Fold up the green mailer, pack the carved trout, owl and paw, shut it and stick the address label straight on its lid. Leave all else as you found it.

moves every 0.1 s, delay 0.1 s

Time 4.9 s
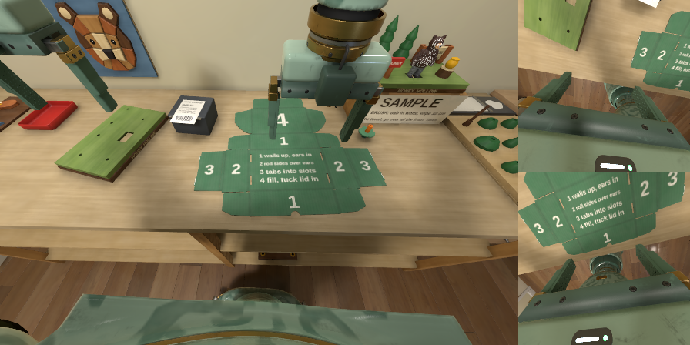C555 R520553306500600499600500496110e591501290 L425544313500600499600500495110e387482252

hold
R500500499
R498500498499501501500
R496500497498503502500e500500500 L500499499
R494500495497504504500e501499499
R491500492496506506500e502500499
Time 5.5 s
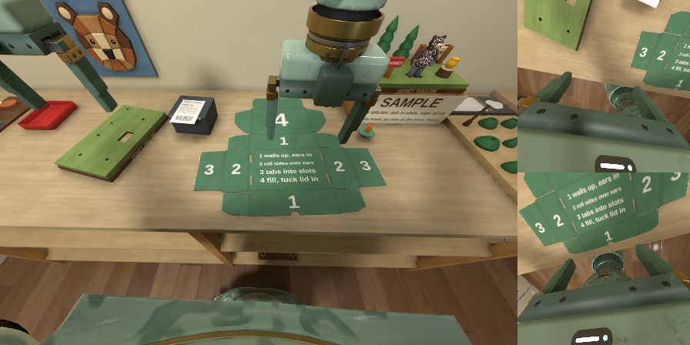C555 R519553305497600497600502494110e591501290 L425544313500600499600500495110e387482252

R488500490494509507500e502500499
R484500489492511509500e502502500
R481498488490513510500e502500499
R479496485488515511500e502500499
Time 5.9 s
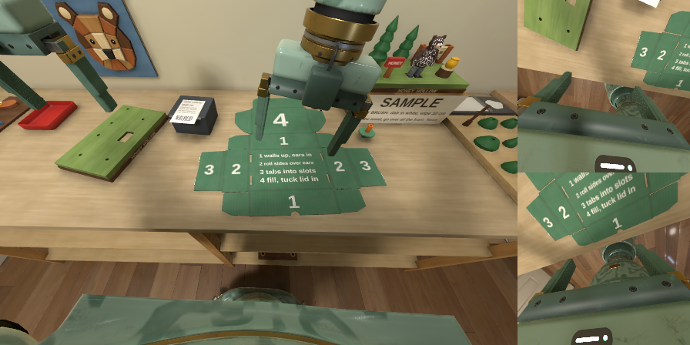C555 R513553301485598489597512479110e591501289 L425544313500600499600500495110e387482252

R476493484485518512500e503501499
R473490485482522514500e504502499
R470486486480525514500e504502499
R468481488477527514500e504500498
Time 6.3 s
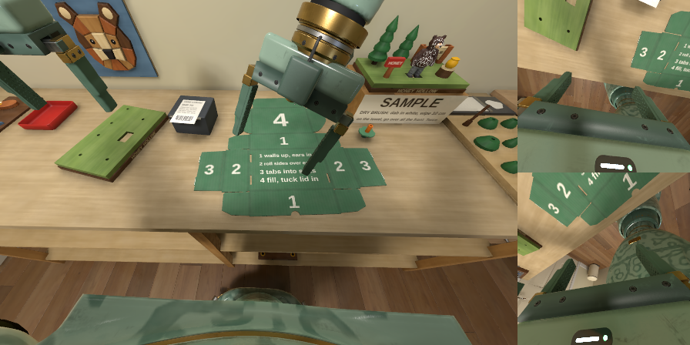C555 R502550295462589474583520448110e592501289 L425544313500600499600500495110e387482252

R467476491473530514500e505503499
R467471497469533514500e506504499
R468467504466534514500e506502498
R469464512462536514500e506502498
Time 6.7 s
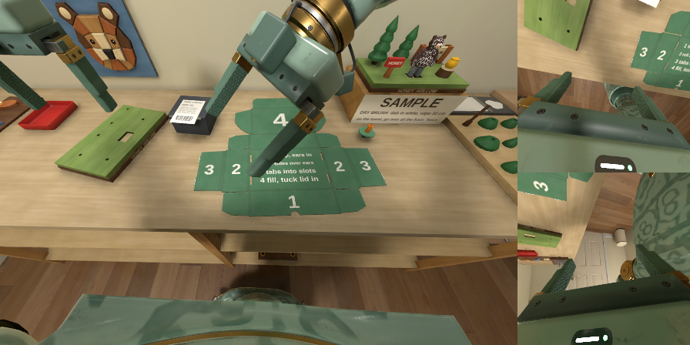C555 R488539292433565465547502412110e594502289 L425544313500600499600500495110e387482252

R472463522458538513500e506502498
R478464532454540513500e506503498
R485466543451540513500e506503498
R493471552449541514500
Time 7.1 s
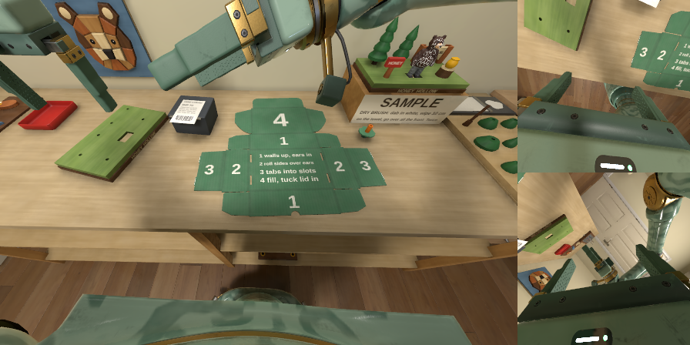C555 R477524303407532481499446416110e595502288 L425544313500600499600500495110e387482252

R502480559446542514500
R512491563445541514500
R521502565444542515500
R530514563445543516500
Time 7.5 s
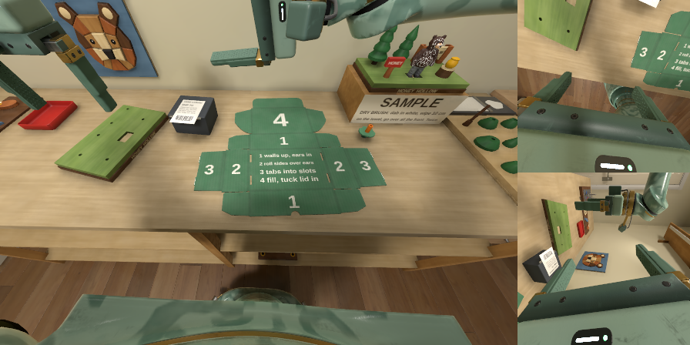C555 R478517329404514523483402490110e598503287 L425544313500600499600500495110e387482252

R539523558447543517500
R546527549450542518500e510510499
R551530538454541517500e512513499
R553534525457540515500e512515499
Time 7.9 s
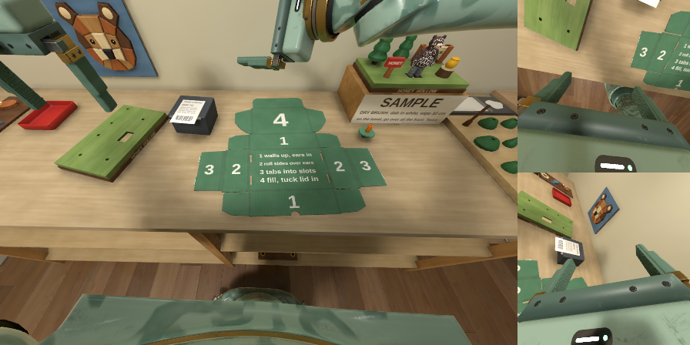C555 R495527352427527562525425562110e600505286 L425544313500600499600500495110e387482252

R553539512459538512500e511515499
R551543500460536510500e510515499
R548542489463534507500e509512498
R544541479465531505500e509512498
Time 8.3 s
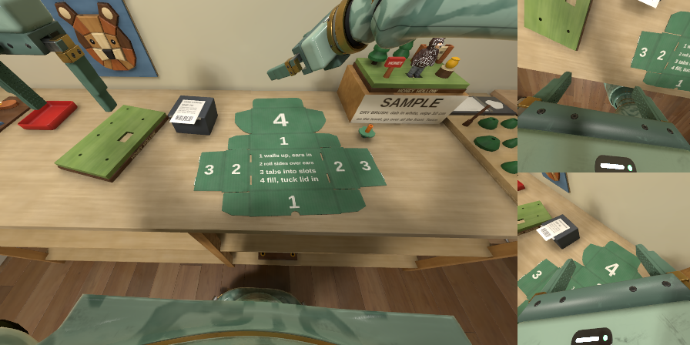C555 R517545356457559569571475566110e606511285 L425544313500600499600500495110e387482252

R540536473467528503500e509510497
R537531469470525500500e508510497
R534526466472522498500e508510497
R531521465474519497500e507509497
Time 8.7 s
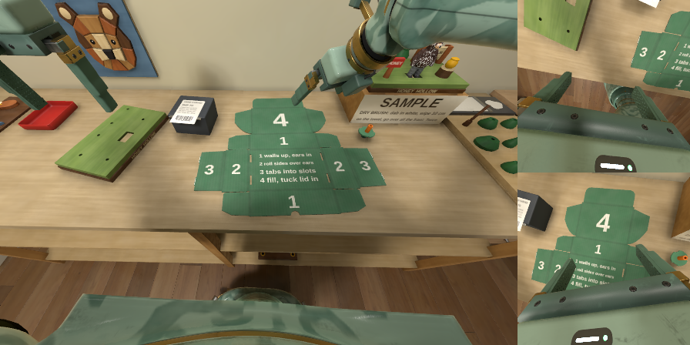C555 R534560344479586547593503537110e610517284 L425544313500600499600500495110e387482252

R526516466477516497500e506507497
R523511468480513496500e506508497
R521508471483511495500e504506498
R519506475486509495500e504506498
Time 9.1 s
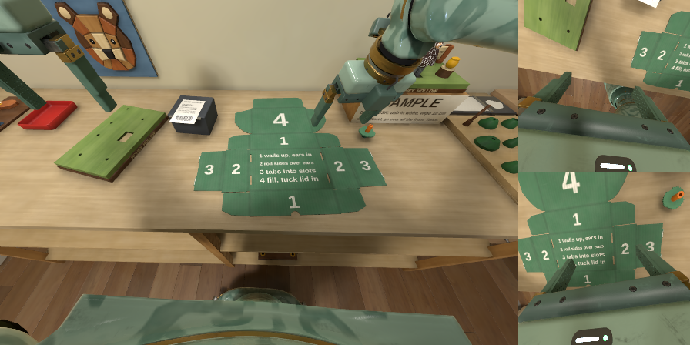C555 R545566330491597521599506514110e613520283 L425544313500600499600500495110e387482252

R516504478488507496500e504507498
R513502482490505497500e503504498
R510500486492504497500e503503498
R508500489494503497500e502503499
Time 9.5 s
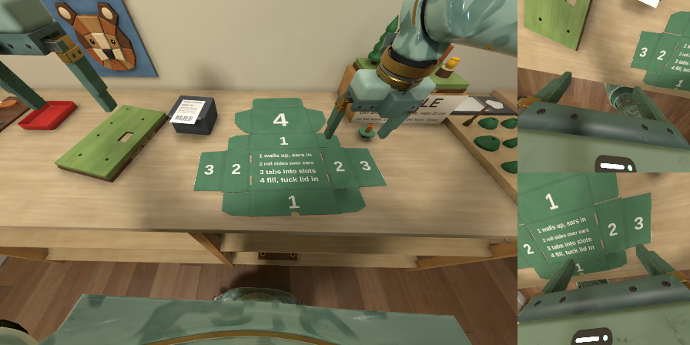C555 R552567322498600506600502504110e615523281 L425544313500600499600500495110e387482252

R506500492496502498500e502503499
R503500495497501499500e502502499
Re500499500
hold
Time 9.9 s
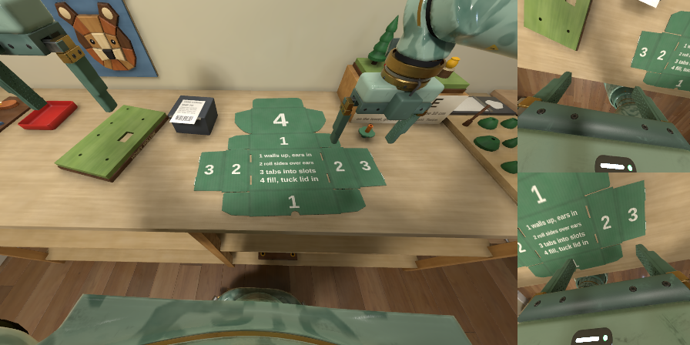C555 R554568319500600500600500501110e615524281 L425544313500600499600500495110e387482252

hold
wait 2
L499499499
L497498499501498499500
L493496498502495498500
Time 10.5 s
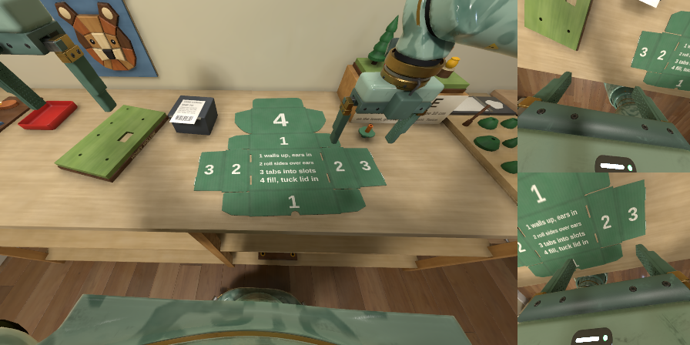C555 R554567319500600500600500501110e615523281 L425543313500600499600500496110e387482252

L489494497503493497500
L486492496504492497500e486510486
L484491496504490496500e483514484
L483492495504488494500e482516481
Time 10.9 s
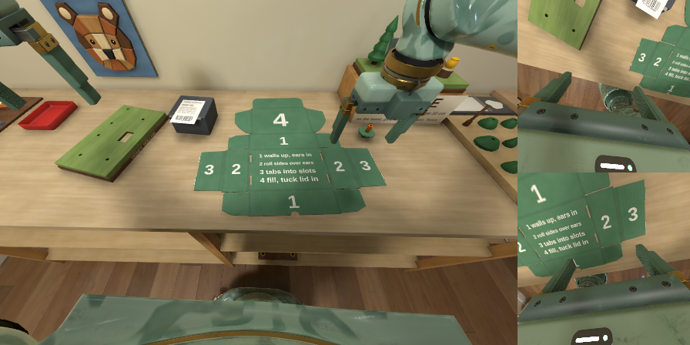C555 R554568319500600500600500501110e615523281 L420541312505600505600495507110e382485247

L482492494505487492500e481520479
L482493493505486491500e479525479
L482495493505486490500e479531481
L485497494504486489500e479535484
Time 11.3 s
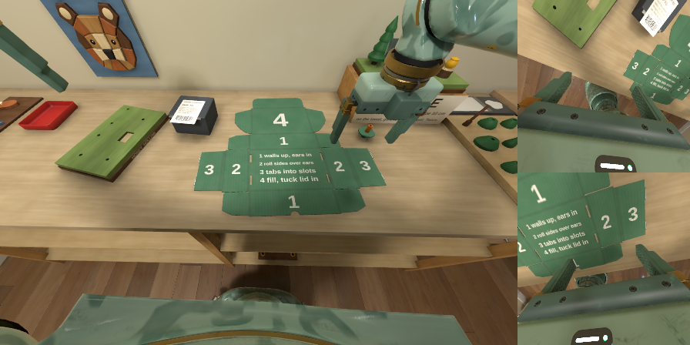C555 R554568319500600500600500501110e615523281 L412538310515598514595481526110e374494238

L489499495504486487500e480540487
L494500497503488486500e482542494
L499501500503490486500e485545502
L505501504502491486500e488546509
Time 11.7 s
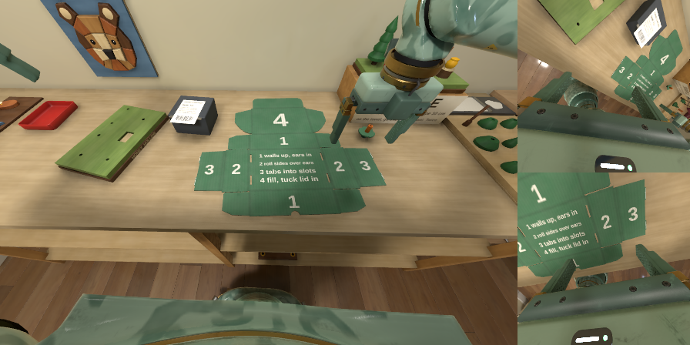C555 R554568319500600500600500501110e615524281 L408537308531592524582461542110e365511233

L513500506502494487500e492544518
L520498508502496487500e495541526
L526495510501498488500e500537535
L533491512501500490500e506531544
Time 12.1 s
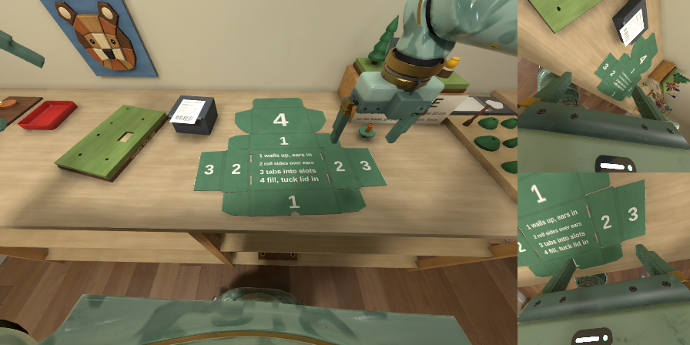C555 R554567319500600500600500501110e615523281 L414537311547583530569445547110e361530239

L540488513501503493500e511522549
L547488513501506496500e517513554
R501500500 L554492513500508499500e522504555
L559501512498512503500e528496556
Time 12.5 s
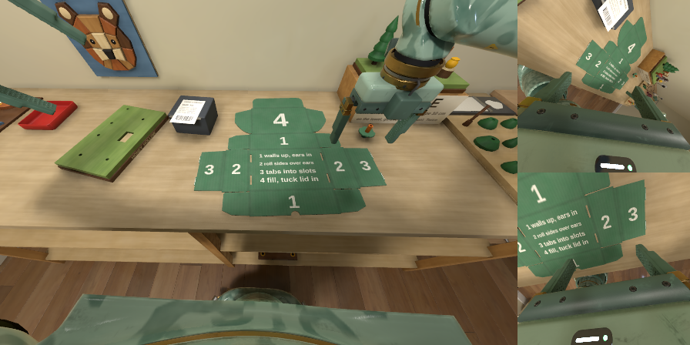C555 R554568319500600500600500501110e615523281 L432533317555579528566438543110e366540261

L559513511497514507500e532491552
L555522509496515510500e531489543
L548527505496514512500e531486536
L542530502496514513500e529486530
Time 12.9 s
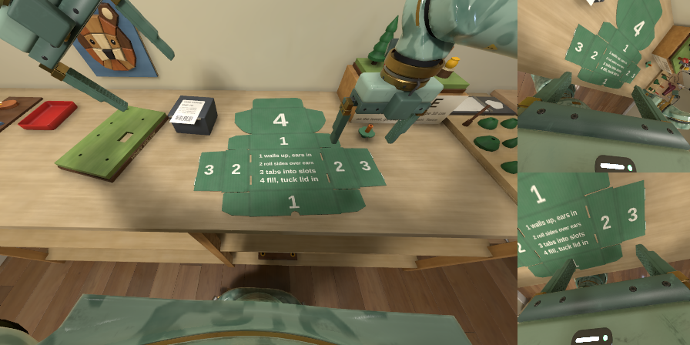C555 R554568319500600500600500501110e615523281 L456540322549586511581450531110e379537283

L536531500497513514500e529486526
L530531499499511514500e529484522
L523529499500510514500e527485518
L517526498500509514500e524485514
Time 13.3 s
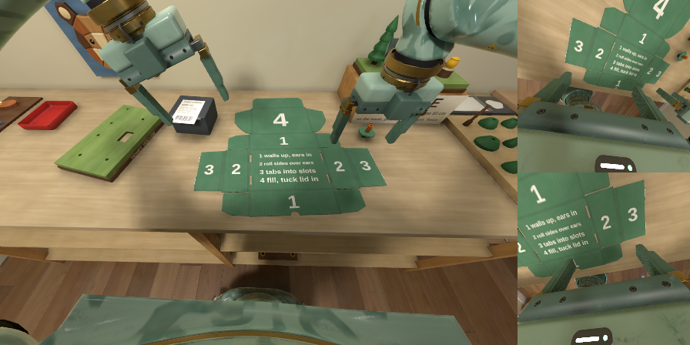C555 R554568319500600500600500501110e615523281 L472553322530595501594470517110e392530295

L513523499500508513500e523485512
L510520499501506512500e520486509
L506517500501505511500e517488507
L503513500501504509500e514490505
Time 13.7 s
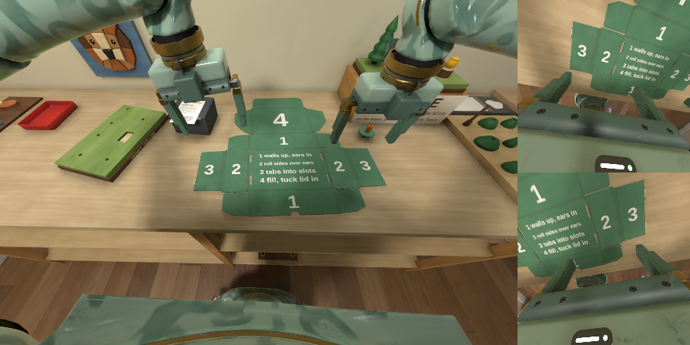C555 R554568319500600500600500501110e615524281 L477563322511599498599489506110e403524300

L502511500501503507500e512492504
L501507500502503506500e508493502
L500504500501502504500e505495501
Le503499501
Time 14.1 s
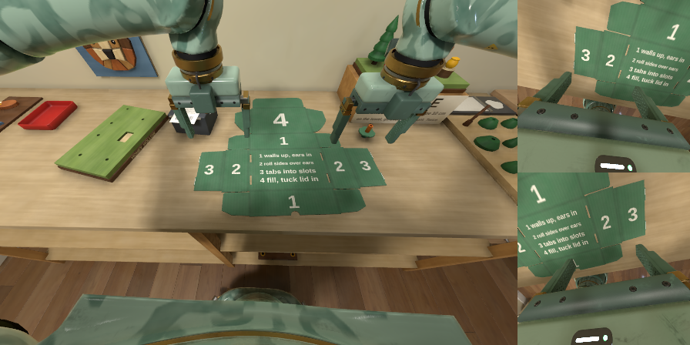C555 R554568319500600500600500501110e615524281 L478567322500600500600500501110e408520302

hold
hold
hold
hold
hold
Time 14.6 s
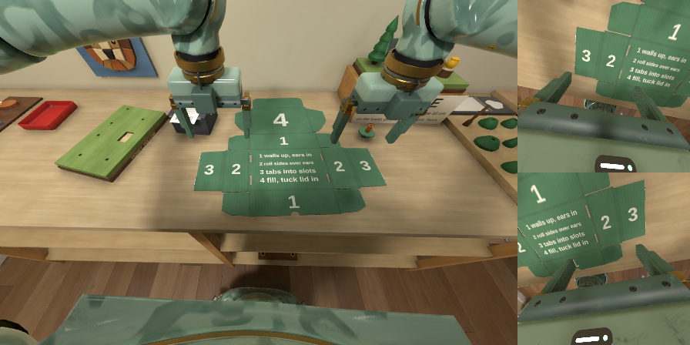C555 R554568319500600500600500501110e615523281 L478567322500600500600500501110e409519303

R503519502500499500464 L503520498500499500464
R505539504500499500460 L507541497500499500460
R507547506500499500460 L509549497500499500460
R507546506501498500460 L508547497500499499460
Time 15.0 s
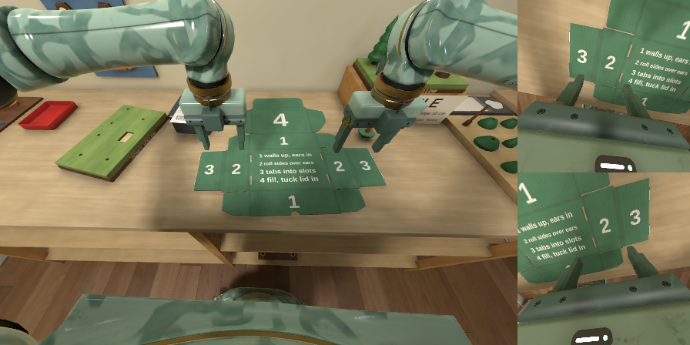C555 R556579320500600499600500502070e616529281 L480579322500600500600500502057e409525304

R506544504501498500460 L507545495501499499460
R505541503501499500460 L506542496501499499471e504532502
R504534503501499500462 L505535498e504528501
R503524502 L502525499500500500500e502520500
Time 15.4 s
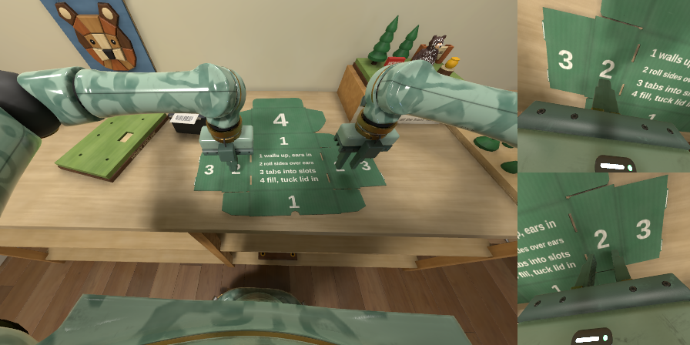C555 R558597322500600500600500504016e617541280 L483598320500600500600500504000e411538306

R501512500 L501512499
L500503499
hold
hold
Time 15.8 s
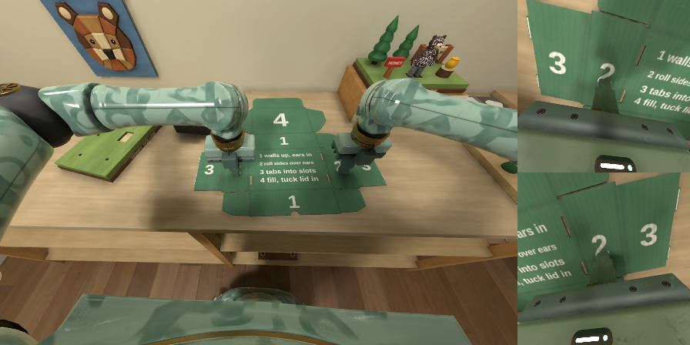C555 R558602323500600501600500505000e617545280 L483603320500600500600500504000e412543306

R500501500 L500502499
R500502500
L500503499
hold
hold
R500502500
R500503500
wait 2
R494503490 L494503489
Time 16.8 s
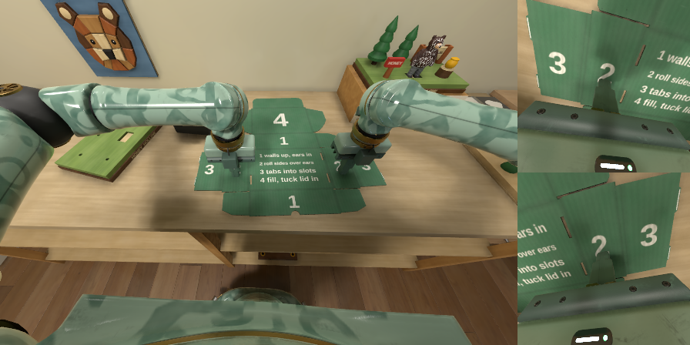C555 R559602323500600501600500505000e617545280 L483603320500600500600500504000e412543306

R488503480 L488503480
R484503474 L484503475
R484503474 L484503475
R485503476 L485503475
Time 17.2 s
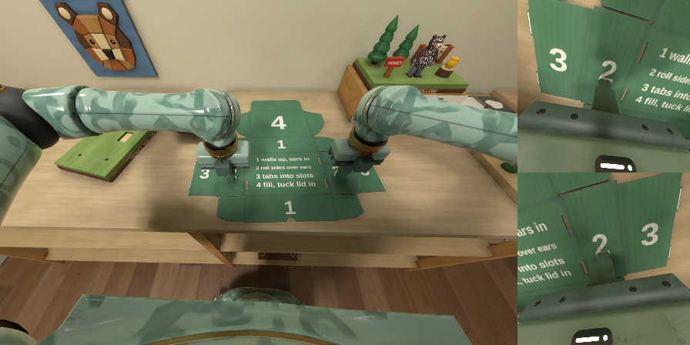C555 R555602317500600501600500504000e618544280 L479603314500600501600500504000e408543304

R487503478 L487503477
R490503484 L491503484
R495503492 L495503492
R498503496
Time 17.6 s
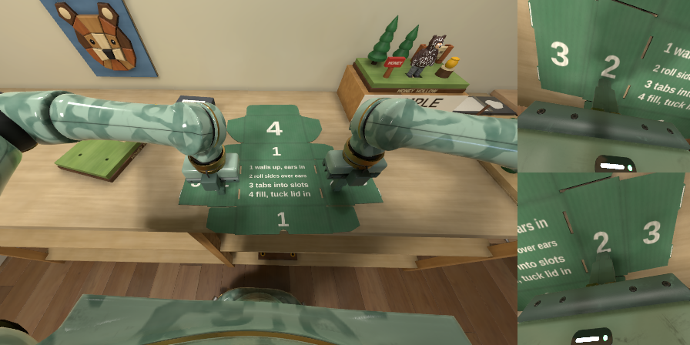C555 R550602309500600501600500505000e617544281 L475603306500600501600500504000e402542302

L498503498
hold
hold
R499492499 L498492500
R500482502 L496482503
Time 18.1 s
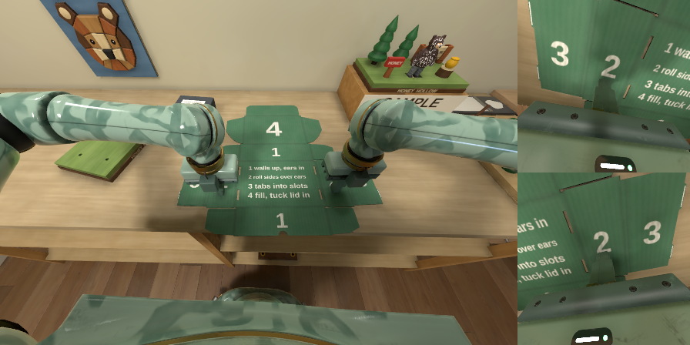C555 R550602308500600501600500505000e617544281 L474603306500600501600500504000e402542302

R502477511500501501500 L490477514500501500500
R505478520500502501500 L483478527500502499500
R506479528499503501500 L477479536500502499500e483495489
R506480531499503501500e494494506 L474480540500502499500e485497490
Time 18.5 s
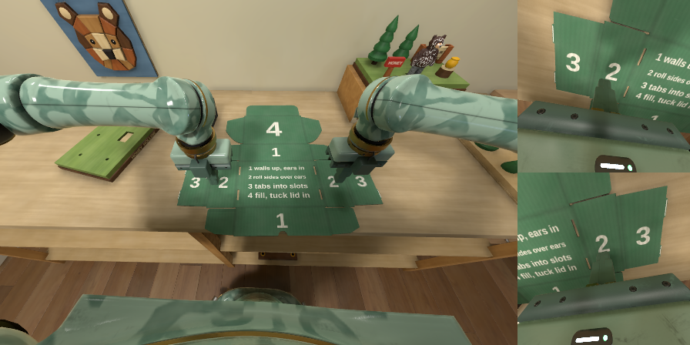C555 R551594313499600501600501503000e617539281 L470595312501600500600499502000e398537300

R506481531500503501500 L474481541500503499500
R507482531500503501500 L474480541500503499500
R507480532501503501500 L474480541500503500500
R506481529501503501500 L476481538501502500500
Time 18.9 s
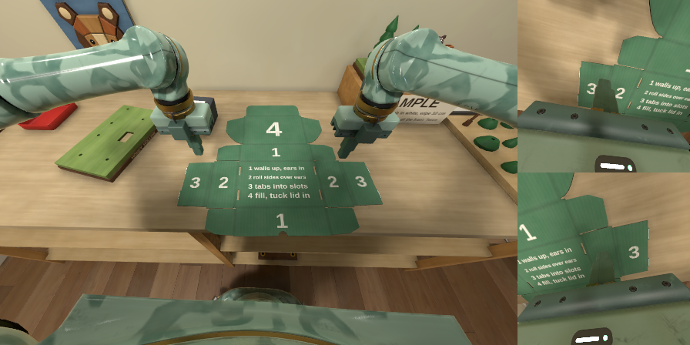C555 R553586326497600499600503499000e614536284 L459586329503600499600497498000e393535296

R504489518 L485488523501501500500
R502496505500501500500
L500500500
R500500499
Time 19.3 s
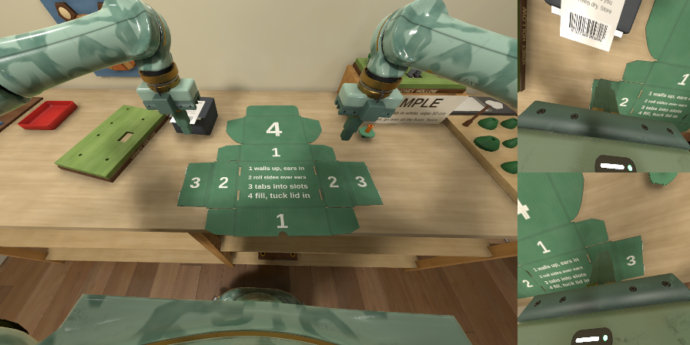C555 R555581335496600499600504496000e611534286 L452581340504600499600496496000e393533296

hold
hold
L500499499 B498497501
B493489505
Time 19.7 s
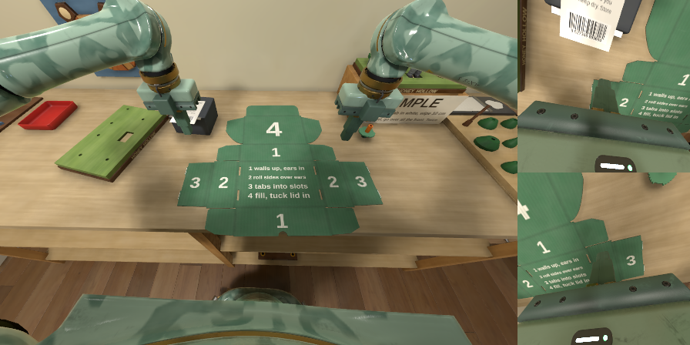C555 R555581335497600500600503496000e611534287 L452581340503600500600497496000e393533296

B487478511
B482470514
B480467515
B482471513
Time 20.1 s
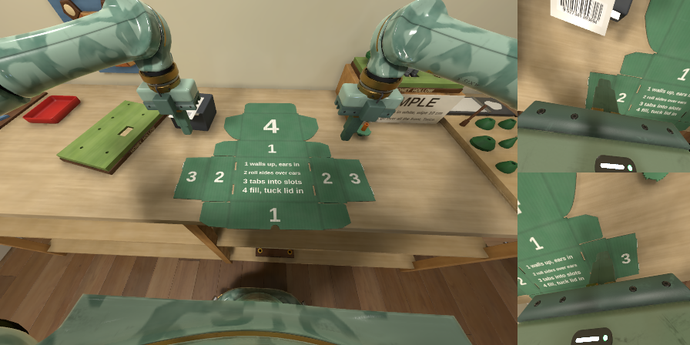C555 R555581335497600500600503496000e611534287 L452581340503600500600497496000e393533296

B488480510
hold
R498500501500500500500
hold
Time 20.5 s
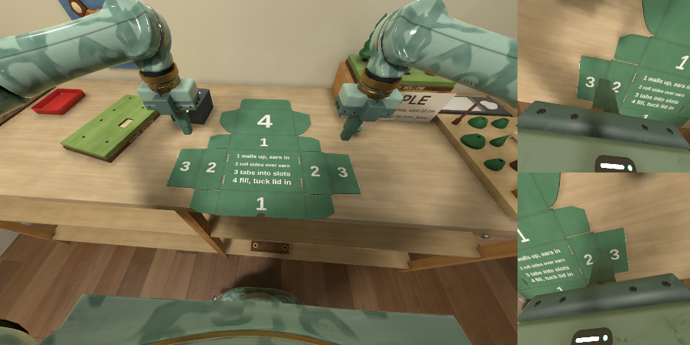C555 R555581335496600500600504496000e610534287 L452581340503600500600497496000e392533296

hold
hold
hold
hold
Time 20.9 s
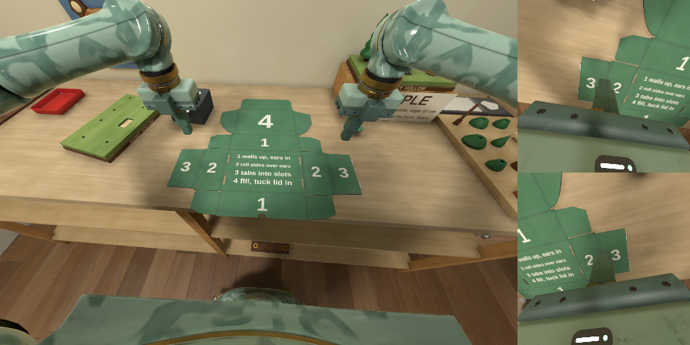C555 R555581335496600500600504496000e611534287 L452581340503600500600497496000e393533296

R499518511 L502518511
R499536522500499500500 L504536522
R498543526 L505543525
R498539522 L504539521
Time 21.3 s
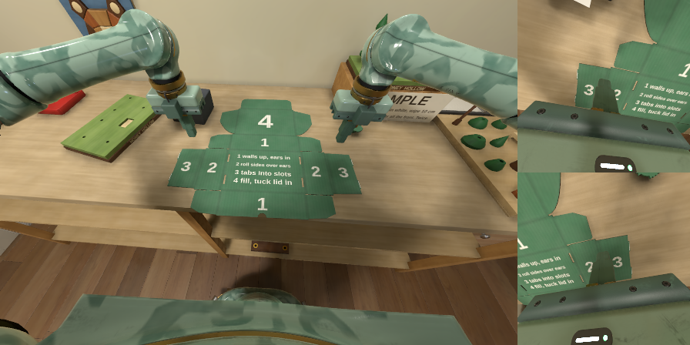C555 R555589339496600500600504496000e609538289 L453589344503600499600497496000e396538298

R498530513501499500500 L503531512501501500500
R498523506 L503524506
R498513502 L502514502
hold
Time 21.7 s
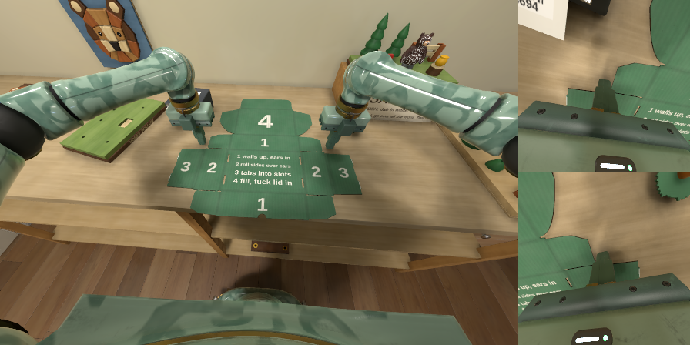C555 R554603346496600499600504497000e604547291 L454603350503600499600497495000e401546300

L500501500
hold
hold
R497501501 L501501501
R495501503500501500500 L502501501500499499500
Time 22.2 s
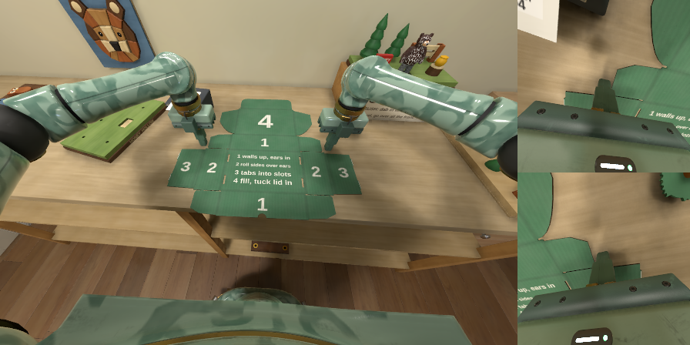C555 R554603346496600500600504497000e604547292 L454604351503600500600497495000e401547300

R493501503 L506501501
R494501502 L509501501
L508498500
L506495500500500496500
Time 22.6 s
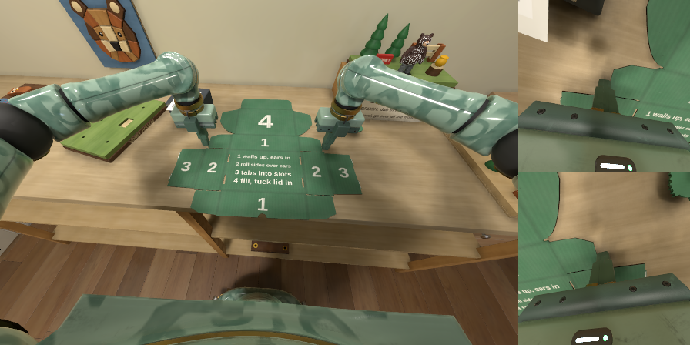C555 R552603347497600500600503496000e602547293 L457604351504600499600496496000e402547301

R499501500 L506489500500500485500
L509485499499501474500
L514483498498501468500
L518483498498500466500
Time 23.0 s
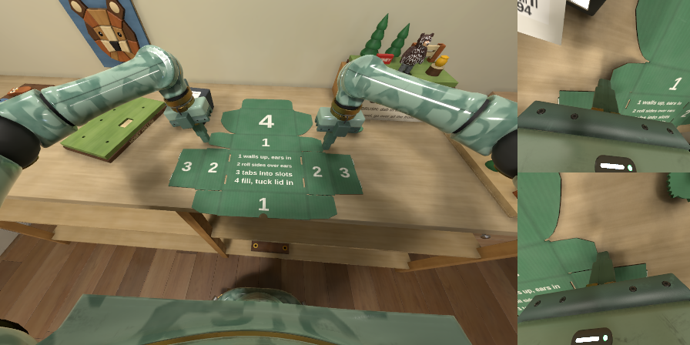C555 R552603347497600500600503496000e602547293 L458600351528596499596472496000e397549298

L521485498499500469500
L523489498499501475500
L526494497499501484500
L527498498499500492500
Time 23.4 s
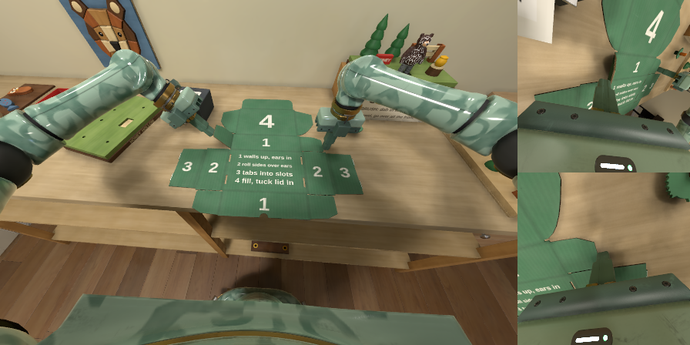C555 R552603347497600500600503496000e602547293 L465593351563577498577437497000e391555292

L525496499500500496500
L525499498500500499500
L527505498500500503500
L527510499500500506500
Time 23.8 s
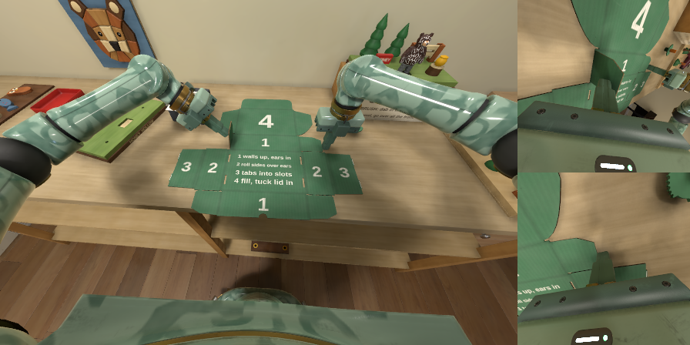C555 R552603347497600500600503496000e602547293 L477593350566575497575434497000e395558294

L523513499501500509500
L519514499501500511500
L513515500501500511500
L507515500501500508500
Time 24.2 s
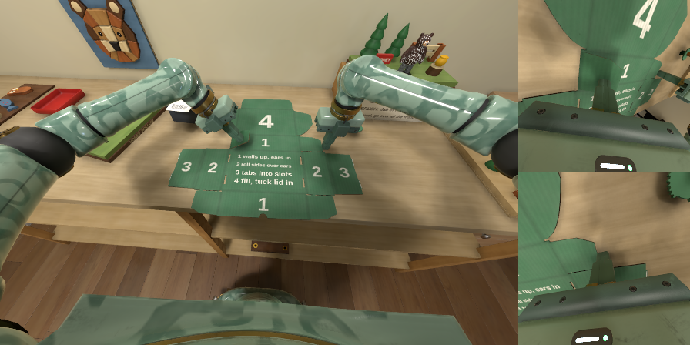C555 R552603347497600500600503496000e602547293 L486599350555584497583445496000e404557300

R495501500 L502509500
R493501500 L500504499500500501500
R492498500
R493495500501500505500
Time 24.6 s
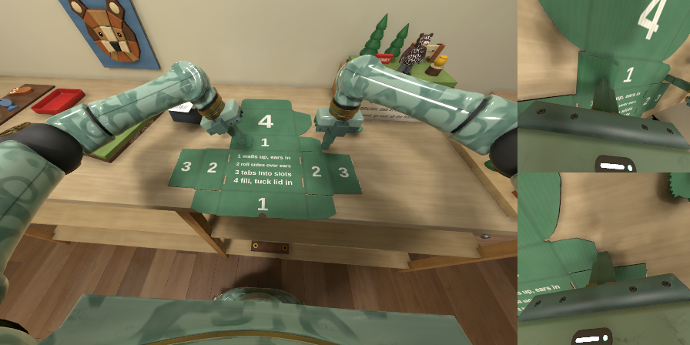C555 R551603347498600500600502496000e601547293 L487601350550587498587450496000e407557302

R491489500501500516500
R489485499501500527500
R485483499501499533500
R481484499501499534500
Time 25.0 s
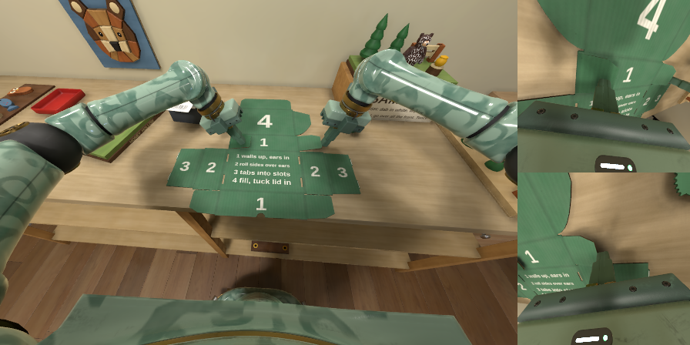C555 R549599347472596501596528496000e606549289 L486601350549587498587451496000e407556302

R478486500501500531500
R476491500501500525500
R473495500500500516500
R474496501500500508500
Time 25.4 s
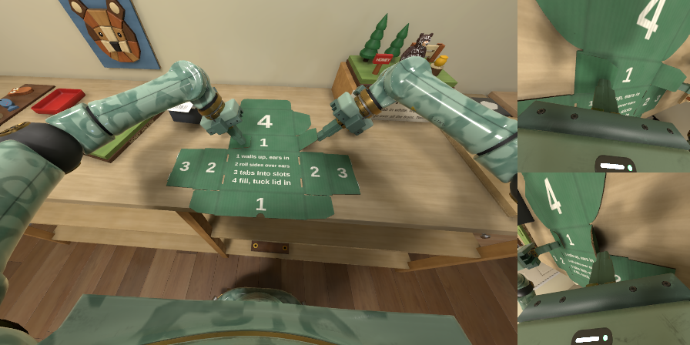C555 R541593347437578503578563497000e612556283 L487601350550587498587450496000e407556302

R476495501500500504500
R475499501500500501500
R473506501500500498500
R473511501500500494500
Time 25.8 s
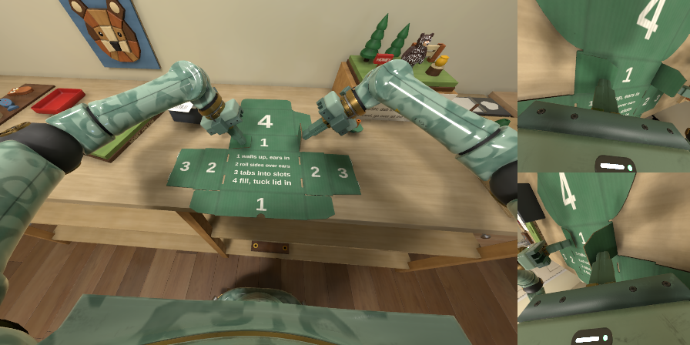C555 R531592348434575503575566497000e608558286 L487601350550587498586450496000e407556302

R477512501500500490500
R481511502500500488500
R487513501499500490500
R494514500499500492500
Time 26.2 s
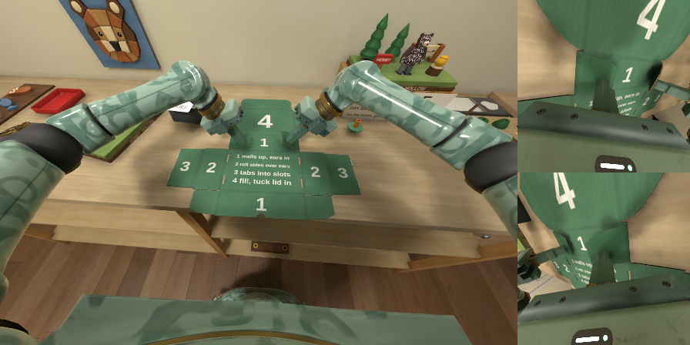C555 R521597348446584502584554497000e600557292 L487601350550587498586450496000e407556301

R498510500
R502501500500500498500 L499500500500500501500
R513481500500500493500 L488481500500499507500
R527462498500500486500 L473461500500499514500
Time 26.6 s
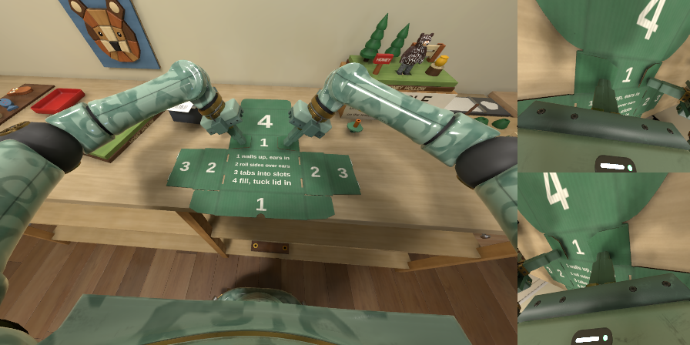C555 R521599348452588501588548496000e597556294 L486600350548588498588452496000e407556301

R537458490499500482500 L460458494501500518500
R544470482499500481500 L454470485501500518500
R543487469499500484500 L454487473500500516500
R538501457499500487500 L458502461500500514500
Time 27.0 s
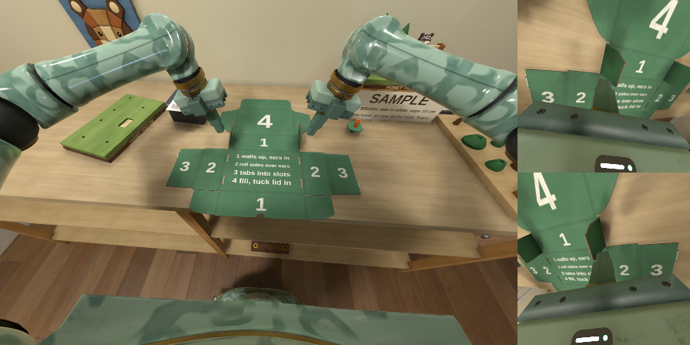C555 R537585343475597502597525496000e602542293 L470586346525597500597475496000e402541301

R531509447499500489500 L465510450500500511500
R523513442499500491500 L471514443499500509500
R517515439498500493500 L477515440499500507500
R513516438498500494500 L482517440499500506500
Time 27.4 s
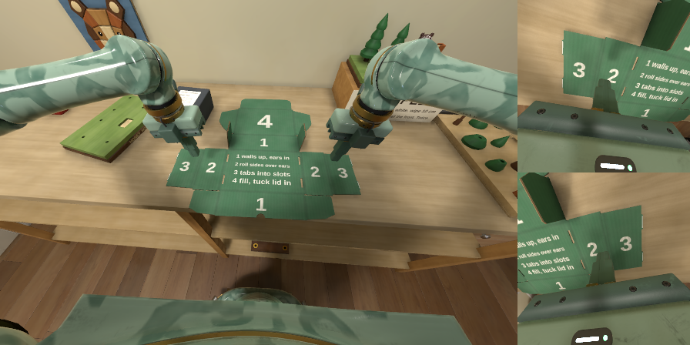C555 R549590321490599502599510496000e615538283 L456590325510599501599490496000e388538292

R510521442498500495500 L486521444499500504500
R507525452499499497500 L489525452499500503500
R503526470 L494526470
R500524486499500499500 L499523487
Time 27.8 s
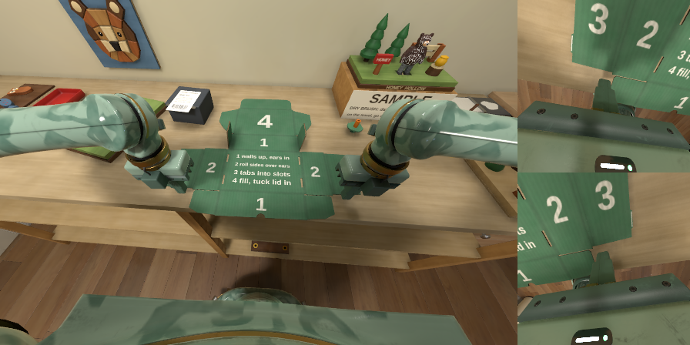C555 R553599299496600501600504496000e623540274 L450600303504600501600496496000e379540283

R499515496 L500514496
L500505499
hold
hold
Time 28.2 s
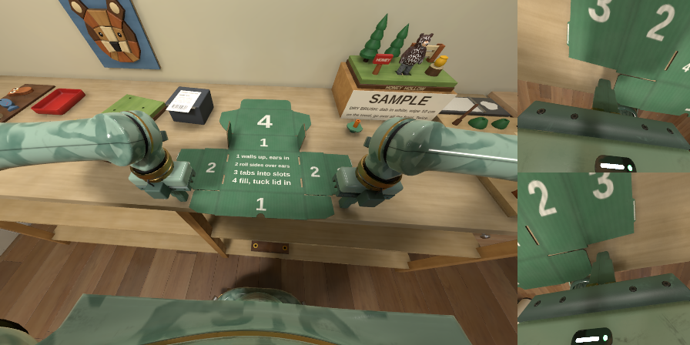C555 R553603298497600501600503496000e623543274 L450604302504600501600496496000e379543282

R493502498499500501500 L503503500499501500500
R487502497 L506502500
R487501498 L510501500
R491501500 L512501501
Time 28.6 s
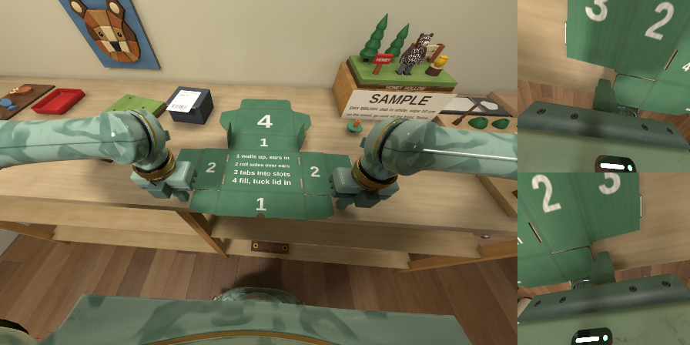C555 R550603297498600500600502496000e622543276 L452604302503600500600497495000e380543284

R495501501 L509498501500500498500
L506495500500500495500
L506489499499500485500
L510485498498500474500
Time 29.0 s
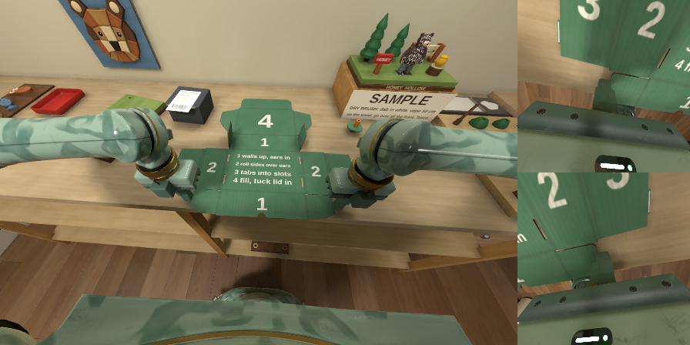C555 R549603297498600500600502496000e620543277 L454602302507600499600493495000e381543285

L514483498498500467500
L517483498498501465500
L521485499499500469500
L523489498499500476500
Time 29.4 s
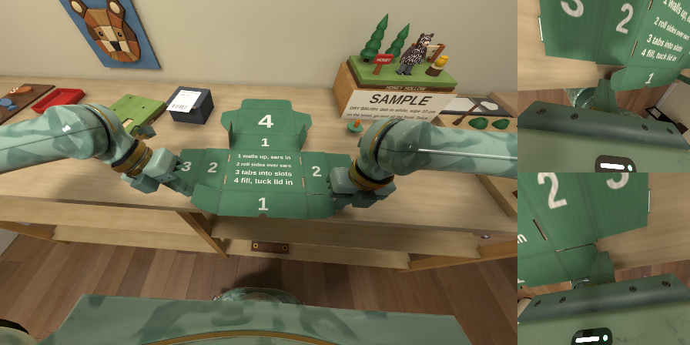C555 R550603297498600500600502496000e621543277 L458595302550587497587450496000e370545268

L526493498499500484500
L523493500499500491500
L523495499500500496500
L525500499
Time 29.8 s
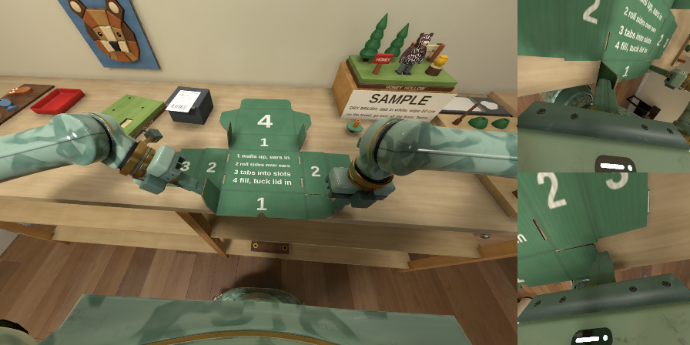C555 R549603297497600500600503496000e620543277 L468592301566575496575434497000e369548266

L526506498500500502500
L526510498500500506500
L523513499500500509500
L520515499501500512500
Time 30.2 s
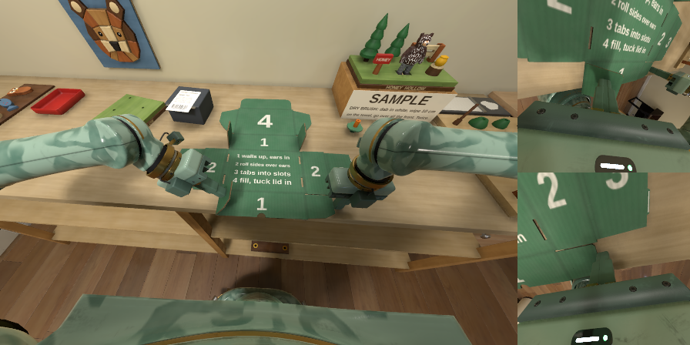C555 R549603297497600500600503496000e620543277 L479595301562579497578438497000e376551277

L513515500501500511500
L507514500501500508500
R496501500 L502509500
R494501500 L500504500
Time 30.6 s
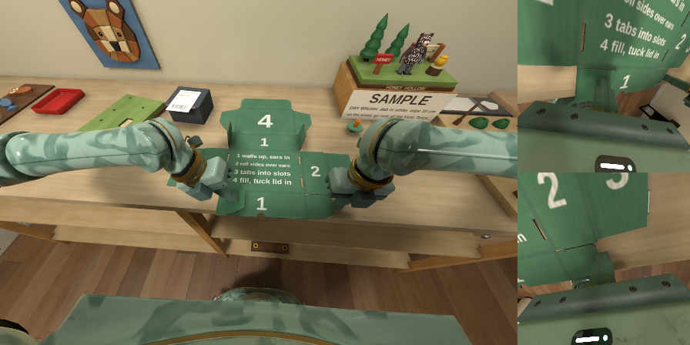C555 R549603297497600500600503496000e620543277 L484601301550586498586450496000e385553288

R493498501500500502500
R493495500500500506500
R491489500501500516500
R490485500501500527500
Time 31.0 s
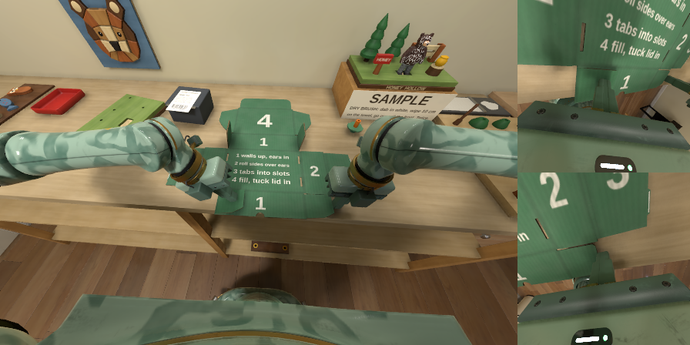C555 R548602297493600500600507496000e620543277 L484601301550587498587450496000e386553288

R486483500501500533500
R483483500502500535500
R479485500502500531500
R477489501501500524500
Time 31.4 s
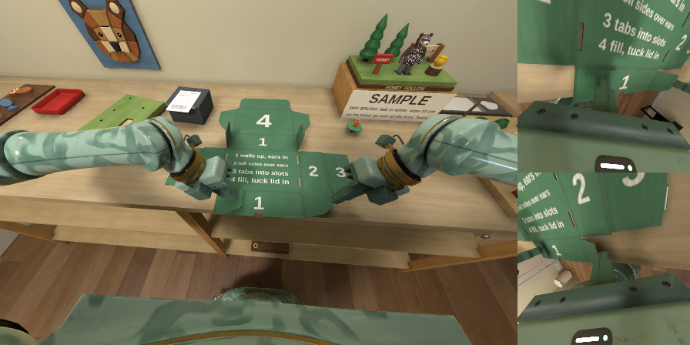C555 R543595297450586502586550497000e631546259 L483601301549587498587451496000e385553288

R474493501500500516500
R477493502500500509500
R477496501
R475500501
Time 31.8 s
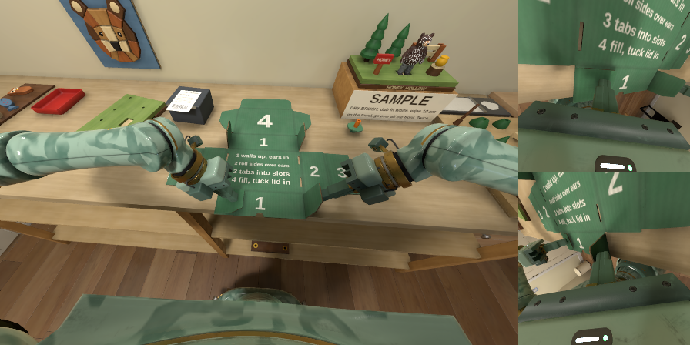C555 R534592298434575502575567497000e632549256 L484601301550587498587450496000e386553288

R473505501500500498500
R473510501500500494500
R476512501500500490500
R481512502500500488500
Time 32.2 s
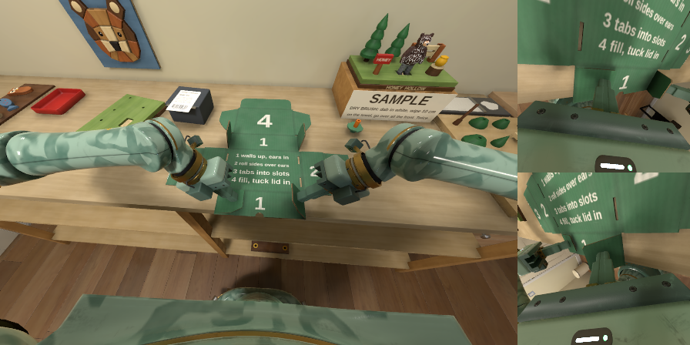C555 R522595298438579502578562497000e625553268 L484601301550587498587450496000e386553288

R488513501500500490500
R494514500500500492500
R498510500
R501501500500500498500 L499500499500500501500
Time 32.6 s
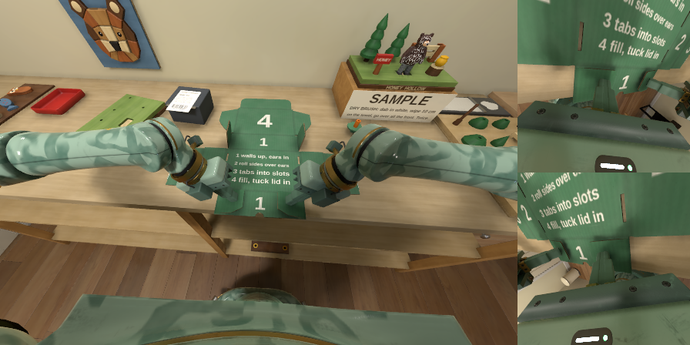C555 R517600298450586502586550497000e616554279 L484601301550587498586450496000e386553288

R511483500499500494500 L490483499500500506500
R522465499499500488500 L478465500500501512500
R527460499501497485500 L469460501502503516500
R525466502502492485500 L468466500503508517522
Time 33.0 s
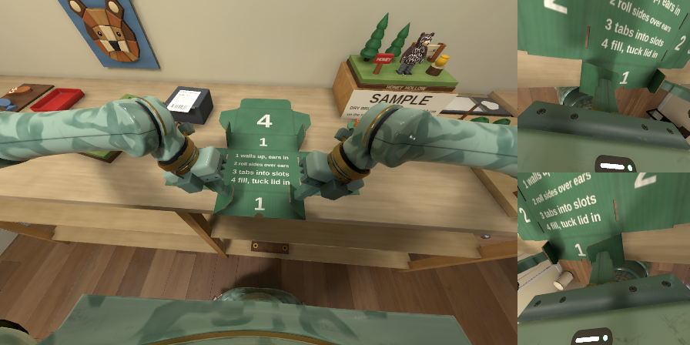C555 R523591298460592502592540497000e616546281 L478591301539592498592460495000e385546289

R509478509505482488500 L477477500504518514500
R491488515508472493513 L487487500504529510535
R477496519509465497500 L494494500505537508500
R470499520510461498507 L499497499506540506522
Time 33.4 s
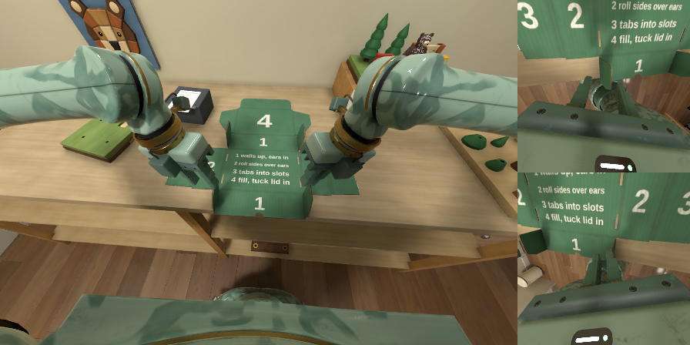C555 R525583303474596501592525529013e612536286 L470583301521598495590479463043e386534290

R467500521511460499500e467515523 L501498499505541506500
R466500522512460500506 L501498499505541506521
R467501522511460500500 L502498500506541505500
R467501521511460500505 L502498500506541505518
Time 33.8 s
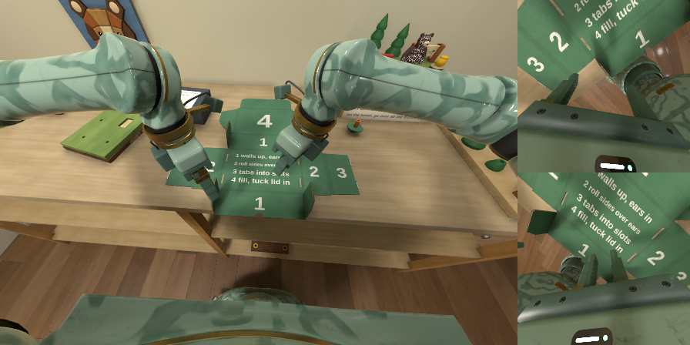C555 R510583312474597501559515579024e597541296 L470582301510599494553490416087e393534295

R468501520511461500500 L501498500506540506500e514504510
R472500518510465500500 L501498500505535505500
R482500512507477500500 L501499500503523503503
R491499506504490500500 L501500500501510501500
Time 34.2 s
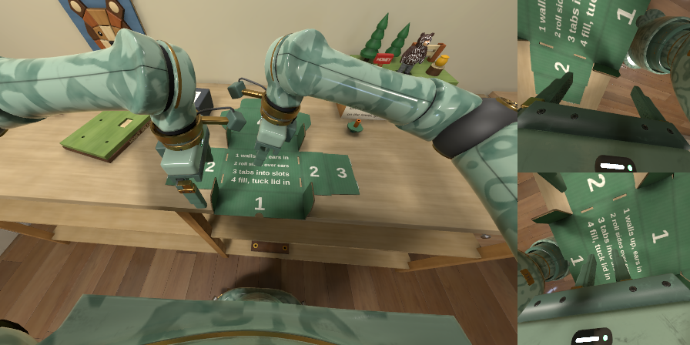C555 R498583320474597500509502600029e582546302 L471581301501600499500499400109e398535299

L500500499500503501500
hold
R501500499500500501500
hold
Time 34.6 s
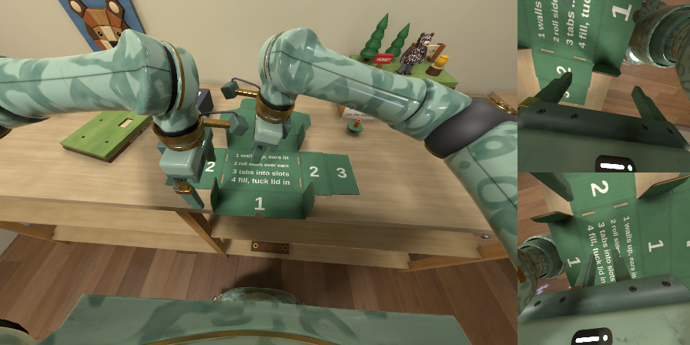C555 R496583321474597501504500600029e579546303 L471581301500600499495499400108e399535300

hold
hold
hold
R497522500 L504519501
R495542501e495533495 L507536502501500499500
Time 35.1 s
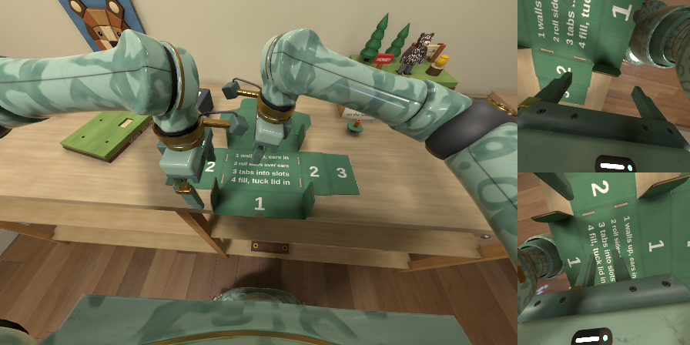C555 R496584321474596501504500600029e580547303 L471582301500600500495500400108e399535300

R496545501e495535494 L507536504
R497535500e497526494 L504523506
R499522499e498516495 L502509507
R500512499 L501498508501500500500
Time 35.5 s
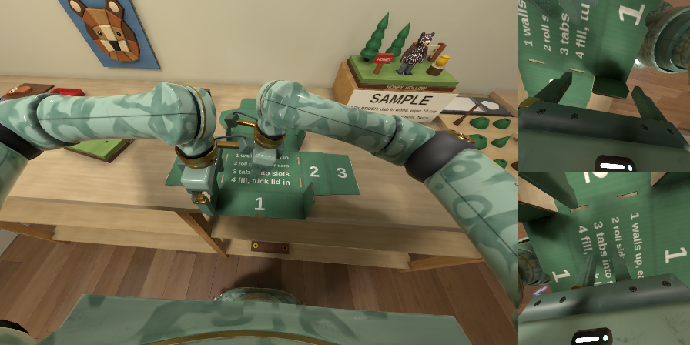C555 R495602321474597500504501600029e578559300 L473595303500600500495500400108e401546300

R500507499 L501490510502500500500
L501485514503500500500
L501482518504500500500
L501481522506500500500
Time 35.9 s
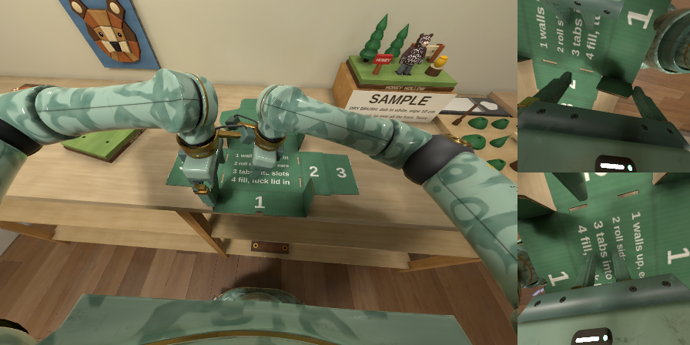C555 R495602322473596501504500600029e578561300 L474591308500600502495502400110e402544301

R500508499 L501483526506500500500
L501486528506500499496e503498502
L501492528505500499500
L501498526504500500489
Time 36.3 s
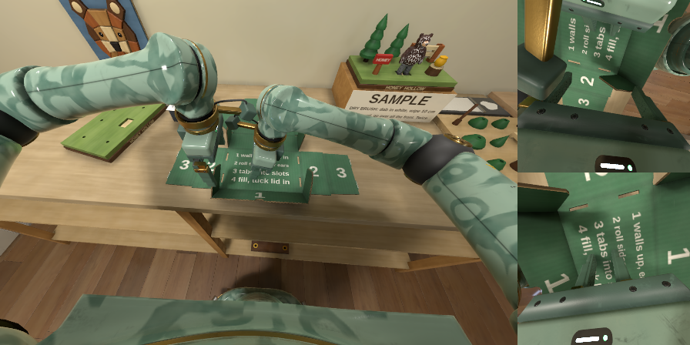C555 R495602322473596501505500600029e578561300 L474584318501600508495508400107e403540302

L501504523502500500500
L501508518499500500485
L501509513499500498500
R500504499500500499500 L501507509499500497500
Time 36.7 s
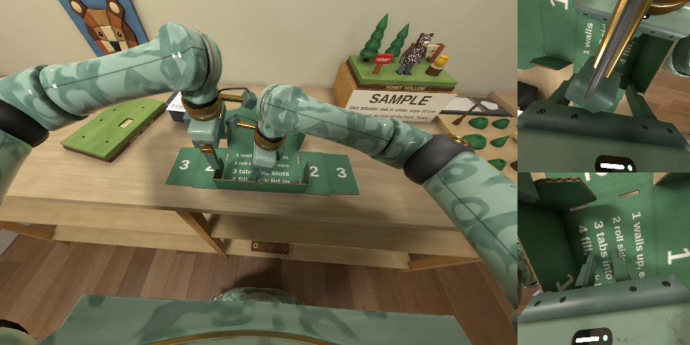C555 R495602322473596501505500600029e578561300 L474585326501600507495507400084e405541303

R500484499 L500505505
R500460499500500500505 L500504502501500499500
R499443496
R499446488500500500510
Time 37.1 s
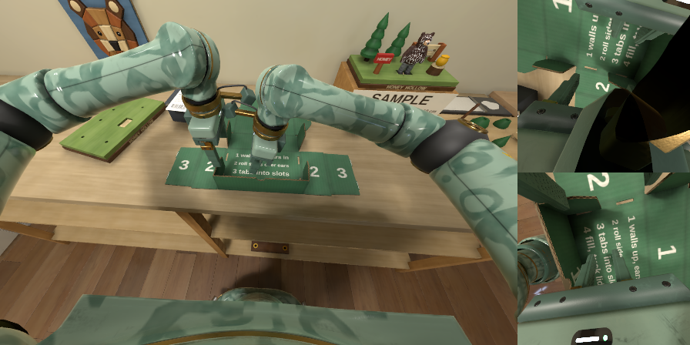C555 R495591321474597501505500600034e578555301 L475585327504600505495506400084e405543303

R498465473
R498486462499500500506e503488500
R499507468
R499521482
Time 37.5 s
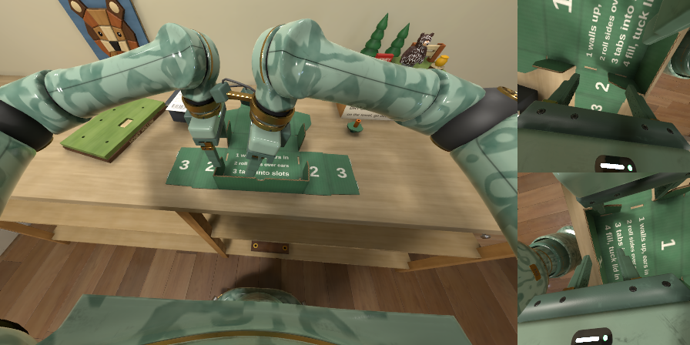C555 R494579309474597501505500600046e579543303 L475586327504600506495506400084e405543303

R500535494
R500542499500500500480
R500533500
R500518500500500500460
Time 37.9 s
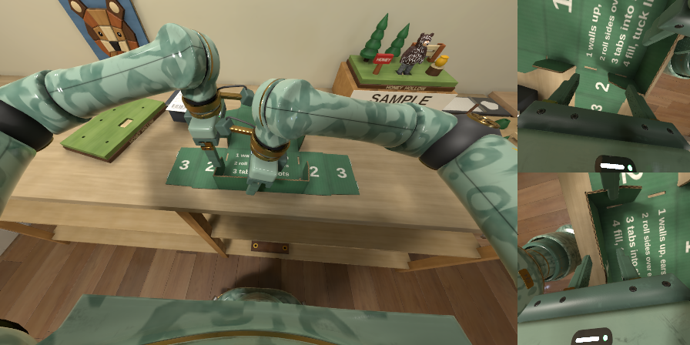C555 R494594306474597501505500600030e580552302 L475586327504600506495506400084e405543303

R500507500500500500474
R500503500
R500503499
hold
hold
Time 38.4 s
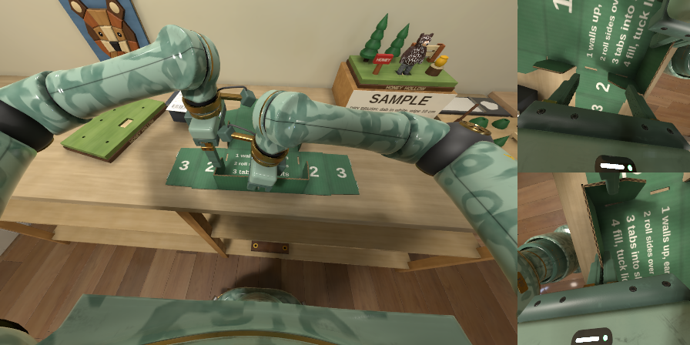C555 R494596307474597502505500600003e580555301 L475586327504600506495506400084e405544303

L497491508497499499517
L495482518494499499525
L500484534496500502500
L506493546499500505500
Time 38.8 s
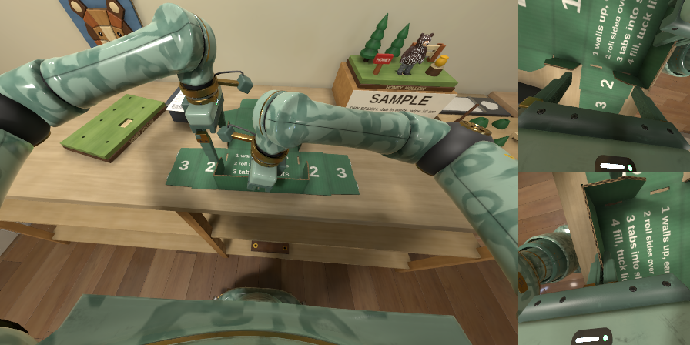C555 R494596307474597502505499600003e580555301 L473581333505600500496500400109e406541303

L507504549501500504500e534505512
L504514543e528516508
L501532523
L500543503
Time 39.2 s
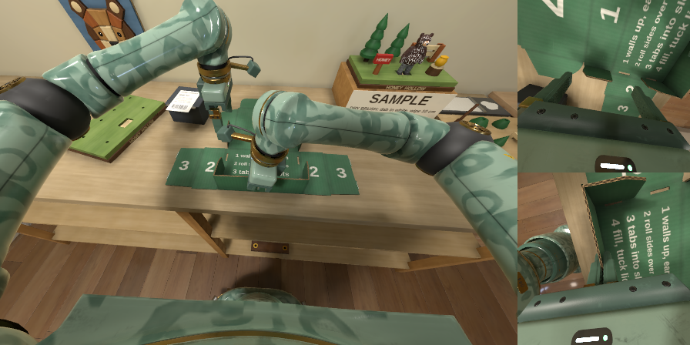C555 R494596307474597502505499600003e580555301 L475585351500600499495499400109e418542308

L500531492
L500511489
L499496489499500500500
L499489489498500500500
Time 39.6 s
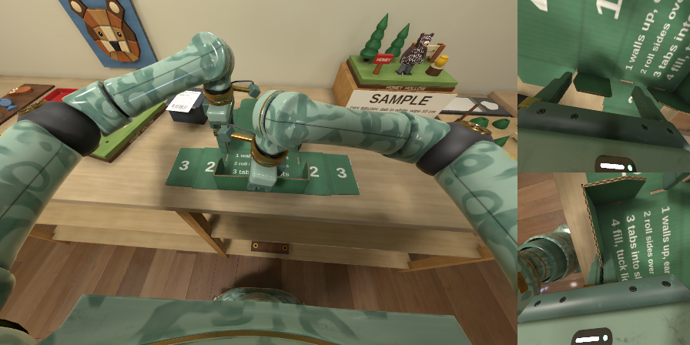C555 R494596307474597502505499600003e580555301 L475595348500600500495500400109e418550307

L499483485497500500500
L499480480495500500500
L499480475493500500500
L499483472493500501490
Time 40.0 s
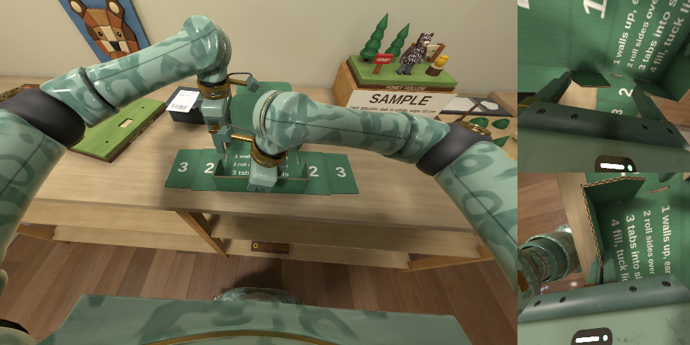C555 R494596306474596501504500600003e580555301 L475588342500600496495496400110e415545307

L499489470494500501500
L499496470495500500483
L499504475498500500500
L499509481502500500490
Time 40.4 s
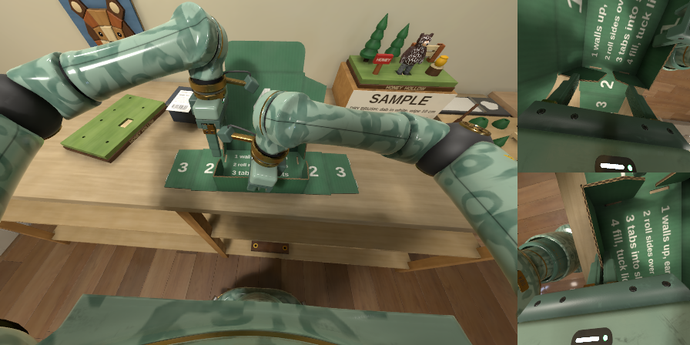C555 R494596306474596501504500600003e580555301 L474583331500600490496490401085e411539306

L500510489505501498500
L500509495507500497500
L498509498505500497500e492514495
L496508500e494513496
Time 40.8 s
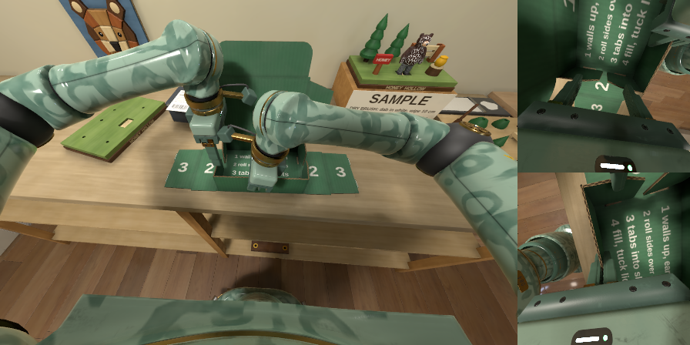C555 R494596306474596501504500600003e580556301 L474586327502600500495500400075e406542304

L496507501
hold
hold
R500500501500500500500
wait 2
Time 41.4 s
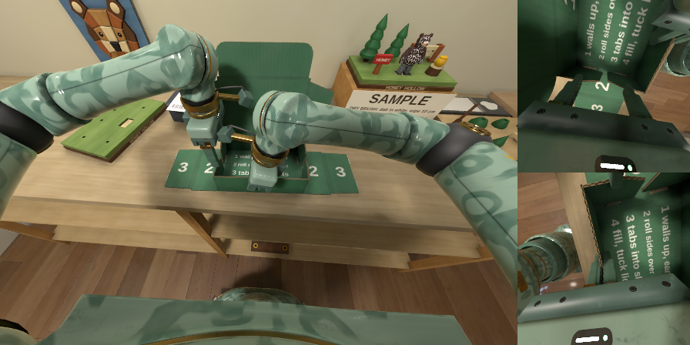C555 R494596306474596501504500600003e580556301 L473586327504600502495502400074e404544303

hold
R500500501499500500517
hold
hold
hold
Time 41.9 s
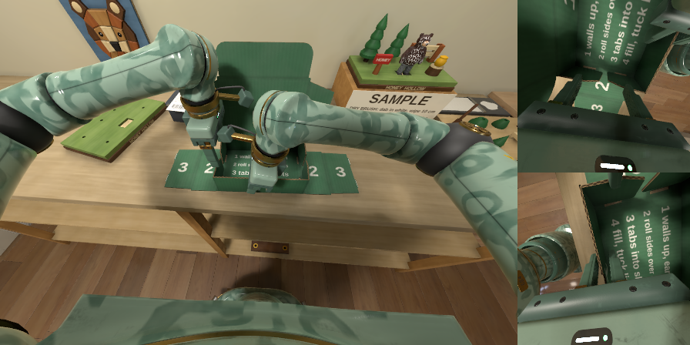C555 R494596306474596501503500600020e580556301 L473586326504600501495502400074e404544303

R500499501
R500484501500501499500
R500464502
R507458501500501490500
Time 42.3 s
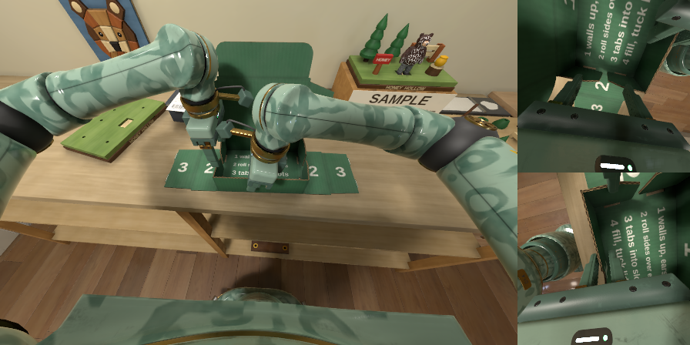C555 R494591306474597501504500600020e580553302 L473586326503600501495501400074e404544303

R517464500499501480500
R531477501498507480500
R544489504497515487497
R554497505498521494500e540487487
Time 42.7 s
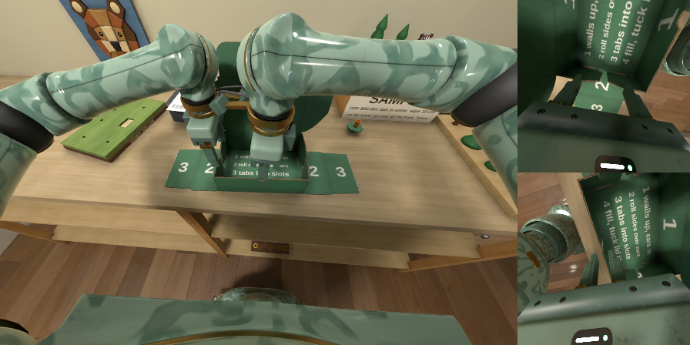C555 R504578307497600501512500599018e577531304 L474586326504600501495501400074e405544303

R558502506499524498497
R559505508499527500500 L500507502499500500500
R558507510499530500500
R556511513499534500500
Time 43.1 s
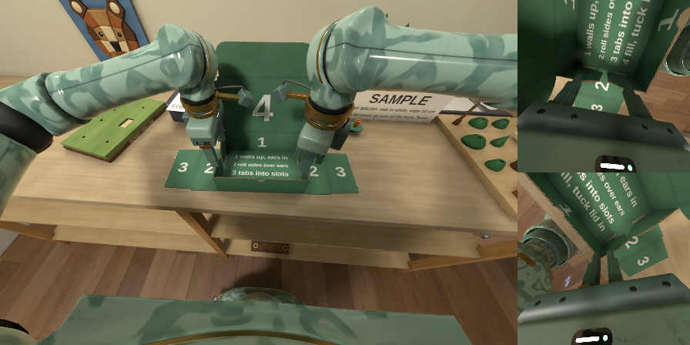C555 R528579310499600500547500588014e597527296 L473586327504600501495501400074e404544303

R554515516499538500486
R553517519499540501500
R553518520499541501500
R551519520499541500500
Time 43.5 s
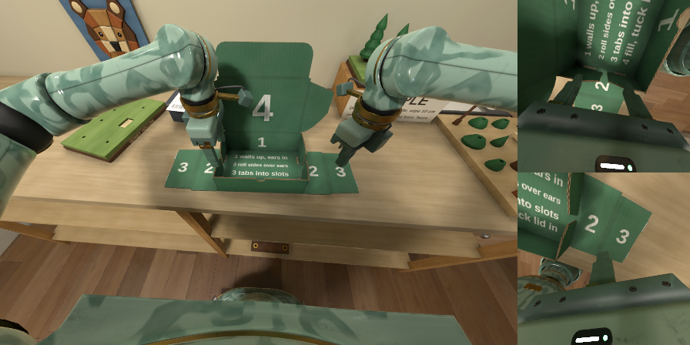C555 R551585317497600499587503548000e614529283 L473586327504600501495502400074e404544303

R548521519500539500500
R538527515500530500500
R524532509500518500500
R511531504500508500500
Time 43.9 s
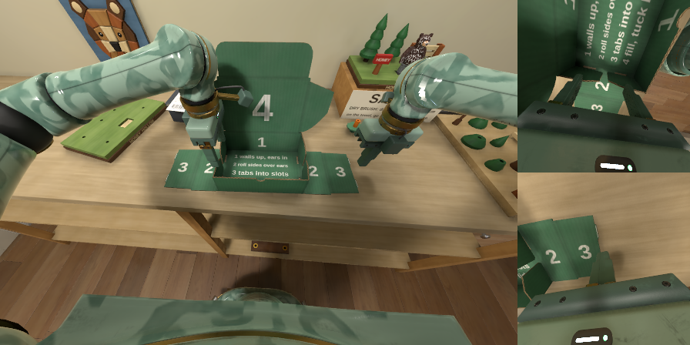C555 R570595324496600499600504500000e623534274 L473586327504600501495502400074e404544303

R503525502
R499515501
hold
R499504501500500500500
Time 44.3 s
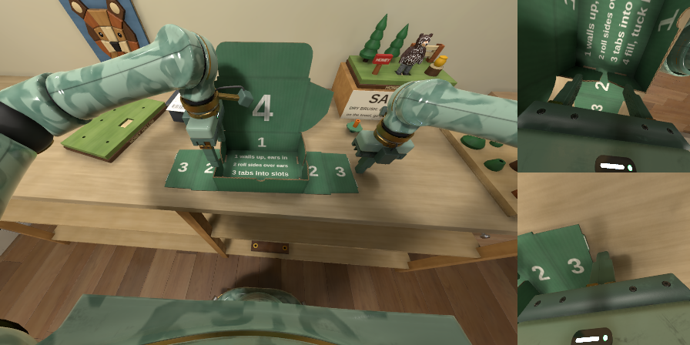C555 R572603325497600500600503495000e624538273 L473586327504600501495502400074e404544303

hold
hold
R496503502500499500500
R492502505500498500500
R488502506500498501500
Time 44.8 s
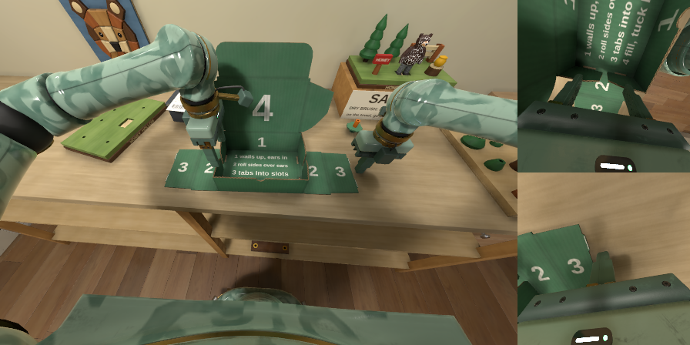C555 R571603325498600500600502496000e623538274 L473586327504600501495501400074e404544303

R488502504
R491499502500499502500
R494496502500499503500
R494490502501499510500
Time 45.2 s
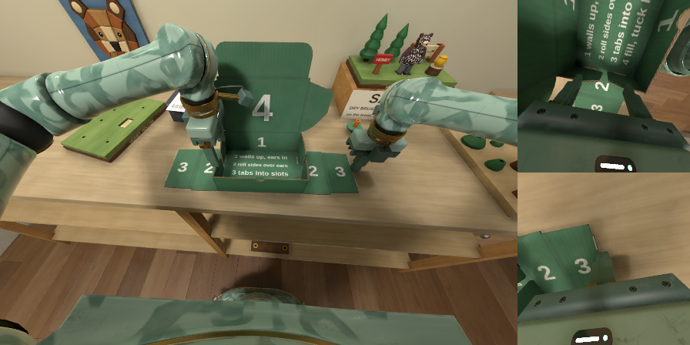C555 R568603326496600500600504497000e621538276 L473586327504600501495501400074e404544303

R493484501501500519500
R489482500501500527500 L500507500
R485482500501499531500
R482483500501499530500
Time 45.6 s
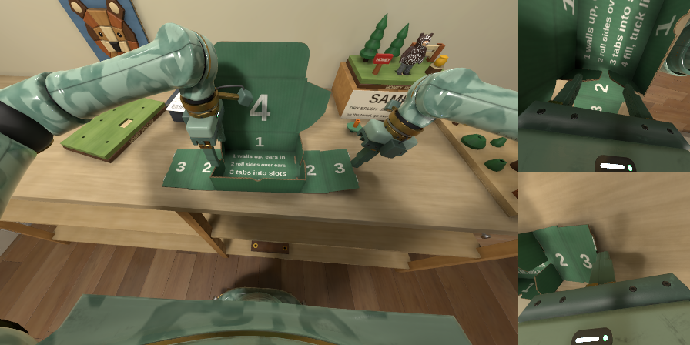C555 R565597326467594501594533497000e626540269 L473586327504600501495501400074e404544303

R480486501501500527500
R481490501501500522500
R483494501500500515500
R486496500
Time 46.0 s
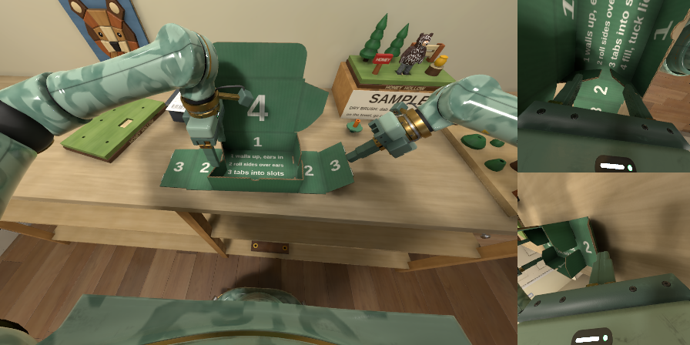C555 R559591326436577502577564498000e629544263 L473586327504600501495501400074e404544303

R487497500500500501500
R486490500503500495500
R485479501506500491513
R479476502510500488500
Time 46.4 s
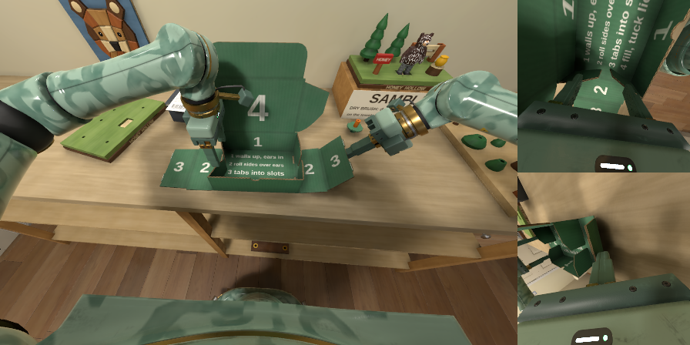C555 R554587326438578504578563500000e629543263 L473586327504600500495501400074e404544303

R474479503512501488530
R469484503513502489500
R465490504514501490540
R462497504514501491540
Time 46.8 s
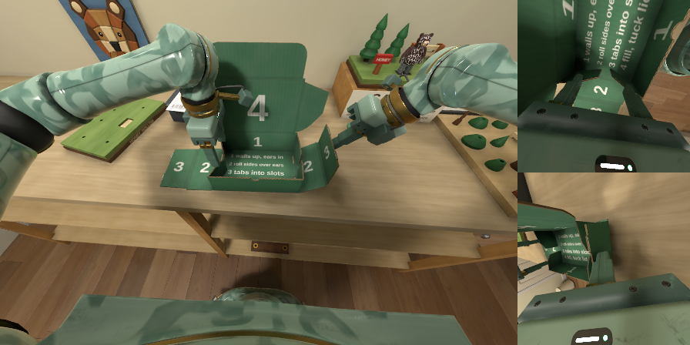C555 R543579327452585521588547508000e626538269 L473586327504600501495501400074e404544303

R460502503513502493540
R464509502512503492520
R472515501511504490509
R482520499509506487500
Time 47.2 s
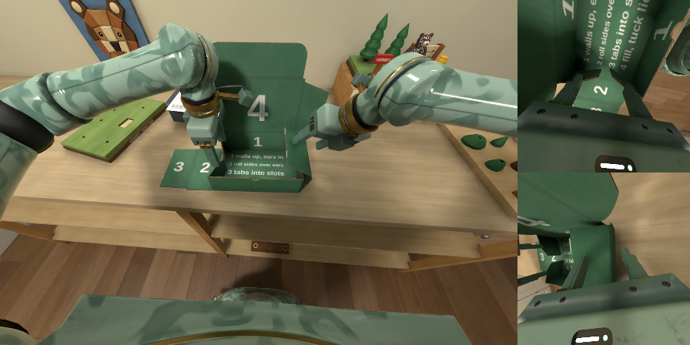C555 R527581328464585539593534512063e617536281 L473586327504600500495501400074e404544303

R489523498507508483500
R497524497504509481500
R504523497501511480487
R509520498500510482500
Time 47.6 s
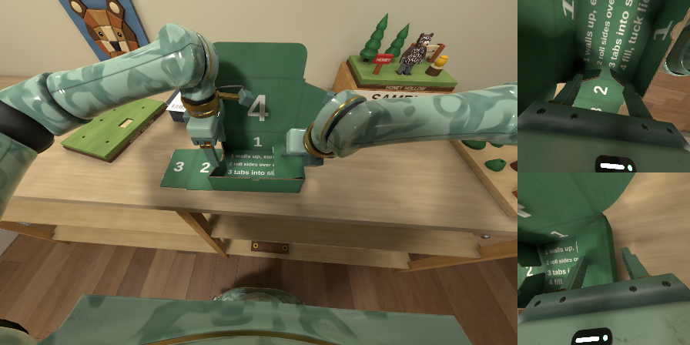C555 R524590327491586550600509502063e603534293 L473586327504600500495501400074e404544303

R511517499499507487480
R511511500499502495500
R511505500499498502482
R512502500499498504500
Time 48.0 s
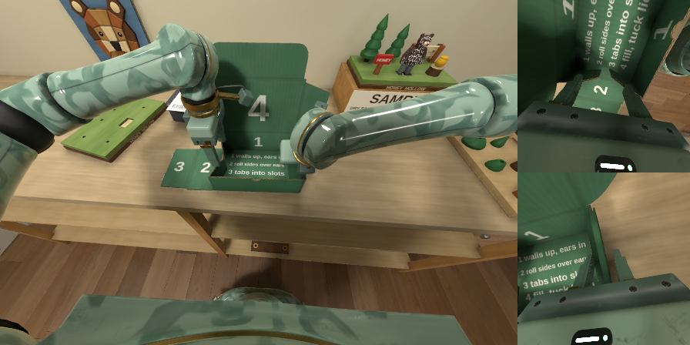C555 R527595327506586550600496495023e594532298 L474586327504600500495500400074e405544303

R509499501499499502490
R504498502499499500491
R502500501499500499493
R502501501500501499493
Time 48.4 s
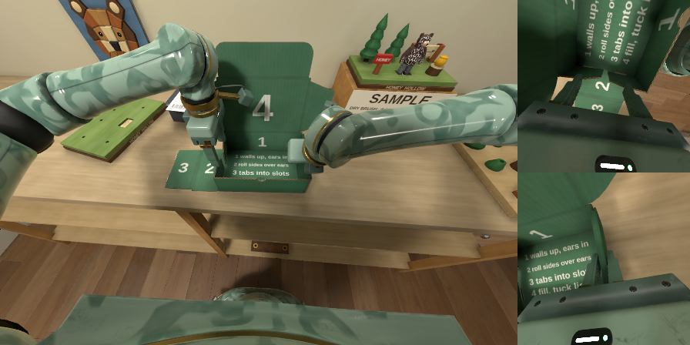C555 R529594327500587550600501498013e600534295 L474586327504600500495500400074e404544303

R502501501500500499494
R500500501500500499495
R500500501500500499495
R500500501500500500497
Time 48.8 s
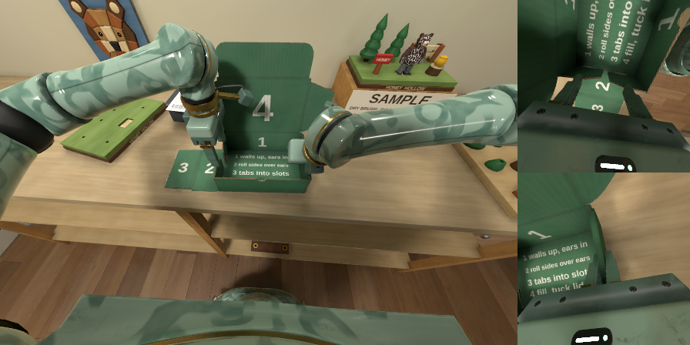C555 R529595327501587550600500498009e600534295 L473586327504600500495501400074e404544303

R500501500
R500502500
R500508500
R500515500500500500505
R500520500
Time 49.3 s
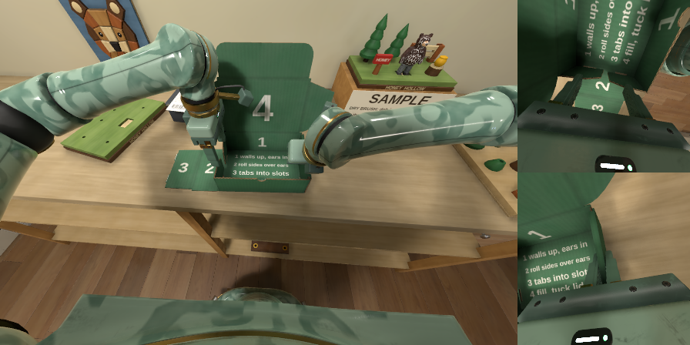C555 R529595327501586550600500498010e600534295 L473586327504600500495501400074e404544303

R500520500499501500505
R500519500
R500516501
R500512501
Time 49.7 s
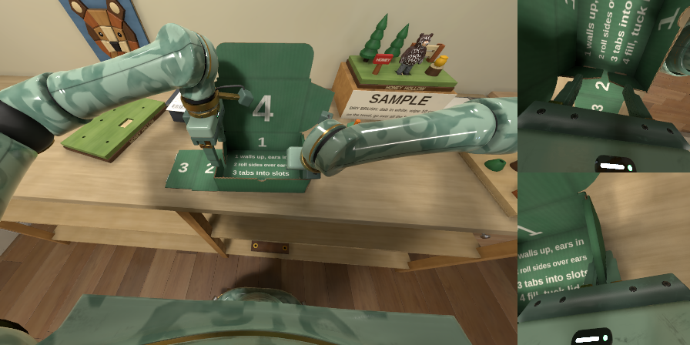C555 R529600327501587550600500498010e600538295 L473586327504600500495500400073e404544303

hold
hold
hold
L499492501
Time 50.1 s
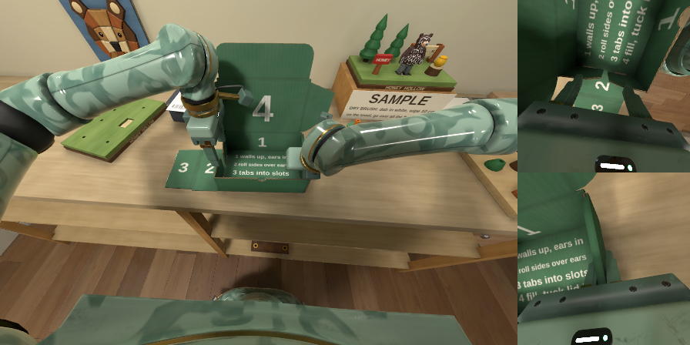C555 R529601327501587549600500498009e600538295 L473586327504600500495500400073e404544303

L498480500500500499490
L492479499500500492500
L483488498499498487480
L472498498497486490500
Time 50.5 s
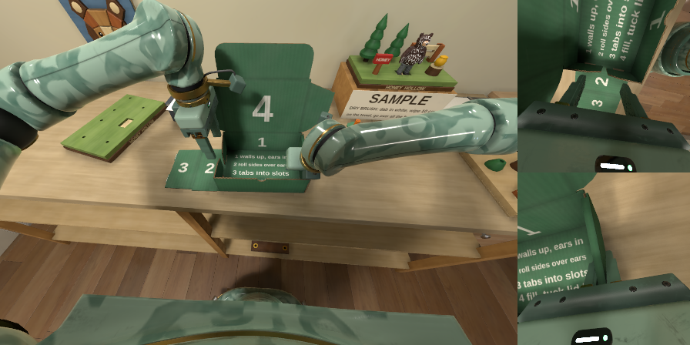C555 R529601327501587549600500498009e599538295 L471580326511599500496500400050e401541302

L466503498495474496483
L464507499494465501500
L464510501494461504492
L465512505495458505500
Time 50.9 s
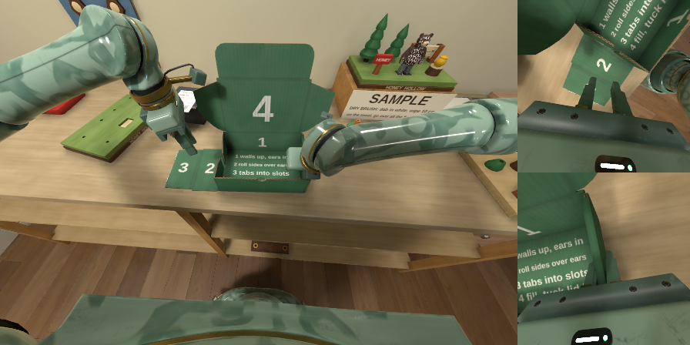C555 R529601327501587549600500498009e600538295 L456581325516599500536494407019e387542292

L467514508495458504494
L469515511496459504500
L470515511496459504486e491502490
L471516511497460504500
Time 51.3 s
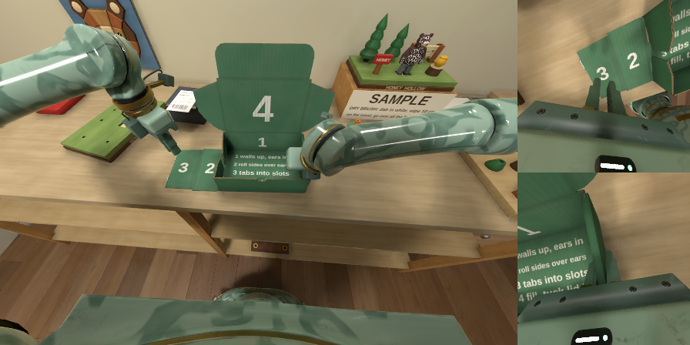C555 R529601327501587549600500498009e600538295 L442587328509600501584493446001e381540285

L472519511497462504500
L480526508498473502500
L488532505499485501500
L495530502499493501500
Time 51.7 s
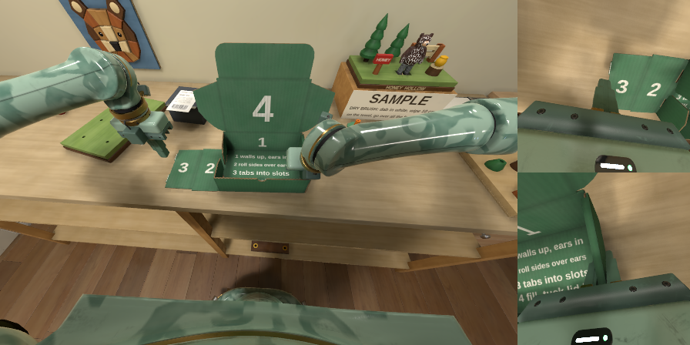C555 R529601327501587549600500498009e600538295 L432597332504600500600496492000e378542282

L500522501
L502512500
hold
hold
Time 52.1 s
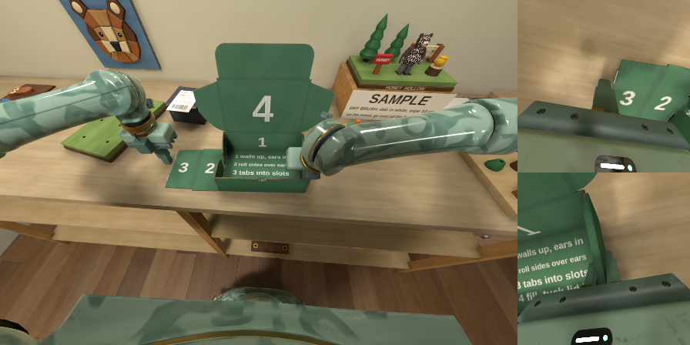C555 R529601327501587549600500498009e600538296 L431604332503600500600497496000e378546282

L503504496500499499500
L506503492500497499500
L509503491
L510503495
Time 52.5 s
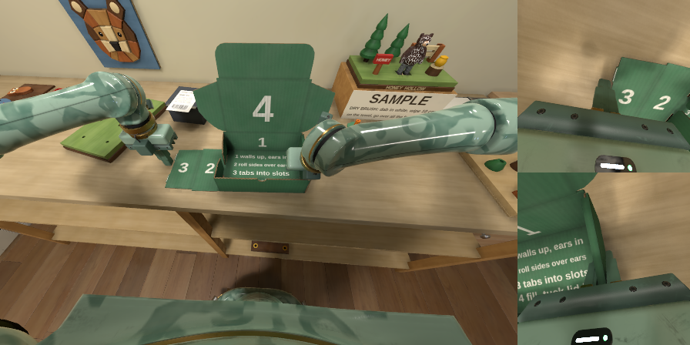C555 R529601327501587549600500498009e600538295 L432604330503600500600497498000e378545281

L509500498
L507496499499500496500
L507490499499500487500
L510484499499501478500
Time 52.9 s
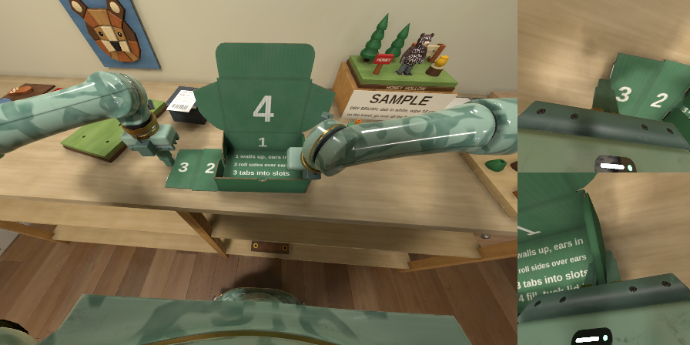C555 R529601327501587549600500498009e600538295 L434603330506600500600494499000e378545281

L514482499499501472500
L518482499499501469500
L522485499499501469500
L525488498498501472500
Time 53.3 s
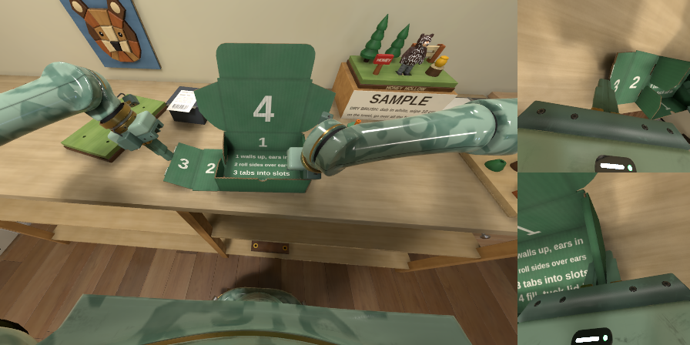C555 R530601327501587549600500498009e600538295 L438595330544590500590456499000e372546272

L524494498498501479500
L520500499499501487500
L517502499
L513496500500500500500
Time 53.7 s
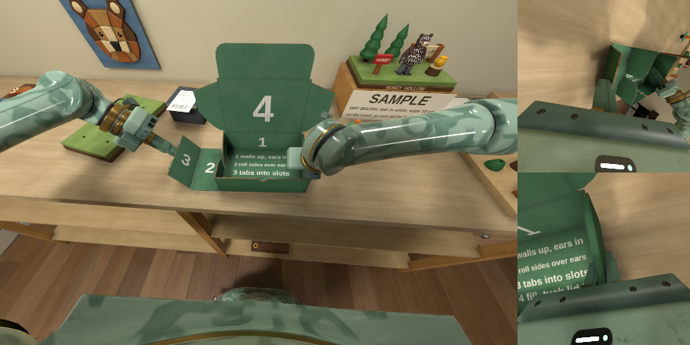C555 R529601327501587549600500498009e600538295 L445592329566575499575434499000e370548269

L512484500504500505500
L515477501508500509513
L521477501511499511500
L527480501513499511523
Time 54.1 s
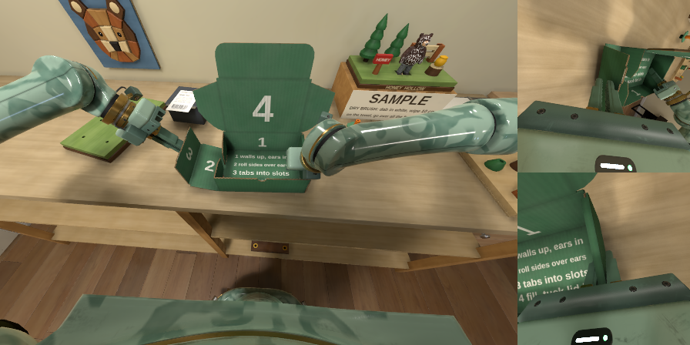C555 R529601327501587549600500498009e600538295 L450585330559581505581442494013e372547271

L532486502514499510500
L535492502514498509520
L537498502514498507500
L538504502513498506509
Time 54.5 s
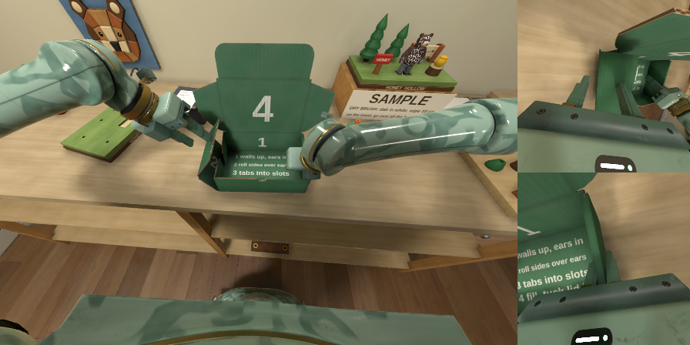C555 R529601327501587549600500498009e600538295 L464579330545586525589457486050e377544280

L533510501512497508500
L526516499512496510503
L517521498510494513500
L509523498507491517500
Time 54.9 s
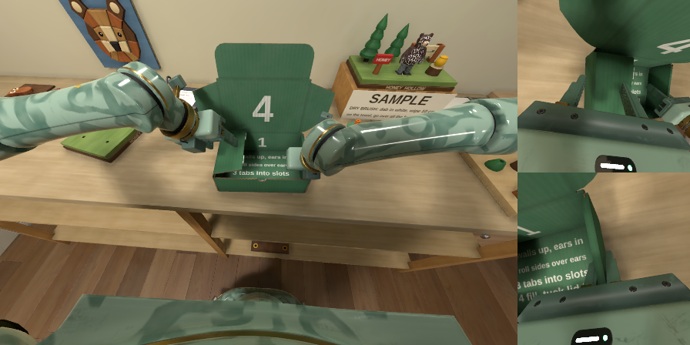C555 R529601327501587549600500498009e600538295 L477584330532584543595472484062e388545292

L501524499504489519500
L494523499501489520487
L490520500500491517500
L489517500500494512481
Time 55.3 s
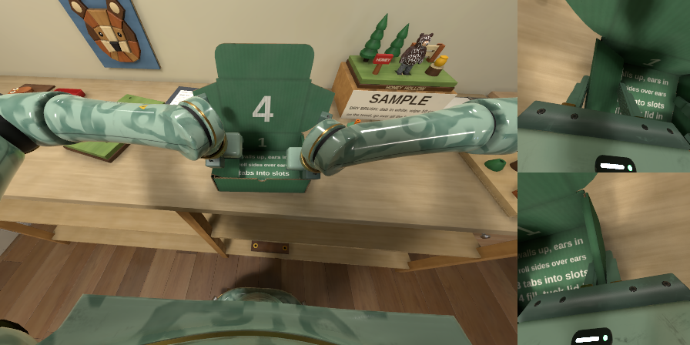C555 R529601327501587549600500498009e600538295 L478593329502587550600499498050e403543302

L489511500499498503500
L491504501499502496482
L493499501499503495500
L495496502500502498490
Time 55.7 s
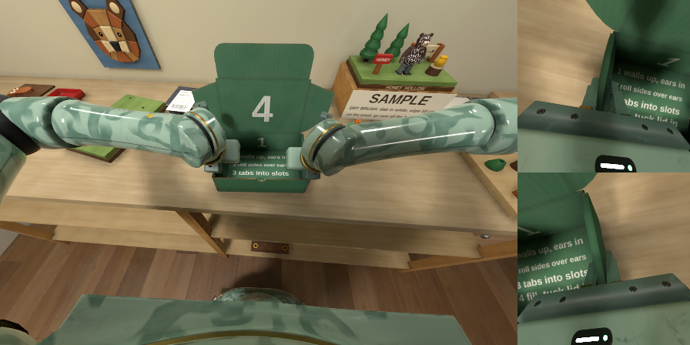C555 R529601327500587549600501498009e600538295 L474596329500587550600501499019e403544302

L496496502500500500491
L497498502500500500492
L497500502500500500493
L498500502500500501494
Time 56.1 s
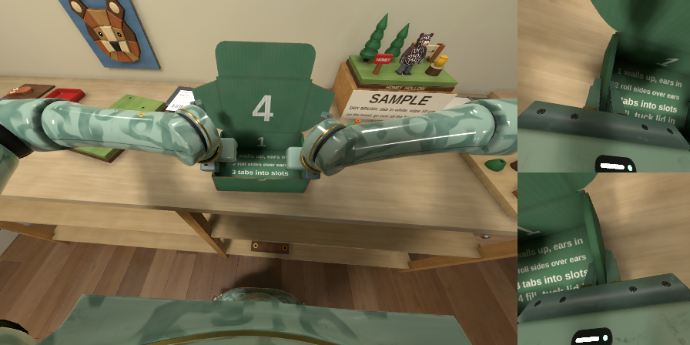C555 R529601327500587549600501498009e600538295 L473596329502587550600499498013e400544301

L498499502500500501494
L498499502500500501494
hold
hold
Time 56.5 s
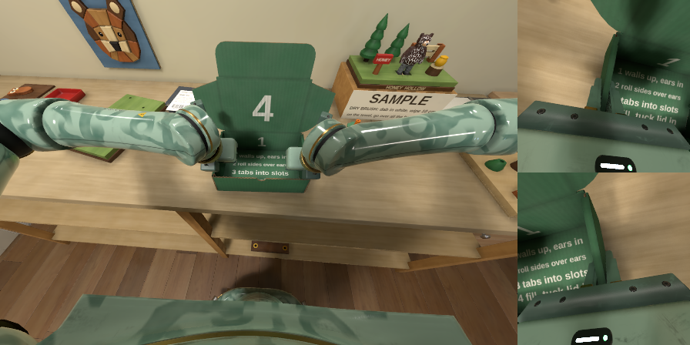C555 R529601327500587549600501498009e600538295 L473596329501587549600500498010e400544301

hold
L500500501500500500505
L500503501
L500509501
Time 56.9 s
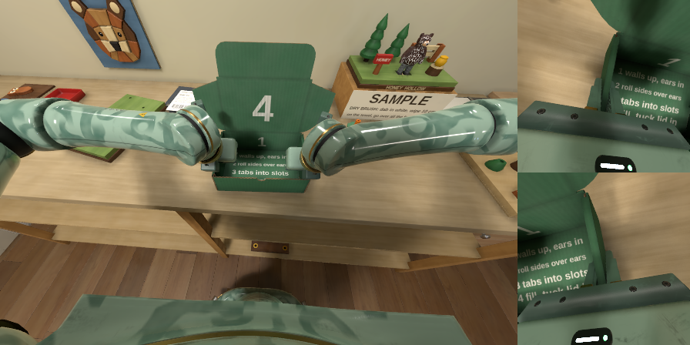C555 R529601327500587549600501498009e600538295 L473596329500587550600500498010e401544301

L500514501
L501516500500500500500
L501518500
L501516500
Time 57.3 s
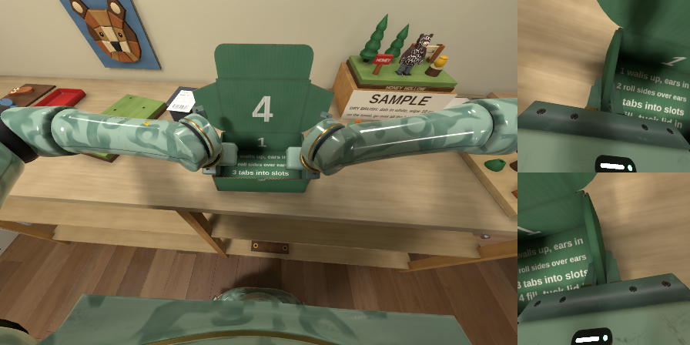C555 R529601327501587548600500498009e600538296 L473599329501586551600500499010e401547301

L501516500
hold
hold
hold
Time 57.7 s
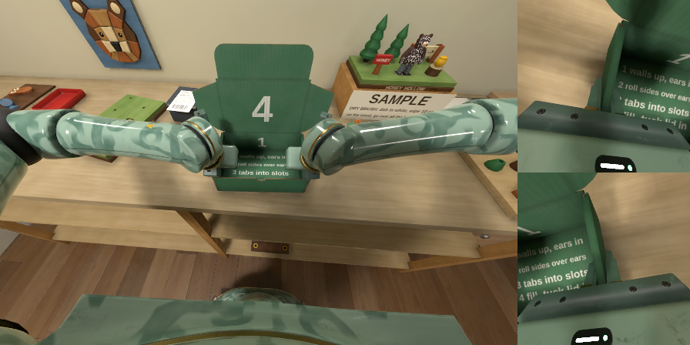C555 R529601327501587548600500498009e600538296 L473601329500587549600500499010e401548301

hold
R502507502502500499520 L501508502501501500520
R502502501502500499523 L501503502501501500523
R502487500 L500488500
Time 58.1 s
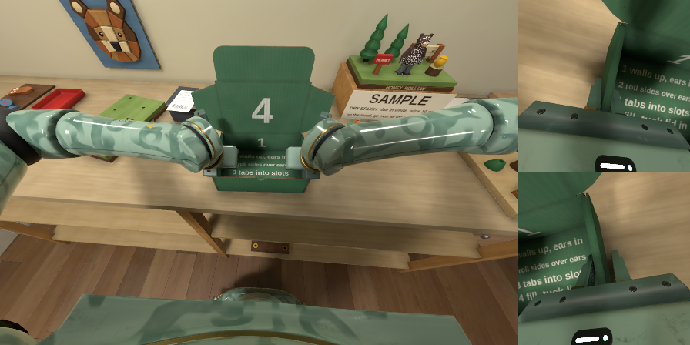C555 R529601327501588548600500498033e600538296 L473601329500588548600500498026e401548300

R501469497502500500500 L498470497
R501455492499500501500 L496456491500501500500
R502452487496500500500 L493452487496503500500
R507460485494500500500 L481460488494510502500
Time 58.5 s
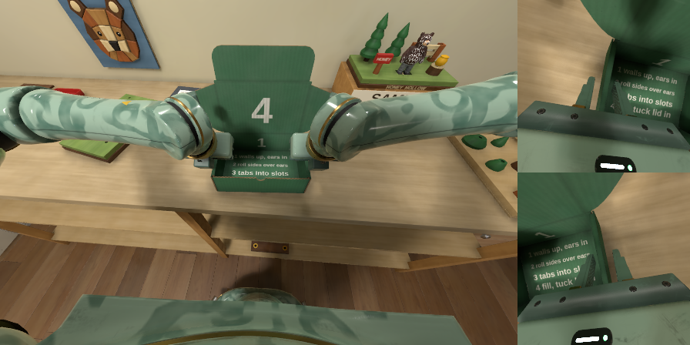C555 R530587324501588547600500498032e601530294 L472588326502588548600500497033e399540300

R514470484492500500500 L466469490495519504500
R519479482492501500500 L453478492496526505500
R521485481493501500500 L447483494496531505500
R522488483493501500500 L445488498496533505500
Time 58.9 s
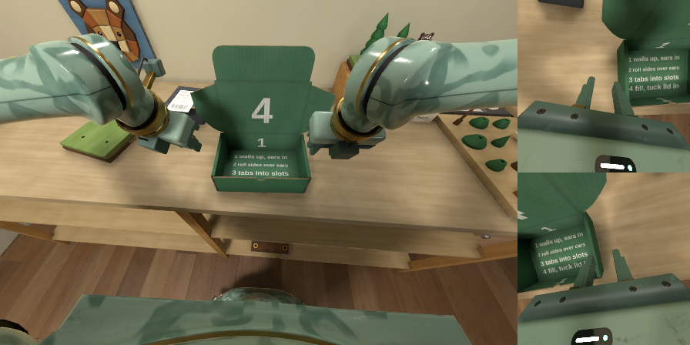C555 R536575317501592538600500497032e606519288 L456575322510591540594504467033e383534288

R521489485493501500500 L444491504497533505505
R519491487494500500500 L445494510497533506500
R517492489495500500500 L446497515497533506511
R516492491495501500500 L447501522497533506500
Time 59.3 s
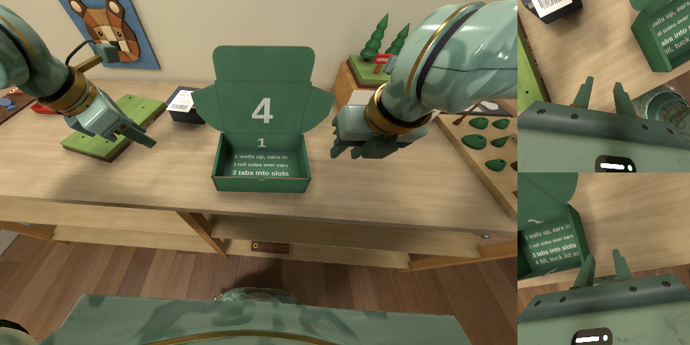C555 R545570311501595530600500497032e615517280 L432571325521594527566507426044e368536265

R515493492495501500500 L447503526497532506506
R515494493496500500500 L446504528497533506500
R514494493496500500500 L447504528497533506505
R514494493496500500500 L447504528498533506500
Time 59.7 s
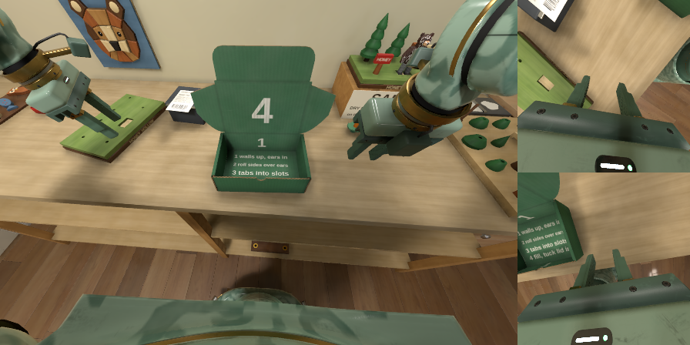C555 R551567308501597524600500496032e620516273 L409572335524596511523505403055e367538264

R514494493496501500500 L446503529498533507506
R514494493496501500500 L445503530498533507500
R513494494496500500500 L450503528498531507500
R508496496 L469502516498519505500
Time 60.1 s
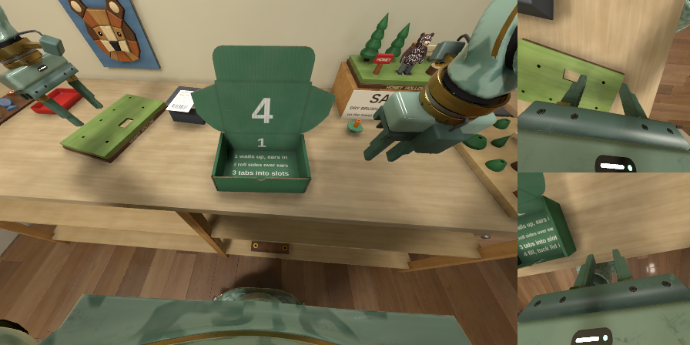C555 R557564305501598519600500496032e624516268 L386574347520598497474502403061e375538277

L490500505
L499499501501501502500
hold
L500500500
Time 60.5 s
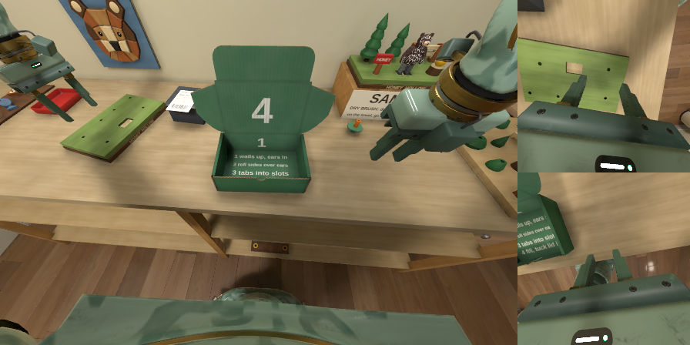C555 R559564304501598517600500496032e625516266 L381574350517598494463501407061e380538284

hold
B500503499
B500508499
B501515498
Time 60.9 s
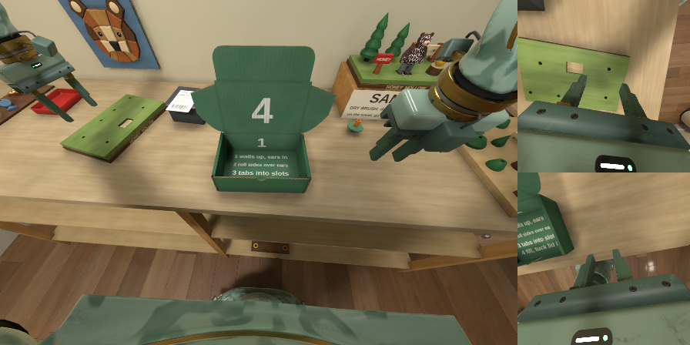C555 R558564304501598517600500496032e625516266 L380574350517598494463501407061e380538284

B502521497
B502526495
B502531494
B502537494
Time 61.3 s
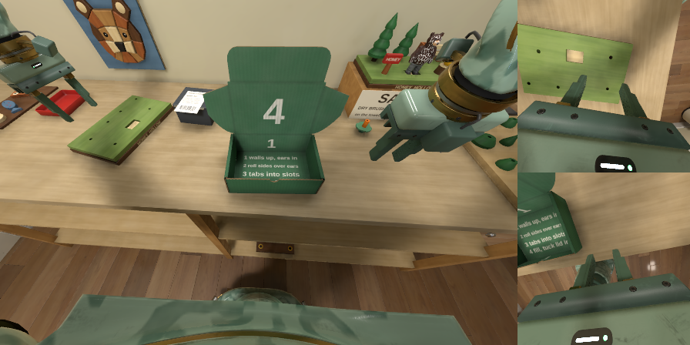C555 R559564304501598517600500496032e626516266 L380575350517598494463501407061e381538283

B502542493
B503547492
B503551492
B504555491
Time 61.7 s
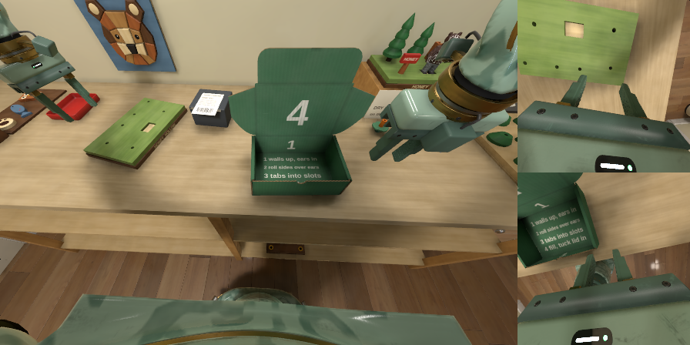C555 R559564304501598517600500496032e627516266 L380574350517598494463501407061e382538283

B504557490
B504560490
B504562490
B504564489
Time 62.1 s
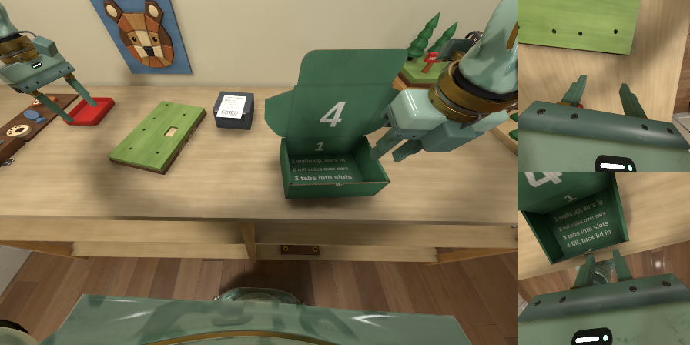C555 R558564304501598517600500496032e628516266 L380574350516598494463501407061e383538283

B504565489
B504566489
B505566489
B505566489
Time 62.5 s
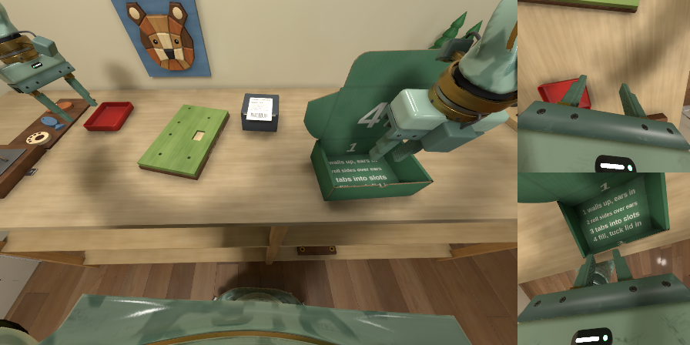C555 R559564304501598517600500496032e628516266 L380575350517598494463501407061e383538283

B504564489
B504562489
L501499499 B504560490
B504557491
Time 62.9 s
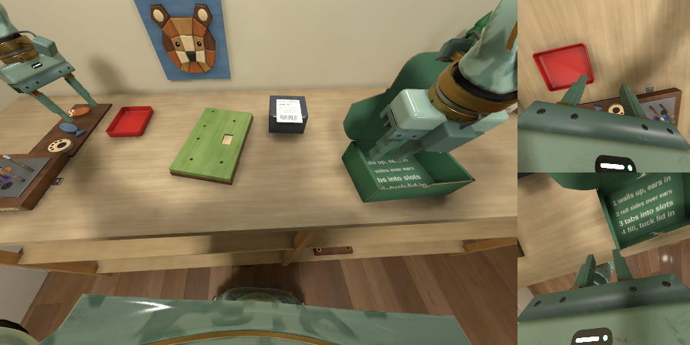C555 R559564304501598517600500496032e628516266 L381575350517598494463501407061e383538283

B503554491
B503550491
B503546492
B503541493
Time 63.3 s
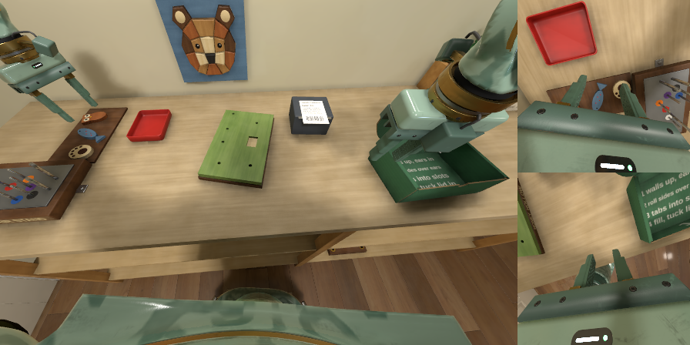C555 R559564304501598517600500496032e627516266 L381575350517598494463501407061e382538283

B502536494
B502530495
B501525496
B501520497
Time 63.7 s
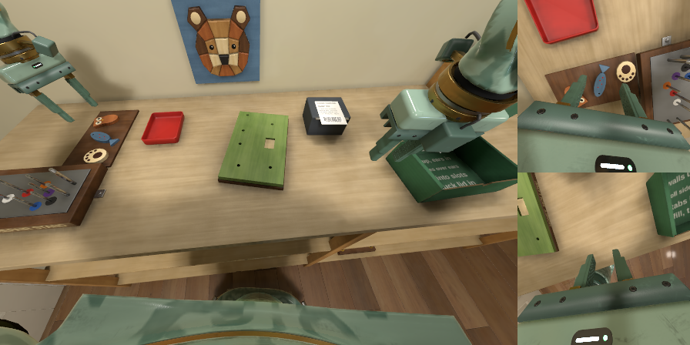C555 R559564304501598517600500496032e626516266 L381575350517598494463501407061e381538283

B501513498
B501507499
hold
hold
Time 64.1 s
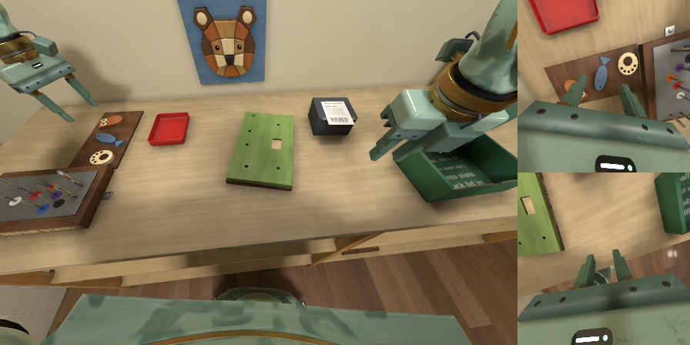C555 R559564304501598517600500496032e625516266 L381575350517598494463501407061e380538284

hold
hold
L497519501
L494537502
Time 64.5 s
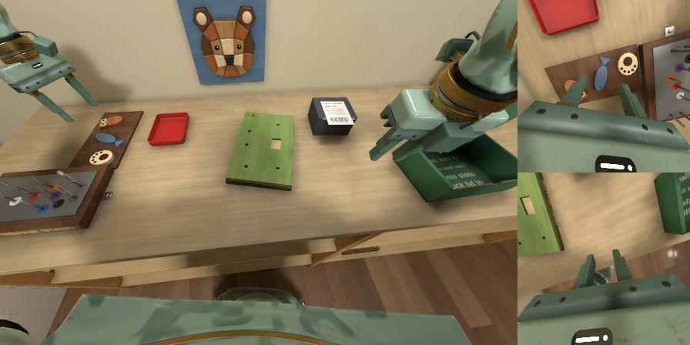C555 R559564304501598517600500496032e625516266 L381575350517598494463501407061e380538284

L492545503
L492542503
L495536502500501501500
L498527501
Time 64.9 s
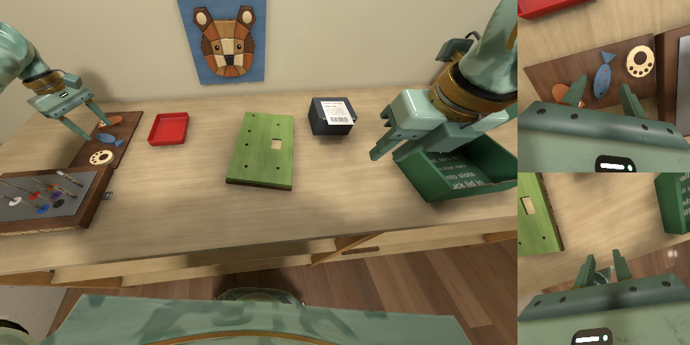C555 R559564304501598517600500496032e625516266 L377594351517598493463500407061e381546284

L499517500
L500507499
hold
hold
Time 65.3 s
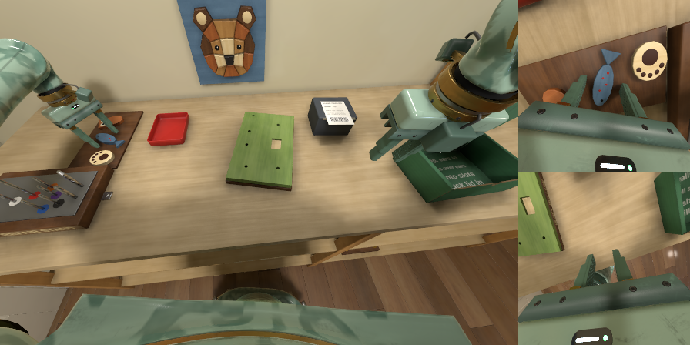C555 R559564304501598517600500496032e625516266 L377601351516598493463500407061e382550284

L500500500
L500500500500500500461
hold
hold
hold
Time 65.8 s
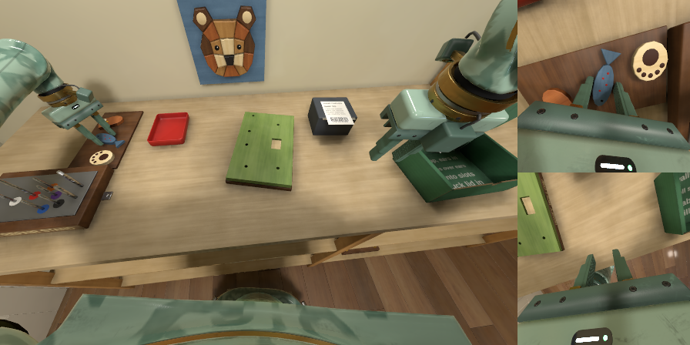C555 R559564304501598517600500496032e625516266 L377601351516599493463500407032e382550284

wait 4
L500499499
hold
hold
L500476499
L500453499500499500500
L505447497500498500500
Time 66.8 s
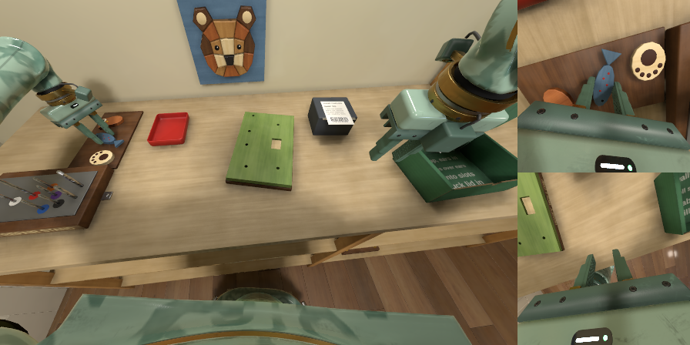C555 R559564304501599517600500496032e625516266 L377597351516598493463500407032e381548284

L513455495500497500500
L526468492500495500500
L540479488500492499500
L553489484499490499500
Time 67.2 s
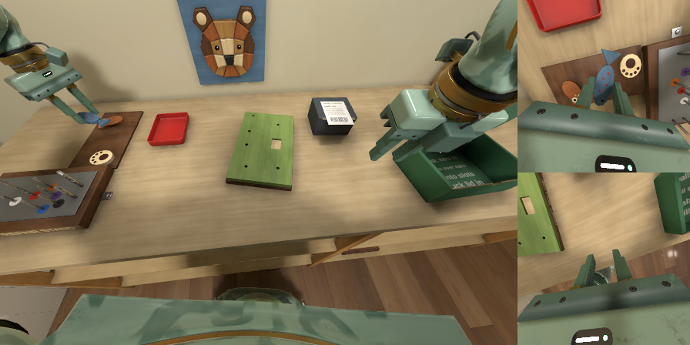C555 R559564304501598517600500496032e625516266 L383578350515599495467501406032e379540282

L561496482499488499500
L564500482500487498500
L565500482500487498500
L566500481499487498500
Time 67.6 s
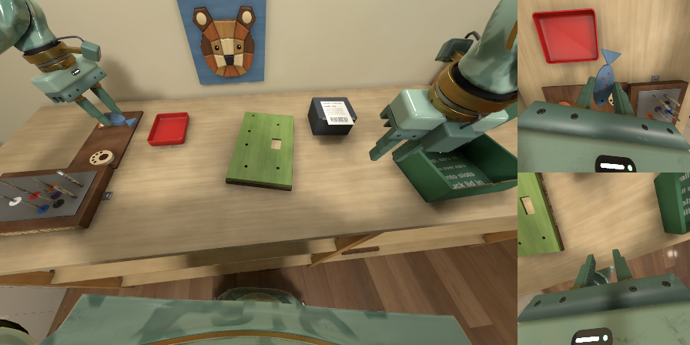C555 R559564304501599517600500496032e625516266 L407575343516599498484501401032e376539278

L566499481499487499500
L566499482500487499500
L566499482500487499500
L565499482500487499500
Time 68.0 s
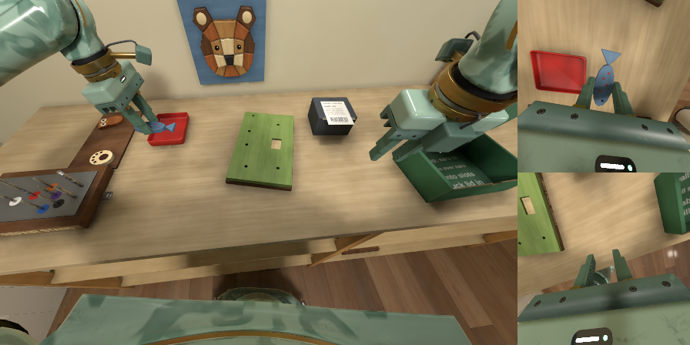C555 R559564304501598517600500496032e625516266 L435574336516599501504501400032e379538283

L565499482500487499500
L565499482500487498500
L565500482500487498500
L565499482500487499500
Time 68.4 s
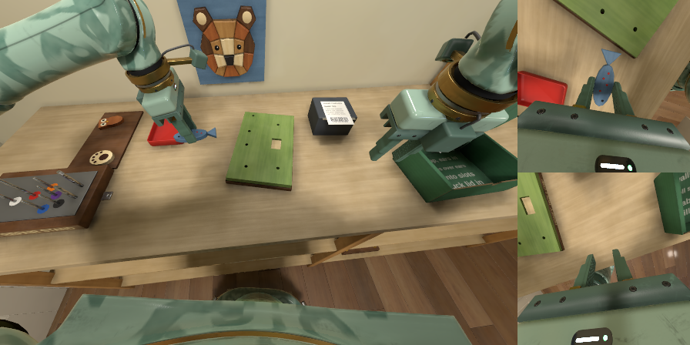C555 R559564304501598517600500496032e625516266 L463574328516599504523500403032e391535294

L565499482500486499500
L565499482500486499500
L561499483500488499500
L539499488501493499500
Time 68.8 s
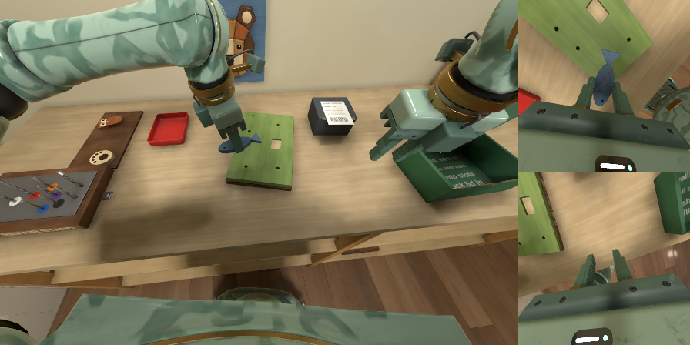C555 R559564304501598517600500496032e625516266 L490574321515599507542500409032e411528305

L515499495
hold
L500500500
hold
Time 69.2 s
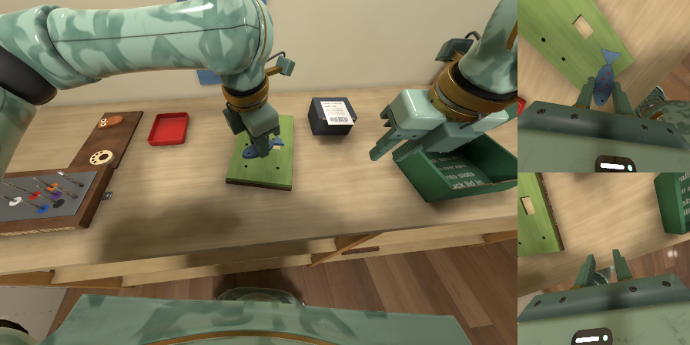C555 R559564304501598517600500496032e625516266 L500574318515598509548501412032e420525308

hold
hold
L500500500
hold
hold
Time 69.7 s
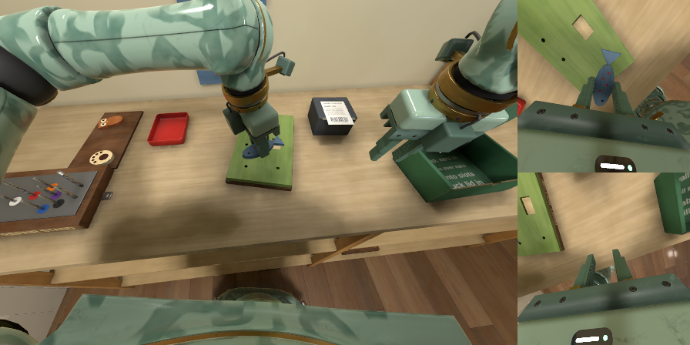C555 R559564304501598517600500496032e625516266 L500574318515598509548501412032e420526308

hold
B500498498
B501490492
B501479484
B501468476
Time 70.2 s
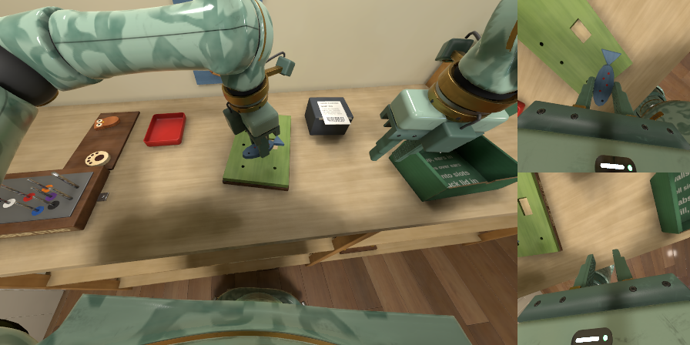C555 R559564304501598517600500496032e624516267 L501574318516598509548500412032e420526307

B502459469
B502452463
B502447459
B501443456
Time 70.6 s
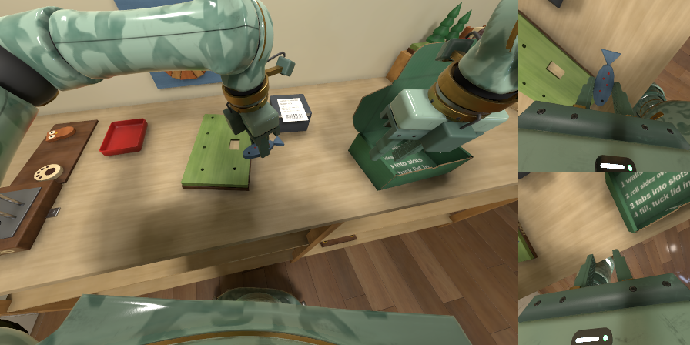C555 R559564304501598517600500496032e621516268 L500574318515598509548500412032e416526306

B501442456
B501443456
B502446459
B502452463
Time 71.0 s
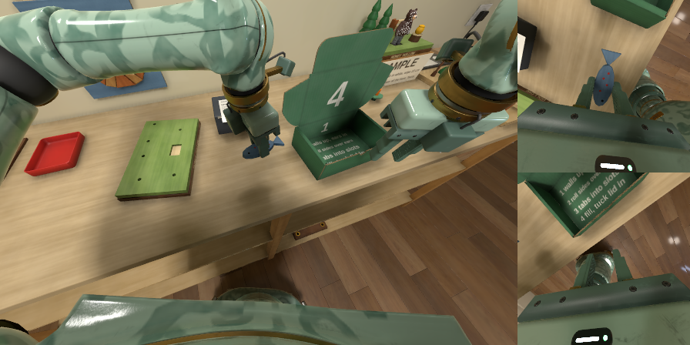C555 R559564304501598517600500496032e621516268 L500574318515598509548501412032e416526306

B502460469
B501468475
B501479483
B501489492
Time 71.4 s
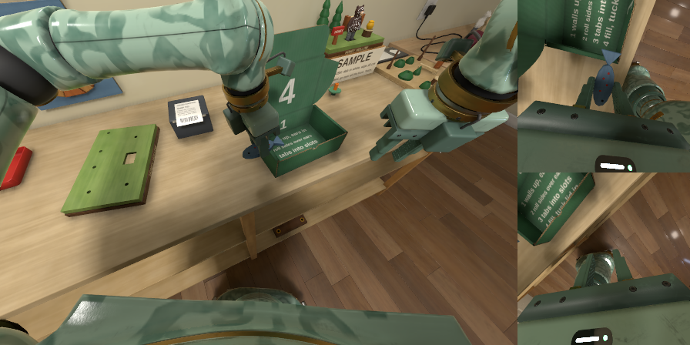C555 R558564304500598517600500496032e623516267 L500574318515599509548501412032e418526307

hold
hold
hold
L501499499
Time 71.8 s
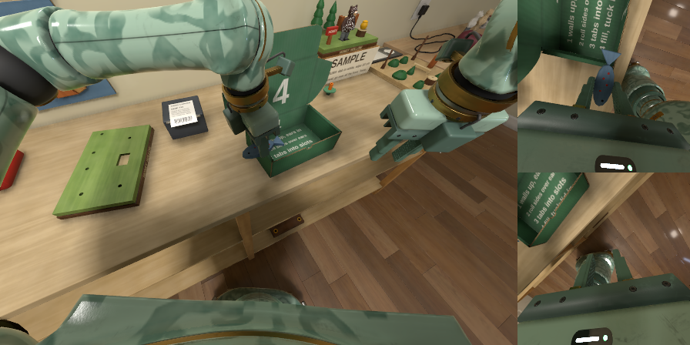C555 R559564304501598517600500496032e625516266 L500574318515598509548501412032e421526308

hold
hold
L519501514
L540503529
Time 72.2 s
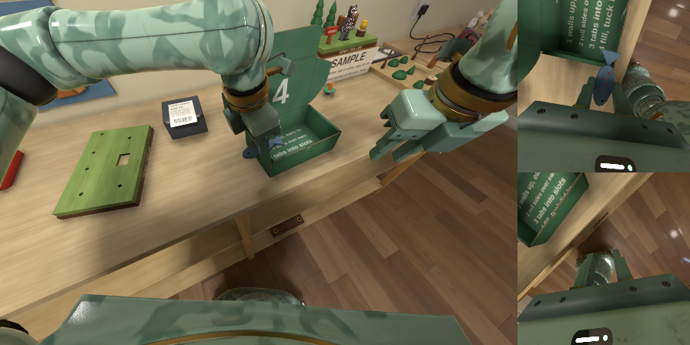C555 R559564304501598517600500496032e625516266 L501574319515598509548501412032e421526308

L548505535
L546506534501499499500
L537513529
L528524523
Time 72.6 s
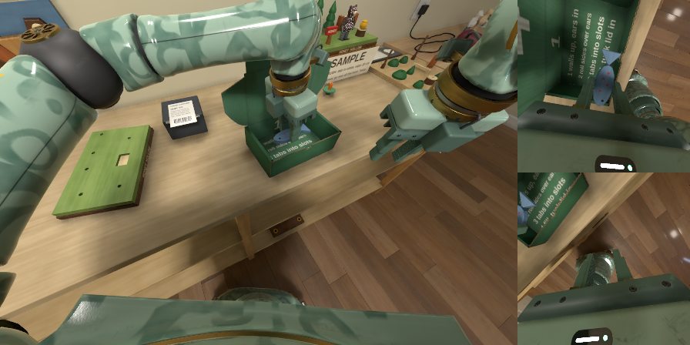C555 R559564304501598517600500496032e625516266 L520577333515599507548499413032e440528310

L516537516
L506546509
L500545504
L499537501
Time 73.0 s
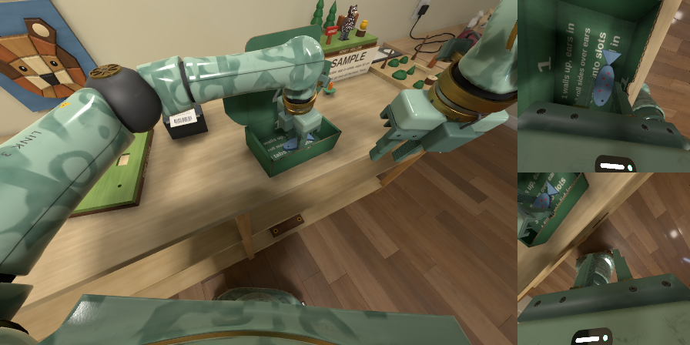C555 R559564304501598517600500496032e625516266 L526594339515599508549500413032e450539310

L499523500
L500510499500500500510
L500502499500500500509
hold
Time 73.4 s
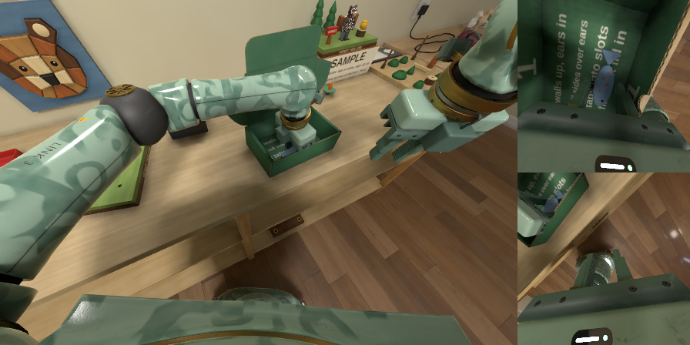C555 R559564304501598517600500496032e625516266 L526602339515598508549500413042e450546310

L499499500
hold
hold
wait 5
L500477499
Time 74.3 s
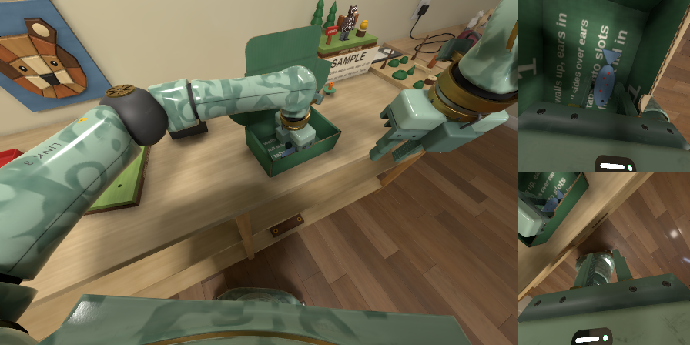C555 R559564304501598517600500496032e625516266 L526602339515598508549500413041e450546310

L499454498
L498443494
L494446489
L478461481
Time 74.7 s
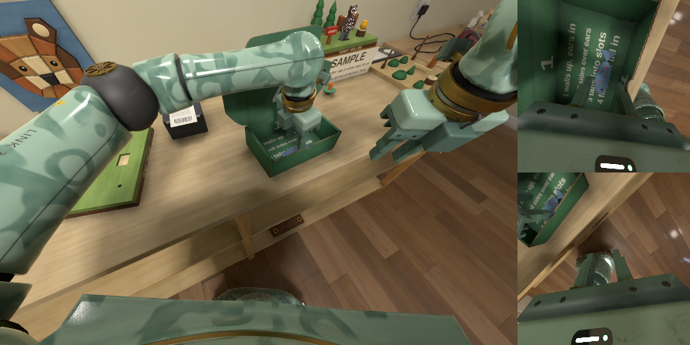C555 R559564304501598517600500496032e625516266 L526586338516598509549500413041e449536310

L459478474500499500500
L446489470
L442492468499499500500
L441494467498498501500
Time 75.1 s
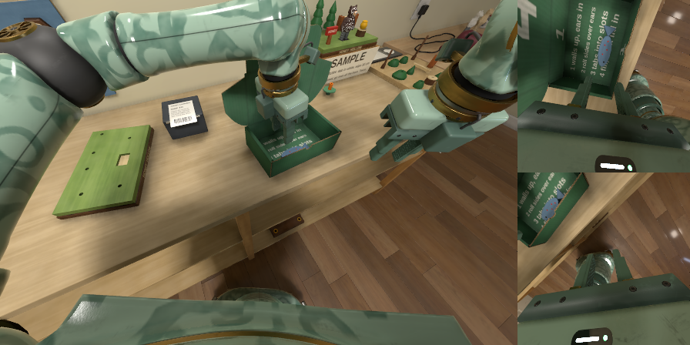C555 R559564304501598517600500496032e625516266 L511574329516598510549501413041e431527310

L442494468
L441495474e443499478
L440496481499499501503e443503473
L440498491e446506469
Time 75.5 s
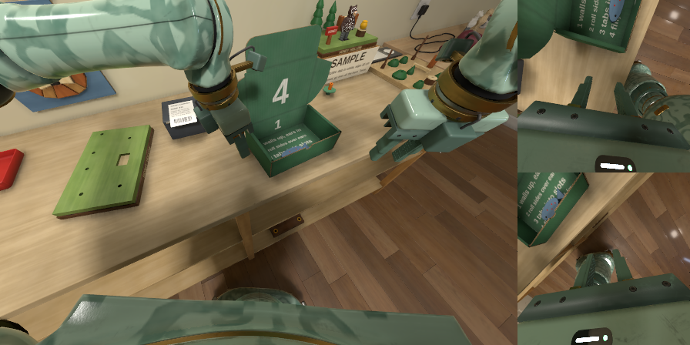C555 R559564304500598517600500496032e625516266 L486571316516598510551501414041e406525303

L441498501499499501507e450509466
L440500511499499500500
L440502519499498500504
L439503524
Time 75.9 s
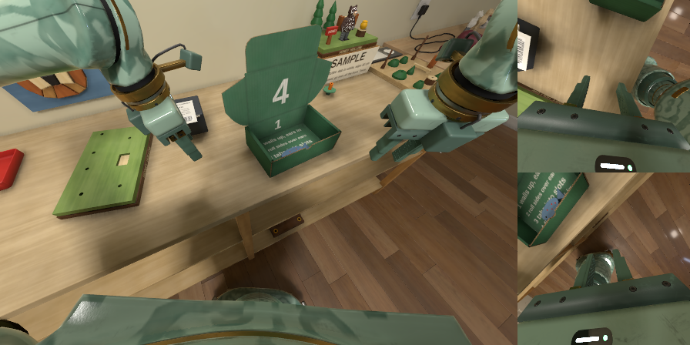C555 R559564304501598517600500496032e625516266 L461570316516598510552500415049e384529288

L439502527500499501504
L439502528500499501500
L438503529500498501504
L437503529
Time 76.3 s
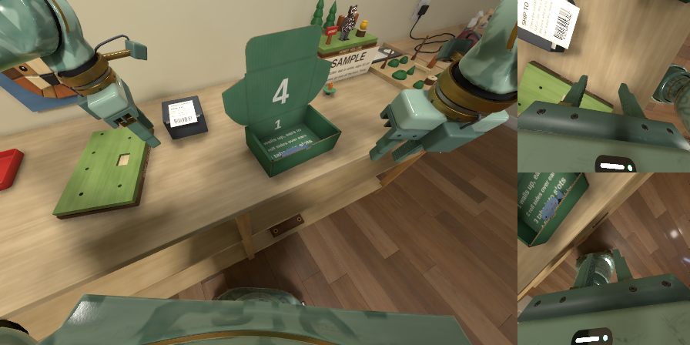C555 R559564304501598517600500496032e625516266 L435571327516598509554499416057e373533275

L438503529500499501505
L438503528500499501500
L438503528501498502504
L438502528
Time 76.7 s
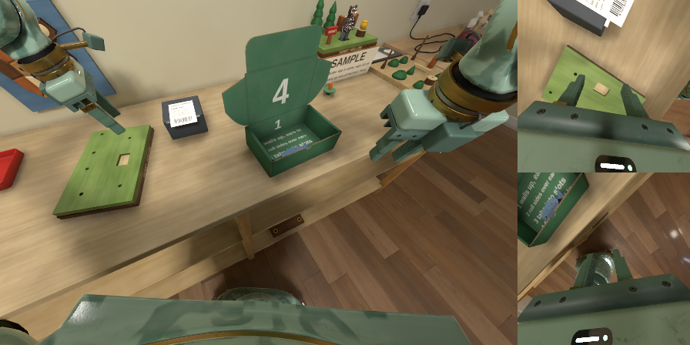C555 R559564304501598517600500496032e625516266 L408572339516598509555499416066e371535270

L438502528500499501504
L437502529500499501500
L442503527501498501500
L464502516
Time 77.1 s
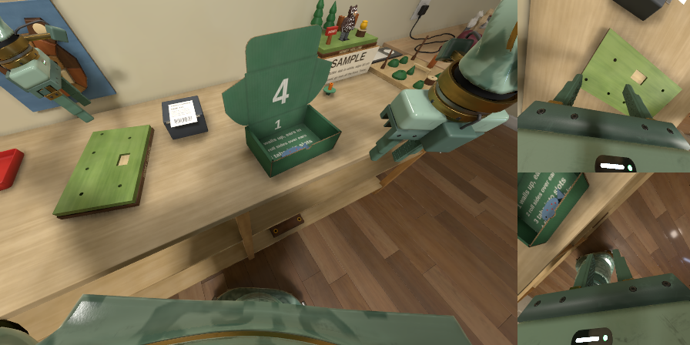C555 R559564304501598517600500496032e625516266 L382573351516598509556499417074e374535276

L487501504
hold
hold
L499501500500500501500
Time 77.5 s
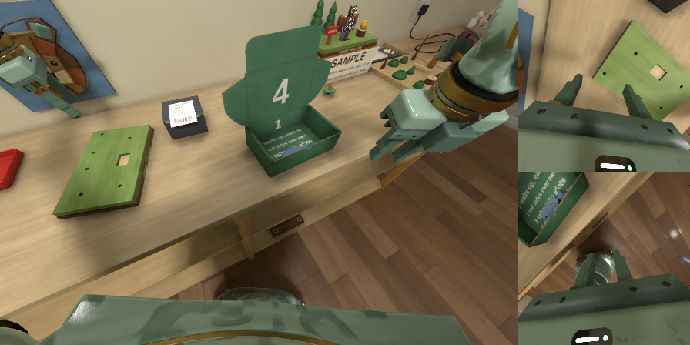C555 R559564304501598517600500496032e625516266 L373574355515598510557500418074e377535280

hold
B500502500
L500499499 B499506501
B497512503
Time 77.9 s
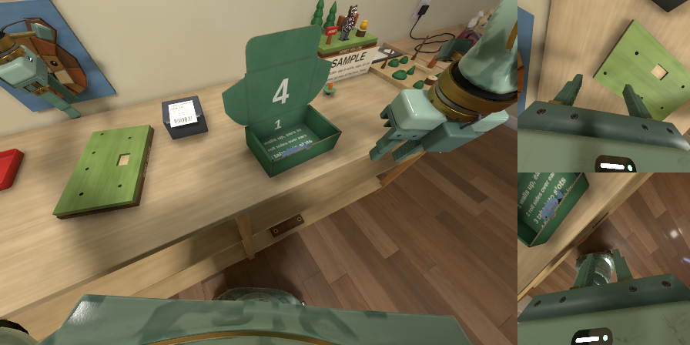C555 R559564304501598517600500496032e625516266 L373574355514598510557500418074e377535280

B495519505
B494526507
B493532508
B492537509
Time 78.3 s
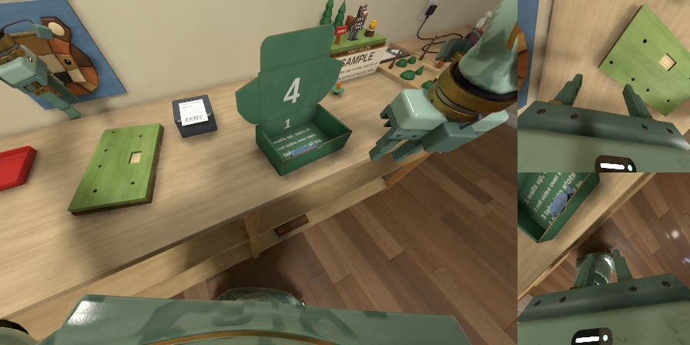C555 R558564304500598517600500496032e624516266 L373574355514598510557500418074e376535280

B490541510
B489545511
B489549512
B488552513
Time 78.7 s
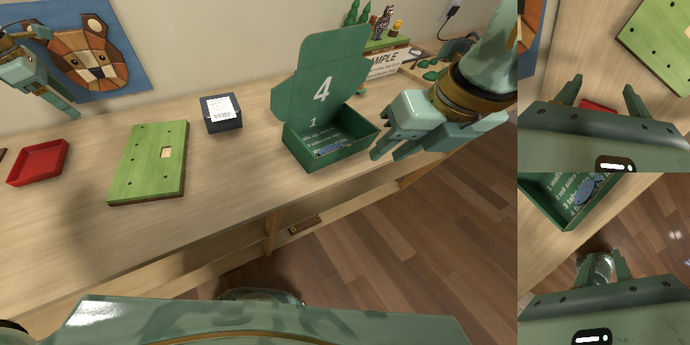C555 R559564304501598517600500496032e625516266 L373574355514598510557500418074e377535280

B487553513
B487554513
B488554513
B488553513
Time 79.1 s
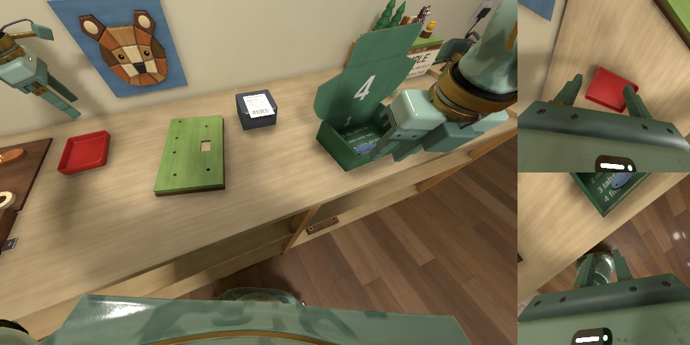C555 R559564304501598517600500496032e625516266 L373574355514598510557500418074e377535280

B488550513
B489548512
B490545511
B490541510
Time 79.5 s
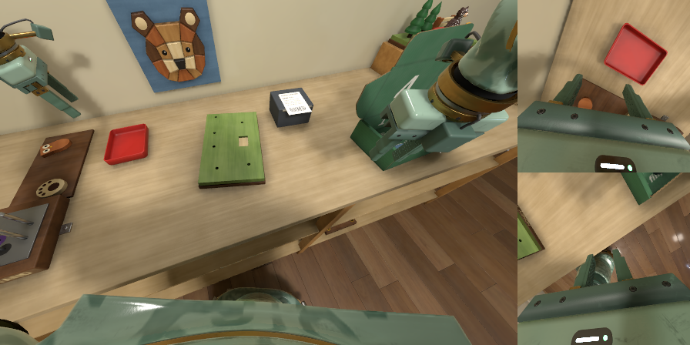C555 R559564304501598517600500496032e625516266 L373574355514598510557500418074e377535280

B491536509
B493530508
B495525506
B496518504
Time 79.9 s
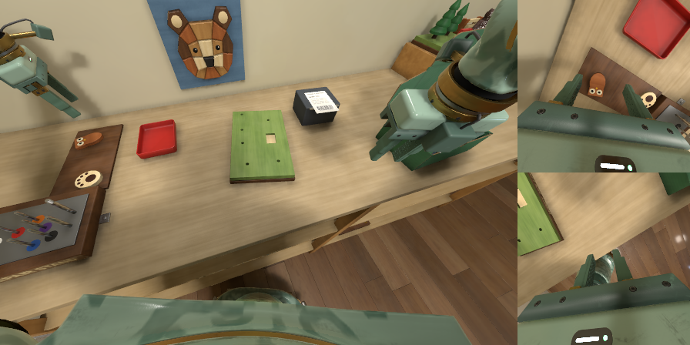C555 R559564304501598517600500496032e625516266 L373574355515598510557500418074e377535280

B497512503
hold
hold
hold
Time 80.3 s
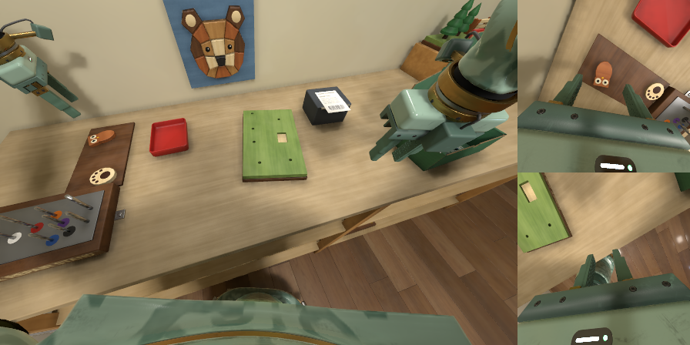C555 R559564304501598517600500496032e625516266 L373574355515598510557500418074e377535280

hold
hold
L499519498
L500539496
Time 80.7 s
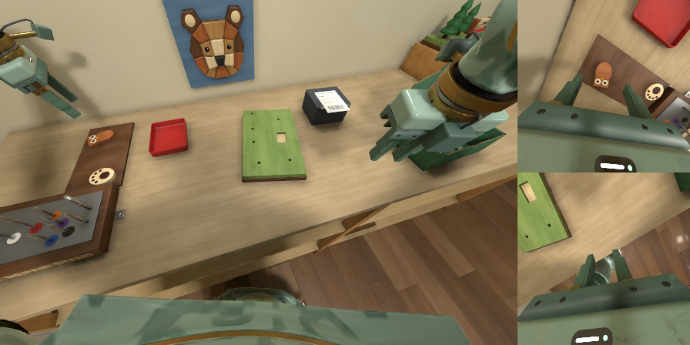C555 R559564304501598517600500496032e625516266 L373574355514598510557500418074e377535280

L499546496
L499543496
L499537496
L500528498
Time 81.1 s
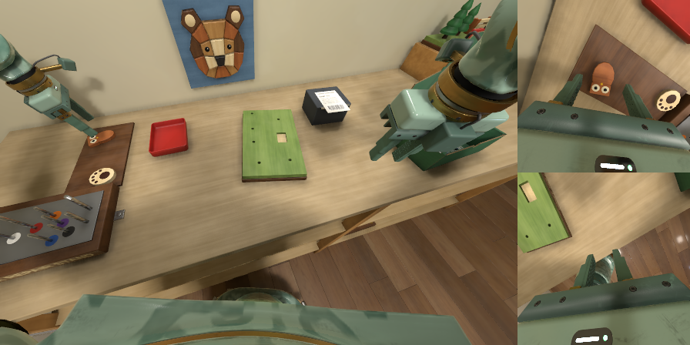C555 R559564304501598517600500496032e625516266 L373592354514598510557500418074e375543277

L500516499
L500507500
hold
hold
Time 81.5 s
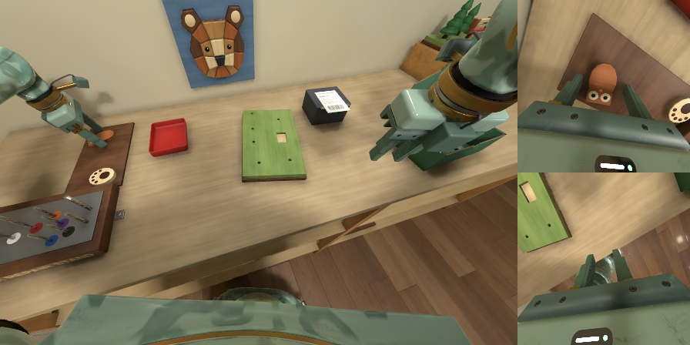C555 R559564304501598517600500496032e625516266 L372601353514598510557500418074e375546276

L500499500500499500461
hold
L500500499500500500500
hold
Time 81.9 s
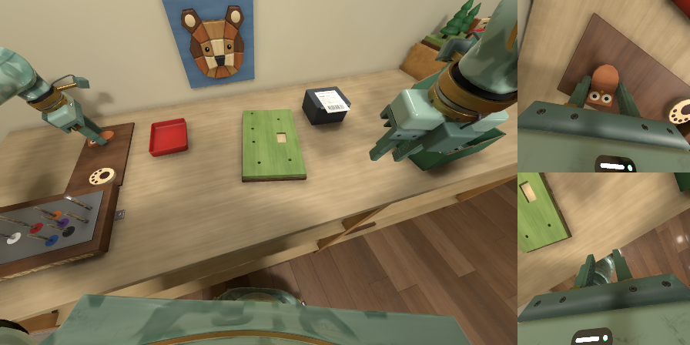C555 R559564304501598517600500496032e625516266 L372601353514598510558500419047e375546276

hold
hold
L500476500
L501454499
L506447497500498500500
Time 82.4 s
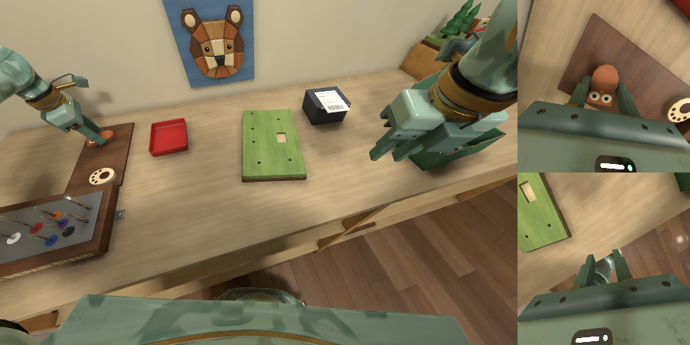C555 R559564304501599517600500496032e625516266 L373597353514598510558500418047e375545276

L513455496500496500500
L526467493500493500500
L541479490500490499500
L554490487499487499500e495494491
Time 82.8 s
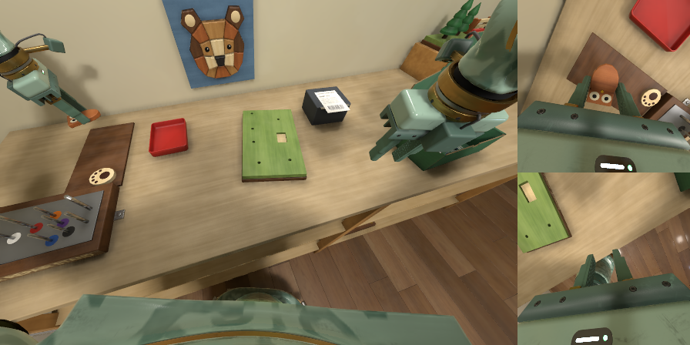C555 R559564304501598517600500496032e625516266 L378578352513598511563501422047e373538275

L561497485499484499500e498494497
L565499484500483499500e501495502
L566500484500484499500e505496508
L566500484500484498500e509495514
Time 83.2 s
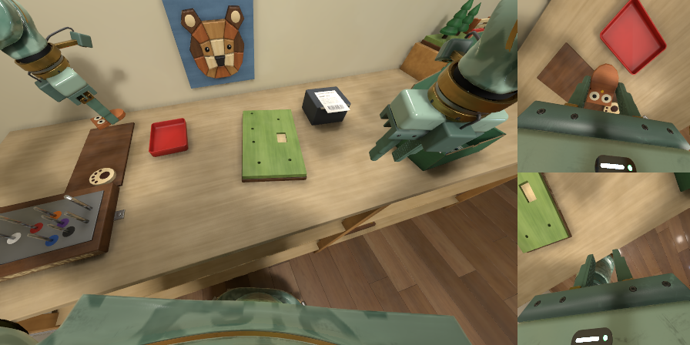C555 R559564304501599517600500496032e625516266 L403575346510599514578501438047e372536273

L566499484500483498500
L566499484499483499500
L565499484499484499500
L566500484500484499500
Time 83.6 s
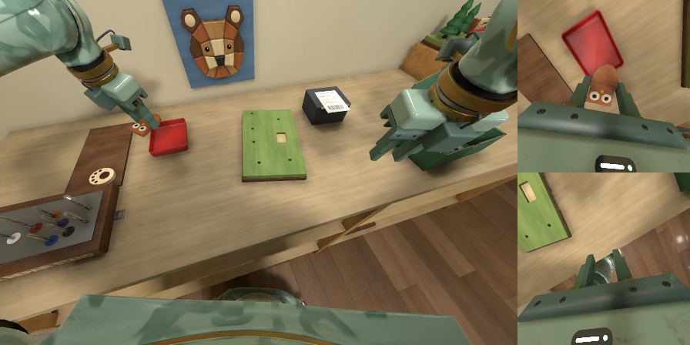C555 R559564304501598517600500496032e625516266 L431575340506598516591501460047e377533281

L565500484500483499500
L565499484500483499500
L565499484500483499500
L564499484500483499500
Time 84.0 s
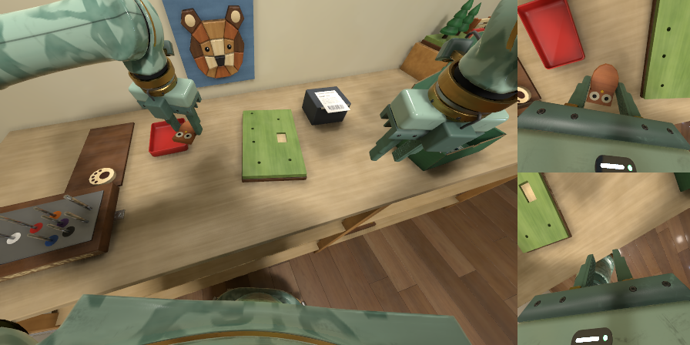C555 R559564304501598517600500496032e625516266 L459574333502599517599501483047e392526294

L564499484500483499500
L564499485500483499500
L565499485501483499500
L565498485501483499500e565486508
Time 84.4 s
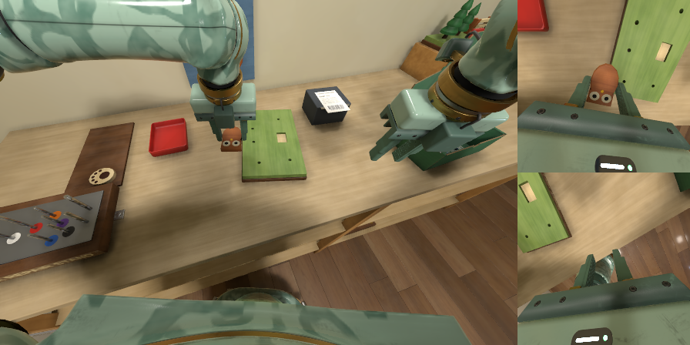C555 R559564304501598517600500496032e625516266 L487574327498599517600501509047e417517305

L564498484500484499500
L565499484500484498500
L561499485501484498500
L539499491501490499500
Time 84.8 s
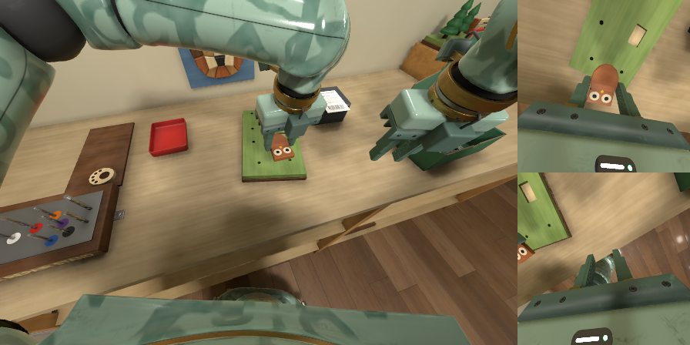C555 R559564304501598517600500496032e625516266 L515574320493598516594501533047e447510306

L514499497
L501499500
hold
hold
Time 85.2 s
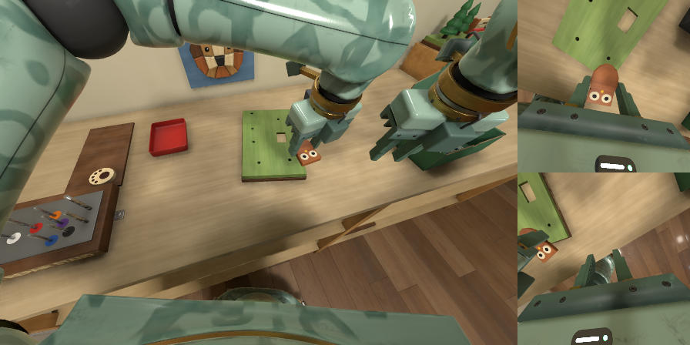C555 R559564304501598517600500496032e625516266 L525574318493598516591500541047e457509304

B502495499
B504486498
B507476497
B510467496
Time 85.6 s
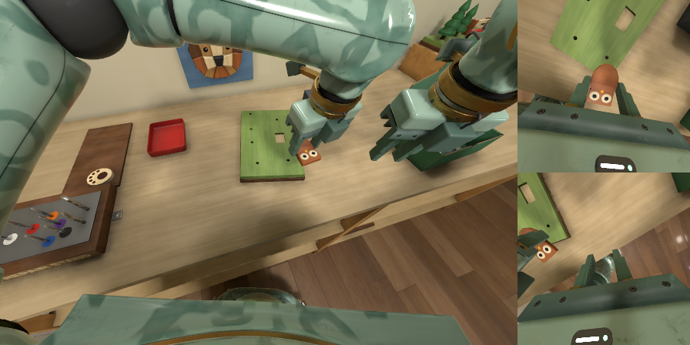C555 R559564304501598517600500496032e626516266 L525574318493598516591500541047e458509304

B512458495
B514450495
B516444494
B517440493
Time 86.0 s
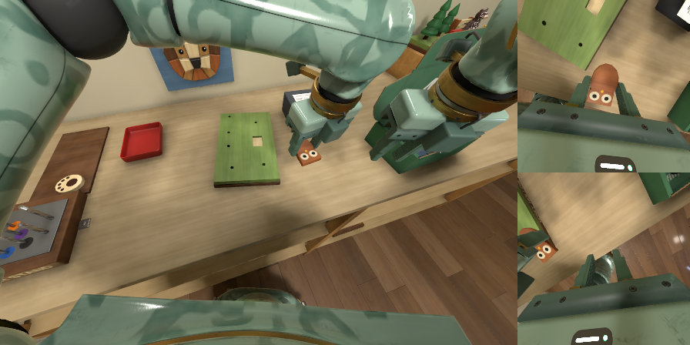C555 R559564304501598517600500496032e625516266 L525574318493598516591500541047e458509304

B518437492
B519435492
B519435492
B518437493
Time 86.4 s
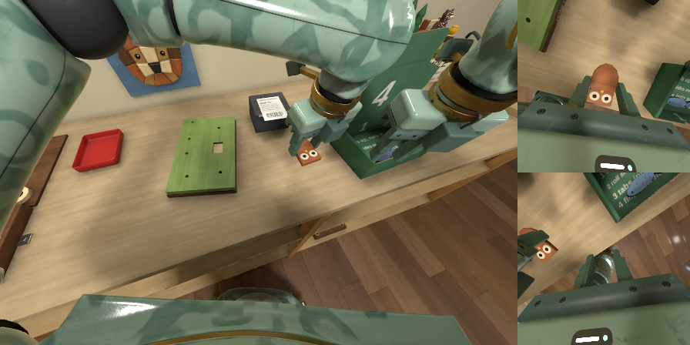C555 R559564304501598517600500496032e625516266 L525574318493598516591500541047e457509304

B517440493
B516444494
B514450494
B513457495
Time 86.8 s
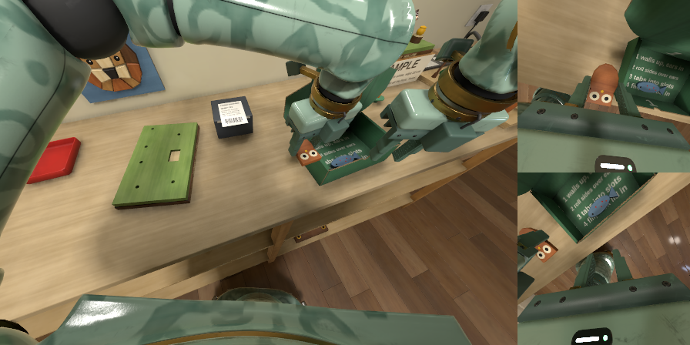C555 R559564304500598517600500496032e624516266 L525574318493598516591500541047e457509304

B510466496
B507475497
B504485498
B502494499
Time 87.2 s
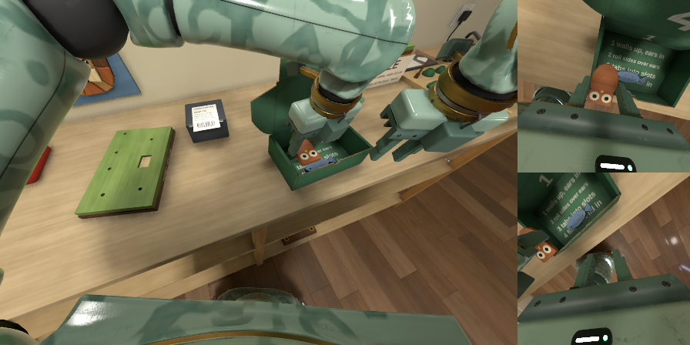C555 R558564304500599517600500496032e624516266 L525574318492598516591500541047e457509303

hold
hold
hold
hold
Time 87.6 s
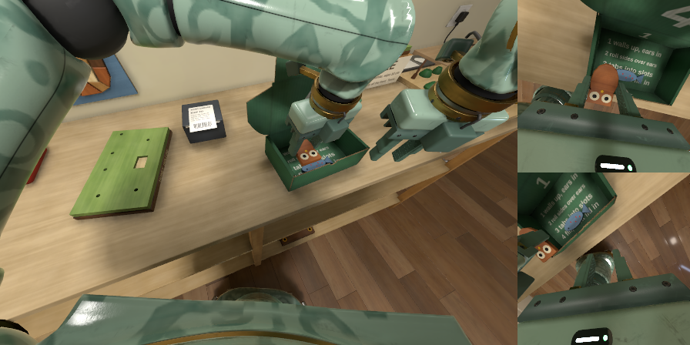C555 R559564304501598517600500496032e625516266 L525574318493598516591500541047e457509304

L503505520
L506512540
L505522543
L503530534
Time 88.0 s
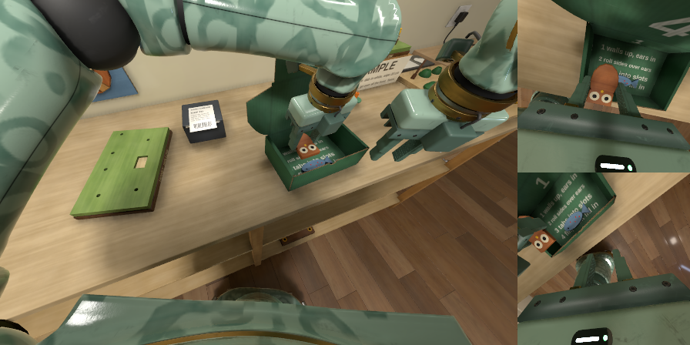C555 R559564304500599517600500496032e625516266 L526576326494599516592499540047e459514305

L500538521
L498544511501501499500
L499542505
L499533502
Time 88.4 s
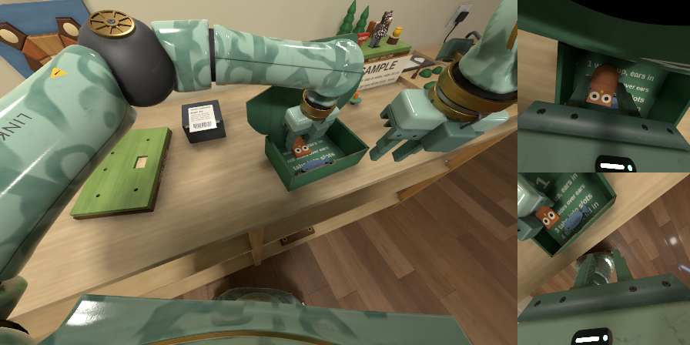C555 R559564304501598517600500496032e625516266 L526592336493599516591500541047e462526307

L500519500
L500508500500500500510
L500502499500500500509
hold
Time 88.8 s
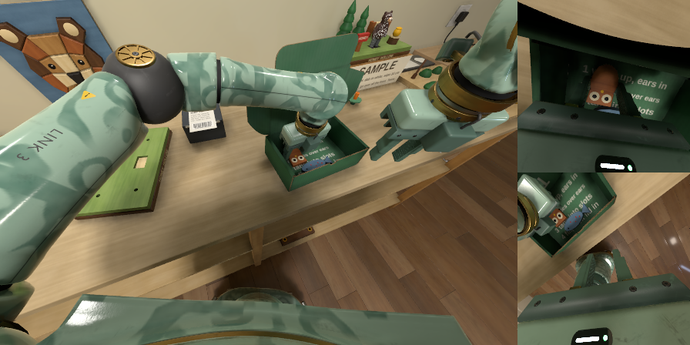C555 R559564304501598517600500496032e625516266 L526602337493598516591500541056e462532307

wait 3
L500499500
hold
hold
L500477499
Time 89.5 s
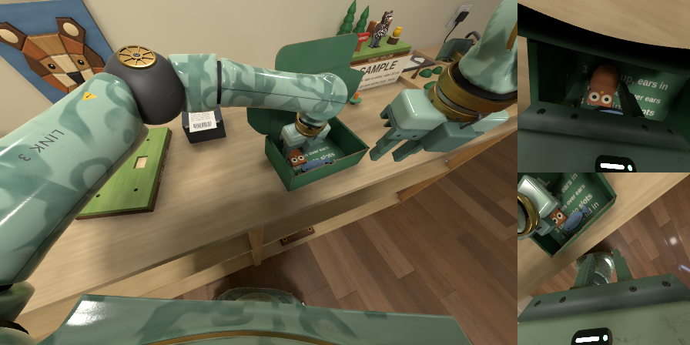C555 R559564304501598517600500496032e625516266 L526602337493599516591500541056e462532307

L499454498
L499444494
L496448487
L482462478500502501500
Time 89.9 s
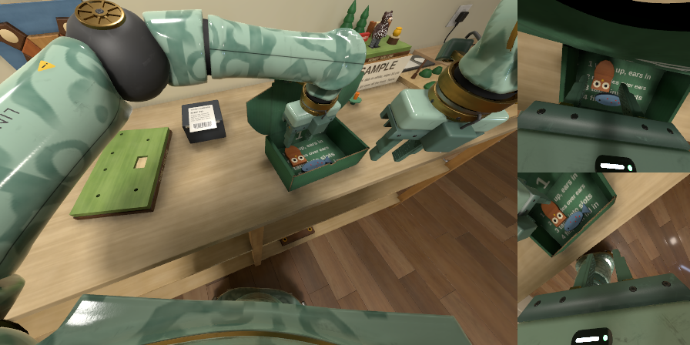C555 R559564304501598517600500496032e625516266 L526584335493598516591500541056e461523307

L466476469500503501500
L455487463499503500500
L450492461499503500500
L449494461499503501500e448486495
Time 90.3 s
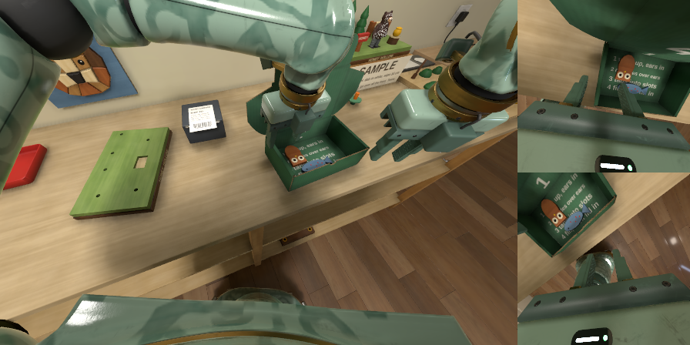C555 R559564304501598517600500496032e625516266 L511574322494598517593499537056e446510306

L448494462499503501500e449490492
L447494469498504501500
L445496477498504501503
L444498487499503501500
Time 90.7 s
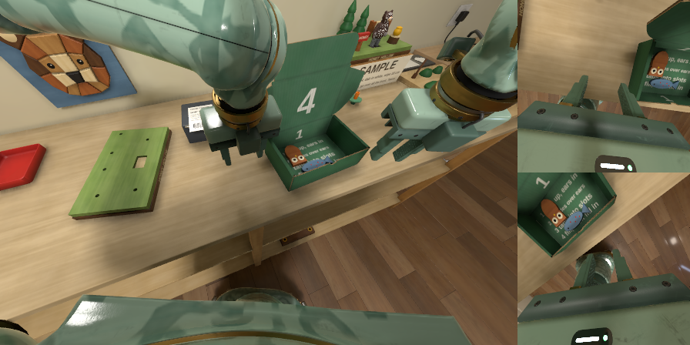C555 R559563304501598517600500496032e625516266 L489570308495598517595499531056e423505302

L442499496499503501504
L441500507499503501500e438519475
L440502515499504500503e442527471
L439503519499504501500e445527466
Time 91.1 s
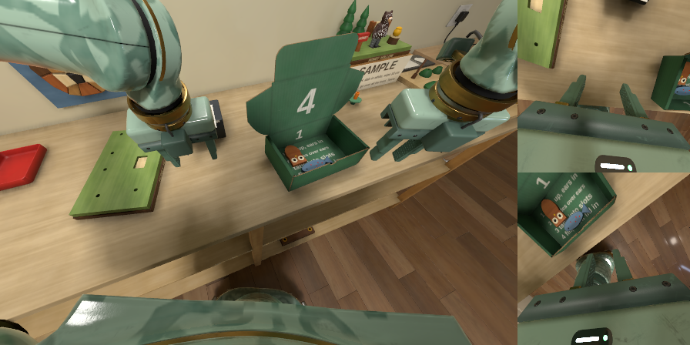C555 R559564304500598517600500496032e625516266 L464570309496598518597499526066e398509293

L438503520499504501503e453527463
L439502520500503501500
L439502521500503501504
L439502521500503501500
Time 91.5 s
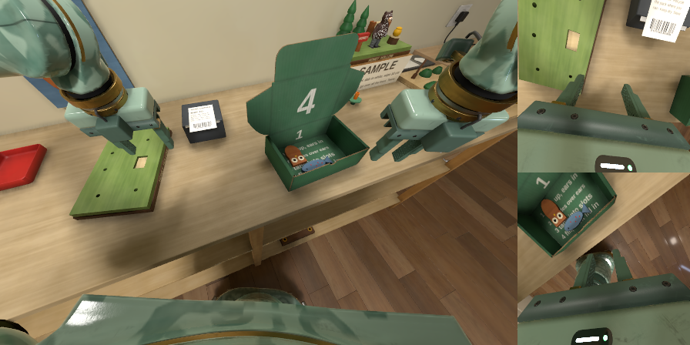C555 R559564304501598517600500496032e625516266 L438571317497598517598499521073e377521277

L438503521500504501503
L438503521500504501500
L437502522500503501504
L438502521500503501500
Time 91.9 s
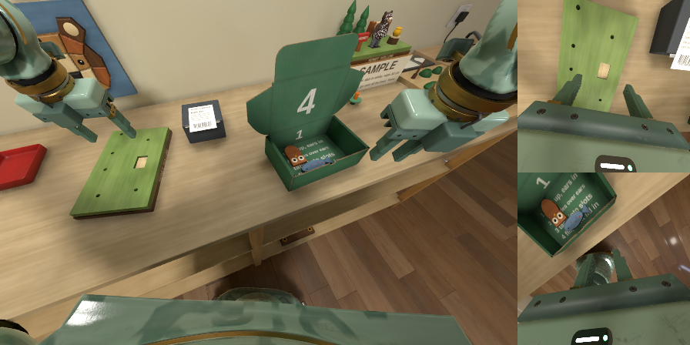C555 R559564304501598517600500496032e625516266 L412572326498599517599499515080e368529263

L438503521500504501503
L437503521500504501500
L437503521501503501503
L438502521501503501500
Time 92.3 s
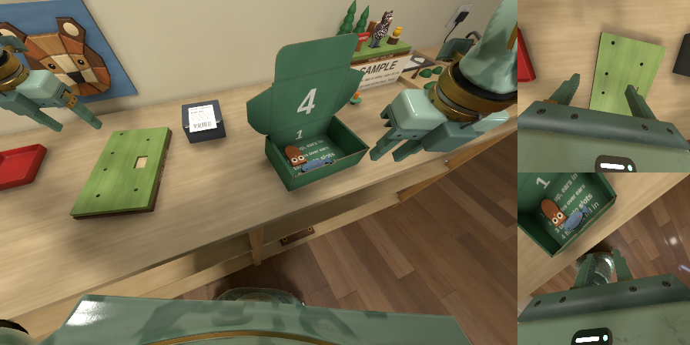C555 R559564304501598517600500496032e625516266 L385573335500599517600499509086e365532258

L441502520500503502500
L462502512500502502500
hold
L497500500
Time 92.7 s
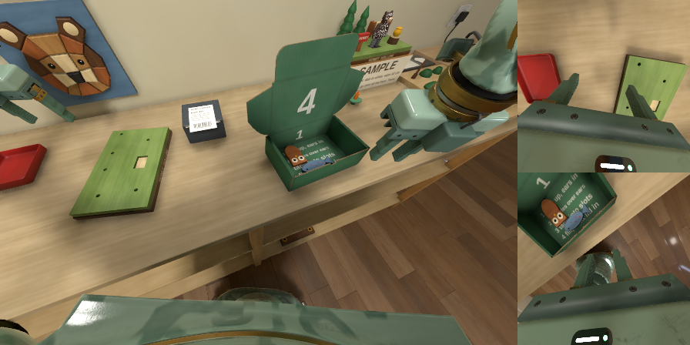C555 R559564304501598517600500496032e625516266 L367574342500599517600499505086e366532261

L499500499
hold
hold
L500500500
hold
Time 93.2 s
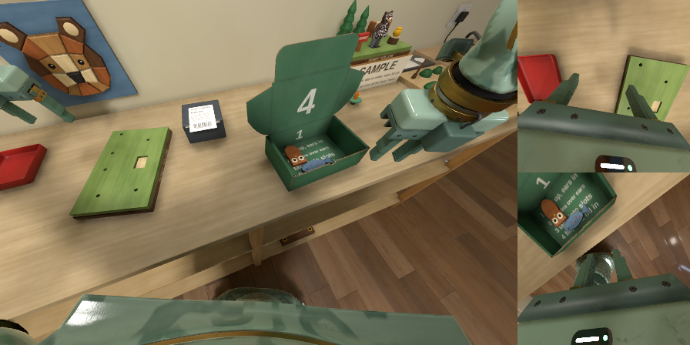C555 R559564304501598517600500496032e625516266 L366574342499598517600500505086e366532261

hold
hold
B500503504
B498511516
B496523532
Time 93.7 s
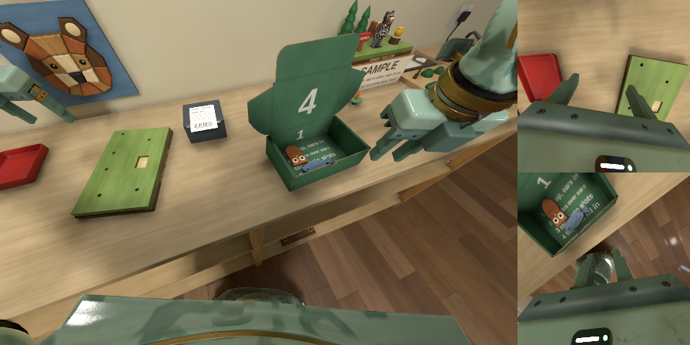C555 R558564304500598517600500496032e625516265 L366573342499598517600501505086e366532262

B494533547
B492540557
B491544563
L500499499 B491545563
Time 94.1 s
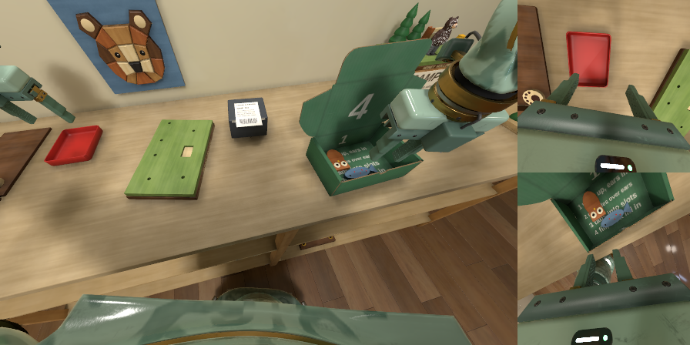C555 R559564304501599517600500496032e629516263 L366574342499599517600500505086e370532264

B492542559
B493534549
B495524535
B498513518
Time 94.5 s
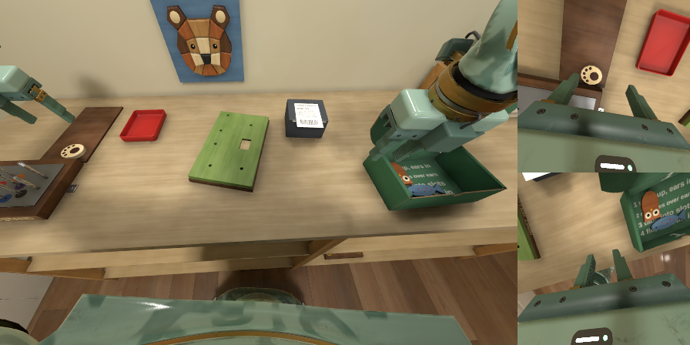C555 R559564304501599517600500496032e628516264 L366574342499598517600500505086e369532263

hold
hold
hold
hold
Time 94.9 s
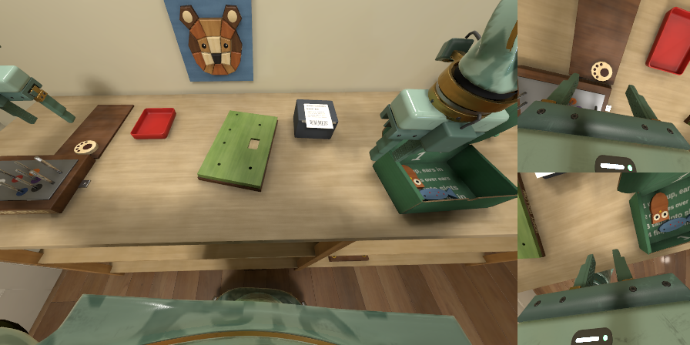C555 R559564304501599517600500496032e624516266 L366574342499598517600500505086e366532261

hold
hold
hold
hold
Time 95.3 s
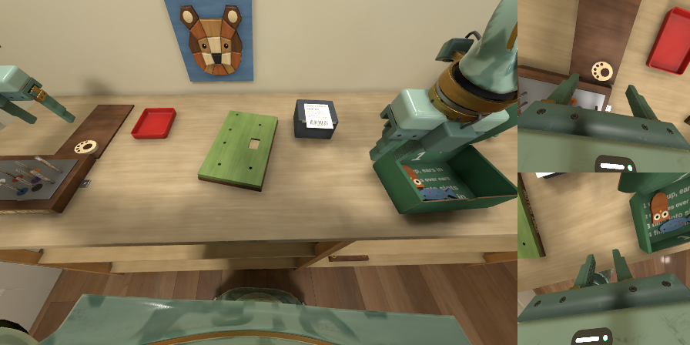C555 R559564304501598517600500496032e625516266 L366574342499598517600500505086e366532261

L500503500
L500519500
L500537501
L500544501500499500500
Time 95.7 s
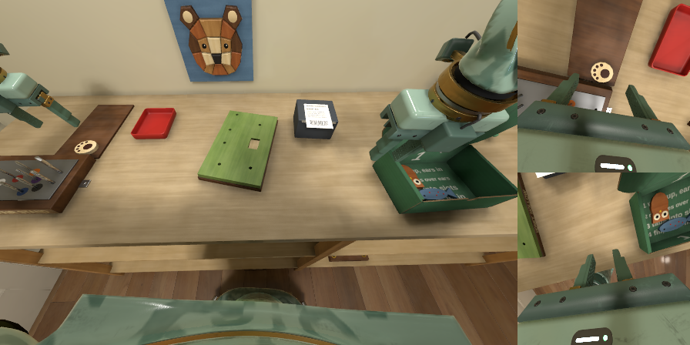C555 R559564304501598517600500496032e625516266 L366580342499599517600500506086e366533261

L500543501
L500536500
L500529500
L500517500
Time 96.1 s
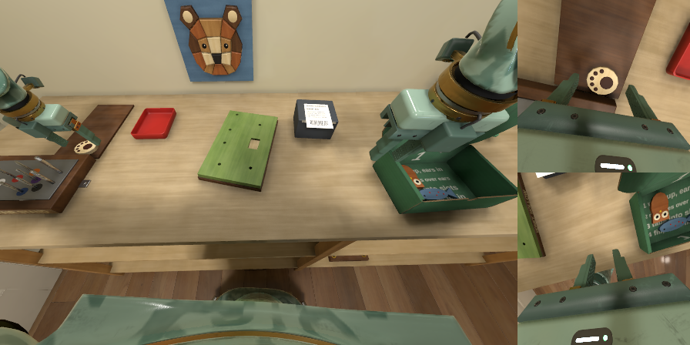C555 R559564304501598517600500496032e625516266 L366597342498599517600500507086e366538261

L500507500
hold
hold
L500499499500500500460
L500500499500500500460
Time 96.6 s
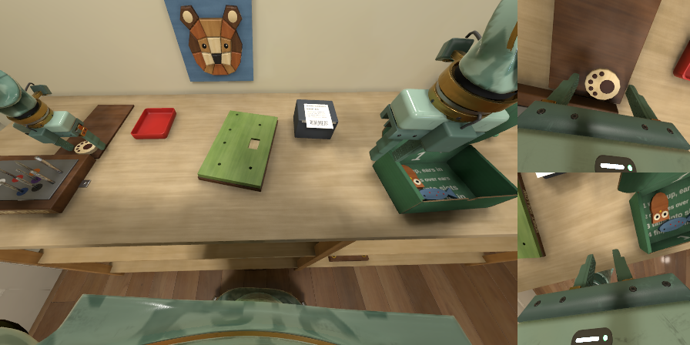C555 R559564304501598517600500496032e625516266 L366601343498599517600500507086e366539261

L500500499500500500460
L500499500500500500483
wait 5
L501499499
hold
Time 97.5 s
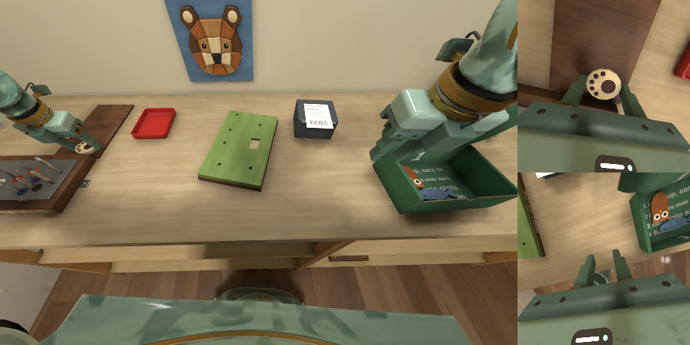C555 R559564304501598517600500496032e625516266 L366601343498599517600500507060e366539261

hold
hold
L500478499
L500457499
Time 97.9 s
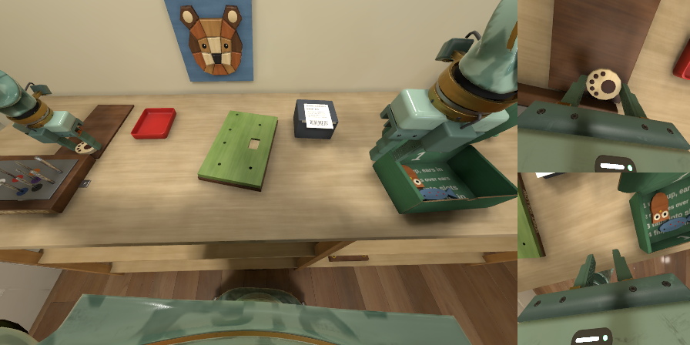C555 R559564304501598517600500496032e625516266 L366600342498599517600501507060e366539261

L503450498
L509455498
L521466496
L534477493500501500500
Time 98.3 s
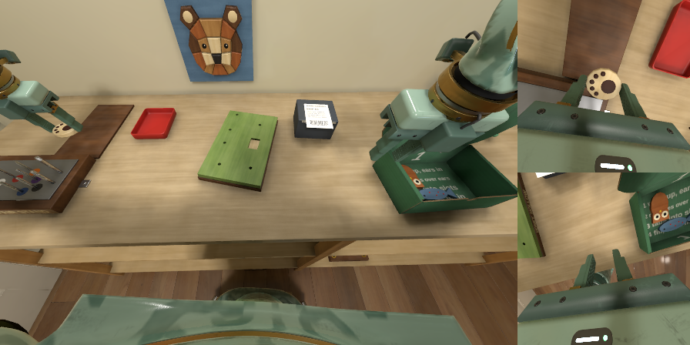C555 R559564304501598517600500496032e625516266 L369580342498598518600500507060e366535261

L547487491e500493500
L556495489500501499500
L560499488
L561500488499502499500
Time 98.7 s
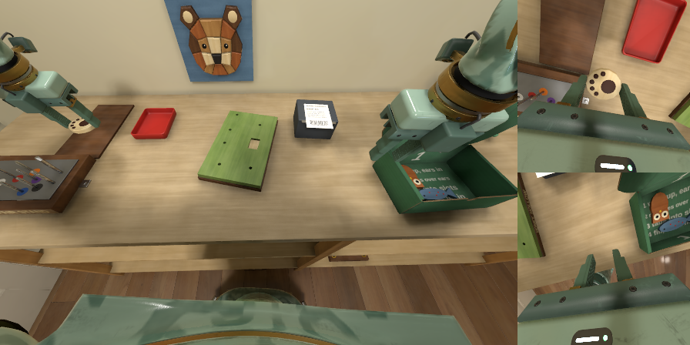C555 R559564304501598517600500496032e625516266 L390575338498598518600501505060e366532261

L562500488
L562500488500502499500
L562499488
L562499488499502499500e518488529
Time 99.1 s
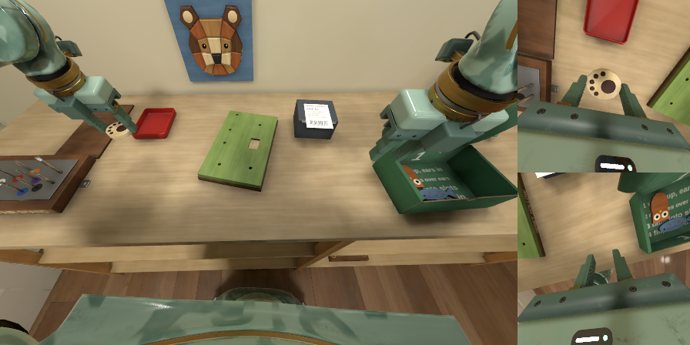C555 R559564304501598517600500496032e625516266 L416575334499598518600501503060e369531268

L562500488
L562499488500501499500
L561499488500502499500
L560499488
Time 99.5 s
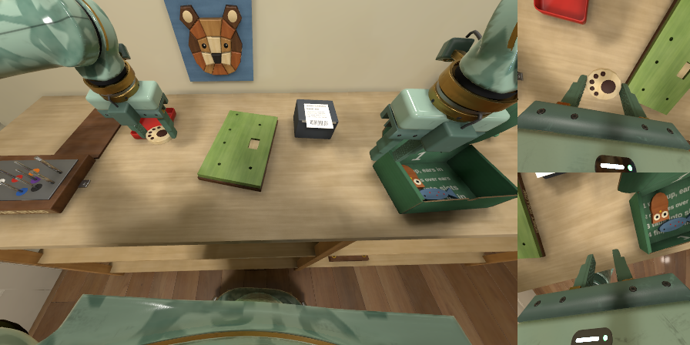C555 R559564304501598517600500496032e625516266 L443574329499598518600500501060e379525281

L561500488500501499500
L562499488500502500500
L561499488
L560499489500501499500
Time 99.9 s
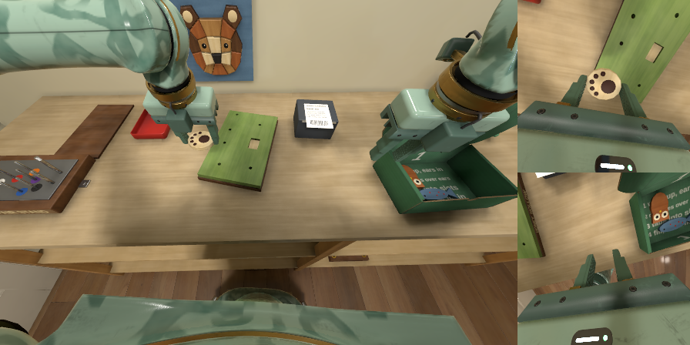C555 R559564304501598517600500496032e625516266 L469574324499598517600501499060e396519296

L561499489500502499500
L561499489
L562499489501501499500e557496513
L558499489501501499500
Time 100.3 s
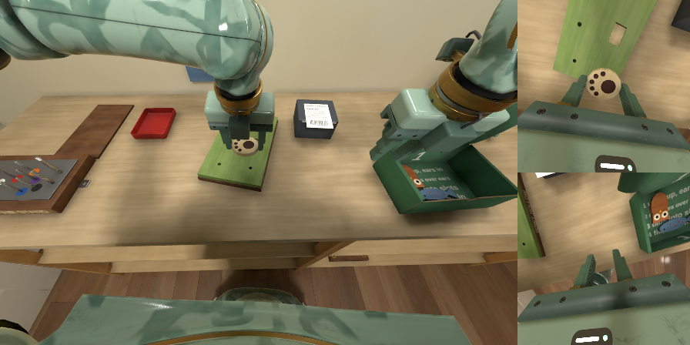C555 R559564304501598517600500496032e625516266 L495574319499599517600501497060e420513305

L536499493
hold
hold
L499500500500501499500
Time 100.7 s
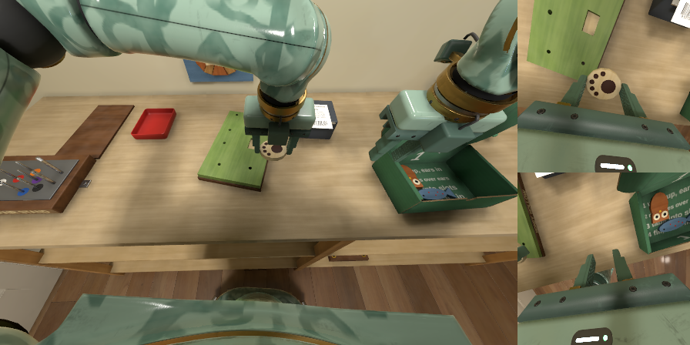C555 R559564304501598517600500496032e625516266 L508574317500598518600500496060e436513307

hold
L501499500500500500500
L500499500
hold
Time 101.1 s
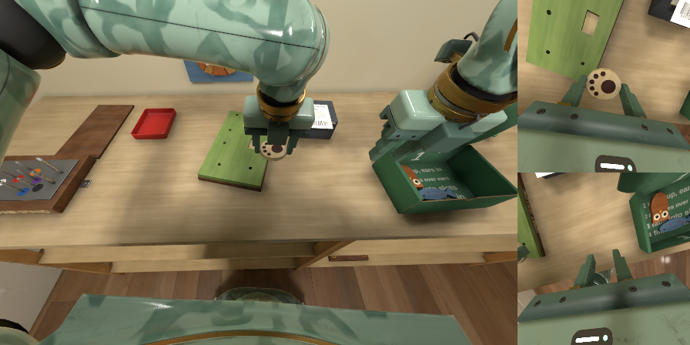C555 R559564304501598517600500496032e625516266 L508574317501598517600500496060e435513307

B500497501
B499492501
B498487502
B498481503
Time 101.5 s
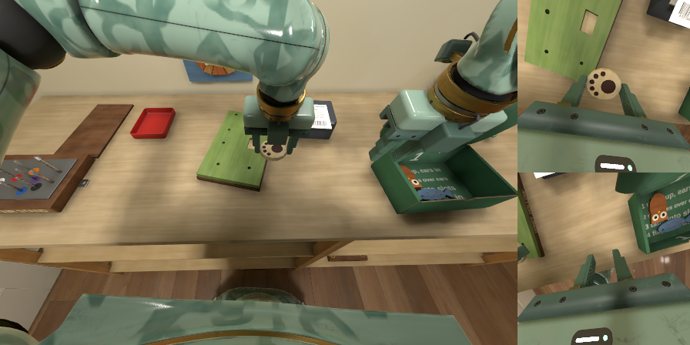C555 R559564304501598517600500496032e624516266 L508574317501598517600500496060e435513307

B497475504
B497470504
B496466505
B496462506
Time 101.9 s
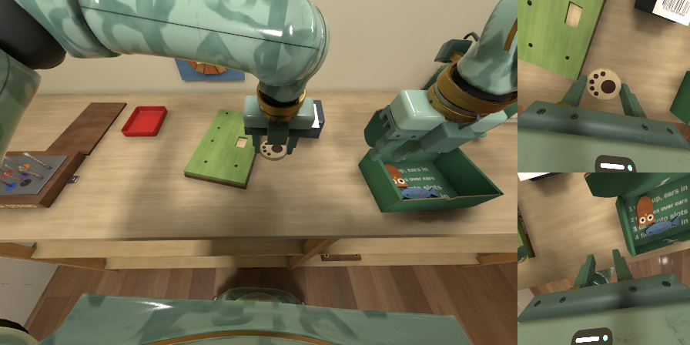C555 R559564304501598517600500496032e623516266 L508574317501598517600500496060e434513308

B495458507
B495454507
B495450507
B494448508
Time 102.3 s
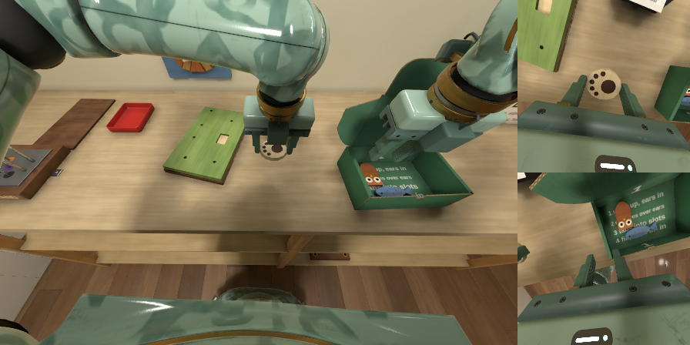C555 R559564304501598517600500496032e622516266 L508574317501598517600500496060e433513308

B494446509
B494445509
B494443508
B494443508
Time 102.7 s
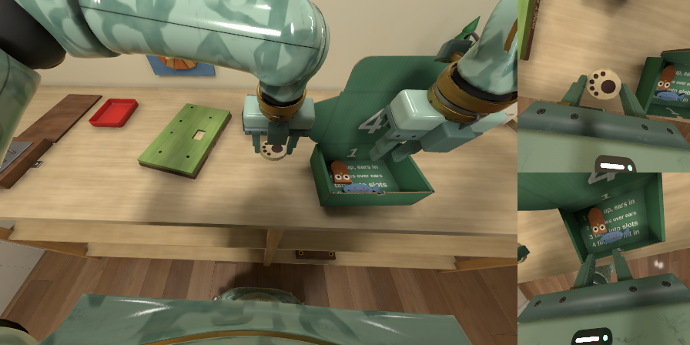C555 R559564304501598517600500496032e622516266 L508574317501598517600500496060e433513308

B494443509
B494443509
B494445508
B494447508
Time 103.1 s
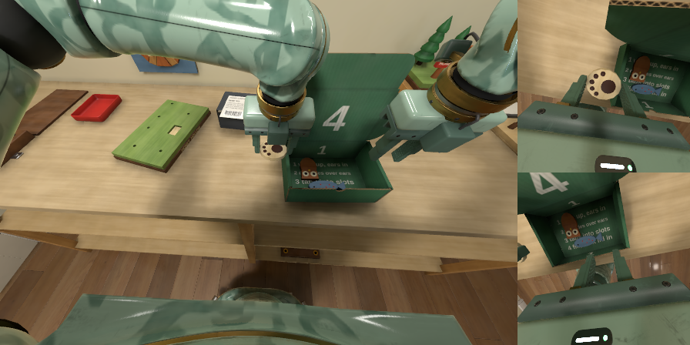C555 R559564304501598517600500496032e622516266 L508574317501598517600500496060e433513308

B494449508
B495452507
B495455507
B495459506
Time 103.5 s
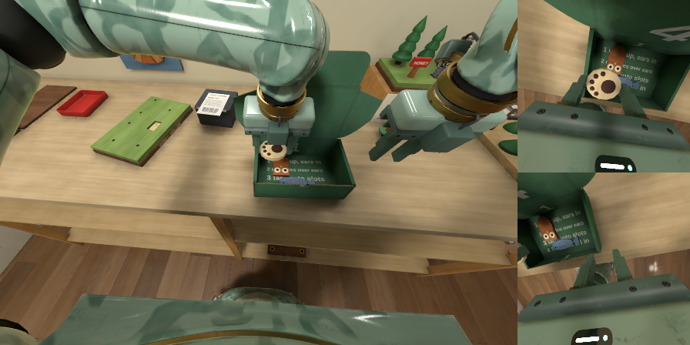C555 R559564304501598517600500496032e622516266 L508574317501598518600500496060e433513308

B496463506
B497468505
B497473504
B497478503
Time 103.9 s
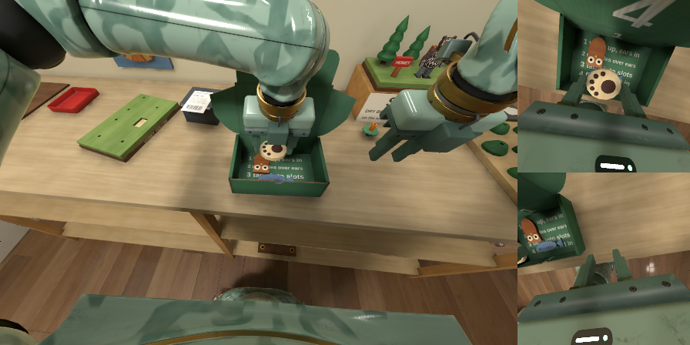C555 R558564304501598517600500496032e623516266 L508574317501598517600500496060e434513308

B498483503
B499488502
B499494501
hold
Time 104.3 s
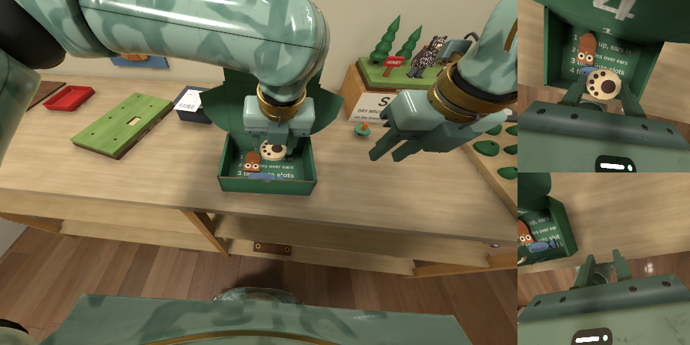C555 R559564304501598517600500496032e624516266 L508574317501598517600500496060e435513307

hold
hold
hold
hold
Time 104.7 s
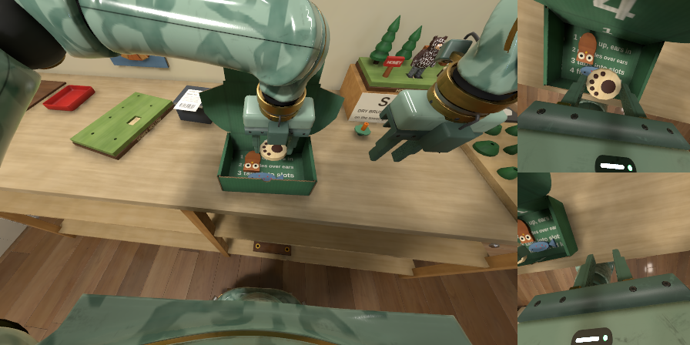C555 R559564304501598517600500496032e625516266 L508574317501598517600500496060e435513307

hold
L501501502
L510507515
L519515527
L519524528
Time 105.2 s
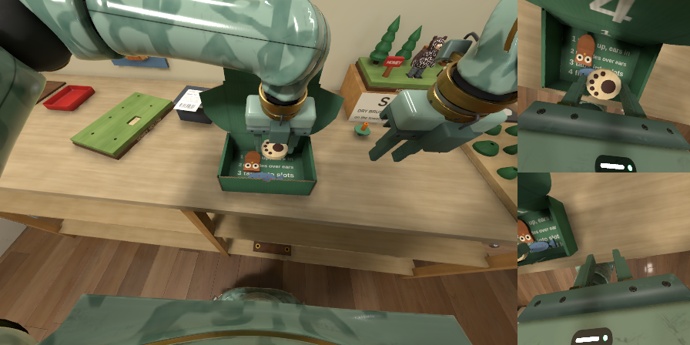C555 R559564304501598517600500496032e625516266 L510575320501598517600500496060e437515308

L513532524
L507539515501501499500
L503542508
L501538504
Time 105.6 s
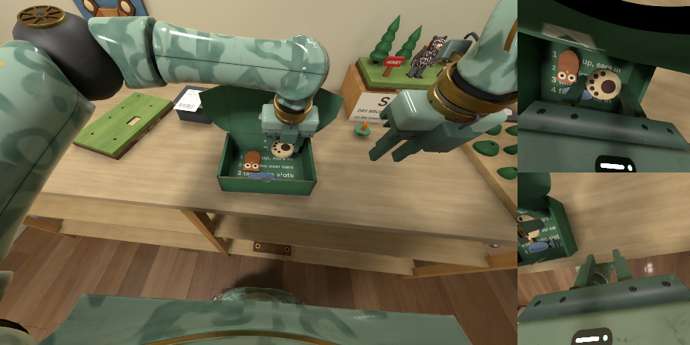C555 R559564304501598517600500496032e625516266 L515589330501599517600500495060e444526310

L500529501
L500517500
L500507499500500500510
L500502499500500500509
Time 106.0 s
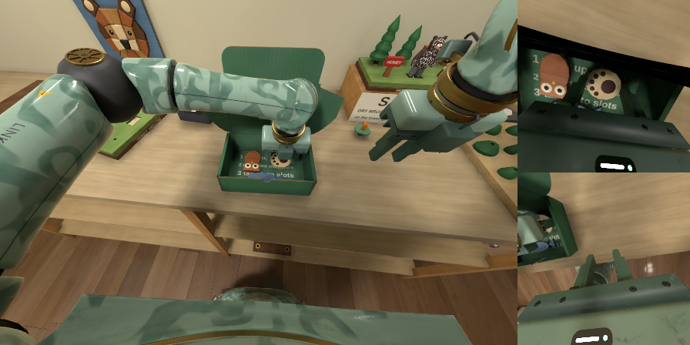C555 R559564304501598517600500496032e625516266 L516602331501598517600500495060e445535311

hold
hold
hold
hold
R500500504503495502500 L499477499
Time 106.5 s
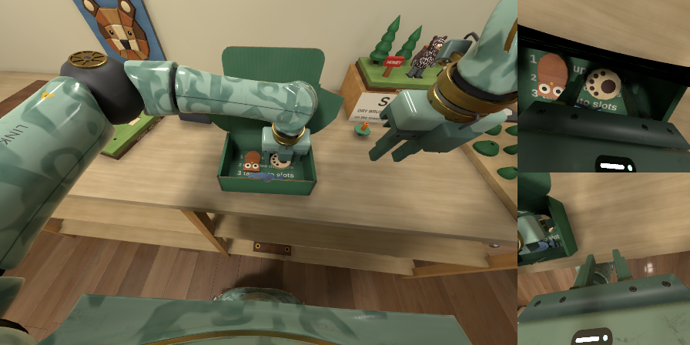C555 R559564304501598517600500496032e625516266 L516602331501598517600500495069e445535311

R499500509505490504503 L499455499
R499500511506488505500 L498445495501501500500e495468497
R499500511507488506500 L493447492502503499495
R498500511507488506500 L477460493505512495500
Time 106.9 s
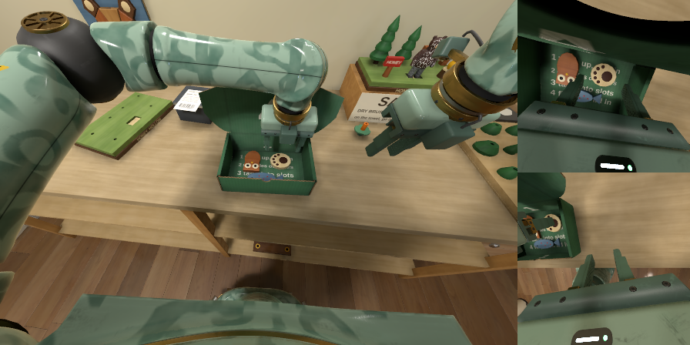C555 R558564309492597524599506510035e627520264 L515584330502598519600499494069e443526310

R498500511507488505500 L462473495509521490489
R497500511506488505500 L450483497511527487500
R498500511506488505500 L446487498513529486483
R499500511507488505503 L445489497514531485500
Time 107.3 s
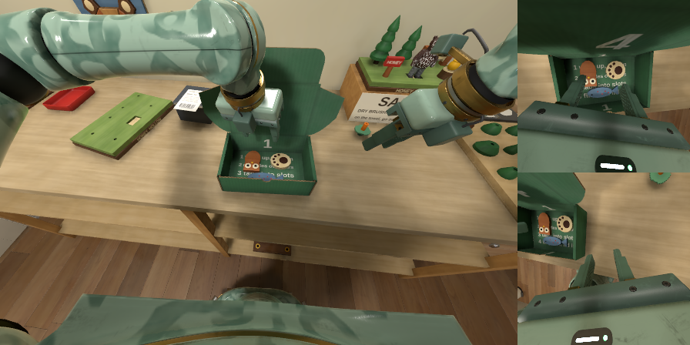C555 R558565313479593530595513529035e630526260 L498573328524593528592487462052e418525307

R499499510507489505500 L445489496514531485494
R498500510506488505500 L445489496514530486500
R498500511507487506500 L447489498513529486494
R499499514508484507500 L453490501513528487500
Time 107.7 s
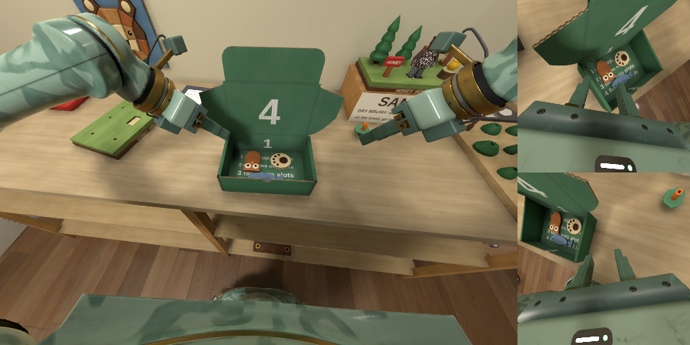C555 R557565318466588534587516547038e632531257 L474568327557578528562482423040e382541286

R499499516510481509500 L460490506513526487500
R499499519512477511500 L469492512511523488500
R499498522514473512500 L478494517510521490500
R499497525517469513500 L488496522509519491500
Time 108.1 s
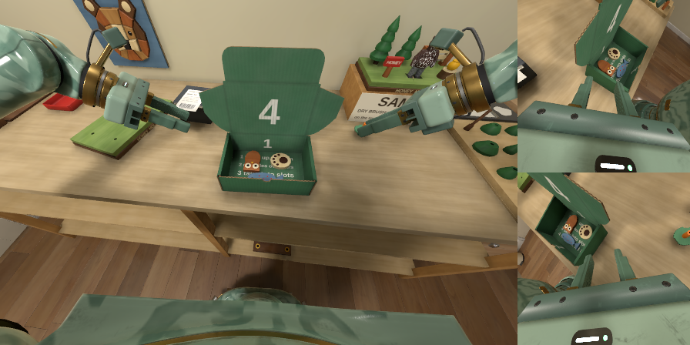C555 R556564326443576532566518573038e634535254 L458564331578561515527489404040e370546268

R499496526519466515500 L496497526508517492500
R499496526519465515500 L500498527507516493500
R500497523518468514500 L501498525507514494500
R500497514512479510500 L500499516505508496500
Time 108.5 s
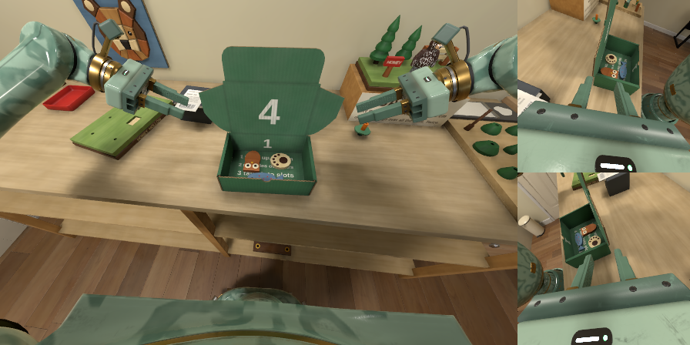C555 R556563337417554513519505598038e630543261 L456563341587549500500499400040e376551277

R500498505506491505500 L500499507502503498500
R500498499502498501500
R500499499
hold
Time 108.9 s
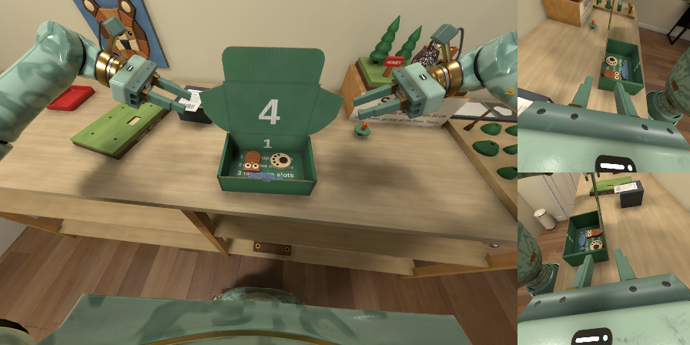C555 R556562340412547506505497600038e626547268 L456563345588547497495502400040e380553282

hold
L500500499
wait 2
R500499499
hold
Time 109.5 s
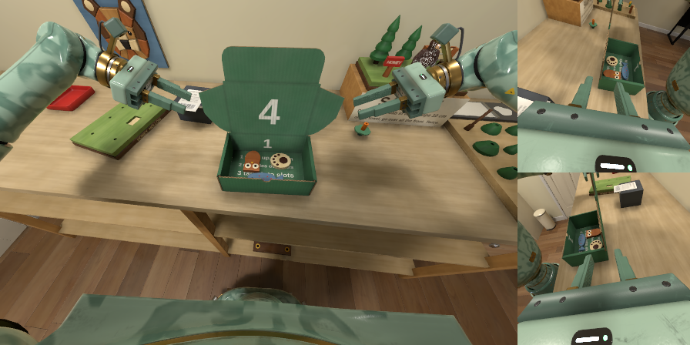C555 R556562340412547506506498600038e626546268 L456563344588547497495502400040e380553281

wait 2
R497488510502500494500 L524499500499501500500
R494476520504500489505 L548499501498501500497
R493472525505501487500 L552500501498501500500
R491473523505501486506 L543500499499500500493
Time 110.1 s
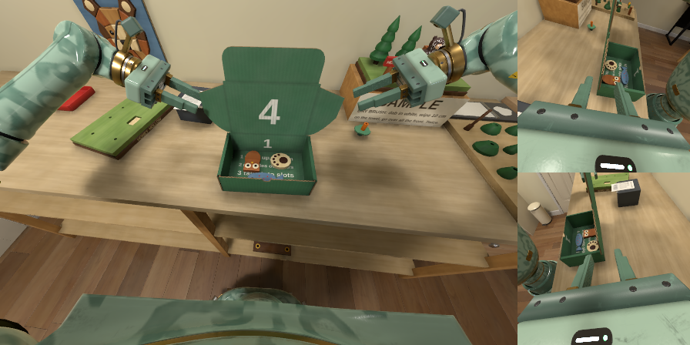C555 R555557344416554507505494600041e624543273 L466563345588547495494500400039e385554286

R486472519503501485500 L530499497
R480475515500502485500 L518499496500500500489
R473477511498502485500 L509499498501500500500
R468480507496502485500 L503499499501500500479
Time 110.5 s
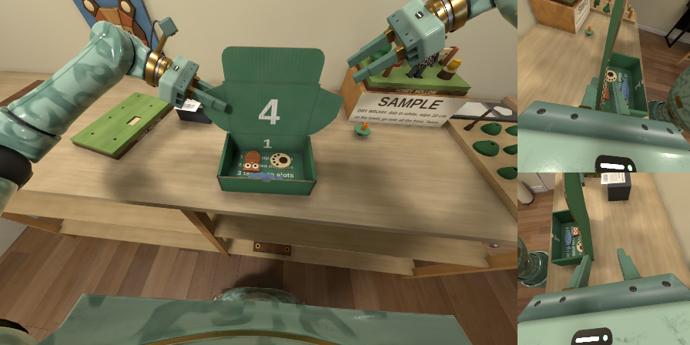C555 R549546353429570511505490599047e614532284 L480563344588547494494499400021e391556291

R462483504496502485500
R457487503497501486500 L500500499
R452491502498501487500e455473518
R448494502499501487500e450474515
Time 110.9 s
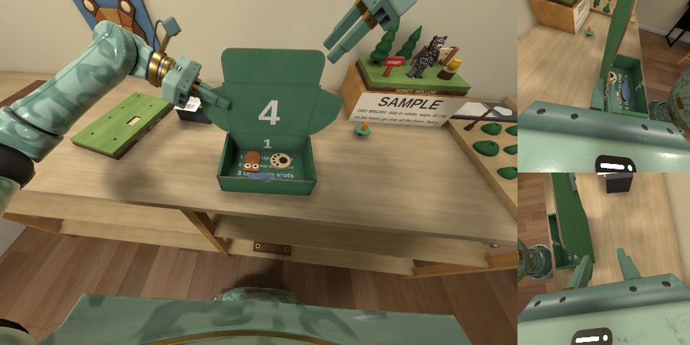C555 R533539355447584507505494600047e598519294 L481563344588547495494500400003e391556292

R447495502499501487500 L499500500
R449496499500501488500
R467496489500501493500
R488497478
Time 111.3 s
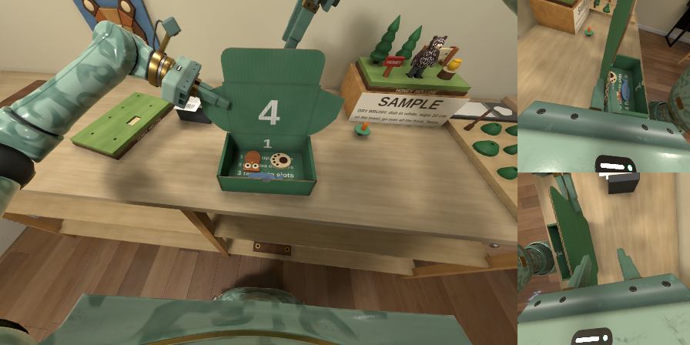C555 R510537356464593506505495600047e574509299 L481563344588547495494500400003e391556291

R500501474
R500507474
R498515476500499500503
R498522479500499500503
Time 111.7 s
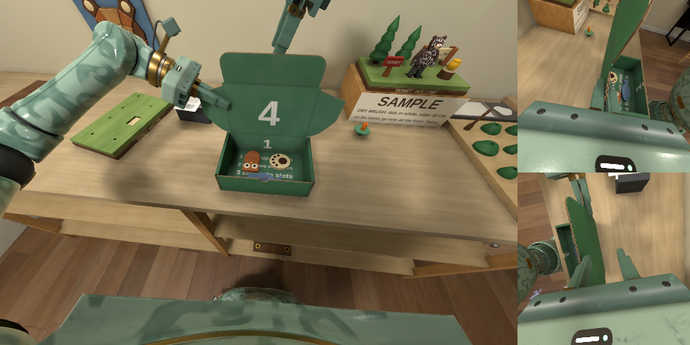C555 R507537346466594507506494600046e579508298 L481563344588547495493501400003e391556292

R500526486 L500499501
R501527491
R501526495e508511501
R501526497e506510501
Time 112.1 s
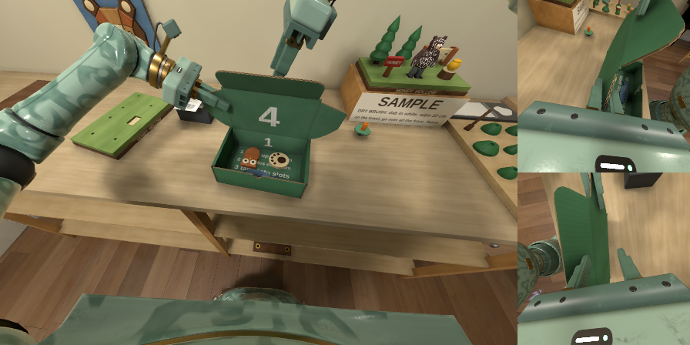C555 R507545340465594507506495600048e585512297 L481564344588547495493501400009e391557291

R500528498
R500529499500499499492
R500525502
R500517504501499499490
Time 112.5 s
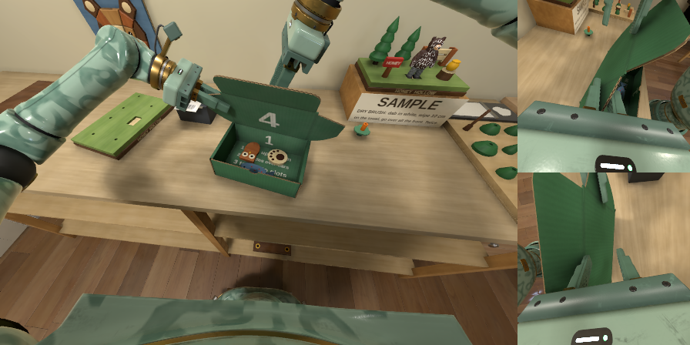C555 R507554339465594506505495600038e587516298 L481564344588547495493502400013e391557292

hold
R500505499
R499496496500500499500
R499485495500500499515
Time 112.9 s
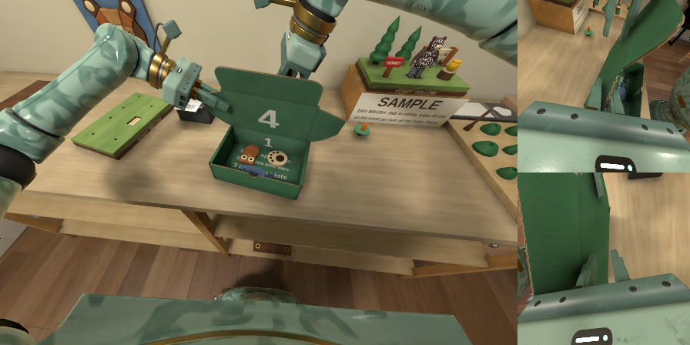C555 R507557340466594507505495600027e587518299 L481564344588547494493501400010e391556291

R499468497
R502457502500500501520
R509464515500499504500
R519479527500499507500 L502501501500498502510
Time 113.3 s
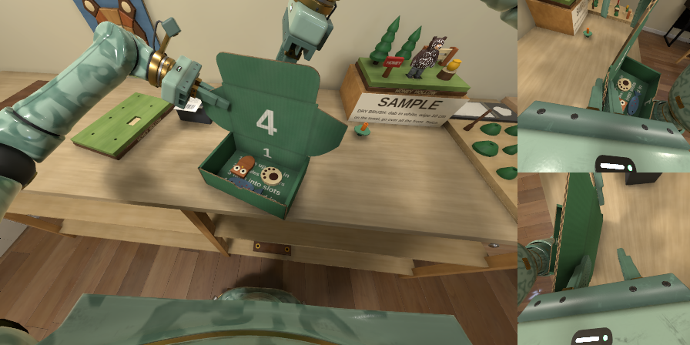C555 R507546340466594507506495600048e584511297 L481563344588546494493501400006e392556292

R533497529500499512500 L507501501500498507500
R543509523501499516500 L511500499500498511503
R547517516501499519500 L513498498501499514500
R546522511500499519500 L511498498501500513500
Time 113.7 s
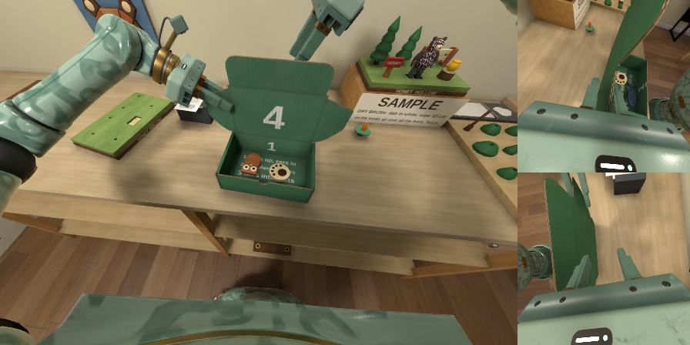C555 R519543351451587507505495600049e592518296 L484563344584554495494500400019e393553294

R541530505499499519500 L505499500501500508500
R536537499499500518500e535540479 L501500500500500503494
R535541496498500518500
R532538495498500517500 L500499499500500500486
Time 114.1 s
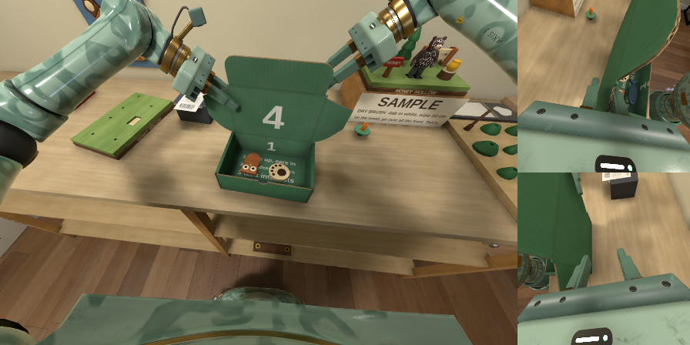C555 R537555354429570506505497600049e609536289 L486563344576564496494500400014e396548297

R520523497499500511500
L501500499
R499500499
hold
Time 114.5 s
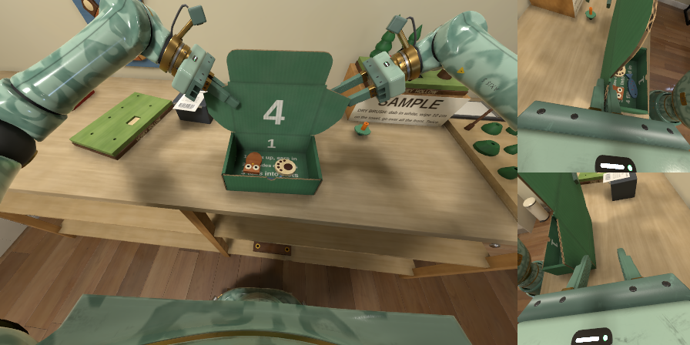C555 R546565353418557504505500600049e615546282 L487562344576565496494500400003e396548297

hold
hold
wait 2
R499499500
hold
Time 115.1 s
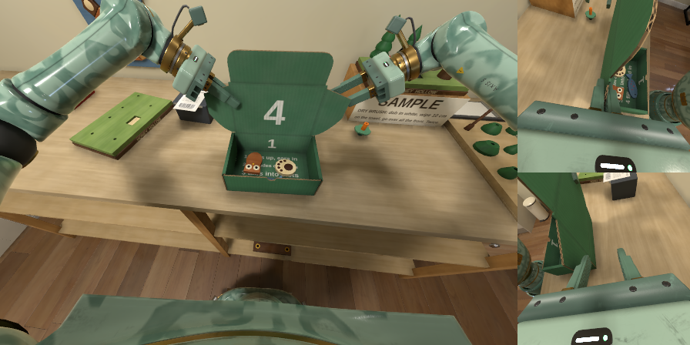C555 R546565353418558504505500600049e615546283 L487563344576564496494500400003e396548297

hold
hold
R504500490
R508500480500501500500
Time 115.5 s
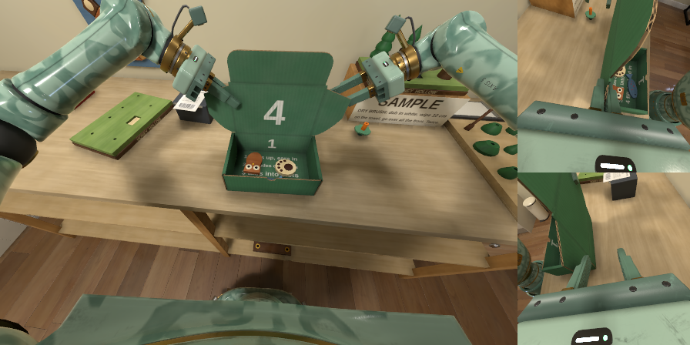C555 R546565352418558504505500600049e614546283 L487563344576564496494500400003e396548297

R503499475
R493499476
R484499479
R479500482
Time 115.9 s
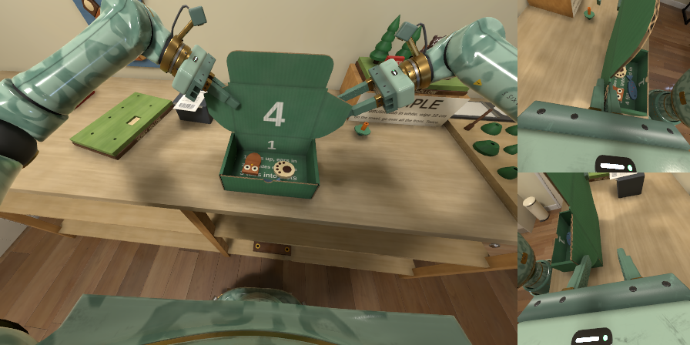C555 R546565343419558506507500600048e621546276 L487563344576564495493500400003e396548297

R475500487
R473500492e496498505
R469500496
R467500499500500501497
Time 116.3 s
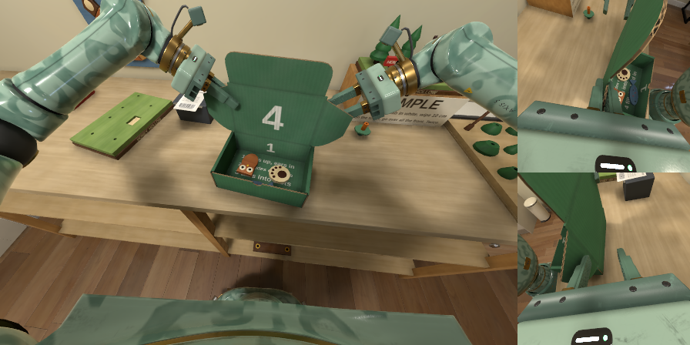C555 R536565338419558505506500600048e621547275 L486563344576565494492500400007e396548297

R471500502
R476500505500499500488
R481500506500497500500
R487500506500496500486
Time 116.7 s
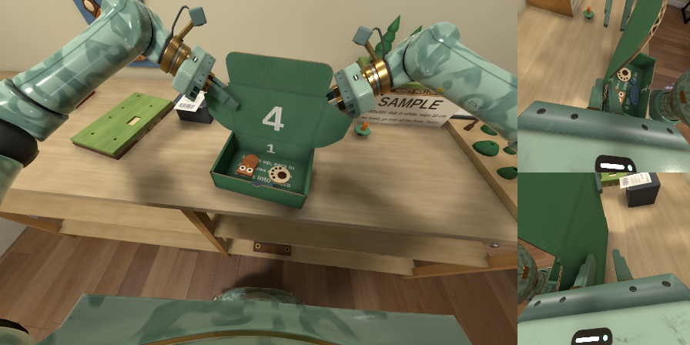C555 R525566340418558504505500600032e616547281 L486563344576565494492500400007e397548297

R492500505500497500500
R495500504500498500482
R497501502 L503499502
R498501501501500500500 L503499503500499499513
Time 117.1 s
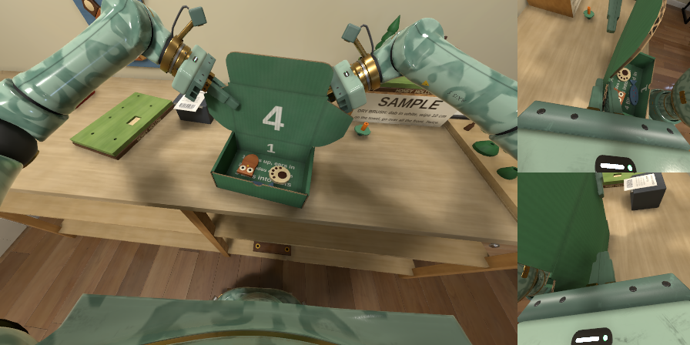C555 R522565341418558499499501600000e612547285 L487563344576564495493500400006e397548297

L491498504499500496500
R499502500 L475497504499499493523
L459498504499499491500
R500500500500500500500 L450500504499500490505
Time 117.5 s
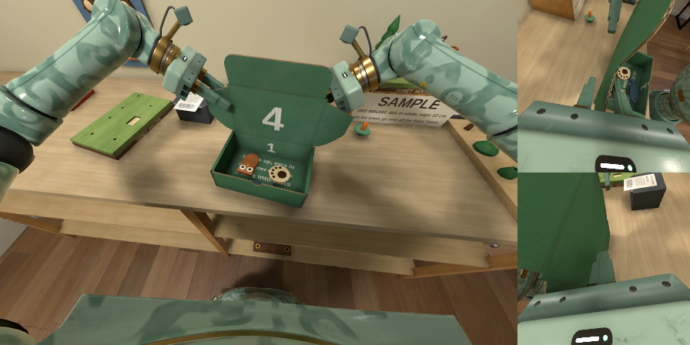C555 R522566341418557499499500600000e611548286 L480562346580559494492500400030e394550295

L446501504499500490500e475505477
L448502504499500491504
L468501502500500495500
L490500500
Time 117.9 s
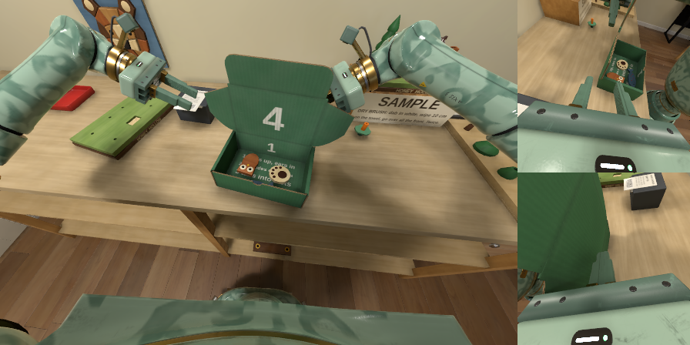C555 R522566342418557499499500600000e611548286 L458563347588547494493500400039e384553286

hold
L501500499
hold
hold
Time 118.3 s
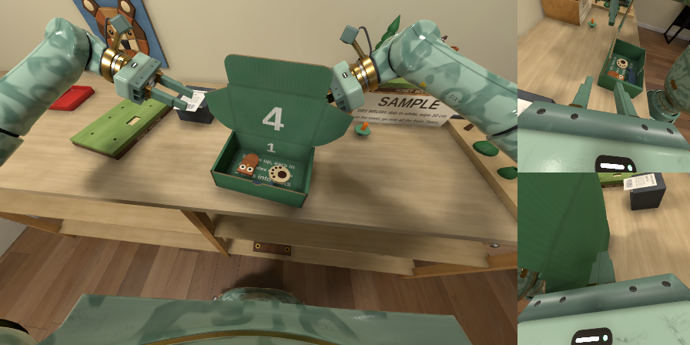C555 R522566342418557499499500600000e611548286 L457563347588547494493500400039e383553285

R500500499
hold
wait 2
R513491503
R525483506 L501499500500501500500
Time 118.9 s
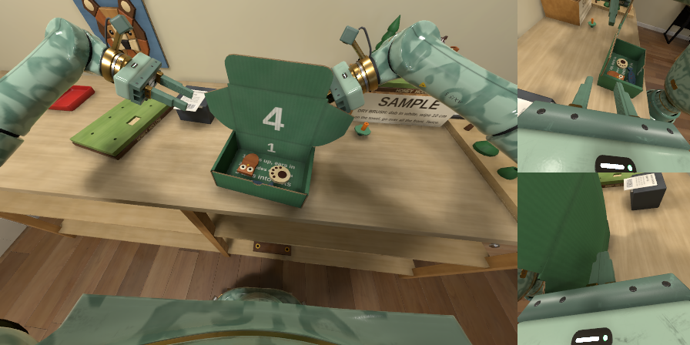C555 R522566342418557499499500600000e611548286 L457563347588547494493500400039e383553285

R531479506 L505499501502505499500
R531479505 L509499502505509499500
R532479504e508486494 L512500502507512499500
R531481503500501499500 L515500501506511499503
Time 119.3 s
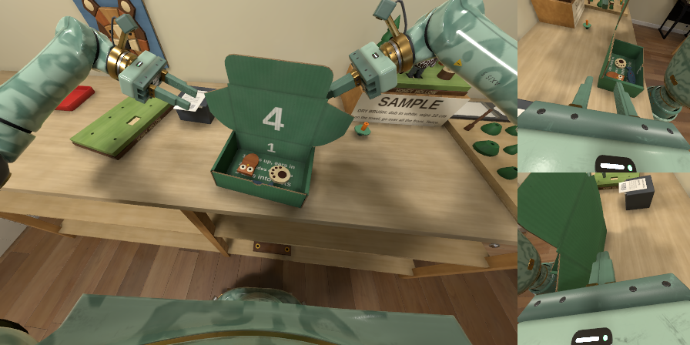C555 R536557345418557499499500600000e614544283 L459563348588547488483505402039e386553288

R529485502500501498500 L527500496504508499500
R526490502500501497513 L539499491502504500496
R524495501500501496500 L543499489
R523497500500502496508 L540499490499500500495
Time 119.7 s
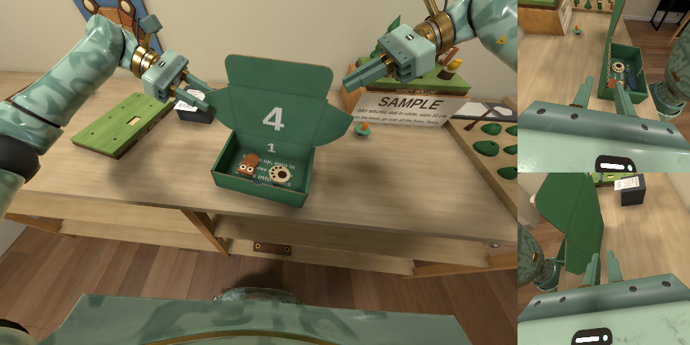C555 R548552346420560501501500600013e617539281 L473563346586547481473510404038e393555294

R522498500500502495500 L530499494496500501500
R522498501500502495512 L519499498494500502489
R518499501499501496500 L510499502494500502500
R514499500499501497500 L504499503495500501500
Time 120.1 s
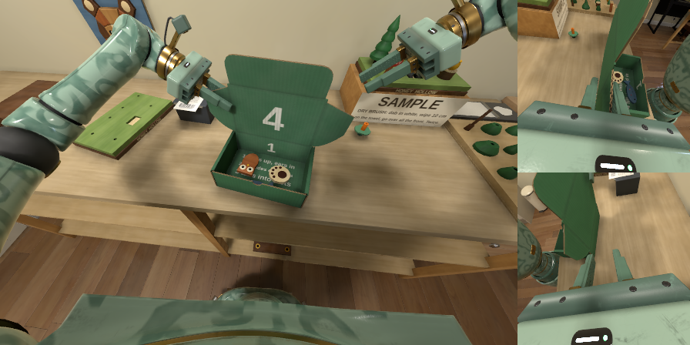C555 R558551346424565503504500600033e619537278 L484563344585547477473503404022e399555297

R507499500
R502499499
L500499499
R500500499501500500507 L500499499500500500491
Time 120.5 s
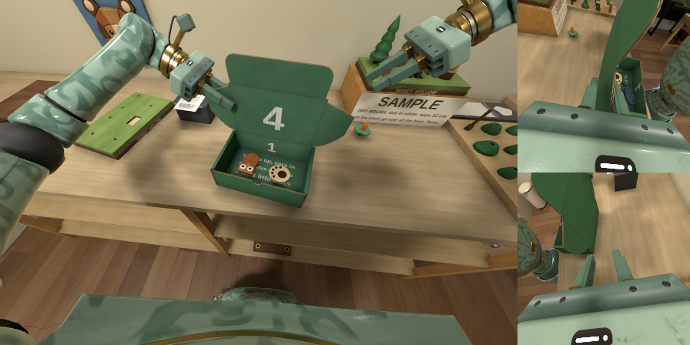C555 R560551346426567503504500600033e620536278 L485563345585547476473500404022e401554299

L500499500
R500499500500500500500
L500500500
L500500500500500500487
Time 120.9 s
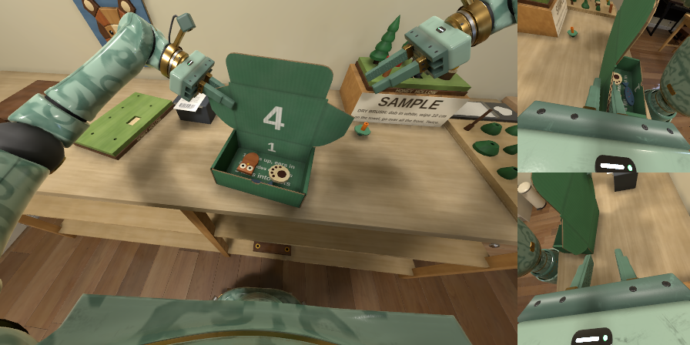C555 R560551347426567503504500600040e620536278 L485563345585547476473500404013e401554299

L501500500500499500500
L501500499500498500500
L500500499500497500500e494498497
L498500500500496500500
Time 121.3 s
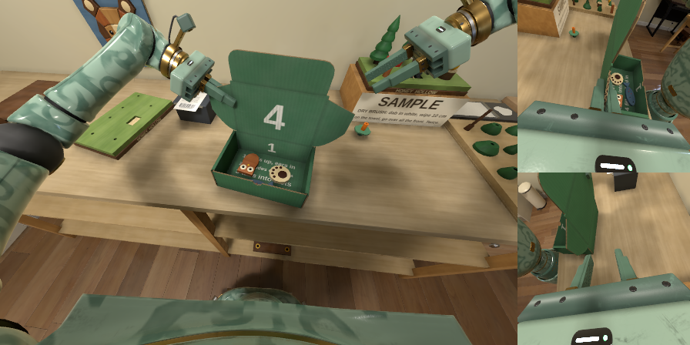C555 R560551347426567503504500600040e620536278 L485563346586547478475500403003e401555299

L497500500500495500500
L497500500500495500500
L498500500499496500500
L498500501499496500500
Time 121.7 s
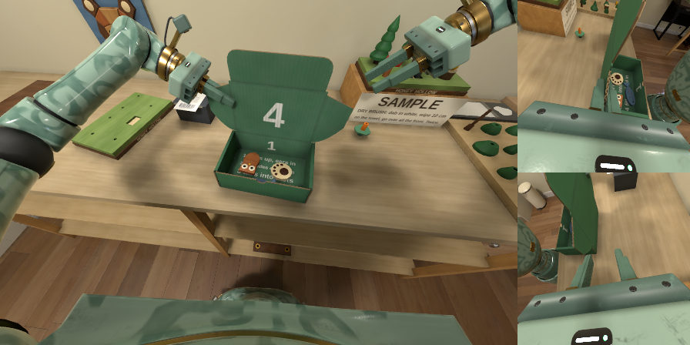C555 R560551347426567503504500600040e620536278 L484563346587546484482501402003e398555297

L498500500500495501500
L498500500500495501500
L498500500500495500500
L498500500500495500500
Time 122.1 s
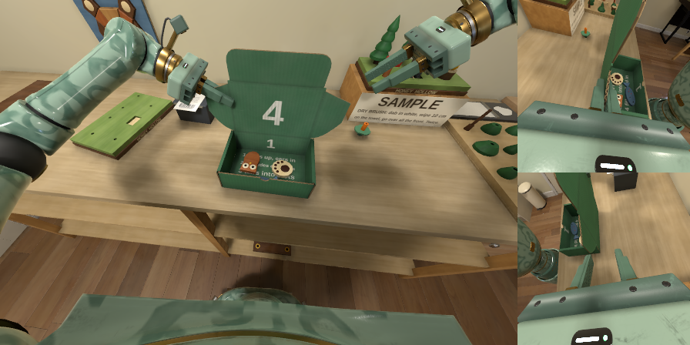C555 R560551347426567503504500600040e620536278 L483563346588547490489500401003e395555295

L498500500499496500500
L498500500499496500500
L499500500
hold
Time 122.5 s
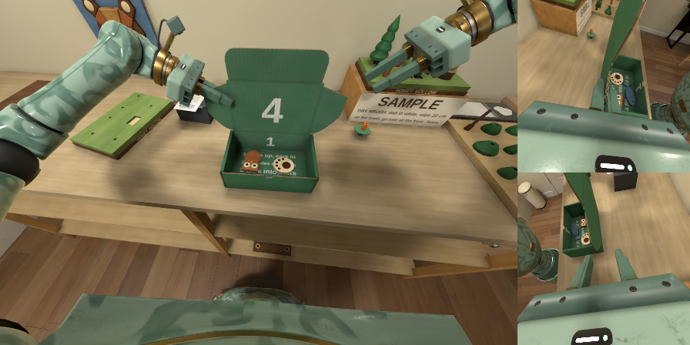C555 R560551347426567503504500600040e620536278 L483563347589546496495500400003e393556293

L500500500500500501500
hold
hold
R479494496503501492500
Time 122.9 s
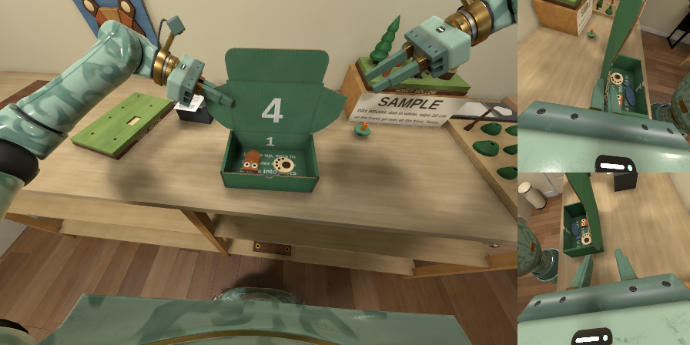C555 R560551347426567503504500600040e620536278 L483563347588547496496500400003e393555293

R458489494506502484500e491480509
R448486493507502481500
R449487494506501482500
R450491496505501485500
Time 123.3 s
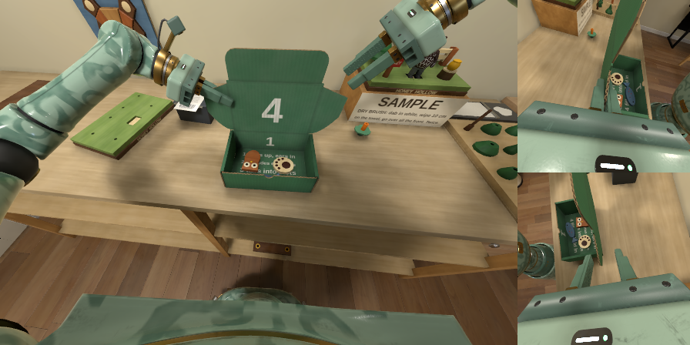C555 R543547344442581511506491599040e616530282 L483563347588547496496500400003e393555293

R448493499503502488500
R446496501502501490500
R447498502501501492497
R450499502500501494500
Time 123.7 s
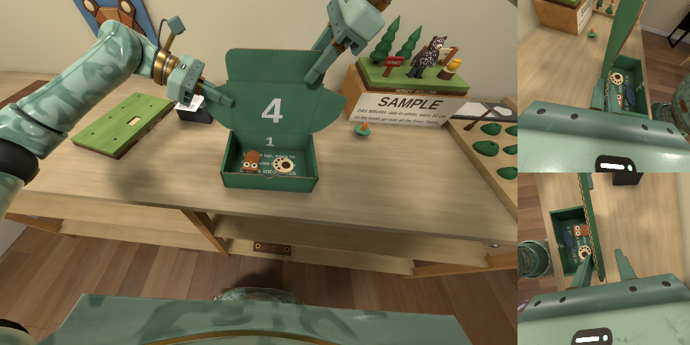C555 R521545344458589515505486599040e601520292 L483563347588547496495500400003e393555293

R456499502500501496494
R467499502500500498500
R478499501500500499482
R489499500
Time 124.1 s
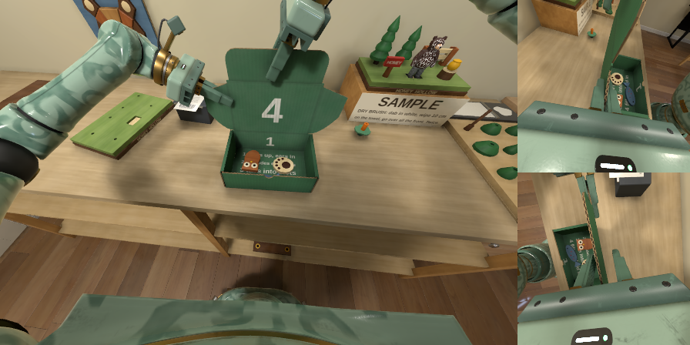C555 R504545345464592514505486599019e584515299 L483563347588547496495500400003e393555293

R495499500501500500486
R498499499503500500500
R499499499506500500500e506497497
R500500498514500500500
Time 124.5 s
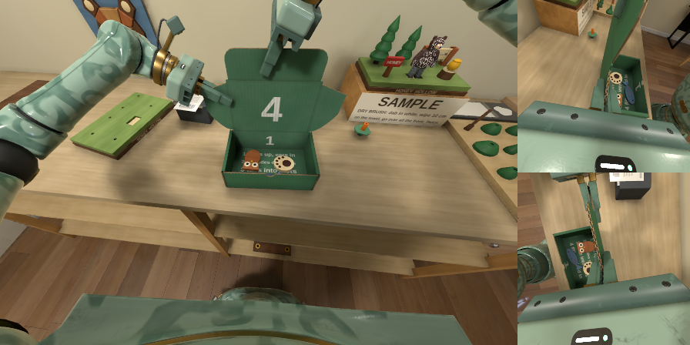C555 R501545345464592517505484599003e581514299 L483563347588547496496500400003e393555293

R500500497522501500500
R500501496526501499500
R500501497526500499500
R500501497526500499500
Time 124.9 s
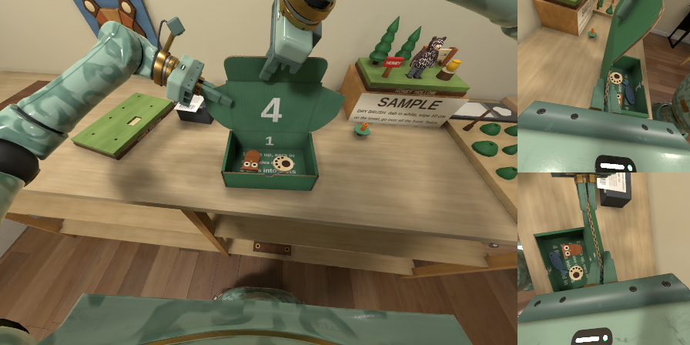C555 R501546343465583545505454589003e587514297 L482563347588547497496501400003e393556293

R500502497527500498500
R500502497527500498500
R500502497527500498500
R500503498527500498500
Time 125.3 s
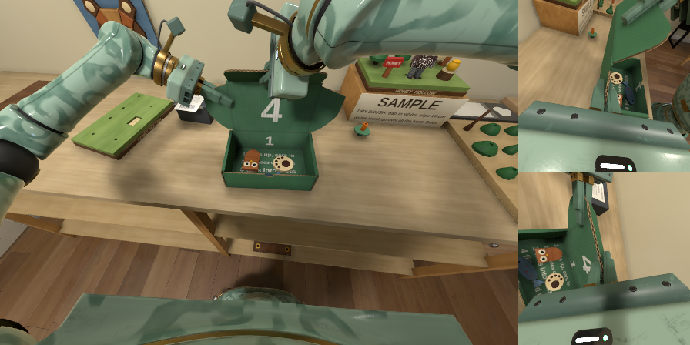C555 R501547342467560573504424565003e592517296 L482563347588547497496501400003e393556293

R500503499527500498500
R500503499526500498500
R499503499526500498500
R499503500527500498500
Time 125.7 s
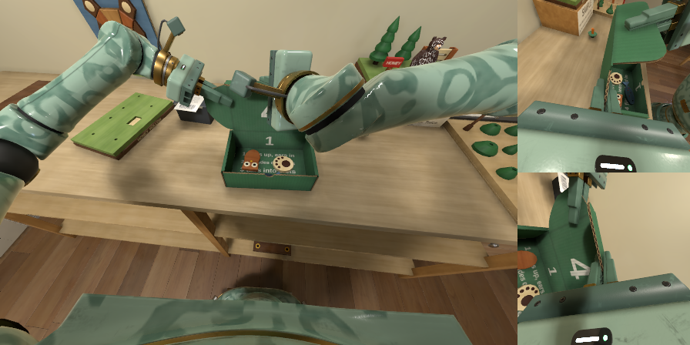C555 R501548341467528590502405530003e592525298 L482563347588547497496501400003e393556293

R500503500527500498500e494525505
R500503500525500498500
R500502500523500498500
R500501500516500499500
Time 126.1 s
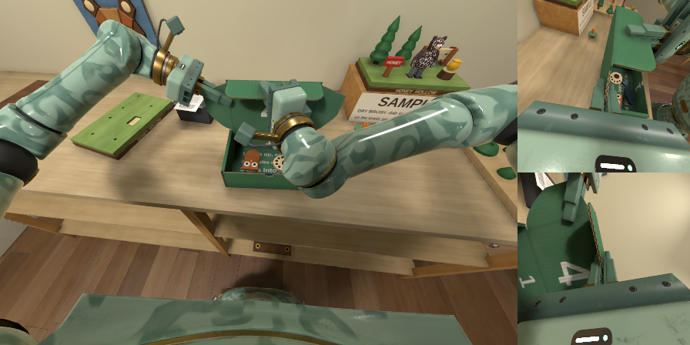C555 R501550341467494594500400493002e589535300 L482563347588547497496501400003e393555293

R500500500508500499500
hold
hold
R500496502489500501500e502489499
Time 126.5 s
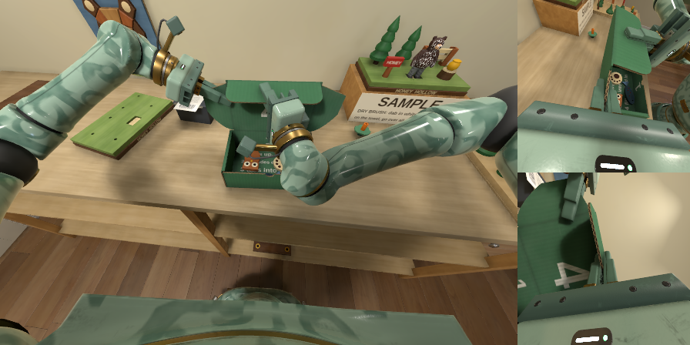C555 R501550341467485593499401483002e589539300 L482563347588547497496501400003e393555293

R500494502477500501500e506476498
R501493502471500502500e507470495
R501492500470501502511e506468494
R501488495469501502500e504464492
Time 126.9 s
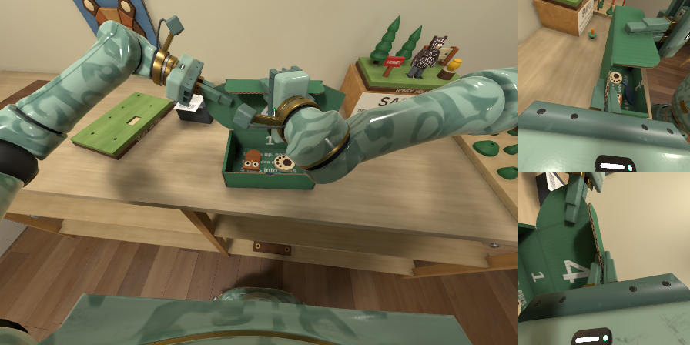C555 R501548341466518592500402519002e591530299 L482563347589546497496500400003e392556293

R500482489469501503523 L501500498
R499474483468501503500
R499469482467501502507
R502472492467500501500
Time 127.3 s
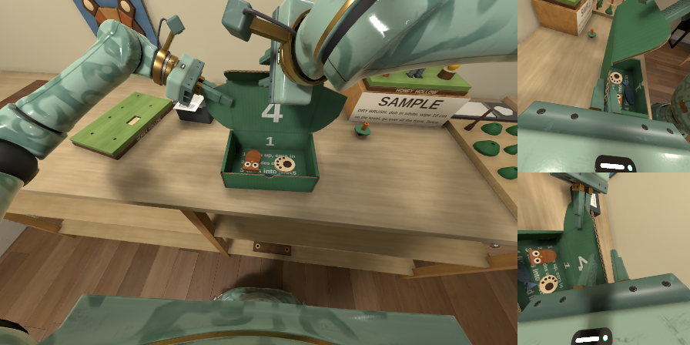C555 R501539336467558575503421562033e592513295 L483563346588547496495500400003e393555293

R504478506467500501504
R506485517467501501500
R507489522467501501504
R508491524469501500500
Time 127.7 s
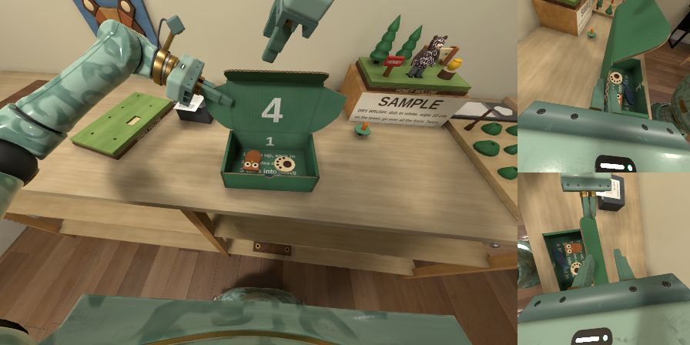C555 R503531339466586539504460592041e588504293 L483563346588547496496500400003e393555293

R509492527473501500504
R509498531482501501500
R510506534491501501505
R509516526
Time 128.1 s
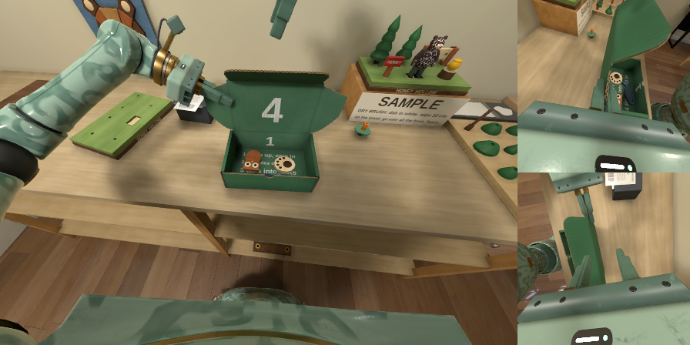C555 R507529352466594507504494600050e572504297 L483563346588547496496500400003e393555293

R505523512
R502517496
R500507483
R499504477
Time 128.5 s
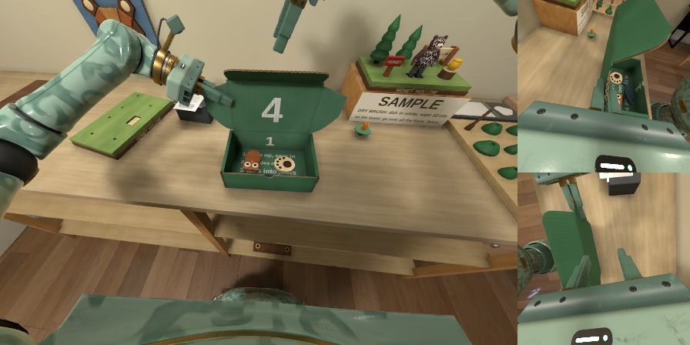C555 R508536355466594506504495600049e571509299 L483563346588547496495500400003e393555293

R499507478
R499510482
R499512485
R500513488
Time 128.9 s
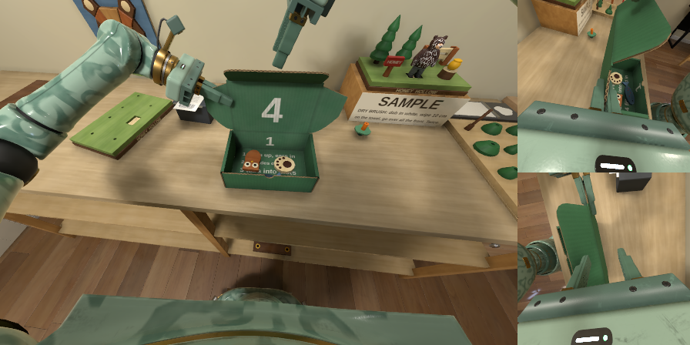C555 R508540346466594507505494600049e579510298 L483563346588547496495500400003e393555293

R500514490
R500515494
R500516496
R500516497
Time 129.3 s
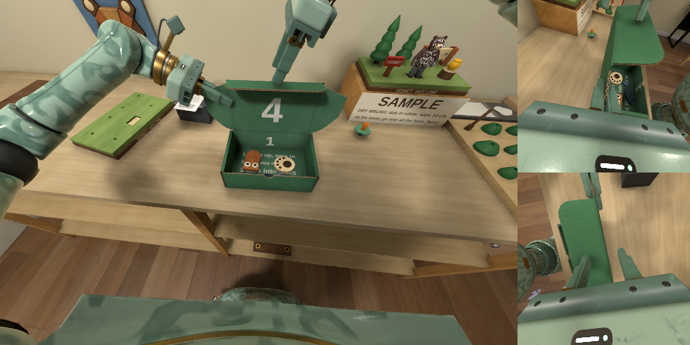C555 R507546343466594507505494600049e583513298 L483563347588547496496501400003e393555293

R500516498
R500518499
R500520499500499499494
R500519500
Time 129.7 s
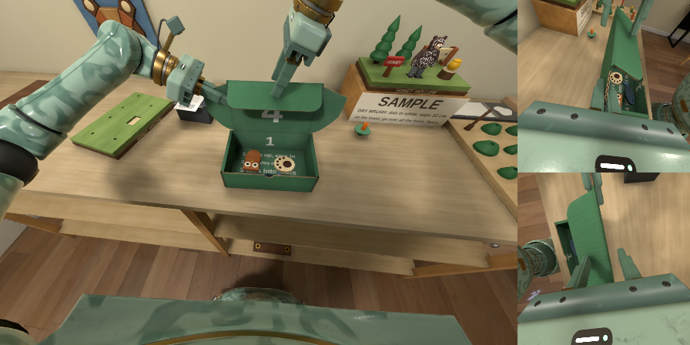C555 R507552342466594507505495600049e585516299 L483563346588547496495501400003e392556293

R501516502500500500489
R501510503
R500504503500500500494
R500497502
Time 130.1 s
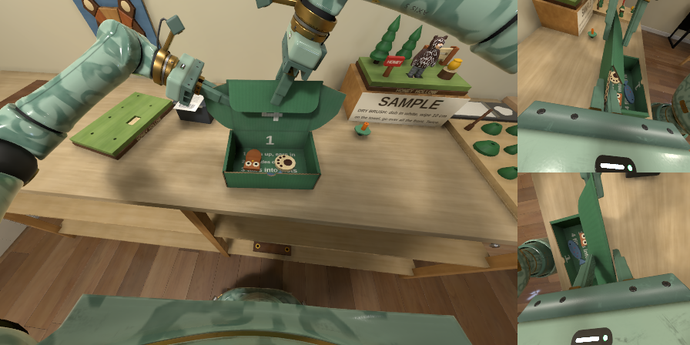C555 R508557343466594506504495600029e586520299 L483563347588547497496501400003e392555293

R500491499501500500506
R499479498
R500469498501500500514
R506464500500500501500
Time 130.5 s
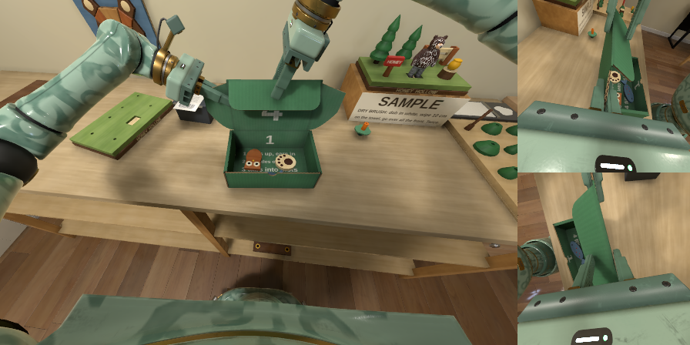C555 R508552342466594507504495600046e585518299 L483563347588547497496500400003e392555293

R515463502500500502503
R531471504501500505500 L502500500
R544482504501500508500 L503500500500501501514
R551496502500499512500 L507500500500501505500
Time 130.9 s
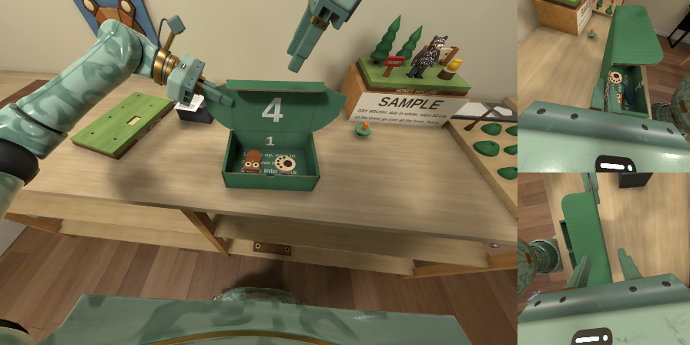C555 R517538344461592507505494600049e589512296 L483563347588547496495500400003e393555293

R551506500500499515497 L510499500500501510506
R547515499500499517500 L511498499501500513500
R543522498500499519497 L511499499501500514500
R536530498499499520500 L507499499501500510500
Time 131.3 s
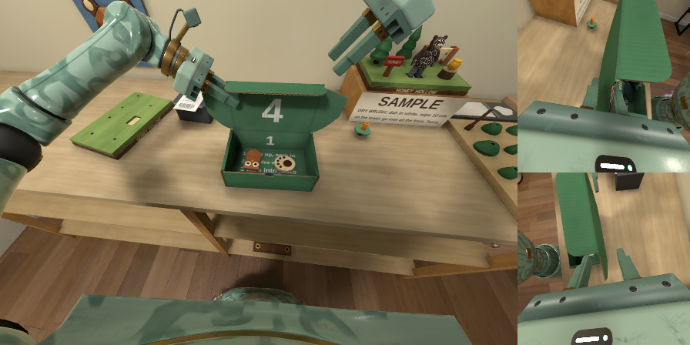C555 R538542344441580507505495600043e608523288 L487563347580560495494500400019e396551297

R531536498499499519500 L503499500501500504494
R527541498498499519500
R524542498498499519497 L499499499500500500487
R515528499499500513500 L500500499
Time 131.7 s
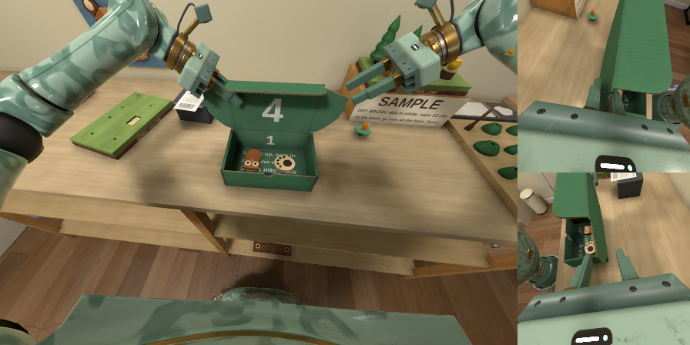C555 R551558344420560504504499600040e621541277 L489562347576564496494501400003e399547299

R506510499 L501500499
hold
L499500499
L499500499499500500500
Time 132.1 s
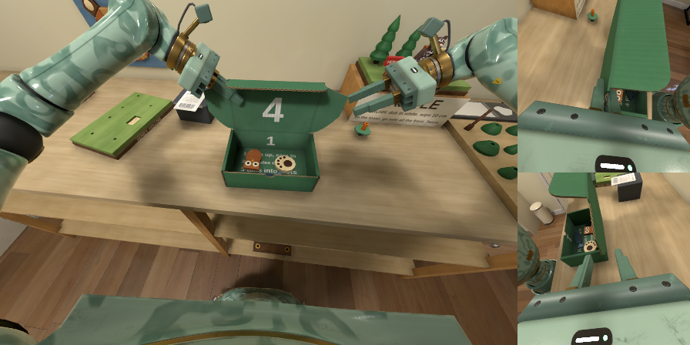C555 R554563344415553505505499600040e623548273 L489562347576564496494501400003e399547299

hold
hold
R478508498502503503500
R460516497505505506495e501514494
R464515497505504505500
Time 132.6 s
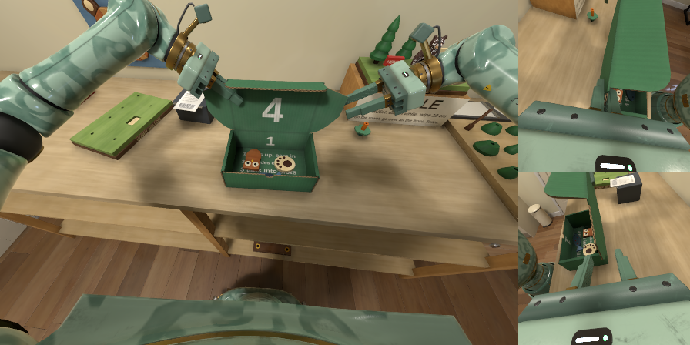C555 R548565343414551508508498600040e622549273 L488562347576564496494500400003e399547299

R477509499502503503477
R488504500
R496501500500501500484
R499500499501502500500
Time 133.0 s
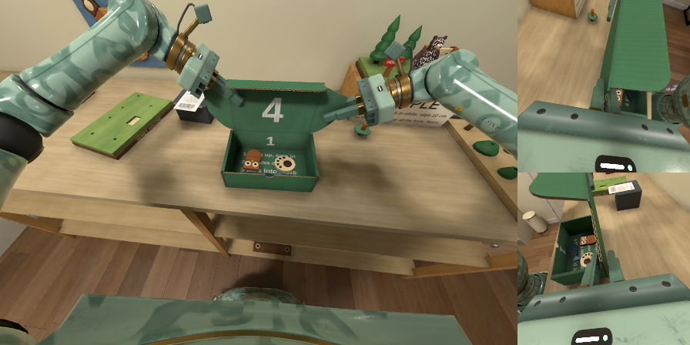C555 R539569343413547512511495599005e622553273 L488563347576564496494500400003e399547299

R499500499501505500500
R499500498501513500500
R499500497501521501500
R499501496501525501500
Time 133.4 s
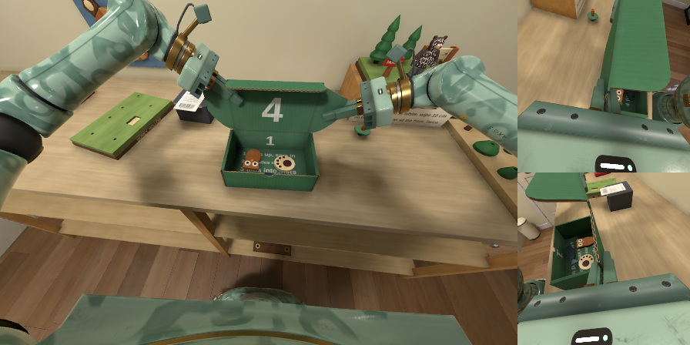C555 R539569342415547524525496597002e624552269 L488563347576565496494501400003e398547299

R499501497501526501500
R499501497501525501500
R498501496501523501500
R497501497501523500500e499508499
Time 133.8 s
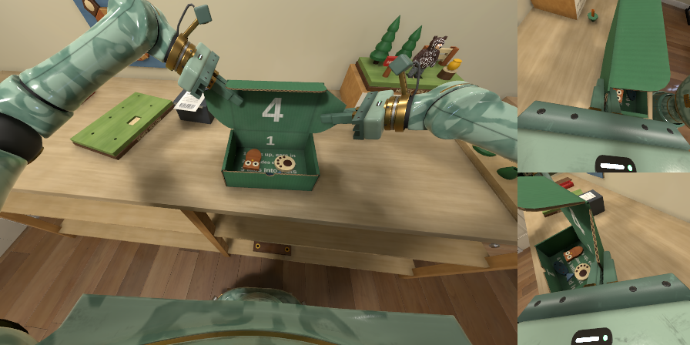C555 R538569341429545554559496581002e630548261 L489563347576564496494501400003e399547299

R497501498501524500500
R497501499500525501500
R497501500500526501500
R497501501501526501500
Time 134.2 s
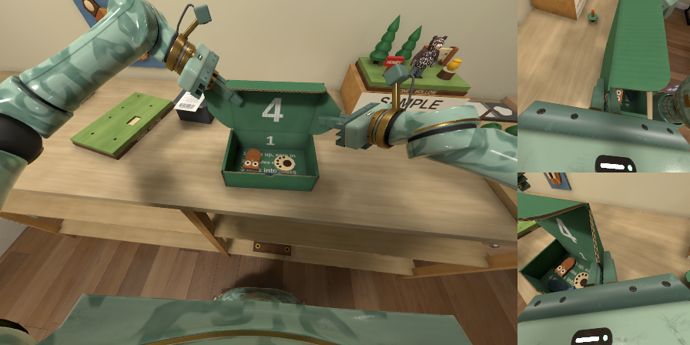C555 R537569339452544576584498554002e628553263 L489563347577564496494501400003e398548299

R497501501501526501500 L500500500
R498501502501526501500
R498501502501525500500
R500500502501513500500
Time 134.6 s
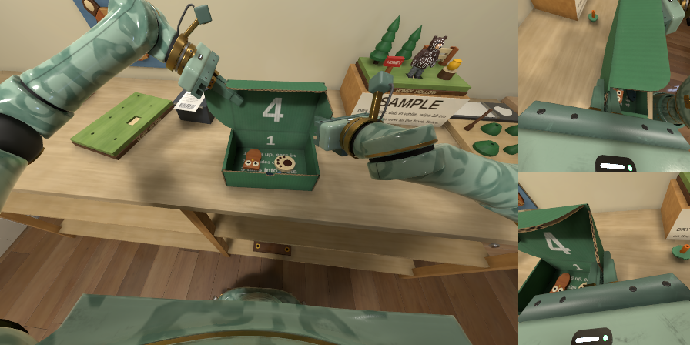C555 R536569339483543589598500519003e616564275 L489563347577564497495501400003e399548299

R502501502501497499500
R506501502500484498500
R508502500500475498511
R512502496499470497500
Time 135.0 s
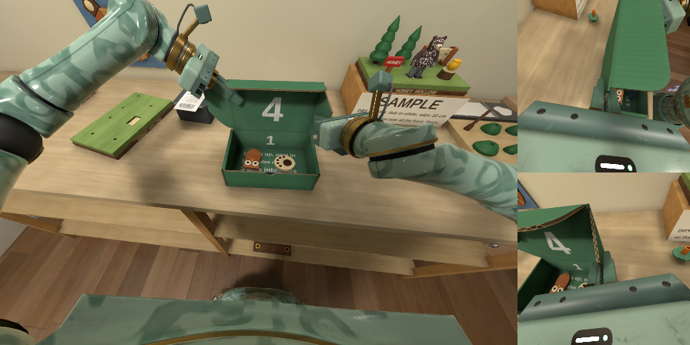C555 R536569339474543586595499530002e616563275 L489563347577564497495501400003e399547299

R518500491498469496516
R521495488498472496500e529459459
R524493489498477497500
R526494491498480497500
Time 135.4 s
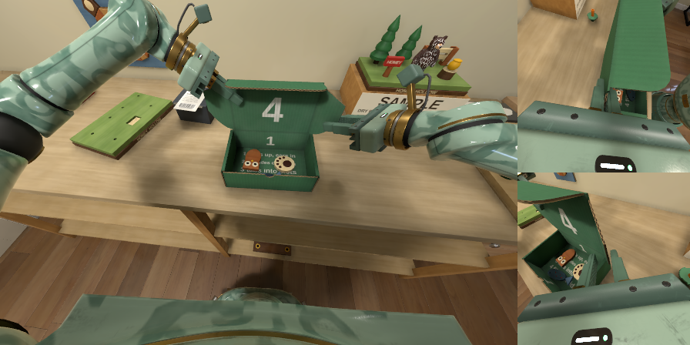C555 R543569335442548567574496567025e632549257 L488563347576564496494500400003e399547299

R524495496498479497508
R520495505498477497500
R516494511499475497504e493508518
R513495517499472497500
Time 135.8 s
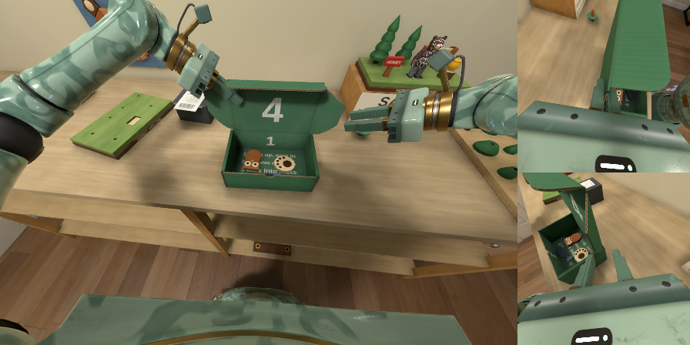C555 R552567335427552544549495587037e634543251 L489563347576564496494500400003e399547299

R511495524499469497504
R505495532499473497500
R498496538499483497507
R489497532500492497500
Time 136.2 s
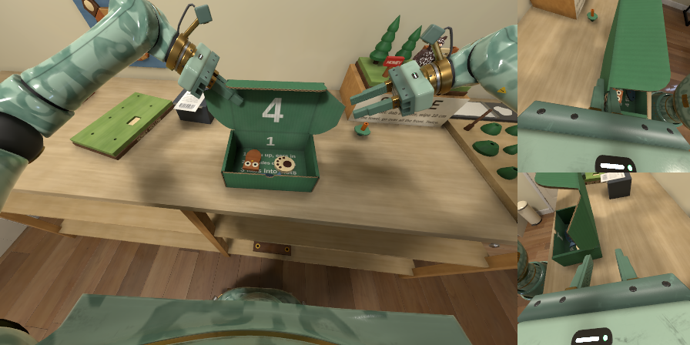C555 R556565347417555511510495599048e625547269 L489563347576564495494500400003e399547299

R479500518
R480501507
R489500502500501499500
R496500500
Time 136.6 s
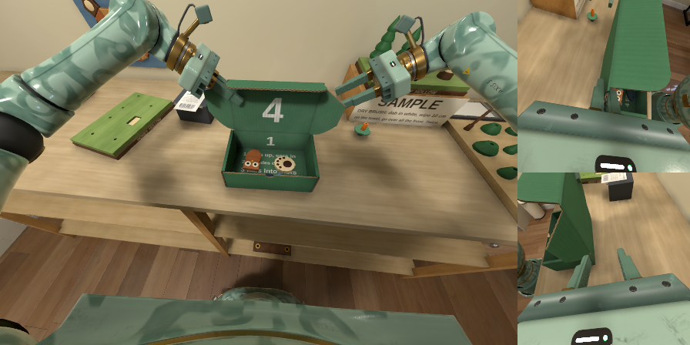C555 R549565354418557508506495600048e616547282 L489563347576564496494500400003e399547299

hold
hold
R500499498
R498500488497500500500
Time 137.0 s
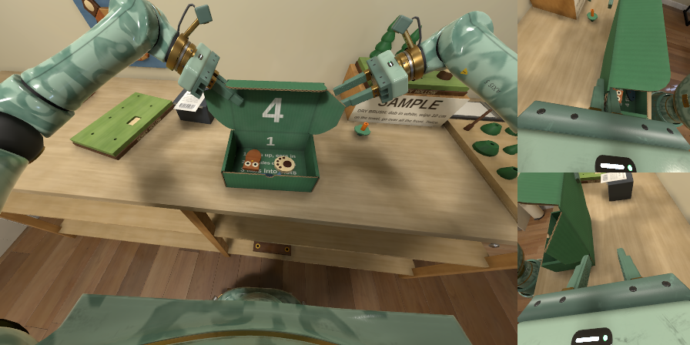C555 R549565354418557508506495600048e615547282 L489563347576564495494500400003e399547299

R496501478495501500500
R492501475496501500500e513498486
R488500478e510498489
R484500483e505500494
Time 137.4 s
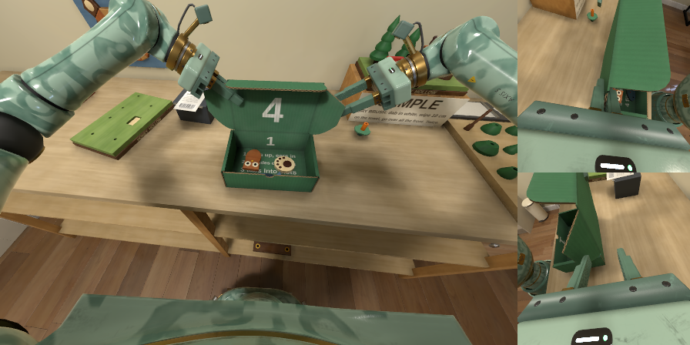C555 R546565346419558506507500600048e619547278 L489563347576564495494500400003e399547299

R482500487e502501497
R479499490e499501501
R477499494e495501506
R473499497e492501510
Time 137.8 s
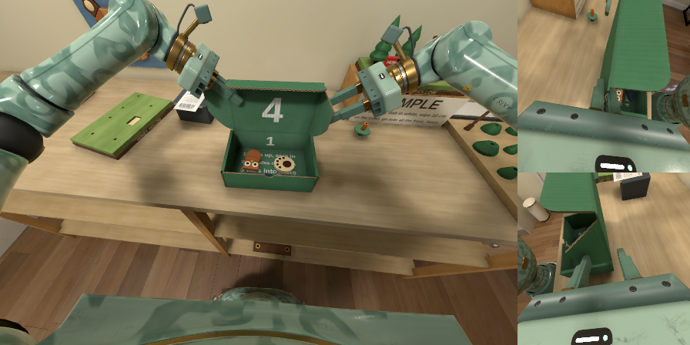C555 R538566341419558506507500600048e620547276 L488563347576564495494500400003e399547299

R471499500500500501497e489501512
R473500502500499501500
R477500504500498500486
R482500506500498500500
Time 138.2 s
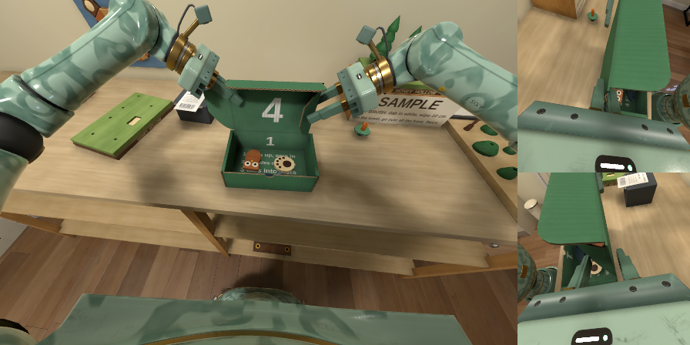C555 R527566341418557504505500600035e616547281 L488563347576564496494500400003e399547299

R487499506500497500486
R492499505501497500500
R495500503501498500480
R497500502500498500500 L500499499
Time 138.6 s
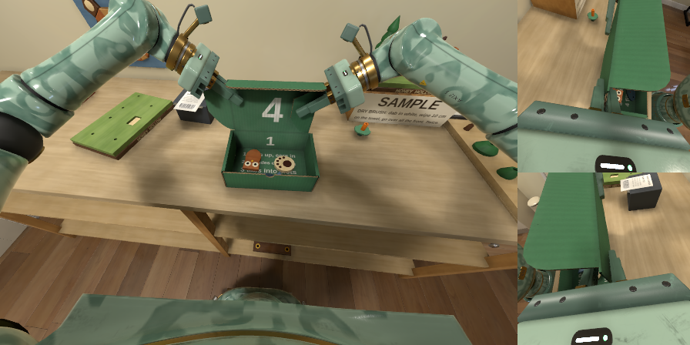C555 R522566343418558501501500600010e611548286 L488563347576564496494500400003e399547299

L498499500500500499513
R498501500 L489498501500501497500
R500501500 L476498502500501495516
R500502500 L462499503499500492500
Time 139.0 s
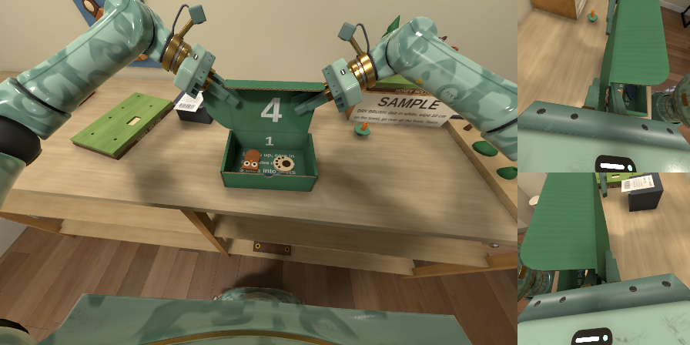C555 R521566344418558500499500600009e609548287 L485562347578562495494500400028e397548298

L453500504499500490506
L448501504499501489500
L450502504499501490505
L468502502499500494500
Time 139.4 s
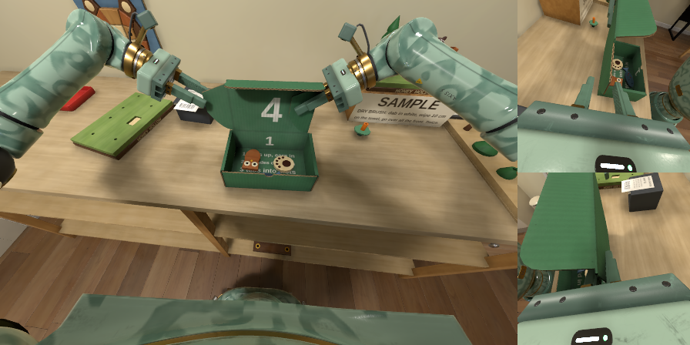C555 R521566344418557500499500600009e609548287 L465563349586550494494500400040e388552290

hold
L500500500500500500500
hold
hold
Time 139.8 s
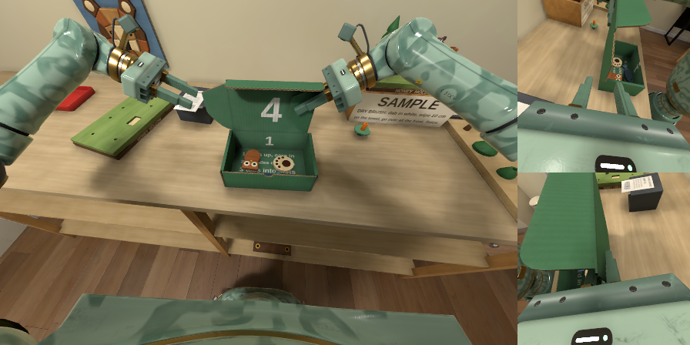C555 R521566344418557500499500600009e609548287 L459563349588547494494500400040e385554287

hold
L500499499
L510503498501498500500e498500498
L528511495502494500500e498506496
L536514493503493499497e500511497
L531512494502495499500
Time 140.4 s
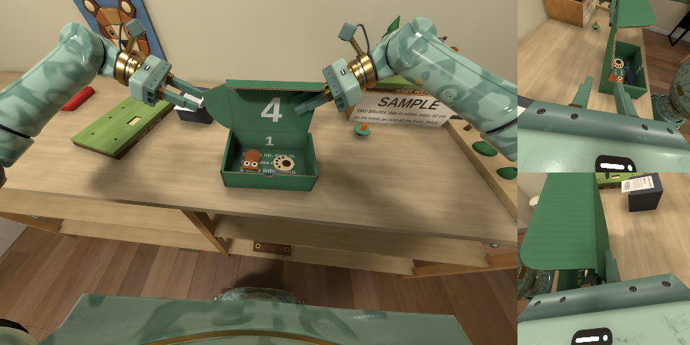C555 R521566344418557500499500600009e609548287 L465565349588547498498501400040e385555286

L521508497501497500489
L513505499
L507503500500499500488
hold
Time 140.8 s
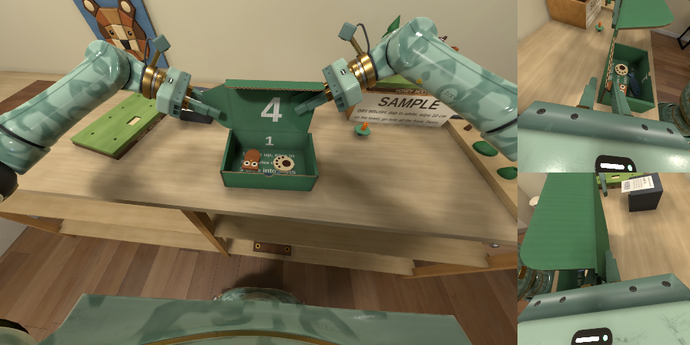C555 R521566344418557500499500600009e609548287 L475569347588547504503503400026e386558287

L501499499500499499486
L500499499501497499500
L500500498501491500500
L501500497500483500500
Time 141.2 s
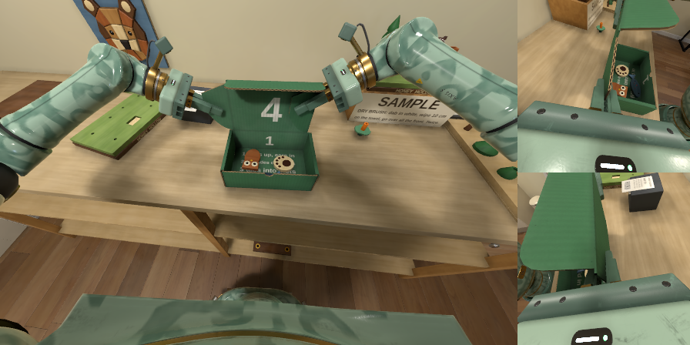C555 R521566344418557500499499600009e609548287 L475570347588547506506503400003e386558286

L501500496500478499500
L501500496501476499500
L501500495500476499500
R501502500 L502500495500476499500
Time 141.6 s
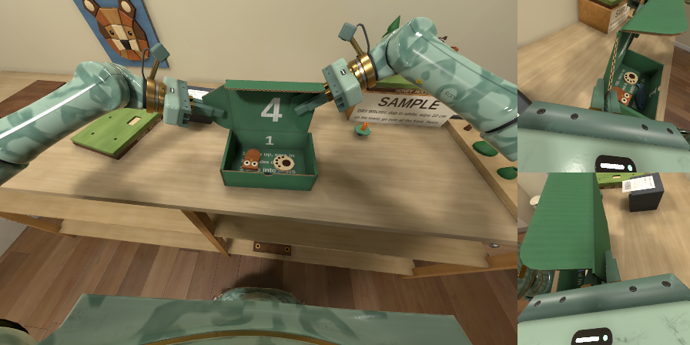C555 R521566344418557499499500600009e609548287 L476570346583546533536503407003e379556279

L503500496500476499500
L503500496499476499500
L504500498499476499500
L504500499500476500500
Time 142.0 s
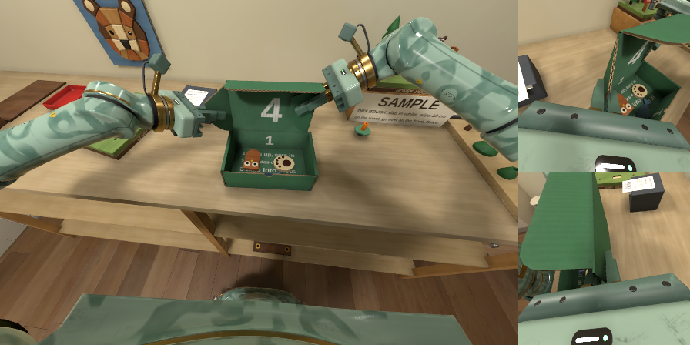C555 R521566344418557499499500600009e609548287 L477570344566545561567502426003e378557277

L504500500500476500500
L503500500500475499500
L503500501500475499500e538518526
L503499502500475499500
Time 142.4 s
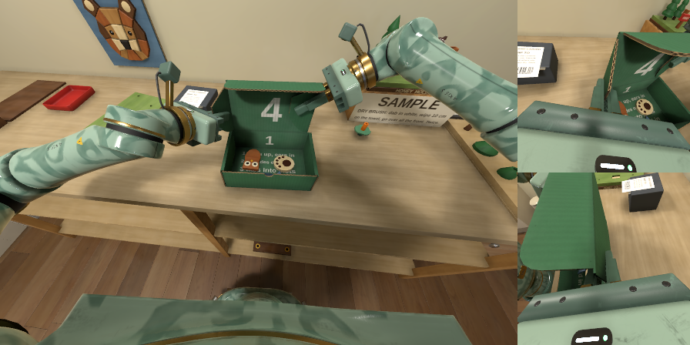C555 R521566344418557500499500600009e609548287 L478570343540544581590501456003e388566285

L501499502500484500500
L499499502500499501500
L496500501500513501500
L494501501500523502500
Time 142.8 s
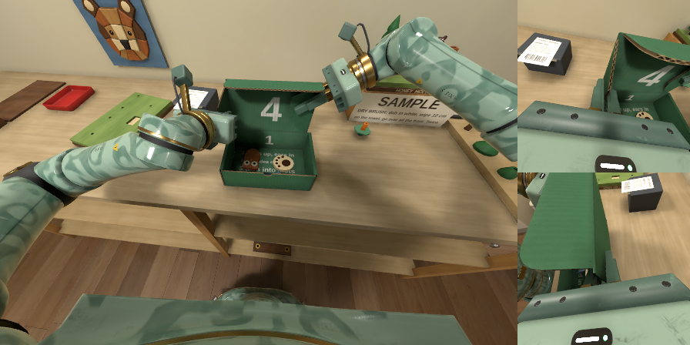C555 R521566344418557500500500600009e609548287 L479570343523544587597500474003e398570291

L490501498499529503511
L484500493498532504500
L477497491498530504511e459459464
L474495492498526504500e468461468
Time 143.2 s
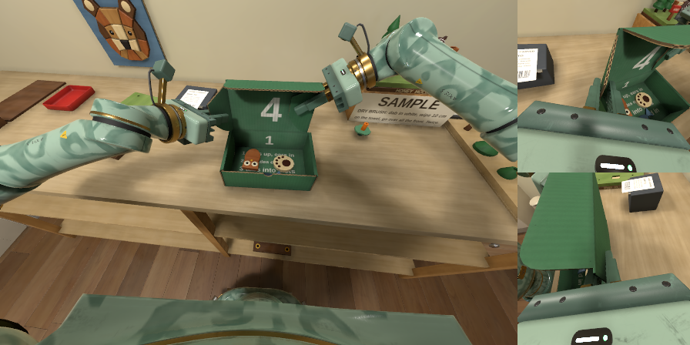C555 R521566344418557500499500600009e609548287 L475570342555546570578502437014e379558278

L471494494498523503500
L473494501498523503508
L479494510499524504500e502501504
L485494516499527504505e513510521
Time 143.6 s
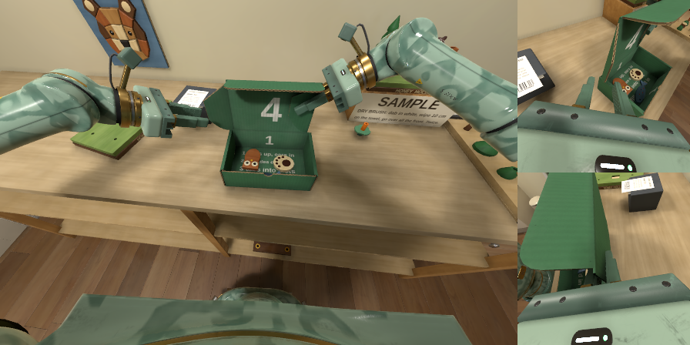C555 R521566344418557500499499600009e610548287 L464568339574551544550503413033e370546268

L489496523499530504500
L493495529499532503504
L501496534500525503500
L508497536500514503507
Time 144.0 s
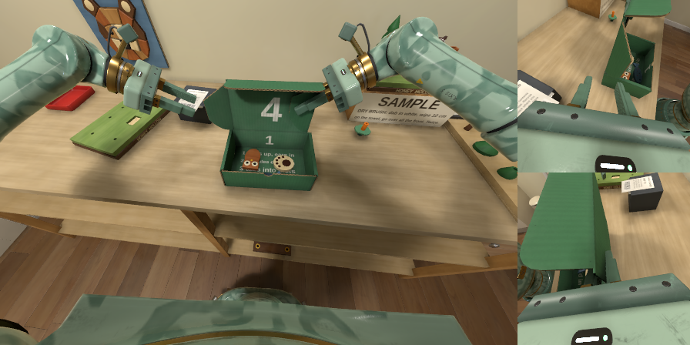C555 R521566344418557500499500600009e610548287 L459566348583555509508503400042e379550282

L517499521500506503500
L524501501
L519502487
L510501479
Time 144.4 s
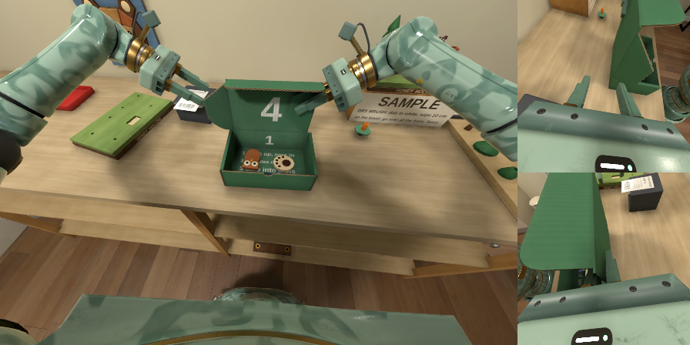C555 R521565344418557500499500600009e609548287 L465566357582557496493503400049e392549294

L507500478
L510500480
L514501484e495499495
L517501486
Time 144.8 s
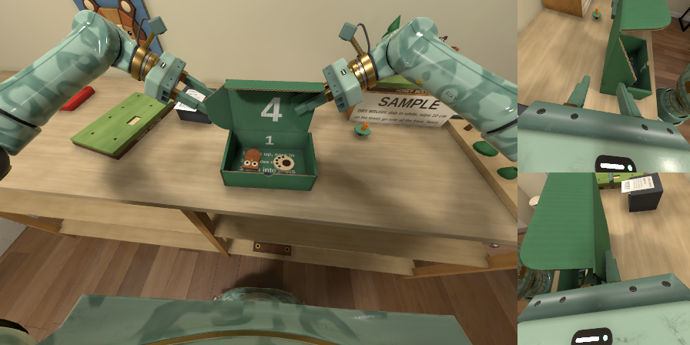C555 R521566344418557500499500600009e610548287 L470566348582558498495504400049e388550290

L519500490
L522500493
L527500495
L531499496500500500496
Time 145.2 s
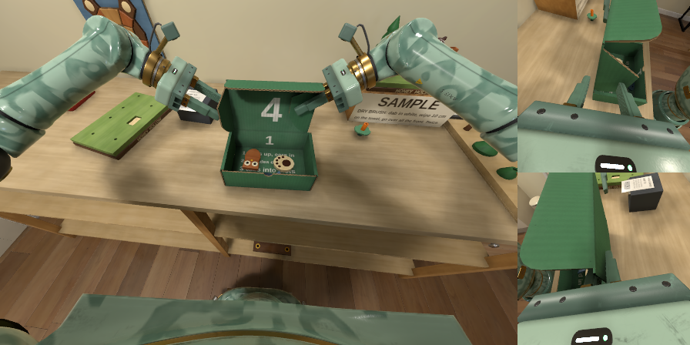C555 R521566344418557500499500600009e610548287 L478567344582558497494503400049e389551291

L529499499
L523499503500502499484
L516499505500503499500
L513499504500504500486
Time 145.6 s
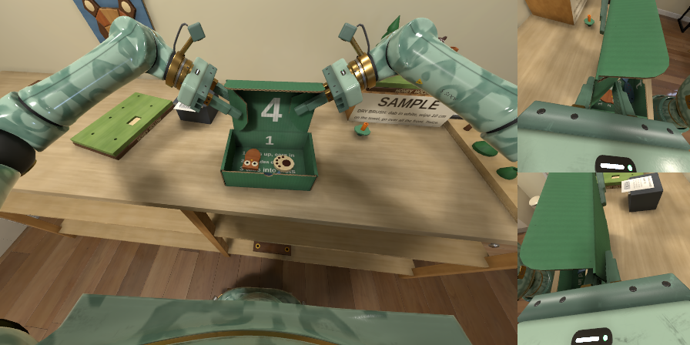C555 R521566344418557500499500600009e609548287 L489566344582557496493503400029e395551296

L508499504501503501500
L504500502501502500484
L501501501500501500500
L501501500
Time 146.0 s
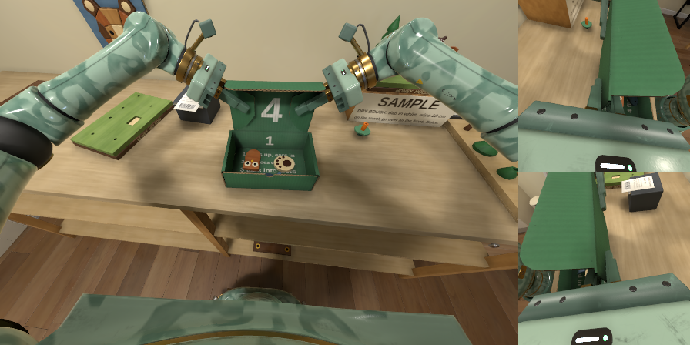C555 R522566344418557500499500600009e609548287 L493566346581558493488504401009e400551299

hold
hold
hold
R501501498500503500500
R504501496500505500515
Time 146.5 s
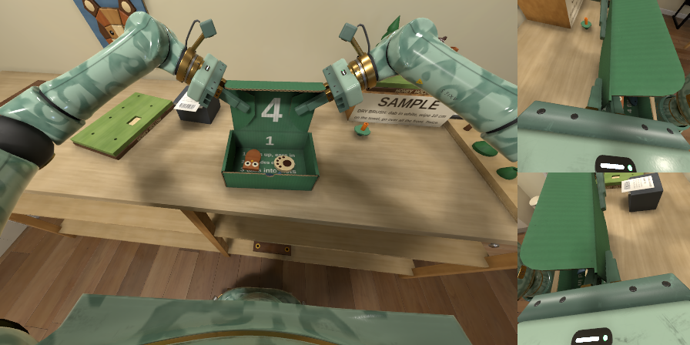C555 R522566344418557500499500600009e610548287 L493566346581558492488503401009e400551299

R513501493499504499500 L500500499500500500500
R523500492499502499520
R535499492
R542500489499502499506
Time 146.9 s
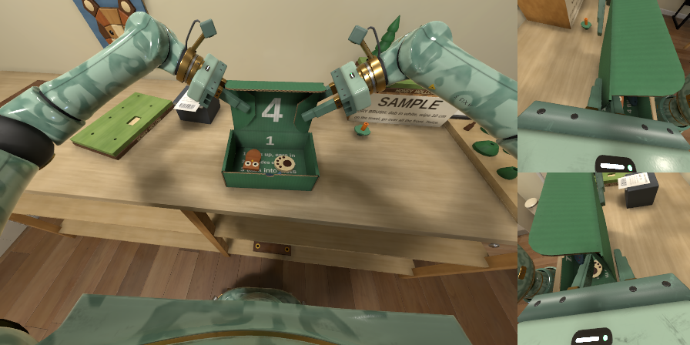C555 R527566342418558504504500600039e615548282 L493566346582557492488503401009e400551299

R537501477495505494500
R526502463491509489485e526482468
R513504456489515486500e522478470
R501506456487520484469
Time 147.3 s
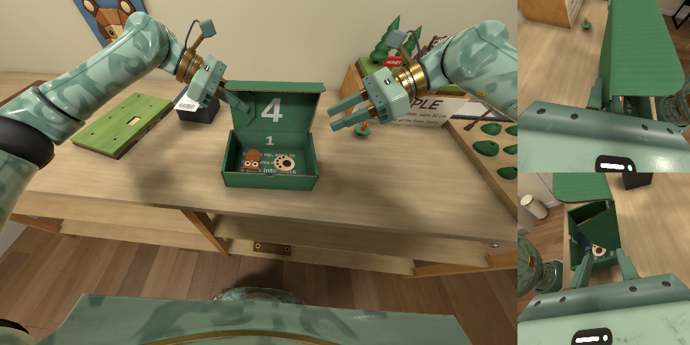C555 R542567332424565506513506599045e625544270 L493566346582557492488503401009e400551299

R488508462484525483500
R477510469483530483469
R468511476484534484500
R463510482484536484487
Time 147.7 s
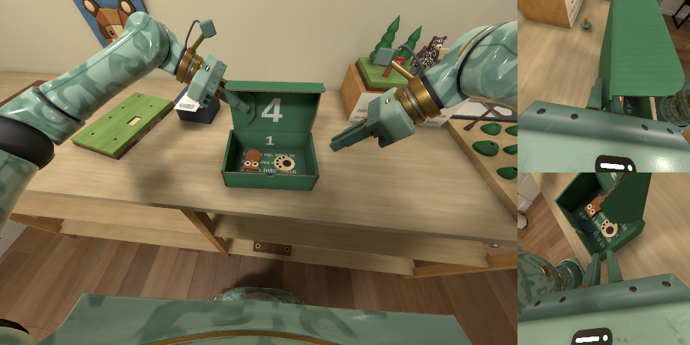C555 R538570316446583514550519585013e627536268 L493566346581557492488504401009e400551299

R459510489485538486500
R456510496488538488500
R453510502490537489500
R452511507492535490500
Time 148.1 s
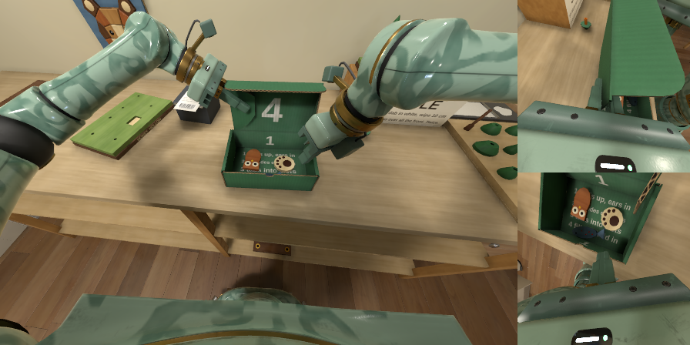C555 R521575311475595517590517541000e606521289 L493566346581558492488503401009e400551299

R461519511495528493500
R472529513497520496500 L500500500
R486540510498511499500
R495546505
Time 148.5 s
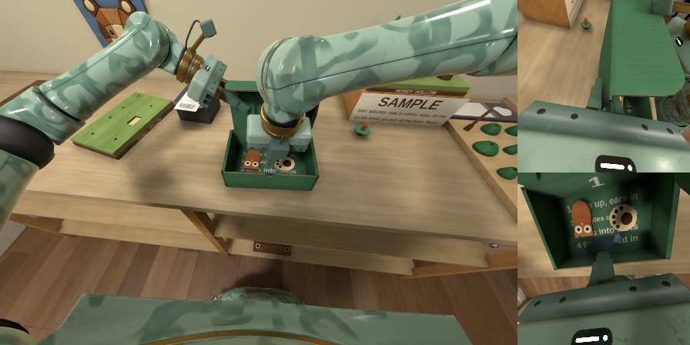C555 R504584315494599515600506500000e579514300 L493566346581557492488503401009e400551299

R500538502
R501525500
R500512499
hold
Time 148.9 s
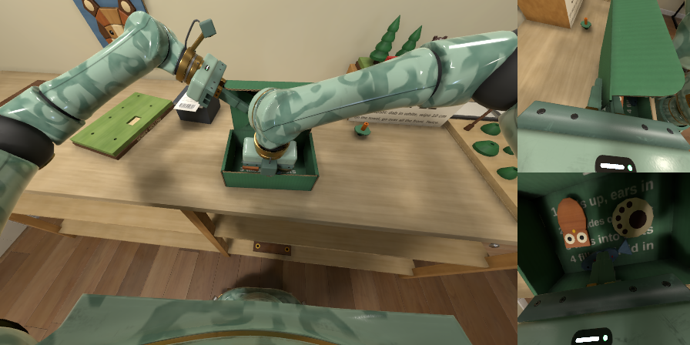C555 R503600317494599514600506496000e576524303 L493566346581557492488503401009e400551299

R500502500500500500510 L500499499
R500500500500500500505
hold
hold
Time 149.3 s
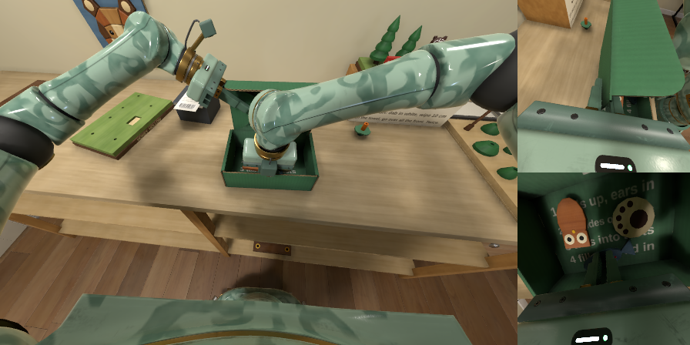C555 R503599317494599514600506496009e576524303 L493566346581558492488503401009e400551299

hold
R500500499
R500501499
hold
R500502499
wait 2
R500502503
R501502507
R501502509
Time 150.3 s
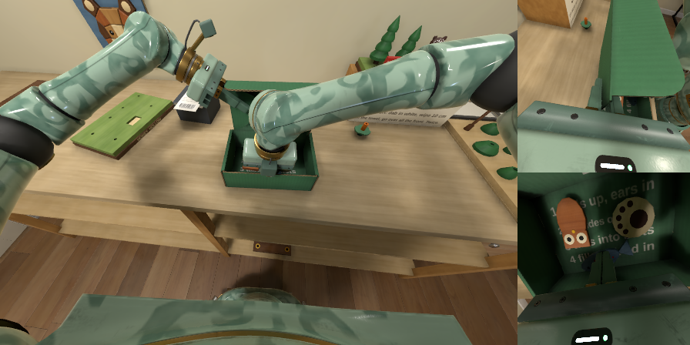C555 R503599317494599514600506496000e576524303 L493566346581558492488504401009e400551299

R501502510
R501502510
R501502510 L500499500
R501502507
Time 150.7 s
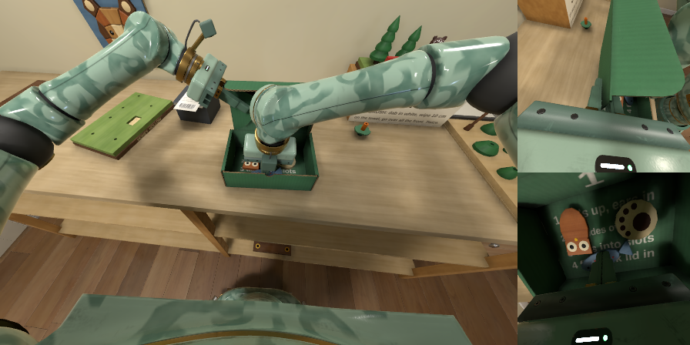C555 R503599321494599514600506496000e576525303 L493566346581558492488504401009e400551299

hold
R500502502
hold
hold
hold
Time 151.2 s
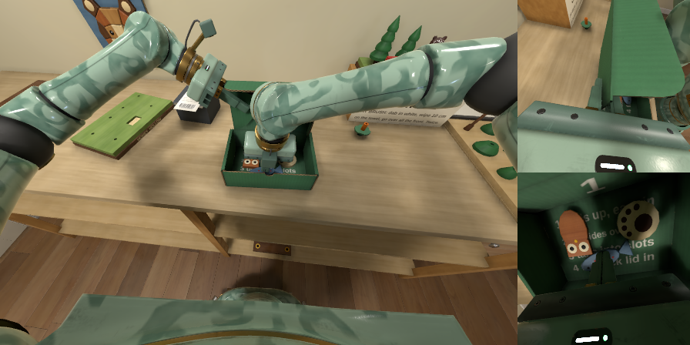C555 R503599323494599514600506496000e576525303 L493566346581558492488504401009e400551299

R500492499
R499481495
R499466487
R500457480500499501500
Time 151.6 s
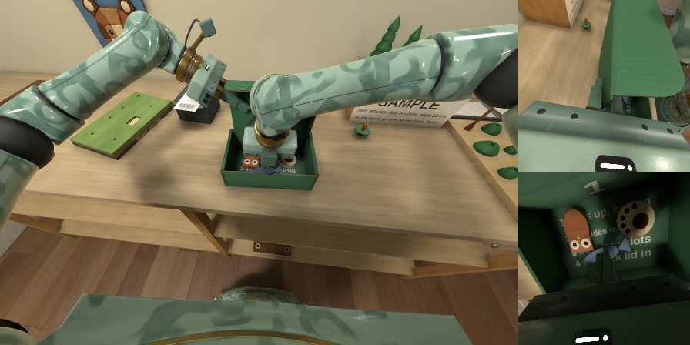C555 R503594321494599514600507496000e576522302 L493566346581558492488503401009e400551299

R508456478501493502500
R519463479503485503500
R534474483505475505500
R545483487506466508500
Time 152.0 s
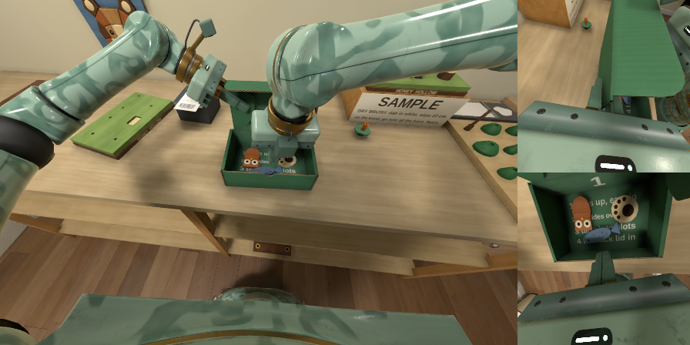C555 R509577312488598516599510513000e584512297 L493566346581558492488503401009e400551299

R549488490508462509500
R548488493511461509500
R545486497513462510500
R541485501514463510513
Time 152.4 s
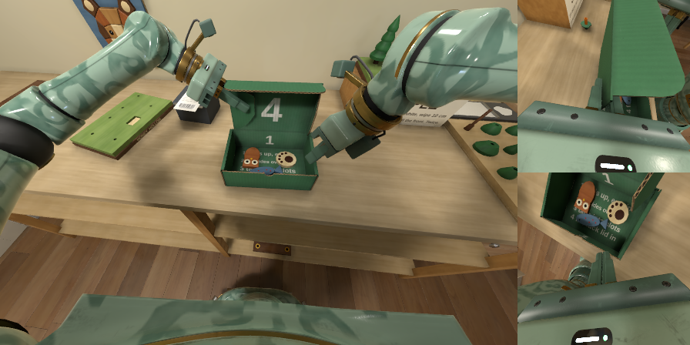C555 R529571309465592517575517564000e614524282 L493566346581558492488503401009e400551299

R538485504515465510500
R534484505515468510514 L500500499
R527482507513473508500 L500500497503500500500
R518480510510479505509 L500501494507500499500
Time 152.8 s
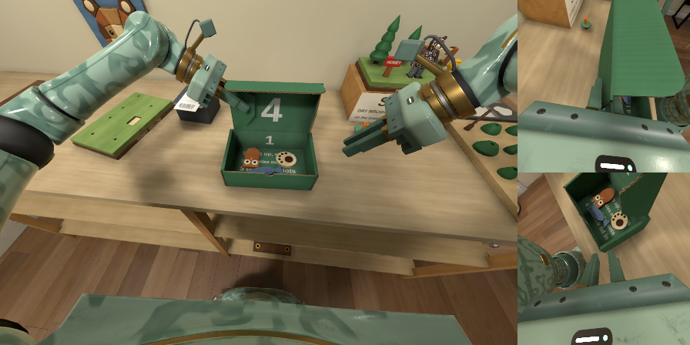C555 R544564311443581513533508594017e630534261 L493566346581558492488504401009e400551299

R508478513508486502500 L499501493510500499500
R502477515506491500510 L498502492512501499500
R500476515505493499500 L499502491513501500500
R498477515505494498511 L499503490513500500500
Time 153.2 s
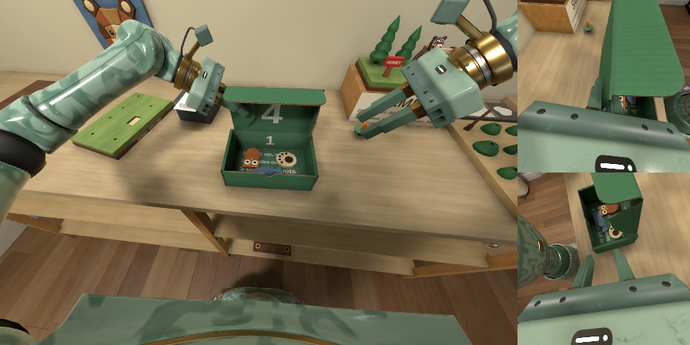C555 R548555317439578509513498599036e630534261 L493567343582557502488520403009e396553296

R494479513505495498500 L499503490512500500500
R489484510504496497509 L499503491511501499500
R481491505504498495500 L500503493510501499500
R473498500504500494500 L500503494509500500500
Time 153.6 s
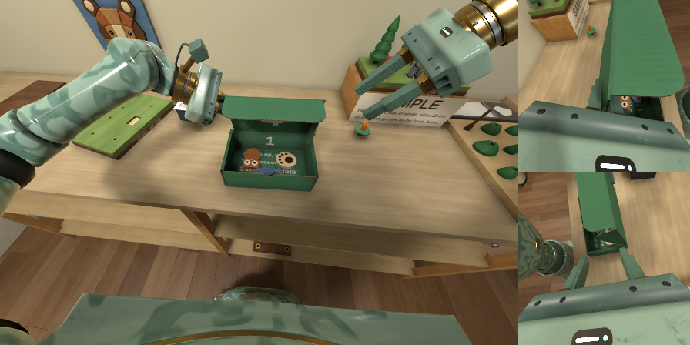C555 R544547322441580510505491599056e626530269 L492568339583555512489537408009e391556292

R468503497503501493500 L500504494509500500500
R465505495503501492500 L500504494509501500500
R464506494503501492500 L499504494509501500500
R464506494503501492503 L499504494509501500500
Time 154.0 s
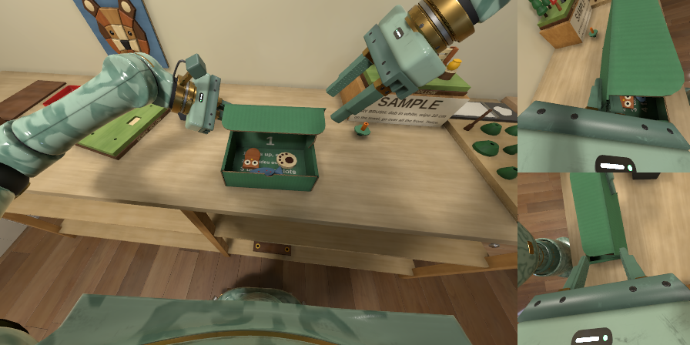C555 R530548321450586514505486599056e619526278 L492569337583552519489550414009e389558288

R464506494503501492500 L500505494508500500500
R464506494503501492500 L500505494508500500500
R465506494503501493500 L500504494508500500500
R469505495503501494500 L500504495507500501500
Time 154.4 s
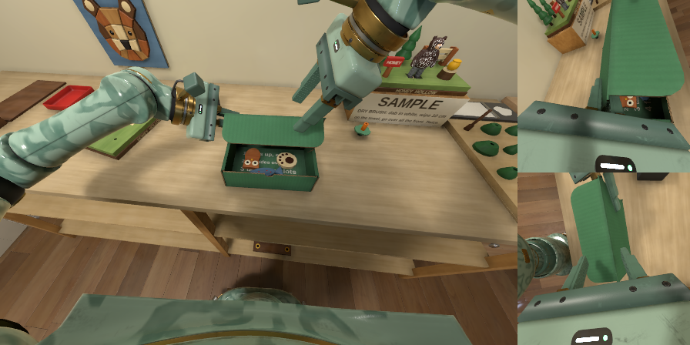C555 R515551318462590519504481598059e606520288 L492571335583549526489561421009e386561285

R480503496502501496500 L500503497505501501500
R491500498
R498500499500500499500 L500501499
R500500500
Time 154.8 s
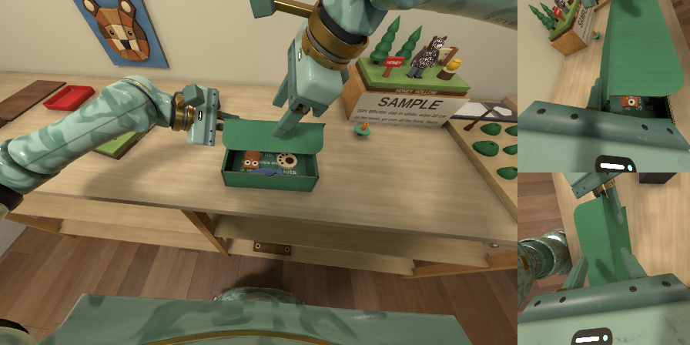C555 R507552317467592521504479598059e596515293 L492571334583547529489565425009e385562284

hold
hold
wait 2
R500511503500501500500
R501522507
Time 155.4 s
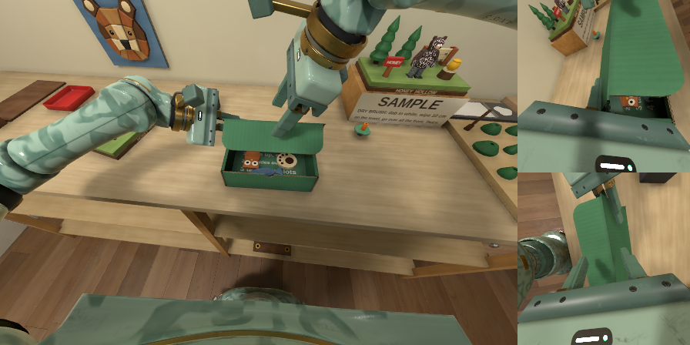C555 R507553317467592521504479598059e596515293 L492571334583547529489565425009e385562283

R501526509500501500500
R501523508500502501500 L500500500500500500500
R500516504
R500510501 L500500500
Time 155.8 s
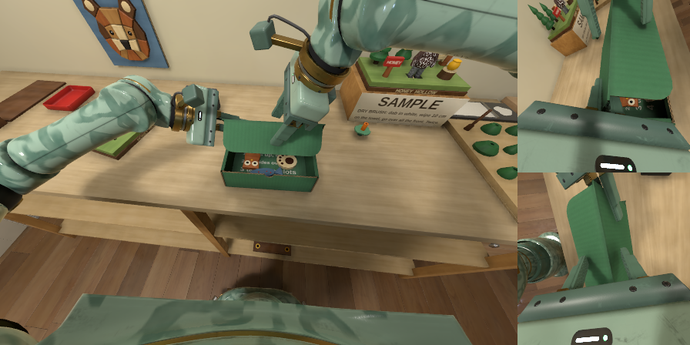C555 R507562321467592522506479598059e596522295 L492572334583547529489565425009e385563283

L499502498499498498500
L496503496499496495514
L487505495499497496500
L478504496499499498515
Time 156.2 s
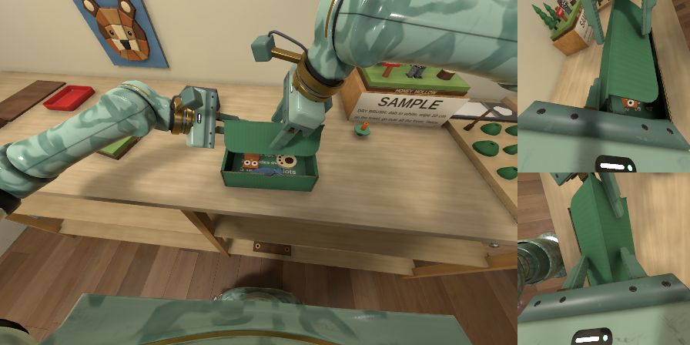C555 R507565321467592522507479598059e596523295 L491572333584545531493565425024e384564281

L467504498499500500500
L460502503497500501507
L465502512489499503500
L477502519481498505500
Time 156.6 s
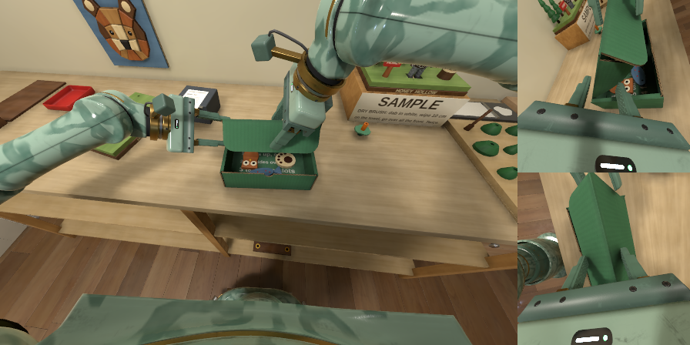C555 R508565321467592522507479598060e597523295 L478574333584545531495564423046e376560272

L486502524475498506500
L490503525472498507500
L493503525472498508500
L495504527473498508500
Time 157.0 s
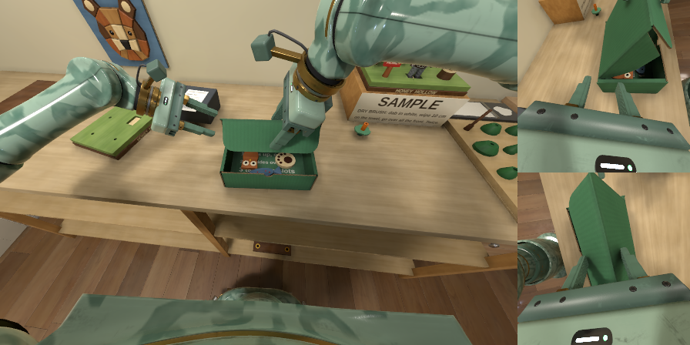C555 R507565321467592522507479598060e597523295 L470575342580559515493533406046e380556280

L500510531480498509500
L507516534488499509497
L518521532494499508497e540494529
L528523528499499507500
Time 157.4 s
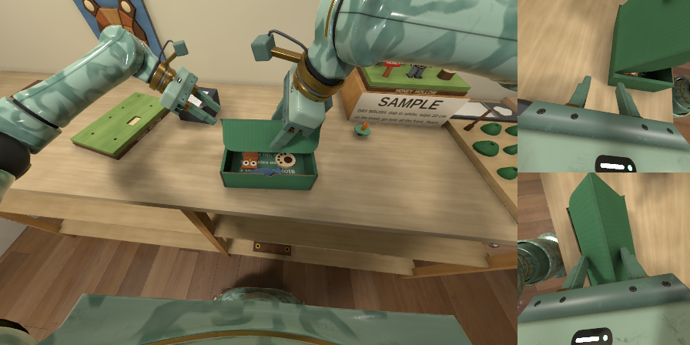C555 R507565321467592522507479598060e597523295 L470579355572569496493502400043e395551295

L540520517501499505500
L549516506
L553513500
L555511497502500501504
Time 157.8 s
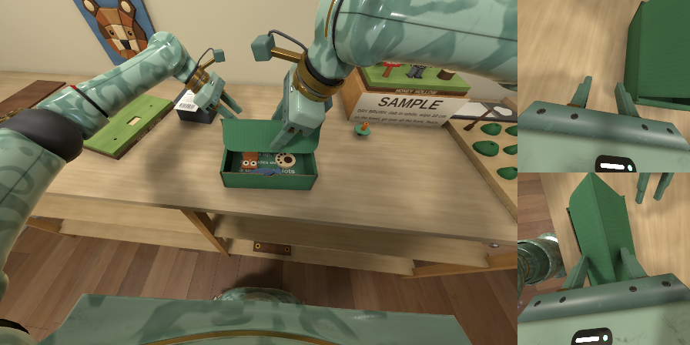C555 R507565321467592522507479598060e597523295 L486588363567574494493499400043e412552304

L557508496
L554505496501499500503e536500507
L533503497e521498504
L512501498501500499530
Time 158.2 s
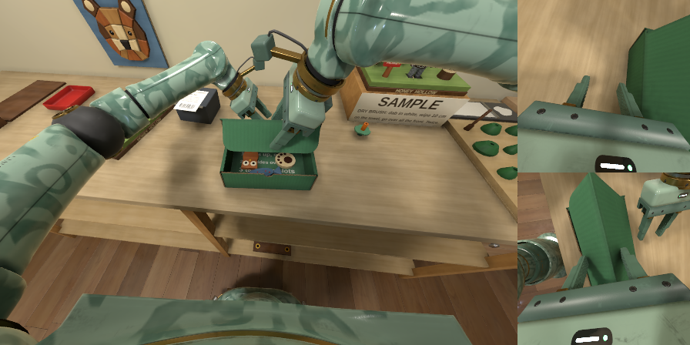C555 R507565321467592522507479598060e596523295 L510591361566575494493499400050e428553308

L501500498
L500500498501500500531
hold
hold
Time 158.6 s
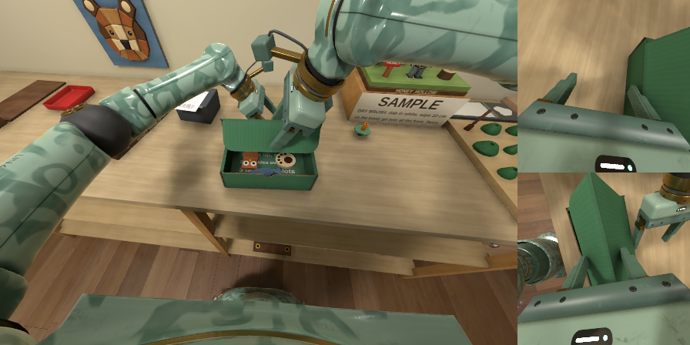C555 R507565321467592522507479598059e597523295 L513592361567574495493500400107e429553309

hold
hold
hold
R498505495506498499492
R497510491512497499490
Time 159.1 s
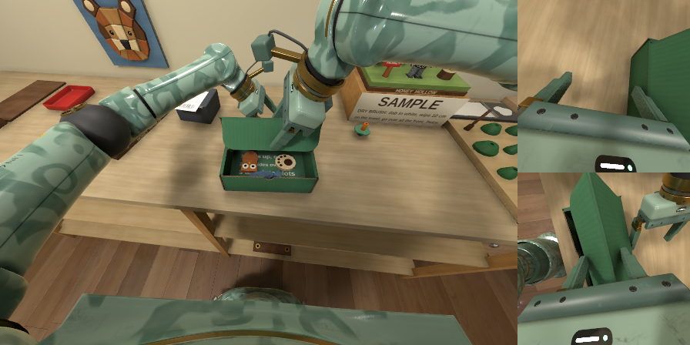C555 R507565321467592523507478597059e597523295 L513592361566575495493500400109e429553309

R497513489515497499496
R499513490516499499496
R499514491516500499500
R499514491515500499495
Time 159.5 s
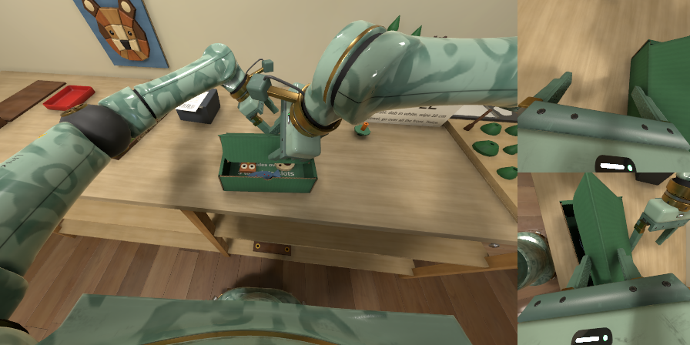C555 R507571317468585542504456590049e597525295 L513592361566575495493500400109e429553309

R499513492514499500500
R499512493511499500500
R500512494502500500500
R500511495492500500514
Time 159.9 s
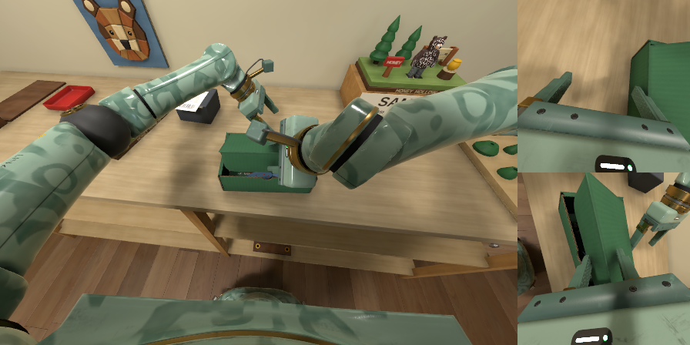C555 R506576314468576557503441581045e595529297 L513592361566575495493500400109e429553309

R500511495482500500500
R500509494476500501509
R500508492474500501500
R499507491476500501500
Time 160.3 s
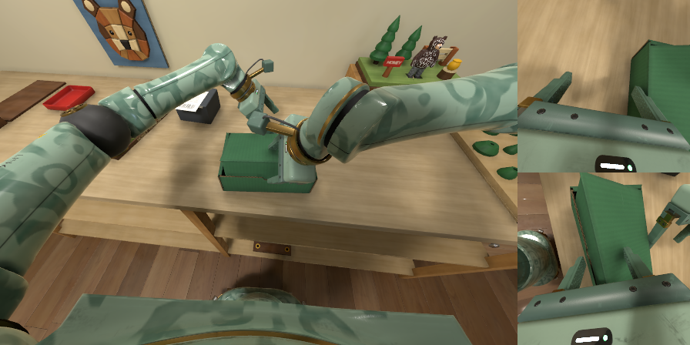C555 R506580311467588534503465594069e597530296 L513592361566575495493500400109e429553309

R499507493481500501500
R500508496487500501500
R500509497493500500500
R500508498496500500500 L500499499
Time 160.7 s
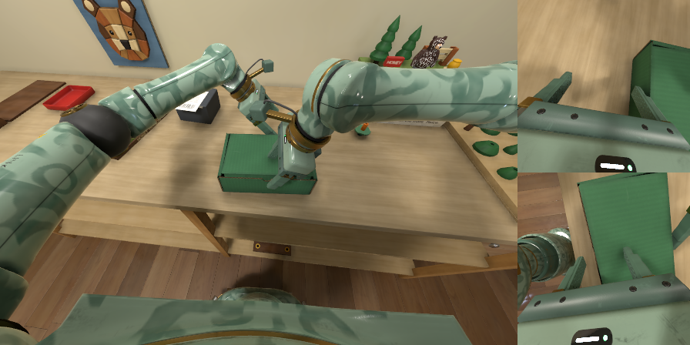C555 R506584309466593511503489599069e597532296 L513592361567575495493500400109e429553309

R500506499
R500504500
hold
hold
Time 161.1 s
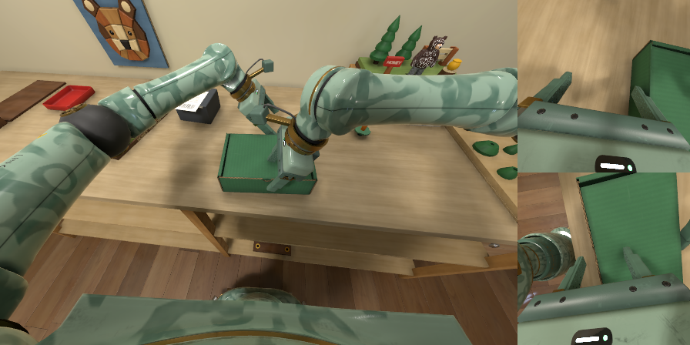C555 R506586309466594509503491600069e597534296 L513592361566575495493500400109e429553309

R500497499 L495497498500498500460
R500490499 L488493496500496499460
R500475500 L476482496500497499460
R503463501 L465472498502499500471
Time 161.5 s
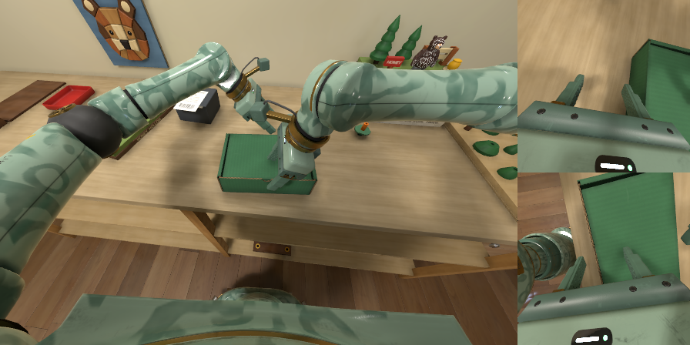C555 R506583309466594509503492600069e597533296 L509590360567574498497500400059e425553308

R520468503 L456466499515498503500
R538479506501501499497 L451465498529496505500
R546486508501501498500 L449468499535495506500
R545489508500500498478 L446471503537495506497
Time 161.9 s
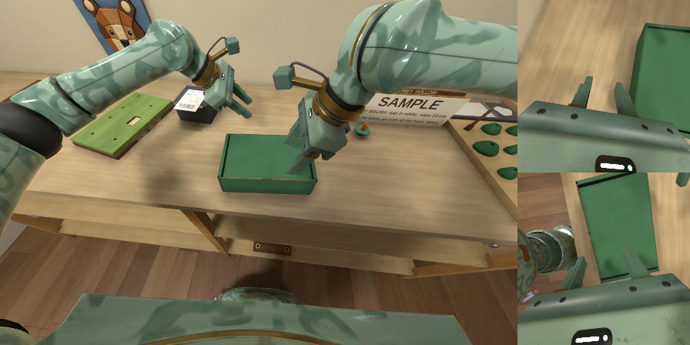C555 R517571311467594510504490599066e604526291 L490576360562575523501529404040e405548302

R540492507500500499500 L443477508537495506500
R537494506500501499479 L442481514537495506497
R534495505500500498500 L440486518537495506500
R531496504501500498478 L439489521538495506500
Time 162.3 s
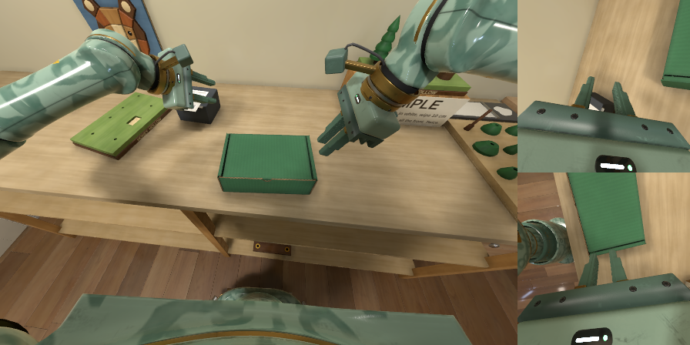C555 R534568314468594511504490599022e617526280 L464566364552555565503575434034e383548286

R529497504 L439489522537495506500
R527497503 L443490519535495506500
R517498502 L464494511522496504500
R506500500 L486499504508498501497
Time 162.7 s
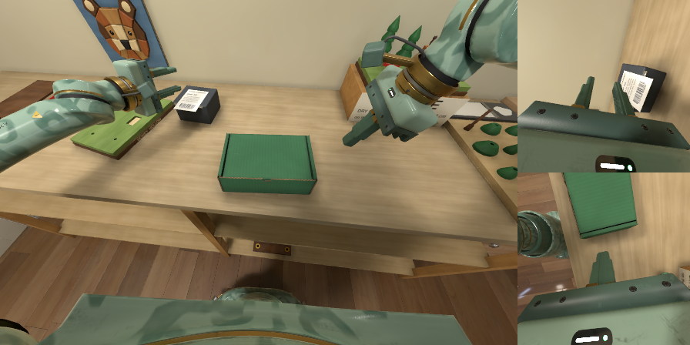C555 R546566316469594512504489599000e623528272 L439562372543520588497598479034e372554269

hold
hold
L500500500500500500500
L500500500
hold
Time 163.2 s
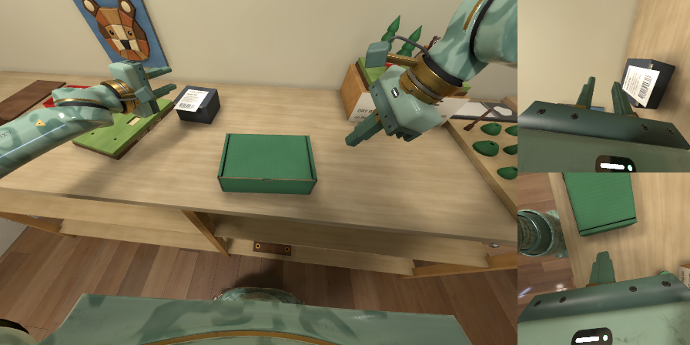C555 R547566316469594511504489599000e624528271 L438562373542517589497598483031e371556267

hold
hold
B492503501
B478508502
B466513502
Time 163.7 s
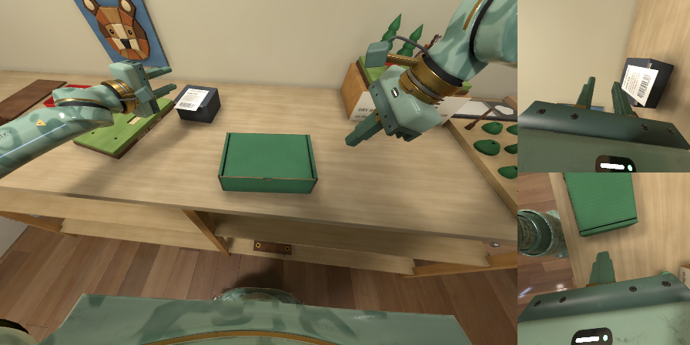C556 R546567316469594511504490599000e624528271 L438563373542518589497598482031e371556267

B461516502
B466514502
B479508502
hold
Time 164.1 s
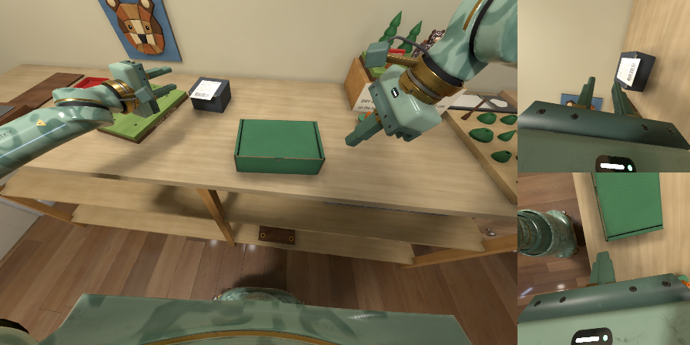C555 R547566316469594512504489599000e625528274 L438562373542517589497598483031e372556269

hold
hold
hold
hold
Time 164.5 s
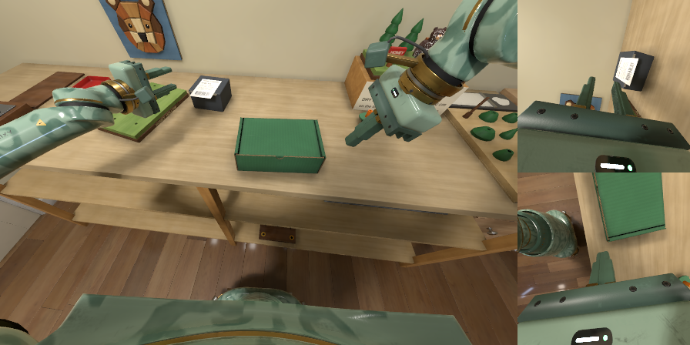C555 R547566316469594511504489599000e624528271 L438562373542517589497598482031e371556266

hold
hold
L504517508
L508533517
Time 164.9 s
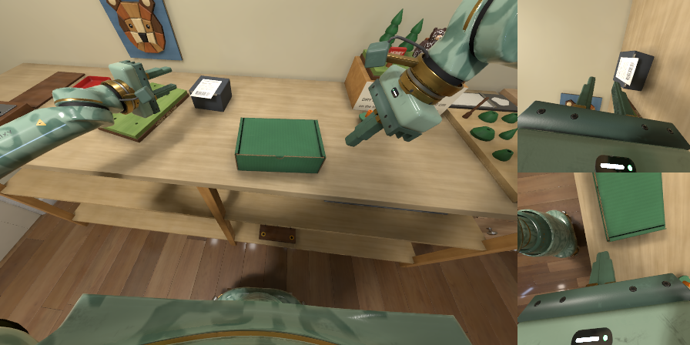C555 R547566316469594511504489599000e624528271 L438563374542517589497598483031e371556267

L510541521500501500500
L510538521500501500503
L510531520
L510523520501500500500
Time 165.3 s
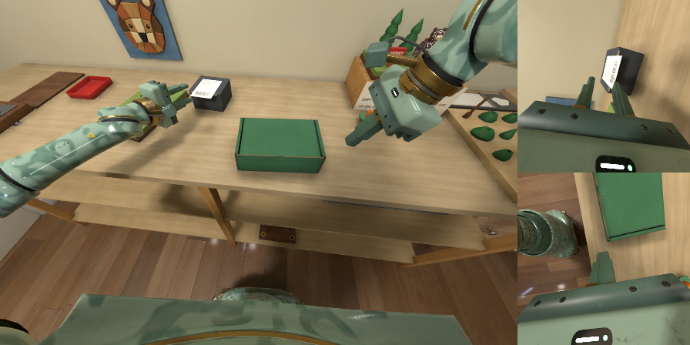C555 R547566316469594511504489599000e624528271 L442580383543517589497598482034e378566272

L510515520
L510508519
L506502512
hold
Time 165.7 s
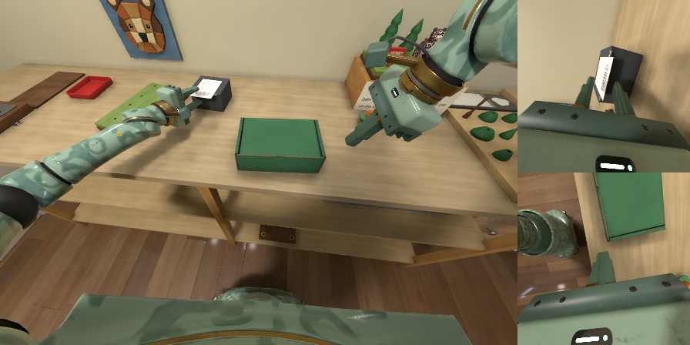C555 R547566316469594511504489599000e624528271 L447586391543516589497599483034e386571279

hold
L500499499500500500497
hold
L500500500500500500467
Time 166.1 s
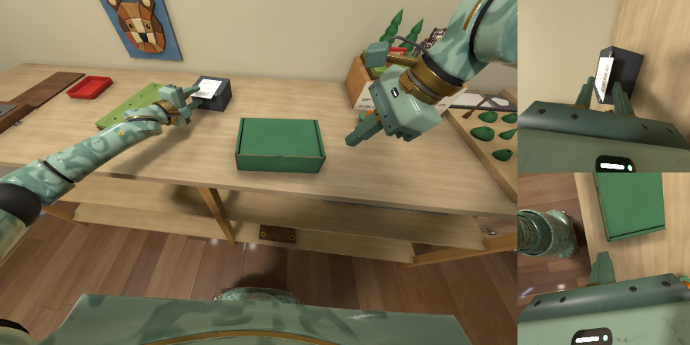C555 R547566316469594511504489599000e624528272 L447586391543516589497599483031e387571280

L500500500
L500499501
hold
hold
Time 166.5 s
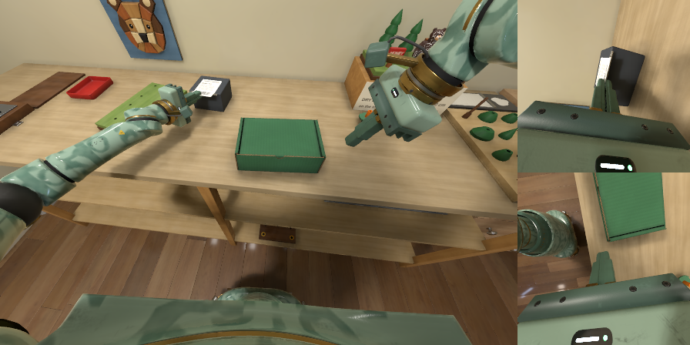C555 R547566316469594512504489599000e624528272 L447585392543516589497599484000e387571281

L500494499
L499486498
L498478495502500500500
L496473491503500500500
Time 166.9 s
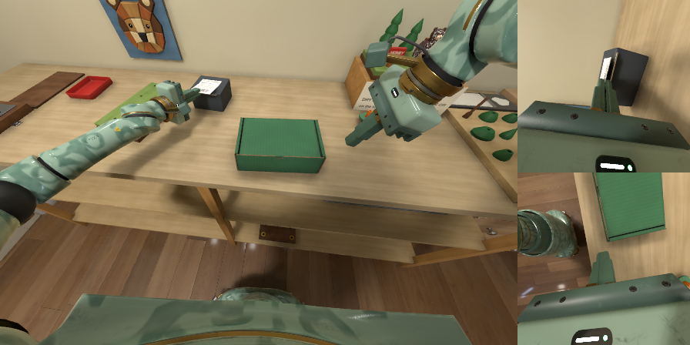C555 R547566316469594511504489599000e624528271 L446582391543516589497599484000e386569280

L495471489502500500500
L497470488
L505473485497500500500
L514478483494499501500
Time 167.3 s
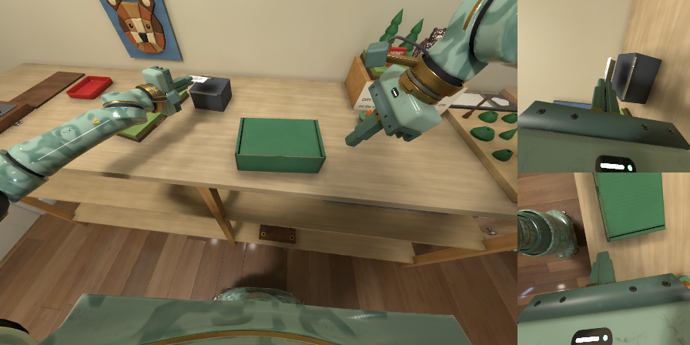C555 R547566316469594511504489599000e624528271 L445569387543514589497599485000e381564278

L527484481494498501500
L539491479494498501500
L545495477494497500500
L547497475495497500500
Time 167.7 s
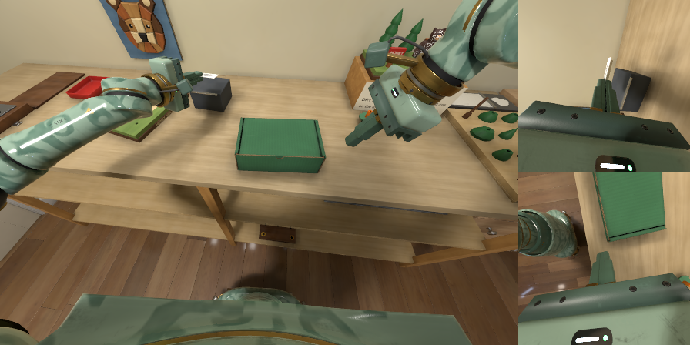C555 R547566316469594511504489599000e624528272 L459564378540523589497597476000e382561281

L545497473497497500500
L544497471499497500500
L542497468501497500500
L541498466503498500500
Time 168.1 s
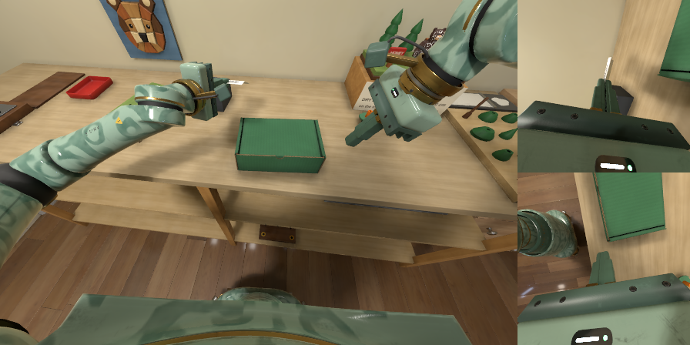C555 R547566316469594511504489599000e624528272 L478563366536527589498596472000e393567288

L539498464505498500500
L537497462506498500500e538523507
L537497460507497500500e541524504
L536498460508497499500
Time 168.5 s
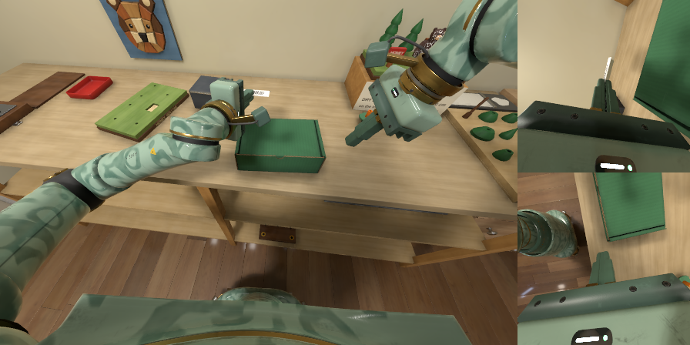C555 R547566316469594511504489599000e624528272 L495562351533520592498598479000e408577292

L534497461508498499500
L530498465507498500500
L520498476505499500500
L510499489
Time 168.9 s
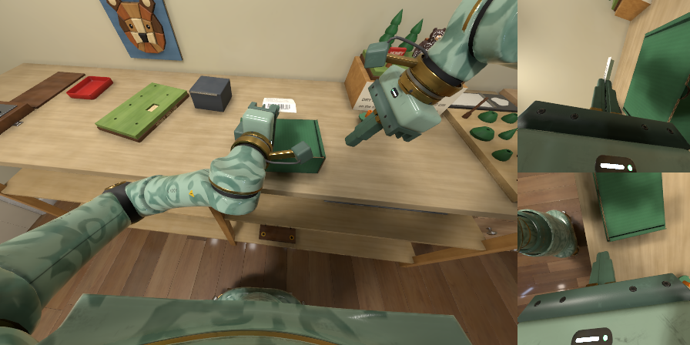C555 R547566316469594511504489599000e624528272 L509561335530510595499599490000e427588291

L503500497501500500500
hold
hold
hold
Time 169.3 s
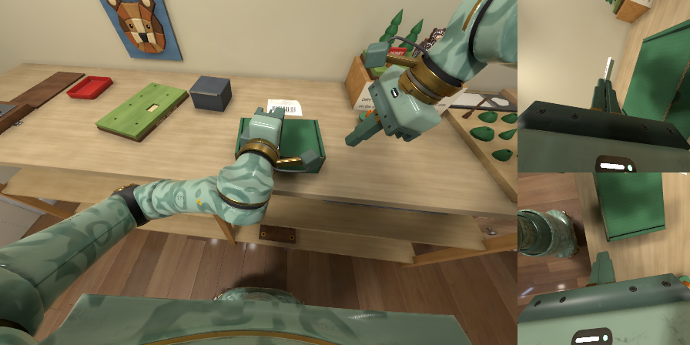C555 R547566316469594511504489599000e624528272 L511561334530508595499600491000e431589290

R489501518 L500509499500499500500
R478502537 L500518498499498500500
R472503545 L499521499498498500500e498506495
R473502545 L500518499498499500500
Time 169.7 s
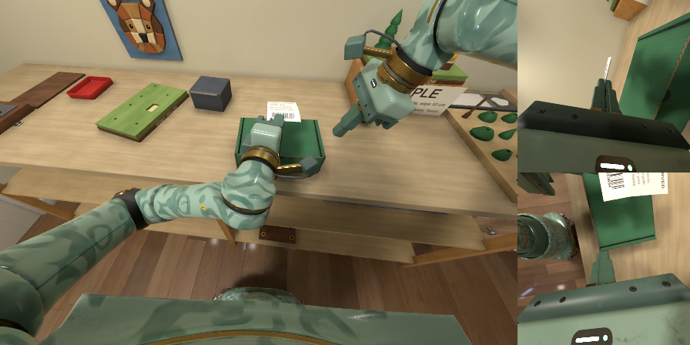C555 R541567326469595511504490599000e619528278 L511566333528510595499600490000e430591289

R473502544 L500516499498499500500
R473503542 L500516499498500500500
R470507537 L500516500498500500500
R466511530 L500515499498500500500
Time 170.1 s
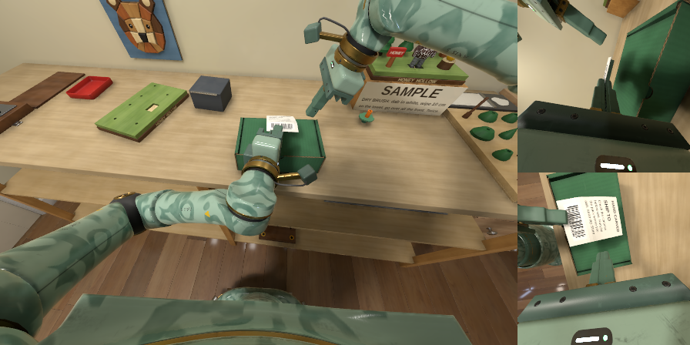C555 R529569345469595510504490599000e603528292 L511573333527512595500599488000e429592287

R464516519 L500514498
R464520511 L499513497
R474524505 L499508498
R485526501 L500503499
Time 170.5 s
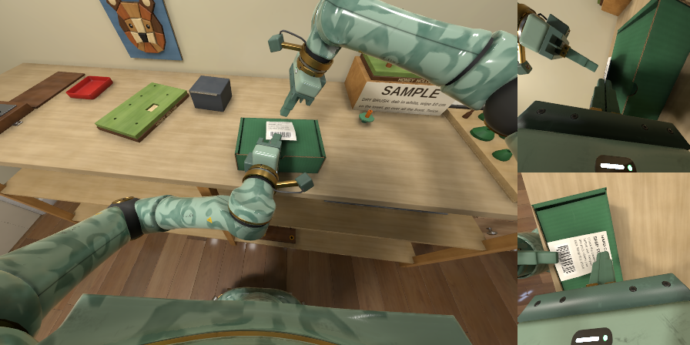C555 R514576352469595510504490599000e588532300 L510579332527514595500599486000e427594285

R495522499
R499515499
R500508499
hold
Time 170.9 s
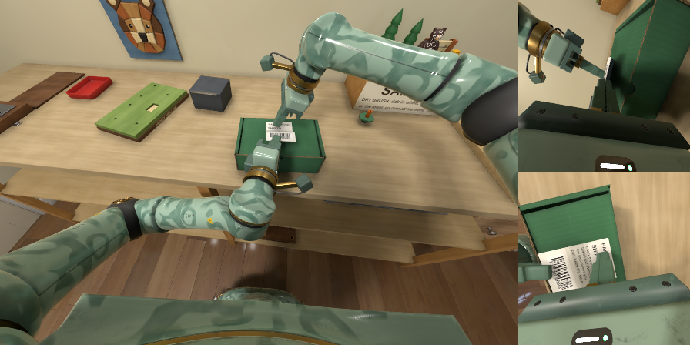C555 R511584352469594511504490599000e586537301 L510580333527514595499599486000e427594285

R500503500500500499500
hold
hold
L500495497
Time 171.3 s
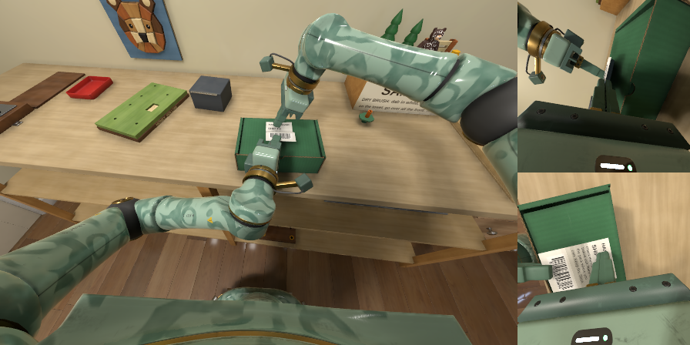C555 R511584352469595511504490599000e586537301 L510580333527514595499599486000e427594285

L499493495501500499516
L498493490e500500499
L496494485
L494494483501501500500
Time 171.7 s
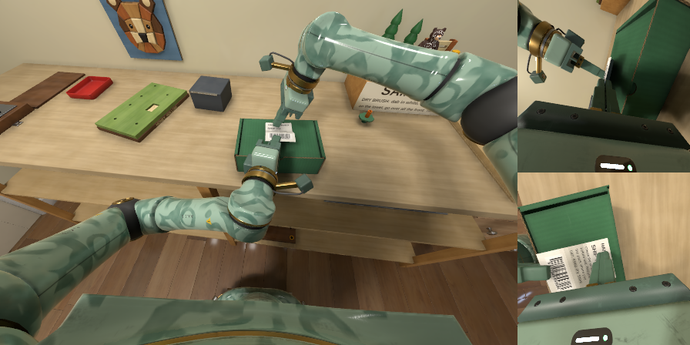C555 R511584351469594510504491599000e586537301 L510579331527514595500599485000e427594285

R502504502 L492494483501503500500
R500496498 L486496491500507499500
R500491493499501500500 L479497497499510498500
R499488485497501500500 L475497499499513498500
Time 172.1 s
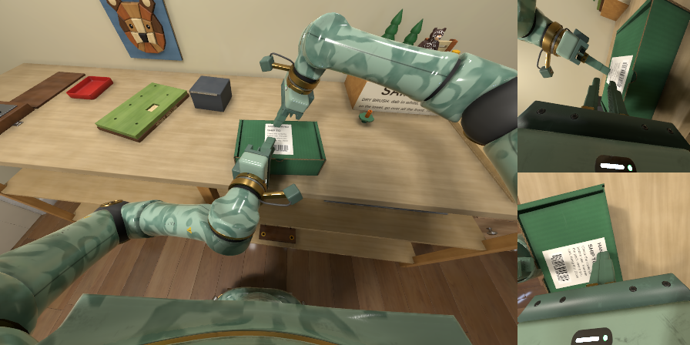C555 R511584351469595511504490599000e586537301 L505577326534514593500599485016e421594283

R499489479495500500514 L475496500499514498500
R499493476494499500500 L475496500498514498503
R499498477494500500528 L477496500497513499504
R499507482494500500500 L480494501497512499500e457461490
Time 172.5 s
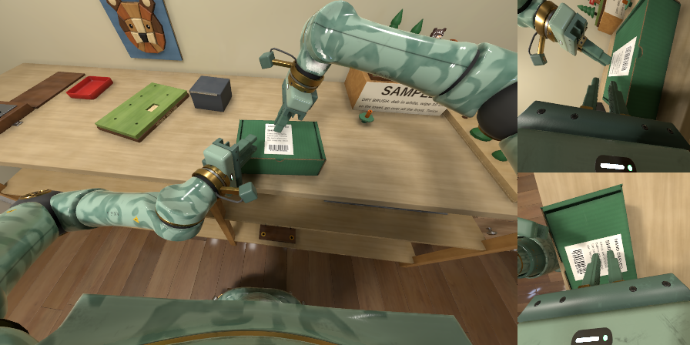C555 R511580342469595504505497600026e588534300 L494576326552515584500599483021e397581282

R499514488494500501500 L484492501497511498504e465465489
R500513493 L487492501497510498500e472470487
R500507497500500500500 L489491502497509498504
R500503498504500499500 L489491502497509498500
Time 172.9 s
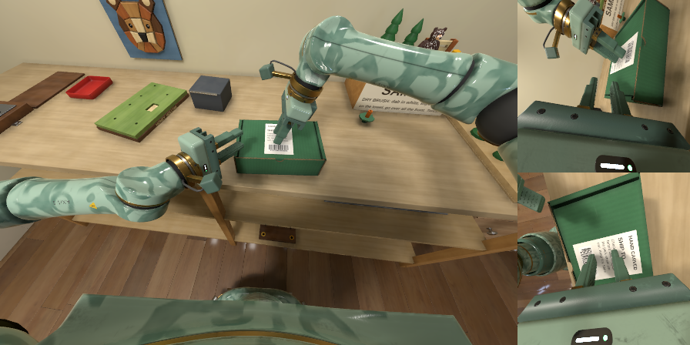C555 R511585338469595498505503600028e589536300 L487573327565516574499598479029e381566277

R500503498507500499500 L489492502497509498504
R500502498508500500500e507498497 L489492502496509498500
R500501497508500500500 L490491501496509498505
R500501498 L489491501497509498500
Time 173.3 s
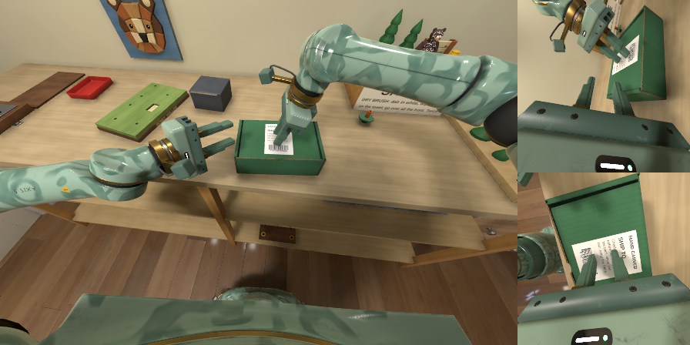C555 R511585338469595509505493600027e592536299 L483569328575518564500596474038e374556271

R500500498 L489491502497509498504
R500499499 L489491502497509498500
R500496499 L489491501497509498504
R501483497501500500500 L489491501496509498500
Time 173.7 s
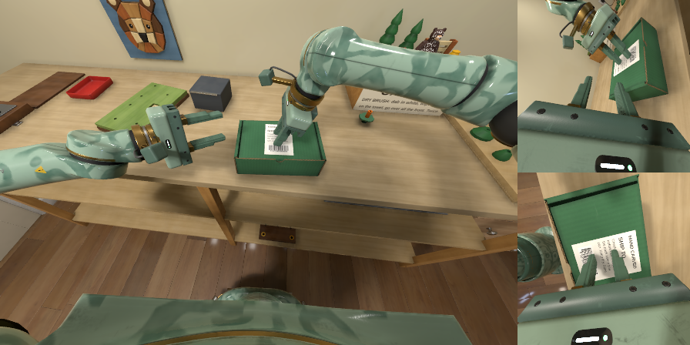C555 R511584337470595511505490599028e593535298 L478565329583518553499595470046e369547266

R505471496 L489491501496509498504
R519471495 L492493501
R533478493500500500505 L496496500499502499500
R543484492
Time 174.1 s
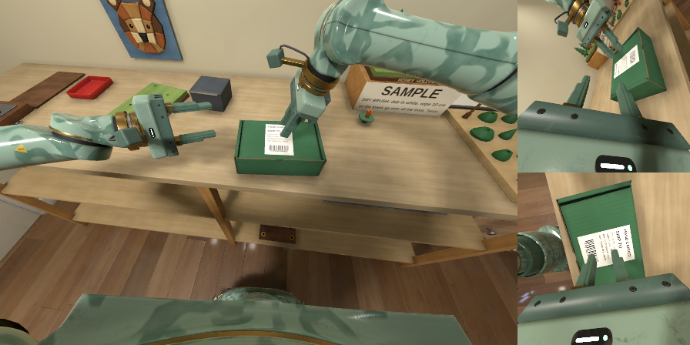C555 R517574336470595512505489599031e596530297 L474562329588517544499594466049e368537265

R547486493499499500506
R548486493
R549486493500500500505
R549487492
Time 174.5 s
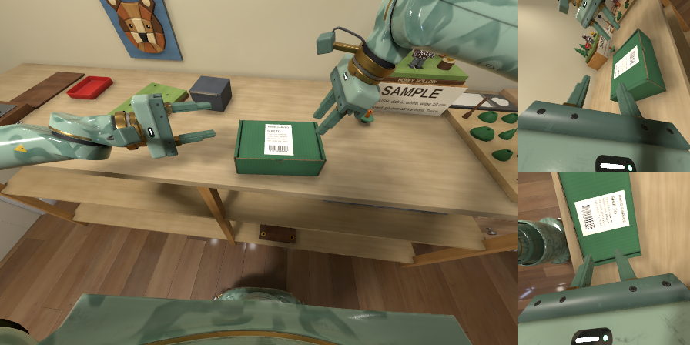C555 R536568333469594511504489599044e610528287 L474562329589517543499594465049e368536264

R546487493500500499505
R528492495499500499500
R510497498 L500500500
hold
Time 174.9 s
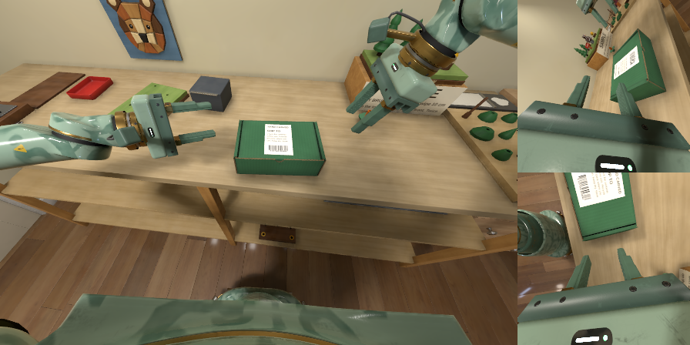C555 R552564330469594511505489599049e620528276 L474562329589517543499594466049e367536265

hold
hold
hold
hold
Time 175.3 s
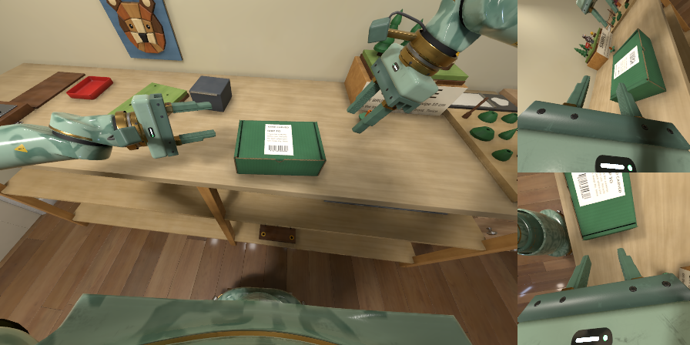C555 R552564330470595511505490599049e621528276 L474562329589517543499594465049e368536265

hold
hold
hold
hold
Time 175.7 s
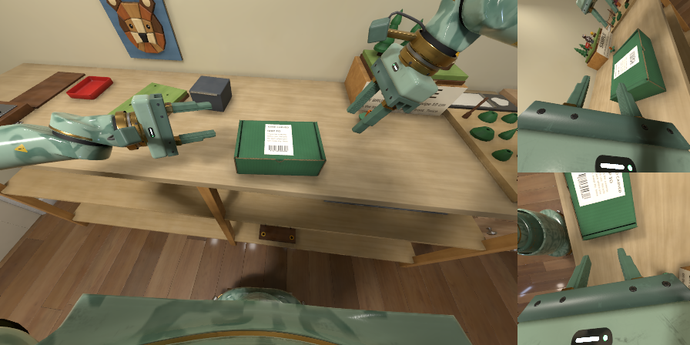C555 R552564330470595511505490599049e621528276 L474562329589517543499594465049e368536265

done
